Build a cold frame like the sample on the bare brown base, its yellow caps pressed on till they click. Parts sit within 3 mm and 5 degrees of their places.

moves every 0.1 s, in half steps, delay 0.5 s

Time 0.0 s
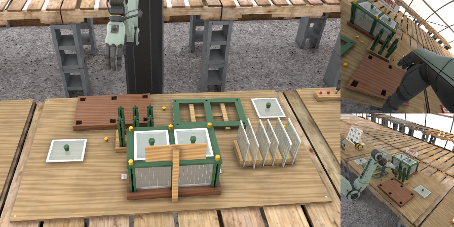C539 R444713607500600500489500401115t519487648i527625649m505626650r484626645e448726687

hold
R500496500
R500486500e500486500
R500474500e500472502
R500464500e500462502
R500454502e500458496
R500448502e500454490
R500454500e500458494
R500462498e500460500
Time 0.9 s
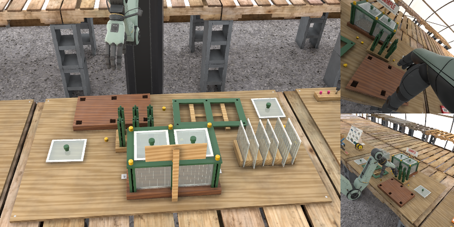C539 R444711607500600500489500401115t519487648i527625649m505626650r484626645e448724686

R500462500e500462502
R500460500e500460500
R500460500e500460500
R500460500e500460500
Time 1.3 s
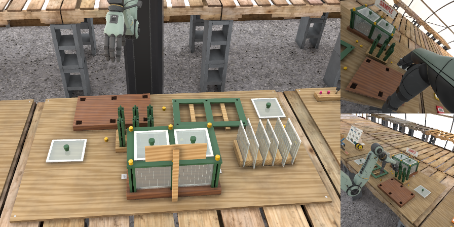C539 R444700607500600500489500401115t519487648i527625649m505626650r484626645e448715686

R500462500e500460502
R500460500e500460502
R500458500e500460500
R500458500e500460498
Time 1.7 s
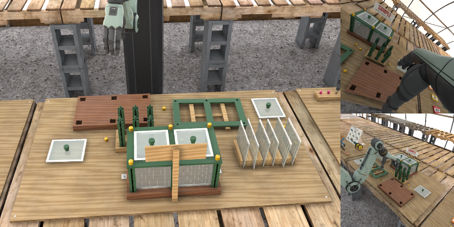C539 R444692607500600500489500401115t519487648i527625649m505626650r484626645e448706685

R500462500e500462500
R500470500e500464506
R500482500e500474512
hold
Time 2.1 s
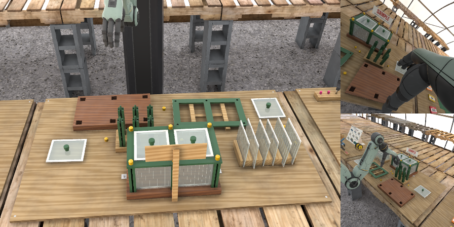C539 R445683607500600500489500401115t519487648i527625649m505626650r484626645e448697686

hold
hold
hold
R500498500
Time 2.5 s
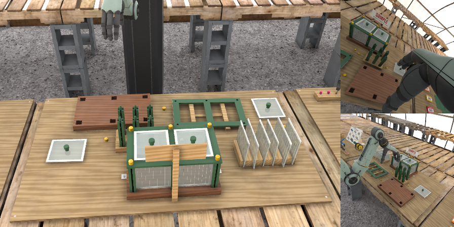C539 R444675607500600500489500401115t519487648i527625649m505626650r484626645e448689686

hold
Ri498500500m500489500r500496501
Ri496500500m500459491r500473498
Ri494500499m501435465r501433476
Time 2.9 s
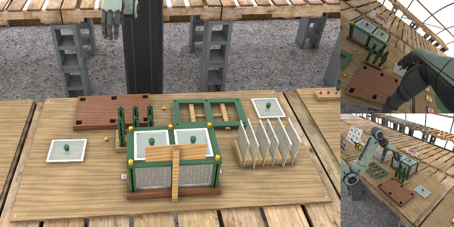C539 R444675607500600500489500401115t519487648i527625649m505626650r484626645e448687687

Ri494500499m503445447r502431446
Rm501472457r503459441
Rm501493481r502490461
Rm501498492r501501487
Rm500500494r500500496
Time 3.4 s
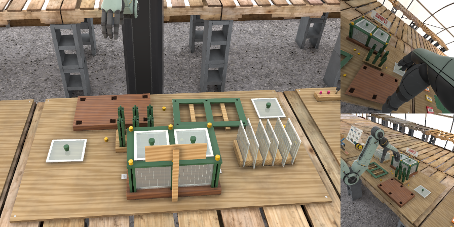C539 R444675607500600500489500401110t519487648i525625649m505608649r484616646e448687687

Rm500500495
hold
hold
R488504510500502500500t500502501i500492502
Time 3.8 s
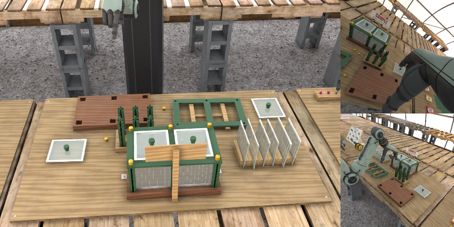C539 R444675607500600500489500401083t519487647i519625648m507553596r486549584e448687687

R476510520500506500500t500505501i500488502
R458520534500510500500t500508501i500487501
R444528546500514500500t500510501i500489500
R434534554500518500500t500510501i500490500
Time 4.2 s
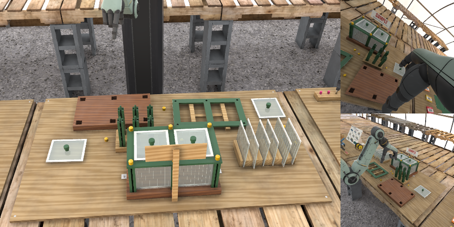C539 R444675607500600500489500401083t519487647i519625648m508553590r486549580e448687687

R432538558500522500500t500506500i500490500
R434538556500520500500t500504498i500490500
R438534550500518502500t500503498i500490500
R454526538502512502500t500506499i500489500
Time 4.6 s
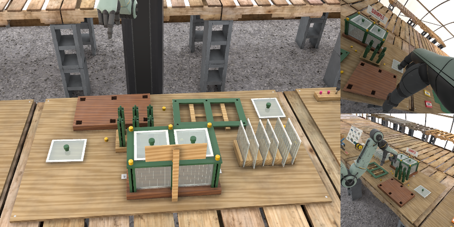C539 R438678613500600500483500401070t520493648i519611650m508553590r486549580e446690691

R470518526502508502500t500509500i500489500
R484510512t500510500i500494500
Rt500511500i500495500
Rt500511500i500496500
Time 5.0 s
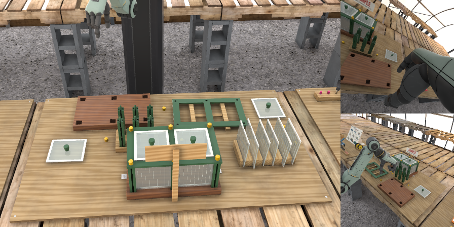C539 R423686625501600499468499405054t520502649i519598650m508553590r486549580e444695706

R502498500500500500500t500511500
Rt500511500
R500500500t500503500i501494499m500500499r500500499
Rt501514497i503481495m500500497r500500496
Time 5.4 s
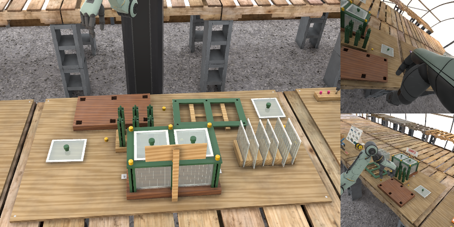C539 R417690630500600500463500407038t520513649i520587650m508552590r486549580e444697713

Rt500501500i499500500m500500501r500500499
Rt500500501i499504501m500500501r500500501 B500500503
Ri498510502 B500500509
B500500516
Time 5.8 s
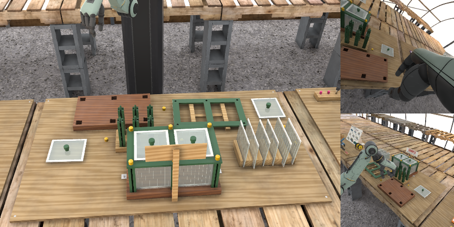C539 R417689630500600500463500407023t520526649i520584650m508552590r486549580e444697713

B500500522
Rt500501500 B500500528
R502500500 B500500533
B500500538
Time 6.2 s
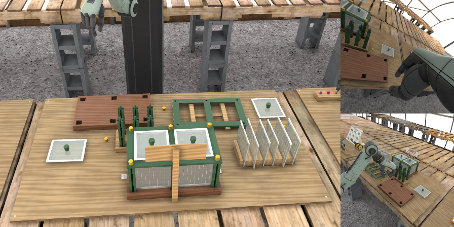C539 R418690630500600500464500407018t520529649i520580649m508552589r486549579e444697713

B500500544
B500500549
R502500500 B500500553
B500500556
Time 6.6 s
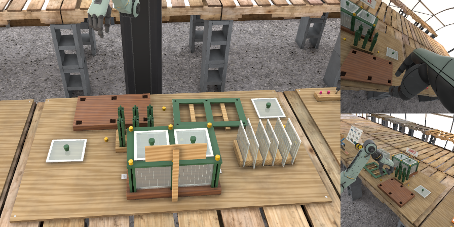C539 R427690627500600500471500404019t520529649i520582650m508552589r486549580e447697712

B500500559
B500500562
B500500565
B500500566
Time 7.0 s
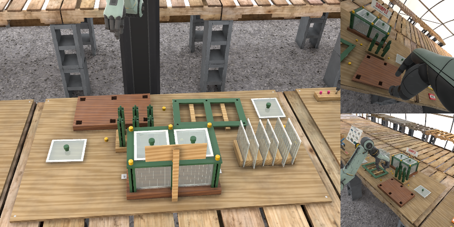C539 R446690625500600500485500401019t520529649i520582650m508552589r486549580e452697712

B500500567
B500500568
B500500568
R500498500 B500500567
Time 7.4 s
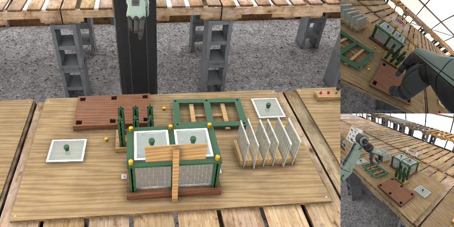C539 R470690625500600500503500400019t520529649i520582650m508552589r486549580e461697712

B500500564
B500500563
B500500561
B500500558
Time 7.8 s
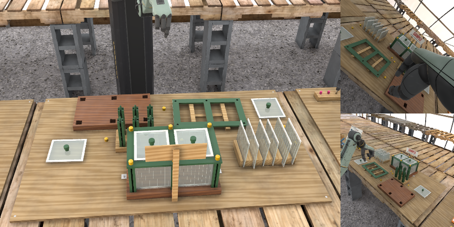C539 R497690632500600500524500403019t520529649i520582650m508552589r486549580e470697714

B500500554
B500500550
B500500545
B500500541
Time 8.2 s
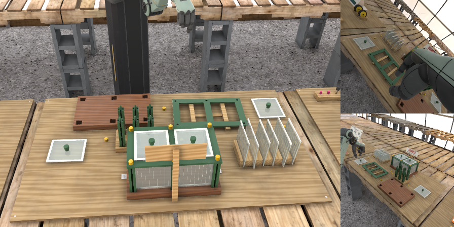C539 R519689641500600500541500409019t520529649i520582650m508552589r486549580e478697718

B500500536
B500500530
B500500524
R498500498 B500500518
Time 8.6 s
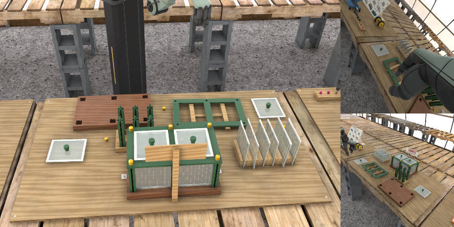C539 R539689655500600500557500418019t520529649i520582650m508552589r486549580e484697722

B500500512
hold
B503500499
B509500494
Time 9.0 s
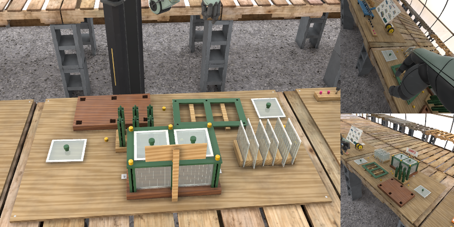C539 R549689665500600500566500425019t520529649i520582650m508552589r486549580e487697726

B517500488
B525500483
B533499478
R504502496 B540499474
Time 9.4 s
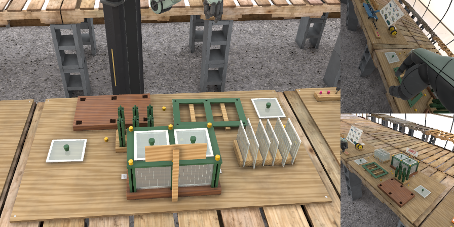C539 R551689667500600500568500427019t520529649i520582650m508552589r486549580e488697727

R500502496 B545499472
B551499468
B555498465
B558498463
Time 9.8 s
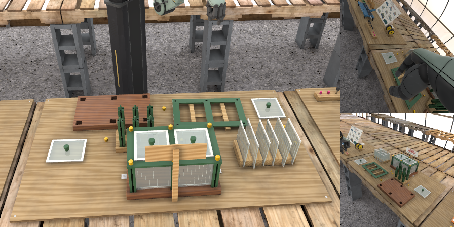C539 R555689659500600500565500424019t520529649i520582650m508552589r486549580e493697722

B560498462
B561498461
B561498462
B559498463
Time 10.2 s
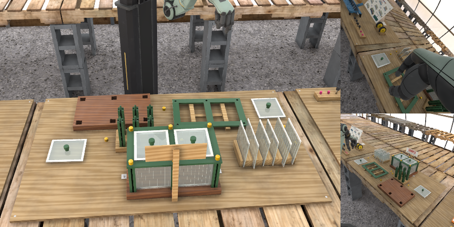C539 R563689638500600500558500418019t520529649i520582650m508552589r486549580e507697708

B557498463
B553498466
B549498470
B544498473
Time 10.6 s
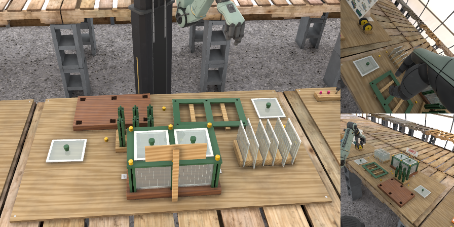C539 R570690609500600500547500412019t520529649i520582650m508552589r486549580e522697686

B537499477
B530499483
R500498504 B523499487
B515499491
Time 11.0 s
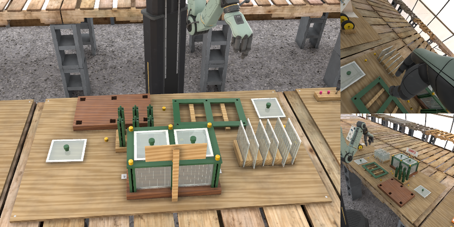C539 R573690583500600500537500407019t520529649i520582650m508552589r486549580e535697664

hold
hold
hold
hold
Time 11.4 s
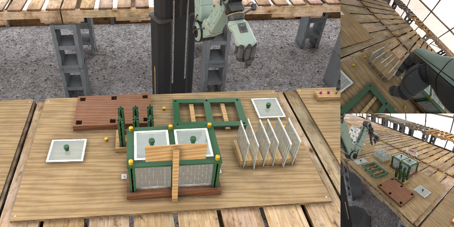C539 R574690566500600500531500405019t520529649i520582650m508552589r486549580e542697649

hold
hold
hold
hold
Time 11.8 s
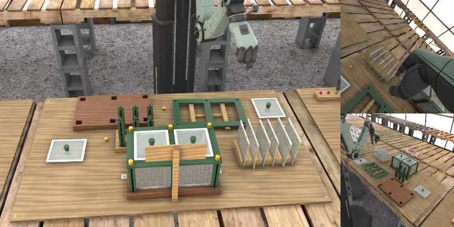C539 R575690564500600500530500405019t520529649i520582650m508552589r486549580e543697645

hold
hold
R494486496 B500500500
R482474492500502500500
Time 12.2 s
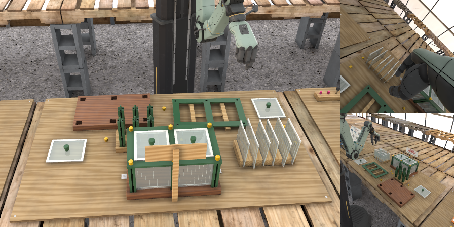C539 R574690564500600500530500405019t520529649i520582650m508552589r486549580e543697645

R454480486
R426490479500502500500
R410504473500504500500
R404516469500506500500
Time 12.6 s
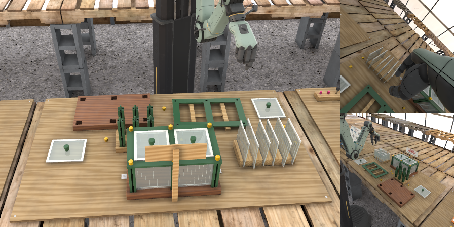C539 R574689564500600500530500405019t520529649i520582650m508552589r486549580e543697645

R404522469500506500500
R406522469500506502500
R406522471500506502500
R404524471
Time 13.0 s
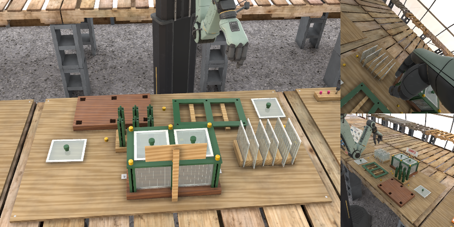C539 R562685560500600500528499404019t520529649i520582650m508552589r486549580e541696641

R404524469500504502500
R404522469500506502500
R404522469498508502500
R406522469498506502500
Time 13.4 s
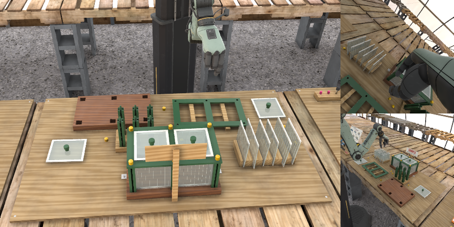C539 R540690553501600500524500403019t520529649i520582650m508552589r486549580e534696640

R406522471500506502500
R406524471500506502500
R404524469498506502500
R404522469498506502500
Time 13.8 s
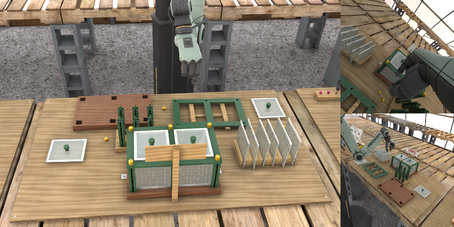C539 R521695547501600501521501402019t520529649i520582650m508552589r486549580e527694637

R406522469498506502500
R406522469498506502500
R406522469500506502500
R406522469500506502500
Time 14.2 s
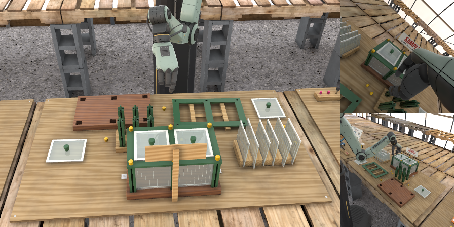C539 R497701540501600501516501401019t520529649i520582650m508552589r486549580e519692633

R406528469498504502500
R412534471498504502500
R430542477498504502500
R452548482498504502500
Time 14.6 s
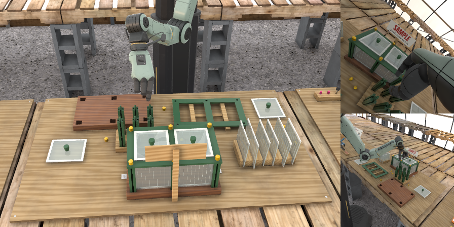C539 R476706533501600500512500401019t520529649i520582650m508552589r486549580e510688628

R476544490
R494534496
R504518500
R504504500
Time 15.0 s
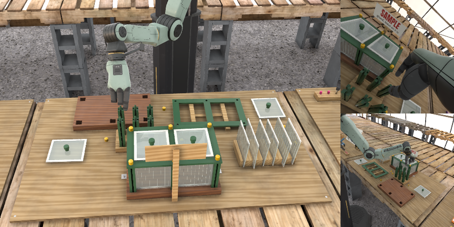C539 R455713526501600501509501400019t520529649i520582650m508552589r486549580e499680621

hold
hold
R502512500
R502524500
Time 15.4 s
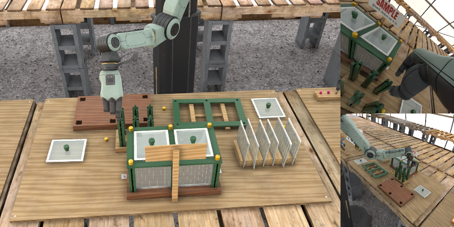C539 R450722525501600500508500400019t520529649i520582650m508552589r486549580e496678620

R504532500
R502536500
R502534500
R500526500t500503500
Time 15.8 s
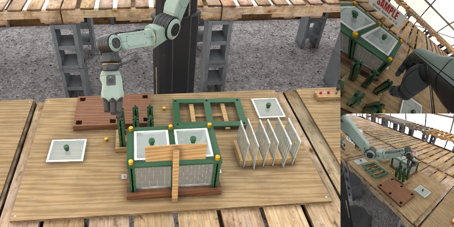C539 R450722524500600500508500400019t520529649i520582650m508552589r486549580e496679620

R500516500t500506500i501496501
R500508500i501493501
R500504500t500505500
R500502500t499505500i500494500
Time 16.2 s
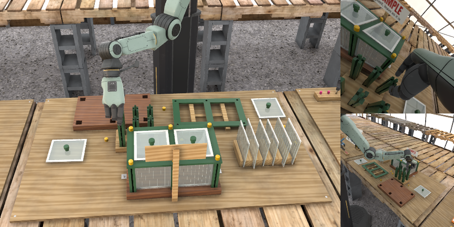C539 R451729525500600500508500400019t520529649i520582650m508552589r486549580e497679621

R500502500t500501499i500497499
R500504500t500504498i501494498m500500499r500500499
Rt501508498i501490497m500500496r500500496
Rt501511497i501490497
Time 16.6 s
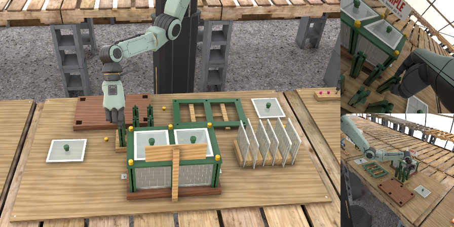C539 R451733524500600500508500400011t520535649i521578651m508552589r486549580e497680621

Rm500500496r500500496
Rm500500496r500500497
R500498500m500500496r500500497
R502486500m500500496r500501497
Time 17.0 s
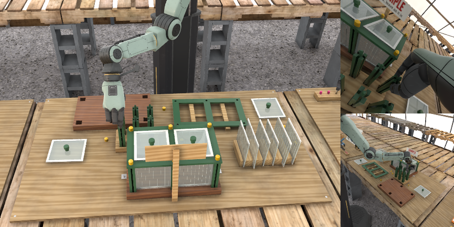C539 R451734524500600500508500400009t519536648i521575650m508552589r486549579e497680621

R500470500
R492454504500506502500m500500496r500501497
R480446508500514500500
R452452518500522500500t501509498m500501497r500501497
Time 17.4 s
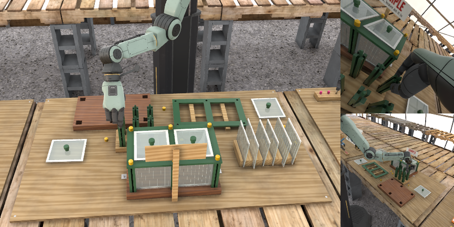C539 R451734524500600500508500400008t520537648i521574650m508553583r486549574e497680621

R422464527500530500500
R412480531500536500500
R412490531500536500500
R416494533500536500500
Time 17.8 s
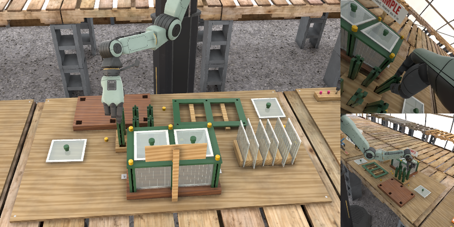C539 R450726525499600500504500400008t519537648i521574650m508553579r486550570e497680621

R422494535500536500500
R426494541500536502500
R430496544500536502500
R436496548500536502500
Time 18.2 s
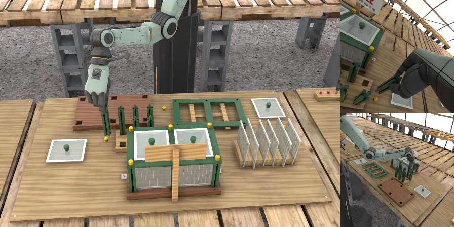C539 R433720531500600500480500402008t519536648i521574650m508554577r486551568e493678623

R440496552502536500500
R448496558502536500500
R452494564500536502500
R463496570500536502500
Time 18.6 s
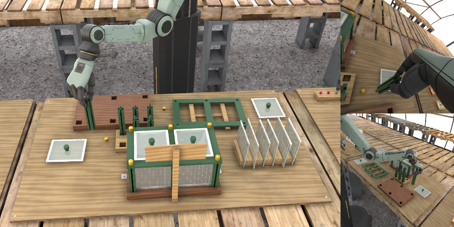C539 R416719539500600499454500411008t519536648i521574650m508554577r486551568e488677625

R471496576502536502500
R481496580502536500500
R489496582500536500500
R497496584502536500500
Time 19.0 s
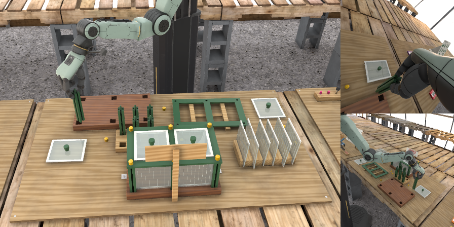C539 R403718551501600500431500428008t519536648i521574650m508554577r486551568e486677629

R499498590502536500500
R499502592502534500500
R499508594502534500500
R501522580502532500500
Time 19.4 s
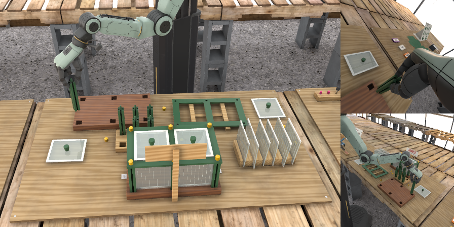C539 R397717566500600499415500447008t519536648i521574650m508554577r486551568e488681635

R500536562502526500500
R500538534502516500500
R500532510
R502520502502502500500
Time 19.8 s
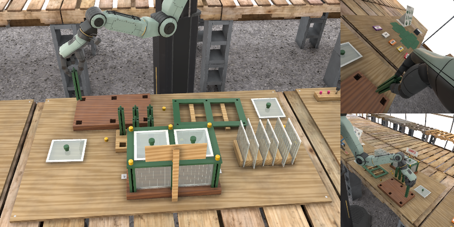C539 R396717586500600499404499472008t519536648i521574650m508554577r486551568e493687643

R502508500
hold
hold
R498504500500502498500
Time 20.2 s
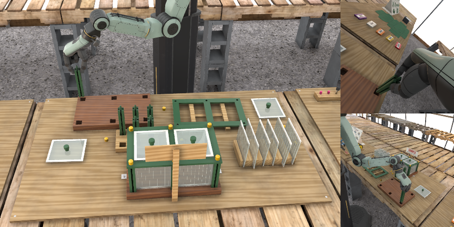C539 R395724600500600499400499492008t519536648i521574650m508554577r486551568e498690648

R496512500500506496500t502510498m500500499r500501499
R498520500
R500526500
R502526500
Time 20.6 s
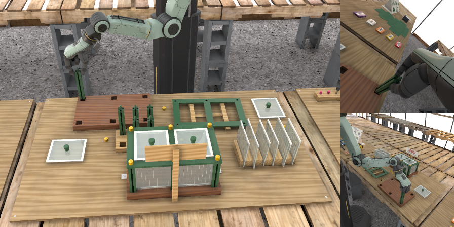C539 R396726600500600500400499492008t519536648i521574650m508554577r486551568e498691648

R502522500
R500512500
R500504500498502500500
hold
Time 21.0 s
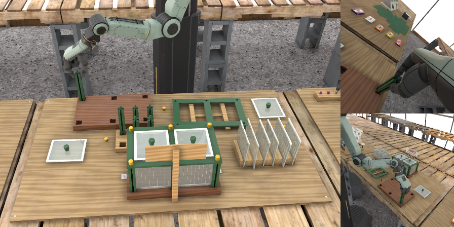C539 R395729600501600500400501495008t520537649i521574650m508554576r486552567e498690647

R500500502500500500500
hold
R500502500t501507498i501493498
R500504500t500502499i500498499
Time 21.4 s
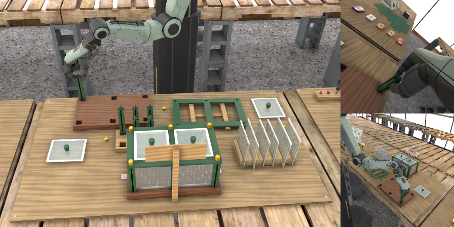C539 R395733600501600500400501495008t520537649i521574650m508554576r486552567e498690648

R500506500t500499500i500501500
hold
Rt500499500i500501500
Ri500501500
Rt500497500i499503500
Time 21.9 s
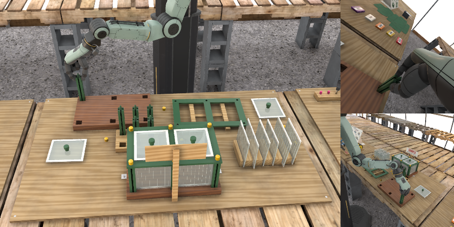C539 R395733600501600499400501495009t520536648i521574650m508554576r486552567e498691648

Rt500494500i499507500m500499503r500499503
Ri499506500m500500505r500499506
Rt500497500m500497507r500499506
R500496500m500499508r500499507
R500484500m500501505r500499506
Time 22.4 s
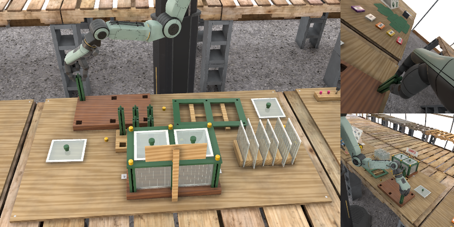C539 R395734600501600499400501495012t520534649i521576650m508554576r486552567e498691648

R500466500m500502504r500498505
R500442500500498500500m500500503
R504426496500494500500m500500503
R518434480500482500500m500500502
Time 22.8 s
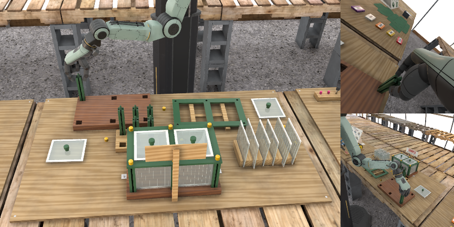C539 R395734600501600499400501495020t519529649i520583650m508552581r486551573e498691648

R534450464500470498500
R544468456502466498500
R546482452500464500500
R546492450500464500500
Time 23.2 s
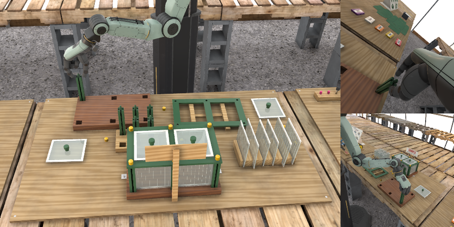C539 R395726600501600499400501495020t519529649i520583650m508552587r486548579e497690647

R544498454500464500500
R544500456500464498500
R542498456498466498500
R542498456498466500500
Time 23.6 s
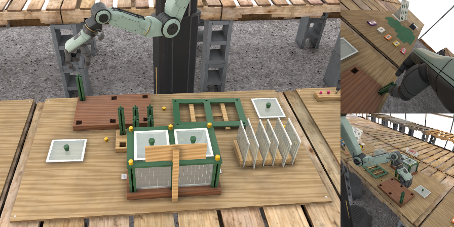C539 R402715593501600500403501476020t519529649i520583650m508552589r486548579e497690646

R542500456500466500500
R540500458500466500500
R540498458498466500500
R540498458498466498500
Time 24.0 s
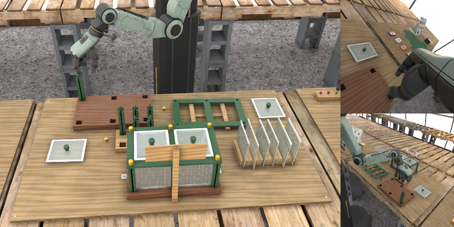C539 R412714583501600501413501450020t519529649i520583650m508552589r486548579e500691645

R540498458500464498500
R540498458500464500500
R540498458498466500500
R540498458498466498500
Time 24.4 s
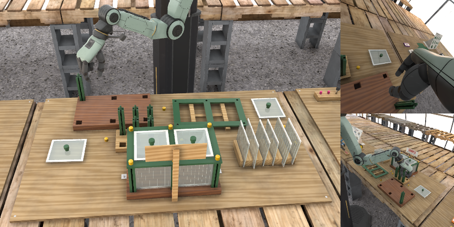C539 R421713573500600501430501429020t519529649i520583650m508552589r486548579e502691644

R542498456500466498500
R542498454498466500500
R544502454498464500500
R546508454500466500500
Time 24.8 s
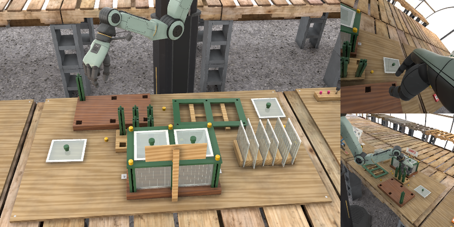C539 R430713563500600501452501412020t519529649i520583650m508552589r486548579e501690641

R544514454500468500500
R536524462498472498500
R526532474498478498500
R512534488500486500500
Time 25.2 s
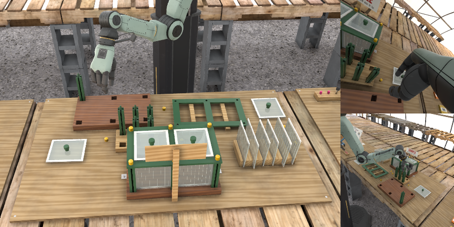C539 R438713555500600501473501404020t519529649i520583650m508552589r486548579e500688637

R504528496498494500500
R500516500
R500506502500500500500
hold
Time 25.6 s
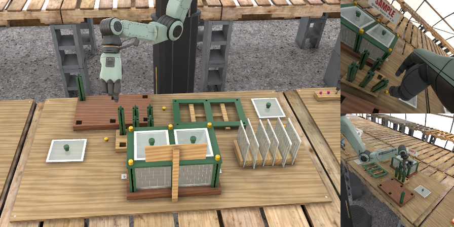C539 R448716543500600500501500400020t519529649i520583650m508552589r486548579e500686632

hold
R500510500
R500522502
R500532502
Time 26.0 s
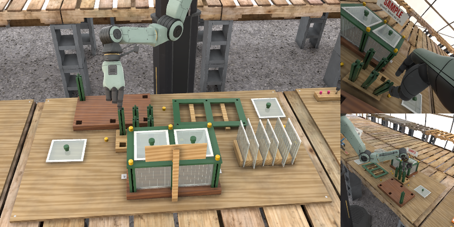C539 R450722542500600500508500400020t519529649i520583650m508552589r486548579e500686632

R500536500
R500534500
R500526500498500500500t500502500i500498500
R500516500t500505500i501495500
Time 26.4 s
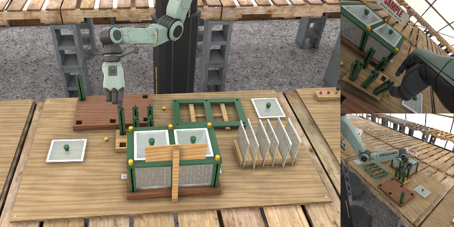C539 R450724542500600500508500400020t519529649i520583650m508552589r486548579e500686632

R500508500t500508500i501491500
R500504502t500509500i501495500
R500504502t500504500i500495500
R500504500t500499500i500498500
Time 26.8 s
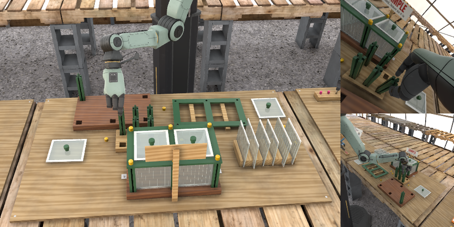C539 R450731542500600500508500400020t519529649i520583650m508552589r486548579e501687633

Rt500502499i501493498m500500499r500500499
Rt501507497i502491497m500500496r500500496
R500502500t501510497i501491497
Rm500500496r500500496
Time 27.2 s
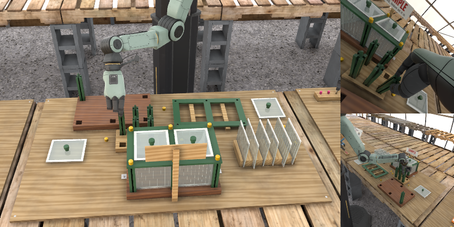C539 R450733542500600500508500400009t520536649i521577650m508552589r486548579e501687633

Rt501510498m500500496r500500497
R502498500i501492498m500500496r500500497
R502486500m500500496r500501497
R498470502
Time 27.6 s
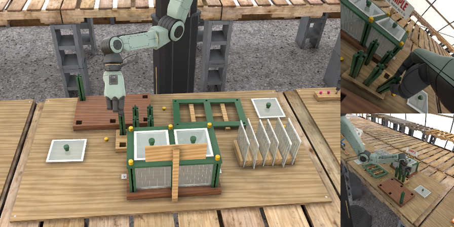C539 R450734542500600500508500400009t520536648i521574650m508553586r486548577e501687633

R492456510t501509498m500500496r500501497
R484450522
R464458548m500501497r500501497
R449472570
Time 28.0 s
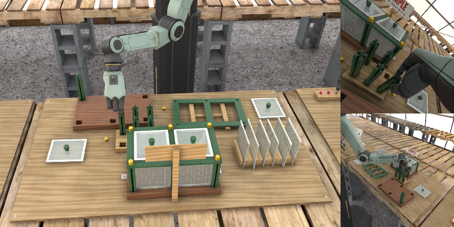C539 R450733542500600500508500400008t520536648i521574650m508553581r486548573e501687633

R449488572
R456500560r500502499
R474516536
R492526512
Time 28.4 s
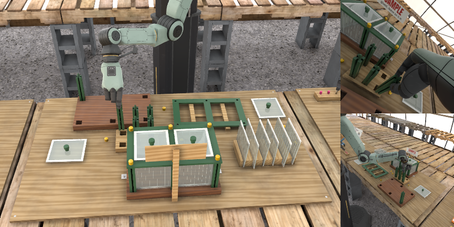C539 R447724545500600499508499400008t520537648i521574650m509553577r486550569e500687634

R500520500
hold
hold
R500498502
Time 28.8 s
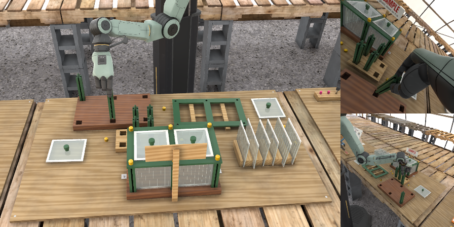C539 R436722560500600499508499400008t520537648i521574650m509554576r486551567e496687639

hold
hold
R500502500500504498500
R500504502498508498500
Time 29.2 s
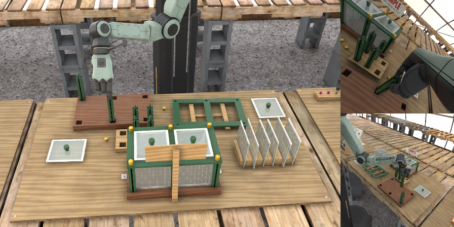C539 R436726560500600500508500400008t520537648i521574650m509554576r486552567e496687640

R500510502
R500516502
R500520500
R502522500
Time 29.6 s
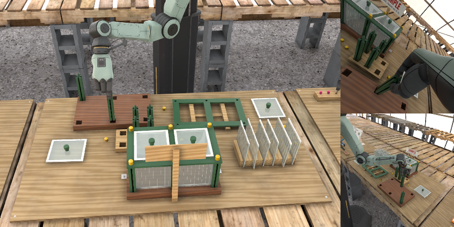C539 R436726560500600500508500400008t520537648i521574650m509554576r486552567e496687640

R502522500
R500518500
R500510500
hold
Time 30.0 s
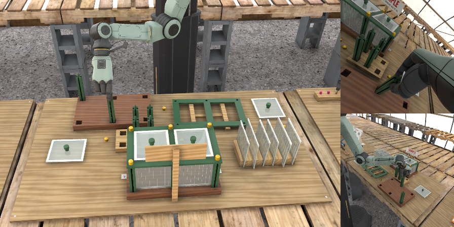C539 R436729561501600499505499400008t520537648i521574650m509554576r486552567e497688641

hold
R500504500t501504499i501495499
Rt500501500i500499500
R502504502t500499500i500501500
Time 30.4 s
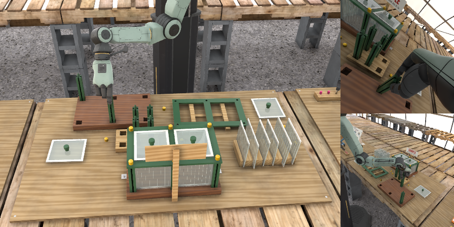C539 R436733561501600499505499400008t520537648i521574650m509554576r486552567e498689641

hold
R500504500t500499500i500501500
Rt500499500i500501500
Rt500495500i499505500m500500501r500500501
Rt500494500i499506500m500501504r500498505
Rt500496500i499505500m500499505r500499506
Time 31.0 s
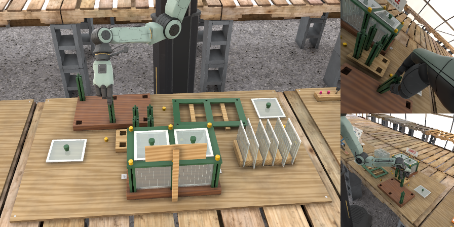C539 R436734561501600499505499400010t520535648i521576650m509554576r486552567e498689641

Rm499499509r500499506
R500498500m499500505r500499506
R500486500m499502504r500498505
R500470500m500500503r500498504
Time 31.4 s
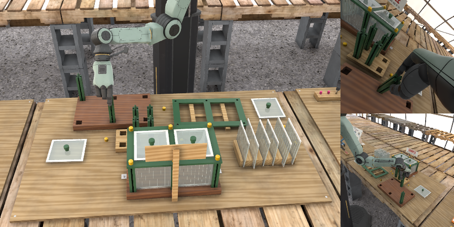C539 R436734561501600499505499400015t519532648i520579650m509554577r486552568e498689642

R500448500m500500503r500499503
R506434498
R526436484m500500502
R550450468502498498500
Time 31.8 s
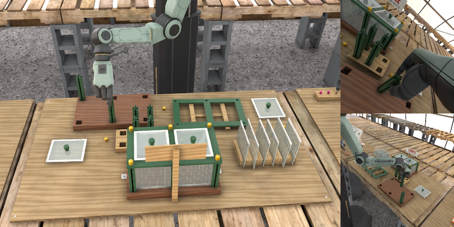C539 R436734561501600499505499400020t519529648i520583650m508553585r486550576e498689642

R568470458502496500500
R578486453m500500501
R582494453502498500500
R576500455
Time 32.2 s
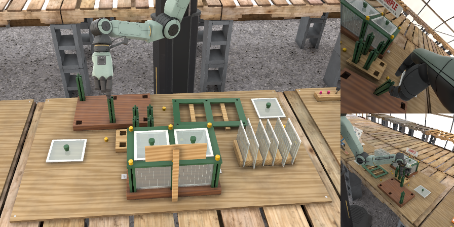C539 R437722560500600498504498400020t519529648i520583650m508553587r486548580e497688641

R560512464500496500500
R542526474
R522530486
R506528496
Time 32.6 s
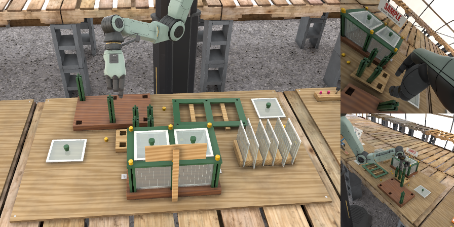C539 R453716550500600500506500400020t519529648i520583650m508553589r486548580e502689637

R500516502
hold
hold
R500500500
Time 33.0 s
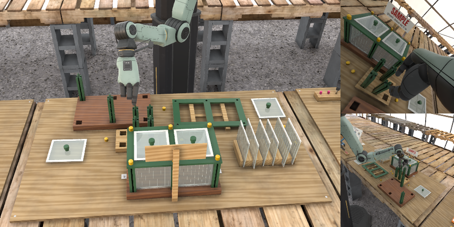C539 R465719543500600501508501400020t519529648i520583650m508553589r486548580e508690635

R500502500
R500510500
R498522500
R498532500
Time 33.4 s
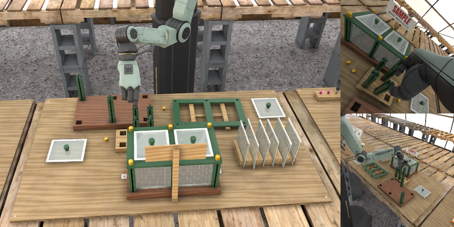C539 R465722543500600500508500400020t519529648i520583650m508553589r486548580e509691636

R500538500
R502534500
R502526500t500501500i500498500
R500516500t500505500i501494500
R500508500t500508500i501491500
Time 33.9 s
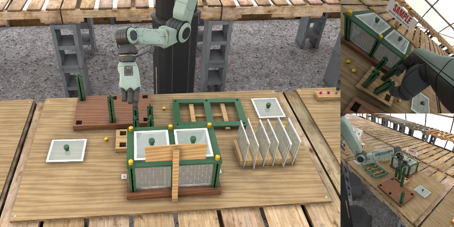C539 R465725543500600500508500400020t519529648i520583650m508553589r486548580e509691637

R500504500t500509500i500494500
Rt500503500i500495500
R500502500t500499500i500497499
R500504500t500503499i501493498m500500499r500500498
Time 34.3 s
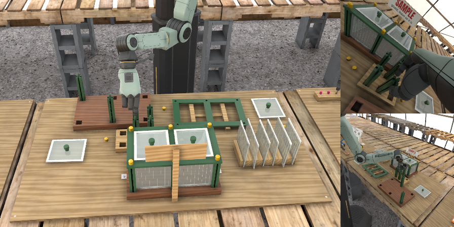C539 R465732543500600500508500400019t519530648i520583650m508553589r486548580e510692638

Rt501508497i501491497m500500496r500500496
Rt501510497
Rt501510498i501491498m500500496r500500496
Rt501510498m500500496r500500497
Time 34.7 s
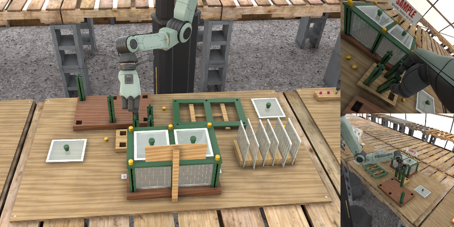C539 R465733543500600500508500400009t519537649i521577651m508553589r486548580e510692638

R500498500m500500496r500500497
R500486500m500500496r500501497
R500472502
R500456506m500500497r500501497
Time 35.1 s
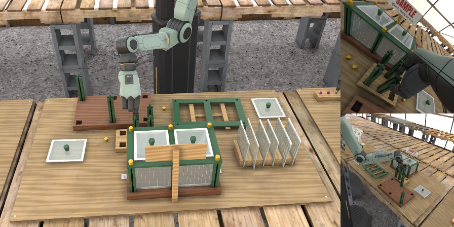C539 R465734543500600500508500400008t519536648i521574650m508553586r486548576e511692638

R502448516m500500497r500501497
R504450546
R507460578m500501497r500501498
R509474594
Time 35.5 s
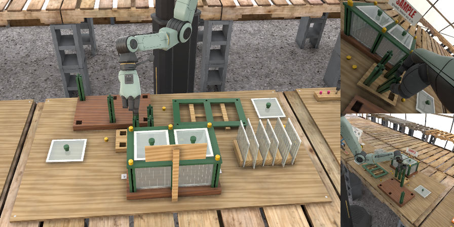C539 R465733543500600500508500400008t519536648i521574650m508553582r486548573e510692638

R511488600
R511494602
R509494602502500498500
R509494602
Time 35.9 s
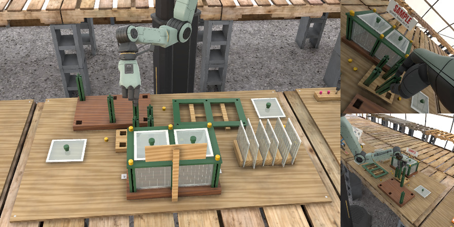C539 R465722548500600500508500400008t519536648i521574650m508553578r486550569e511692640

R509494602
R509498602
R511506600
R509522582
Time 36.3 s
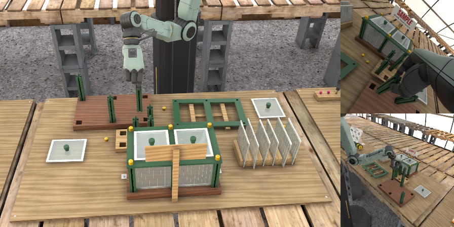C539 R467718570499600499508499400009t519536648i521574650m508554576r486551568e518697653

R504536558
R502540530
R500534508
R500518500
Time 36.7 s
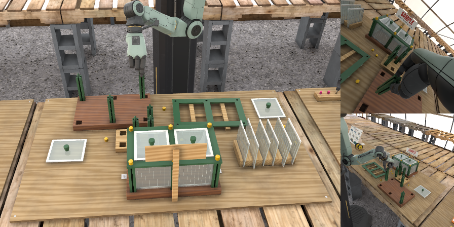C539 R469717592500600499508499400009t519536648i521574650m508554576r486551568e526699663

hold
R500500502
hold
R500500500
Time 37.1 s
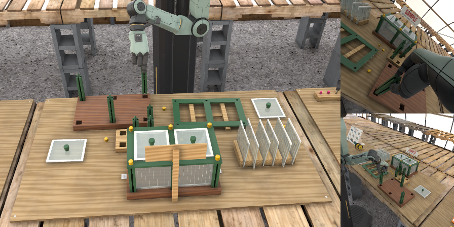C539 R470723606500600499508499400009t519536648i521574650m508554576r486551568e535700668

hold
R500500500498502500500
R498502500496506498500
R498506502496506498500
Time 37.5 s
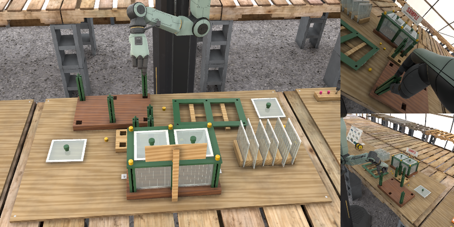C539 R470726606500600500508500400009t519536648i521574650m508554576r486551568e535700669

R500514502
R502520500
R500522498
R500522500
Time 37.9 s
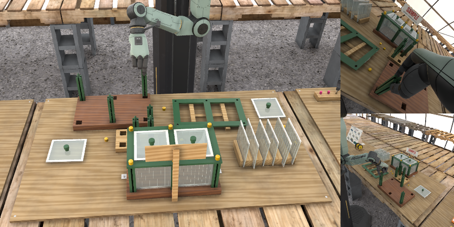C539 R470726606500600500508500400009t519536648i521574650m508554576r486551568e536700669

R500520500
R500514500
hold
hold
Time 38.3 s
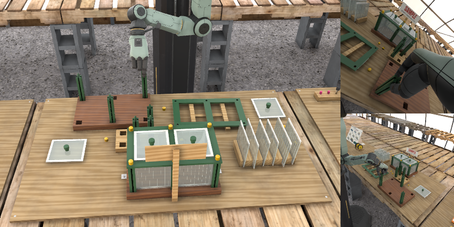C539 R470729606501600498505497400009t519536648i521574650m508554576r486551568e537700670

R500504500t501507498i501493498r500501500
R500506500t500502499i500498499r500501500
Rt500499500i500501500r500499500
Rr500499500
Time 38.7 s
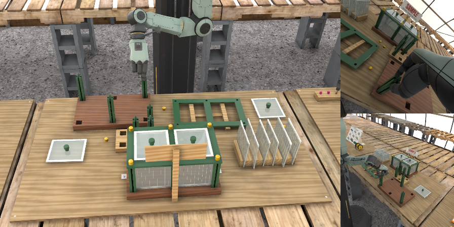C539 R470733606501600498505498400009t519536648i521574650m508554576r486551568e538700670

R500504500t500499500i500501500
Rt500499500i500501500
Rt500497500i499503500
Rt500494500i499507500m500498503r500499503
Rm500499504r500499506
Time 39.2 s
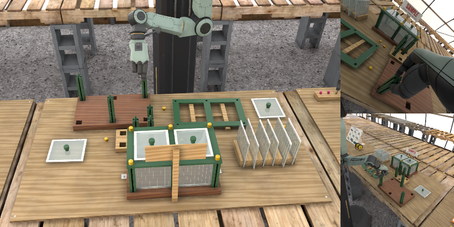C539 R470734606501600498505498400010t519535648i521575650m508554576r486551568e539700670

Rt500498500m500499509r500499506
R500498500m500500506r500499507
R500486500m500500503r500499506
R500470500m500500503
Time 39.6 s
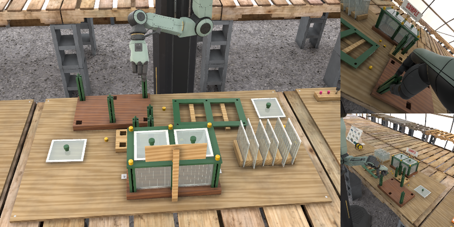C539 R470734606501600498505498400013t519534648i521577650m508554576r486551568e539700670

R500448500500504500500r500500502
R502428498500508500500
R504430482500518500500m500500503
R506448464500528500500
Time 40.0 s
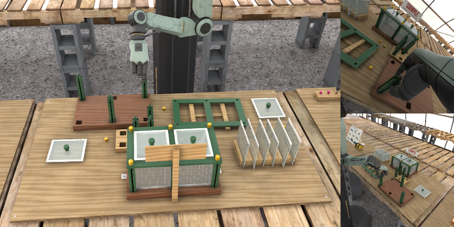C539 R470734606501600498505498400020t519529648i520583650m508552584r486549575e539700670

R508468450500534500500m499500503
R510482444500536500500
R510490444500538500500
R510496446500538500500
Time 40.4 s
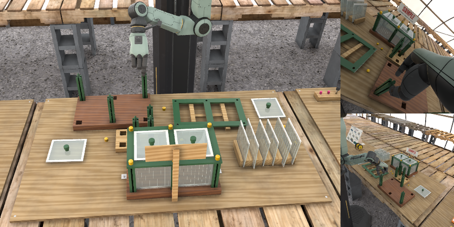C539 R470723606501600497502497400019t519529648i520583650m508552586r486548579e537700669

R508498448500536500500
R508498450498536500500
R510498450498536500500
R510498448500536502500
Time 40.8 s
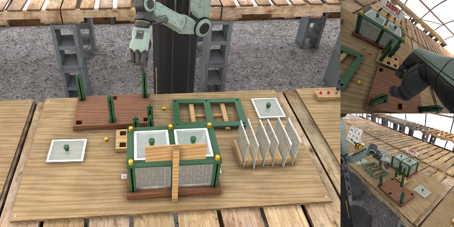C539 R472715596500600498477498403019t519529648i520583650m508552589r486548579e536700669

R508498450500536502500
R508498450500536500500
R508498450500536500500
R508498450500534500500
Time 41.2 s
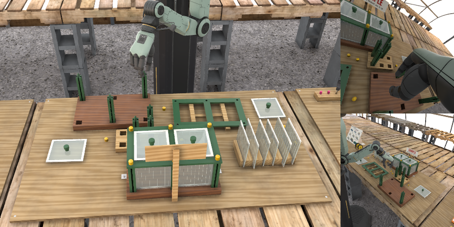C539 R474714584500600499450499413019t519529648i520583650m508552590r486548579e535700668

R510498450500536500500
R510498448500536500500
R510498446500536500500
R508500444500536500500
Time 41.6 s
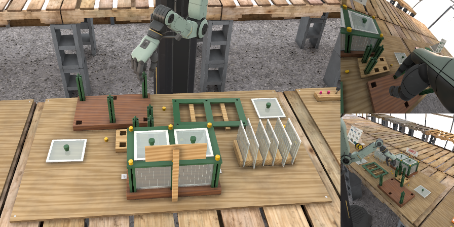C539 R475713573499600499428499431019t519529648i520583650m508552590r486548579e531699662

R508506446500534500500
R510512448500532498500
R508520456500530498500
R504528468500524500500
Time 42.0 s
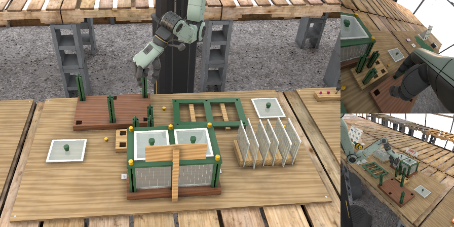C539 R477713561499600500412499453019t519529648i520583650m508552590r486548579e529698650

R502532484500516500500
R502532496500508500500
R502520500500504500500
R500508500
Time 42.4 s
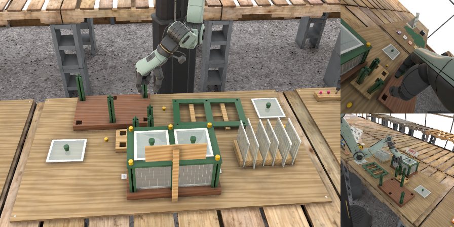C539 R479714549500600500402500479019t519529648i520583650m508552590r486548579e527694635

hold
hold
R500510500
R500522502
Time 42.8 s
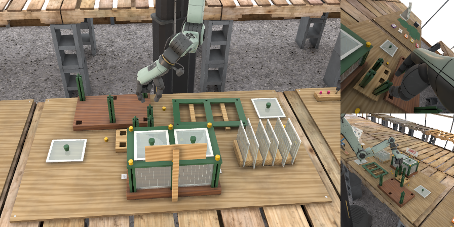C539 R480721544500600500400500493019t519529648i520583650m508552590r486548579e527692630

R500532502498498500500
R500536502
R500534502
R500526500t500501500i500497500
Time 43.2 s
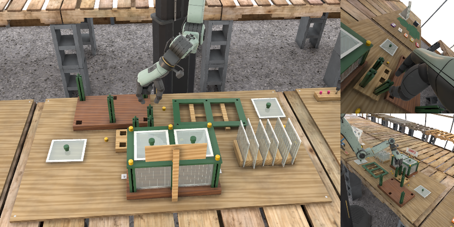C539 R480722544500600500400500493019t519529648i520583650m508552590r486548579e527692630

R500516500t500504500i500494500
R500506500t500508500
R500504500t500509501i500494500
Rt500503500i501494500
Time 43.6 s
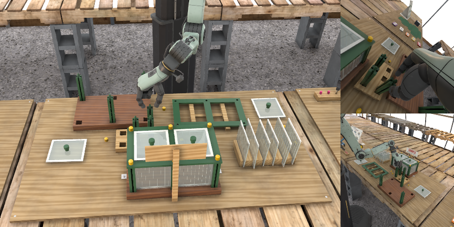C539 R480729545500600500400500492019t519529648i520583650m508552590r486548579e528693633

R500502500t500499500i500497500
R500504500t501503498i501495498m500500499
Rt501509498i501493498m500500496r500500497
Rt501512497i501491497
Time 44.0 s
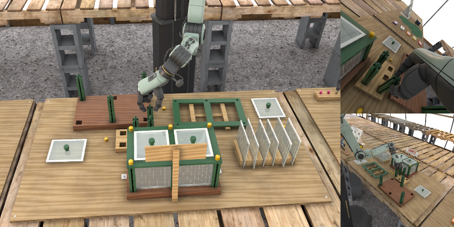C539 R480733544500600500400500492015t519532648i520580650m508552590r486548579e528693634

Rm500500496r500500496
Rm501500496r500500497
R500498500r500500497
R500486500i501491498m500500496r500500497
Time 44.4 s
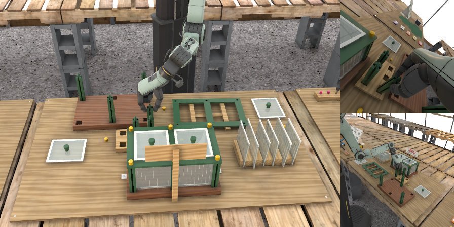C539 R480733544500600499400500493009t519535649i521575650m508552590r486548579e528693634

R500470502m500500496r500501497
R496456506
R488448514t502510498m500500496r500501497
R470452536
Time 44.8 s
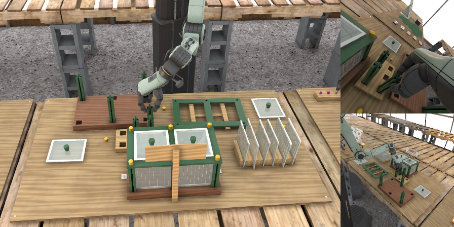C539 R480734544500600499400500493007t519537648i521575650m508552584r486549575e528693634

R450462560m500501497r500501497
R441476574
R439486578
R437492580
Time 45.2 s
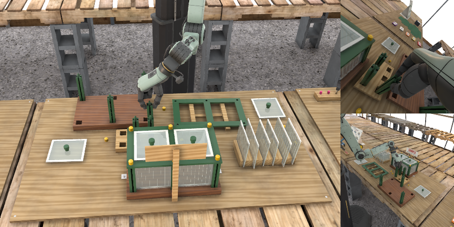C539 R480729545500600499400500492007t519537648i521575650m508553580r486549572e528693633

R437492580
R439494578
R437494578502500502500
R437494578
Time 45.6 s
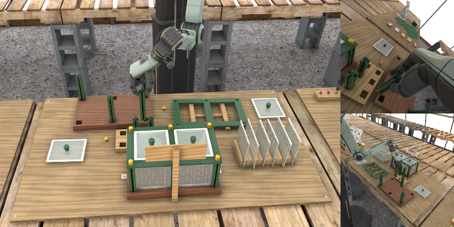C539 R470719557500600499400500492008t520538649i521575650m508553576r486551568e525695639

R439494578
R439498578
R441506576
R450520562
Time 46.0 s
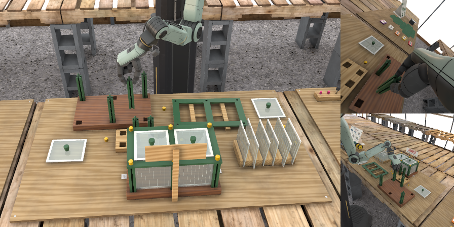C539 R456718575501600499400501492008t520538649i521575650m508554576r486551568e524697649

R464534546
R480538524
R494532506
R502518500
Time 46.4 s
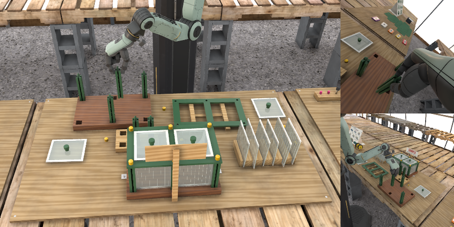C539 R441717592500600499400500492008t520538649i521575650m508554576r486551568e523698656

R502506500
hold
hold
R500500500496502500500
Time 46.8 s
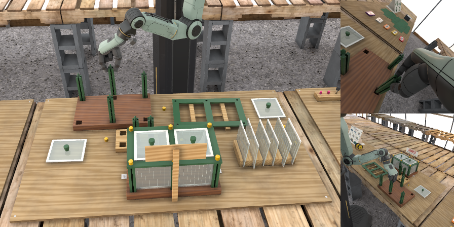C539 R433723603500600500400500492008t520538649i521575650m508554576r486551568e525699660

R500504502494504500500
R502510502
R500516502
R500520500
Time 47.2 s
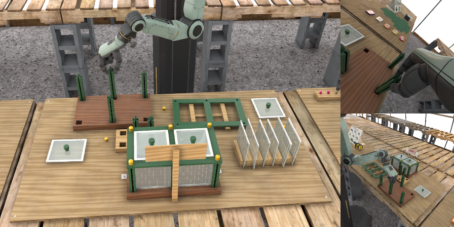C539 R433726603500600500400500492008t520538649i521575650m508554576r486551568e525699661

R500522500
R500522500
R500518500
R500510500
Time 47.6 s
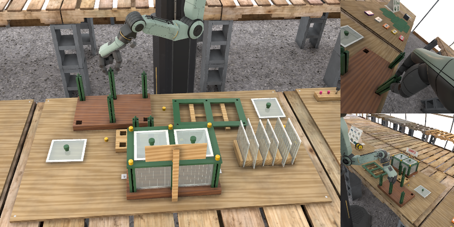C539 R433726603500600497400500494008t520538649i521575650m508554576r486551568e526699661

hold
hold
R502504500t501505499i501495499r500501500
R500506500t500501500i500499500r500501500
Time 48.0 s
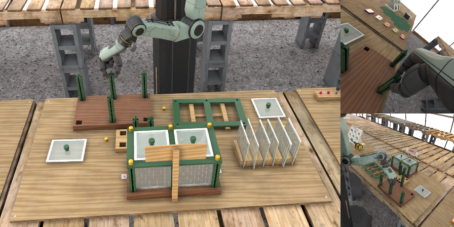C539 R433732603500600497400500494008t520538649i521575650m508554576r486551568e528699662

Rt500499500i500501500r500499500
Rr500499500
Rt500499500i500501500
Rt500499500i500501500
Rt500495500i499505500m500500501r500500501
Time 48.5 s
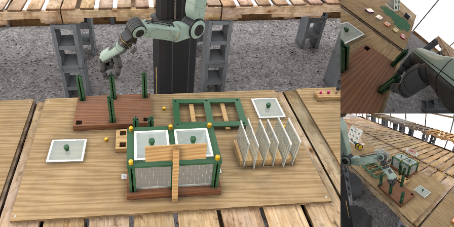C539 R433733603500600497400499494008t520538649i521575650m508554576r486551568e528699663

Rt500493500i499507500m500500502r500499506
Ri499505500m500499508r500499506
Rt500498500m500500507r500499507
R500498500m499501506r500499506
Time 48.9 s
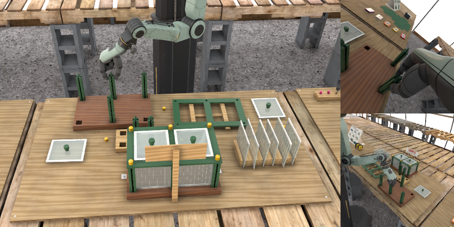C539 R433734603500600497400500494011t519536649i521577651m508554576r486550568e528699663

R502484500i500499499m499501504r500499505
R502466500
R500442500m500500503
R502424492r500500501
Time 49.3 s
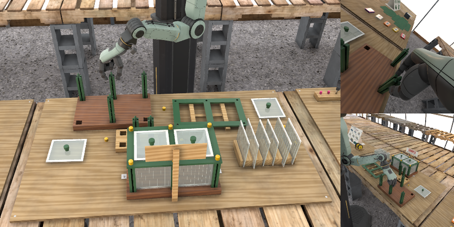C539 R433734603500600497400499494020t519529649i520584651m508553581r487549573e528699663

R514430464m500500502
R528448432m500500502
R537470414
R539486406502498500500m500499501
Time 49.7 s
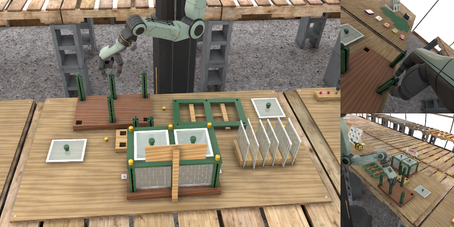C539 R433728603500600497400499494020t519529649i520583650m508553586r487548579e527699662

R539494406
R541496406500498498500
R541496406500498498500
R539496408
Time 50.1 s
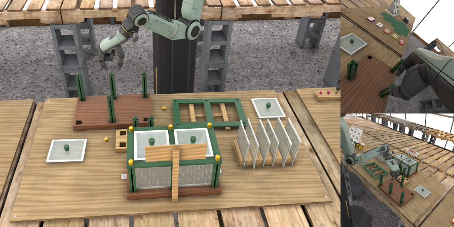C539 R437715593499600497400499494020t519529649i520583650m508553589r487548580e522698656

R539496406
R539496406500498500500
R541496406
R541498408500498498500
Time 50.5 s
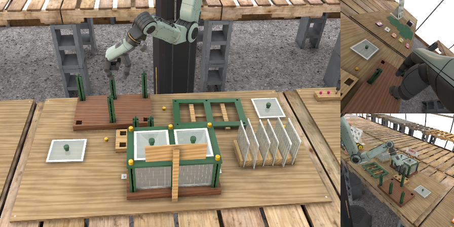C539 R446713572499600498400499493019t519529649i520583650m508552589r487548580e519696645

R539504408
R537510412
R531522428
R524534448500498500500
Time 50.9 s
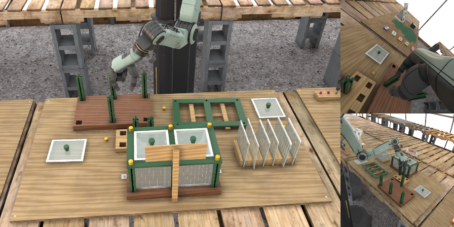C539 R455713551499600499400499492019t519529649i520583650m508552589r487548580e518691631

R514538474
R504532492
R498518502
hold
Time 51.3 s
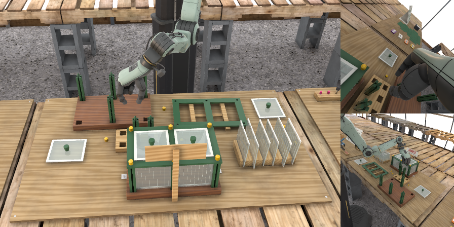C539 R464714531500600500400500492019t519529649i520583650m508552589r487548580e519684617

hold
hold
R500512500
R500524500
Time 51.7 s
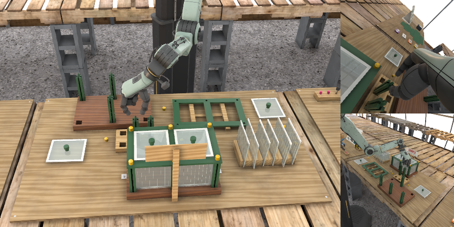C539 R466721525500600501400500491019t519529649i520583650m508552589r487548580e520682613

R500534502498502500500
R500538502
R500534500
R500526500t500502500
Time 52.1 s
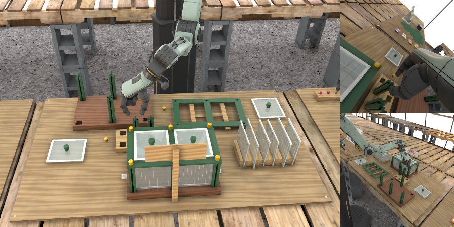C539 R466722526500600500400500491019t519529649i520583650m508552589r487548580e520682614

R500516500t500506500i500496500
R500508500i501492500
R500502500t500505500i501490501
R500502500t500504500i500496500
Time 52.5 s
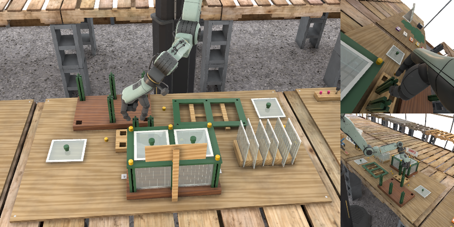C539 R466730526500600500400500492019t519529649i520583650m508552589r487548580e520683615

Rt500500499i500498500
R500504500t501504499i501496499r500500499
Rt500507498i501492498m500500497r500500497
Rt501510498i502490497m500500496r500500496
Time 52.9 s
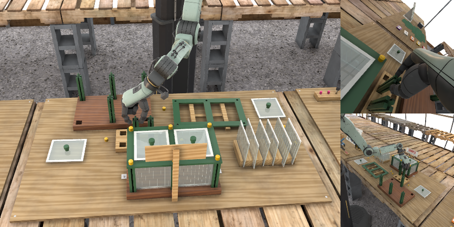C539 R466733526500600500400500492011t519535649i521578650m508552589r487548580e520683615

Rm500500496r500500496
Rt501511497i501490497m500500496r500500496
R502498500m500500496r500500497
R502486500m500500496r500501497
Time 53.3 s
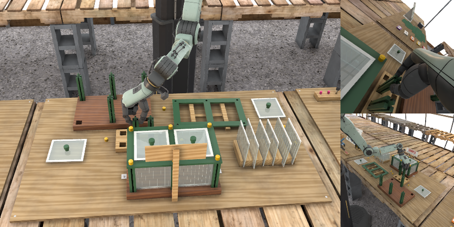C539 R466734526500600499400500492009t520536648i521575650m508552589r487548579e520683615

R500472500t501510498m500500496r500501497
R494456502
R484448508m500500497r500501497
R458450520
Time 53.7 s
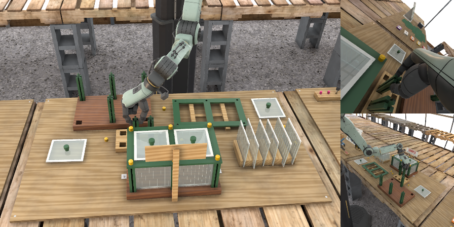C539 R466734526500600499400500492008t519536648i521574650m508552584r487548574e520683615

R430460533m500501497r500501498
R412476541
R408486545t502511497r500502499
R408492545
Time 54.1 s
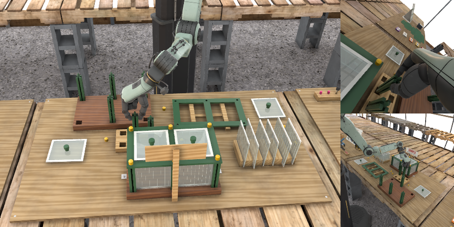C539 R465727526500600499400500492008t519536649i521574650m508553579r487549571e520683615

R410492543
R410492543
R410492545
R410494545
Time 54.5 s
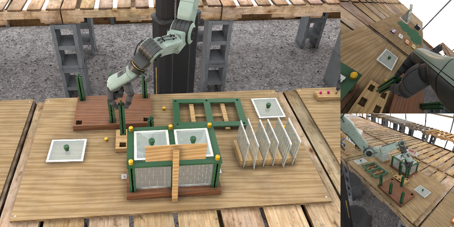C539 R452720532500600499400500492008t519536649i521574650m508553576r486550568e514683617

R408494543
R408496543
R414506543
R430520535
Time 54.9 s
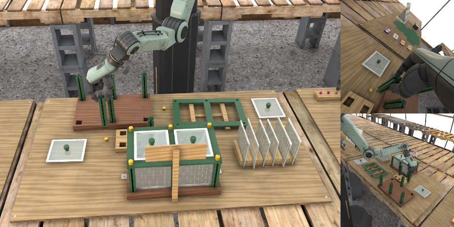C539 R429718543501600499400501492008t519537649i521574650m508554576r486552568e505682620

R450532524
R474536512
R494532504
R502518500
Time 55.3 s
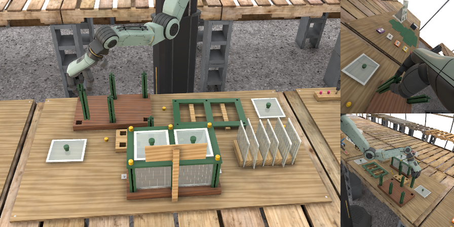C539 R408717553501600500400501492008t519537649i521574650m508554576r486552568e495679622

hold
hold
hold
R502502500500504500500
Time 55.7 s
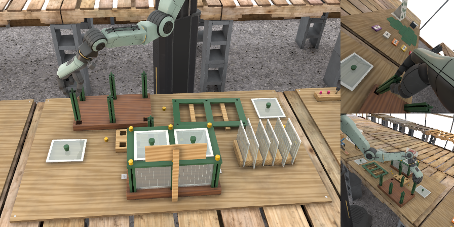C539 R399724557501600500400501492008t519537649i521574650m508554576r486552568e490677624

R502504500500506498500
R500510500
R500516502
R500520502
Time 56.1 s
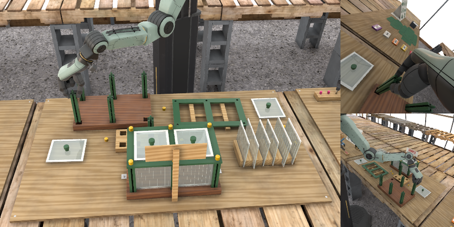C539 R399726558500600499400500492008t519537649i521574650m508554576r486552568e490678624

R500522500
R502520500
R502516500
R502510500
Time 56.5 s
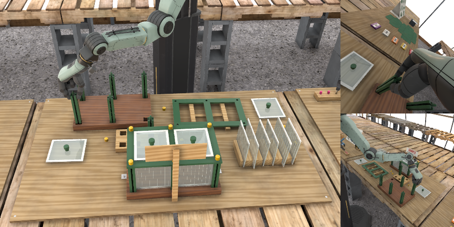C539 R399728558501600500400501495008t519537649i521574650m508554576r486552568e490677624

R500502500
hold
hold
R500502500t501505499i501495499
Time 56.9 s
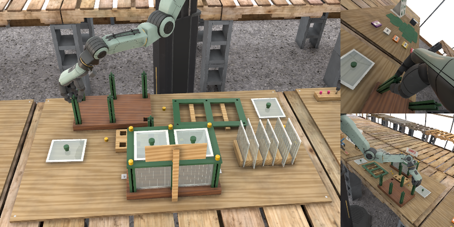C539 R399732558501600499400501495008t519537649i521574650m508554576r486552568e490678624

R500504500t500501500i500499500
Rt500499500i500501500
hold
Rt500499500i500501500
R500502500t500499500i500501500
Rt500495500i499505500m500500501r500500501
Rt500494500i499507500m500500502r500498505
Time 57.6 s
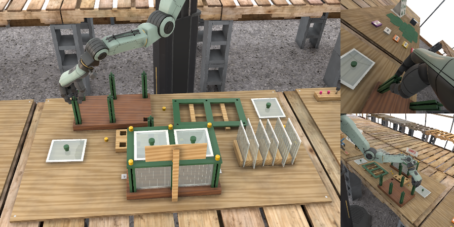C539 R399733557501600499400501494009t519536649i521575650m508554576r486552568e490678624

Rm500499508r500499506
Rt501498500m500499506r500499506
R500498500m500497506r500499506
R500484500m500498505r500498505
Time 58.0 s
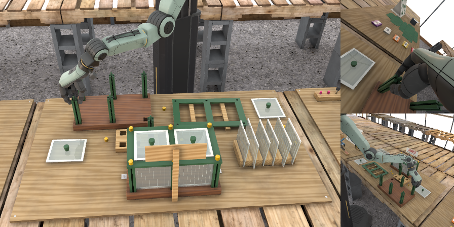C539 R399734558501600499400501495012t519534649i521576650m508554576r486552568e490678624

R502464500r500498504
R502438500
R510422496m500501502
R540430484t500501500
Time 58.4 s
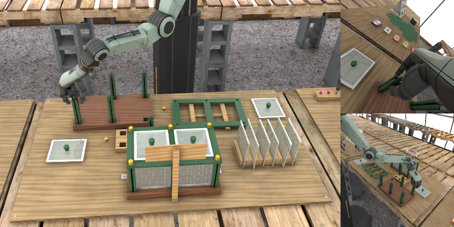C539 R399734558501600499400501495020t519529649i520583650m508553581r487551573e490678624

R574450473
R592472465502500500500m500501501
R600488463
R600496463502498500500m499501501
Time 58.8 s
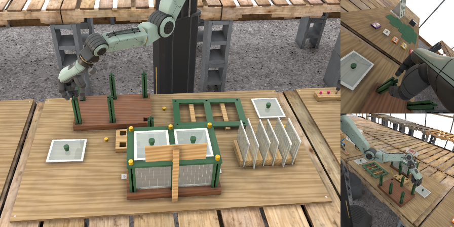C539 R399726558501600499400501495019t520529649i520584650m508550587r487548579e490678624

R600498463
R600498461m500501501
R600500461
R600498463500498498500
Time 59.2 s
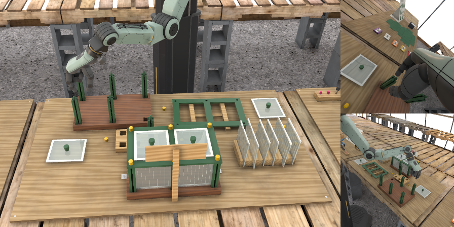C539 R413714552500600499400500495019t520529649i520584650m508551588r487548579e496680622

R600498463
R600498463
R600500461502498498500
R598504463
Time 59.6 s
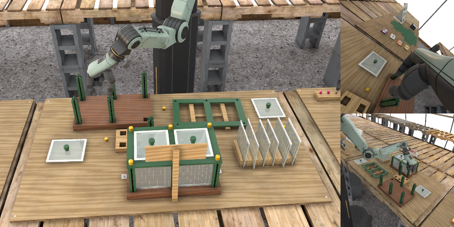C539 R435713544499600500400499494019t520529649i520584650m508552589r487548579e507683621

R596508463
R580522469
R558536478
R530540490
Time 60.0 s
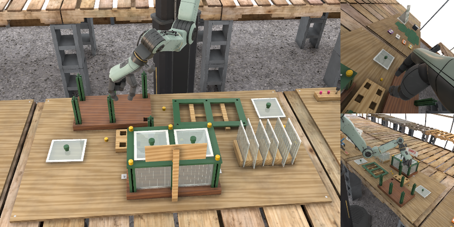C539 R457713536500600499400500493019t520529649i520584650m508552590r487548579e516685618

R510534498
R500520500498498500500
hold
R500498500
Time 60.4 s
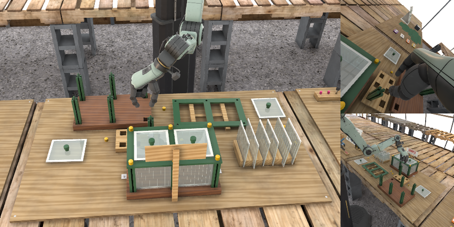C539 R477715528500600500400500492019t520529649i520584650m508552590r487548579e524684615

hold
R500502500
R498510502
R498522502
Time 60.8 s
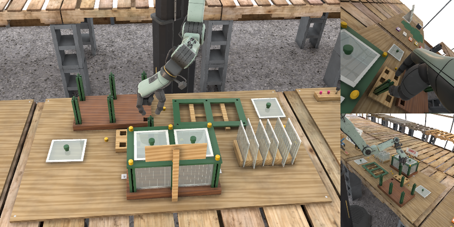C539 R481722527500600500400500492019t520529649i520584650m508552590r487548579e526685616

R500532502
R500536502
R500534502
R500526500500500500500t499502500i500497500
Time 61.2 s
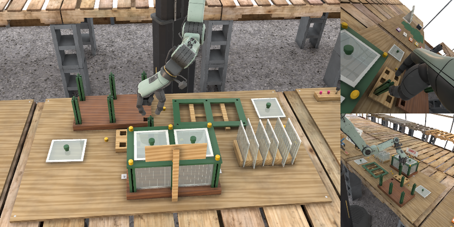C539 R481722527500600500400500491019t520529649i520584650m508552590r487548579e526685616

R500516500t500505500i501494500
R500508500t500508500i501493500
R500504500t500505500i501493500
R500502500t499504500i500494500
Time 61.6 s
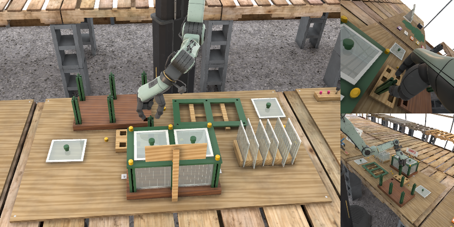C539 R481729527500600500400500491019t520529649i520584650m508552590r487548579e526686618

R500502500t500501499i500497499
R500504500t501505498i501495498m500500498r500500499
Rt501509497i501492497m500499496r500500496
Rt501511497i501491497
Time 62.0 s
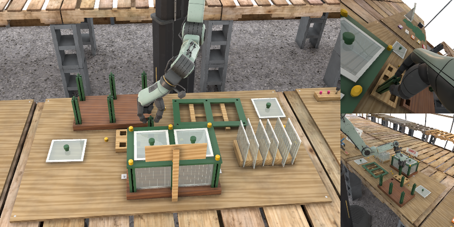C539 R481733527500600500400500491012t520534649i521578650m508553590r487548579e526686618

Rt501510498m500500496r500500496
Rm500500496r500500497
R500498500m500500496r500500497
R500488500m500500496r500501497
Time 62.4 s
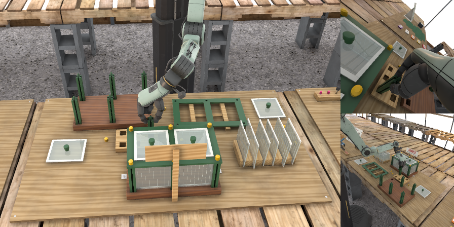C539 R481733527500600500400500491009t519535649i521575650m508553590r487548579e526686618

R500474500
R500458504m500500496r500501497
R498450514
R490456542m500501497r500501497
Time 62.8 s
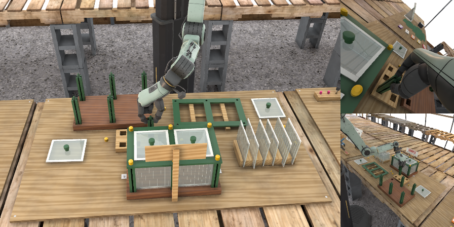C539 R481734527500600500400500491007t520537648i521575650m508552584r487548574e526686618

R485464570
R483476588
R483484594m500501499r500502499
R483490596502502500500
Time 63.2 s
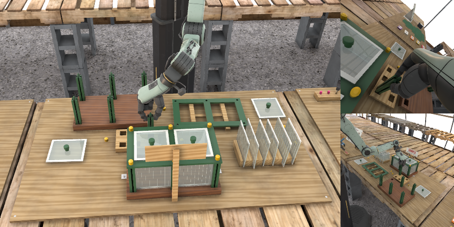C539 R481728527500600500400500491008t520537648i521575650m508552580r487549571e526686618

R483494592
R485510574
R488526554
R494532528
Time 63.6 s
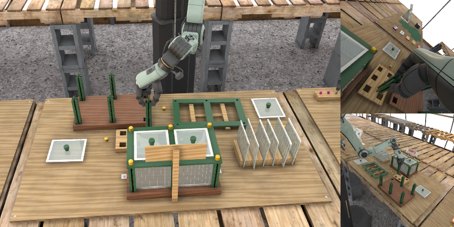C539 R478720541500600499400500491008t520537648i521575650m508553577r487550568e526691628

R498530508
R500518500
hold
hold
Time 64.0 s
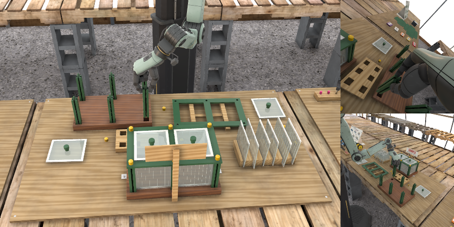C539 R474719560500600499400500492008t520537648i521575650m508554576r487552567e528696643

hold
R502502502498504498500
R502506500498506496500
R500510500
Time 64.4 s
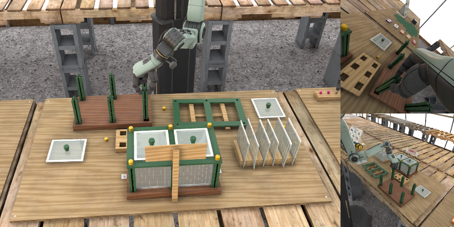C539 R474725564500600500400500492008t520537648i521575650m508554576r487552567e529697647

R500516500
R500522500
R500522502
R500520502
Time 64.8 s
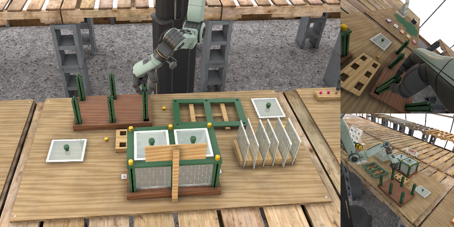C539 R474726564500600499400500493008t520537648i521575650m508554576r487552567e529697648

R500518500
R500510498
hold
hold
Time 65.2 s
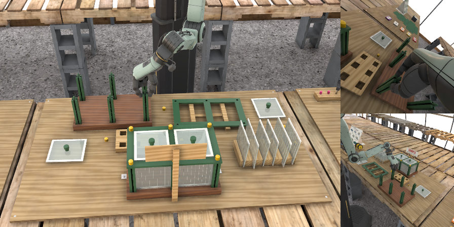C539 R474729564502600499400502495008t520537648i521575650m508554576r487552567e529697648

R500504500t501507498i501493498
R500506500t500502500i500498500
Rt500499500i500501500
hold
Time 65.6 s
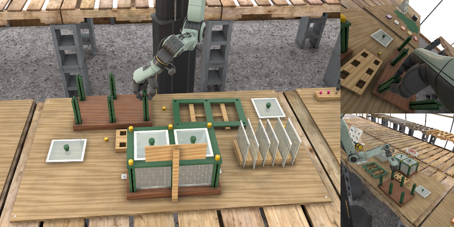C539 R474733564502600499400502495008t520537648i521575650m508554576r487552567e529698649

Rt500499500i500501500
Ri500501500
Rt500497500i499503500
Rt500494500i499505500m500499503r500498503
Rt500495500i499505500m500498505r500497507
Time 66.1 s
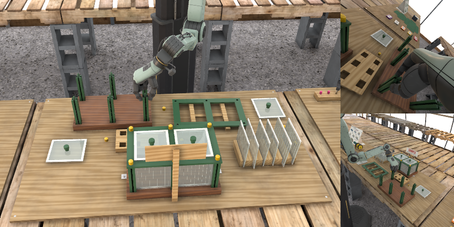C539 R474734564502600499400502495011t519535649i521576650m508554576r487552567e529698649

Rm500499509r500497508
Ri500502500r500498507
R500498500m499501505r500500505
R500486502m499500503r500500504
R500470502m500500503
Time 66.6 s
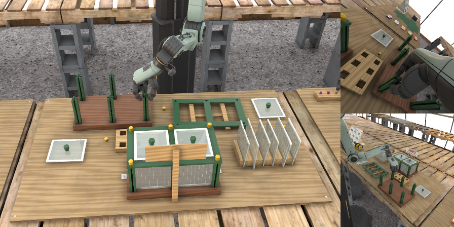C539 R474734564502600499400502495015t519532649i520579650m508554577r487552568e529698649

R500450500
R500438498m500500502
R500446500
R500464500
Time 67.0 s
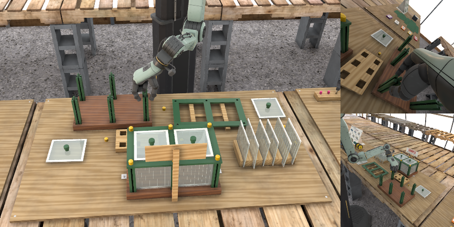C539 R474734564502600499400502495019t519529648i520583650m508553585r487548577e529698649

R500482500m500500501
hold
hold
hold
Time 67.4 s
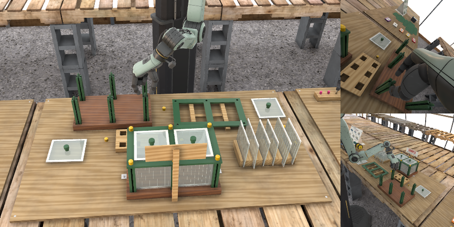C539 R474724564501600499400501495020t519529649i520583650m508552588r487548580e528697647

Rt500499501i500502501m500500501
Rt500490502i501512502m499501511
Rt500475502i504524502m498517540
Rt501467500i507532499m497551555
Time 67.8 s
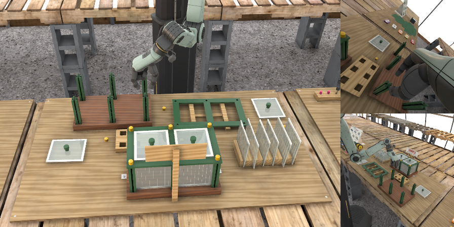C539 R474719564502600499400501495019t519529649i520583650m508552590r487548580e528697645

Rt501469497i505524498m499567543
Ri507517497m502548517
Rm503527502
hold
hold
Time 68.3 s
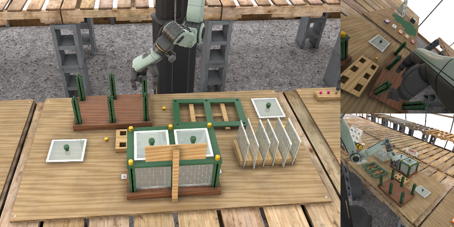C539 R474719564502600499400502495050t519512651i523603652m506560620r487548580e528697645

hold
R502484498t500507501i500497501m500496500
R506468490t500511501i500493501m500492500
R522464468t500512501i500490501m500489500
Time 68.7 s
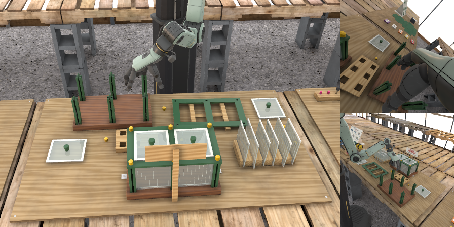C539 R474719564502600499400502495115t520488648i531625649m508622650r487548580e528697645

R538466444t500511500i500490500m500489500
R547478426500500502500t500510500i500491499m500489500
R553492416t499511500i500490500m500490500
R557498416t500511500i500490500m500490500
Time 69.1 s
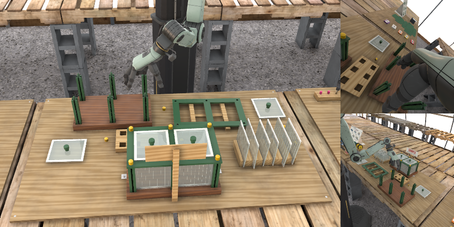C539 R474716564502600499400501495112t520492648i531624650m508623650r487548580e527696644

R561500418t500511500i500490500m500490500
R563500422500498502500t500509500i500490500m500489500
R567500426t500509500i500490500m500489500
R573502429t500508500i500489500m500489500
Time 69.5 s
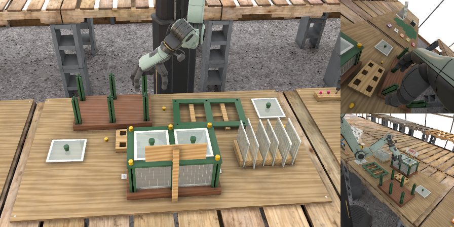C539 R483710550500600499400500495084t520506649i531609650m508608650r487548580e528693633

R578502435498498500500t500509500i500489500m500489500
R582502441498498502500t500509500i500489500m500489500
R588500449t500510500i500489500m500489500
R594500459t500509500i500494500m500495500
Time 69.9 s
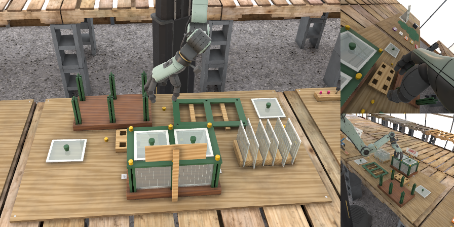C539 R496711532499600500400499494058t520519649i531596650m508595650r487548580e532687619

R596502469500498500500t500504500i500494500m500496500
R598502481500498502500t500500499i500498499
R600500491t500504498i499495499m500496499r500500499
R602500501t500502500i500499500m500499500r500500501
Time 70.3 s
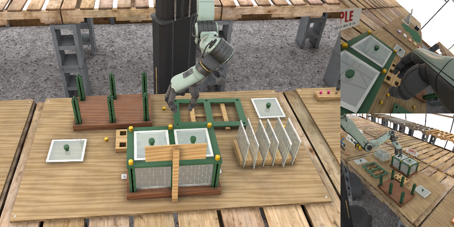C539 R512711519498600500400498494036t520528649i531584650m508582650r487548580e539680608

R602502505500498500500t500505499i500497500m500499499r500500499
R602504505t500507499i500497499m500498499r500500496
R600508505500500500500t500499500i500501500m500501500r500500501
R594524505500500500500r500500502
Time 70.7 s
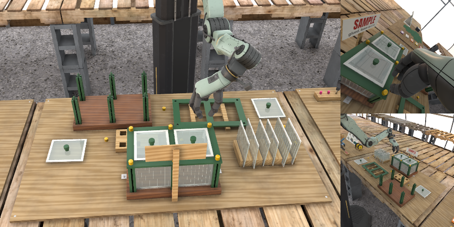C539 R536712512496600500400496493021t520536649i531575650m508575650r487548580e549673601

R582542505500498500500
R548558504t500498501
R516564502
R500552500
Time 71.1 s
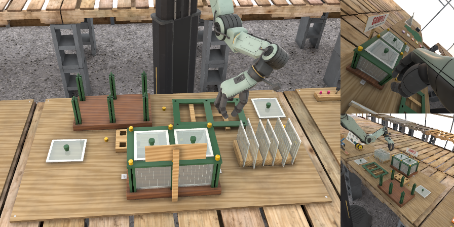C539 R559712513495600500400495492011t520542647i530572649m508573649r487548577e560669600

R496536498
R498518500
hold
hold
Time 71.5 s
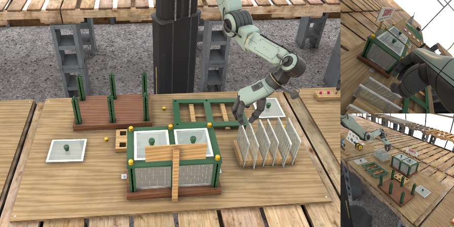C539 R573723514494600500401494492018t520537649i531574650m508574649r487548580e569664598

R500500500
hold
hold
R498514500
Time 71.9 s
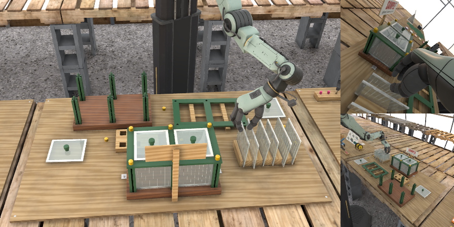C539 R573730514495600500400495492018t520537649i531574650m508575649r487548580e569663598

R498528500500500502500
R498532500
R500530498t500502500i500499500m500499500
R500520500t500506500i500496500m500496500
R500508500
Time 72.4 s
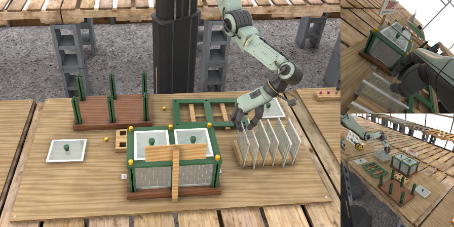C539 R573730514495600500400495492018t520537649i531574650m508575649r487548580e569663598

R500504500t500505500i500495500m500496500
R500504500t500505500i500495500m500496500
Rt500505500i500495500m500496500
R500502500t500505500i500495500m500496500
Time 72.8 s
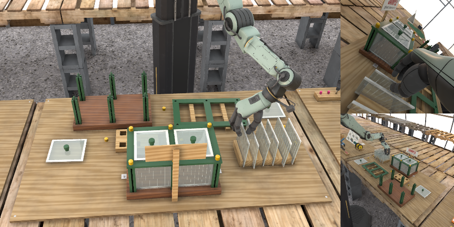C539 R573736514494600500401494492018t520538649i531574650m508574649r487548580e570661596

Rt500500499i500499500m500496500
Rt500503499i500498499m500500499
Rt500507498i499497499m500499499r500500498
Rt501512496i499496498m500498498r500500496
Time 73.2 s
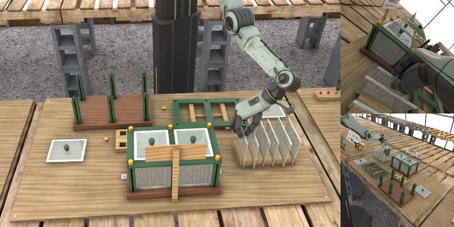C539 R573738514494600500401494492005t520545649i531569650m508569650r487548580e570660596

R500498500i499495498m500496498
R500486500r500500496
R500470500i499494498r500500497
R500458502r500500497
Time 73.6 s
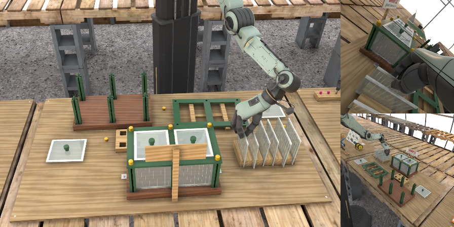C539 R573738514494600500401494492002t520545649i531566650m508566650r487548580e570660596

R498450502r500501497
R496440500500494500500
R494430500500488500500t501510497r500501497
R488422502498486500500
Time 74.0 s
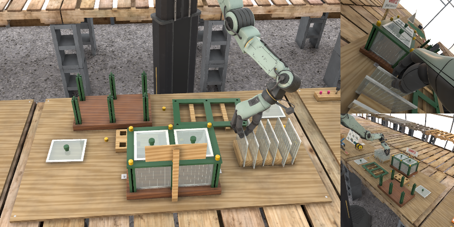C539 R573737514494600500401494492000t520548648i531566650m508567649r487548576e570661596

R480418502498484500500r500501497
R470414504498480502500
R456412504498478500500
R440418504500478500500r500501499
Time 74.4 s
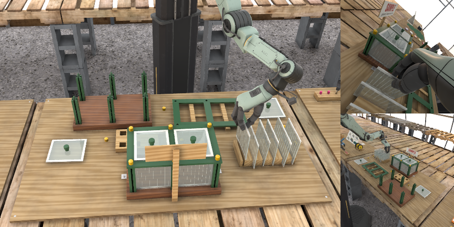C539 R572728514495600499401495491000t520548648i531566650m508567649r487549572e569665599

R426428507500478500500
R416438509498476500500
R408452509498474500500
R402464509498474500500
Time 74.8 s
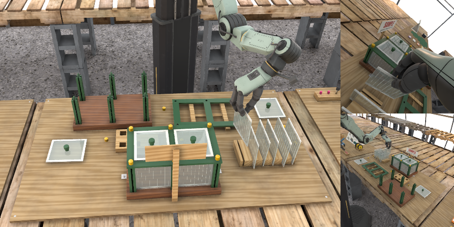C539 R568707514495600497403494477000t520548648i531566650m508567649r487550568e565671604

R396474511498476500500
R396480511498476500500
R396484513498474500500
R396486515498474498500
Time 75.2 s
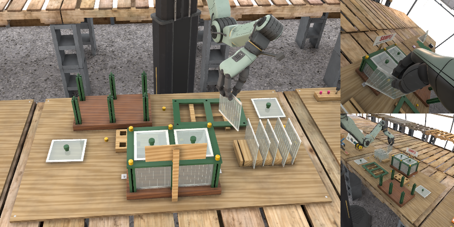C539 R553691516497600495408495460000t520548648i531566650m508567649r487551567e557676607

R396486519498474498500
R396486521496474498500
R396488523496474498500
R396490525498474498500
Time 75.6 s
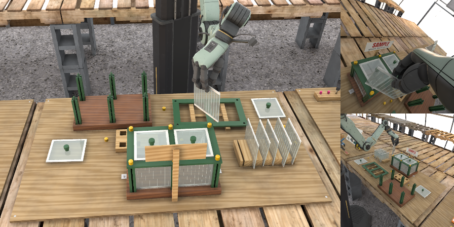C539 R533685518499600493417495445000t520548648i531566650m508567649r487551567e544681611

R398490525498474498500
R398492527498474498500
R398494531498474498500
R398496535498474498500
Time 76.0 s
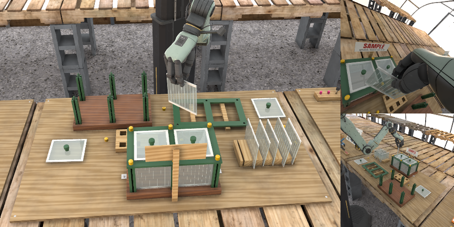C539 R507681522502600491432495427000t520548648i531566650m508567649r487551567e530684615

R400498537498476498500
R402500539498476498500
R402502543500476498500
R404504545500476498500
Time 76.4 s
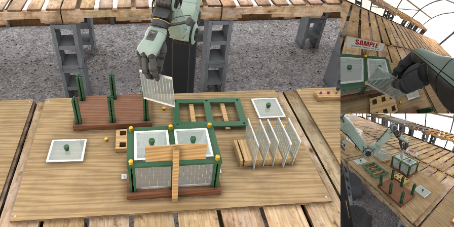C539 R484679527506599491448495414000t520548648i531566650m508567649r487551567e515684618

R404504545498476498500
R404504545498478498500
R406506545500478498500t502510497
R406508547500478498500
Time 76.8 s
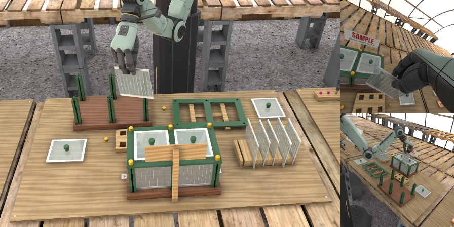C539 R462679535509599491466494406000t520548648i531566650m508567649r487551567e501682622

R406512547500480498500
R412520543500482498500
R430532533500484500500
R452540522500488500500
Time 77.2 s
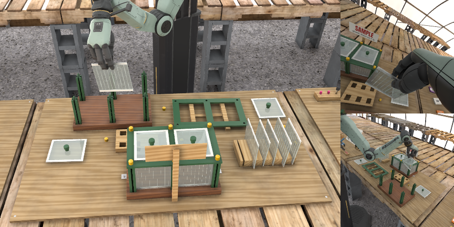C539 R441680545513599492485494401000t520548648i531566650m508567649r487551567e486676626

R480538510
R496530502500498502500
hold
hold
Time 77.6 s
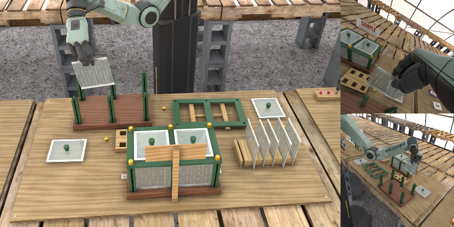C539 R420683555516599495501494400000t520548648i531566650m508567649r487551567e471667629

hold
hold
R500508504500504500500
R500518506500506500500
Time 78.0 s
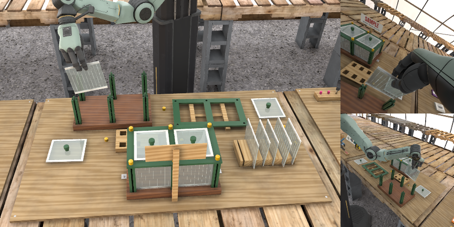C539 R414691558517599495507494400000t520548648i531566650m508567649r487551567e468664631

R500524504
R500526502498502502500
R500524502
R500518500
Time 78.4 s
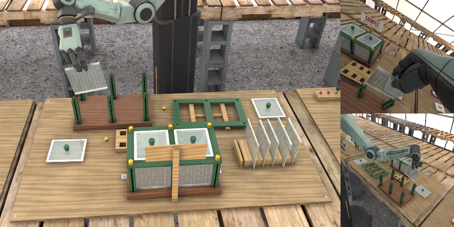C539 R414692558516599495507494400000t520548648i531566650m508567649r487551567e468665631

R500512500
R500512500500500504500
R504512500500500510500
R512510500500500512500
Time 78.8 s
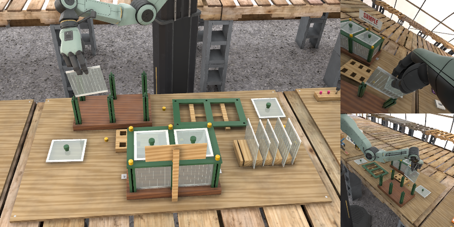C539 R414697559516599495504494400000t520548648i531566650m508567649r487551567e470667632

R516510502498500512500
R516512502498500512500
R516514502500500512500
R516514500500500510500
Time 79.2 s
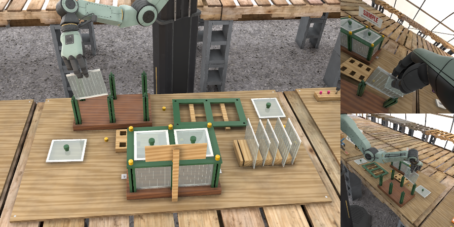C539 R413700559514599494504494400000t520548648i531566650m508567649r487551567e471669633

R512512500
R506510502
hold
R500502500
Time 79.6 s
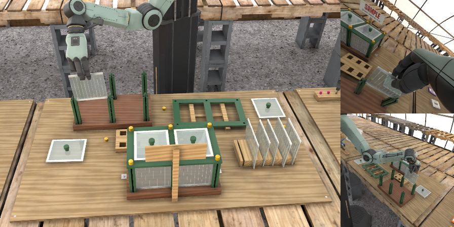C539 R415702559506600493504493400000t520548648i531566650m508567649r487551567e477674635

hold
hold
R500512500
R500528500
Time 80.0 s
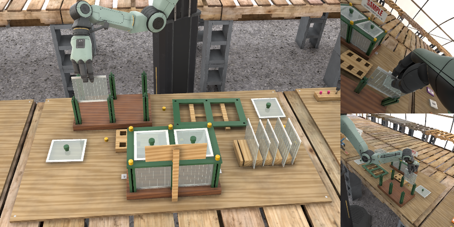C539 R418705560500600494505493400000t520548648i531566650m508567649r487551567e481677636

R500548500
R502562500500500502500
R502568500
R500568500
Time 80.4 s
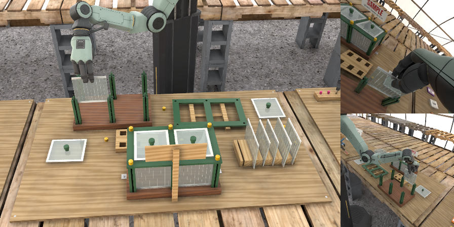C539 R418706560501600494505493400000t520548648i531566650m508567649r487551567e481677636

R500562502
R502556502
R502542500
R500526500
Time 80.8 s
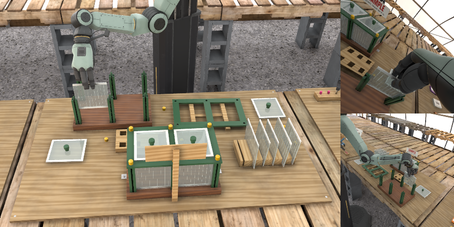C539 R418716559500600494505494400000t520548648i531566650m508567649r487551567e483679637

R500512500
hold
hold
hold
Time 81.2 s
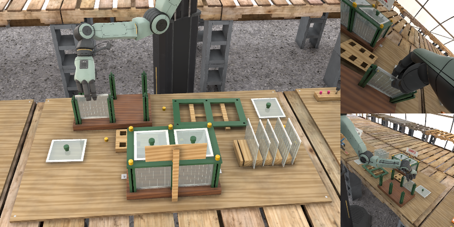C539 R418730559500600494505494400000t520548648i531566650m508567649r487551567e485681638

R500504500t501505499i499497499m500498499
R500506500t499500500i500499500m500499500
Rt500499500i500501500m500501500
Ri500501500
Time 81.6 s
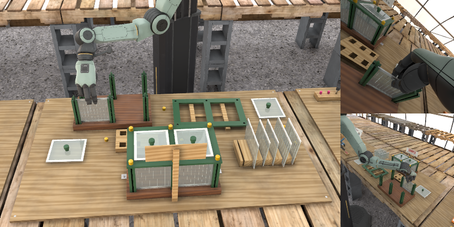C539 R418733559500600493505493400000t520548648i531566650m508567649r487551567e485681638

Rt500500499i500502500m500502500
Rt500499500
Rt500494500i500505500m500505500r500500501
Rt500492500i500506500m500507500r500498506
Rm500505500r500499506
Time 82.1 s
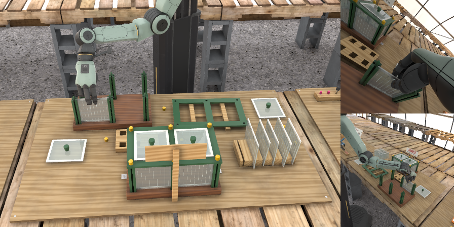C539 R418734559500600494505494400002t520546649i531567650m509568649r487551567e485681638

R500500500r500499507
R500498500r500499506
R500484500r500498505
R502466500i499501500r500499503
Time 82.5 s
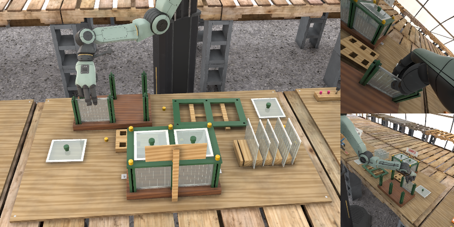C539 R418734559500600494505494400009t520543649i531570650m509571649r487551568e485681638

R516444498500496500500
R534432494500490502500r500500501
R564442486500484502500
R590462477502480502500
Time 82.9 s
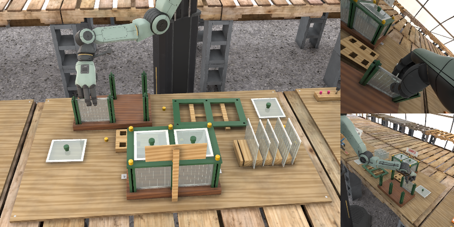C539 R418734559500600494505494400017t520538648i531574650m509575649r487549577e485681638

R604480475502478504500
R606486475500476504500
R606490475498476502500
R608492475498474502500
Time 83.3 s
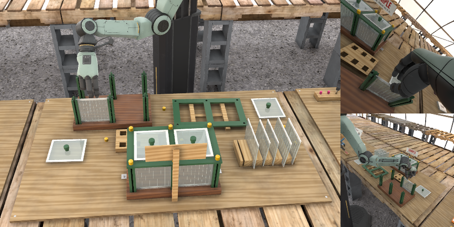C539 R423721558499600493510493401018t520538648i530575650m509575649r487548579e486682638

R608492477498474502500
R606492477498474502500
R606492475498472502500
R606494475498472502500
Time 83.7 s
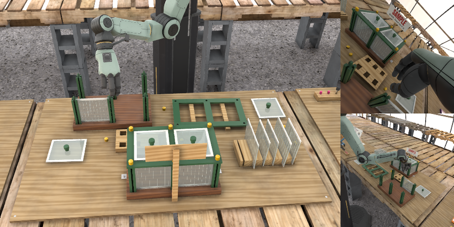C539 R446716553496600493527494404018t520538648i530575650m509575649r487548580e496687637

R606494475498472504500
R606496477498472504500
R606496477496472502500
R604496477496472502500
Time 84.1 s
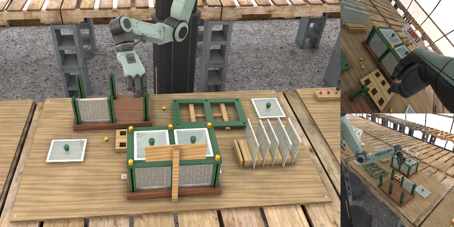C539 R469714548495599491545494411018t520538648i530575650m509575649r487548580e506690637

R604498477496472502500
R604498475496472502500
R604500475496472502500
R604502477496472502500
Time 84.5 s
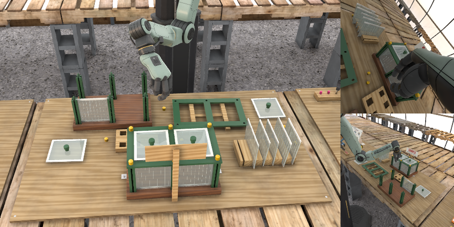C539 R490713543493599488561495421018t520538648i530575650m509575649r487548580e514692636

R604502477494472500500
R604502477494472500500
R604504477496474502500
R604506475494474500500
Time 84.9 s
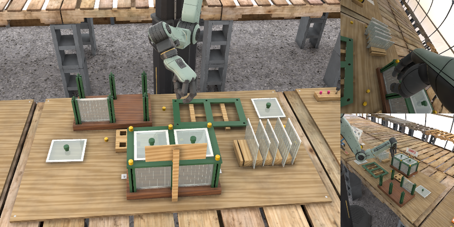C539 R516713537493598484579495439018t520538648i530575650m509575649r487548580e521693634

R602510475494472500500
R602510477494474500500
R602510477494476500500
R602512477496476500500
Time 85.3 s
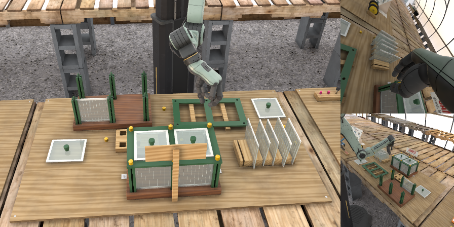C539 R539713532495598479590495457018t520538648i530575650m509575649r487548580e527692630

R602510475494476500500
R602510475494476498500
R602516477496476498500
R598520477494478498500
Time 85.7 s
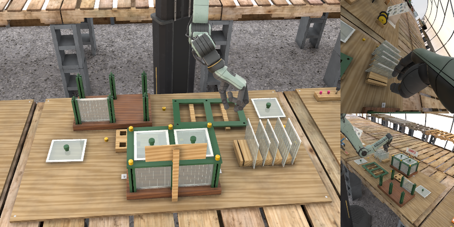C539 R563715526498597475597495476018t520538648i530575650m509575649r487548580e534690624

R582532481494482498500
R562542486496486498500
R534542492498490498500
R510536496
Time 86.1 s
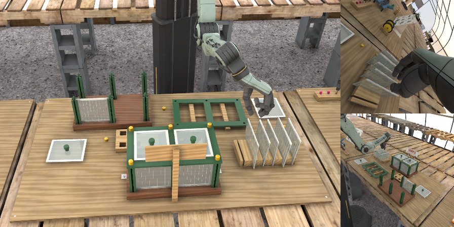C539 R583718521502596472600496493018t520538648i530575650m509575649r487548580e541685617

R498522498
R496506500498500500500
R498500500
hold
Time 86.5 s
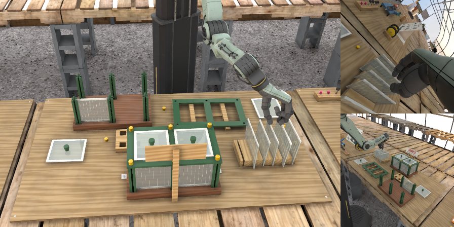C539 R603726517507595470600495508018t520538648i530575650m509575649r487548580e549680610

R500502500
R500514500
R498526502500500498500
R500532502
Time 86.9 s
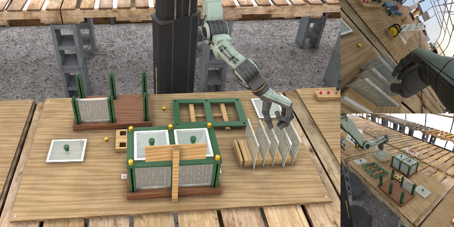C539 R603730517507595470599495510018t520538648i530575650m509575649r487548580e549680610

R500532502i500498500
R500522500t500504501i500495500m500496501
R500510500i500495500
R500504500t500505500i500494500m500495500
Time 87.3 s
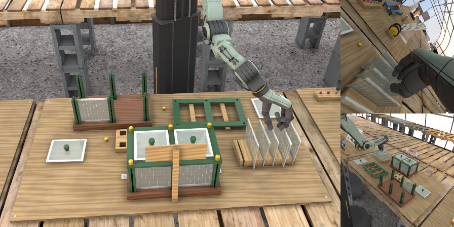C539 R603732517508595470599495510018t520538648i530575650m509575649r487548580e549680610

R500504502t500506500i500494500m500494500
R500504502t500506500i500494500m500494500
R500502500t500505500i500494500m499494500
Rt500502499i500498499m499499499
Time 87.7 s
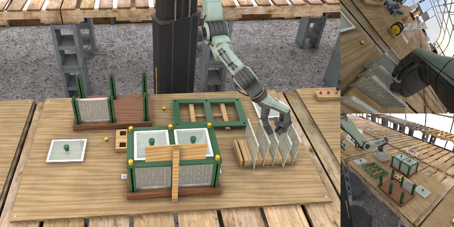C539 R603738517508595470599495510014t520539649i530572650m509573650r487548580e549680610

Rt500506497i499497498m500498498r500500499
Rt501511496i499496498m500497498r500500496
Rt501512496i499495498m500496498
Rt501510497r500500496
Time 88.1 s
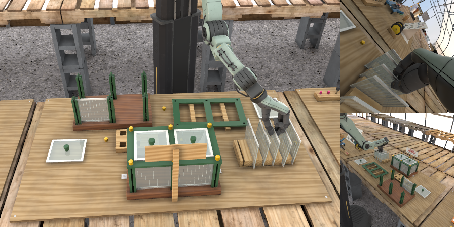C539 R603738517508595470599494510002t520545650i531566651m509566650r487548580e549680610

R500486500i499494498r500500497
R500472500r500500497
R500462500r500501497
R500452500
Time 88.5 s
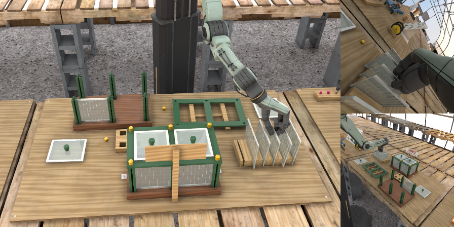C539 R603738517508595470599495509000t520546648i531565650m508566650r487548577e549680610

R498436500500506500500r500501497
R498420502500510500500
R494408506500514500500r500501497
R490400506500516500500
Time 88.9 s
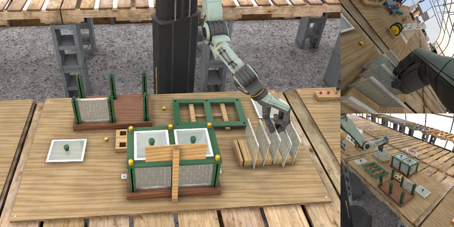C539 R603734517508595469599494509000t520546648i531565650m508566649r487548573e549680610

R482398508500516500500
R474400510498518502500r500502499
R464406516498518502500
R454412520500518500500
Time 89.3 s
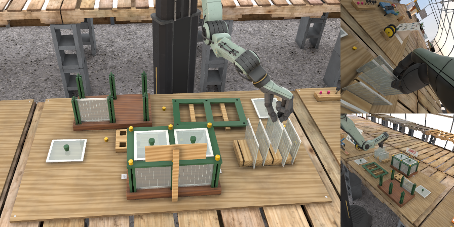C539 R603719517507595469600494504000t520546649i531564650m508566649r487550570e549681611

R438422526500520500500
R426436533498520502500
R418458537498520502500
R410476541500520502500
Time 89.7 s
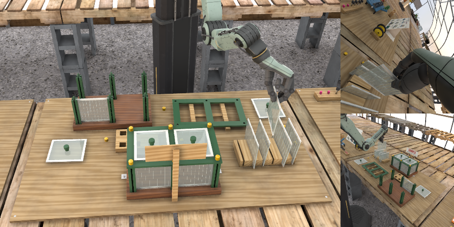C539 R598696520502594467599495491000t520546649i531564650m508566649r487551568e549681611

R406490543500520502500
R406500543500520502500
R406504543500522502500
R406504543500522502500
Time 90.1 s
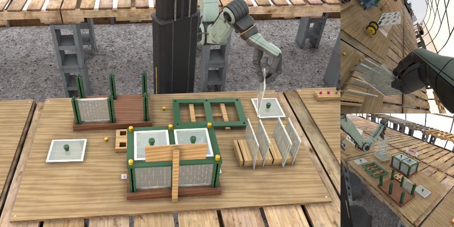C539 R583680526497594465597494476000t520546649i531564650m508566649r487552567e545682612

R404504545500522502500
R404504543500522504500
R406504543500522504500
R406504543500522502500
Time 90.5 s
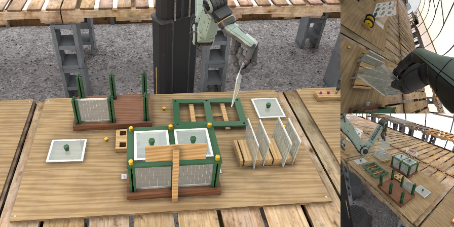C539 R562678536491593465592494461000t520546649i531564650m508566649r487552567e537687620

R404504543500522502500
R404504543500522504500
R406506543500522504500
R406504543500522504500
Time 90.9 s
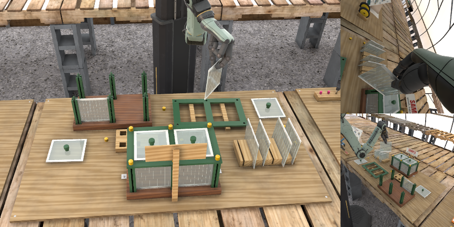C539 R541679546485593466584494447000t520546649i531564650m508566649r487552567e530692630

R404504543500522504500
R404504543500522504500
R404504543500522504500
R406504543500524504500t502510497i498494498
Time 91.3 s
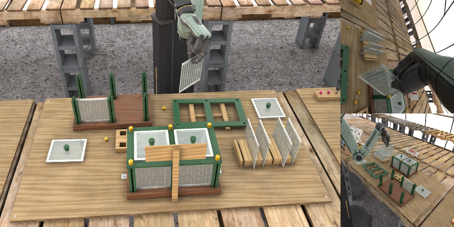C539 R520679555478592468574494433000t520546649i531564650m508566649r487552567e525695638

R406504543500522504500
R404504541500522504500
R404504541500522504500
R402502543500520504500
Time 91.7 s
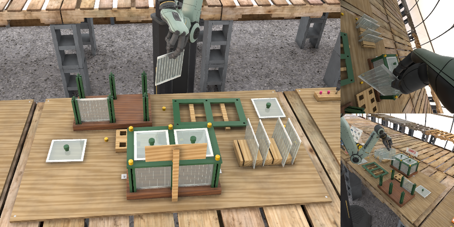C539 R499680565472591471562494422000t520546649i531564650m508566649r487552567e521696645

R402502543500520504500
R404504543500522502500
R406504543500520502500
R404502543502518504500
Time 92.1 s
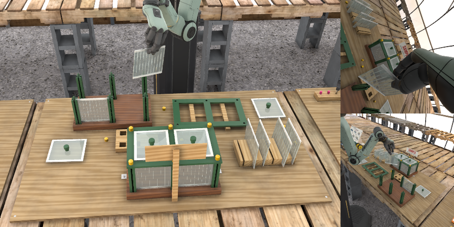C539 R481681574467591475550494414000t520546649i530564650m508566649r487552567e517696649

R402502541502518504500
R404504541500520504500
R404508543500518504500
R406514543500516504500
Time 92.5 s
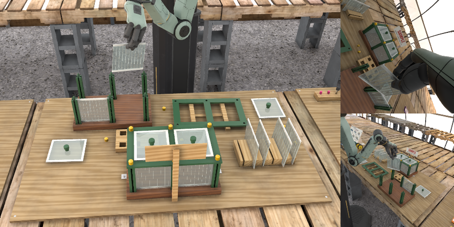C539 R457681585462590480535494406000t520546649i530564650m508566649r487552567e511695652

R422526535500516502500
R442538526500514502500
R468540514502508504500
R488536504
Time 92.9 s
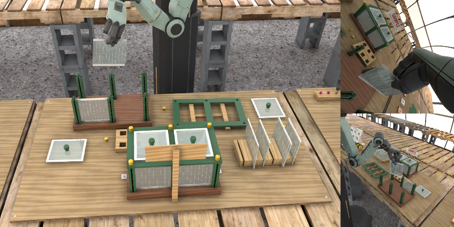C539 R436682594458590486521495402000t520546649i530564650m508566649r487552567e503693654

R500522500500502502500
hold
R500500500
Ri499493497m500497499
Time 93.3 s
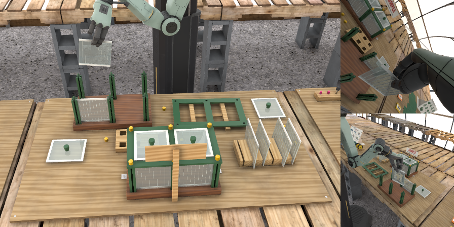C539 R420688602457590490511495401000t520546649i530564650m508566649r487552567e499692657

hold
R500506500498502500500
R498514502494504500500
R498522502
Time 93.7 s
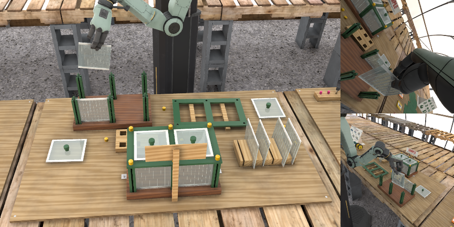C539 R420692602455589491510495401000t520546649i530564650m508566649r487552567e501693658

R500526502496502500500
R500524500
R502520500
R504514500500500498500
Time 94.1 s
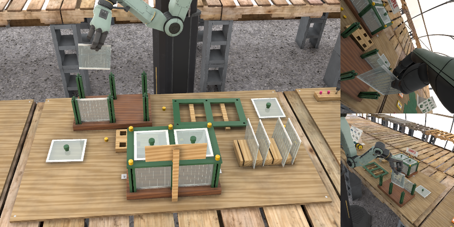C539 R419693602455589490509494401000t520546649i531564650m509566650r487552567e502694658

R502510500500500496500
R496510500502500492500
R488512500502500488500
R486514500502500486500
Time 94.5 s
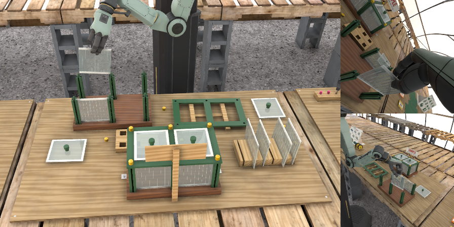C539 R419698602455589489508491401000t520546649i531564650m509566650r487552567e506695660

R486514500502500486500
R488516498500500488500
R488518498500500490500
R494518500
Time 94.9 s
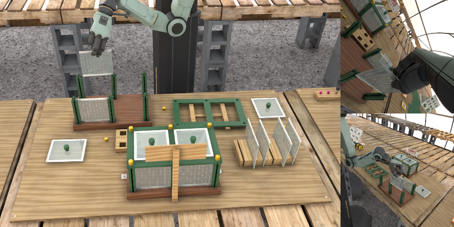C539 R419701602459591489507492401000t519546649i531563649m509566650r487552567e505695659

R496514500
hold
hold
hold
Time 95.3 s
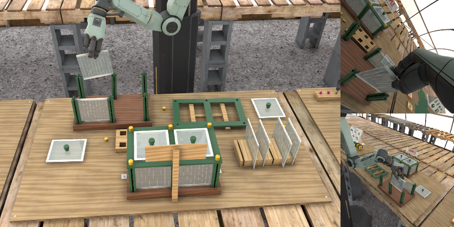C539 R416703601468594490506491401000t518546648i531563649m509566650r487552567e499693658

R502490500t504510497i498495498m499495498
R500478500
R500470500
R500464500500500498500
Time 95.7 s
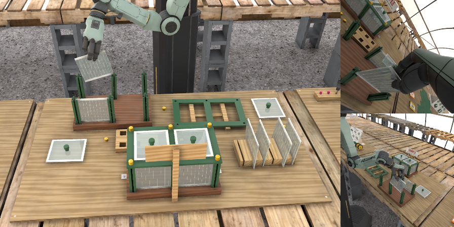C539 R415706601470595490506491401000t519546648i531563649m509566650r487552567e498692658

R500464500
R498464500
R500468500
R500474500
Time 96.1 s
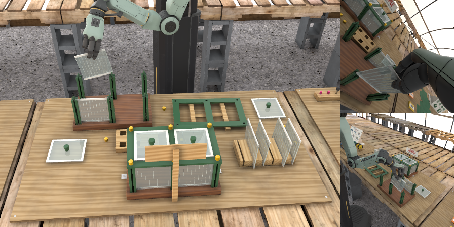C539 R415703601469595490506491401000t519546649i530564650m508566650r487552567e498692658

R500486500
hold
hold
R504500500500500504500
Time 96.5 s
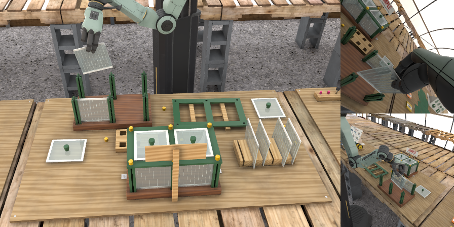C539 R415695601470595490506491401000t519546649i530564650m508566650r487552567e494690657

R506500500500500508500
R508502500500500510500
R510502502500502512500
R510502502498502512500
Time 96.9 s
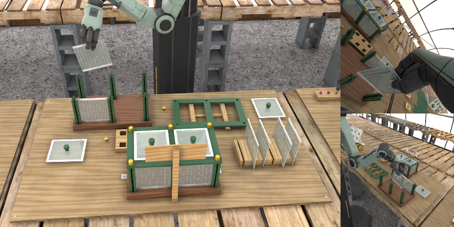C539 R415692601470595490506491401000t519546649i530564650m508566650r487552567e492689656

R508502500498500510500
R506504500500500510500
R506502502500502512500
R508502502498502512500
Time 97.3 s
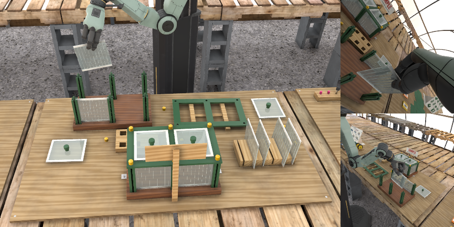C539 R416692601465593490506492401000t519546649i530564650m508566650r487552567e495690657

R508502500498500510500
R508502500500500510500
R508502500500502510500
R508504500498502512500
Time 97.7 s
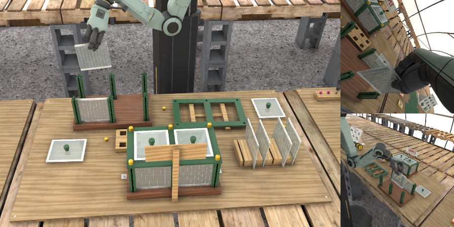C539 R417693602457590490506492401000t519546649i530564650m508566650r487552567e500693658

R508504500498500512500
R510502502500500510500
R508500502500502510500
R506504502498502510500
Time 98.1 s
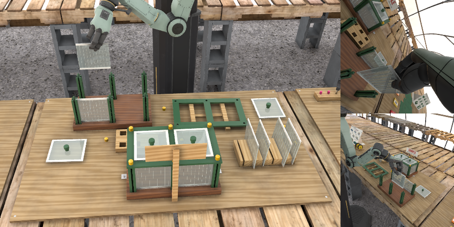C539 R418693602450586489506491401000t519546649i530564650m508566650r487552567e506695659

R506502500498500510500
hold
hold
hold
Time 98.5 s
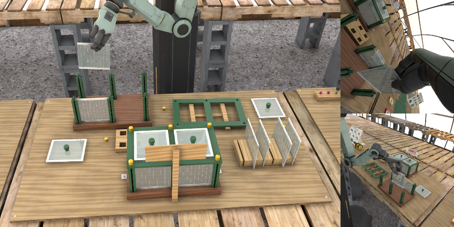C539 R420693602442581489506491401000t519546649i530564650m508566650r487552567e512697661

R498512500t505510497m499495497
R498522500
R500526500
R502524500
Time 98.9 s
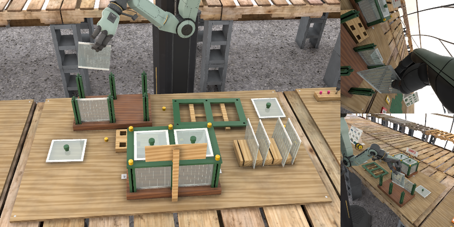C539 R421694602438578489506491401000t519546649i530564650m508566650r487552567e517698662

R502522500
R502518500
R502512500500500498500
R502510500500500496500
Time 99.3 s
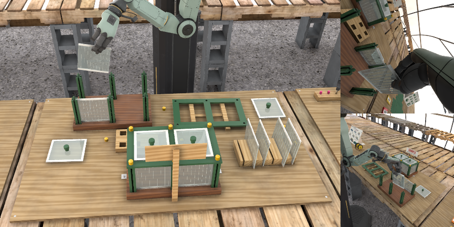C539 R420697602438578489506491401000t520546649i530564650m508565649r487552567e518698662

R496510500500500492500
R490510498502500488500
R486510498502500486500
R486510500502500488500
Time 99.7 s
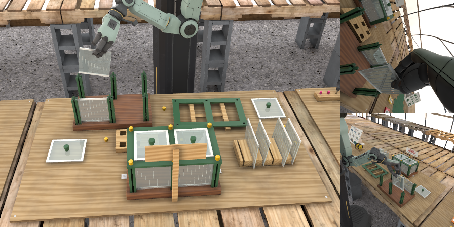C539 R421701602438578489506491401000t520546649i530564650m508565649r487552567e520699663

R486510500500502490500
R486510500500502490500
R490510500
R494510500t503510497m500497499
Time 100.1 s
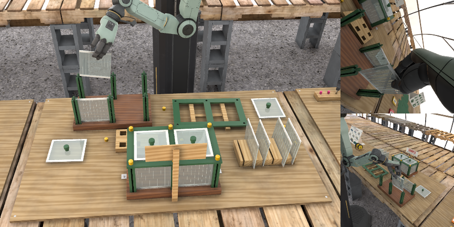C539 R420704602444582490506491401000t520546649i530564650m508565649r487552567e518698663

hold
hold
hold
hold
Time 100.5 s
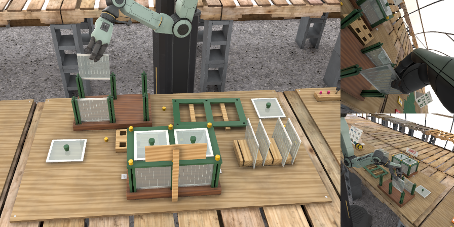C539 R417706602450586490504491400000t520546649i530564650m508565649r487552567e512697661

R500490498
R500478498
R500468500
R502464502
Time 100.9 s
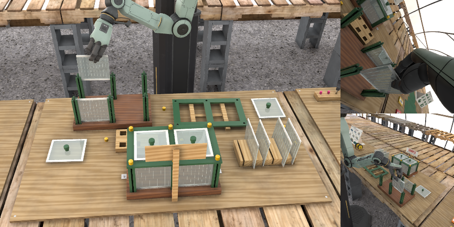C539 R416708602451586490504491400000t520546649i530564650m508566650r487552567e512697661

R500464500
R500466500
R500470500
R500474500
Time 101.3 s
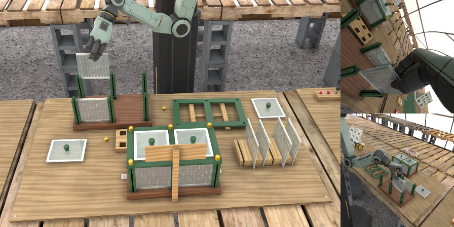C539 R416704601450586490504491400000t520546649i530564650m508566650r487552567e511697661

R500484500
hold
hold
R504500500500498502500
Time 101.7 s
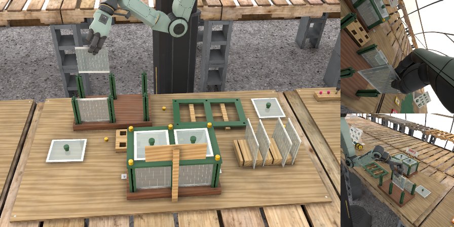C539 R417697602450586490504491400000t520546649i530564650m508566650r487552567e507695660

R508500502502498506500
R512500502502498510500
R512500502500498510500
R512500502500498510500
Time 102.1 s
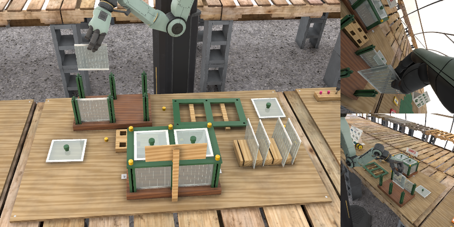C539 R416694601450586490504491400000t520546649i530564650m508566650r487552567e505695659

R512502502500498510500t502510497i499494498m500496498
R510500500500498510500
R510502500502498508500
hold
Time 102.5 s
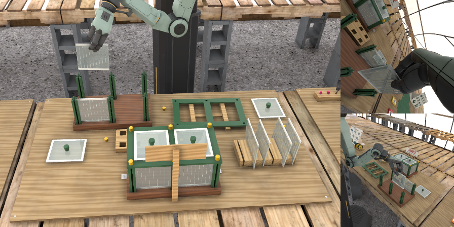C539 R418694602446584490506492400000t520546649i530564650m508566650r487552567e508696660

R502500500500500502500
hold
hold
R500508500
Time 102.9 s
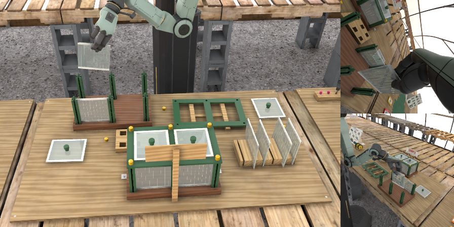C539 R420694602440580490508493401000t519546649i530564650m508566650r487552567e513697661

R500518500
R500524500498500500500
R500524500
R500522500
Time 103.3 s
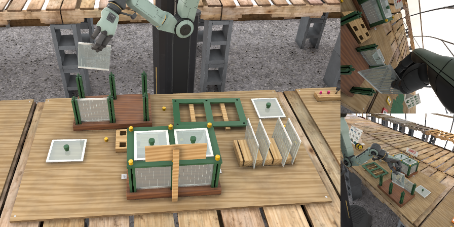C539 R421694602439579490508494401000t519546649i530564650m508566650r487552567e515697661

R502518500
R504512500500500498500
R502510500500500496500
R496510500502500492500
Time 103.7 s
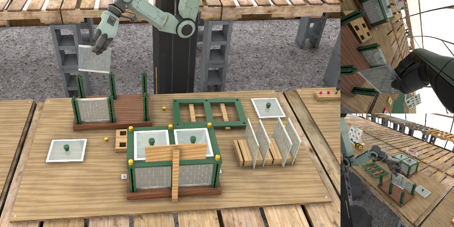C539 R420698602439579489508493401000t519546649i530564650m508566650r487552567e517698662

R490510500502500488500
R486510500500500486500
R484510498500500486500
R486510500502500488500
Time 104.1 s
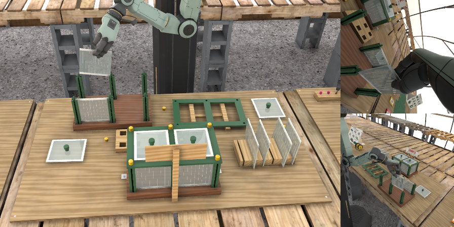C539 R421702602440579489508493401000t519546649i530564650m508566650r487552567e519698663

R488510500502500490500
R492512498
R494510498
hold
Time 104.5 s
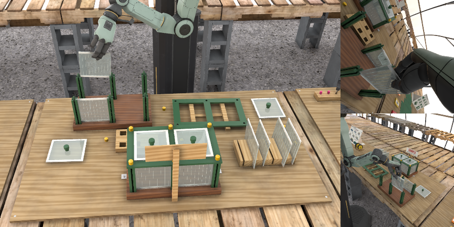C539 R419704602447584490508493401000t519546649i530564650m508565650r487552567e515697662

hold
hold
hold
R500514500
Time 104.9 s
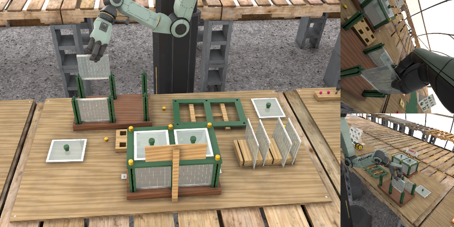C539 R417707601453588491507493400000t519546649i530564650m508565650r487552567e510696660

R500530500
R500546500
R502560500
R502568500500500500500
R500568500
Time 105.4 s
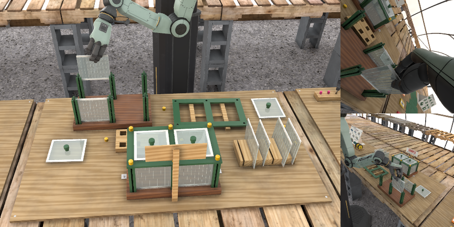C539 R416708601452587490507493401000t519546649i530564650m508565650r487552567e510696660

R500562502
R502556502
R502540500
R502526500
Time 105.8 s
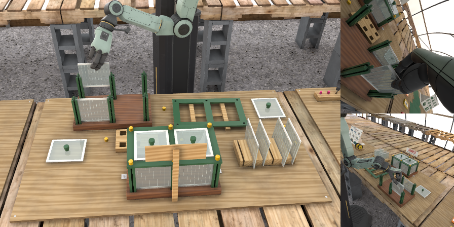C539 R416719601453588491507493400000t519546649i530564650m508565650r487552567e513697662

R500512500
hold
hold
R500502500t502507498i499495498m500497499
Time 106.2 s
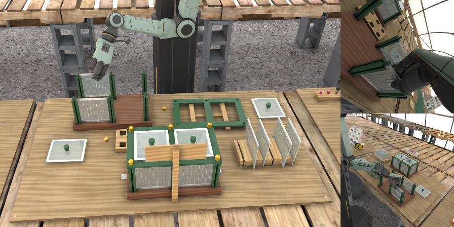C539 R416733602453588491507493400000t519546649i530564650m508565650r487552567e517698663

R500504500t501502499i500498499m500499499
Rt500499500i500501500m500501500
R502504500
Ri500501500m500501500
R500502500t500499500i500501500m500501500
Rt500497500i500503500m500503500
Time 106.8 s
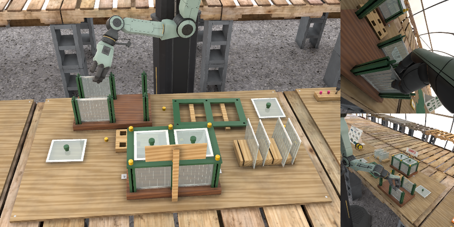C539 R416735601452587490507493401000t519546649i530564650m509566650r487552567e518698663

Rt500493500i500508500m500507500r500498503
Ri500508500m500507500r500497507
Rr500497508
R500496500r500499507
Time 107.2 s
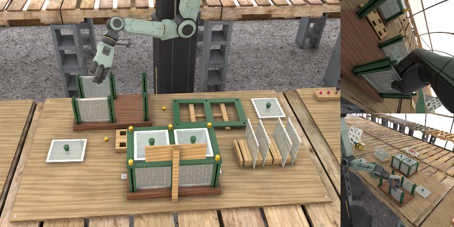C539 R417736601453588491507493400003t519544649i530566650m508567650r487552567e518698663

R500482500r500499505
R502466500
R510442496500496498500r500500502
R522426490500492498500
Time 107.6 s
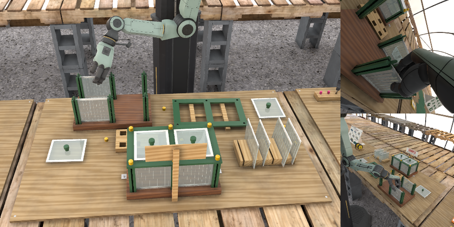C539 R417736601453588491507493400016t519538649i530573650m509574650r487549572e518698663

R550438476500486496500
R576458463502482496500
R590474457502480496500
R596484455500478494500
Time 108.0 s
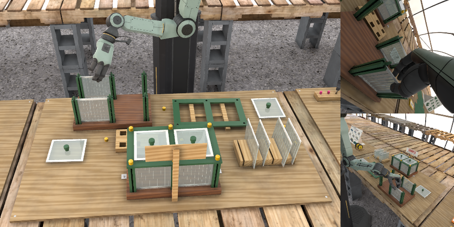C539 R417730601453588490508493401018t519537649i530575650m509575650r487548579e517698663

R596490455500476494500
R594492455502476494500
R594492455502476494500
R594492453502474494500
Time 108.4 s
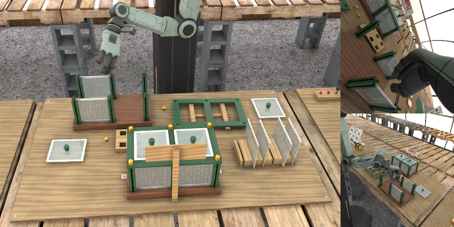C539 R430718595456588486519494402018t519537649i530575650m509575650r487549579e518698662

R594492453502474494500
R596494455502474494500
R596494455502474494500
R594494455502472494500
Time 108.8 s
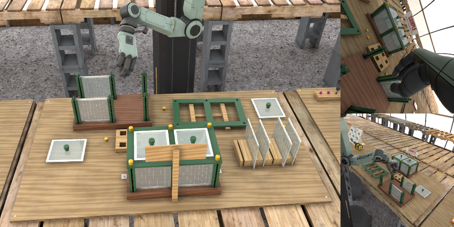C539 R451716585462590480535494407018t519537649i530575650m509575650r487549579e525699663

R594496453502472494500
R596496453502472492500
R596496453502472494500
R596498453504472494500
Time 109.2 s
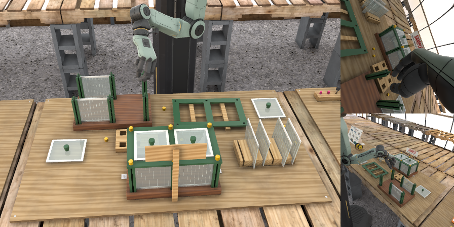C539 R472714575469592475552495415018t519537649i530575650m509575650r487549579e528699663

R596498453504472494500
R594498453504472494500
R594500453504472494500
R596502453504472494500
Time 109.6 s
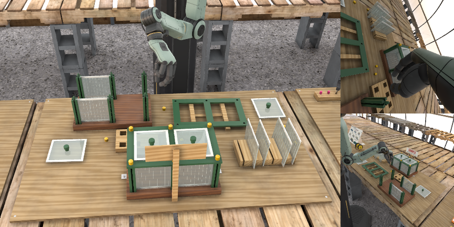C539 R491713566476593472566495425018t519537649i530575650m509575650r487549579e528699660

R596504453504472496500
R596504451502472496500
R596504451504474496500
R596506453504474496500
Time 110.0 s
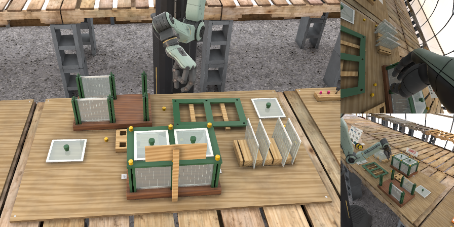C539 R514713554486595472582495442018t519537649i530575650m509575650r487549579e528698653

R596510453504474496500
R596510453504474496500
R596510451504476496500
R596510451504476498500
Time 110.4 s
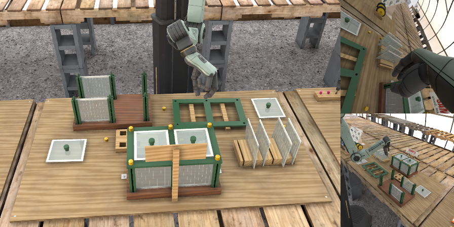C539 R536714544493596473592495460018t519537649i530575650m509575650r487549579e528696643

R596510453502476498500
R596510453502478498500
R596514453504478498500
R592520455502478498500
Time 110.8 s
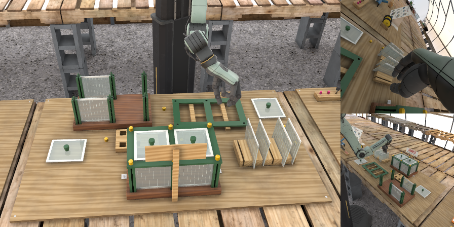C539 R557716534500597477598495478018t519537649i530575650m509575650r487549579e532692630

R576534463502482498500
R556544474502486498500
R530542486500492500500
R508534496498496500500
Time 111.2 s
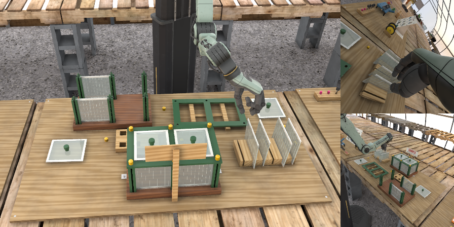C539 R578718523504598480600496496018t519537649i530575650m509575650r487549579e538685616

R500518500
hold
hold
hold
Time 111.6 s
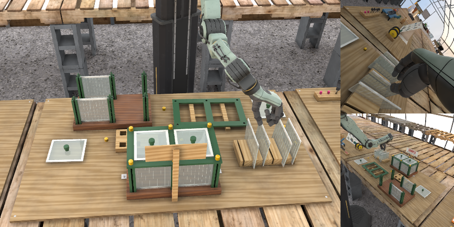C539 R593726516506599484600495508018t519537649i530575650m509575650r487549579e545675603

R500516500
R500530502500502498500
R500534502
R500530502t500502500i500498500m500499500
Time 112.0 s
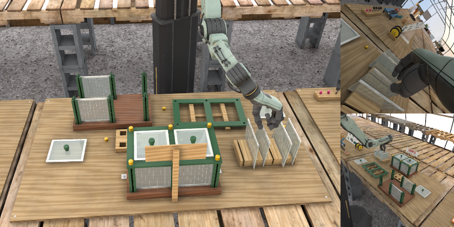C539 R593729516506598483599495509018t519537649i530575650m509575650r487549579e546675602

R500520500t500505500i500495500m500495500
R500510500t500505500
R500504500t500505500i500495500m500495500
Rt500505500i500495500m500495500
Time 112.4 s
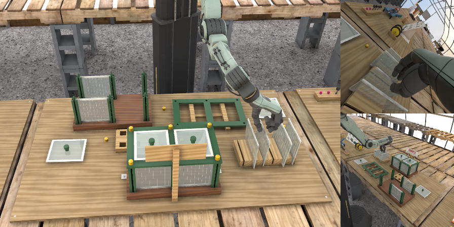C539 R593734516507598483599494509018t519537649i530575650m509575650r487549579e546675603

R500502500t500504500i500495500m500495500
R500504500t500505500i500494500m500495500
Rt500501500i500498500m500499500
Rt501505498i500498499m499499499r500500499
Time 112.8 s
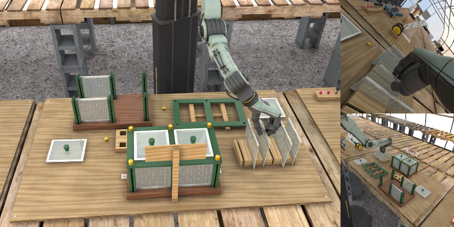C539 R593738516507598483599494508009t519542649i530570650m509570650r487549579e546675603

Rt501509497i499497498m499497498r500500497
Rt501511496i499496498m499496498r500500496
R500498500
R500484500i499495498m500495498r500500497
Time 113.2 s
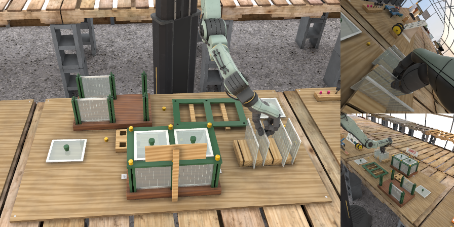C539 R593738516507598483599494509001t519545649i531565651m509565650r487549579e546675603

R500470500i499494498r500500497
R500458500r500500497
R500448502500502500500r500501497
R498432500500508500500
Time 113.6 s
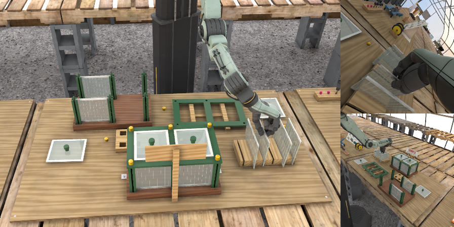C539 R593739516507598483599494508000t519547648i531565650m508566650r487549576e546675603

R496418502500516500500r500501497
R490406504500520500500
R482402508498522500500r500501497
R470400510498526500500
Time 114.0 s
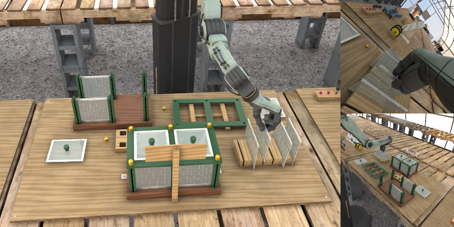C539 R593731516507598483600494508000t519546648i531565650m508565650r487549572e546675603

R458406514498526502500
R444416520498526502500
R430428523500528502500
R418444527500528502500
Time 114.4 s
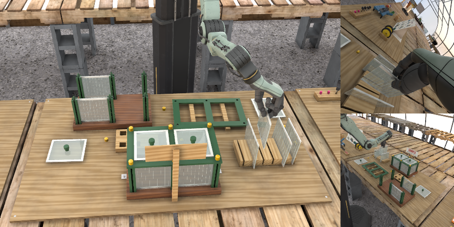C539 R591712517505598481600494496000t519546648i531565650m508565650r487550569e545678606

R408462531498528502500
R402478533498530502500
R400490535500530502500
R400498535500530502500
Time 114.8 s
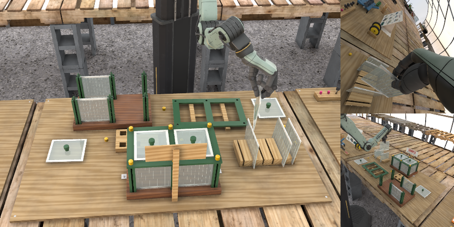C539 R581692521500598478597494476000t519546648i531565650m508565650r487551567e542680609

R400500535498532502500
R400500533498532504500
R400500533500530504500
R400500535500530504500
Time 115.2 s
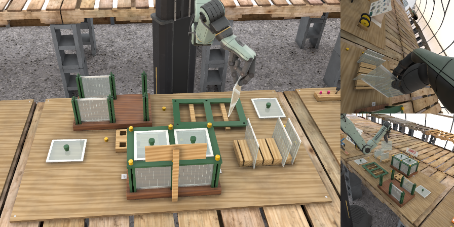C539 R560684527495597477589494455000t519546648i531565650m508565650r487551567e536684614

R400500533500532504500
R400500533500532504500
R398500535500530504500
R400500535500530504500
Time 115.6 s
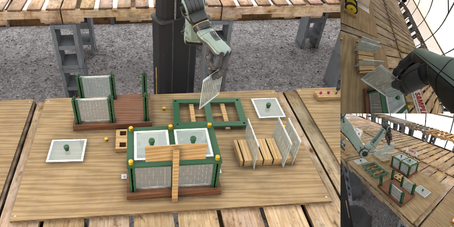C539 R538683535488597477576494435000t519546648i531565650m508565650r487551567e529689623

R400500533500530506500
R398498533500528506500
R398500533500528504500
R400500533500528504500
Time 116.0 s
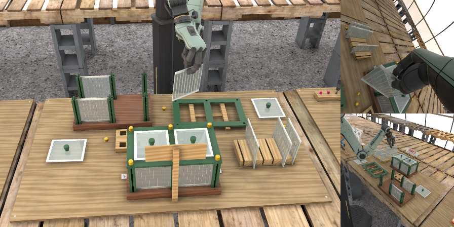C539 R516683543482596480559494419000t519546648i531565650m508565650r487551567e523692630

R400500535500526504500
R400502535500526504500
R402510533500526504500
R418524527500522504500
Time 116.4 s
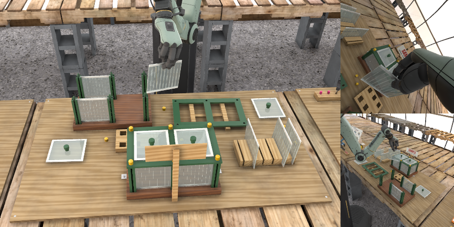C539 R496683550476596483542494410000t519546648i531565650m508565650r487551567e518693635

R440538518500516504500
R468540510500510504500
R490534504
R498522500502502502500
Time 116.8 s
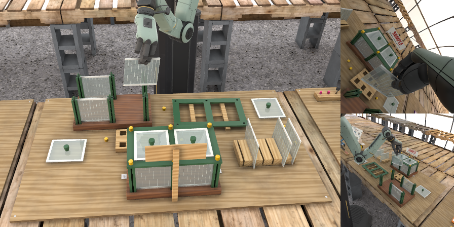C539 R471683558471595488521494402000t519546648i531565650m508565650r487551567e513693638

hold
hold
hold
R502506502496502502500
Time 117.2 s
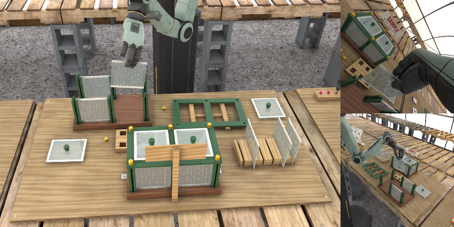C539 R460690562469595491510494401000t519546648i531565650m508565650r487551567e512694643

R502514504492502504500
R502522504494502502500
R500528502
R500526500
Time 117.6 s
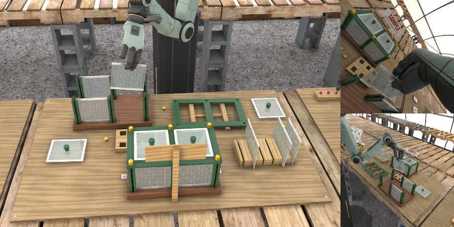C539 R460692562468594492510495401000t519546648i531565650m508565650r487551567e513694644

R500520498498500502500
R502514500498500500500
R504510502500500496500
R498510500502500492500
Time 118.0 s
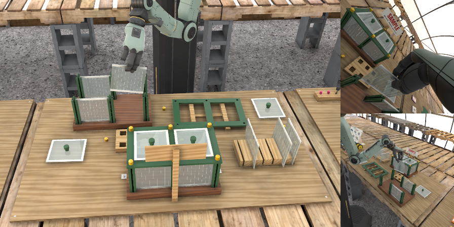C539 R460696563467594489508492401000t519546648i531565650m508565650r487551567e517696648

R488512498502500488500
R484512498500500486500
R484512498500500486500
R484510500500500488500
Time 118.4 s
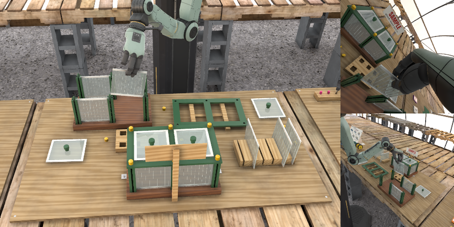C539 R460700562467594489508491401000t519546648i531565650m508565650r487551567e519697651

R486512500502500492500
R492512500502500496500
R496510500500500498500t502510497i498494498r500501500
R498506500
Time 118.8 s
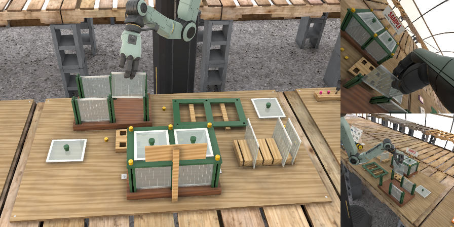C539 R458703562476596489507491401000t519546648i531565650m508565650r487551567e516696649

hold
hold
R500512500
R500528500
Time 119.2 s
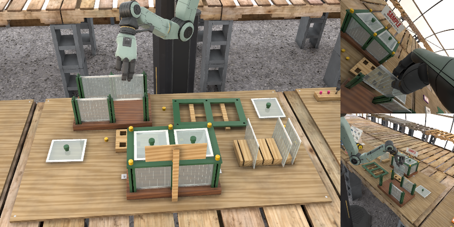C539 R456705562481598490507492401000t519546648i531565650m508565650r487551567e513695648

R500548500
R502562500
R502568500
R500566500
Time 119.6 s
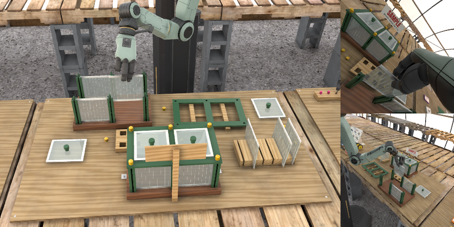C539 R456706562481598490507491401000t519546648i530565650m508565650r487552567e513695648

R500564500
R500556500
R502542500
R502526502
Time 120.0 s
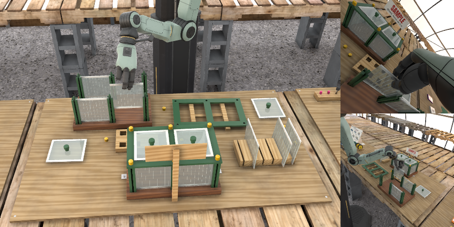C539 R456718562482598490507492401000t519546648i530565650m508565650r487552567e516696651

R500512502
hold
hold
R500504498t501507498i499496498m500496498
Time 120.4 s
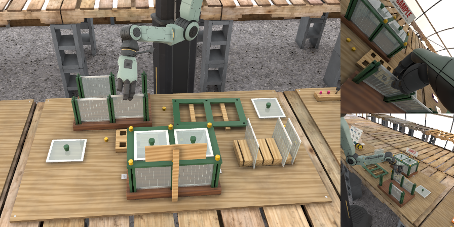C539 R455730562482598490507491401000t519546648i530564650m508565650r487552567e520698654

Rt500502499i500499499m500499499
R500504500t500499500i500501500m500501500
hold
Rt500499500i500501500m500501500
R500502500i500501500m500501500
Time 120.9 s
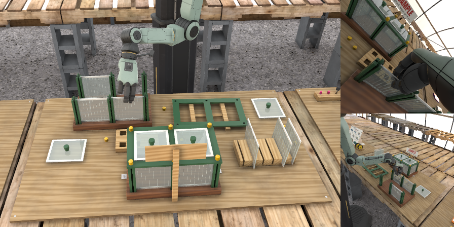C539 R456734562481598490507491401000t519546648i530564650m508565650r487552567e521698655

Rt500497500i500503500m500503500
Rt501493500i500508500m500507500r500499503
Rm500507500r500499506
Rt500496500r500499506
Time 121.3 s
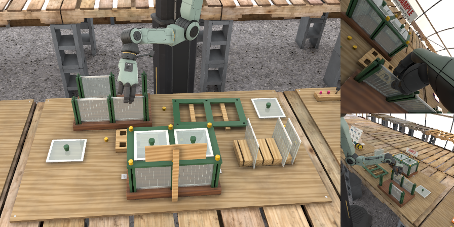C539 R456734562481598490507491401002t519545649i530566650m508566650r487552567e521698655

R500496500t500499500r500499507
R500482500r500499506
R502464500500500498500r500498505
R512444496500506496500
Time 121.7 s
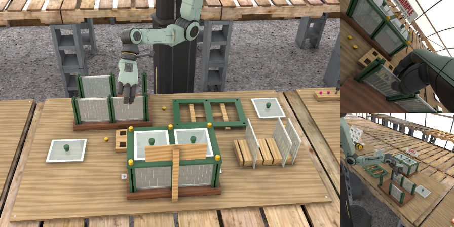C539 R456734562481598490507491401009t519541649i530569650m508570650r487551568e521698655

R528430488500514496500
R558440478500520494500
R584458467502526490500
R596474463502528490500
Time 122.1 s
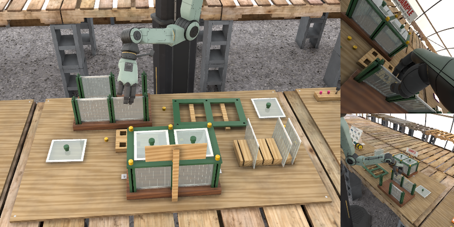C539 R456733562481598490507491401018t520537649i530574650m508575650r487550577e520698655

R596482463500530490500
R596488465498532488500
R596488463496532488500
R596490463496534490500
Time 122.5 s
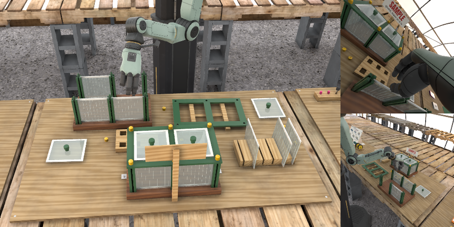C539 R462720559484598491497491400018t520537649i530574650m508575650r487548580e522698653

R596492465496534488500
R594492465496534488500
R594494465496534490500
R592496465494532490500
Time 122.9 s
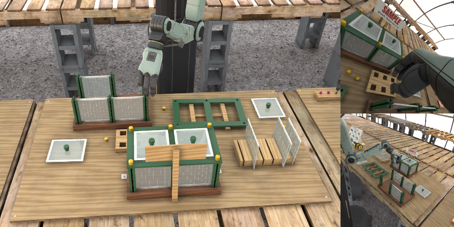C539 R484715551490599495473492404018t520537649i530574650m508575650r487548580e528698653

R592498467492532490500
R592500467492534490500
R594504467492534490500
R596506465492534490500
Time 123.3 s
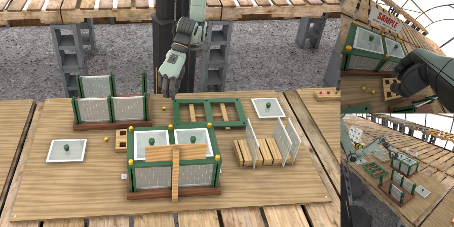C539 R506713544497600494448493415018t520537649i530574650m508575650r487548580e532698650

R596508465492534492500
R596510465492534492500
R598514465492532492500
R598514465490532494500
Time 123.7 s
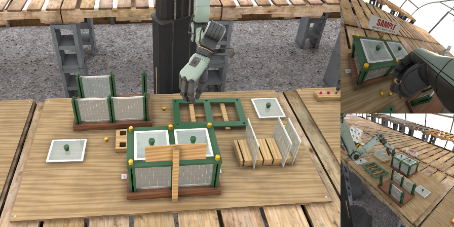C539 R527712536501599488427493432018t520537649i530574650m508575650r487548580e538697643

R598516467490530496500
R592518469492528496500
R586522469492526496500
R572530475492522496500
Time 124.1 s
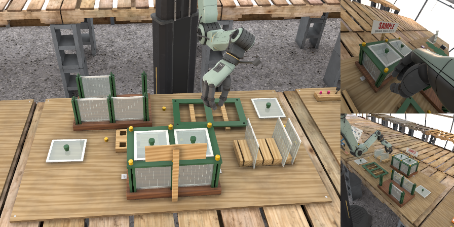C539 R548714528503598481411494454018t520538649i530574650m508575650r487548580e547692633

R558540482494518496500
R536544488496514498500
R514538494
R502524500500502498500
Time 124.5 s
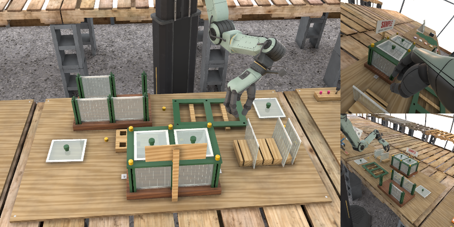C539 R570718520500596474403494477018t520538649i530574650m508575650r487548580e560685621

R498508502
hold
R500500500
hold
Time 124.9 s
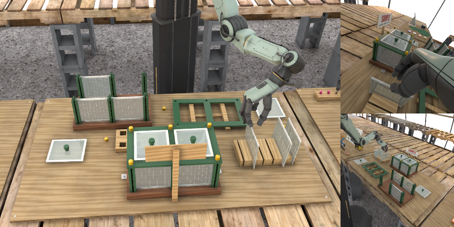C539 R582726515497595469400494493018t520537649i530574650m508575650r487548580e570676613

R500510500
R500524500498500500500
R498530500
R500532500
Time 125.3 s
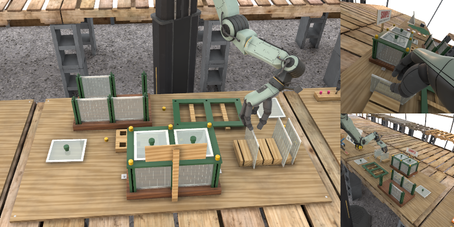C539 R583730515497595469400495494018t520538649i530574650m508575650r487548580e570676613

R500524500t500504500i500497500m500497500
R500512500t500505500i500496500m500495500
R500506500i500496500
Rt500504500i500495500m500495500
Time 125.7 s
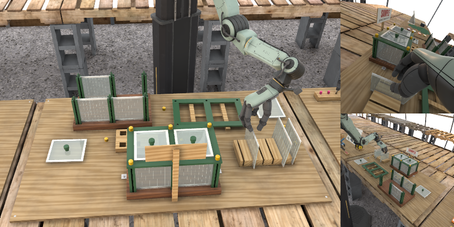C539 R583732515497595469400495494018t520538649i530574650m508575650r487548580e570676613

R500502500t500504500i500495500m500495500
R500504500t500504500i500495500m500495500
Rt500504500i500495500m500495500
Rt500501500i500499500m500499500
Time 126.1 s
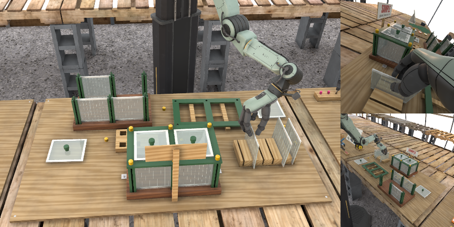C539 R583738515497595468400495494012t520540649i530572650m508572650r487548580e570676612

Rt500505498i500499499m499499499r500501498
Rt501510496i499497498m499497497r500500496
hold
R500490500t501509497i499495498m500495498r500500496
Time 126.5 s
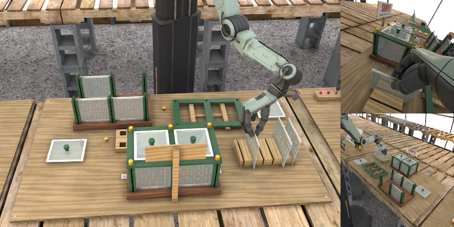C539 R583738515497595468400495494002t520545649i530566650m509566650r487548580e570675612

R500474500r500500497
R500460500r500500497
R500452502r500501497
R498438500
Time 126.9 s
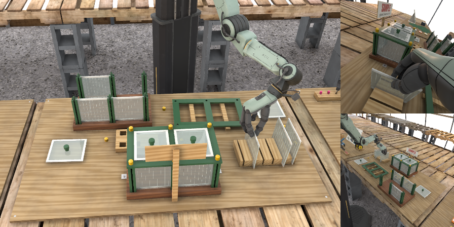C539 R583738515497595468400495493000t520546648i531566650m508566650r487549578e570675612

R494420498502500500500r500501497
R484406496
R474402494502500502500r500501497
R458404492504500502500
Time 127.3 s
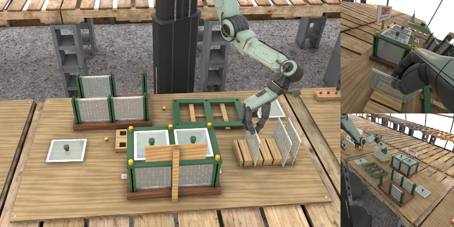C539 R583733515497595468400495493000t520546648i531565650m508565650r487548573e570676613

R444410490
R430420489502500500500r500501499
R418434487504500502500
R408450485
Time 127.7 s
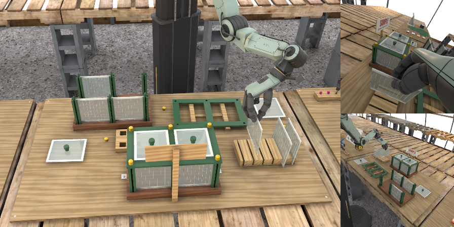C539 R581716515498595469400496493000t520546648i531565650m508565650r487550570e569676612

R402464485502502500500
R396476485504502500500
R394482487
R394486493502500502500
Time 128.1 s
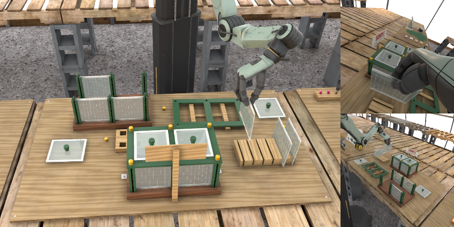C539 R569696513498596471400496493000t520546648i531565650m508565650r487551568e565675608

R394486501502500502500
R396488511502500502500
R396490519502500502500
R398492531502500502500
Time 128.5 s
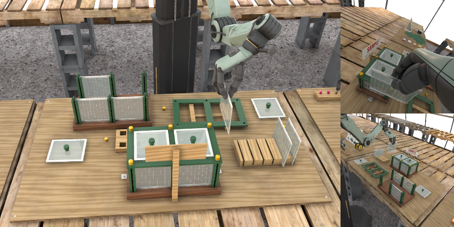C539 R547687510498596474400496493000t520546648i531565650m508565650r487551567e556674604

R404494545504500500500
R410496559504502500500
R418500569
R431504578502500502500
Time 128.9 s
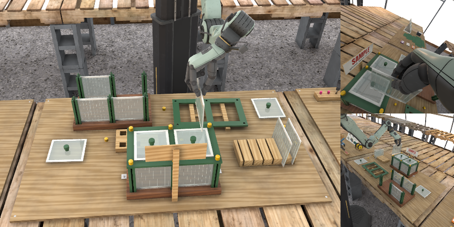C539 R524684510497597476400495493000t520546648i531565650m508565650r487551567e545676603

R441506588504500502500
R451508592
R459510596504502502500
R463510600
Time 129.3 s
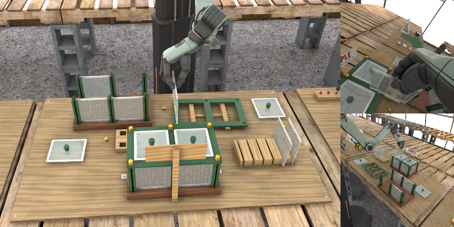C539 R502683520498598478400496493000t520546648i531565650m508565650r487551567e535680608

R465510600504500502500
R463512600506500500500
R463512600
R467510594
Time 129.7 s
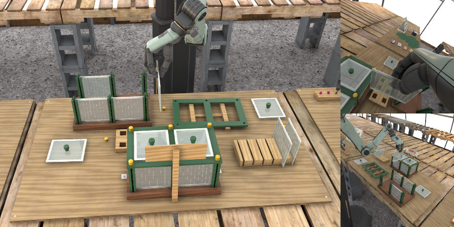C539 R488684539497598479400495492000t520546648i531565650m508565650r487551567e529688621

R471510582504500502500
R478514558
R490520530
R496518510502502500500
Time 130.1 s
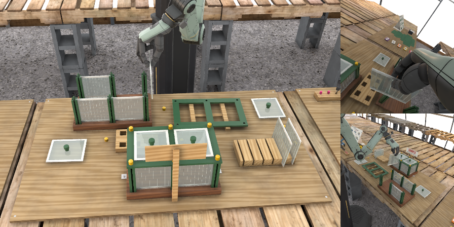C539 R479687561496598482400495492000t520546648i531565650m508565650r487551567e527694636

hold
hold
hold
R500500502
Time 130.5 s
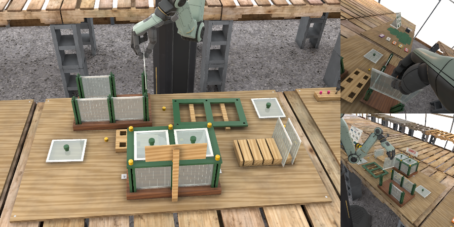C539 R473689579496598483400495492000t520546648i531565650m508565650r487551567e528698650

R502508502500500504500
R502516500502500506500
R502522500
R500526500
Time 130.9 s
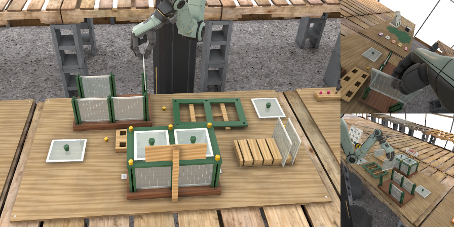C539 R472692581496599484400495493000t520546648i531565650m508565650r487551567e528698652

R500522500
R500516500
R502514498498500500500
R502512498494500500500
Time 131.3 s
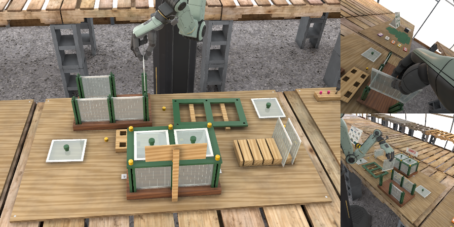C539 R472693581494599485401493493000t520546648i531565650m508565650r487551567e530699654

R500512504490498500500
R498514512488500498500
R498514516488500498500
R498514518488500500500
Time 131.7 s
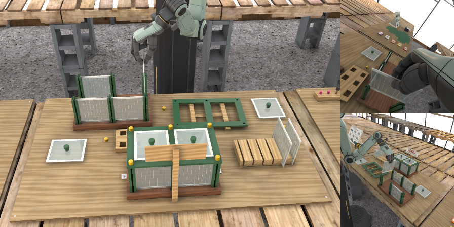C539 R472698581494599485401492493000t520546648i531565650m508565650r487551567e531699657

R498514516488500500500
R500514514490500500500
R500512510494500500500
R500510506
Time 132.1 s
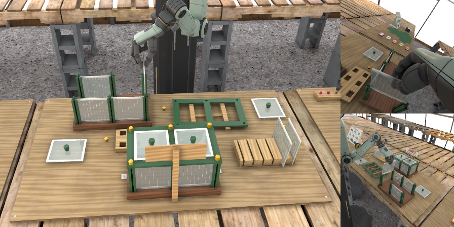C539 R472701581494598479401493493000t520546648i531565650m508565650r487551567e533700663

R500506502
hold
hold
hold
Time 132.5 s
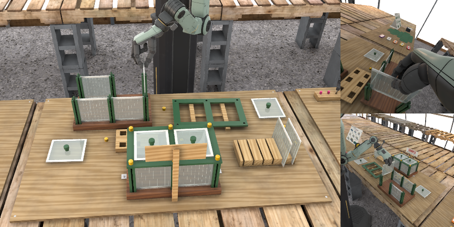C539 R472704584495595471401492493000t520546648i531565650m508565650r487551567e537700672

R500514502
R500530502
R500548500
R500560500
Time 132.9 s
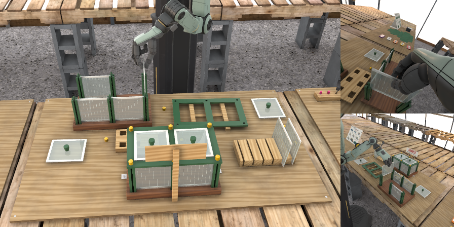C539 R472706585495595470401493493000t520546648i531565650m508565650r487551567e538700674

R500568500
R500568500
R500564502
R500556500
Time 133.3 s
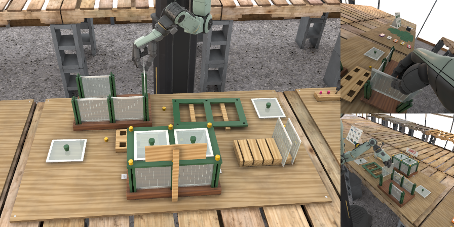C539 R472710585495595470401493493000t520546648i531565650m508565650r487551567e539700676

R502542500
R502526502
R500512502
hold
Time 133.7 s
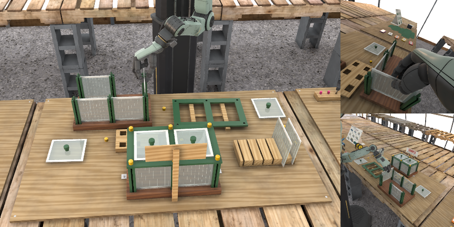C539 R472725585495595470401493493000t520546648i531565650m508565650r487551567e542699682

R500500500
hold
Rt500506498i499496499
R500502500t500502499i500499499m500499499
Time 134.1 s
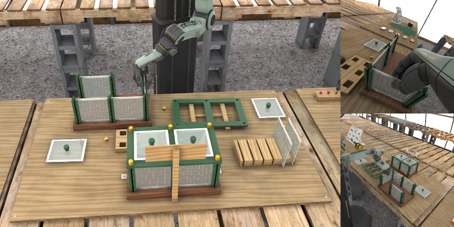C539 R472733585495595470401493493000t520546648i531565650m508565650r487551567e543698684

R500504500t500499500i500501500m500501500
R500504500
Rt500499500i500501500m500501500
Ri500501500m500501500
Rt500497500i500503500m500503500
Rt500493500i500507500m500508500r500499504
R500500500i500507500r500497507
Rt500496500r500498509
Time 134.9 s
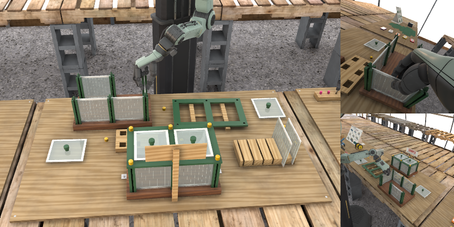C539 R472734585495595470401492493002t520545648i531566650m508566650r487551567e543698684

R500498500r500499507
R500484500r500500505
R502466498
R508446494500490500500r500500502
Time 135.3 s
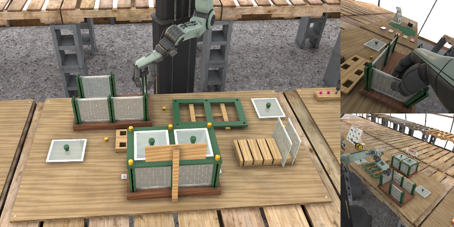C539 R472734585495595470401492493013t520540648i531571649m509572649r487550569e543698684

R520436490502480500500
R540450482506472500500
R558472472506466500500
R564486466506464500500
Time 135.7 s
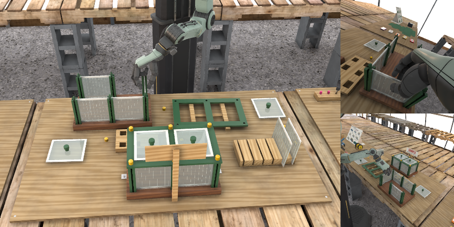C539 R472733585495595470401492493018t520538648i531574650m509575650r487549578e543698684

R564494466506464500500
R564498468504464502500
R562500468504464502500
R560502470504464500500
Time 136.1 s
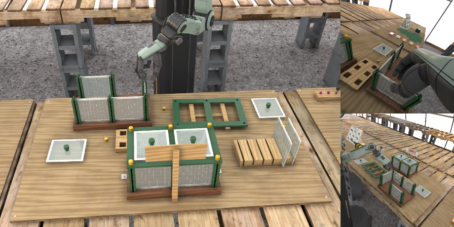C539 R479720582499596472403492476018t520537648i531574650m509575650r487549580e542699683

R560502470504462500500
R558502470504462502500
R558500470504464502500
R558500470502464502500
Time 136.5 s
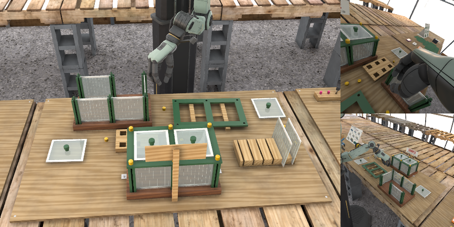C539 R494719575505597477413492451018t520537648i531574650m509575650r487549580e540699683

R556502472502464502500
R554502474504464502500
R554500474504464504500
R554500472502464504500
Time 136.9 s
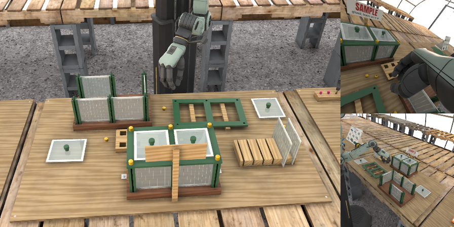C539 R507719568508598482431493428018t520537648i531574650m509575650r487549580e539699681

R554500472500462502500
R552500474500464502500
R552500474502464504500
R552502474502464504500
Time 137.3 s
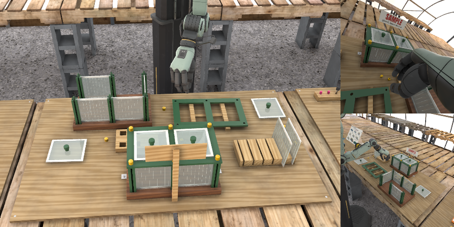C539 R519719563510599488453494412018t520537648i531574650m509575650r487549580e537700677

R554500474500464504500
R552500474500464504500
R552500476500464504500
R552500476498464504500
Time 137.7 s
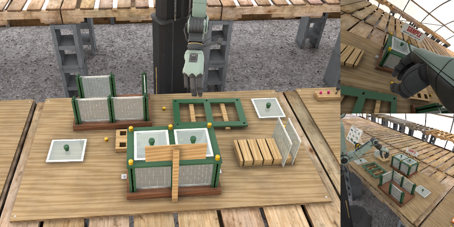C539 R531719557509599492480494402018t520537648i531574650m509575650r487549580e536700671

R552500476498464504500
R552500474498464504500
R554500474498464504500
R554500476498464504500
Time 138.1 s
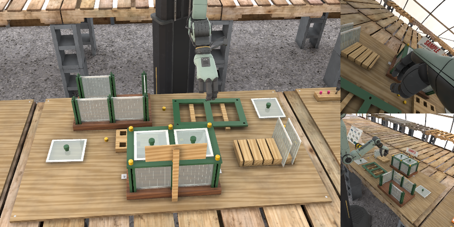C539 R543719551506600495508494401018t520537648i531574650m509575650r487549580e535700663

R554500476498464504500
R552500476498466502500
R554498476496466502500
R554498474496464504500
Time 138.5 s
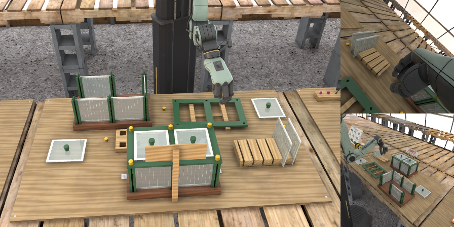C539 R555720545503600495536494407018t520537648i531574650m509575650r487549580e536699654

R554500474496464504500
R556500474496464502500
R556500476496464502500
R556500474496464502500
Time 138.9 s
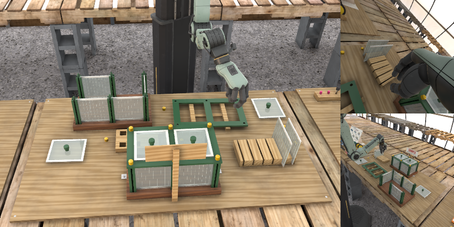C539 R567720540501600494560495420018t520537648i531574650m509575650r487549580e537697644

R558500474496466502500
R560498474494466500500
R560500472494464500500
R562500472494464500500
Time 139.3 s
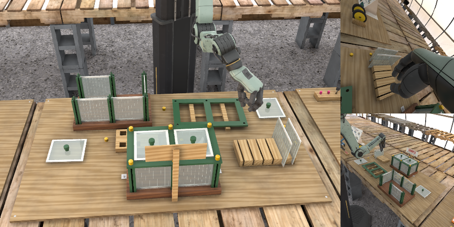C539 R579720534500600492581495441018t520537648i531574650m509575650r487549580e540694634

R562502470494464500500
R564508470494464500500
R562514472494466500500
R550524478496472500500
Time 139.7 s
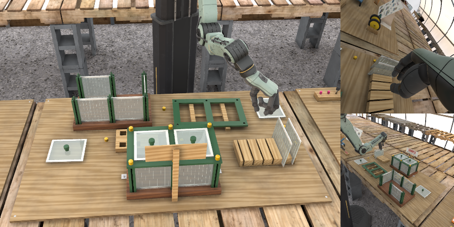C539 R592720527501599488594495465018t520537648i531574650m509575650r487549580e544688622

R534534484496478500500
R518536492496486498500
R504530498498492498500
R498518500
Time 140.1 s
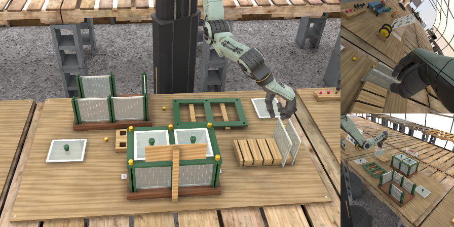C539 R606721521504599485600495493018t520537648i531574650m509575650r487549580e551680610

hold
hold
hold
R498514502
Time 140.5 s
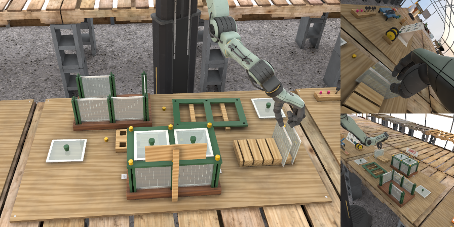C539 R613728517506598484600495508018t520537648i531574650m509575650r487549580e555672602

R498528504
R498532504
R500530500i500499500m500499500
R500520500t500503500i500496500m500495500
R500508500
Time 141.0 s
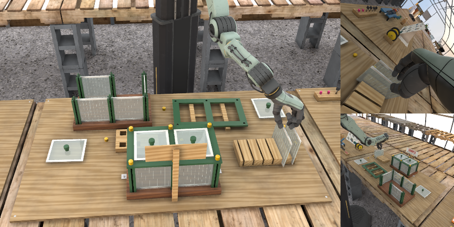C539 R613730517507598483599495509018t520537648i531574650m509575650r487549580e555672601

R500504500t500503500i500496500m500495500
Rt500503500i500496500m500495500
R500502500i500496500m500495500
R500504500t500503500i500496500m500495500
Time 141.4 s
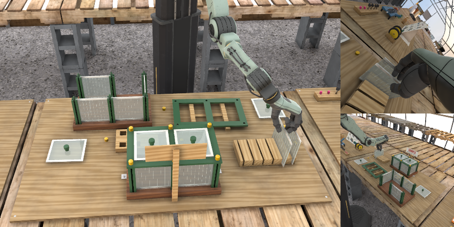C539 R613735518507598484599495509018t520537648i531574650m509575650r487549580e555672601

Rt500503500i500496500m500496500
Rt500503500i500495500
Rt500501500i499500500
Rt500504498i499499499m499497498r500500498
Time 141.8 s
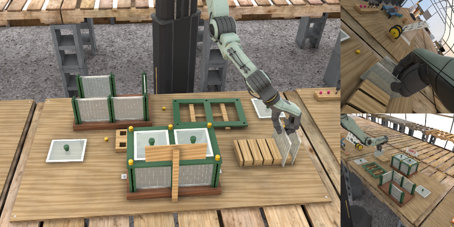C539 R613738518507598483599495509009t520541648i531569650m509568650r487549580e555672601

R500498500t501509497i499498498m499496497r500500496
R500486500
R500470502i500497499m500495498r500500496
R498458502500502500500r500500497
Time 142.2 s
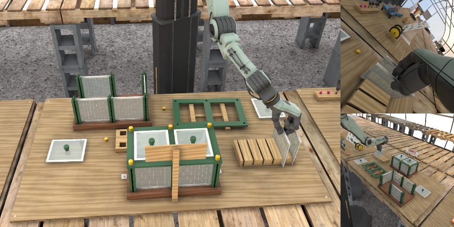C539 R613738518507598483599495509002t520543649i531564650m509564650r487549580e555672601

R496452502500504500500r500500497
R484448508500510500500t500508498i499497499r500501497
R468446514502518500500
R452450522502524500500r500501497
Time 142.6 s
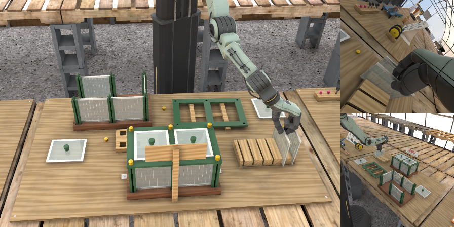C539 R613737518507598483599495509000t520545648i530564649m508563649r487549576e555672601

R438454528502526500500
R426460535502528500500r500501497
R416462537502532500500
R412466537504536500500
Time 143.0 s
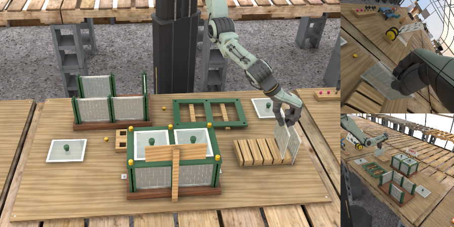C539 R611726519506598483600495505000t520544648i531564649m509563650r487549572e554675604

R412468537504536500500
R414468537504536500500
R416468537504536500500
R416470535502536502500
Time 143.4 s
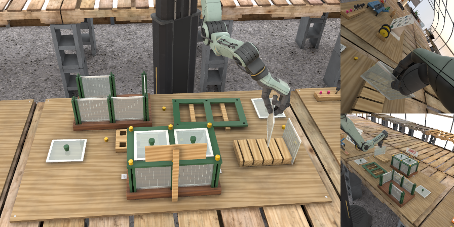C539 R598716525503598482599494485000t520545648i530564649m509563650r487550569e547684615

R416472533502536502500
R418472533504536500500
R418472533504536500500
R418474531504538500500
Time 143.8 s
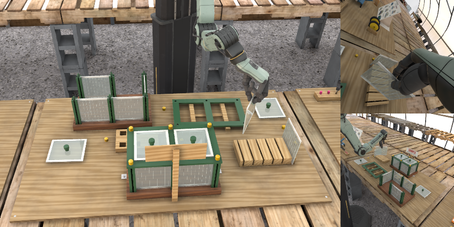C539 R579708533500599484591494459000t520545648i530564649m509563650r487551568e540691627

R420476531502538500500
R420476531502536500500
R420476529502536500500
R420476527502536500500
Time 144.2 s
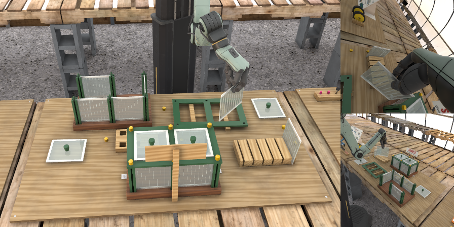C539 R560701541496599486576494435000t520545648i530564649m509563650r487551568e536694636

R420478527504536500500
R420480527504538500500
R420480527502538500500
R420482527502536500500
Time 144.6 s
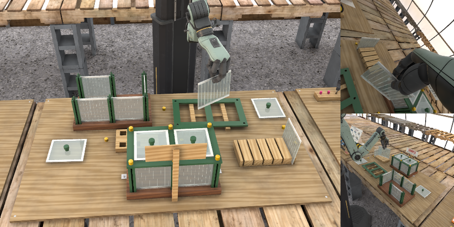C539 R542695548494599488555493417000t520545648i530564649m509563650r487551568e532696642

R418482527502536500500
R418482525502536500500
R418484523500538500500
R418486523502538500500
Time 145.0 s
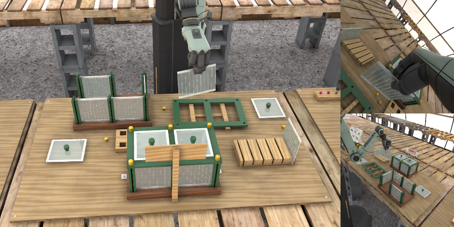C539 R525690554492599491530494405000t520545648i530564649m509563650r487551568e529697644

R416486523502536500500
R414486523500536500500
R414488523500538500500
R414488521502538500500
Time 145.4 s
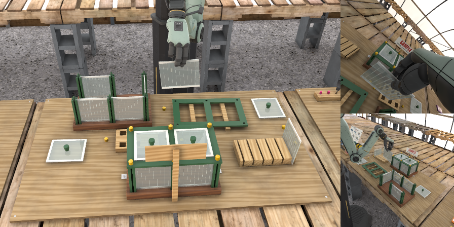C539 R509687560492599494506494400000t520545648i530564649m509563650r487551568e526696645

R414490519500536500500
R412494519500536500500
R408494519500538502500
R406496517500538502500
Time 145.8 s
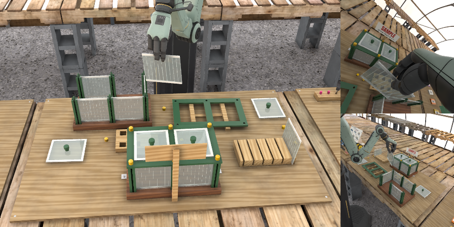C539 R489683566492600496474494404000t520545648i530564649m509563650r487551568e521696643

R406498515500536500500
R406500515500536500500
R404502515500536500500
R402502515500536502500
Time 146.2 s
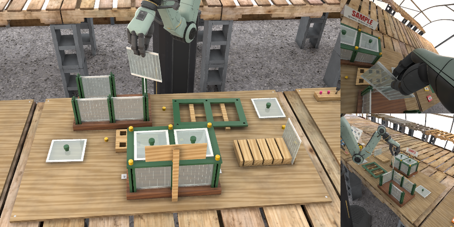C539 R470681570493600498448495414000t520545648i530564649m509563650r487551568e515694641

R400500517498538502500
R398502517498538502500
R394502517500536502500
R394504517500536502500
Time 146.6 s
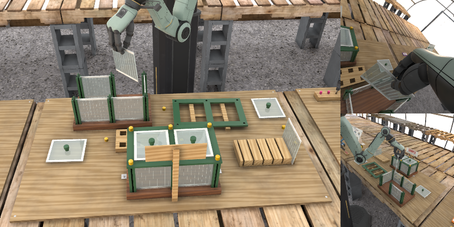C539 R449680574494600500427495432000t520545648i530564649m509563650r487551568e508691638

R394508517498536502500
R400514515498532502500
R418528513498528502500
R442540510500522502500
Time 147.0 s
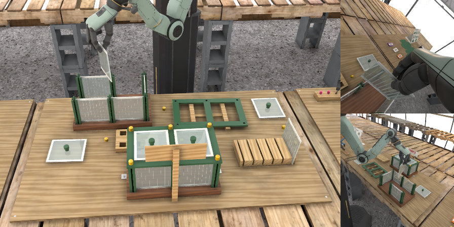C539 R428681578495600500410495456000t520545648i530564649m509563650r487551568e499687635

R472540504500512504500
R490530500500506504500
R500518500
hold
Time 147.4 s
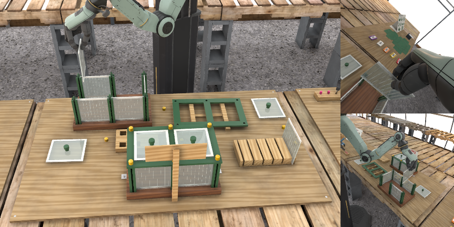C539 R405683581496600501402496480000t520545648i530564649m509563650r487551568e489681632

hold
R498504500500496500500
R498508500500494500500
R498510500500492502500
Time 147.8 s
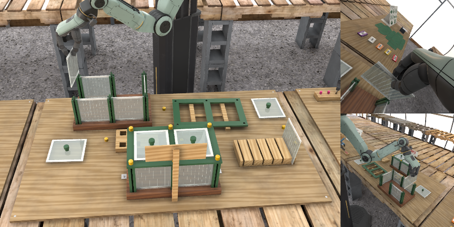C539 R397690583495600501400495492000t520545648i530564649m509563650r487551568e488680633

R498510500498492502500
R500516502498494500500
R500524502
R500524500
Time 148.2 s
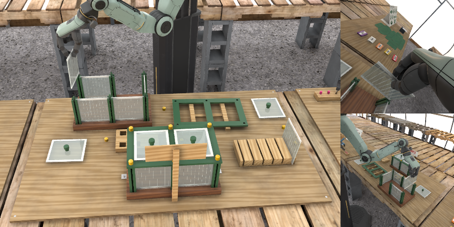C539 R397692583495600501401495491000t520545648i530564649m509563650r487551568e488681633

R500518500
R500512500502500502500
R500510502506500502500
R502512496508500500500
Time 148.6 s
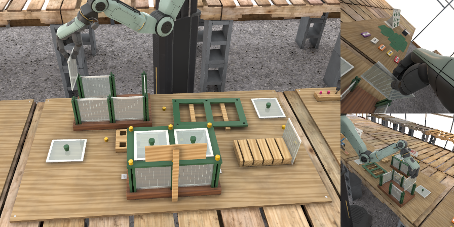C539 R396694583494600500401494486000t520545648i530564649m509563650r487551568e489682635

R502514488512500500500
R502514484514500502500
R502512484512500502500
R502512486510500502500
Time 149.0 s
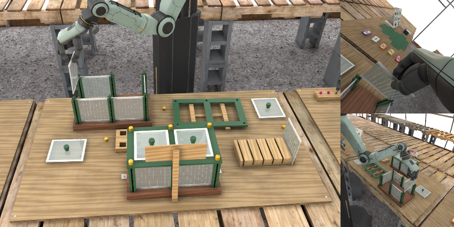C539 R396699583494600501401494485000t520545648i530564649m509563650r487551568e491684636

R502514486510500502500
R502514490
R500510494502500500500
hold
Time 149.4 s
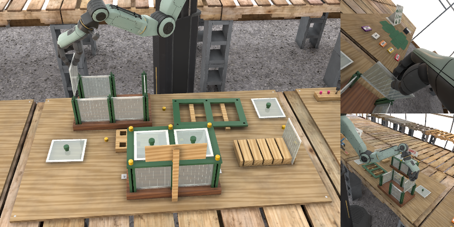C539 R397702581493599509401495484000t520545648i530564649m509563650r487551568e491682633

hold
hold
hold
R500514500
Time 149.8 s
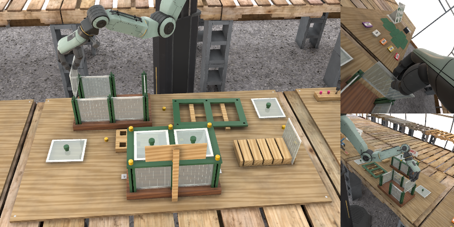C539 R397705579492598516401495484000t520545648i530564649m509563650r487551568e491681631

R500530500
R502548500
R502560500500500502500
R502568502
R500568500
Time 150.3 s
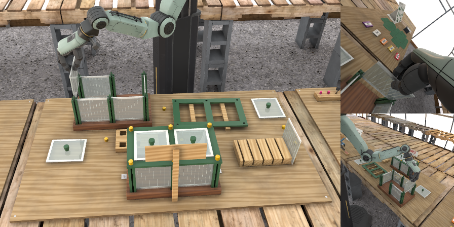C539 R397706578493598516401495484000t520545648i530564649m509563650r487551568e491681630

R500564500
R500556500
R500542500
R500526500
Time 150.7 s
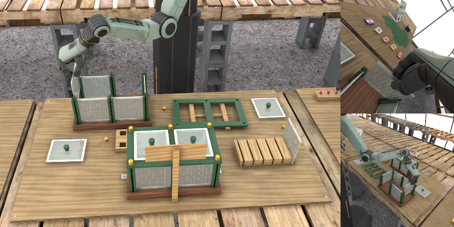C539 R397716578492598517401495484000t520545648i530564649m509563650r487551568e493683632

R502512502
hold
R500500500
hold
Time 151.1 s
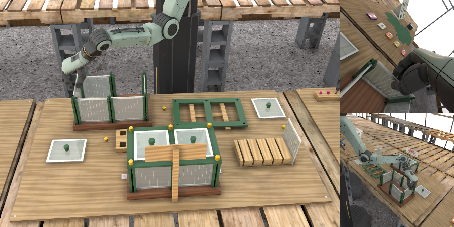C539 R397730578492598517401495484000t520545648i530564649m509563650r487551568e495685634

Rt500506498i499497499m499497498r500501500
R500502500t500502500i500499500m500499500
R500504500t500499500i500501500m500501500r500499500
Rr500499500
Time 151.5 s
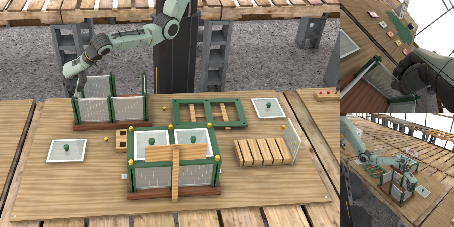C539 R397733578492598516401494484000t520545648i530564649m509563650r487551568e496685634

R502504500t500499500i500501500m500501500
Ri500501500m500501500
Rt500497500i500503500m500503500
Rt500493500i500508500m500508500r500499503
Rm500510500r500499506
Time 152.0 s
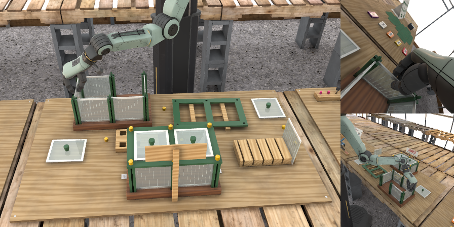C539 R397734578492598516401494484002t520543648i530565650m509564650r487551568e495685634

Rt500496500m500507500r500498508
R500498500t500500501i500502500r500499507
R500484500t500501500r500499505
R502464500r500500503
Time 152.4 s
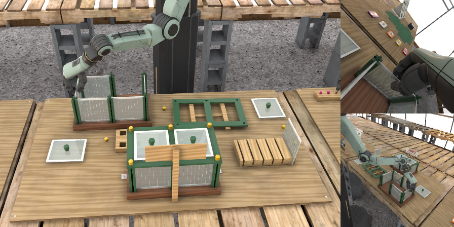C539 R397734578492598516401494484007t520541648i530567649m509566650r487550568e496685634

R514442496500492500500r500500502
R532432492500484500500
R562444486502476500500
R590464479502470500500
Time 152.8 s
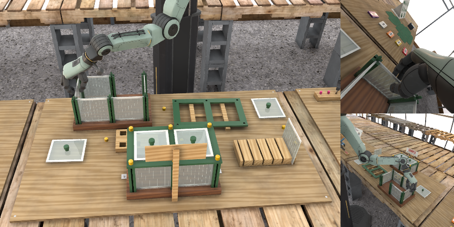C539 R397734578492598516401494484019t520536649i530574650m509575650r487548577e496685634

R602480475502468500500
R604488473502466498500
R606494473502464498500
R604496473502464498500
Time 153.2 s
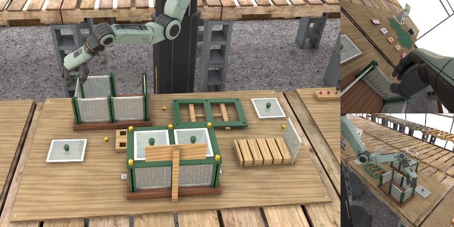C539 R402721577490598515403494476018t520537649i530574650m509575650r487548580e497686635

R602496473504464498500
R602494475502464498500
R600496475502464500500
R596496475502464500500
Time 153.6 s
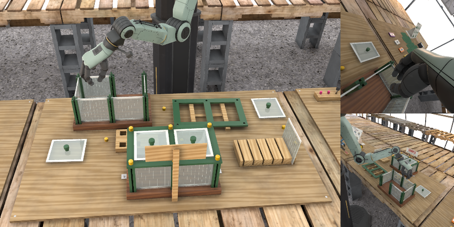C539 R424716571485598514412494452018t520537649i530574650m509575650r487548580e509692640

R592496477500464498500
R592496477500462498500
R592498477502462500500
R590498477502464500500
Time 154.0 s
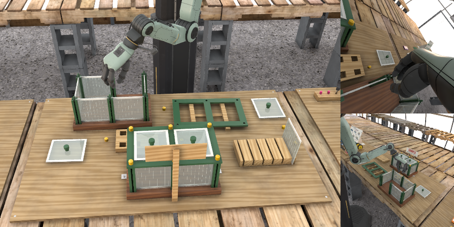C539 R446715565481598511429494430018t520537649i530574650m509575650r487548580e519696646

R588498477500464500500
R588498477500464500500
R588498479500464500500
R586498479500462500500
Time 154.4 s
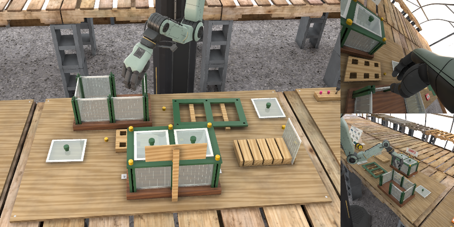C539 R467714560478597506451494413018t520537649i530574650m509575650r487548580e526698652

R586498479500462498500
R586500477500464498500
R586500477500464500500
R586500479500462500500
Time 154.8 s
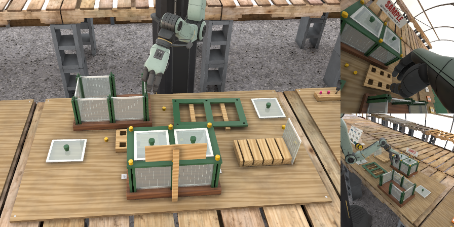C539 R486713555476597501477495403018t520537649i530574650m509575650r487548580e530699655

R586502479500462500500
R586502479500464500500
R586502477500464500500
R588502477500462500500
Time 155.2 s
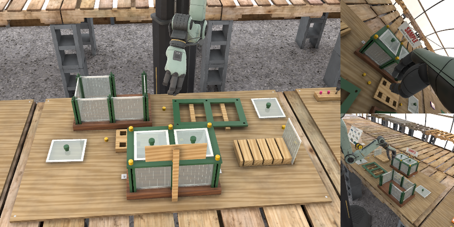C539 R505712550476597494505495400018t520537649i530574650m509575650r487548580e532699656

R586504477500462498500
R586504477498464498500
R588504477498464500500
R588504479500462500500
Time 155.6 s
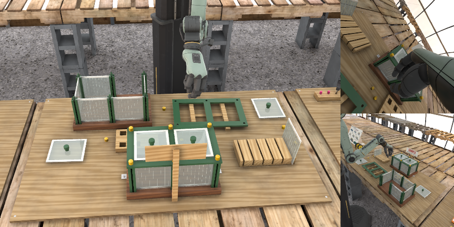C539 R524712545477596487532495405018t520537649i530574650m509575650r487548580e533699654

R588506477500462500500
R588508477498464498500
R590508477498464498500
R592508477498464500500
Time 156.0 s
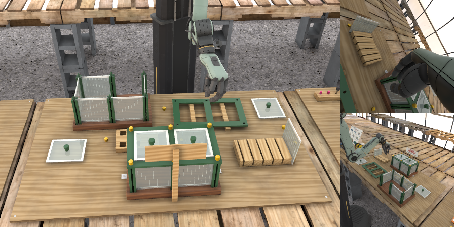C539 R543713540480596481557495418018t520537649i530574650m509575650r487548580e535698649

R592508475498464500500
R594508473498462498500
R596508473498462498500
R598510473498464498500
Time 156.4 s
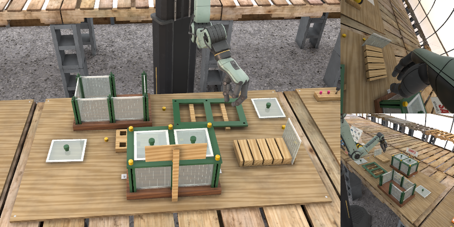C539 R563714534486596476578496438018t520537649i530574650m509575650r487548580e537696642

R600510473498464498500
R602510473498464498500
R600514473498466498500
R596520475498468498500
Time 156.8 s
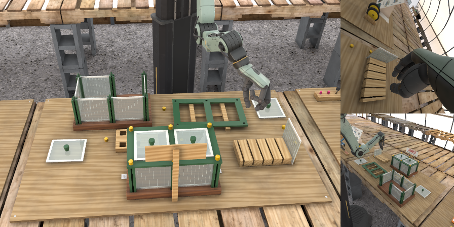C539 R581716530492596472591496459018t520537649i530574650m509575650r487548580e542693632

R578532479498472498500
R556542484498478500500
R532542492500486498500
R510534498500494498500
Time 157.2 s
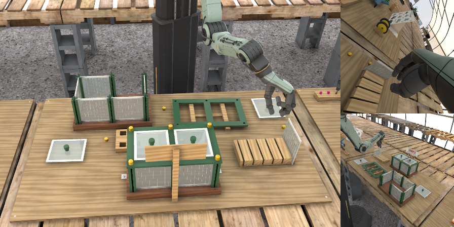C539 R607718523501595470599495489018t520537649i530574650m509575650r487548580e550686620

R500520500
hold
hold
hold
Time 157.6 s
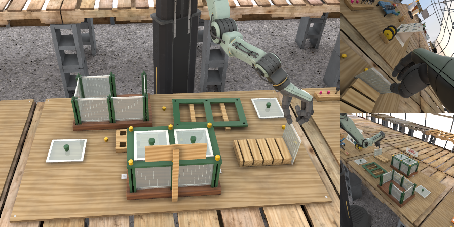C539 R623726519506595470600496508018t520537649i530574650m509575650r487548580e558678609

R500516500
R500530500500498500500
R500534502
R500530500t500501500m500498500
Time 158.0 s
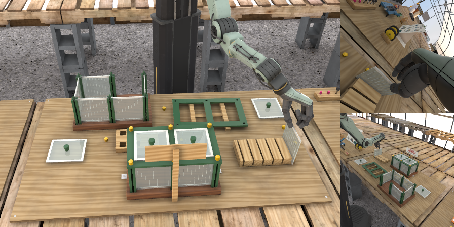C539 R623730519508595470599495510018t520537649i530574650m509575650r487548580e558677608

R498520502t500504500i500496500m500495500
R498508500
R500504500t500504500i500496500m500495500
R500504500t500504500i500496500m500495500
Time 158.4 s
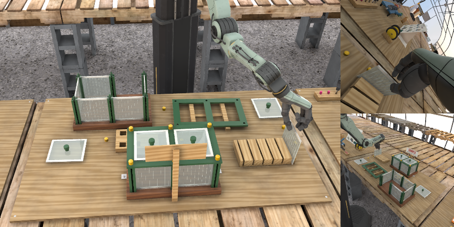C539 R623734519508595470599495510018t520537649i530574650m509575650r487548580e558677608

Rt500504500i500496500m500495500
R500502500t500504500i500496500m499494500
R500502500t500504500i500496500
Rt500499500i500496500m500500499
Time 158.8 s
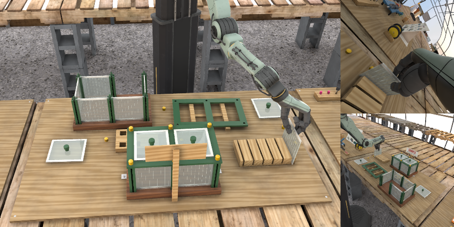C539 R623738519508595470599495510011t520541649i530571650m509570650r487548580e558677608

Rt500502499i500501500m500498499
Rt500506498i500499499m500496498r500500499
R500498500t501511497i499498499m500494498r500500496
R500486500t501511497i499496499
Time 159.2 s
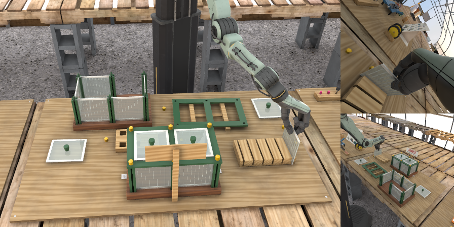C539 R623738519508595470599495510002t520544649i531566650m508565651r487548580e558677608

R500470500r500500496
R500458500m499494497r500500497
R500450500500502500500r500500497
R498432500500508500500r500501497
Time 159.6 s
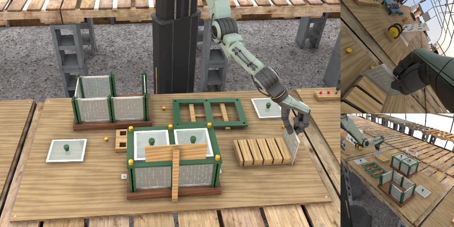C539 R623738519508595470599495510001t520545649i531565650m508564650r487548579e558677608

R494416502498514500500
R484406504498516500500i499496498r500501497
R474404506500518500500
R458408506500520500500r500501497
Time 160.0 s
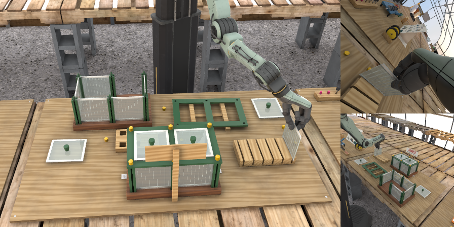C539 R623731519508595470599495510000t520546649i530565650m509564650r487548574e558677608

R444414506498520500500
R430428509498520500500
R418442511500520502500r500502499
R408456511500522502500
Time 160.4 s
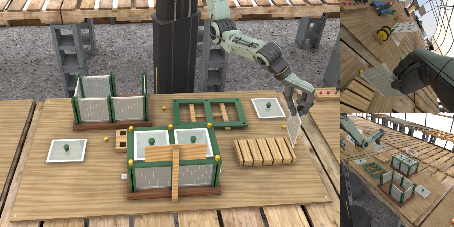C539 R620712519505594468600495500000t520546649i530565650m509564650r487550570e558679611

R402468513498522502500
R398480515498522502500
R398486515500524502500
R398490517500524502500
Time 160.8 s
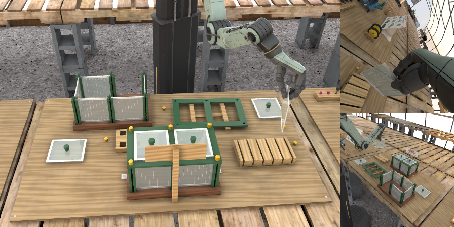C539 R606695521500594466599494485000t520546649i530565649m509564650r487550568e554681613

R398492521500524502500
R398492523498524504500
R398492527498524504500
R398492529500524502500
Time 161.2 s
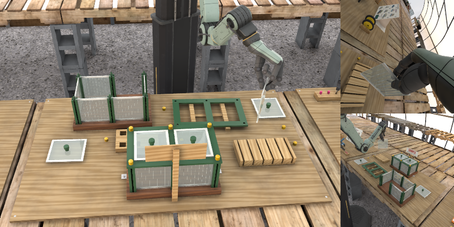C539 R585688524494593464595494468000t520546649i530565649m509564650r487552567e546685617

R400494531500524502500
R402496533500526504500
R402496537500526504500
R404498541500524504500
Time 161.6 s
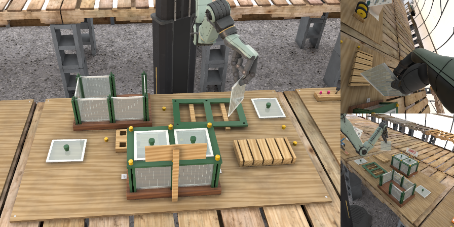C539 R562686529487593465587494452000t520546649i530565649m509564650r487552567e538689623

R406498545498524504500
R406500549498526504500
R408502553500526504500
R412502555500524504500
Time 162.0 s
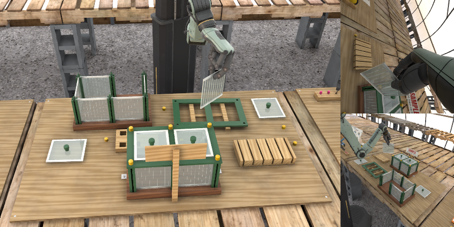C539 R540684536480592467577494436000t520546649i530565649m509564650r487552567e532692630

R414504557500524504500
R416506563500524502500
R418506567500524502500
R423508571502524504500
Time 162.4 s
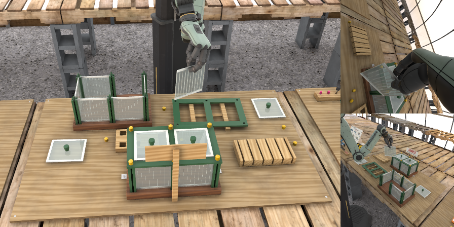C539 R518683547472591470563494423000t520546649i530565649m509564650r487552567e527695638

R427510573502522504500
R429510573500522504500
R427510575500522504500
R427510575502522504500
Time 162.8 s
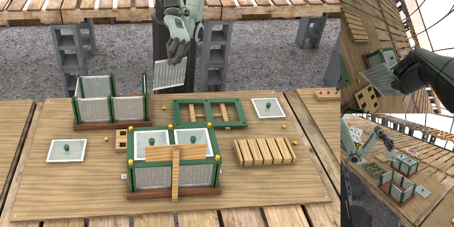C539 R500684560467591475549494413000t520546649i530565649m509564650r487552567e525697647

R427510575502520504500
R427510575502520504500
R429510573502520502500
R436510566502516502500
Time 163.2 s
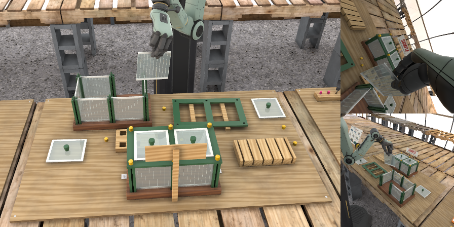C539 R483686577461590480533494406000t520546649i530565649m509564650r487552567e526699657

R446512556502514504500
R464516536
R482520516502504502500
R494516504
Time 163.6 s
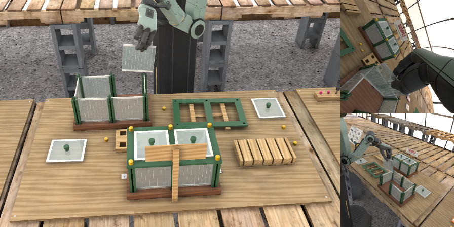C539 R467688594457589486519494402000t520546649i530565649m509564650r487552567e528699663

hold
hold
hold
R500504502502498500500
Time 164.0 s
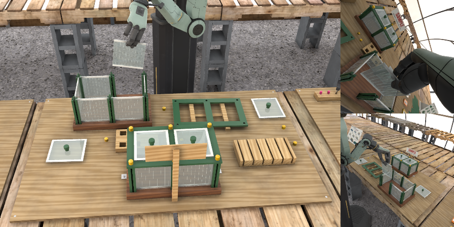C539 R457690604456589490512494401000t520546649i530565649m509564650r487552567e529700666

R500508502504496502500
R500510500504494502500
R500510500502492502500
R500516500502494500500
R500524502
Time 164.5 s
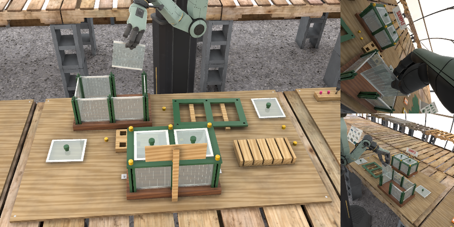C539 R457692604455589491511495401000t520546649i530565649m509564650r487552567e530700666

R500522500
R502518500
R504514500
R502510500500500496500
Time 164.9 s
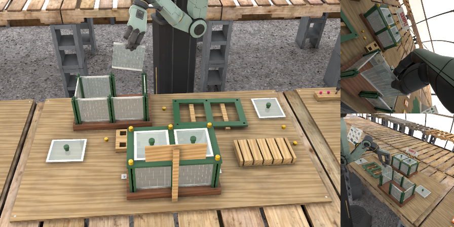C539 R457694605454588491515498401000t520546649i530565649m509564650r487552567e531700666

R496510500500500492500
R488510500500500488500
R484510498502500486500
R484512498502500488500
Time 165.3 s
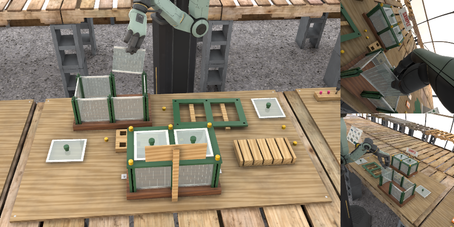C539 R457699605455589491516498401000t520546649i530565649m509564650r487552567e534700668

R486512498500500488500
R486512500500500490500
R490510500
R496510500
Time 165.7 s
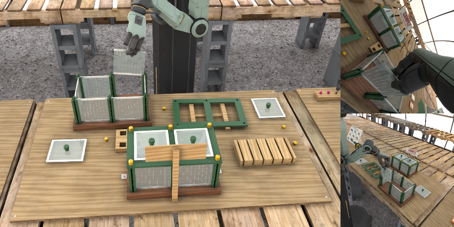C539 R456701605460591491516497401000t520546649i530565649m509564650r487552567e532700667

R498506500
hold
hold
R500514500
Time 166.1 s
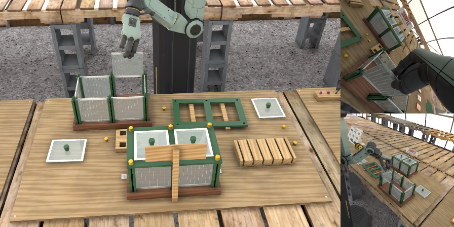C539 R453704604468594492516497401000t520546649i530565649m509564650r487552567e526699665

R500530500502500498500
R502546500
R500560500
R500568500
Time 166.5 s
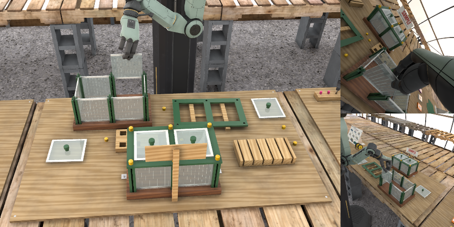C539 R452706604469595492516497401000t520546649i530565649m509564650r487552567e526699665

R500566500
R500562500
R502556502
R502542502
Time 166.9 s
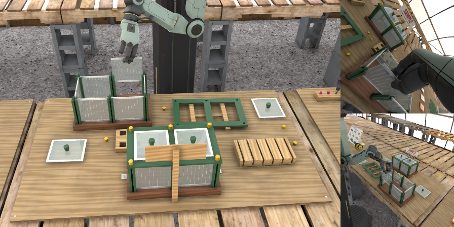C539 R452712604470595493516497401000t520546649i530565649m509564650r487552567e529700666

R500526500
R500512500
hold
hold
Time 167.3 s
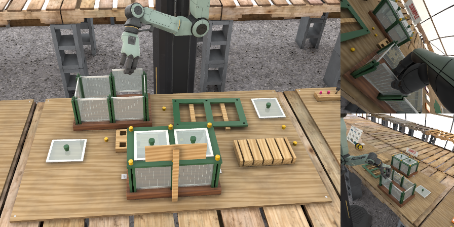C539 R452727604470595493516497401000t520546649i530565649m509564650r487552567e535700668

R500502500t500507498i500497499m499496499
R500504500t500502500i500499500m500499500
R500504500t500499500i500501500m500501500
hold
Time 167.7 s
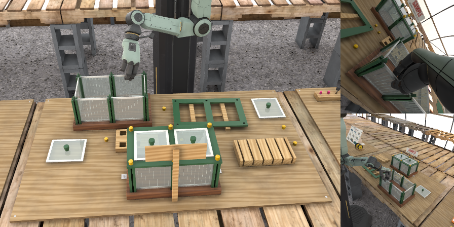C539 R452734604470595492516497401000t520546648i530565649m509564650r487552567e537700669

Rt500499500i500501500m500501500
Rt500499500i500501500m500501500
Rt500497500i500503500m500503500
Rt500494500i500507500m500508500r500498503
Rm500509500r500497507
Rr500497508
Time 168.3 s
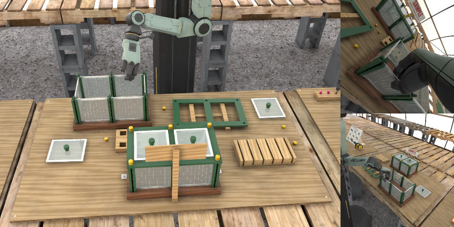C539 R452734604469595492516497401002t519544649i530566650m508565650r487552567e537700669

Rr500498507
Ri500501501r500499505
R500494500t500499500i500502501m500501500
R500480500t500495500i500505500m500504500r500500502
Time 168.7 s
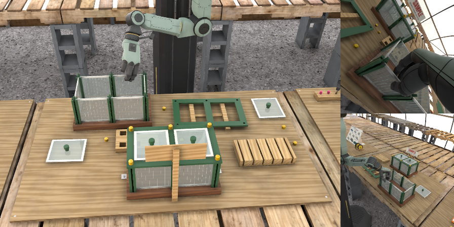C539 R452734604469595492516497401012t519540649i530571650m508571650r487551569e537700669

R504460498500498500500t500492500i500508500m500508500
R518438496500490498500t500490500i500510500m500510500
R538428490502480496500t500492500i500508500
R568442482502472492500
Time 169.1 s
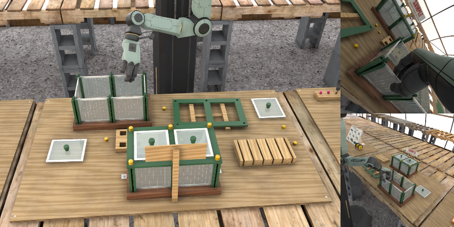C539 R452734604469595492516497401018t519538649i531574650m509575650r487548578e537700669

R588460475504466492500
R596474473504464492500
R596484473504464490500
R594492475504462490500
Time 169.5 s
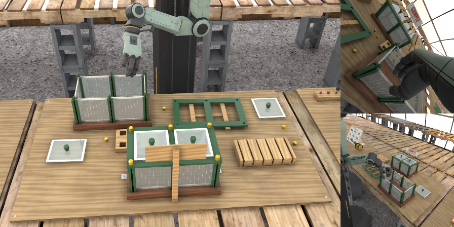C539 R455723604470595491521497402036t519529649i531584650m509584650r487548579e535700669

R590500475504462492500
R588508473506462492500
R588514475506462492500
R586520475506462492500
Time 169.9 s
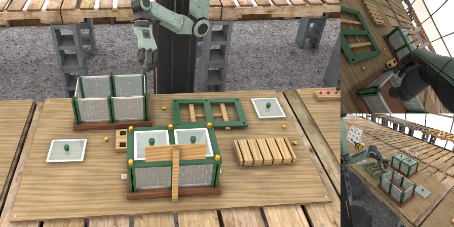C539 R475715598478597487545498411042t519526649i531587650m509586650r487548579e534700668

R584528475506462492500
R582534477506462492500
R580540477506464494500
R578546477506464494500
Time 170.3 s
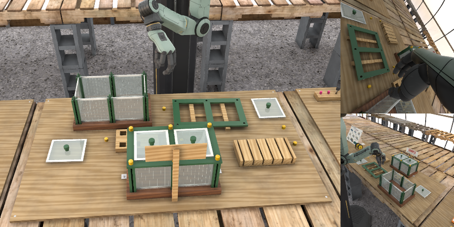C539 R495715592486598486568500427042t519526649i531587650m509586650r487548579e535700668

R576552477508462494500
R576556477508462496500
R578562477506464496500
R578566477506464496500
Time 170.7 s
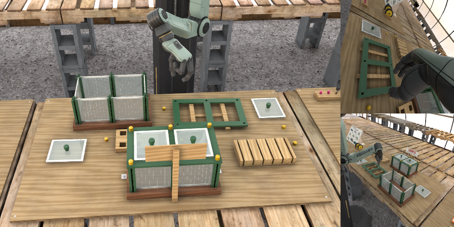C539 R513722587494599489586500449042t519526649i531587650m509586650r487548579e535700668

R574570479506466498500
R560572484506470498500
R540566488504476498500
R520552494502486498500
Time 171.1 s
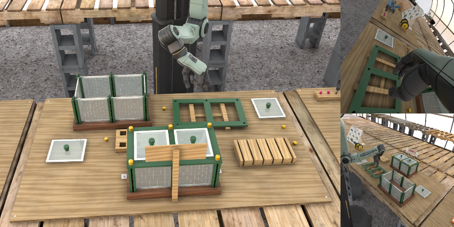C539 R530733583498600494597501475042t519526649i531587650m509586650r487548579e534700665

R506536500
R500518502
hold
hold
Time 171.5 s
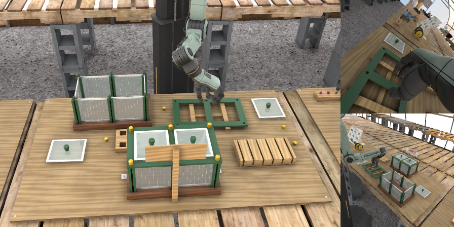C539 R545749579499600500600501500042t519526649i531587650m509586650r487548579e533699658

R502516502500498500500
R502532502
R502536502
R500532502t500504500i500497500m500497500
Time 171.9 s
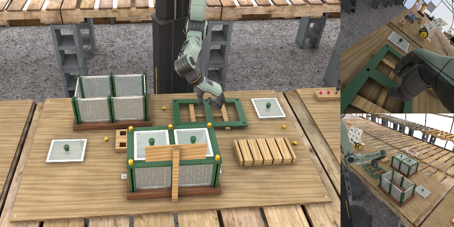C539 R546755578500600500600500503042t519526649i531587650m509586650r487548579e533699656

R500520500t500507500i500494500m500494500
R500510500t500510500i500491500m500491500
Rt500505500i500494500m500494500
R500504500t500499500i500494500m500494500
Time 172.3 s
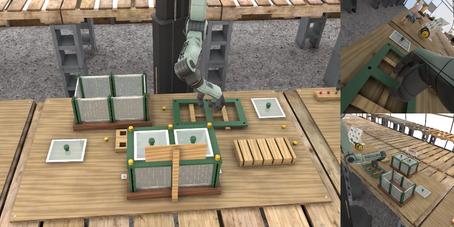C539 R546759578500600500600500504042t519526649i531587650m509586650r487548579e533699656

R500504500t500503499i500498499m500498499
R500504500t501508498i500497499m499497498r500501498
Rt501513497i499497499m499497498r500500496
hold
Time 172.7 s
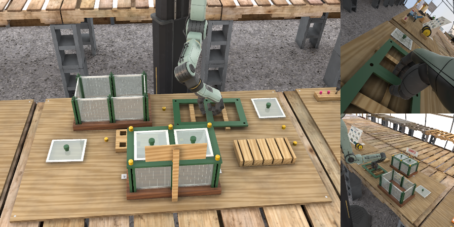C539 R546764579500600500600500504028t519533649i531580650m509579651r487548579e533699656

Ri499496499m500495499r500500497
Rr500500497
R502498500r500500497
R500486500r500501497
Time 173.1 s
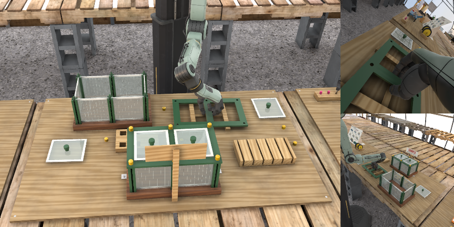C539 R546764579500600500600500504026t519532649i531578650m508578650r487549578e533699656

R500470500500502500500m500495498r500501497
R498452500500514500500
R496440500500526500500i500495499r500501497
R492436502500532500500
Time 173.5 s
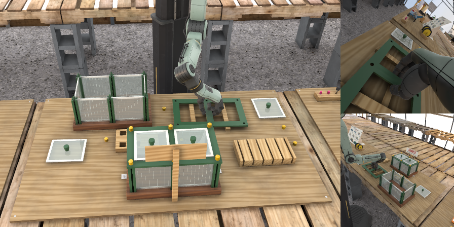C539 R546764579500600500600500504026t519533649i530578650m508578650r487548574e533699656

R488436502500536500500
R482438500500536500500r500502499
R478440500500536500500
R472444500500538500500
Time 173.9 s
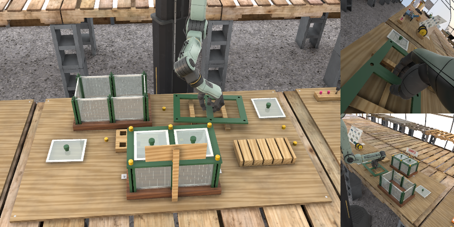C539 R546757578500600500600500497026t519533649i530578650m508578650r487549570e533699657

R468450500502538500500
R464454500502536500500
R460458498500536502500
R458462498500536502500
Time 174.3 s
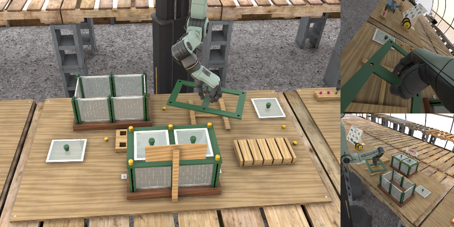C539 R543744579500600500596500473026t519533649i531578650m508578650r487551568e534700664

R456466500500536500500
R454470502500536500500
R452474502500538502500
R452478502500536502500
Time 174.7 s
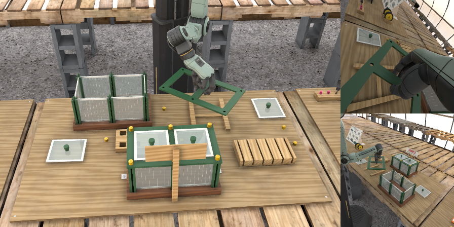C539 R535731579500600500583500444026t519533649i531578650m508578650r487552568e535700668

R452480500500536502500
R452482500500536500500
R452482502500536500500
R450484502500538502500
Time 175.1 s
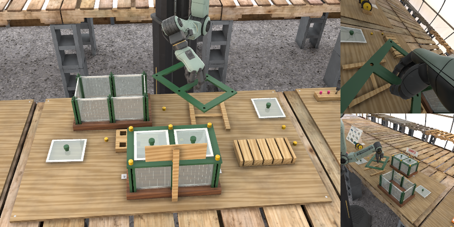C539 R525724579501600500563500422026t519533649i531578650m508578650r487552568e536700670

R450486502502538502500
R452486502502536502500
R450486500500536502500
R450486500500536502500
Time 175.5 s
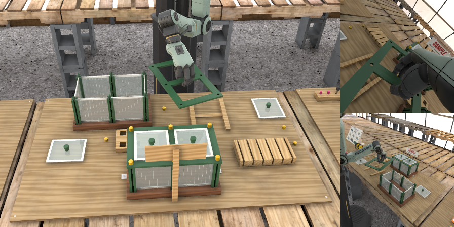C539 R514720579501600500539499408026t519533649i531578650m509578650r487552568e537700671

R450488502500536502500
R450490502500536502500
R450490500500538500500
R448490500500538500500
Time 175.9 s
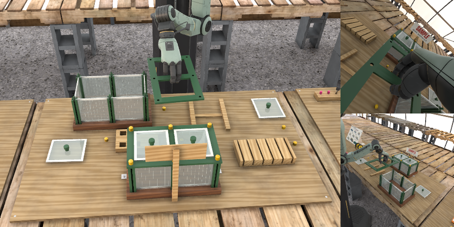C539 R503717580500600500511500401026t519533649i531578650m509578650r487552568e537700672

R448492502500536502500
R448492502500536502500
R448494500500536502500
R448494500500536502500
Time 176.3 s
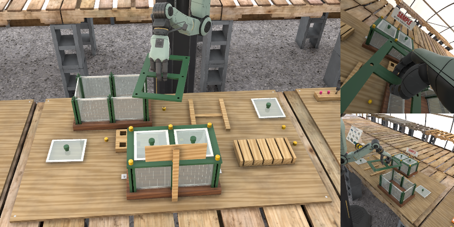C539 R492714580501600500482500402026t519533649i531578650m509578650r487552568e537700670

R448494502502536502500
R446496502502538502500
R444498500500538500500
R444498502500536500500
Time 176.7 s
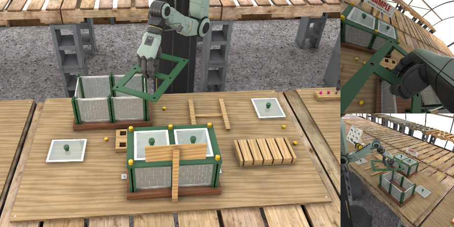C539 R480713580501600500455500411026t519533649i531578650m509578650r487552568e535700668

R444498502500536502500
R442500502500536502500
R440500500500536502500
R440502500502536502500
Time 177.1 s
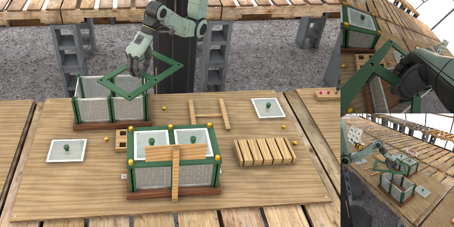C539 R468712581501600500431500427026t519533649i531578650m509578650r487552568e531700663

R438504500502536502500
R438510502500536502500
R442516502500534500500
R454524502500530500500
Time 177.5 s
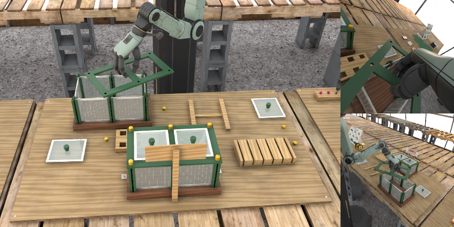C539 R455712581501600499414500450026t519533649i531578650m509578650r487552568e526699658

R470530500500524502500
R486532500500516502500
R496528500
R502518500500502502500
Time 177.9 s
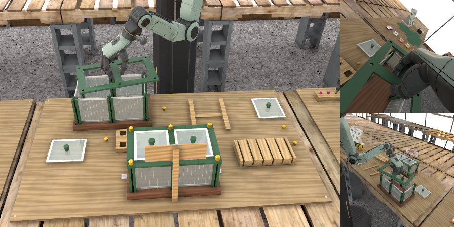C539 R441714581501600500403501476026t519533649i531578650m509578650r487552568e520697651

hold
Rt502511498i499495498
hold
hold
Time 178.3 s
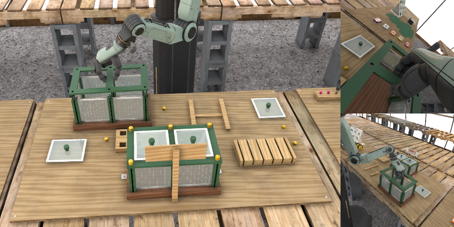C539 R435721582501600500400501491026t519533649i531578650m509578650r487552568e517696648

R500500502500498502500
R500502502
R500508502500500502500
R500514502
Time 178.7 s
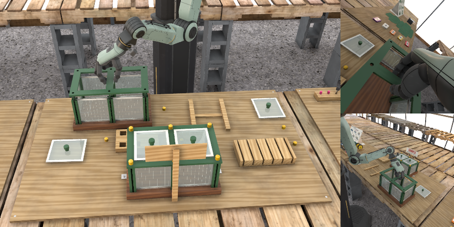C539 R435722581500600500400500492026t519533649i531578650m509578650r487552568e518696649

R500518500
R500520500
R502520500
R502514500
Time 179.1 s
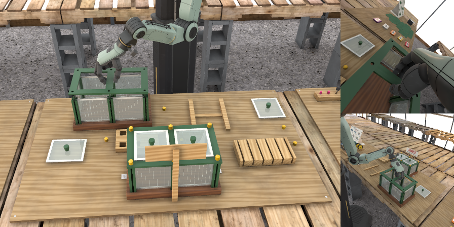C539 R435723582499600500400499491026t520533649i531578650m508578650r487552568e518696649

R500506500
hold
hold
R500504500t500508498i500496499m500496498
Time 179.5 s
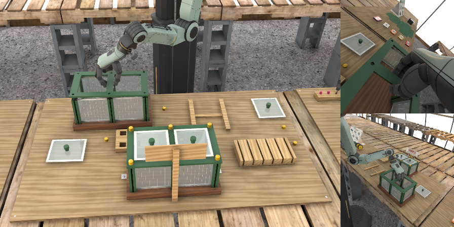C539 R435727582498600500400498491026t520533649i531578650m509578650r487552568e519697650

Rt500503500i500499500m500499500
R500504502t500499500i500501500m500501500
hold
Rt500499500i500501500m500501500
Ri500501500m500501500
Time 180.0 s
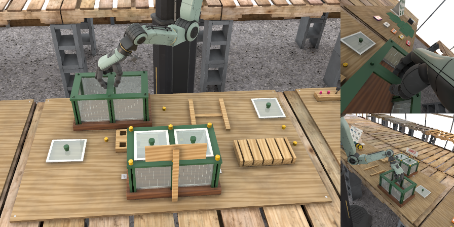C539 R435729582498600500400498491026t520533649i531578650m509578650r487552568e520697651

Rt500497500i500503500m500503500
Rt500493500i500507500m500507500r500498503
Rm500507500r500497507
Rt500497500r500497508
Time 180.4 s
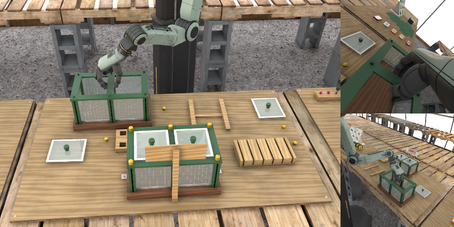C539 R435730582498600500400498491028t520532649i531579650m509579650r487552568e520697651

Rr500499507
R502496500r500500505
R502486500r500500503
R500476500
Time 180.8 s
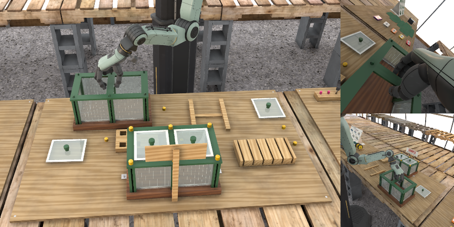C539 R435730582498600500400498491039t519527649i531584650m509584650r487551570e520697651

R500460500
R500448500
R500454500
R500470500
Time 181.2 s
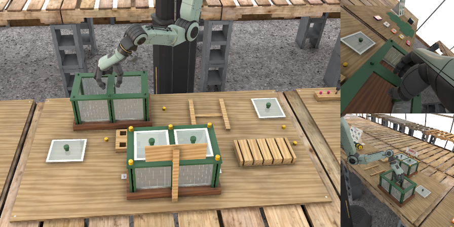C539 R435729582498600500400498491043t519525649i531587650m509587650r487549578e520697651

R500484500
Rr500500501
R500500500
hold
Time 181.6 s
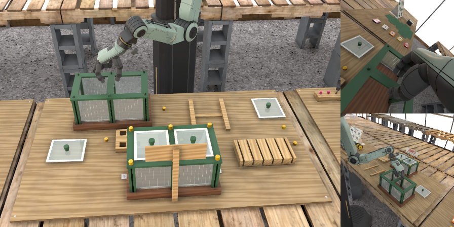C539 R435720582498600499400498491043t519525649i531587650m509587650r487549579e518696649

hold
Rt500496501i499506502m499495497
Rt500485502i496518503m498479484
Rt500472500i495530500m498468463
Rt500470498i494530497m500473454
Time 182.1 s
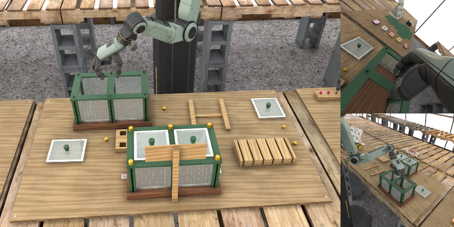C539 R435717582498600500400498491043t519525649i531587650m509587650r487549580e517696648

Rt500477497i493519496m501487463
Ri494508497m501497481
Rm501499493
Rm500501495
Rm500501496
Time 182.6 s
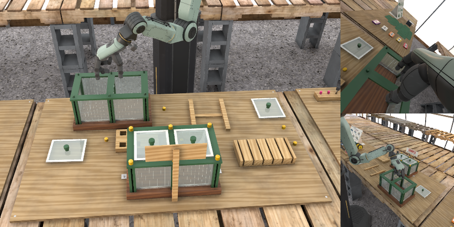C539 R435717582498600500400498491062t519504651i526612652m506558621r487549580e517696648

hold
hold
hold
R500484496500498500500t500507501i500490502
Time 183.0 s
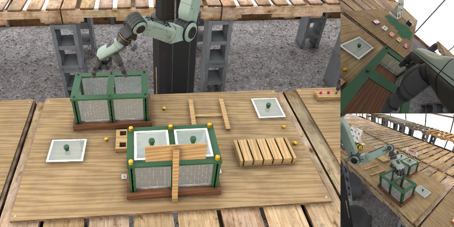C539 R435717582498600500400498491082t519487648i520625648m508551593r487549580e517696648

R500468488502494500500t500510501i500487502
R498472458504486502500t500512501i500486502
R495484426504480502500t500511500i500489500
R493502406506476502500t500511500i500489500
R493516398506474504500t500511500i500490500
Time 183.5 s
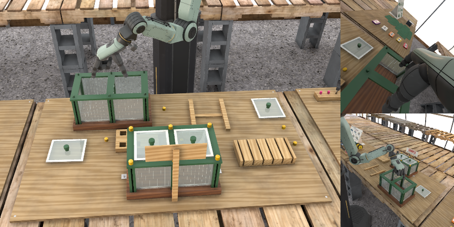C539 R435717582498600500400498491082t519487648i520625648m508552590r487549580e517696648

R495522396506472506500t500511500i500490500
R495526400504470506500t500511500i500490500
R497540410504468506500t500510500i500490500
R497558422504468506500t500510500i500489500
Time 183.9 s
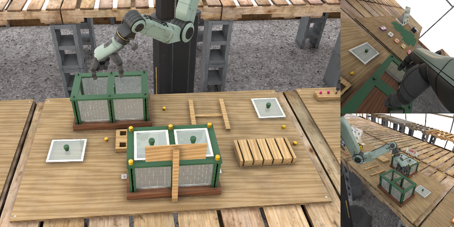C539 R434712570497600502402498479058t519503649i520606650m508552590r487549580e513694641

R498580444502470506500t500510500i500489500
R500594464502472508500t500510500i500494500
R502604482500474508500t500509500i500495500
R502604494500476506500t500500499i500495499r500500499
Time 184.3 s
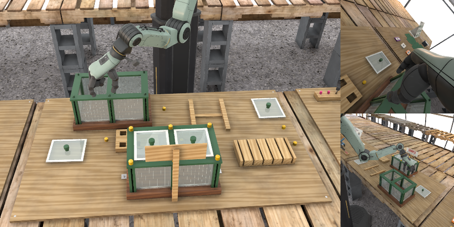C539 R432717548493599507409496458038t519516649i520593650m508552590r487549580e509688629

R502596500500484504500t500504499i501490499m500500497r500500497
R500580502498492502500t500502500i500498500m500501500r500499500
R500560502t500502500i500499500m500500501r500500501
R500540502t501505499i501497499m500500499r500500499
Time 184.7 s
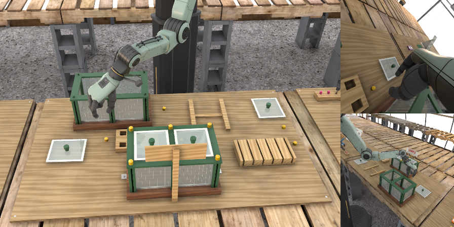C539 R432735536486599509421495439020t519528649i520583650m508552590r487549580e507686625

R500520502t500501500i500502500m500500501r500500501
Rm500500501r500500501
hold
hold
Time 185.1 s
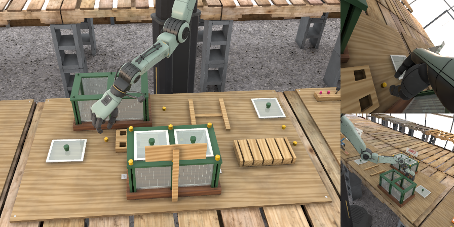C539 R432755536484598509428494431013t519532648i521577650m508553588r487548579e507686626

hold
R502514500
R502528498
R502532498
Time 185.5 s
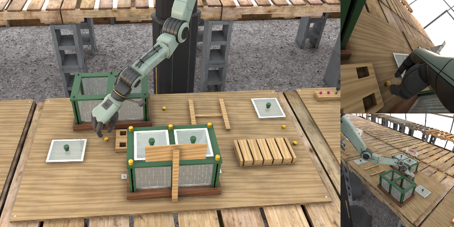C539 R432759536483598508428493431013t520533648i521578650m508552590r487548580e507686626

R502528500500498502500t500501500i500499500
R502518500t500504500i500496500
R500508500t500504500
R500504500t500504500i500496500
Rt500503500i500496500
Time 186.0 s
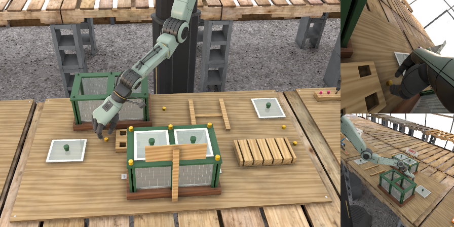C539 R432762536483598508428493431013t520533648i521579650m508552590r487548580e506685625

R500504500t500503500i501496500
Rt500504500i501496500
Ri500496500
R500506502t501501500i500499500
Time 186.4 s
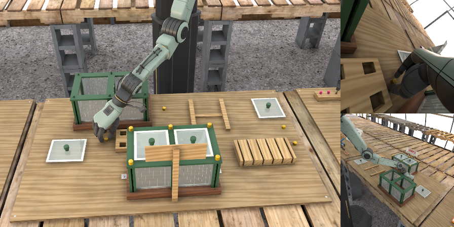C539 R432766536483598508429493430009t520536648i521576650m508552590r487548580e506684624

Rt501505498i501496498m500500498r500500498
R500506502t501509497i501492497m500499496r500500496
R500502502t501510497i501491497
R500490500m500500496r500500496
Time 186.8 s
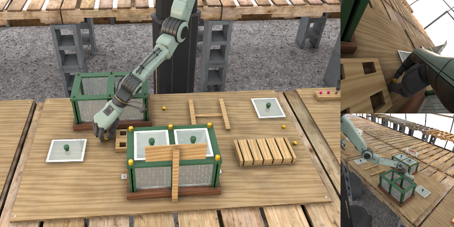C539 R432766535483598508429493430004t519539649i522572650m508552590r487548580e506684623

R500472500m500500496r500500497
R498444502t502506499i501495499m500500496r500500497
R494422504t501503499i500498499m500500496r500501497
R488412508t501504499i500496499m500500497r500501497
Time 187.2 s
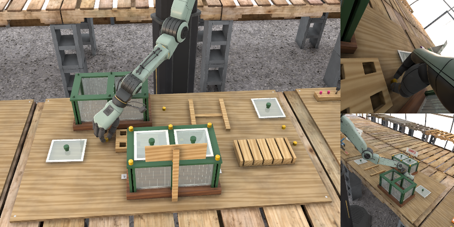C539 R432766535483598508429493430003t519539648i522570650m508552588r487548578e506684623

R482406512t501505499i501495499m500501497
R474406516t501507498i501494498m500501497r500501498
R466412522502498500500t501508498i501493498r500501498
R456416528t501509498i501492498m500501498r500501498
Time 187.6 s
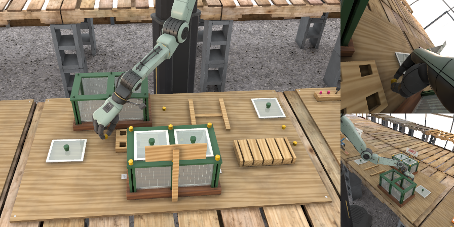C539 R432760536482598508429493430002t519540648i521570650m508552583r487548574e507686626

R450420532m500501498r500501498
R444428536t501509498i501490497
R438436540502500502500
R430450544t501508498i501492497
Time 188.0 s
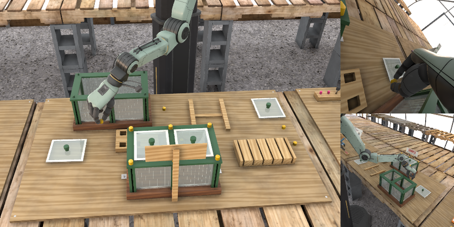C539 R428740538482598507429492430003t519540648i522570650m508553579r487550570e507687629

R428464547500498500500t501507498i501493498
R438490542i501495498
R452516532i501493498
R474528518t501508498
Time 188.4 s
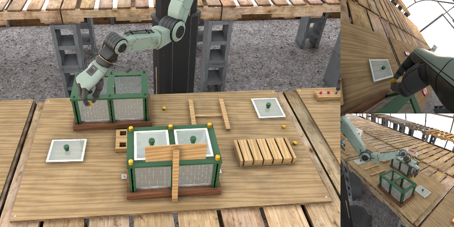C539 R418722545482598507429492430003t519540648i521570650m508554576r487551568e501685629

R494528504t501509497i501491497
R502518500t501508498i501492497
Rt501505499i501495499
Rt501504499i501496499m500499502r500500502
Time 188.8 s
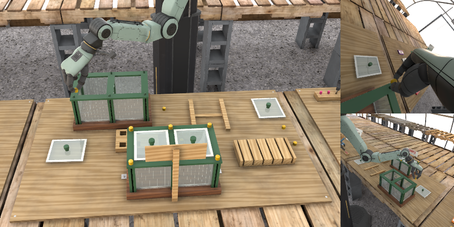C539 R403715555481598507430492429003t519540648i521570650m508554576r487551568e493683631

Rm500499503r500499503
R500500500m500499503
R500506500500500502500m500500502r500499502
R500514500498500504500
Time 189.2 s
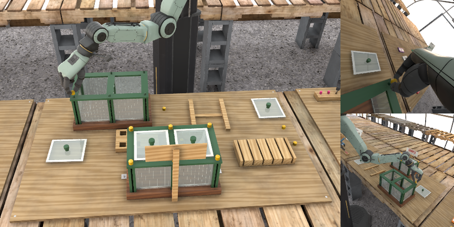C539 R399720557481598508430492429003t519540648i521570650m508554576r487551568e492683632

R502518500
R502516502
R500510500
hold
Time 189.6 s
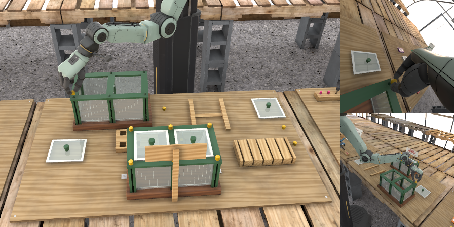C539 R399720557481598508430492429003t519540648i522570650m508553578r487551570e492683632

hold
hold
R500502502t500502500i500498500
Rt500501500i500499500
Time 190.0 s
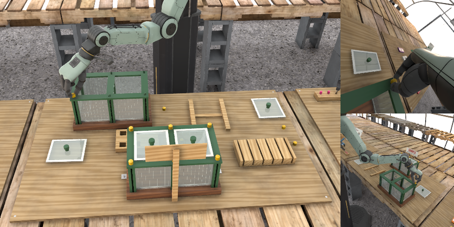C539 R399724557480598507430490429003t519540648i522570650m508553580r487550571e494684633

Rt500499500i500501500
R500500500
R500498500t500499500i500501500
R500496500t500498500i500501500
R500496500t500496500i499504500
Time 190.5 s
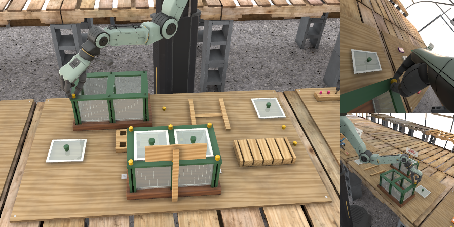C539 R399724557480598507430490429004t519539648i522571650m508553580r487550571e494684633

R500496500
R500492500498500494500i499504500m500499504r500499504
R498488500496500486500t501500500m500499506r500499506
R494486502494500482500i500502500m500500506r500499506
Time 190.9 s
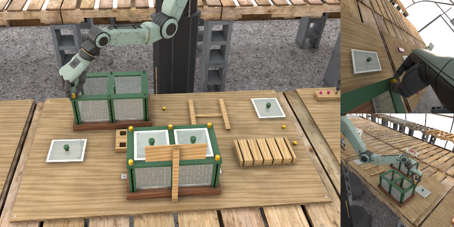C539 R399724557480598507430490429006t519538649i522572650m508553580r487550571e494684633

R494484502492498480500t500503500i500497500m500500506r500500505
R496486502494498480500t500505500i500494500r500500503
R496486502496500484500t500505500
R498494500496500490500t500504500i501494500
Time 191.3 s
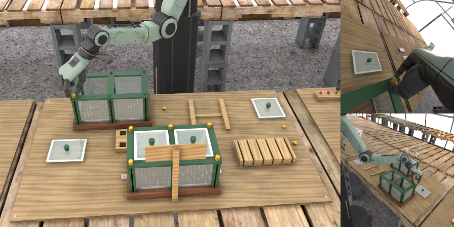C539 R399723557483598506430492429011t519534649i521576650m508552582r487549574e493683633

R500500500t500504500i501494500
R502504500500500500500t500504500i501494500
Rt500504500i501494500
R500502500t500504500i501495500
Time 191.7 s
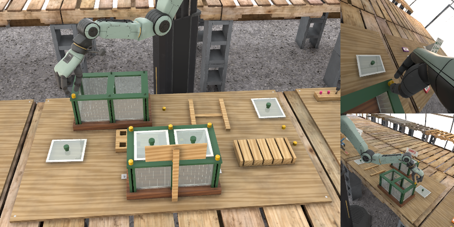C539 R399720557497600501430499429006t519538649i521573651m508552589r487549580e487680632

R500504500t500504500i500496499
R500504500t500505500
R500504500t500505500
R500506500t500503499i500496499r500500499
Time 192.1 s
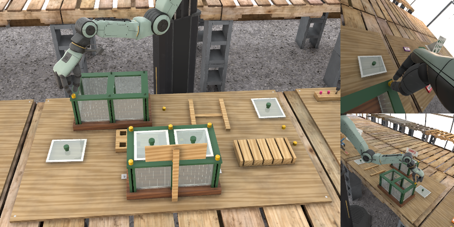C539 R399720557500600500430500429000t520543649i522566651m508552589r487549580e485679632

R502508502t500504498i501494498m500500497r500500497
R502514502m500500496r500500496
R502522502t501507498i502492497r500500496
R502530504m500500496r500500497
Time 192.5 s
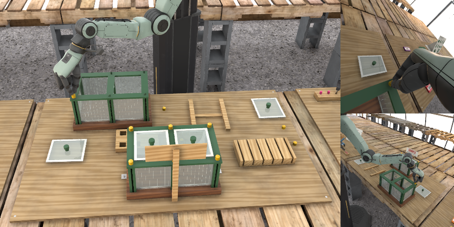C539 R399721557500600500430500429000t519547649i522563650m508552589r487549580e485679632

R502536504r500501497
R504540502m500500497
R504542502r500501498
R502544502
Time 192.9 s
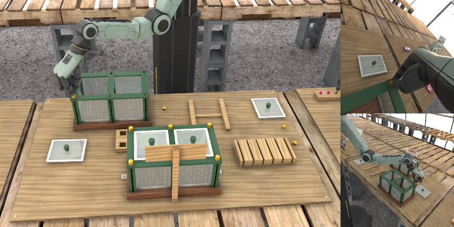C539 R399722557499600499430499429000t519547648i522563650m508552586r487549576e485679632

R502540502
R504526502
R502508500
R500496498t501501499i500497499m500500501r500499502
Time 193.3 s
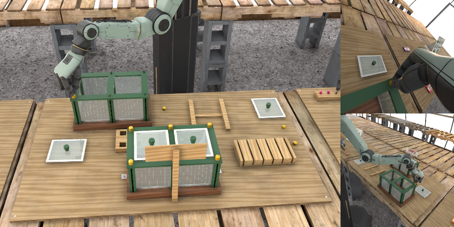C539 R399722558498600498430498429000t519548648i523563650m508552582r487550573e485679633

R500490498t500493500i498507500m500500505r500499505
Rt500487500i497514500m500500507r500499506
Ri498514500m500500506r500499505
R500506500
R500514500
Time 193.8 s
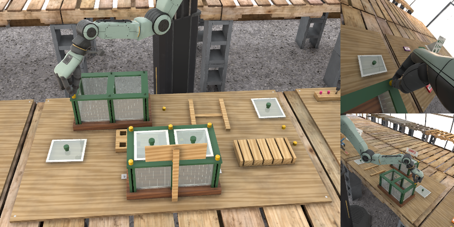C539 R399722558499600499430499429000t519548648i523563650m508552582r487550572e485679632

R500518500
R500516500t501503500i500498500
R500508500t500505500i500495500
R500504500
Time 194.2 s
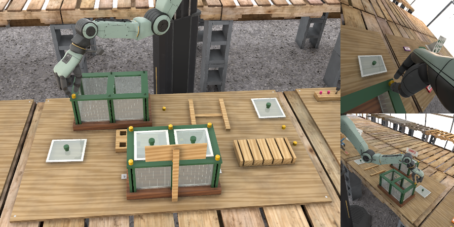C539 R399721557500600500430500429004t519539648i521572650m508552588r487549578e485679632

R500502500t500499500i501495500
R500502500i500495500
Ri500495500
Ri500495500
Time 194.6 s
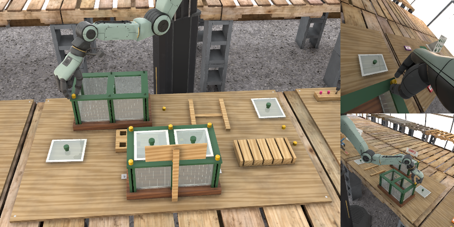C539 R399724557500600500430500429010t519536648i521577650m508552590r487548579e486679632

R502496500t500503500i500497499
R502494500t501508498i501494497m500500497r500501498
R500492500t501512497i501491496m500499496r500500496
R500492502
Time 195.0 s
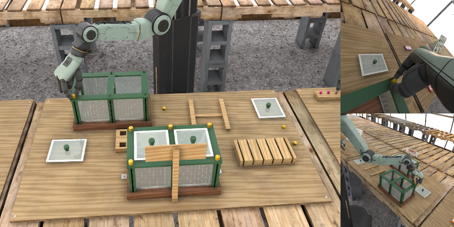C539 R399725557500600500430500429005t519537648i521571650m508552590r487548579e486679632

R500492502i502491497m500500496r500500497
R500496500m500500496r500500497
Rm500500496r500500497
Rm500500496r500501497
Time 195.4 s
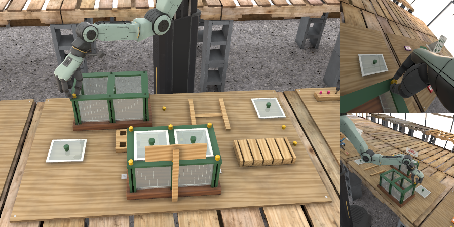C539 R399724557500600500430500429005t519536649i522568650m508552589r487548579e486679632

Rt501507498i501493498m500500498r500500498
R500502500t500502499i500498499m500500501r500500501
R500504500t500499500i500501500m500500503
R500506502m500500502
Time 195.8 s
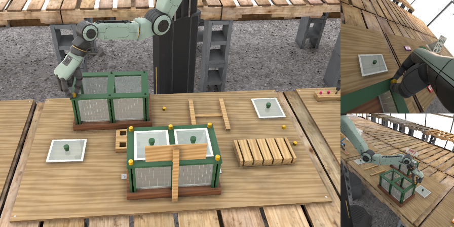C539 R399723557500600500430500429003t519538648i522568650m508552583r487548574e486679632

R502506502t500499500i500501500
R502506502i500501500
R502504500t500497500i499503500
R500502500t500495500i498508500m500500502r500500502
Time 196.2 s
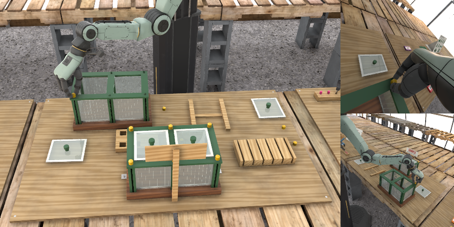C539 R399724557500600500430500429003t519538648i522569650m508552581r487549572e485679632

Rt500496500i498508500m500500503r500500504
Rt500499500m500501505r500500505
Rm500500503r500500504
R500496500m499500503
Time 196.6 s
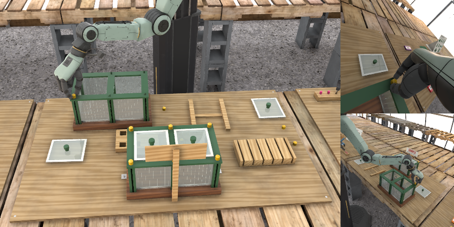C539 R399725557500600500430500429006t519536648i522571650m508552583r487549573e486679633

R500484500m499500502
R504466502r500500501
R522450508500506500500
R546444516500512500500
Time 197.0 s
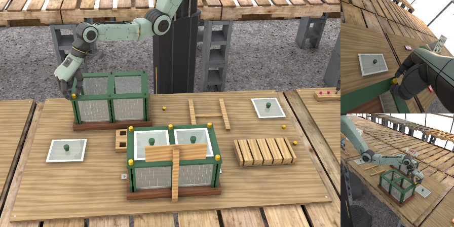C539 R399725557500600500430500429014t519532648i520578650m508552586r487549577e486679633

R572458525500514500500
R592478533500516500500
R600492535500518500500
R602498535500520500500
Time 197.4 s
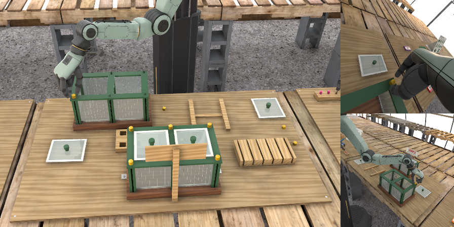C539 R399721558499600500430499429014t519533648i520579650m508552589r487549579e486679632

R600502535500520500500
R602502535502522498500
R602502535502522498500
R602502535500522500500
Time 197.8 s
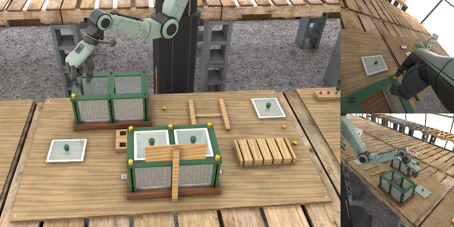C539 R411712562499600499424498435014t519533648i520580650m508552589r487549580e497687637

R602502535500522500500
R602502535502522498500
R600502535502522498500
R600504535502522500500
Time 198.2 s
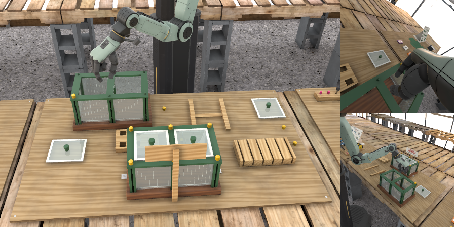C539 R433711570497600498415496448014t519533648i520580650m508552589r487549580e514695646

R598514535502522500500
R594530533500522498500
R582554529500522498500
R568574524502522500500
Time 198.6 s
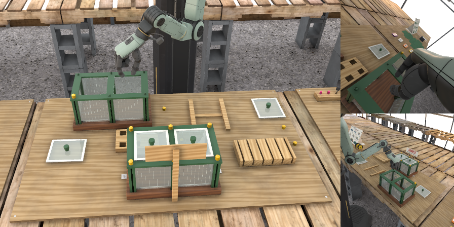C539 R458711578496600498406495465014t519533648i520580650m508552589r487549580e528699657

R550588518502520500500
R536598512502520498500
R524604508500518498500
R518602506500516500500
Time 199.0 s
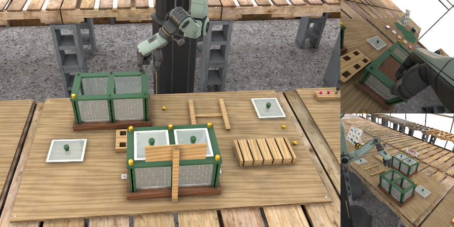C539 R480714586494600498402494482014t519533648i520580650m508552589r487549580e536700669

R510590504500516500500
R506576502500512500500
R502558500500506500500
R500538500
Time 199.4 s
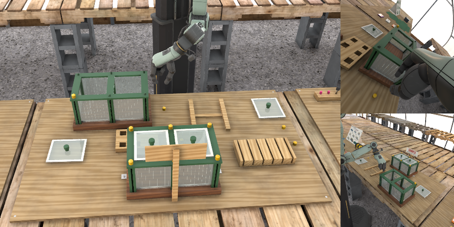C539 R491733590493600500400493499014t519533648i520580650m508552589r487549580e537699678

R500518500
hold
R500500502500502500500
hold
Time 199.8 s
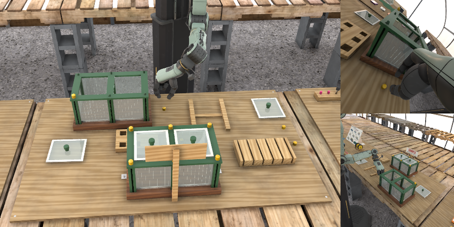C539 R494753591493600501401493510014t519533648i520580650m508552589r487549580e536699677

hold
R500512494
R500524490
R500528488498498498500
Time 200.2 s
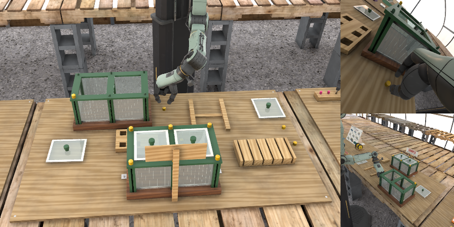C539 R494759591493600501401493511014t519533648i520580650m508552589r487549580e536699677

R498526492i500498500
R498518498500500500500t501504500i501495500
R500508500
R500504500i500495500
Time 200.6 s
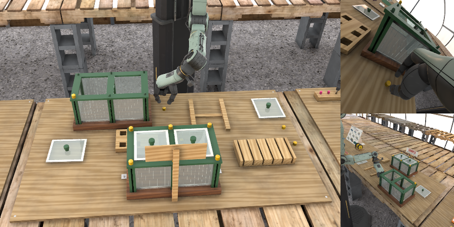C539 R494759591493600501401493512014t519533648i520580650m508552589r487549580e536700676

R500504500t500503500i500495500
Ri501495500
R500502500t500503501i501494500
Rt499500501i500497500
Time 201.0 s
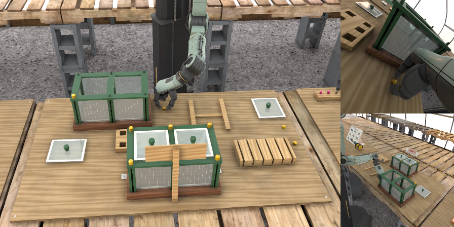C539 R494765589493600501401493511012t519534648i521578650m508552589r487549580e536700675

Rt500502499i500497498r500500499
Rt501506497i501493497m500500497r500500497
Rt501510497i501491497m501500496r500500496
R500498500r500500496
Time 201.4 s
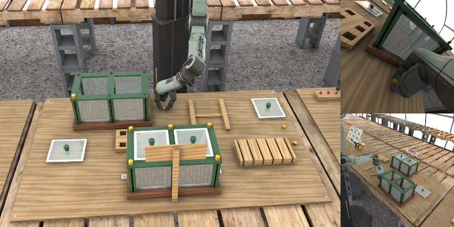C539 R494766589493600501401493511005t520538648i521571650m508552589r487549580e536700674

R500484500m500500496r500500497
R500464500500498500500m500500496r500500497
R500440500500496500500m500500496r500500497
R498418502500494500500m500500496r500501497
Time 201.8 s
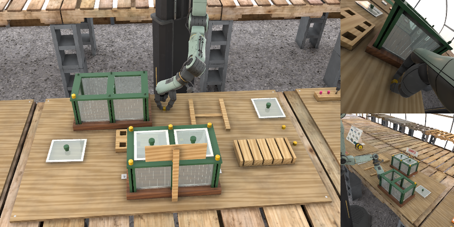C539 R494766589493600501401493511004t520538648i522569650m508552588r487549579e536700674

R494404502502490500500m500500496r500501497
R490400502502490500500
R484398502502490500500m500501497r500501497
R476400504502488500500
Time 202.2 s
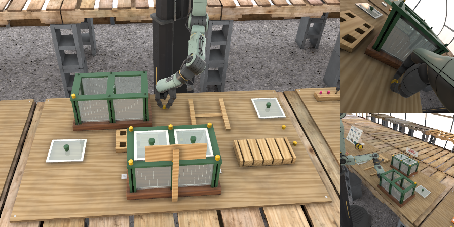C539 R494764589493600501401493511003t520539648i522569650m508552584r487549574e536700675

R464406506502488500500
R450414510502490500500m500501499r499501499
R428436515502490500500
R412462519502488502500
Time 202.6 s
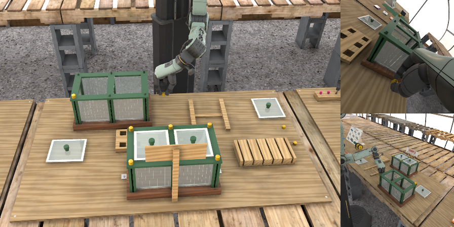C539 R493742590493600500400493504003t520539648i522569650m508552578r487550570e536699677

R404476521502488502500
R404482523500488502500
R402486521500490502500
R400488523500490504500
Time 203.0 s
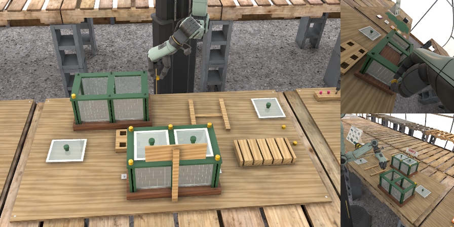C539 R485721591494600501400494495003t520539648i522569650m508554576r486551568e537700673

R400488521500490504500
R400494521502490502500
R414512519500492502500
R436530514500494502500
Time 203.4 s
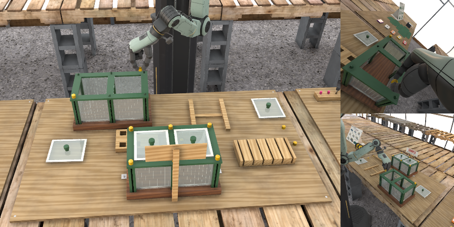C539 R464714596495600501401495486003t520539648i522569650m508554576r486551567e536700669

R466536506500496502500
R490534502
R502522500
R502508500
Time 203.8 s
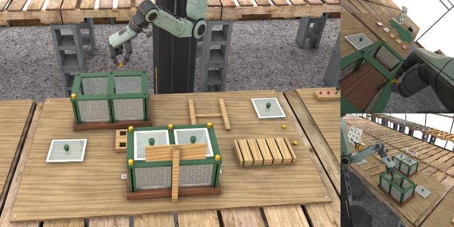C539 R445712600494600501402494479003t520539648i522569650m508554576r486551567e528699662

R500502498500500502500
hold
R500502500
R498510502498500498500
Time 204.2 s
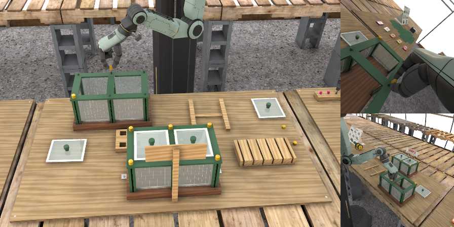C539 R433719603494600501403495475003t520539648i522569650m508554576r486551567e527699662

R498518502496500498500
R498520500498500498500
R498518500
R500512500
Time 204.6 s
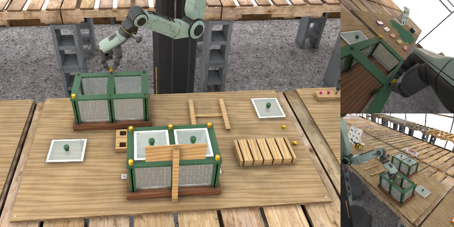C539 R433720603493600501404493475003t520539648i522569650m508554576r486551567e527699662

hold
hold
hold
Rt502507498i501493498
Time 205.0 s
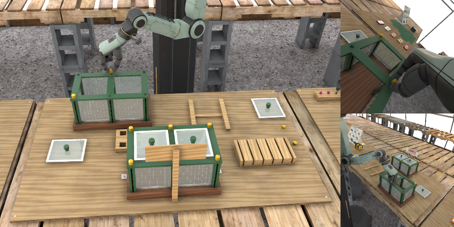C539 R433723603494600500403494475003t520539648i522569650m508554576r486551567e528699663

R500504500t500503499i500497499
Rt500499500i500501500
R500500500
Rt500499500i500501500
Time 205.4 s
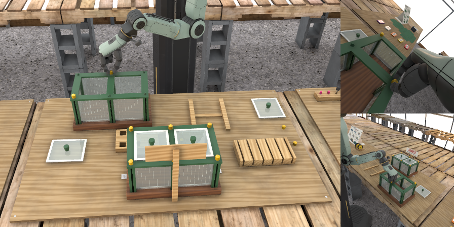C539 R433724603494600500403494475004t520539648i522569650m508554576r486551567e528699663

R500498500t500499500i500501500
R500496500t500497500i499503500
R500492500t500501500i500499500m500498514r501497512
R500480502500500494500t500505500i500495500
R500470502500500488500t500505500
R498478502t500504500i501495500r500500503
R498494500t500504500i501495500
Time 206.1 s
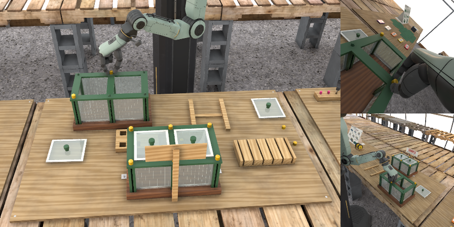C539 R433724603494600500403494475006t519537648i521571650m508554576r486551567e528699663

R500502500i501495500
R500502500t500504501
R500504500t500504500
R500504500t500505500
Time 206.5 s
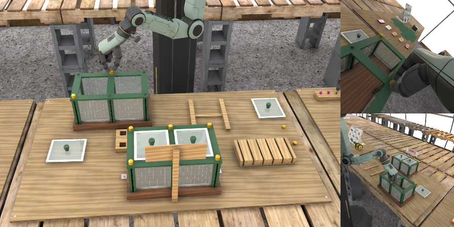C539 R433721603499600500403499475001t519540648i522568650m508552589r487548579e525699661

R500504500t500502499i500498499
R500504500t501506498i501494498m500500498r500500499
R502506500t500504499i500495499m500500496r500500497
R502508500t500504499r500500496
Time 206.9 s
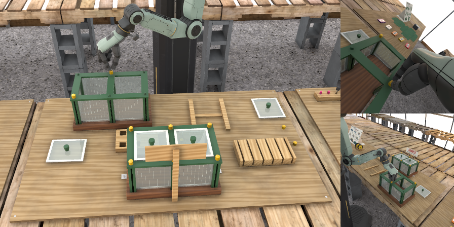C539 R433720603500600500403499475000t520544649i523563651m508552590r487548580e524699661

R502516500t501507498i501492498m500500496r500500496
R502524502t501511497i502491497m500500496r500500497
R504532504i501490497m500500496r500500497
R504538502m500500496r500500497
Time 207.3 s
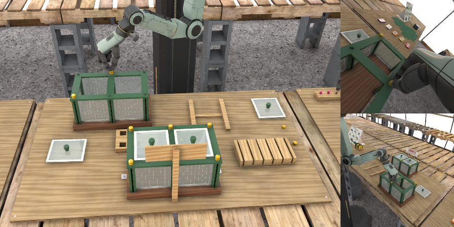C539 R433721603500600500403499475000t519546649i523562650m508552590r487548580e525699661

R504542502t501508498i501491497m500500496r500501497
R504546504t501507498i501493498m500501497
Rm500501500r500502499
R504542502
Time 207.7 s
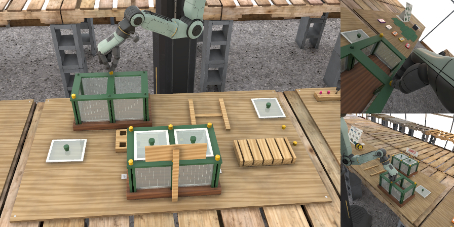C539 R433722603499600499403498475000t519547649i523561650m508553584r487548575e526699662

R504528502
R502510502m500499501r500500501
R500500500t501503499i500499500m500499503r500499503
R500492500t501495500i499510501m500499506r500499506
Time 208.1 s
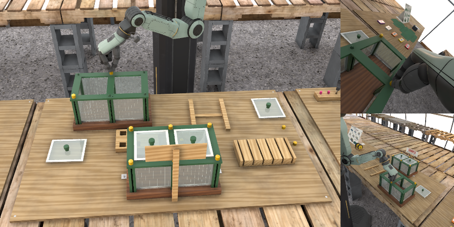C539 R433722603497600498403497475000t519546649i523561650m508553579r487549571e526699662

Rt501489500i498517502m499500508r500498507
R500498502i498513500m499500507r500499506
R500506500t500493500i498512499m500500504
R500514500r500500501
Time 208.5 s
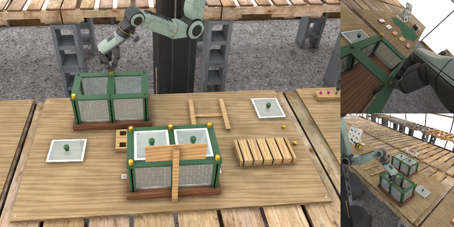C539 R433722603499600499403499475000t519546649i523561650m508553580r487550571e525699662

R500518500
R500516500t500504500i501497500
R500510500t500506500i501495500
R500504500t500506500i501495500
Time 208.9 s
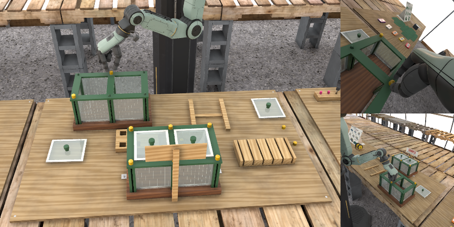C539 R433721603499600500403499475007t520536649i521572652m508552589r487548579e525699661

R500502500t500505500i500495500
R500504500t500501500i500499500
R500502500t500504498i500495498m500500499r500500499
R500500500t501508497i501492497m500500496r500500496
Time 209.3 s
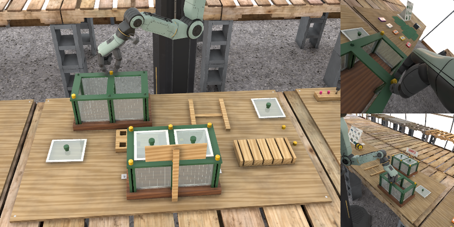C539 R433725603500600500403500475008t520537649i521575650m508552590r487548580e526699662

R500498500t501511497i502490497
R500494500m500500496r500500496
R500492500m500500496r500500497
R500490500i501491497m500500496r500500497
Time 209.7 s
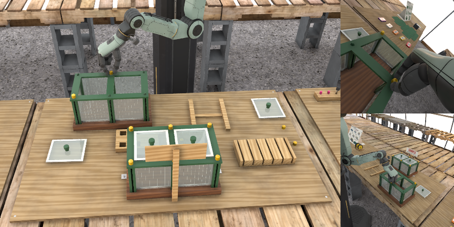C539 R433725603499600500403499475003t520540649i521572651m508552590r487548580e526699662

Rm500500496r500500497
Rm500500496r500501497
R500498500
Rm500500497r500501497
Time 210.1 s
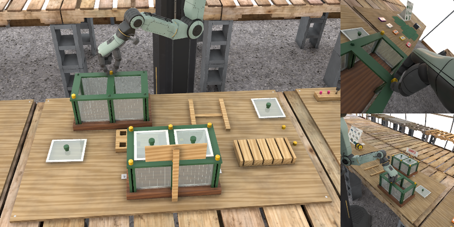C539 R433724603500600500403500475002t520541649i522571650m508552585r487548575e526699662

R500500500t501507498i501493498
R500504500t500502499i500498499m500500501r500499500
R500506500t500499500i500501500r500499502
R500506500r500500502
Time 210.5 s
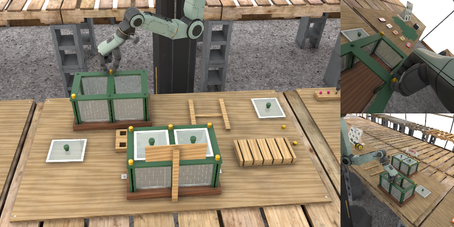C539 R433723603499600500403499475002t520541649i521571650m508553580r487549571e526699662

R500504500i500501500
R502504500t500499500i500501500
R502504500t500497500i499503500
Rt500493500i499506500m500500503r500499503
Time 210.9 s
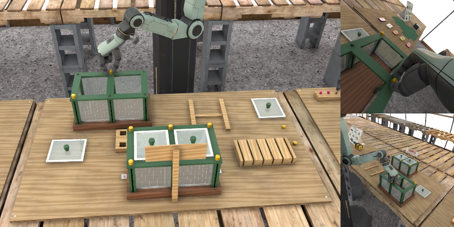C539 R433724603500600500403500475003t520540649i521572650m508553579r487549570e526699662

R500502500i499507500m500498504r500499505
Rt500495500i499506500m500498505r500499506
Rt500496500m500499504r500500505
R500498500
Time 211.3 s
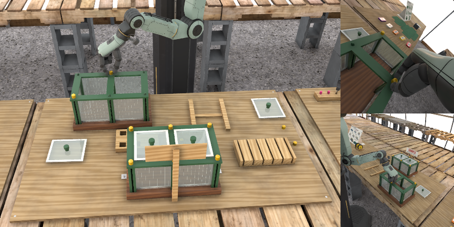C539 R433725603500600500403499475005t519539649i521573650m508553580r487549571e526699662

R500486500m500500503r500500502
R502468498t500501500m499502504
R516448486500494500500t501506499i501496499m499502502r500501500
R534440472500488500500t500501500i500499500m500501501r500500501
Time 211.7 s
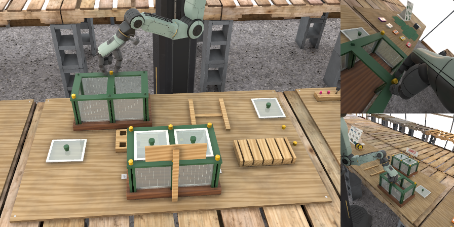C539 R433725603499600500403499475013t519533648i520580650m508551585r487548577e526699662

R556452454500484500500t500501500i500499500
R572470437500482500500t500503499i500496499m500500499r500500499
R578486431500482500500t501508498i501491498m500500496r500500496
R580494431500480500500t500498500i500501500m500500501r499500500
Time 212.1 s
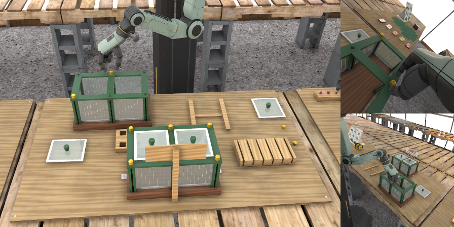C539 R433720602499600500403499474016t519531648i520581650m508552589r487548579e525699661

R582502431498478500500t500500501i500501500m500500501r500500501
R580510433498478500500t499495502i499504502m500500503r500500502
R580518433498478500500t500501500i500499500m500500501
R580524433498476500500t500498500i500501500
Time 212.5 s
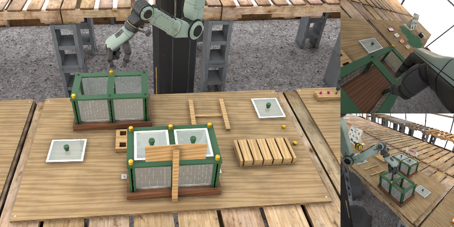C539 R446711591498600499407498462010t520535648i521577649m508552588r487548579e525699659

R578532435498476500500i500501500
R574540437498476500500
R572548439498476500500
R570552442496478500500
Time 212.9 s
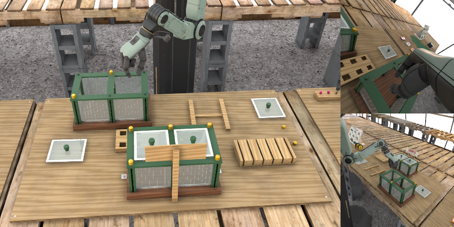C539 R464712576497600499415497448012t520534649i521578650m508552589r487548579e529699659

R566558444496478500500
R564564444498478498500
R564566446498478498500
R562568446496478500500
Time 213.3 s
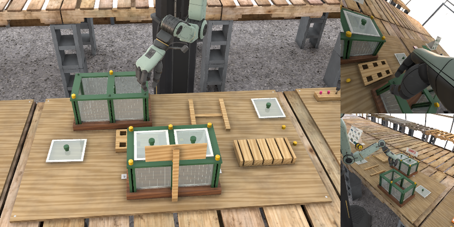C539 R481719562496600498426496433013t520533648i521579650m508552589r487548579e531699659

R560570450496480500500
R556572454496480500500
R544574464496484500500
R530568476496488500500
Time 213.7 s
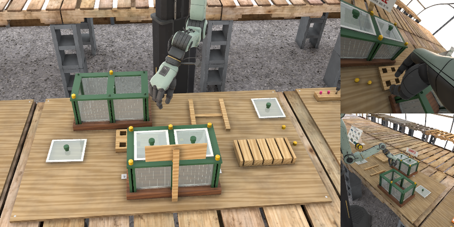C539 R496732549496600497438496422013t520533648i521579650m508552589r487548579e533699658

R516554488498492498500
R504538496498496498500
R498520500
hold
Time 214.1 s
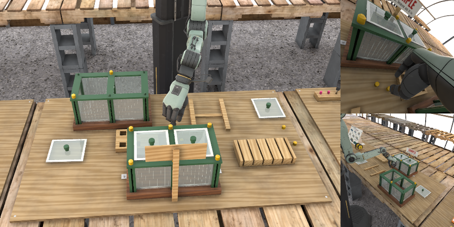C539 R507746539496600496449494414013t520533648i521579650m508552589r487548579e533699655

R500502502
hold
hold
hold
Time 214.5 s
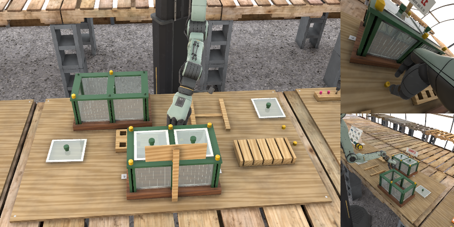C539 R512758535497600494455494411013t520533648i521579650m508552589r487548579e534699653

R504512498
R508526496
R508530496
R506528496t500501500i500499500
R504518498t500504500i500496500
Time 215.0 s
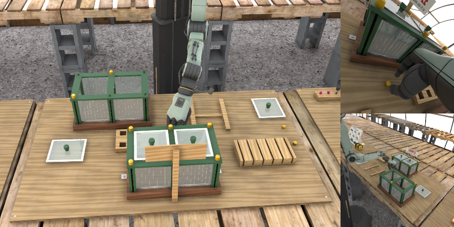C539 R512759535497600494455493411013t520533648i521579650m508552589r487548579e534699653

R502508500i500495500
R500504500t500504500i500495500
Rt500503500i501495500
R500502500t500503500i501495500
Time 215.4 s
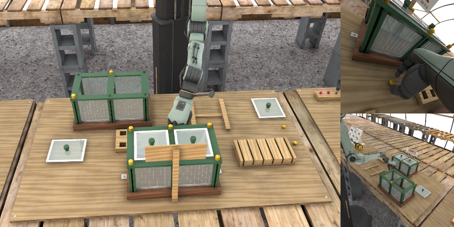C539 R513763535497600494455493411013t520533648i521579650m508552589r487548579e534698652

R500504500t500503500i501495500
Rt499500500i500499500
Rt500504499i500496498m500500499r500500499
Rt501507498i501492497m500500496r500500496
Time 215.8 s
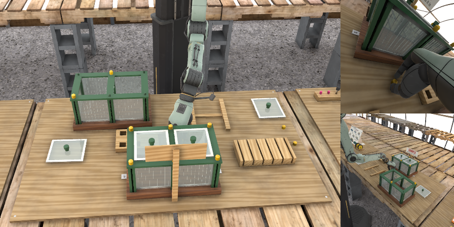C539 R513766535497600494455493411007t520537648i521574650m508552589r487548579e534698652

Rt501509498i502490497
R500500500t501509497m500500496r500500496
R498486500t501510497m500500496r500500497
R496466500i501491497m500500496r500500497
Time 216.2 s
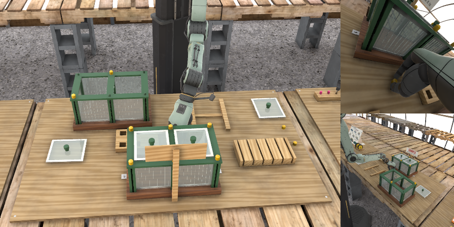C539 R513766534497600494455493411004t520539649i522571651m508552589r487548579e534698652

R482444506t500506499i500494498m500500496r500501497
R464430514500502500500t500503499i500497499m500500496r500501497
R446426518502504500500t500504499i500496499m500501497r500501498
R434428520502504500500t501506499i501495499r500501499
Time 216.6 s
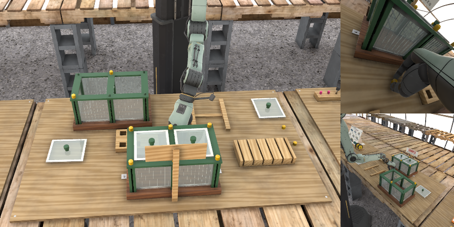C539 R513766535497600494455493411002t520540648i522570650m508552585r487548575e534698652

R426432523502504500500t501507498i501494498r500501499
R422434525502506500500t501508498i501493498m500500499r500501498
R422436525502506502500i501492497m500500498r500501498
R420438527502504502500t501509497i501491497
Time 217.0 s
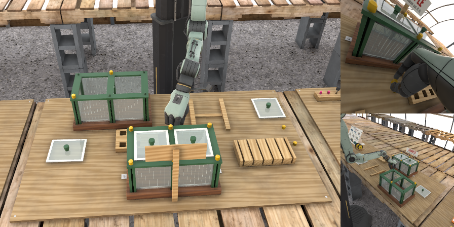C539 R509755536497600493454493411003t519539648i522570650m508552580r487549571e533699654

R418442529502506500500m500501498
R416446527502506500500r500501499
R414448527502504500500
R414452529502506500500
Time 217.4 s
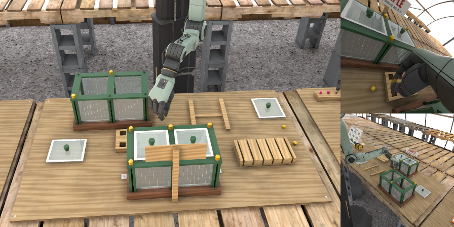C539 R491738542497600494451494413003t520540648i522570650m508553578r487551569e531699654

R412456529
R410462531502504502500
R406470533502506502500
R408478531
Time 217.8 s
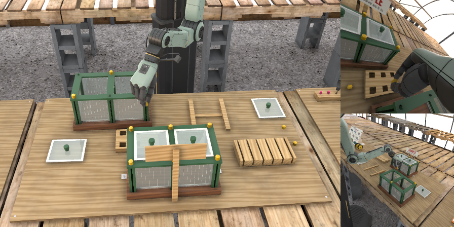C539 R473725548497600495448494415003t520540648i521570650m508554576r487552568e526698651

R420498525500504500500
R438518520
R466528512
R492528504
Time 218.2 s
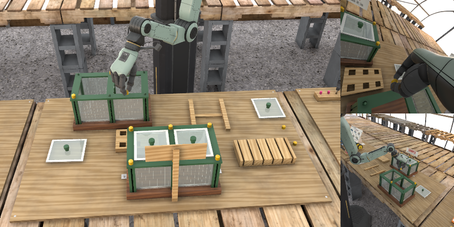C539 R453716555496600496445495417003t520540648i521570650m508554576r487552567e518696646

R502518500500502502500
Rt501506499i501494499
Rt501503499i500497499m500499501r500499501
R500500500t501503500m500499503r500499503
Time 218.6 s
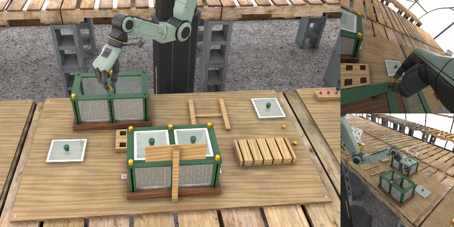C539 R437717560497600496443495418003t520540648i521570650m508554576r487552567e510694644

R500502500m500499504r500499503
R500508500
R502516500
R502520500m500500501r500499501
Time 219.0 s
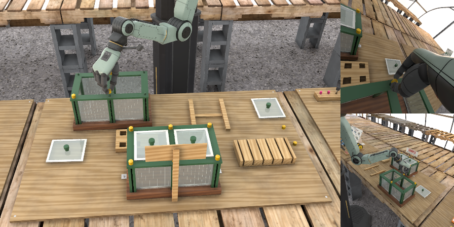C539 R437720560496600496442495419003t520540648i521570650m508554576r487552567e511694645

R500518500
hold
R500502502
hold
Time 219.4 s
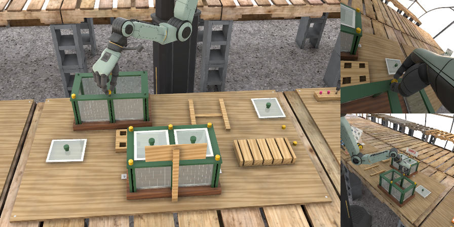C539 R436721560496600496442495419004t520539649i521570650m508553580r487551570e511694646

hold
R500502500502500498500t500503499i500497499
R500504500t500501500i500499500
R500502500500500500500t500499500i500501500
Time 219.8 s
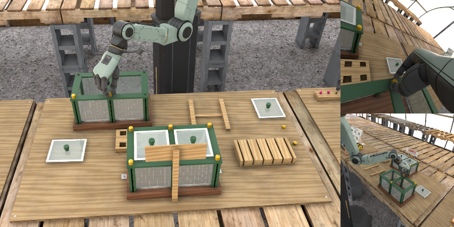C539 R437724560496600496442495419004t520539649i521570650m508553580r487550571e512694646

R500500500
R500496500t500499500i500501500
Rt500499500i500501500
R500496500t500497500i499503500
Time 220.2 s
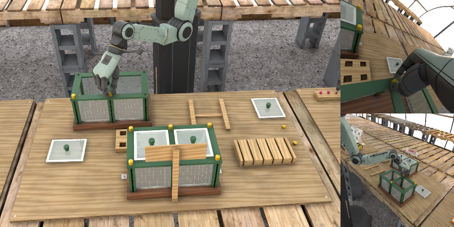C539 R437724560497600497442496419003t520539649i521571650m508553580r487550571e512694646

R500492500t500503500i500499500m499499509r500499509
R498480498504500496500t500506500i501496500
R498470498508500494500i501495500
R498480500506500496500t499505500i500495500
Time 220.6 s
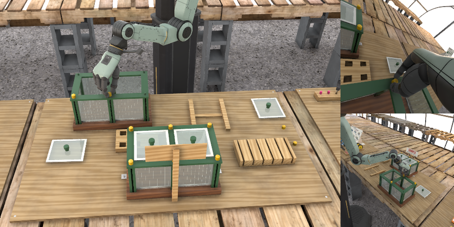C539 R437724560497600497442495419006t520538649i521572650m508553580r487550571e512694646

R498496500502500498500t500505500i500496500
Rt500505500i501495500
R500502500t500505500i501495500
R500504500t500502499i500498499
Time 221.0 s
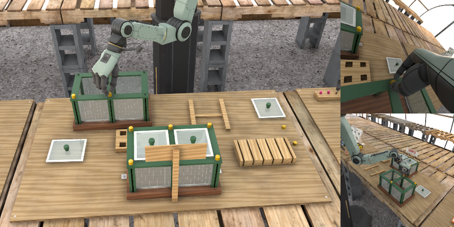C539 R436721560498600499442498419001t520541649i522570650m508552588r487549579e510694645

Rt500506498i500494498m500500499r500500498
R502504500t501510497i502490497m501500496r500500496
R502504500t500504499i500496499
R500506502t500504499m500500496r500500496
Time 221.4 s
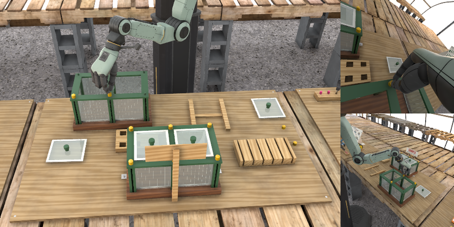C539 R436720560500600500442500418000t520547649i522565650m507552589r487549580e508693643

R500508502i500496499m500500496r500500497
R500516502i501497499r500501497
R502524502t501506498i501493498
R502530502
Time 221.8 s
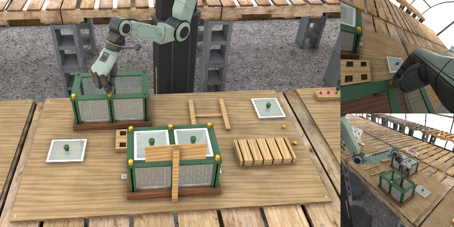C539 R436721560500600500442500418000t520549649i523563650m508552587r487549577e508693643

R502536502
R502542504m500501499
R502544504
hold
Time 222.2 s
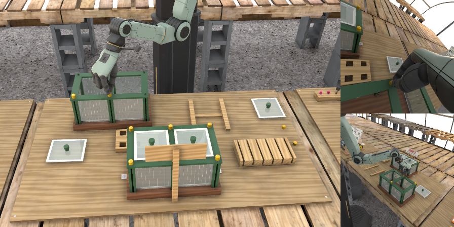C539 R436722561500600500442500418000t519549648i522564651m508552582r487550573e509693644

R502542502
R502526500
R500510500r500500499
R500498498t501501500i500498499m500499502r500499501
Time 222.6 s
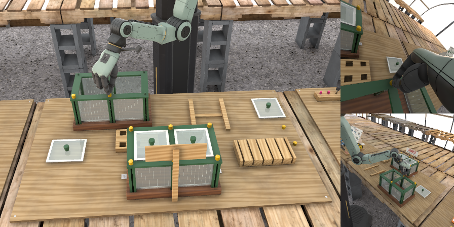C539 R436722561499600499442498419000t519549648i522564651m508552582r487550573e509693644

R500490498t501492501i499507500m500499506r500499505
Rt501486501i499513500m500500507r500499507
R500498502m500500506
R500508502t500492500i499508500
R500514500
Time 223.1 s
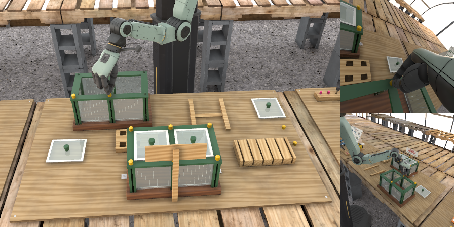C539 R436722561500600500442500418000t519549648i522564651m508553581r487550573e509693644

R500516498
R500514498t500505500i500496500
R500510500t500506500i501494500
R500506502t500506500i501493500
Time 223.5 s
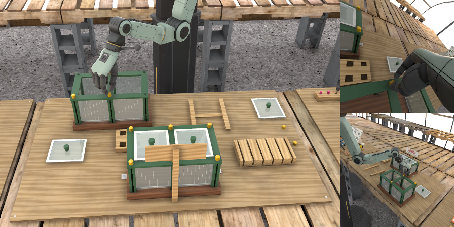C539 R436721561500600500442500418007t520537649i521575651m508552588r487549579e508693643

Rt500500499i501493500
R500502500t500501499i500498499
Rt500506498i500495498m500500499r500500499
R500500500t501511497i501493497m500500496r500500497
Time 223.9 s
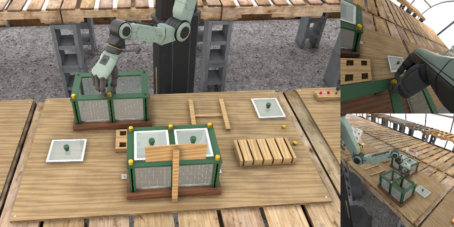C539 R436724560500600501442501418010t520536649i521577651m508552590r487549579e509693644

R500496500t501512497i502490497r500500496
R500494500m500500496
R500492500m500500496r500500497
R500490500m500500496r500500497
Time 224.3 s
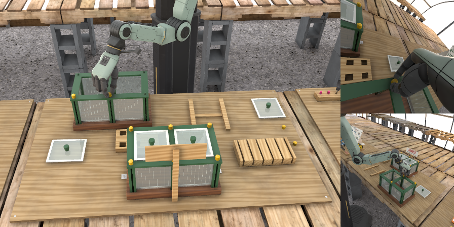C539 R436725561500600500442500418004t520538649i521570651m508552590r487549579e509693644

Rm500500496r500500497
Rm500500496r500501497
hold
Rm500500497r500501497
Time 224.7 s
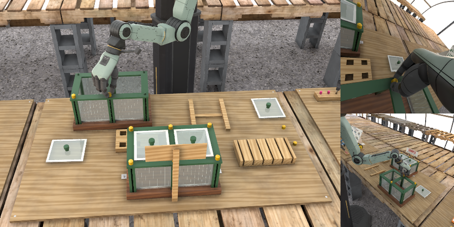C539 R436725561500600500442500418002t520540648i522571650m508552586r487549576e509693644

Rt501508498i501493498
R500500500t500503499i500497499m500500501r500499500
R502504500t500499500i500501500r500499502
R502506500r500500502
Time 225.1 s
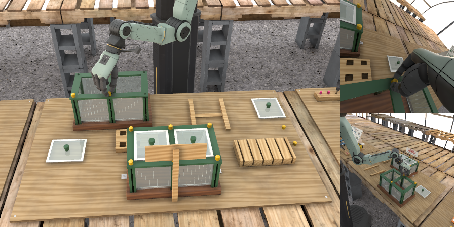C539 R436724560500600500442500418002t520540648i522571650m508553580r487549572e509693644

R500504500t500499500i500501500
R500504500t500499500i500501500
R500504500t500497500i499503500
Rt500493500i499507500m500500503r500499502
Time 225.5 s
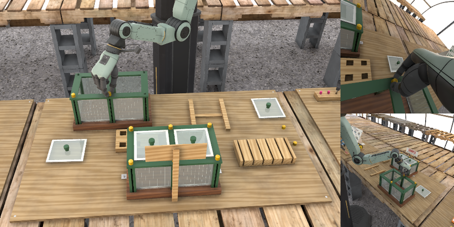C539 R436724560500600500442500418003t520540648i522571650m508553578r487550569e509693644

R500502502t500495500i499506500m500500506r500499505
Rt500498500m500500506r500499506
Rm499500506r500500505
R500498500m500500503r500500503
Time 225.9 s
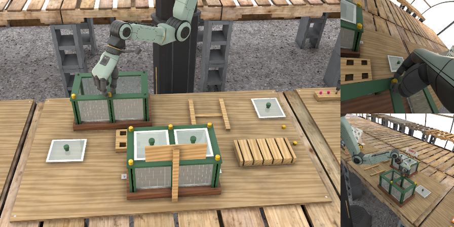C539 R436725560500600500442500418005t520538648i522572650m508553579r487550571e509693644

R500482498m500500503r500500502
R504464498
R528450500500496500500
R556448500500492500500
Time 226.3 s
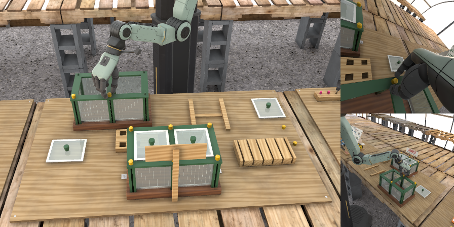C539 R436725561500600500442500418014t520533648i521579650m508552585r487548576e509693644

R582466499500490500500
R602490499500490500500
R610506499500488498500
R610510497500486498500
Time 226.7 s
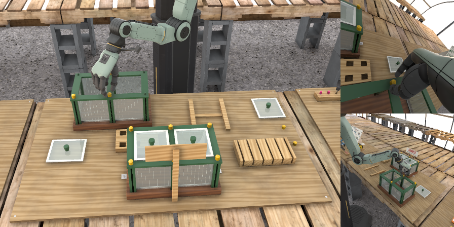C539 R437721560500600500442500418013t520533648i521579650m508552589r487548579e509693643

R610512497500488498500
R610512499500488498500
R610512499498486500500
R610514497498486500500
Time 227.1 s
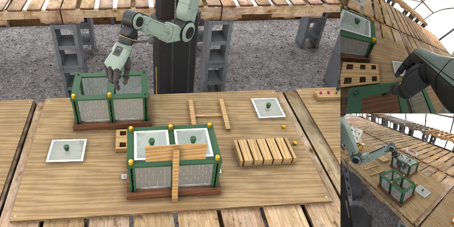C539 R453714560499600500448499415013t520533648i521579650m508552589r487548579e516695646

R610514497500486498500
R608514497500484498500
R608516497498484498500
R606516499498486498500
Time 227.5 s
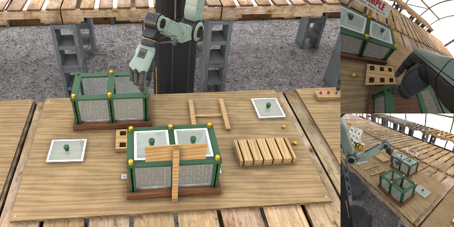C539 R478716560499600499456499410013t520533648i521579650m508552589r487548579e527698654

R608518499498486498500
R608518499498484498500
R606520499500484498500
R606520497500484498500
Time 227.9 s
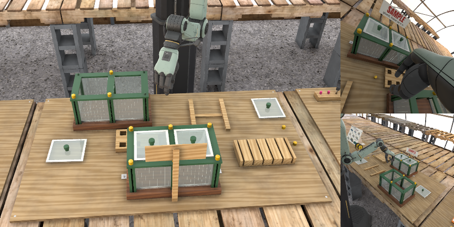C539 R499718559498600499465498406013t520533648i521579650m508552589r487548579e534700663

R606520497498486498500
R606522497498486498500
R606524497498484498500
R606526497498484498500
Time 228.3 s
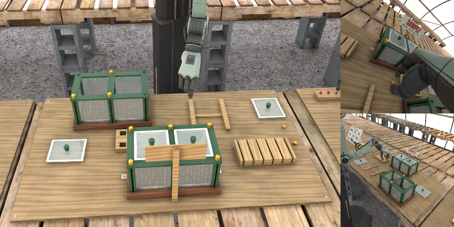C539 R526722559498600497477497403013t520533648i521579650m508552589r487548579e536700670

R606526497500486496500
R606526497500486496500
R604528497498486498500
R604530497498486498500
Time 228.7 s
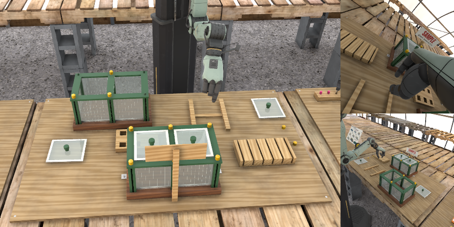C539 R550727558498600496488496401013t520533648i521579650m508552589r487548579e535700671

R604532497500486498500
R604530497500486498500
R604530497498486498500
R604532497498486498500
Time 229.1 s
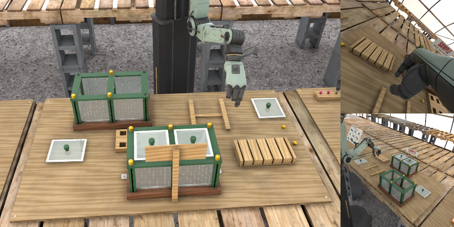C539 R573733558499600495499495400013t520533648i521579650m508552589r487548579e536700667

R602536497500488498500
R596540497500490496500
R580548495498490496500
R558552496498492498500
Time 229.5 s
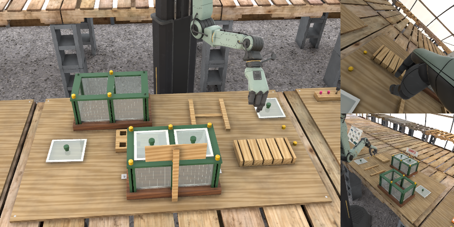C539 R597739558499600495509495401013t520533648i521579650m508552589r487548579e542699660

R530546498500494498500
R510538500
R500520498
R498506498
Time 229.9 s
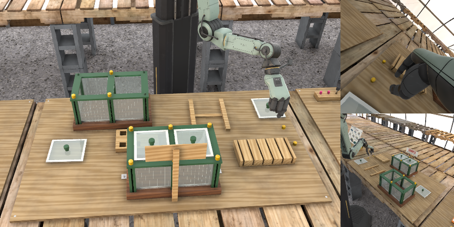C539 R619748557500600494518494402013t520533648i521579650m508552589r487548579e550697653

hold
hold
R504512502
R508524504
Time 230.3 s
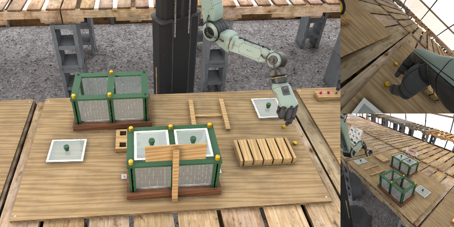C539 R628758557501600494523494403013t520533648i521579650m508552589r487548579e555696650

R508528502
R506528502t500501500i500497500
R504520502t500504500i500494500
R500508500t500504500i500494500
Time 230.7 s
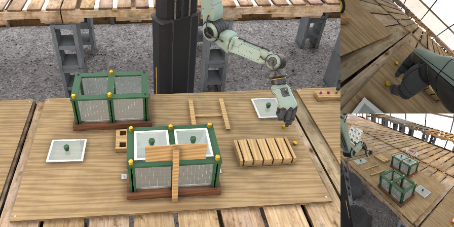C539 R628759557502600493523493403013t520533648i521579650m508552589r487548579e555696650

R498504500t500504500i501493500
Rt500504500i501494500
R500504500i501494500
Rt500501500i500497499
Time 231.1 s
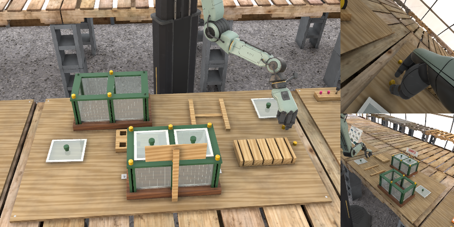C539 R629765557502600494523493403013t520534648i521579650m508552589r487548579e556696649

Rt500504499i501494498m500500499r500500499
Rt501508497i502491496m500500496r500500496
Rt501510497i502490496
Rt501510497i501489497m500500496r500500496
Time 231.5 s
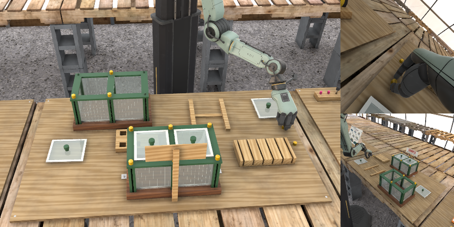C539 R629766557502600493523493403004t520538649i521571651m508552589r487548579e556696649

R500498500i501490497m500500496r500500497
R500484500m500500496r500500497
R494466500m500500496r500501497
R476448504500504500500
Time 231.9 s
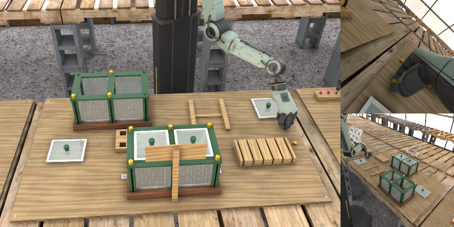C539 R629766557502600493523493403003t520538649i522569651m508552589r487548579e556696648

R452436506500506500500m500500496r500501497
R432434506500506502500
R418440509500506502500m500501497r500501497
R412446511500508502500
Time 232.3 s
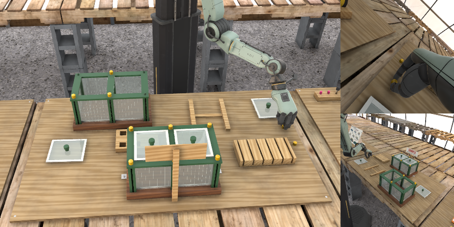C539 R629765557502600493523493403003t520539648i522568650m508552582r487548573e556696649

R408450511500508502500
R408452513502508502500m500501499r500501499
R408454513502508502500
R408456513500508502500
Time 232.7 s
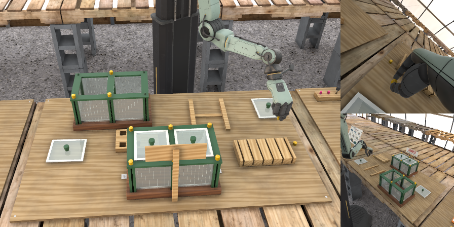C539 R620752559501600493519493402003t520539648i522568650m508553578r487550570e549698654

R404456515500510502500
R404458517502510502500
R406458517502508504500
R406460519500510504500
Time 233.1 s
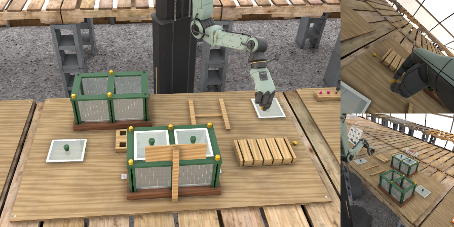C539 R599740561501600493514493401003t520539648i522568650m508554576r487551568e540700663

R404462519500510502500
R402464521502510502500
R404464523502510504500
R404468525500510504500
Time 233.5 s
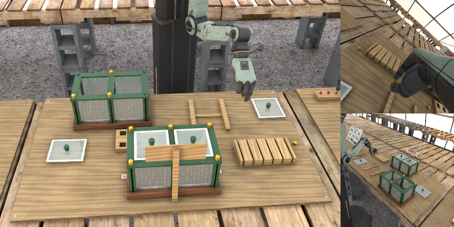C539 R581732564500600493508493401004t520539648i522568650m508554576r487551567e534700672

R404470527500510502500
R404472529502508502500
R406478531502508504500
R410482531500510504500
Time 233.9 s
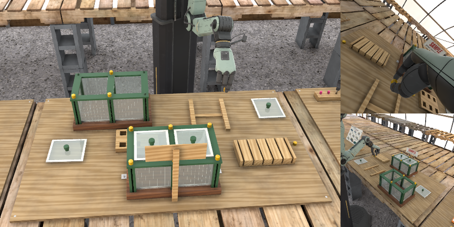C539 R560723568499600493501493400004t520539648i522568650m508554576r487551567e533699680

R414484531502510502500
R416488535502508502500
R418494535500508502500
R420496537502508502500
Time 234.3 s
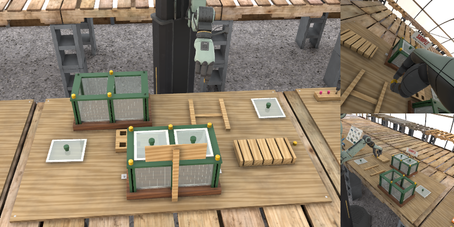C539 R536715575498600494494494400004t520539648i522568650m508554576r487551567e536698686

R420498539502508502500
R420498539502508502500
R420500541502506502500
R418500541502506504500
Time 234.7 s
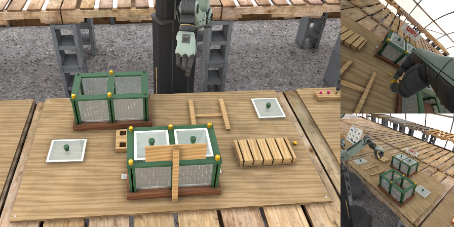C539 R517711582497600494488494401004t520539648i522568650m508554576r487551567e542698687

R416502541502508504500
R412506543502508502500
R418516541502506502500
R432530534502506502500
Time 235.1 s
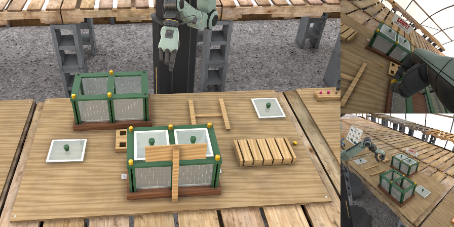C539 R499710591497600494482494402004t520539648i522568650m508554576r487551567e547698684

R452540522
R478538510502504502500t502511497i501491497
R496528502
R502514500
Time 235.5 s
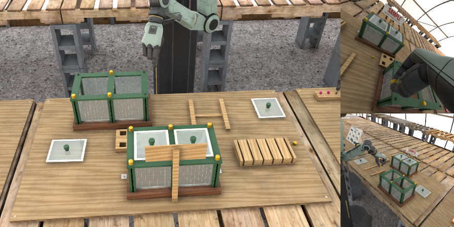C539 R481711600496600495477494403004t520539648i522568650m508554576r487551567e546699676

hold
hold
hold
R498506498498500498500
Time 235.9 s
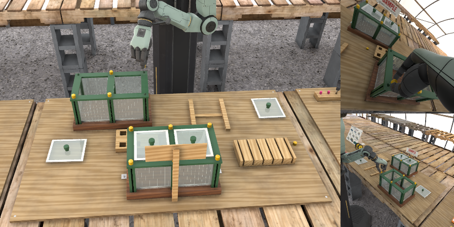C539 R470718606495600495474494404004t520539648i522568650m508554576r487551567e546699674

R498514498496500496500
R500518500496500496500
R500518502
R500512500
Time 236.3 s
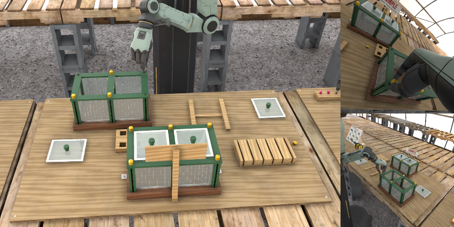C539 R470720606494600496474495404004t520539648i522569650m508554576r487551567e547699674

R500504500
hold
hold
R500502500t501508498i501493498
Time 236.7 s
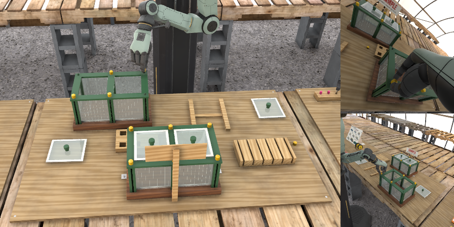C539 R470722605496600494474493404004t520539648i522569650m508554576r487551567e547699674

Rt500503499i500498499
Rt500499500i500501500
R500500500
R500498500t500499500
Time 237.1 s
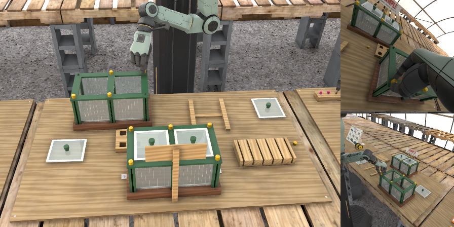C539 R470724606497600494474493404004t520539648i522569650m508554576r487551567e548699675

R500496500t500499500i500501500
R500496500t500497500i499503500
R500496500t500495500i499507499m500498503r500499504
R500490500504500498500m500499504r500497507
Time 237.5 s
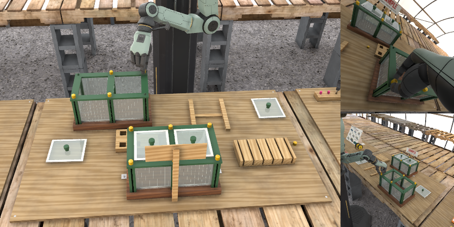C539 R470724606497600494474493404005t520538648i521570650m508554576r487551567e548699675

R498482498508500496500t500502500i501497500m499499513r500497512
R498480498508500496500t500506501i500497501
R498482498506500496500t500505500r500500505
R500490498504500496500t500505500i500496500m500500502
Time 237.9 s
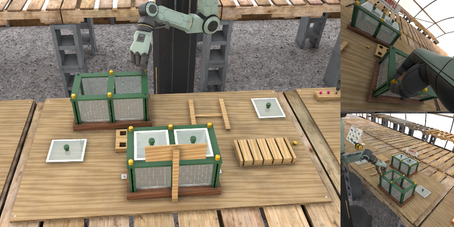C539 R470724606497600494474493404009t520535648i521572650m508554576r487551567e548699675

R500498500t500505500i501494500
R500504502i501494500
R500504500t500504500i501494500
R500504500t500505500i501494500
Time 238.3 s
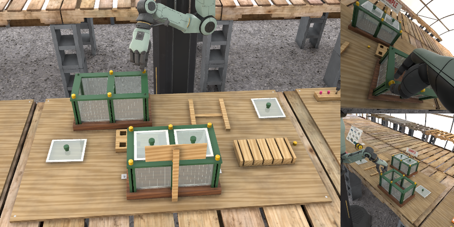C539 R470720606499600498473498404007t520537649i521573650m508553589r487548579e544699673

R500504500t499505500
R502504500t499505500
R502504500t500502500
R500506500t501505498i501494498m500500499r500500499
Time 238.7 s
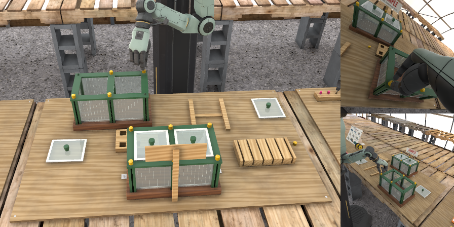C539 R470720606500600500473500404000t520542649i522567651m508552589r487548580e542700672

R498508500t501509497i501490497m500500496r500500496
R500514502t501511496i501488496
R500522502m500500496r500500496
R500530504i501490497m500500496r500500497
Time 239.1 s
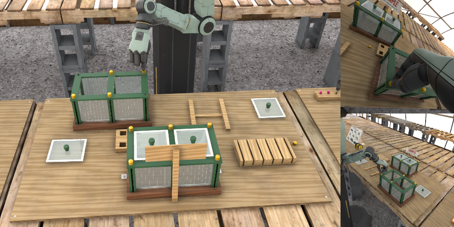C539 R470721606501600500474500404000t519547649i523563651m508552589r487548580e542700672

R500536504r500500497
R500540504t501507498i501493498m500500496r500500497
R502544502r500501497
R502544502t501507499i501496499r500502499
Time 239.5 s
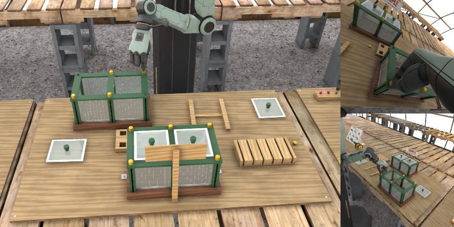C539 R470722606500600499473499404000t519547649i523561650m508553586r487548576e543699672

R500540504t501508498i501493497
R500526502
R500508500t501506499i501495499m500500501
R500498498t500502499i500500501m500500501
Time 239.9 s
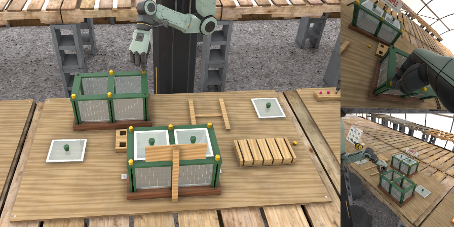C539 R470722606499600498473498404000t519547648i523561650m508553581r487548572e543699673

R500490498t500501500i500502501m500500499
Rt500499500i499502501m500500501r500499501
R502498500t501496500i499507500m500500504r500499504
R502508500t501492500i498510500m500500507r500499506
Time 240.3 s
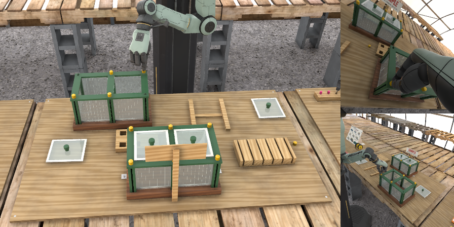C539 R470722606500600499473499404000t519547649i523559649m508553580r487550572e543699673

R500514500t501490500i499512500m500500506r500499505
R498516500t501489500i499511500m500499504r500499504
R500516500t500505500i500496500m500500503
R500510500t500508500i500494500
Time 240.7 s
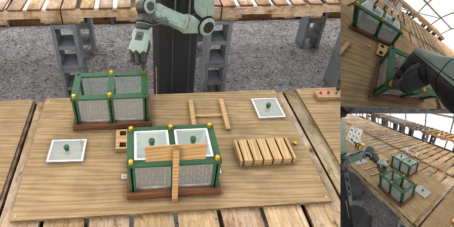C539 R470721606500600500473500404000t518546649i522563651m508553581r487550572e542700672

R500506500t500508500
R500504500t501503499i501496499
Rt501506498i501492498m500500499r500501499
Rt501510496i502489496m500500496r500500496
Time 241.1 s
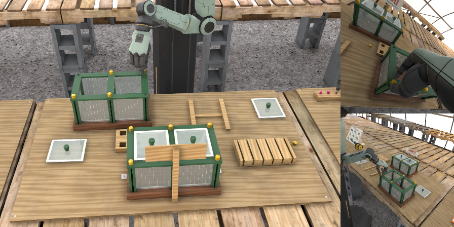C539 R470724606501600500474500404010t519535649i521575650m508552588r487548579e543699673

Rt501512496i502488496
R502498500m500500496r500500496
R502496500t501512497m500500496r500500497
R500494500m500500496r500500497
R498492500m500500496r500501497
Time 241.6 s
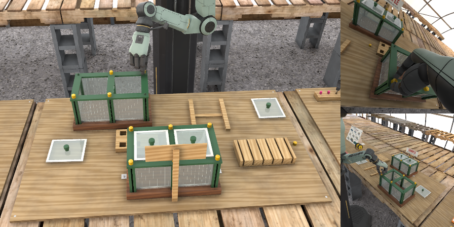C539 R470724606500600500474500404003t519540649i521571651m508552589r487548579e544699673

R498492500m500500496r500501497
hold
Rm500500497r500501497
hold
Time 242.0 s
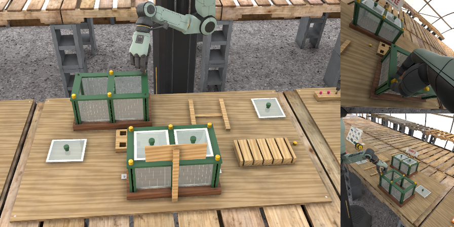C539 R470724606501600500474500404002t519540649i522570650m508553584r487548574e544699673

Rt501509498i501492498
R500502500t500503499i500497499m500500501r500500501
R502506500t500499500i500500499r500499502
R502506500i500501500
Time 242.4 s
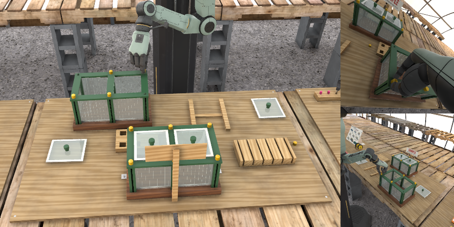C539 R470723606501600500473500404002t519540649i522570650m508553579r487549571e543699673

R500504500t500499500i500501500
R500504500i500501500
R500504500t500497500i500503500
Rt500494500i499507500m500500502r500500503
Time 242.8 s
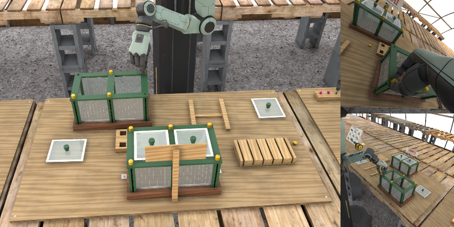C539 R470724606500600500474500404003t519540649i521571651m508553578r487550569e543699673

Ri499507500m500498505r500499506
Rt501497500m500497505r500499507
Rt501500500i499503500m500498505r500500505
R500498500m500500503r500500503
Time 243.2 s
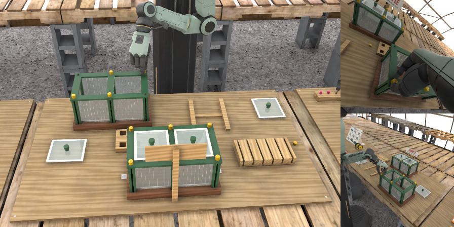C539 R470725605500600500474500404005t519538649i521572650m508553579r487549570e544699673

R500486500m500500503r500500502
R504468500m500501502
R520452492500496500500i500499500m500501502
R542446480500492500500
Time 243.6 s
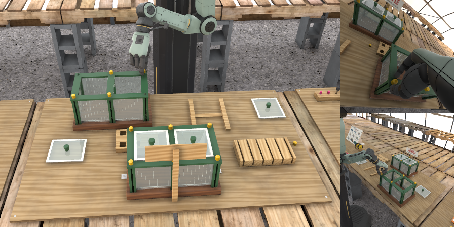C539 R470725605500600500474500404013t519532649i521578650m508551583r487548576e544699673

R566464468500490500500m500501502
R586488461498490500500
R594502457498488500500
R596508457498488498500m500501501
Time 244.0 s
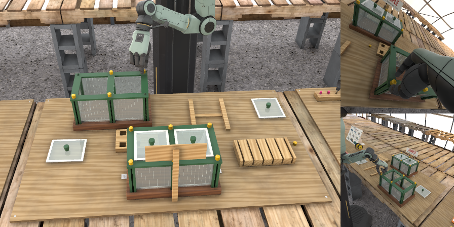C539 R471721605500600500473500404013t519533649i520580650m508550587r487548579e543699673

R592510459498488498500
R586512459498488498500
R584512459498488498500
R586512461496486500500
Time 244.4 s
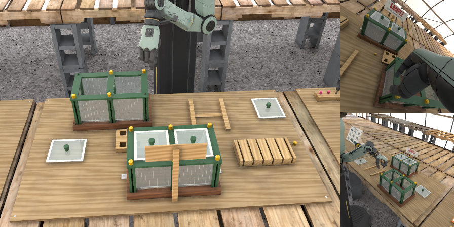C539 R484714599500600500480499402014t519533649i520580650m508552589r487548579e545699676

R588514461496486498500
R588514461498486498500
R590514459498486498500
R592516457498486498500
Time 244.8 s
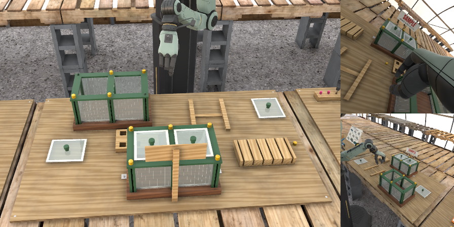C539 R504716590500600500489499401014t519533649i520580650m508552590r487548579e546698684

R592518455498486498500
R594518455496484498500
R594518455496484498500
R592520457498486498500
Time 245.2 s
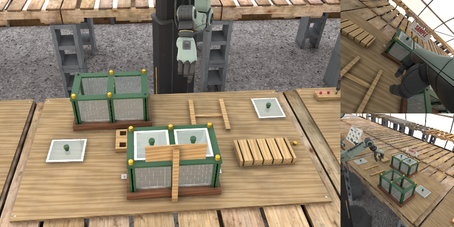C539 R524718581499600499499498400014t519533649i520579650m508552590r487548579e541698687

R592520457498486498500
R592522455498484498500
R592524455498484496500
R592524457498484496500
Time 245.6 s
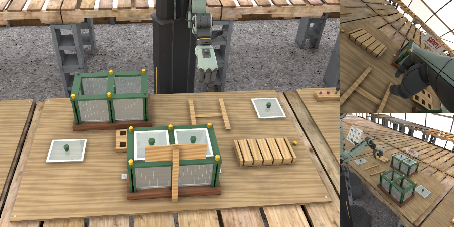C539 R544722571499600497510498401014t519533649i520579650m508552590r487548579e535699682

R592526457498486498500
R592528457498486498500
R590528457498484498500
R590530457498486498500
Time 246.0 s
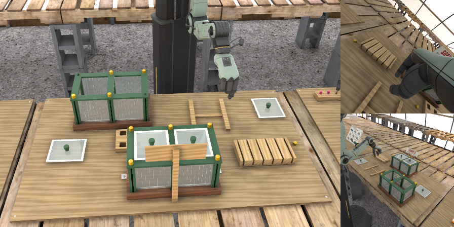C539 R565726562500600497521497402014t519533649i520579650m508552590r487548579e535700671

R590532457498486496500
R590532457496486496500
R590530457496488498500
R588530457498488498500
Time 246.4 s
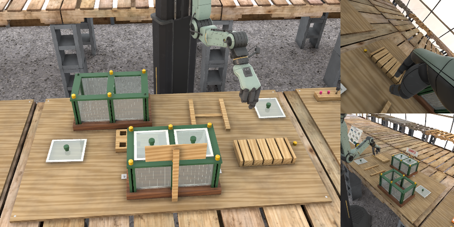C539 R585732553501600496532496405014t519533649i520579650m508552590r487548579e540699659

R588534457498488498500
R586540459498488498500
R574544463498490498500
R556550474498492498500
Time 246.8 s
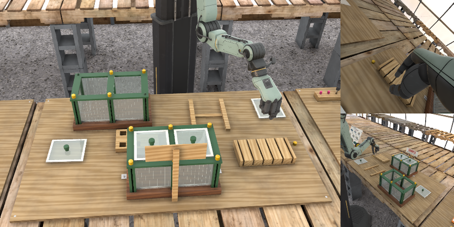C539 R605739543502600495542495410014t520533649i520579650m508552590r487548579e547697646

R534550484498494496500
R512542492498496496500
R500528498
hold
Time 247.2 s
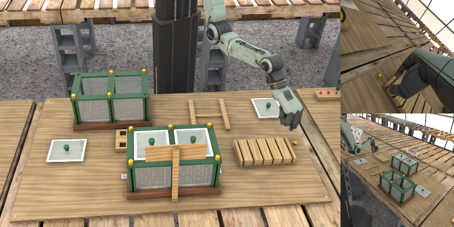C539 R625747534502600495550495414014t520533649i520579650m508553590r487548579e558691633

hold
hold
R504514502
R508528504
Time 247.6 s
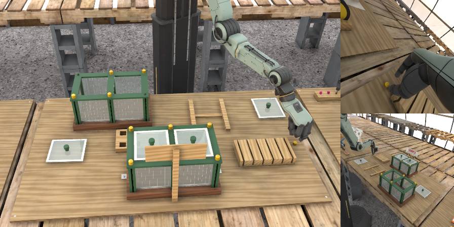C539 R634757530504600495555494416014t520533649i520579650m508553590r487548579e564686626

R508532506
R504530504t500503500i500497500
R502520502t500506500i501494500
R500508500t500506500i501493500
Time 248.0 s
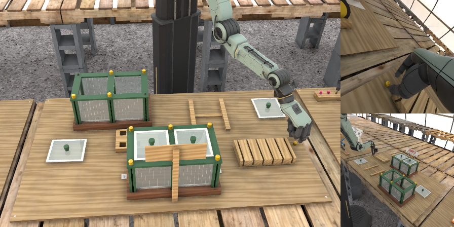C539 R634758530504600494555493417014t520533649i520579650m508553590r487548579e564686626

R500502500t500506500i501493500
R500502500t500506500i501494500
R500504500t500501499i500498499
R498504500500500502500t500505498i500495498m500500499
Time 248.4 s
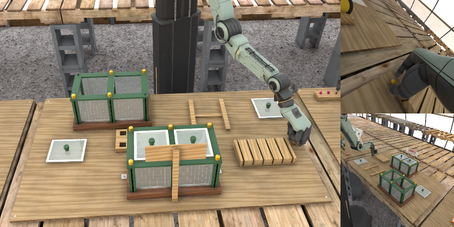C539 R635765531504600494555493417013t520534649i520579650m508553590r487548579e566685625

Rt501508497i501491497m500500496r500500497
R500504500t501511497i502489497r500500496
Rm500500496
Rt501510497m500500496r500500497
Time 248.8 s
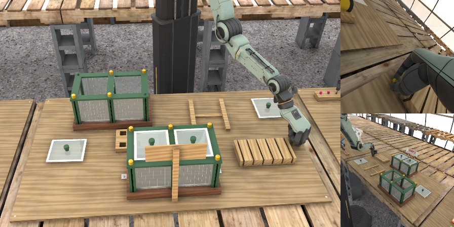C539 R635766531504600494555493417003t520540649i521572651m508553590r487548579e566685624

R500500500m500500496r500500497
R500486500m500500496r500500497
R496466502500502500500m500500496r500501497
R484446504498504500500m500500496r500501497
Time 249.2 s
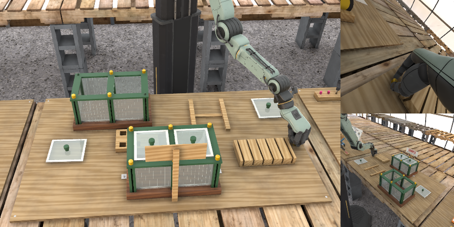C539 R635766531503600494555493417002t520541649i521570650m508553587r487548577e566684624

R470434506500508500500
R450434510500510500500m500501497r500501497
R430442515500510500500
R414454517500512502500
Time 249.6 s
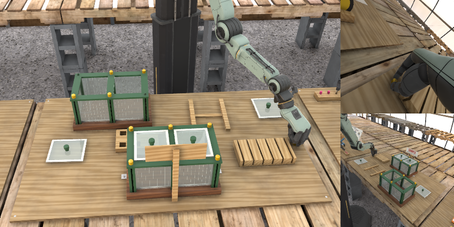C539 R635766531503600494555493417002t520541648i522570650m508553582r487548574e566685625

R404460519500514502500r499502499
R398468521500514502500
R396474521500514502500
R396476521500516502500
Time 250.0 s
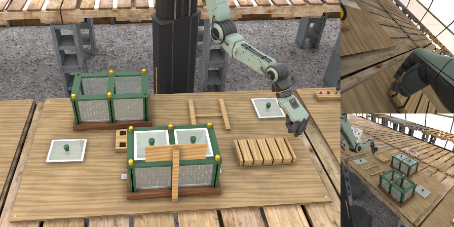C539 R628752533503600493550492414002t520541648i522570650m508553578r487550570e560690632

R396476521500516502500
R396476521502516502500
R396476521502516502500
R396476519500516502500
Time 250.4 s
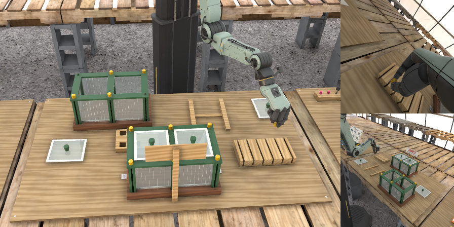C539 R608743537503600492541492409002t520541648i522570650m508554576r486552568e549695643

R396476519500518502500
R396476521500518504500
R396476521500516504500
R396476521500516504500
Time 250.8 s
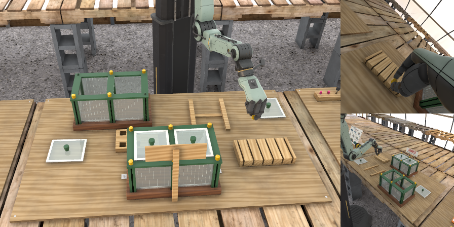C539 R585737542502600492530491405002t520541648i522570650m508554576r486552568e541698653

R396478521500518502500
R396478521500518502500
R394476521500516504500
R394474519500516504500
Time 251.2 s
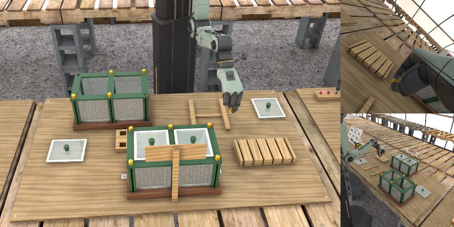C539 R562731546500600491518491402002t520541648i522570650m508554576r486552568e537700662

R396476519500516502500
R396476521502516502500
R396476519502516504500
R394476519500516504500
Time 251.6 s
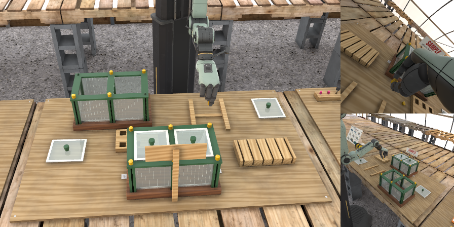C539 R539726551498600490505490401002t520541648i522570650m508554576r486552568e535700667

R394476521500516502500
R394476521500514502500
R394480521502514504500t502510498
R402494519502514504500
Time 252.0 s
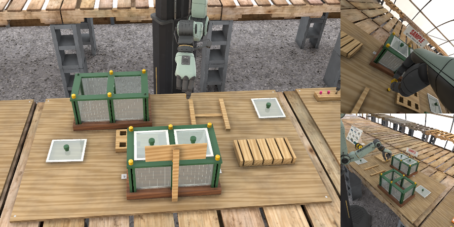C539 R516720556497599491494490401002t520541648i522570650m508554576r486552568e535700668

R418514515500512502500
R444526510500508502500
R474534506
R494528500
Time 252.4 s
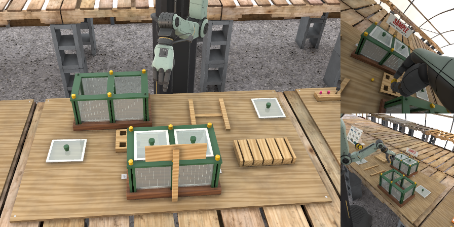C539 R493715560495599490483490402002t520541648i522570650m508554576r486552568e533700663

hold
hold
hold
R500508502502502498500
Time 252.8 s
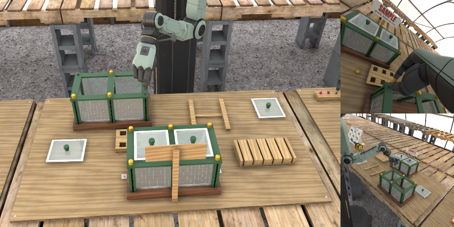C539 R475717564493599491475490404002t520541649i522570650m508554576r486552568e529699660

R500514502504500498500
R500516500504500498500
R500518500
R500512500500500500500
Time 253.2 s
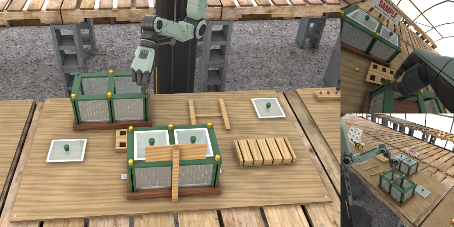C539 R474720564493599491475490404002t520541649i522570650m508554576r486552568e530699661

hold
hold
R500502500t502507498i501492498
Rt500503499i500497499
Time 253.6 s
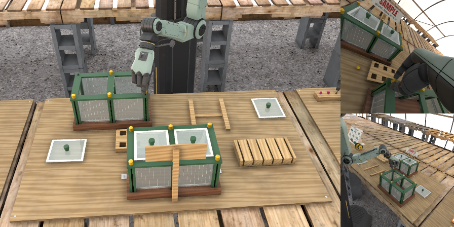C539 R474723564494600494474492404002t520541649i522570650m508554576r486552568e530699661

Rt500499500i500501500
R500500500
R500498500t500499500i500501500
Rt500499500
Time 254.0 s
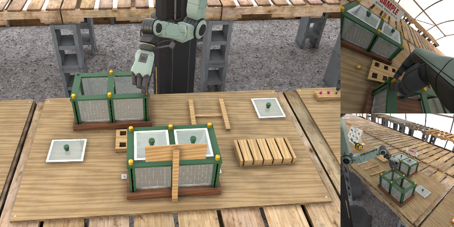C539 R474724564494600494474492404002t520541649i522570650m508554576r486552568e530699661

R500496500t500497500i499503500
R500494500t500494500i499506500m500499503r500498503
R498490498504500496500t500496500m500498505r501497507
R498484498508500494500t500504500i500496500m499499513r501497512
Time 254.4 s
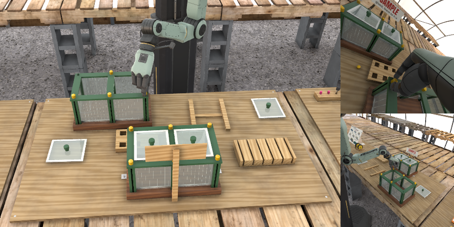C539 R474724564494600494474492404005t520539649i522572651m508554576r486552568e530699661

R498480496508500492500t500507500i501493500
R498482496508500492500t500507500i501493500r500500505
Rt500506500i501493500
Rt500505500i501493500
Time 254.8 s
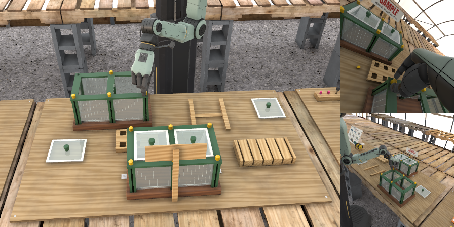C539 R474723564494600494474492404009t520536649i521575651m508554577r486551568e530699661

R500502500t500506499i501493499
R500504500t500506499
Rt500503500
R500504500t500503499i500496499m500500499r500500499
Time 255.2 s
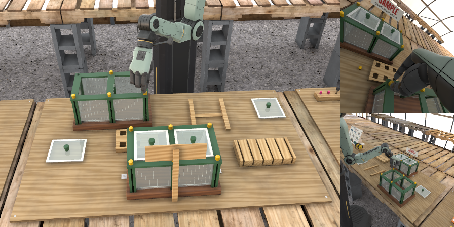C539 R474720563499600499474499404002t520541649i522571651m508552589r487548580e525699656

Ri500495499m501500496r500500496
R500504500t500503499
R500506500m500500496r500500496
R500508502i501496499m500500496r500501497
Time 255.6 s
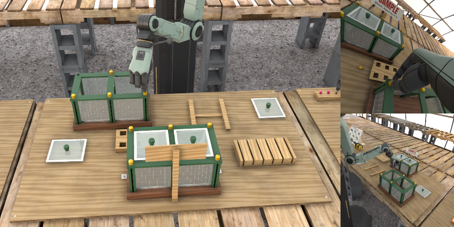C539 R474720564500600500474500404000t520547649i523564650m507553590r487549580e525698655

R500516502t501506498i501494498
R502524502t501510497i502490497m500500497r500501498
R502530504t501507498i501493498m500500497r500501497
R502536504
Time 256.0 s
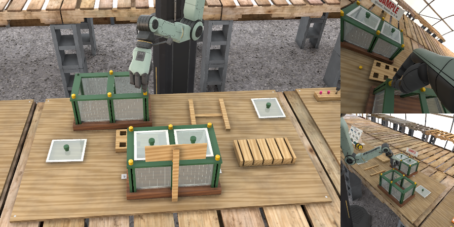C539 R474721563500600500474500404000t519547649i522563650m508553586r487549577e525698656

R502540504m500500499r500500499
R502544504
hold
R502542504
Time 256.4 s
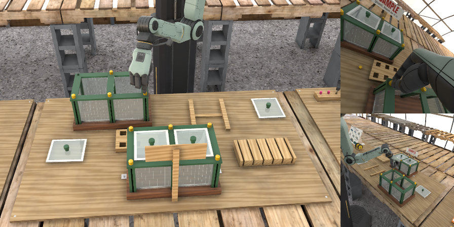C539 R474722563499600499474499404000t519547649i523562650m508553582r487550574e526699656

R502526504
R502510502m500500501r500500501
R500498498t501502499i500499499m500500503r500499502
R500490500t501494500i499510501m500500506r500499505
Rt501489500i498517501m500500507r500499506
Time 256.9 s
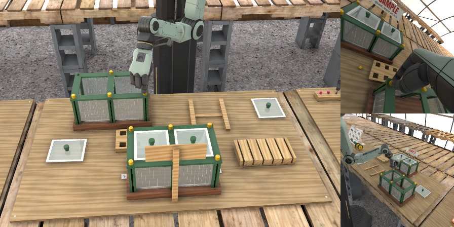C539 R474722563499600498474498404000t519547649i523561650m508553580r487550571e526699657

R502498502t501490500i499512500m500500506r500499506
R502508500t500493500i499511499
R500514498i499506499
R498516498i499504500
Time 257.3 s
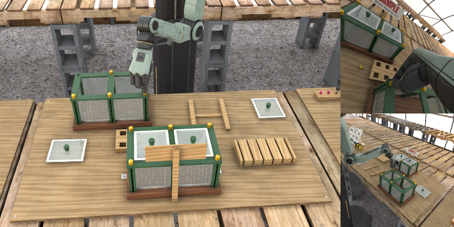C539 R474722563500600500474500404000t519547649i523561650m508553581r487550572e526699656

R500516500t500504500i500497500
R500510502t500506500i501495500
R500504502i501495500
R500502500t500504500i501495500
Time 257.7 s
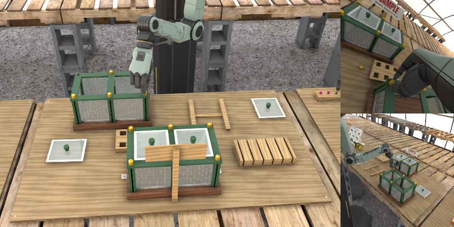C539 R474721564500600500474500404008t520536649i521574650m508553589r487548580e526699656

R500504498t500499500i500495500
R500502498t500502499i500497499
R500500500t500507498i500495498m500500497r500501497
R500496500t501512497i501493497m500499496r500500496
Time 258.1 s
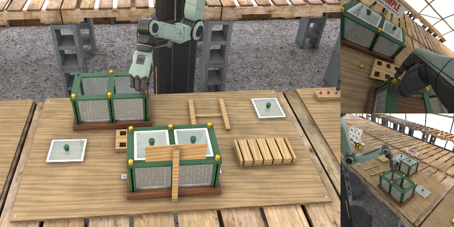C539 R474725564500600500474500403006t520538649i521574650m508553590r487548580e526699657

R500494500i501492497
R500492500i501491497m500500496r500500497
R500490500m500500496r500500497
Rm500500496r500500497
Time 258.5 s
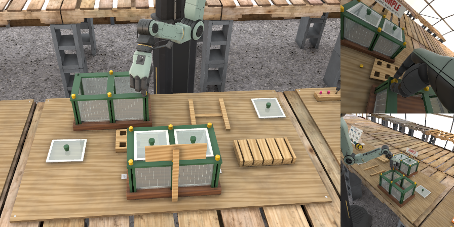C539 R474725563500600500474500403004t520538649i521570650m508553590r487548580e526699657

Rm500500496r500500497
Rm500500496r500501497
hold
Rt501507498i501493498m500500498r500500498
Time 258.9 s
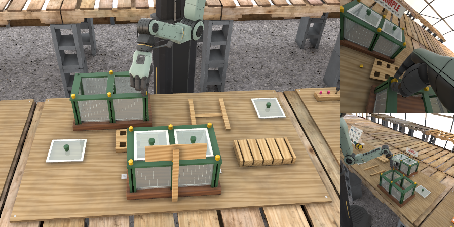C539 R474724564500600500474500404002t520541648i521571650m508552585r487548576e526699657

R502500500t500503499i500498499m500500501r500499500
R502504500t500499500i500501500m500500502r500499502
R500506500r500500502
R500506502t500499500i500501500
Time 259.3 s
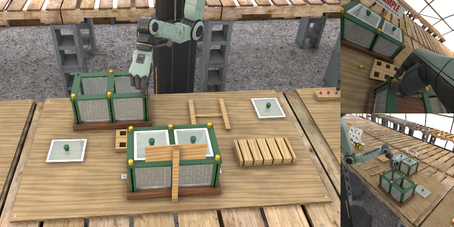C539 R474724563500600500474500404002t520541648i521571650m508552580r487549572e526699657

R500506502t500499500i500501500
R500506500t500497500i499503500
Rt500494500i499506500m500500503r500500502
Rt500495500m500500506r500500505
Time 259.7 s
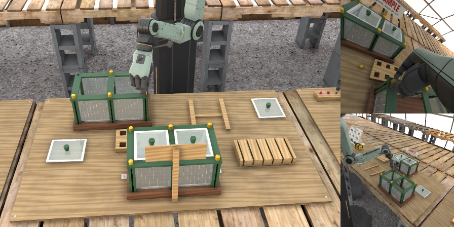C539 R474724563500600500474500404003t519540648i521572650m508552580r487548572e526699657

Rt500496500m500500506r500500506
Rt500497500m499500505
R500498500t500499500r500500503
R500484500m500500502
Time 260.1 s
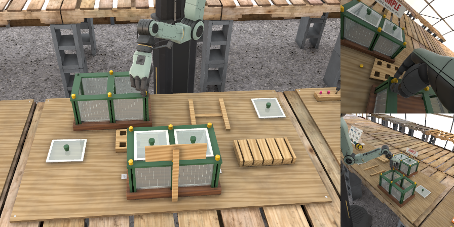C539 R474725563500600500474500403006t519538649i521573650m508552580r487549572e526699657

R502470498t500501500
R518464484
R538470466498500500500
R554496450m500501501
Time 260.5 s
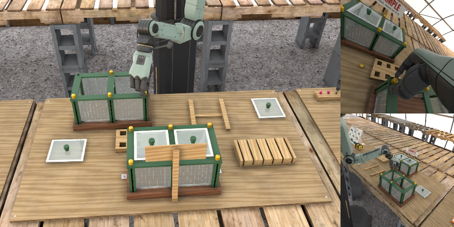C539 R474725563500600500474500403014t519533648i520579650m508552588r487549578e526699657

R566524438498502500500
R570538436496502500500
R568544440
R556562452494502502500
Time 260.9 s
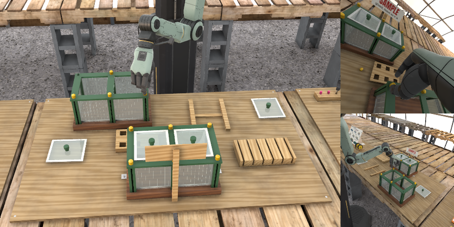C539 R476719561500600500474500404013t519533648i520579650m508552589r487549580e525698655

R540580464
R524594478494502500500
R514598488
R508590496496500500500
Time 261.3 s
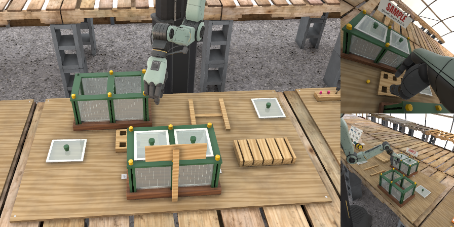C539 R491724547499600498473498404013t519533648i520579650m508553590r487549580e528698652

R502578500496500502500
R500558502
R500538504
R500520502
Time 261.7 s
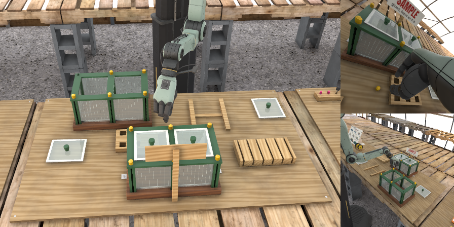C539 R498742540498600496471495404013t519533648i520579650m508553590r487549580e530698653

hold
hold
hold
R504512500
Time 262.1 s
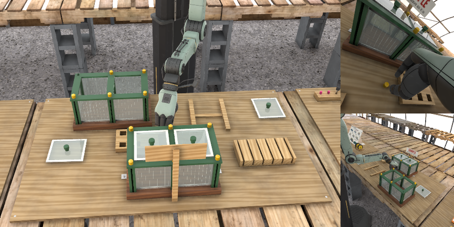C539 R499757539498600494471494404013t519533648i520579650m508553590r487549580e531699655

R508526498498500498500
R508530498
R506528498t500501500i500499500
R502518500t500504500i500495500
R500508500
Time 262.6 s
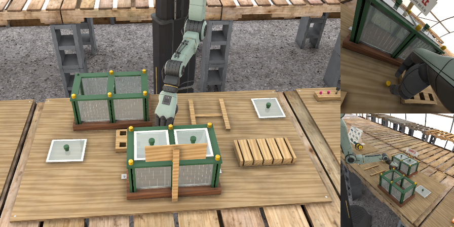C539 R499759539498600494471493404013t519533648i520579650m508553590r487549580e531699655

R500504500t500504500i500495500
R500504500t500503500i500495500
R500504500t500503500i501495500
Rt500503500i501495500
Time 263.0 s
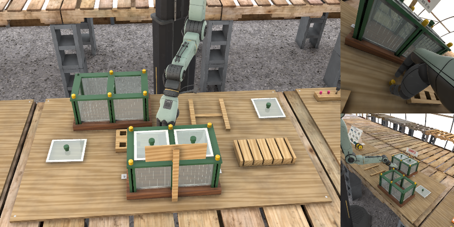C539 R501765539498600493471493404013t519534648i520579650m508553590r487549580e531699655

R500502500t500501500i500498500
Rt501505499i501495498m500500498r500500499
Rt501509497i501491496m500499496r500500496
Rt501510497
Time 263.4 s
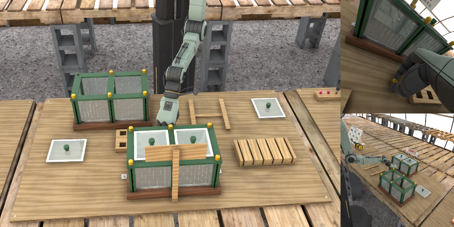C539 R501766539498600493471493404005t519538648i521573650m508553590r487549580e531699655

R500500500t501510497i501491497m500500496r500500496
R500484500500502500500m500500496r500500497
R500464500500504500500m500500496r500500497
R496438502500508500500m500500496r500500497
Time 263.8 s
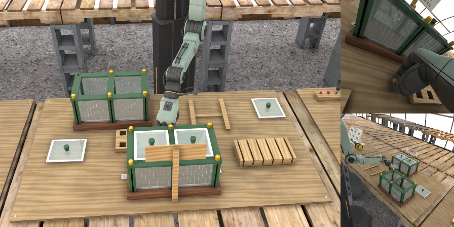C539 R501766539498600493471493404004t519539649i521571651m508553589r487549579e531699654

R488416504500512500500m500500496r500501497
R474406508500516500500
R462406510502518500500m500500497r500501497
R448412514502520500500
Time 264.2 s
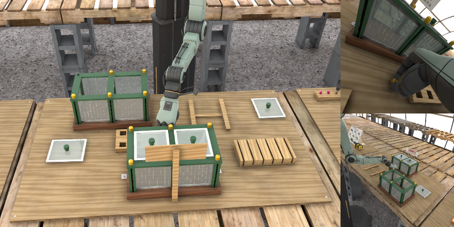C539 R501765539498600493471493405002t520540648i521570650m508553584r487549574e531699655

R434420518502520500500m500501498r500501498
R422430521502520500500
R416440523502520500500m500501498r499502499
R410450527502522500500
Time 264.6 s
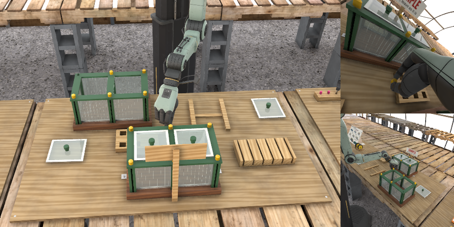C539 R499751540498600492464492407002t520540648i521570650m508553580r487549571e532699656

R406458529502522502500
R404466531502522502500
R404468535502524500500
R406470539502524500500
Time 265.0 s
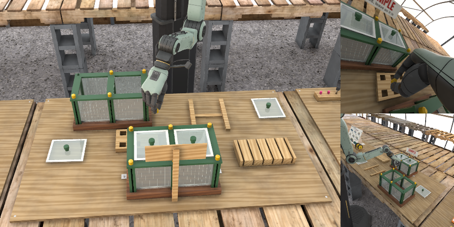C539 R484730544497600493449493414003t520540648i521570650m508553577r487551568e529698653

R406474543502522502500
R406476549502522502500
R410480553502524502500
R412482557502524502500
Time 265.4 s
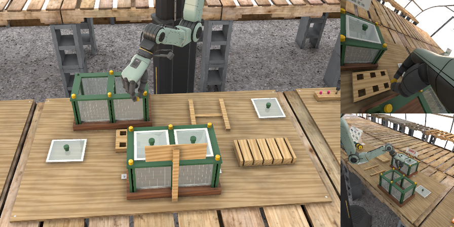C539 R464721550496600494435493424003t520540648i521570650m509554575r486552567e523697648

R416488561502522500500
R418490567500522500500
R420492569500522502500
R423494571502520502500
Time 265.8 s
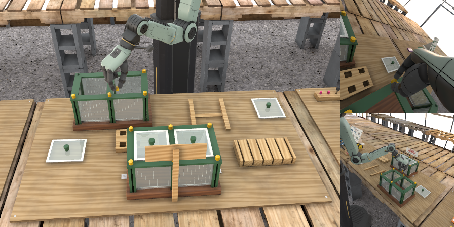C539 R445715559496600496424494435003t520540648i521570650m509554575r486552567e516695645

R425496573502520502500
R425502573502520502500
R427508571502518500500
R438520560500516500500
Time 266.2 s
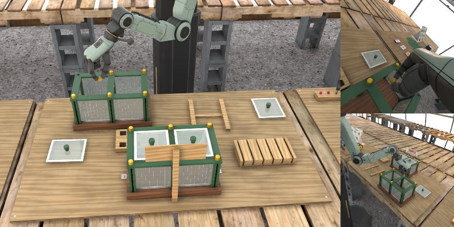C539 R423712574496600497413495451003t520540648i521570650m509554575r486552567e508693645

R454534544500512502500
R476538524502508502500
R494534508
R502520498500502502500
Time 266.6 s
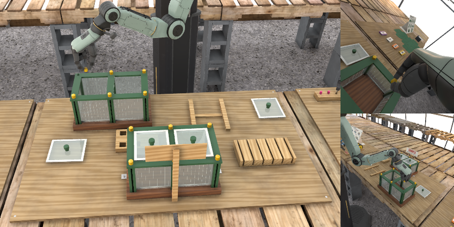C539 R406711590495600499406495465003t520540648i521570650m509554575r486552567e502692647

R502506498
hold
hold
R500508500
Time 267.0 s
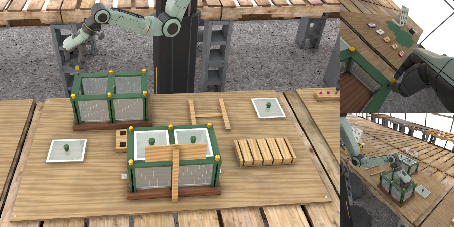C539 R395718600495600499404495474003t520540648i521570650m509554575r486552567e498691650

R500518500502500502500
R502520500
R502518500
hold
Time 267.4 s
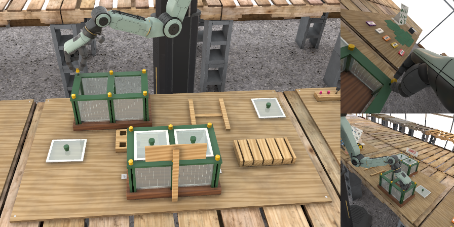C539 R396720600495600499403495475003t520540648i521570650m509554575r486552567e499691650

hold
hold
R500502500t501507498i501493498
R500504500t500502499i500498499
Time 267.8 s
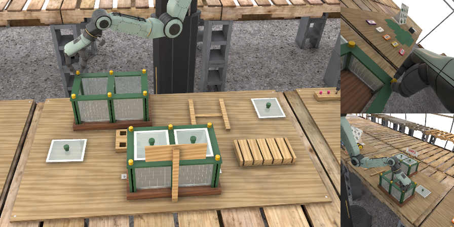C539 R396723600494600500403494475003t520540648i521570650m509554575r486552567e500692650

R500502500t500499500i500501500
R500500500
R500498500t500499500i500501500
Rt500499500
R500496500t500497500i499503500
R500492500500500498500t500501500i500500501m499499514r501496512
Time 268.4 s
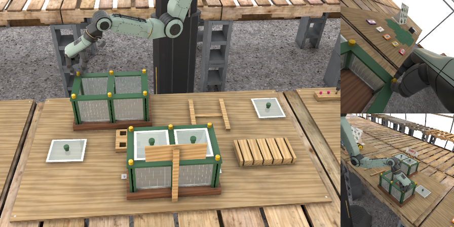C539 R396725600494600500403494475004t519539648i521571650m509554575r486552567e501692651

R498478500500500494500t500504501i500497501
R498468500500500490500i500495500
R498480500500500492500t500505500i501493499
Rt500506500i501493500m500500501
R502502500t500506500
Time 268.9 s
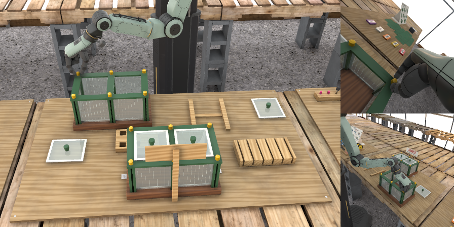C539 R396724600494600500403494475007t519537648i521573650m509554575r486552567e501692651

R502502500t500505500i500495500
R502504500t500505499
R500504500i501495498m500500499
R500504500i501495499m500500497r500501497
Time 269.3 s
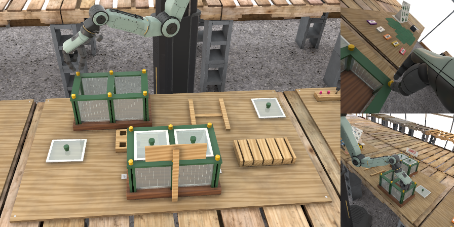C539 R395719600499600500403499475000t519541649i522569650m508553589r487548579e497690649

R500504500i501495499m500500496r500500497
R500506500m500500496r500500496
R502508500t501504499m500500496r500501497
R502516500t501506498i501495498
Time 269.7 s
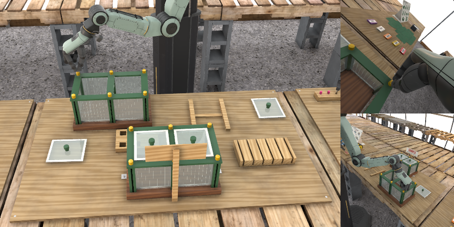C539 R396720600499600500403499475000t519547649i522563650m508553589r487548579e497690649

R502524500t501509497i501491497m500500498r500501498
R504532502t501511496i501489496m501500496r500500497
R504538502t501507498i501492497r500501497
R504542502m500500498
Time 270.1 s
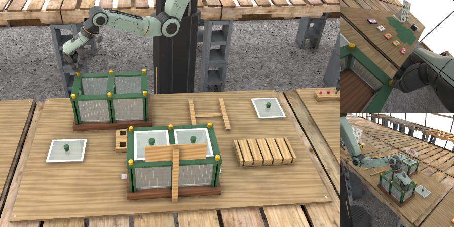C539 R395721600499600500403499475000t519547649i523562650m508553585r487548576e497690649

R506544502m500500501
hold
R504542502r500499501
R504526502
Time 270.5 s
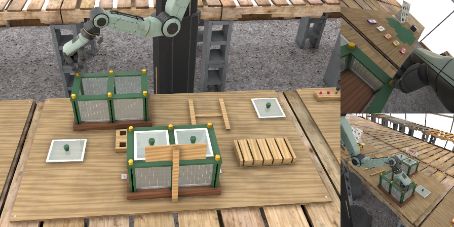C539 R395722600498600499403498475000t519547649i522562650m508553582r487550573e497690649

R502510502t501505499i501494499
R500498500t500502500i500498500r500501500
R500490500t500499500i500501500r500501499
hold
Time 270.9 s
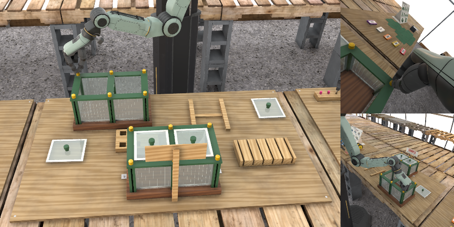C539 R395722600497600499403497475000t518547648i522562650m508553580r487551571e498691650

R502498500t500496500i499505500m500500503r500499503
R500508500t501493500i499508500m500499506r500498505
R500514500t501490500i499511500m500500506r500499506
R500516500t501490500i499511500m500500505r500499505
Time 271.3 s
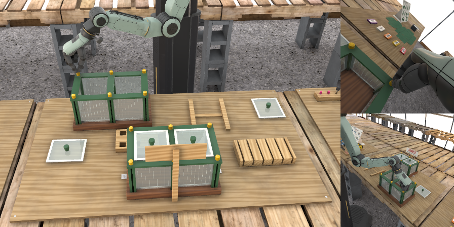C539 R395722600499600500403499475000t519547649i522562650m508553581r487550572e497691649

R500514500t500504500i500497500m499500503r500499504
R500510500t500507500i500496500
Ri500495500r500500501
R500504500t501503499
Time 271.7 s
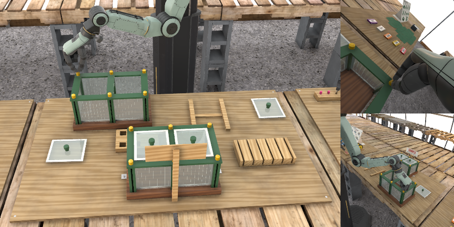C539 R396721600499600500403499475000t519543649i522567650m508552584r487549574e497690649

Rt501506498i501493498m500500499r500501498
Rt501510497i502489496m501500496r500500496
R500500500t501511497i502488496
R500498500i502490497m500500496r500500496
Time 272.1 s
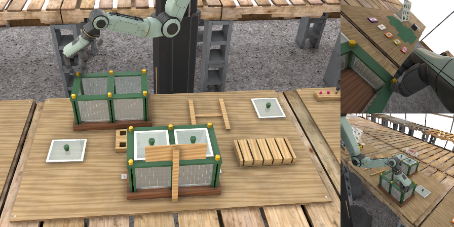C539 R395724600499600500403499475003t519540649i521572651m508552589r487548580e498691650

R500496500m500500496r500500497
R500492500m500500496r500500497
R500490500m500500496r500501497
hold
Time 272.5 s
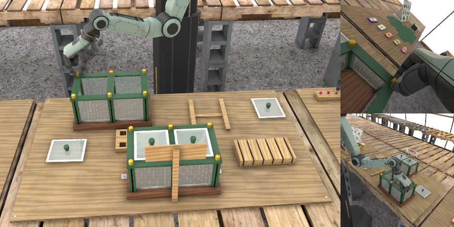C539 R395725600499600500403499475002t519541649i521571650m508552588r487549578e498691650

Rm500500496r500501497
hold
Rm500501497r500501497
Rt501508498i501492498
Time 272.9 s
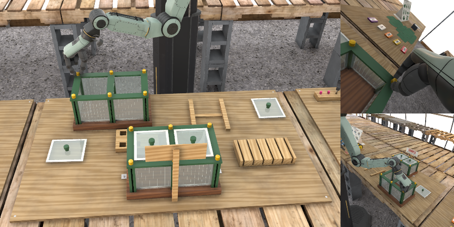C539 R396724600499600500403500475002t519541649i522571650m508552583r487548574e498691650

R500500500t500503499i500497499m500500501r500500501
R500504500t500499500i500501500
R500504500
R500504502t500499500i500501500
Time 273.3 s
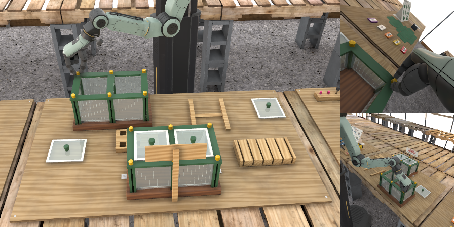C539 R395724600499600500403499475002t519541649i522571650m508553578r487550570e498691649

R502504502i500501500
R502506500t500497500i499503500
Rt500494500i499506500m500500502r500499503
Rm500501505r500499506
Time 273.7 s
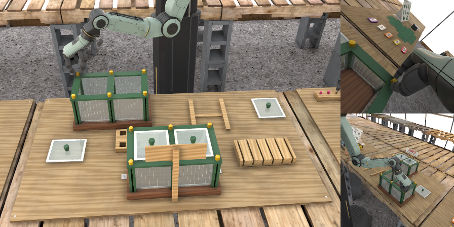C539 R395724600499600500403499475004t519540649i522572651m508553578r487550570e498691649

Rt501495500m500500505r500499507
Rm500500503r500499506
R500498500t501498500m500500503
R500484500t500495500i499503500r500500502
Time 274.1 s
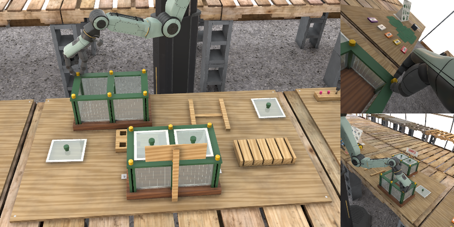C539 R395725600499600500403499475006t519538649i522573651m508553578r487550570e498691650

R504466500500498500500t500496500i499503499m500500503
R526450492500494500500t500498500m500500503
R552444484500492500500t500501500
R578462475500490498500t500501500m499500502
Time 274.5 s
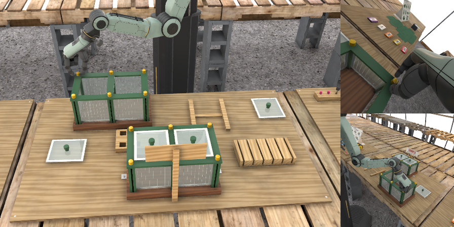C539 R395725600499600500403499475013t519533649i521579651m508553583r487548578e498691650

R596484467500486498500m499500502
R604500465500486498500
R606506467500486498500
R604508469500484498500
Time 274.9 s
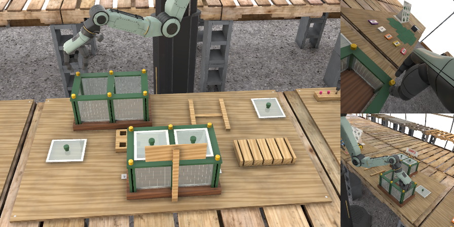C539 R398718599499600500404499473019t519529649i520581650m508553587r487548579e498691649

R604508469500484498500
R606510469500484498500
R608510471500484498500
R608510473500484496500
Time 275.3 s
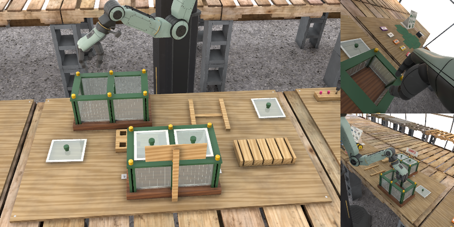C539 R417713593499600500407499464018t519530649i520582650m508553589r487548580e508694651

R608510473500482496500
R606510475500482498500
R606510477500482498500
R608512479500482498500
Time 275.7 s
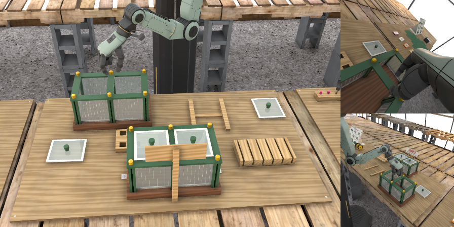C539 R440715586499600500412499453018t519530649i520582650m508553589r487548580e521698656

R608512481500482498500
R608512483500482498500
R610514483498482496500
R608514487498482496500
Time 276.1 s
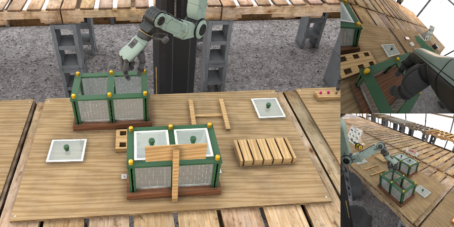C539 R464717580499600500418499443018t519530649i520582650m508553589r487548580e531700663

R608514489500480498500
R608516491500480498500
R608518495500482498500
R608518499500482498500
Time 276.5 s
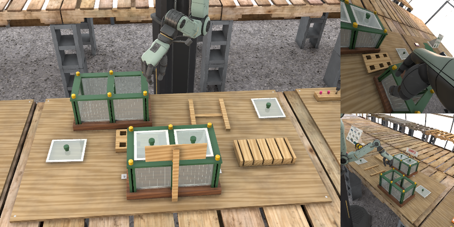C539 R488719576499600501427500432018t519530649i520582650m508553589r487548580e536700671

R608518501500480496500
R608520503500480496500
R608520507500482498500
R608522511500482498500
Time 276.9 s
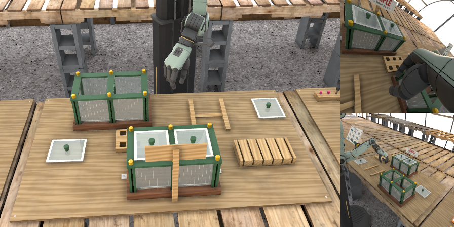C539 R512722573499600500437499422018t519530649i520582650m508553589r487548580e537699678

R608524515500482496500
R606524521502482496500
R604524523502482498500
R604524525500484498500
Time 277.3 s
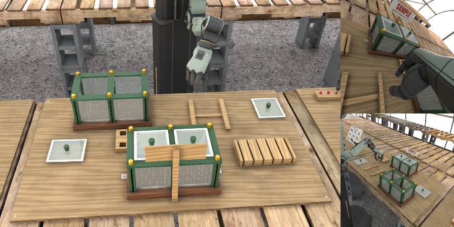C539 R536726574499600500448499414018t519530649i520582650m508553589r487548580e533699681

R604524525500484496500
R604524525502482498500
R604526527502484498500
R604524527502484498500
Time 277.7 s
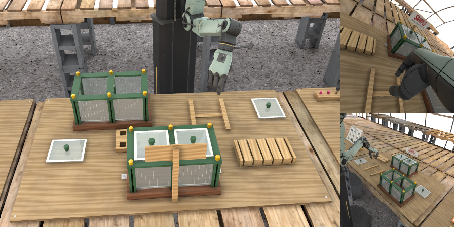C539 R559730577499600500460499408018t519530649i520582650m508553589r487548580e530699679

R604526525502484498500
R604528525500484496500
R598534525500486496500
R580544521502488498500
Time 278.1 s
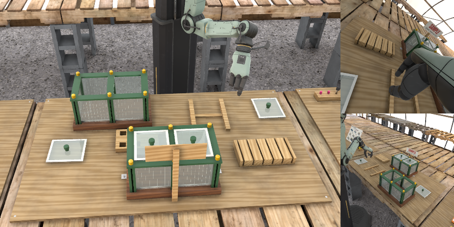C539 R582736583499600500472499404018t519530649i520582650m508553589r487548580e530700674

R560550516502490498500
R534548508500494498500
R512538502500496498500
R502520500
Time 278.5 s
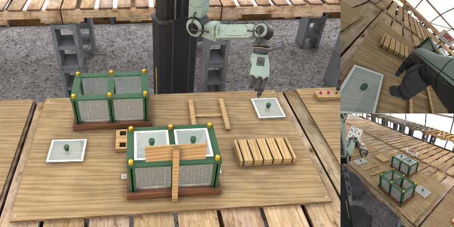C539 R605741588499600499483499401018t519530649i520582650m508553589r487548580e537700668

hold
hold
hold
R500516500
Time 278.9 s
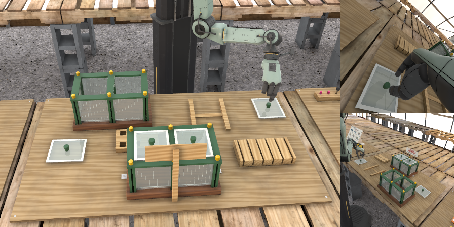C539 R618751592499600500490500401018t519530649i520582650m508553589r487548580e543700665

R500530500
R500534500
R500532500t500502500
R500522502t500505500i500496500
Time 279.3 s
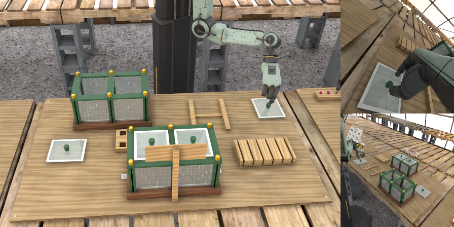C539 R619754592500600500491500400018t519530649i520582650m508553589r487548580e542700665

R500510500t500505500i501493500
R500504500t500505500i501491500
R500502500t500504500i500496500
R500502500t500504500i500496500
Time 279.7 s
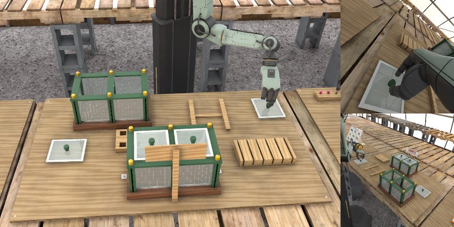C539 R619759592500600500491500400018t519530649i520582650m508553589r487548580e542700665

R500504500t500501500i500499500
Rt500504498i501495498m500499499r500500499
Rt501508497i502491497m500500496r500500496
Rt501509497
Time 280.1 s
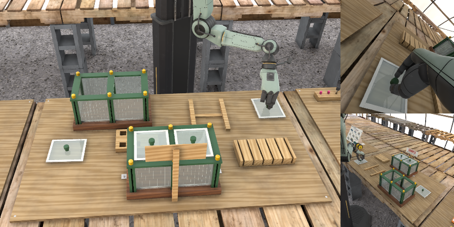C539 R619762592500600500491500400011t520535649i521577650m508553589r487548580e542700665

Ri501492498m500500496r500500496
R500496500m500500496r500500497
R500482500r500500497
R498464500m501500496r500501497
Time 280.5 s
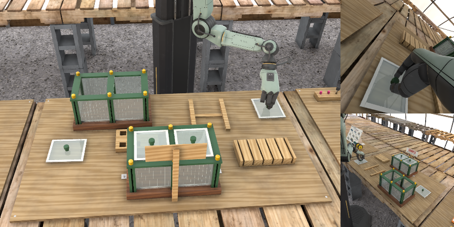C539 R619763592500600500491500400008t520537649i521574650m508553589r487548579e542700665

R484440496
R468424492m500500496r500501497
R448420488
R432426484502500500500m500500497r500501497
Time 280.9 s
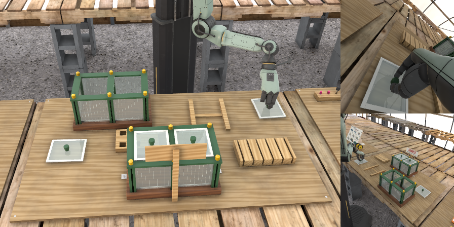C539 R619763592500600500491500400007t520537648i522573650m508553585r487548575e542700665

R420436481502502500500m500501497
R414442479
R410448479r499501499
R406452479
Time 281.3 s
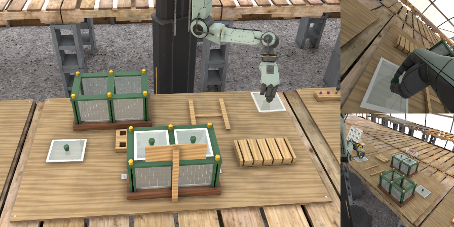C539 R615751591500600500491500400007t520538648i521573650m508553579r487550571e540700666

R404456479
R404458481500502500500
R406460483
R408462483500500502500
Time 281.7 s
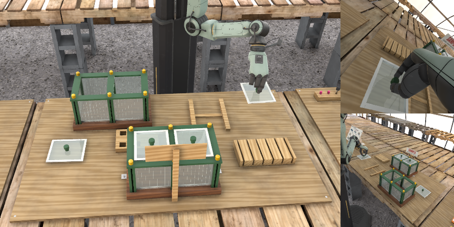C539 R598735587501600501490501400007t520538648i521573650m508554576r487551568e533700671

R410464485
R412468487
R412470489500502502500
R412472489
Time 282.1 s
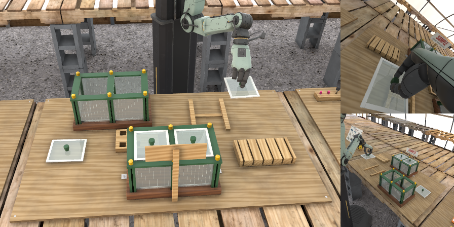C539 R577725583502600501490501401007t520538648i521573650m508554575r486551567e529699678

R414474491
R414476493502502500500
R414478493
R412480495
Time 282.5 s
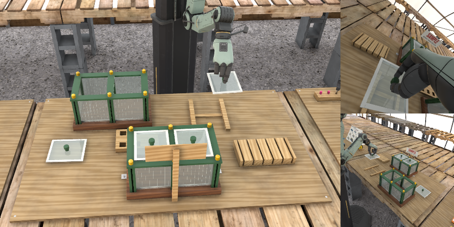C539 R557717579502600501490502400007t520538648i521573650m508554575r486551567e531699682

R410484497
R408486499
R406488503
R402492505
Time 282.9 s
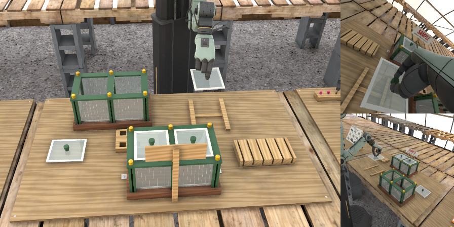C539 R538711577503600502490502401007t520538648i521573650m508554575r486551567e536699679

R398496507
R396500509502502500500
R396502511
R394504513
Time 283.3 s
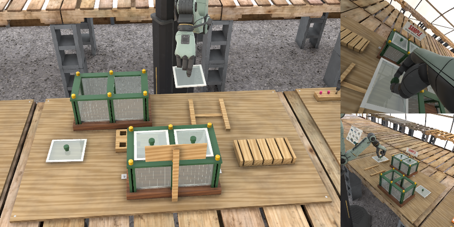C539 R518707577503600502489502401007t520538648i521573650m508554575r486551567e537700672

R396504515
R396506513502500502500
R396512513
R406520513
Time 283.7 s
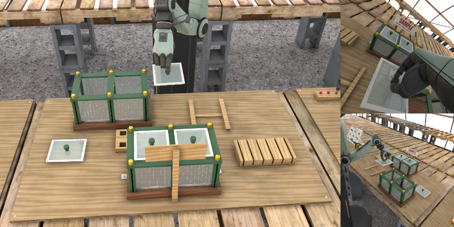C539 R495707578504600502489503401007t520538648i521573650m508554575r486551567e532700664

R424534511502502502500
R450540506
R480538502
R498528500
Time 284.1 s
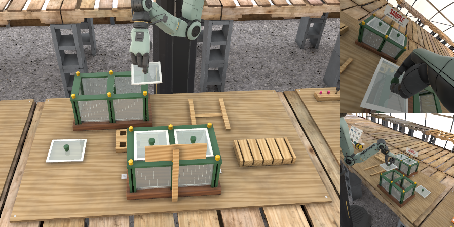C539 R471708581504600503489503401007t520538648i521573650m508554575r486551567e521698656

R502514500
hold
hold
R502504500496500500500
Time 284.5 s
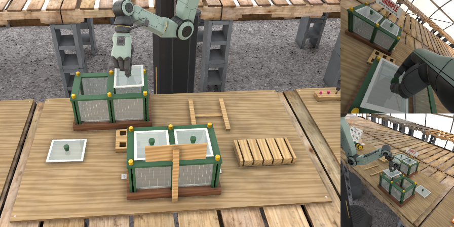C539 R454715584504600504489505401007t520538648i521573650m508554575r486551567e514696654

R502508500494498500500
R502510502
R500512502496500500500
R498510498
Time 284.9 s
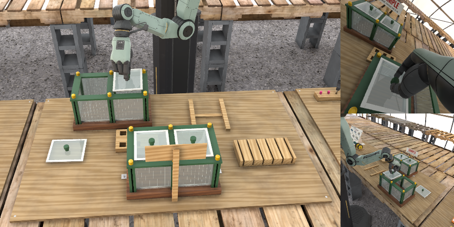C539 R454718584503600504488504401007t520538648i521573650m508554575r486551567e515697655

R496504494
R496500494
R496500494
R498502498498500502500
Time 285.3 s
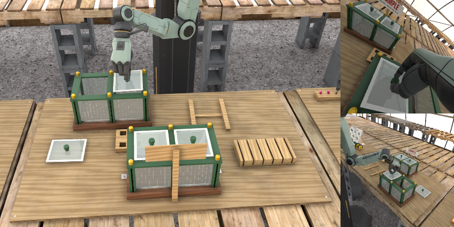C539 R454720584503600501489502401007t520538648i521573650m508554575r486551567e516697656

R500504500496500504500
R502506502496500504500
R504506504496500504500
R502504504
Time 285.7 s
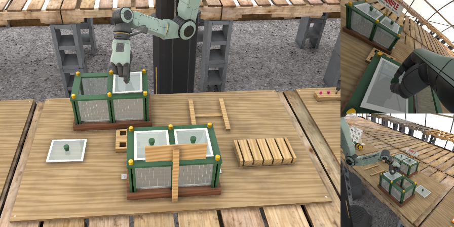C539 R453721583503600500489500401007t520538648i521573650m508554575r486551567e516697656

R502502502498500502500
hold
hold
hold
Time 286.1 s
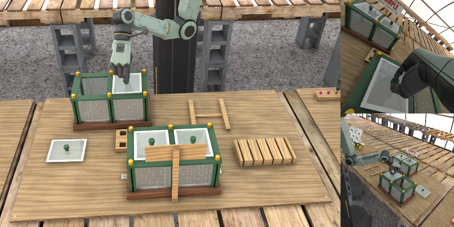C539 R453722582501600498489498401007t520538648i521573650m508554575r486551567e517698657

R502502502
Rt501506499i501493498
R502504502t500502500i500498500
R502506502t500499500i500501500
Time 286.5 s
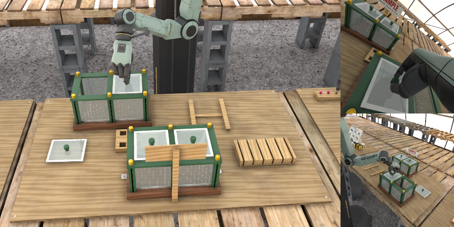C539 R453723583500600496489496401007t520538648i521573650m508554575r486551567e519698658

hold
R500504500t500499500
Rt500499500i500501500
Rt500497500i499503500
Rt500494500i499506500m500498503r500499503
Rt500495500m500499505r500499506
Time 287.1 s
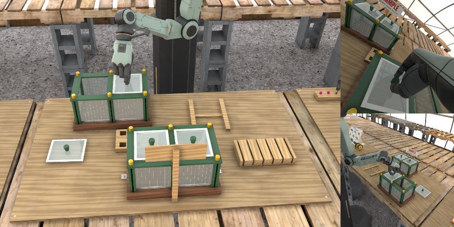C539 R454723583500600496489496401008t519537648i521575650m508554575r486551567e520698659

Rm500499510r501499506
Rr501499507
Rm500500504r500499506
Rm500500503r500499505
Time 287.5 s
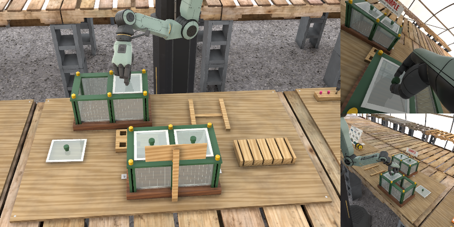C539 R454724583500600496489496401011t519535648i521576650m508554575r486551567e520698659

hold
Rm500500503
R500496500m500500503
R500482500
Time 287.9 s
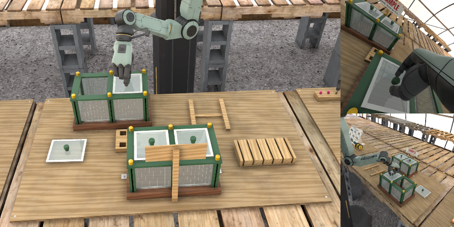C539 R454724583500600496489496401017t519530648i520582650m508552585r487550575e520698659

R504464498
R518446488500494500500
R536436474502486500500
R558442456504480500500
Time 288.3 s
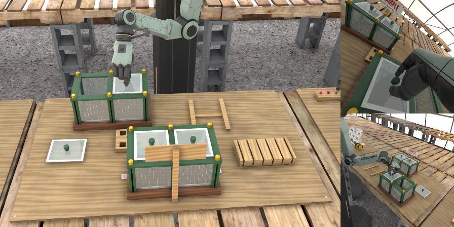C539 R454724583500600496489496401018t519530648i520582650m508552588r487549579e520698659

R576456443504478498500
R580464439502478498500
R576472445502478500500
R554494462502484500500
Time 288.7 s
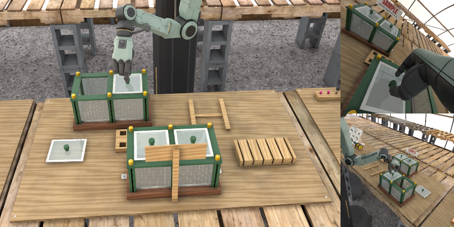C539 R455716582500600496491496400017t519530648i520582650m508552590r487549579e518698657

R532514476500490498500
R514514490
hold
hold
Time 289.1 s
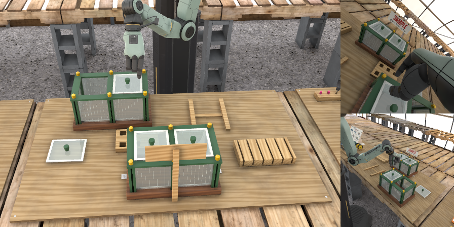C539 R470706571500600499507499400017t519530648i520582650m508552590r487549579e516696650

hold
B500500496
B500500490
B500500482
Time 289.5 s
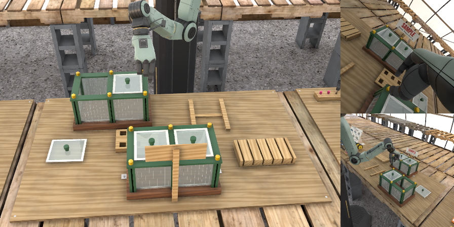C539 R479706565500600500515500401017t519530648i520582650m508552590r487549579e517696648

R500500500 B500500475
R498500500 B500500469
B500500463
B500500457
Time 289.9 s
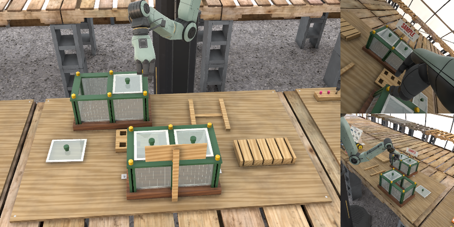C539 R478706565500600500515500401017t519530648i520582650m508552590r487549579e517696648

B500500451
R500500502 B500500447
B500500443
B500500440
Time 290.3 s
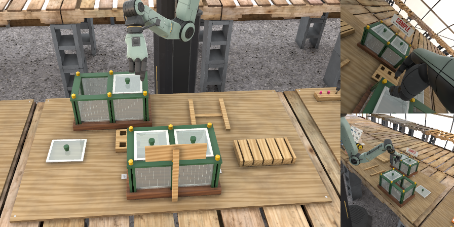C539 R469706569500600500508500400017t519530648i520582650m508552590r487549579e514696649

B500500437
R500500500 B500500435
B500500433
B500500433
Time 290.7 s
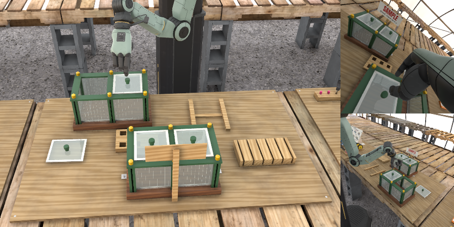C539 R453706578500600500493500400017t519530648i520582650m508552590r487549579e509696651

B500500434
B501500436
B501500438
B500500440
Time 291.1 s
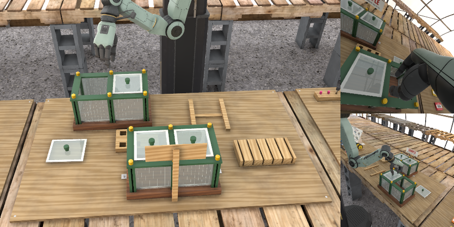C539 R433706594500600500474500404017t519530648i520582650m508552590r487549579e502696655

R500500500 B500500443
B500500448
B500500453
B500500458
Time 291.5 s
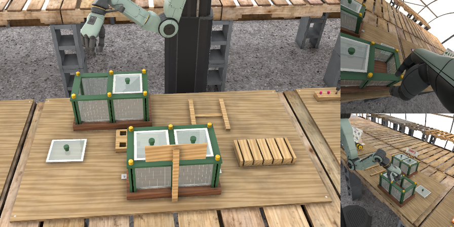C539 R416706615500600499454499411017t519530648i520582650m508552590r487549579e496696660

B500500463
B500500470
R502500498 B500500477
B500500484
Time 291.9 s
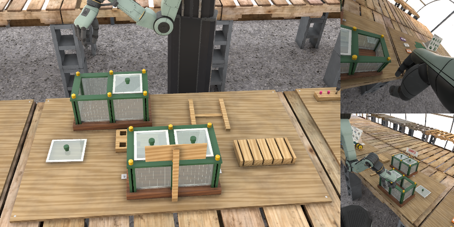C539 R406706635500600499439499420017t519530648i520582650m508552590r487549579e492696665

B500500491
R500500498 B502500494
B511500487
B523500474
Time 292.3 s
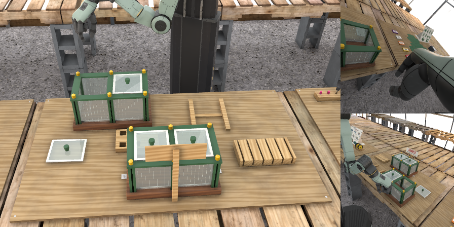C539 R401706648500600499431499427017t519530648i520582650m508552590r487549579e490696669

B529499466
B526499468
B516500482
hold
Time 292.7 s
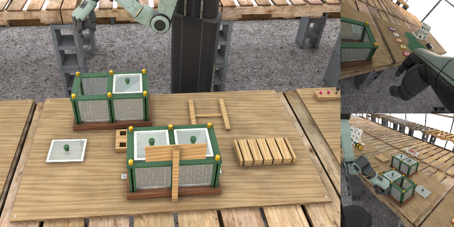C539 R400706653500600499428499430017t519530648i520582650m508552590r487549579e489696670

hold
hold
hold
R496502492
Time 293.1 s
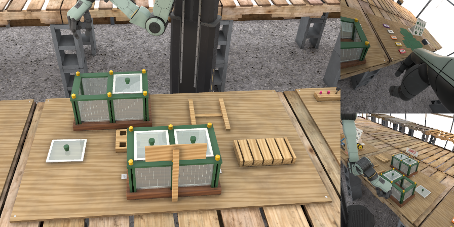C539 R392707654500600500422500437017t519530648i520582650m508552590r487549579e484696663

hold
hold
hold
hold
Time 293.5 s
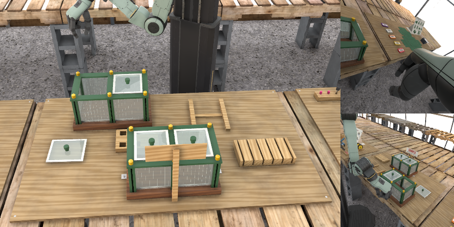C539 R392706656499600499422499438017t519530648i520582650m508552590r487549579e483696663

R500498498
R498486490502498500500
R500474482502496500500
R502470456502492502500
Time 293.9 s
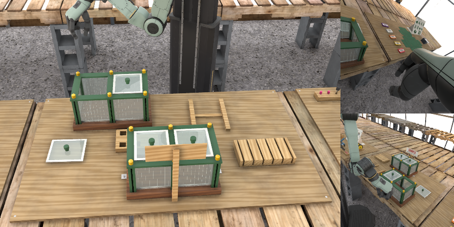C539 R391707654500600500422500438017t519530648i520582650m508552590r487549579e483696663

R503472426502488504500
R501482404504486504500
R501496396504484504500
R501502394504484504500
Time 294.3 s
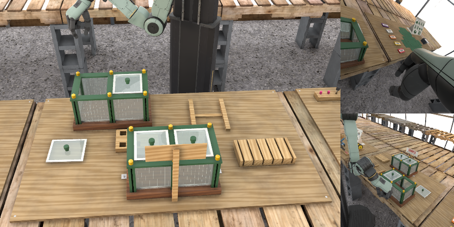C539 R392705654500600500422500437017t519530648i520582650m508552590r487549579e482696663

R503504396502484504500
R503506398502482504500
R503508398502482506500
R503510396502482506500
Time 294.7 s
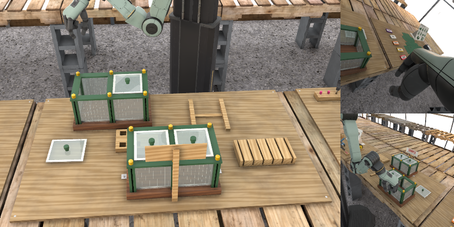C539 R392699639497600503428500431018t519530648i520582650m508552590r487549579e479695658

R503512396502482506500
R501512396502482506500
R501514398502480508500
R503516398502480508500
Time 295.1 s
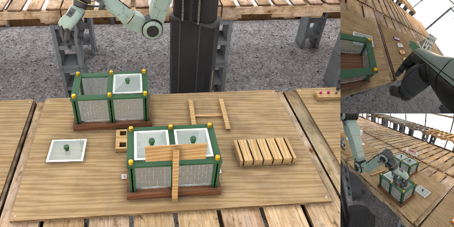C539 R392700616494600506437501422018t519530648i520582650m508552590r487549579e478695651

R503520400502480506500
R501522400500480506500
R501524400500482508500
R501526400500482508500
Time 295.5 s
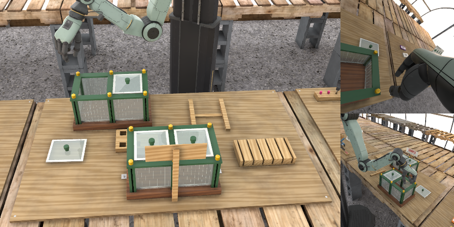C539 R393703593489599508449501414018t519530648i520582650m508552590r487549579e476693643

R503530400500480508500
R503534404500480508500
R501540406500482508500
R501550410498482508500
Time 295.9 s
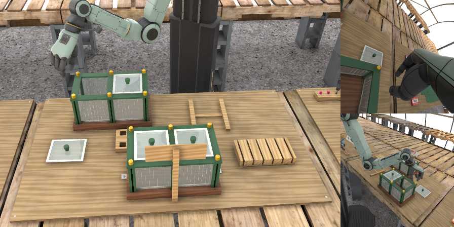C539 R393707570483598508462501407018t519530648i520582650m508552590r487549579e474690634

R501558416498482508500
R501570426498482506500
R502578436498484506500
R500588450498484508500
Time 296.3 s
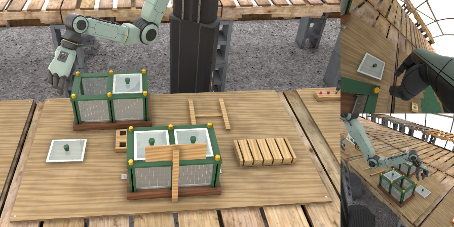C539 R394713548477597507476501403018t519530648i520582650m508552590r487549579e471687625

R500594464498484508500
R500590480498486506500
R498576492496490504500
R498558500496494502500
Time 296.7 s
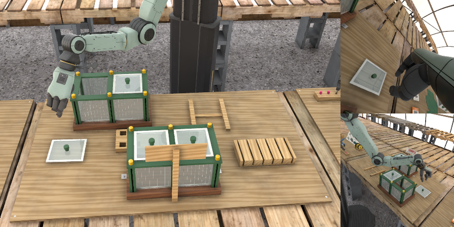C539 R394726528472596504490502401018t519530648i520582650m508552590r487549579e469682616

R498540504
R498520504
R500506502
hold
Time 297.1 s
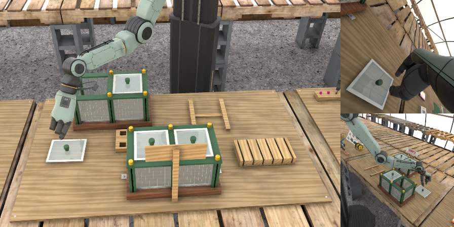C539 R394746519467594501501502400018t519530648i520582650m508552590r487549579e466677610

hold
R500514502
R500526502
R500530500500498500500
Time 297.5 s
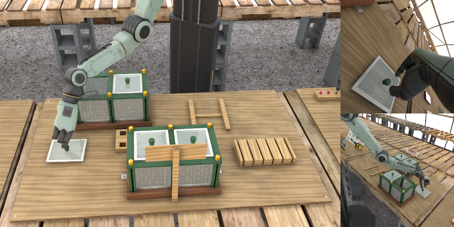C539 R394755519466594499504500400018t519530648i520582650m508552590r487549579e465676609

R500528498i500498500
R502520500t500504500i500495500
R500508500t500507500
R500504500t500509500i500495500
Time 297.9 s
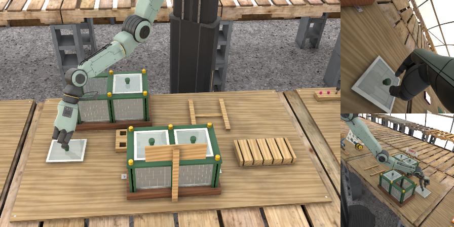C539 R394756519466594499504500400018t519530648i520582650m508552590r487549579e464675609

Rt500503500i501495500
R500504500t500502500
Rt501500500
Rt501505499i501495498m500500497r500500498
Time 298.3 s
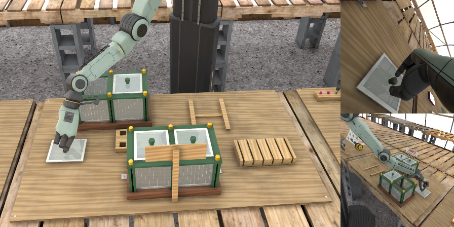C539 R394762519466594499505500400016t519531648i520580650m508552590r487549579e462673607

Rt501508498i501492498m500499496r500500496
Rt501508498i501493498
Rt501509498i501492498m500500496r500500497
R502498500t501509498i501491498m500500496r500500497
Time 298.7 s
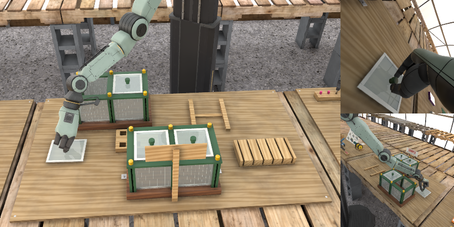C539 R394763519466594499505500400008t519537648i521575650m508552590r487549579e461672606

R502484500500502500500t501510498m500500496r500500497
R500466500500506500500i501491497m500500496r500501497
R500446500500514502500m500500496r500501497
R500432500500520502500m500500496r500501497
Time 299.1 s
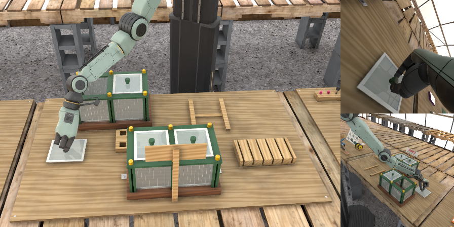C539 R394763519466594499505500400006t520538648i521574650m508551586r487549576e461672606

R502422502502526500500
R502412502502532500500m500501498r500501497
R502408506502536502500
R504408510502538502500
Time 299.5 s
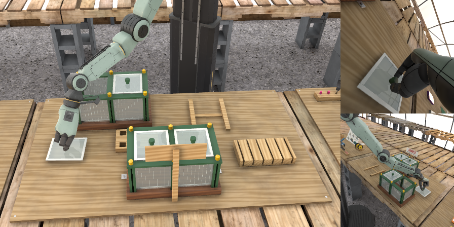C539 R394759519466594499503500400005t520538648i521574650m508552581r487549572e464675608

R506412514502538500500m500502499r500501499
R506414520504538500500
R510422526504538500500
R512428536502538500500
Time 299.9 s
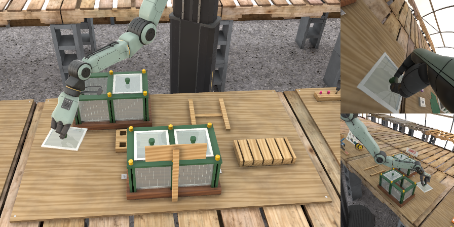C539 R395742520466594506483500401005t520538649i521574650m509552577r487550569e471680611

R516438546504536500500
R520452558504536500500
R524464566504538500500
R527474570504538500500
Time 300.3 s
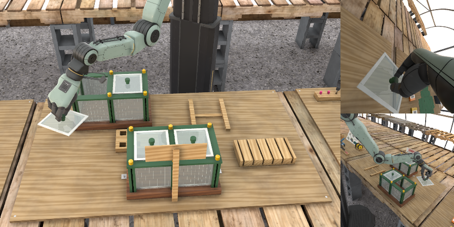C539 R396723524469594516456501410007t520538649i521574650m509554576r487552567e475682611

R527482574504536498500
R527488578504536498500
R527494580506538498500
R527502582506538498500
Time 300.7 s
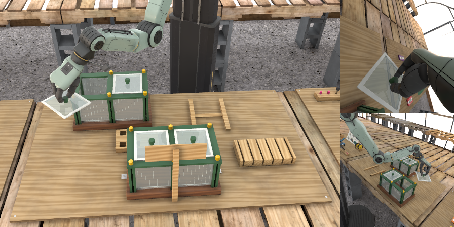C539 R400709534475594525433501426007t520538649i521574650m509554576r487552567e478683611

R529512584504536498500
R529522586504536498500
R527532580504536498500
R520546566504532498500
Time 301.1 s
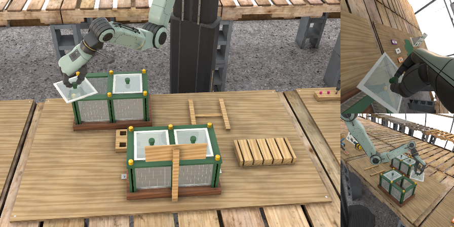C539 R406704551483593531415502448007t520538649i521574650m509554576r487552567e483687616

R514550544504522498500
R506544520504512498500
R500530504
R500514500
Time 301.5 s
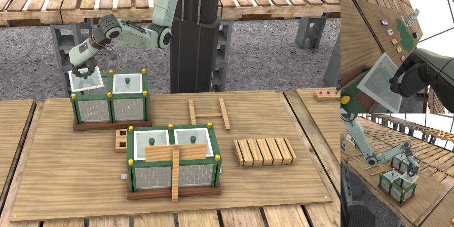C539 R413707570493593536404503474007t520538649i521574650m509554576r487552567e488692624

R500504500500500500500
hold
hold
R500504500
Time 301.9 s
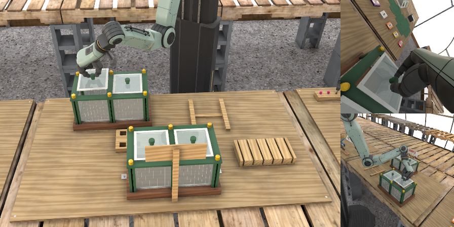C539 R417716580501593538400504491007t520538649i521574650m509554576r487552567e491694630

R500510500
R500512502498502498500
R500510502
R498506498500500500500
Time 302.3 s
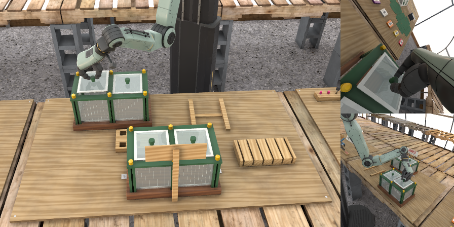C539 R416718580501592538400505492007t520538649i521574650m509554576r487552567e492695630

R496502494
R496500494
R496502494
R498502498498500502500
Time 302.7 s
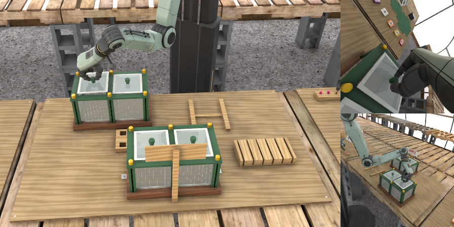C539 R416720580502593537400505492007t520538649i521574650m509554576r487552567e492695631

R500504500496500504500
R502506502494500504500
R504506502496500504500
R502504504498500504500
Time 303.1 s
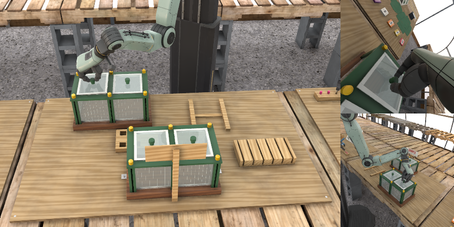C539 R416721580502593537400505493007t520538649i521574650m509554576r487552567e491694630

R502502502498500502500
hold
hold
R502502502
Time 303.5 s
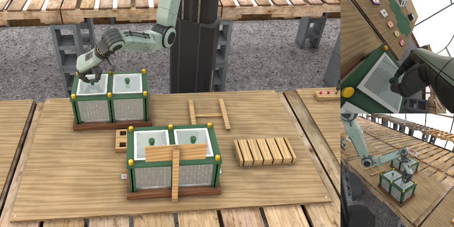C539 R416722579500594535400503492007t519538649i521574650m509554576r487552567e492695632

Rt501508498i501493499
R502504502t500502499i500498499
R502506502t500499500i500500499
Ri500500499
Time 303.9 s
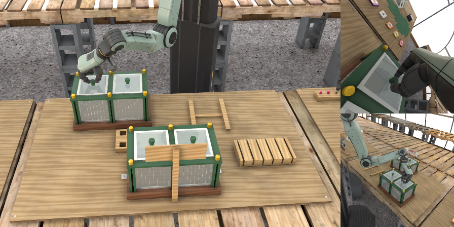C539 R416723580498594534400501492007t519538649i521574650m509554576r487552567e493696633

Rt500499500i500501500
Rt500499500
Rt501497500i500503500
Rt500494500i499507500m500498503r500498504
Ri499506500m500499504r500497507
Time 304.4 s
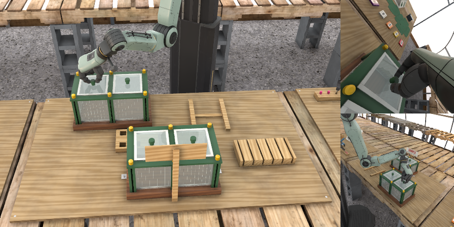C539 R416723580498594534400501492008t519537648i521575650m509554576r487552567e494696633

Ri499503500m499500507r500498509
R500498500i500501500m499500507r500499507
R500484500t501495500i500504500m500500504r500500505
R500466500t501492500i500507500m500500503
R498446498498500502500t500490500i499509500m500500503r500500502
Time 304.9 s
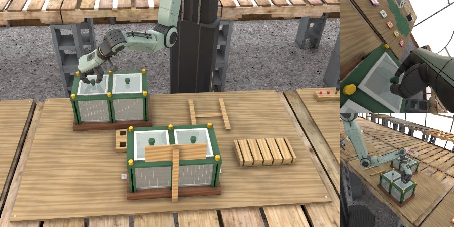C539 R416724580499594534400501492013t519534649i521579650m509554577r487551568e494696634

R498428498496500506500t500489500i500510500
R496418496494500508500t500489500i500511500m500500503
R496418496492500510500t500489500i500511500m500500503
R496420496492500510500t500489500i500511500
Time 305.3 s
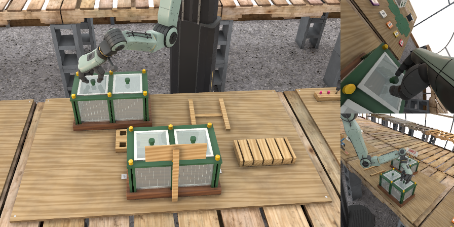C539 R416722580499594534400501492019t519530648i520584650m508553584r487549578e494696633

R496424498494500508500t500491500i500508500
R496440498496500504500t500495500
R498458498498500502500
R500480500
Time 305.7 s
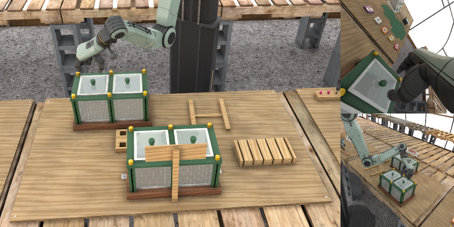C539 R416707580495595531400497492039t519517649i520596650m508553588r487549579e492694630

hold
hold
hold
hold
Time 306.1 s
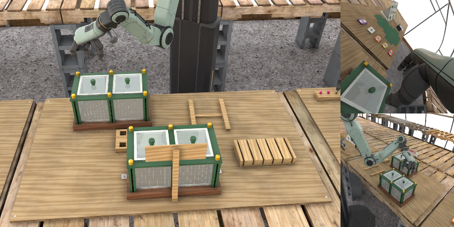C539 R415691579489596525401490492056t519505649i520607650m508553590r487549580e489692625

hold
hold
hold
hold
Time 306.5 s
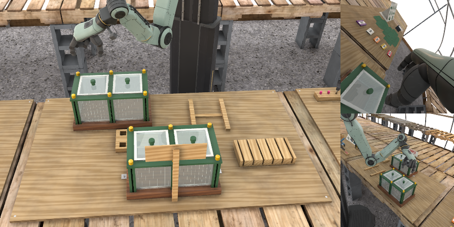C539 R415689579488596525401490492056t519505649i520608650m508553590r487549579e488692624

hold
hold
hold
hold
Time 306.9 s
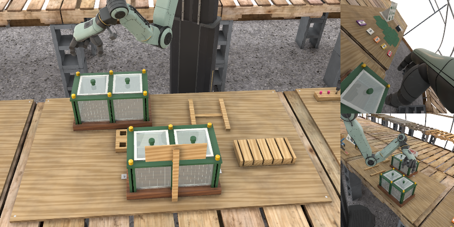C539 R415689579488596525401490492056t519505649i520608650m508553590r487549580e488692624

hold
hold
hold
hold
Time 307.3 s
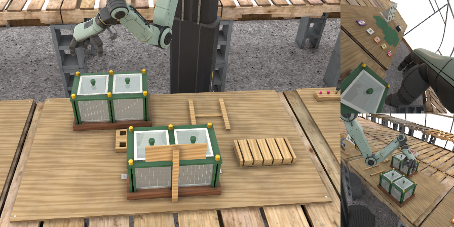C539 R415689579488596525401490492056t519505649i520608650m508553590r487549580e488692624

done
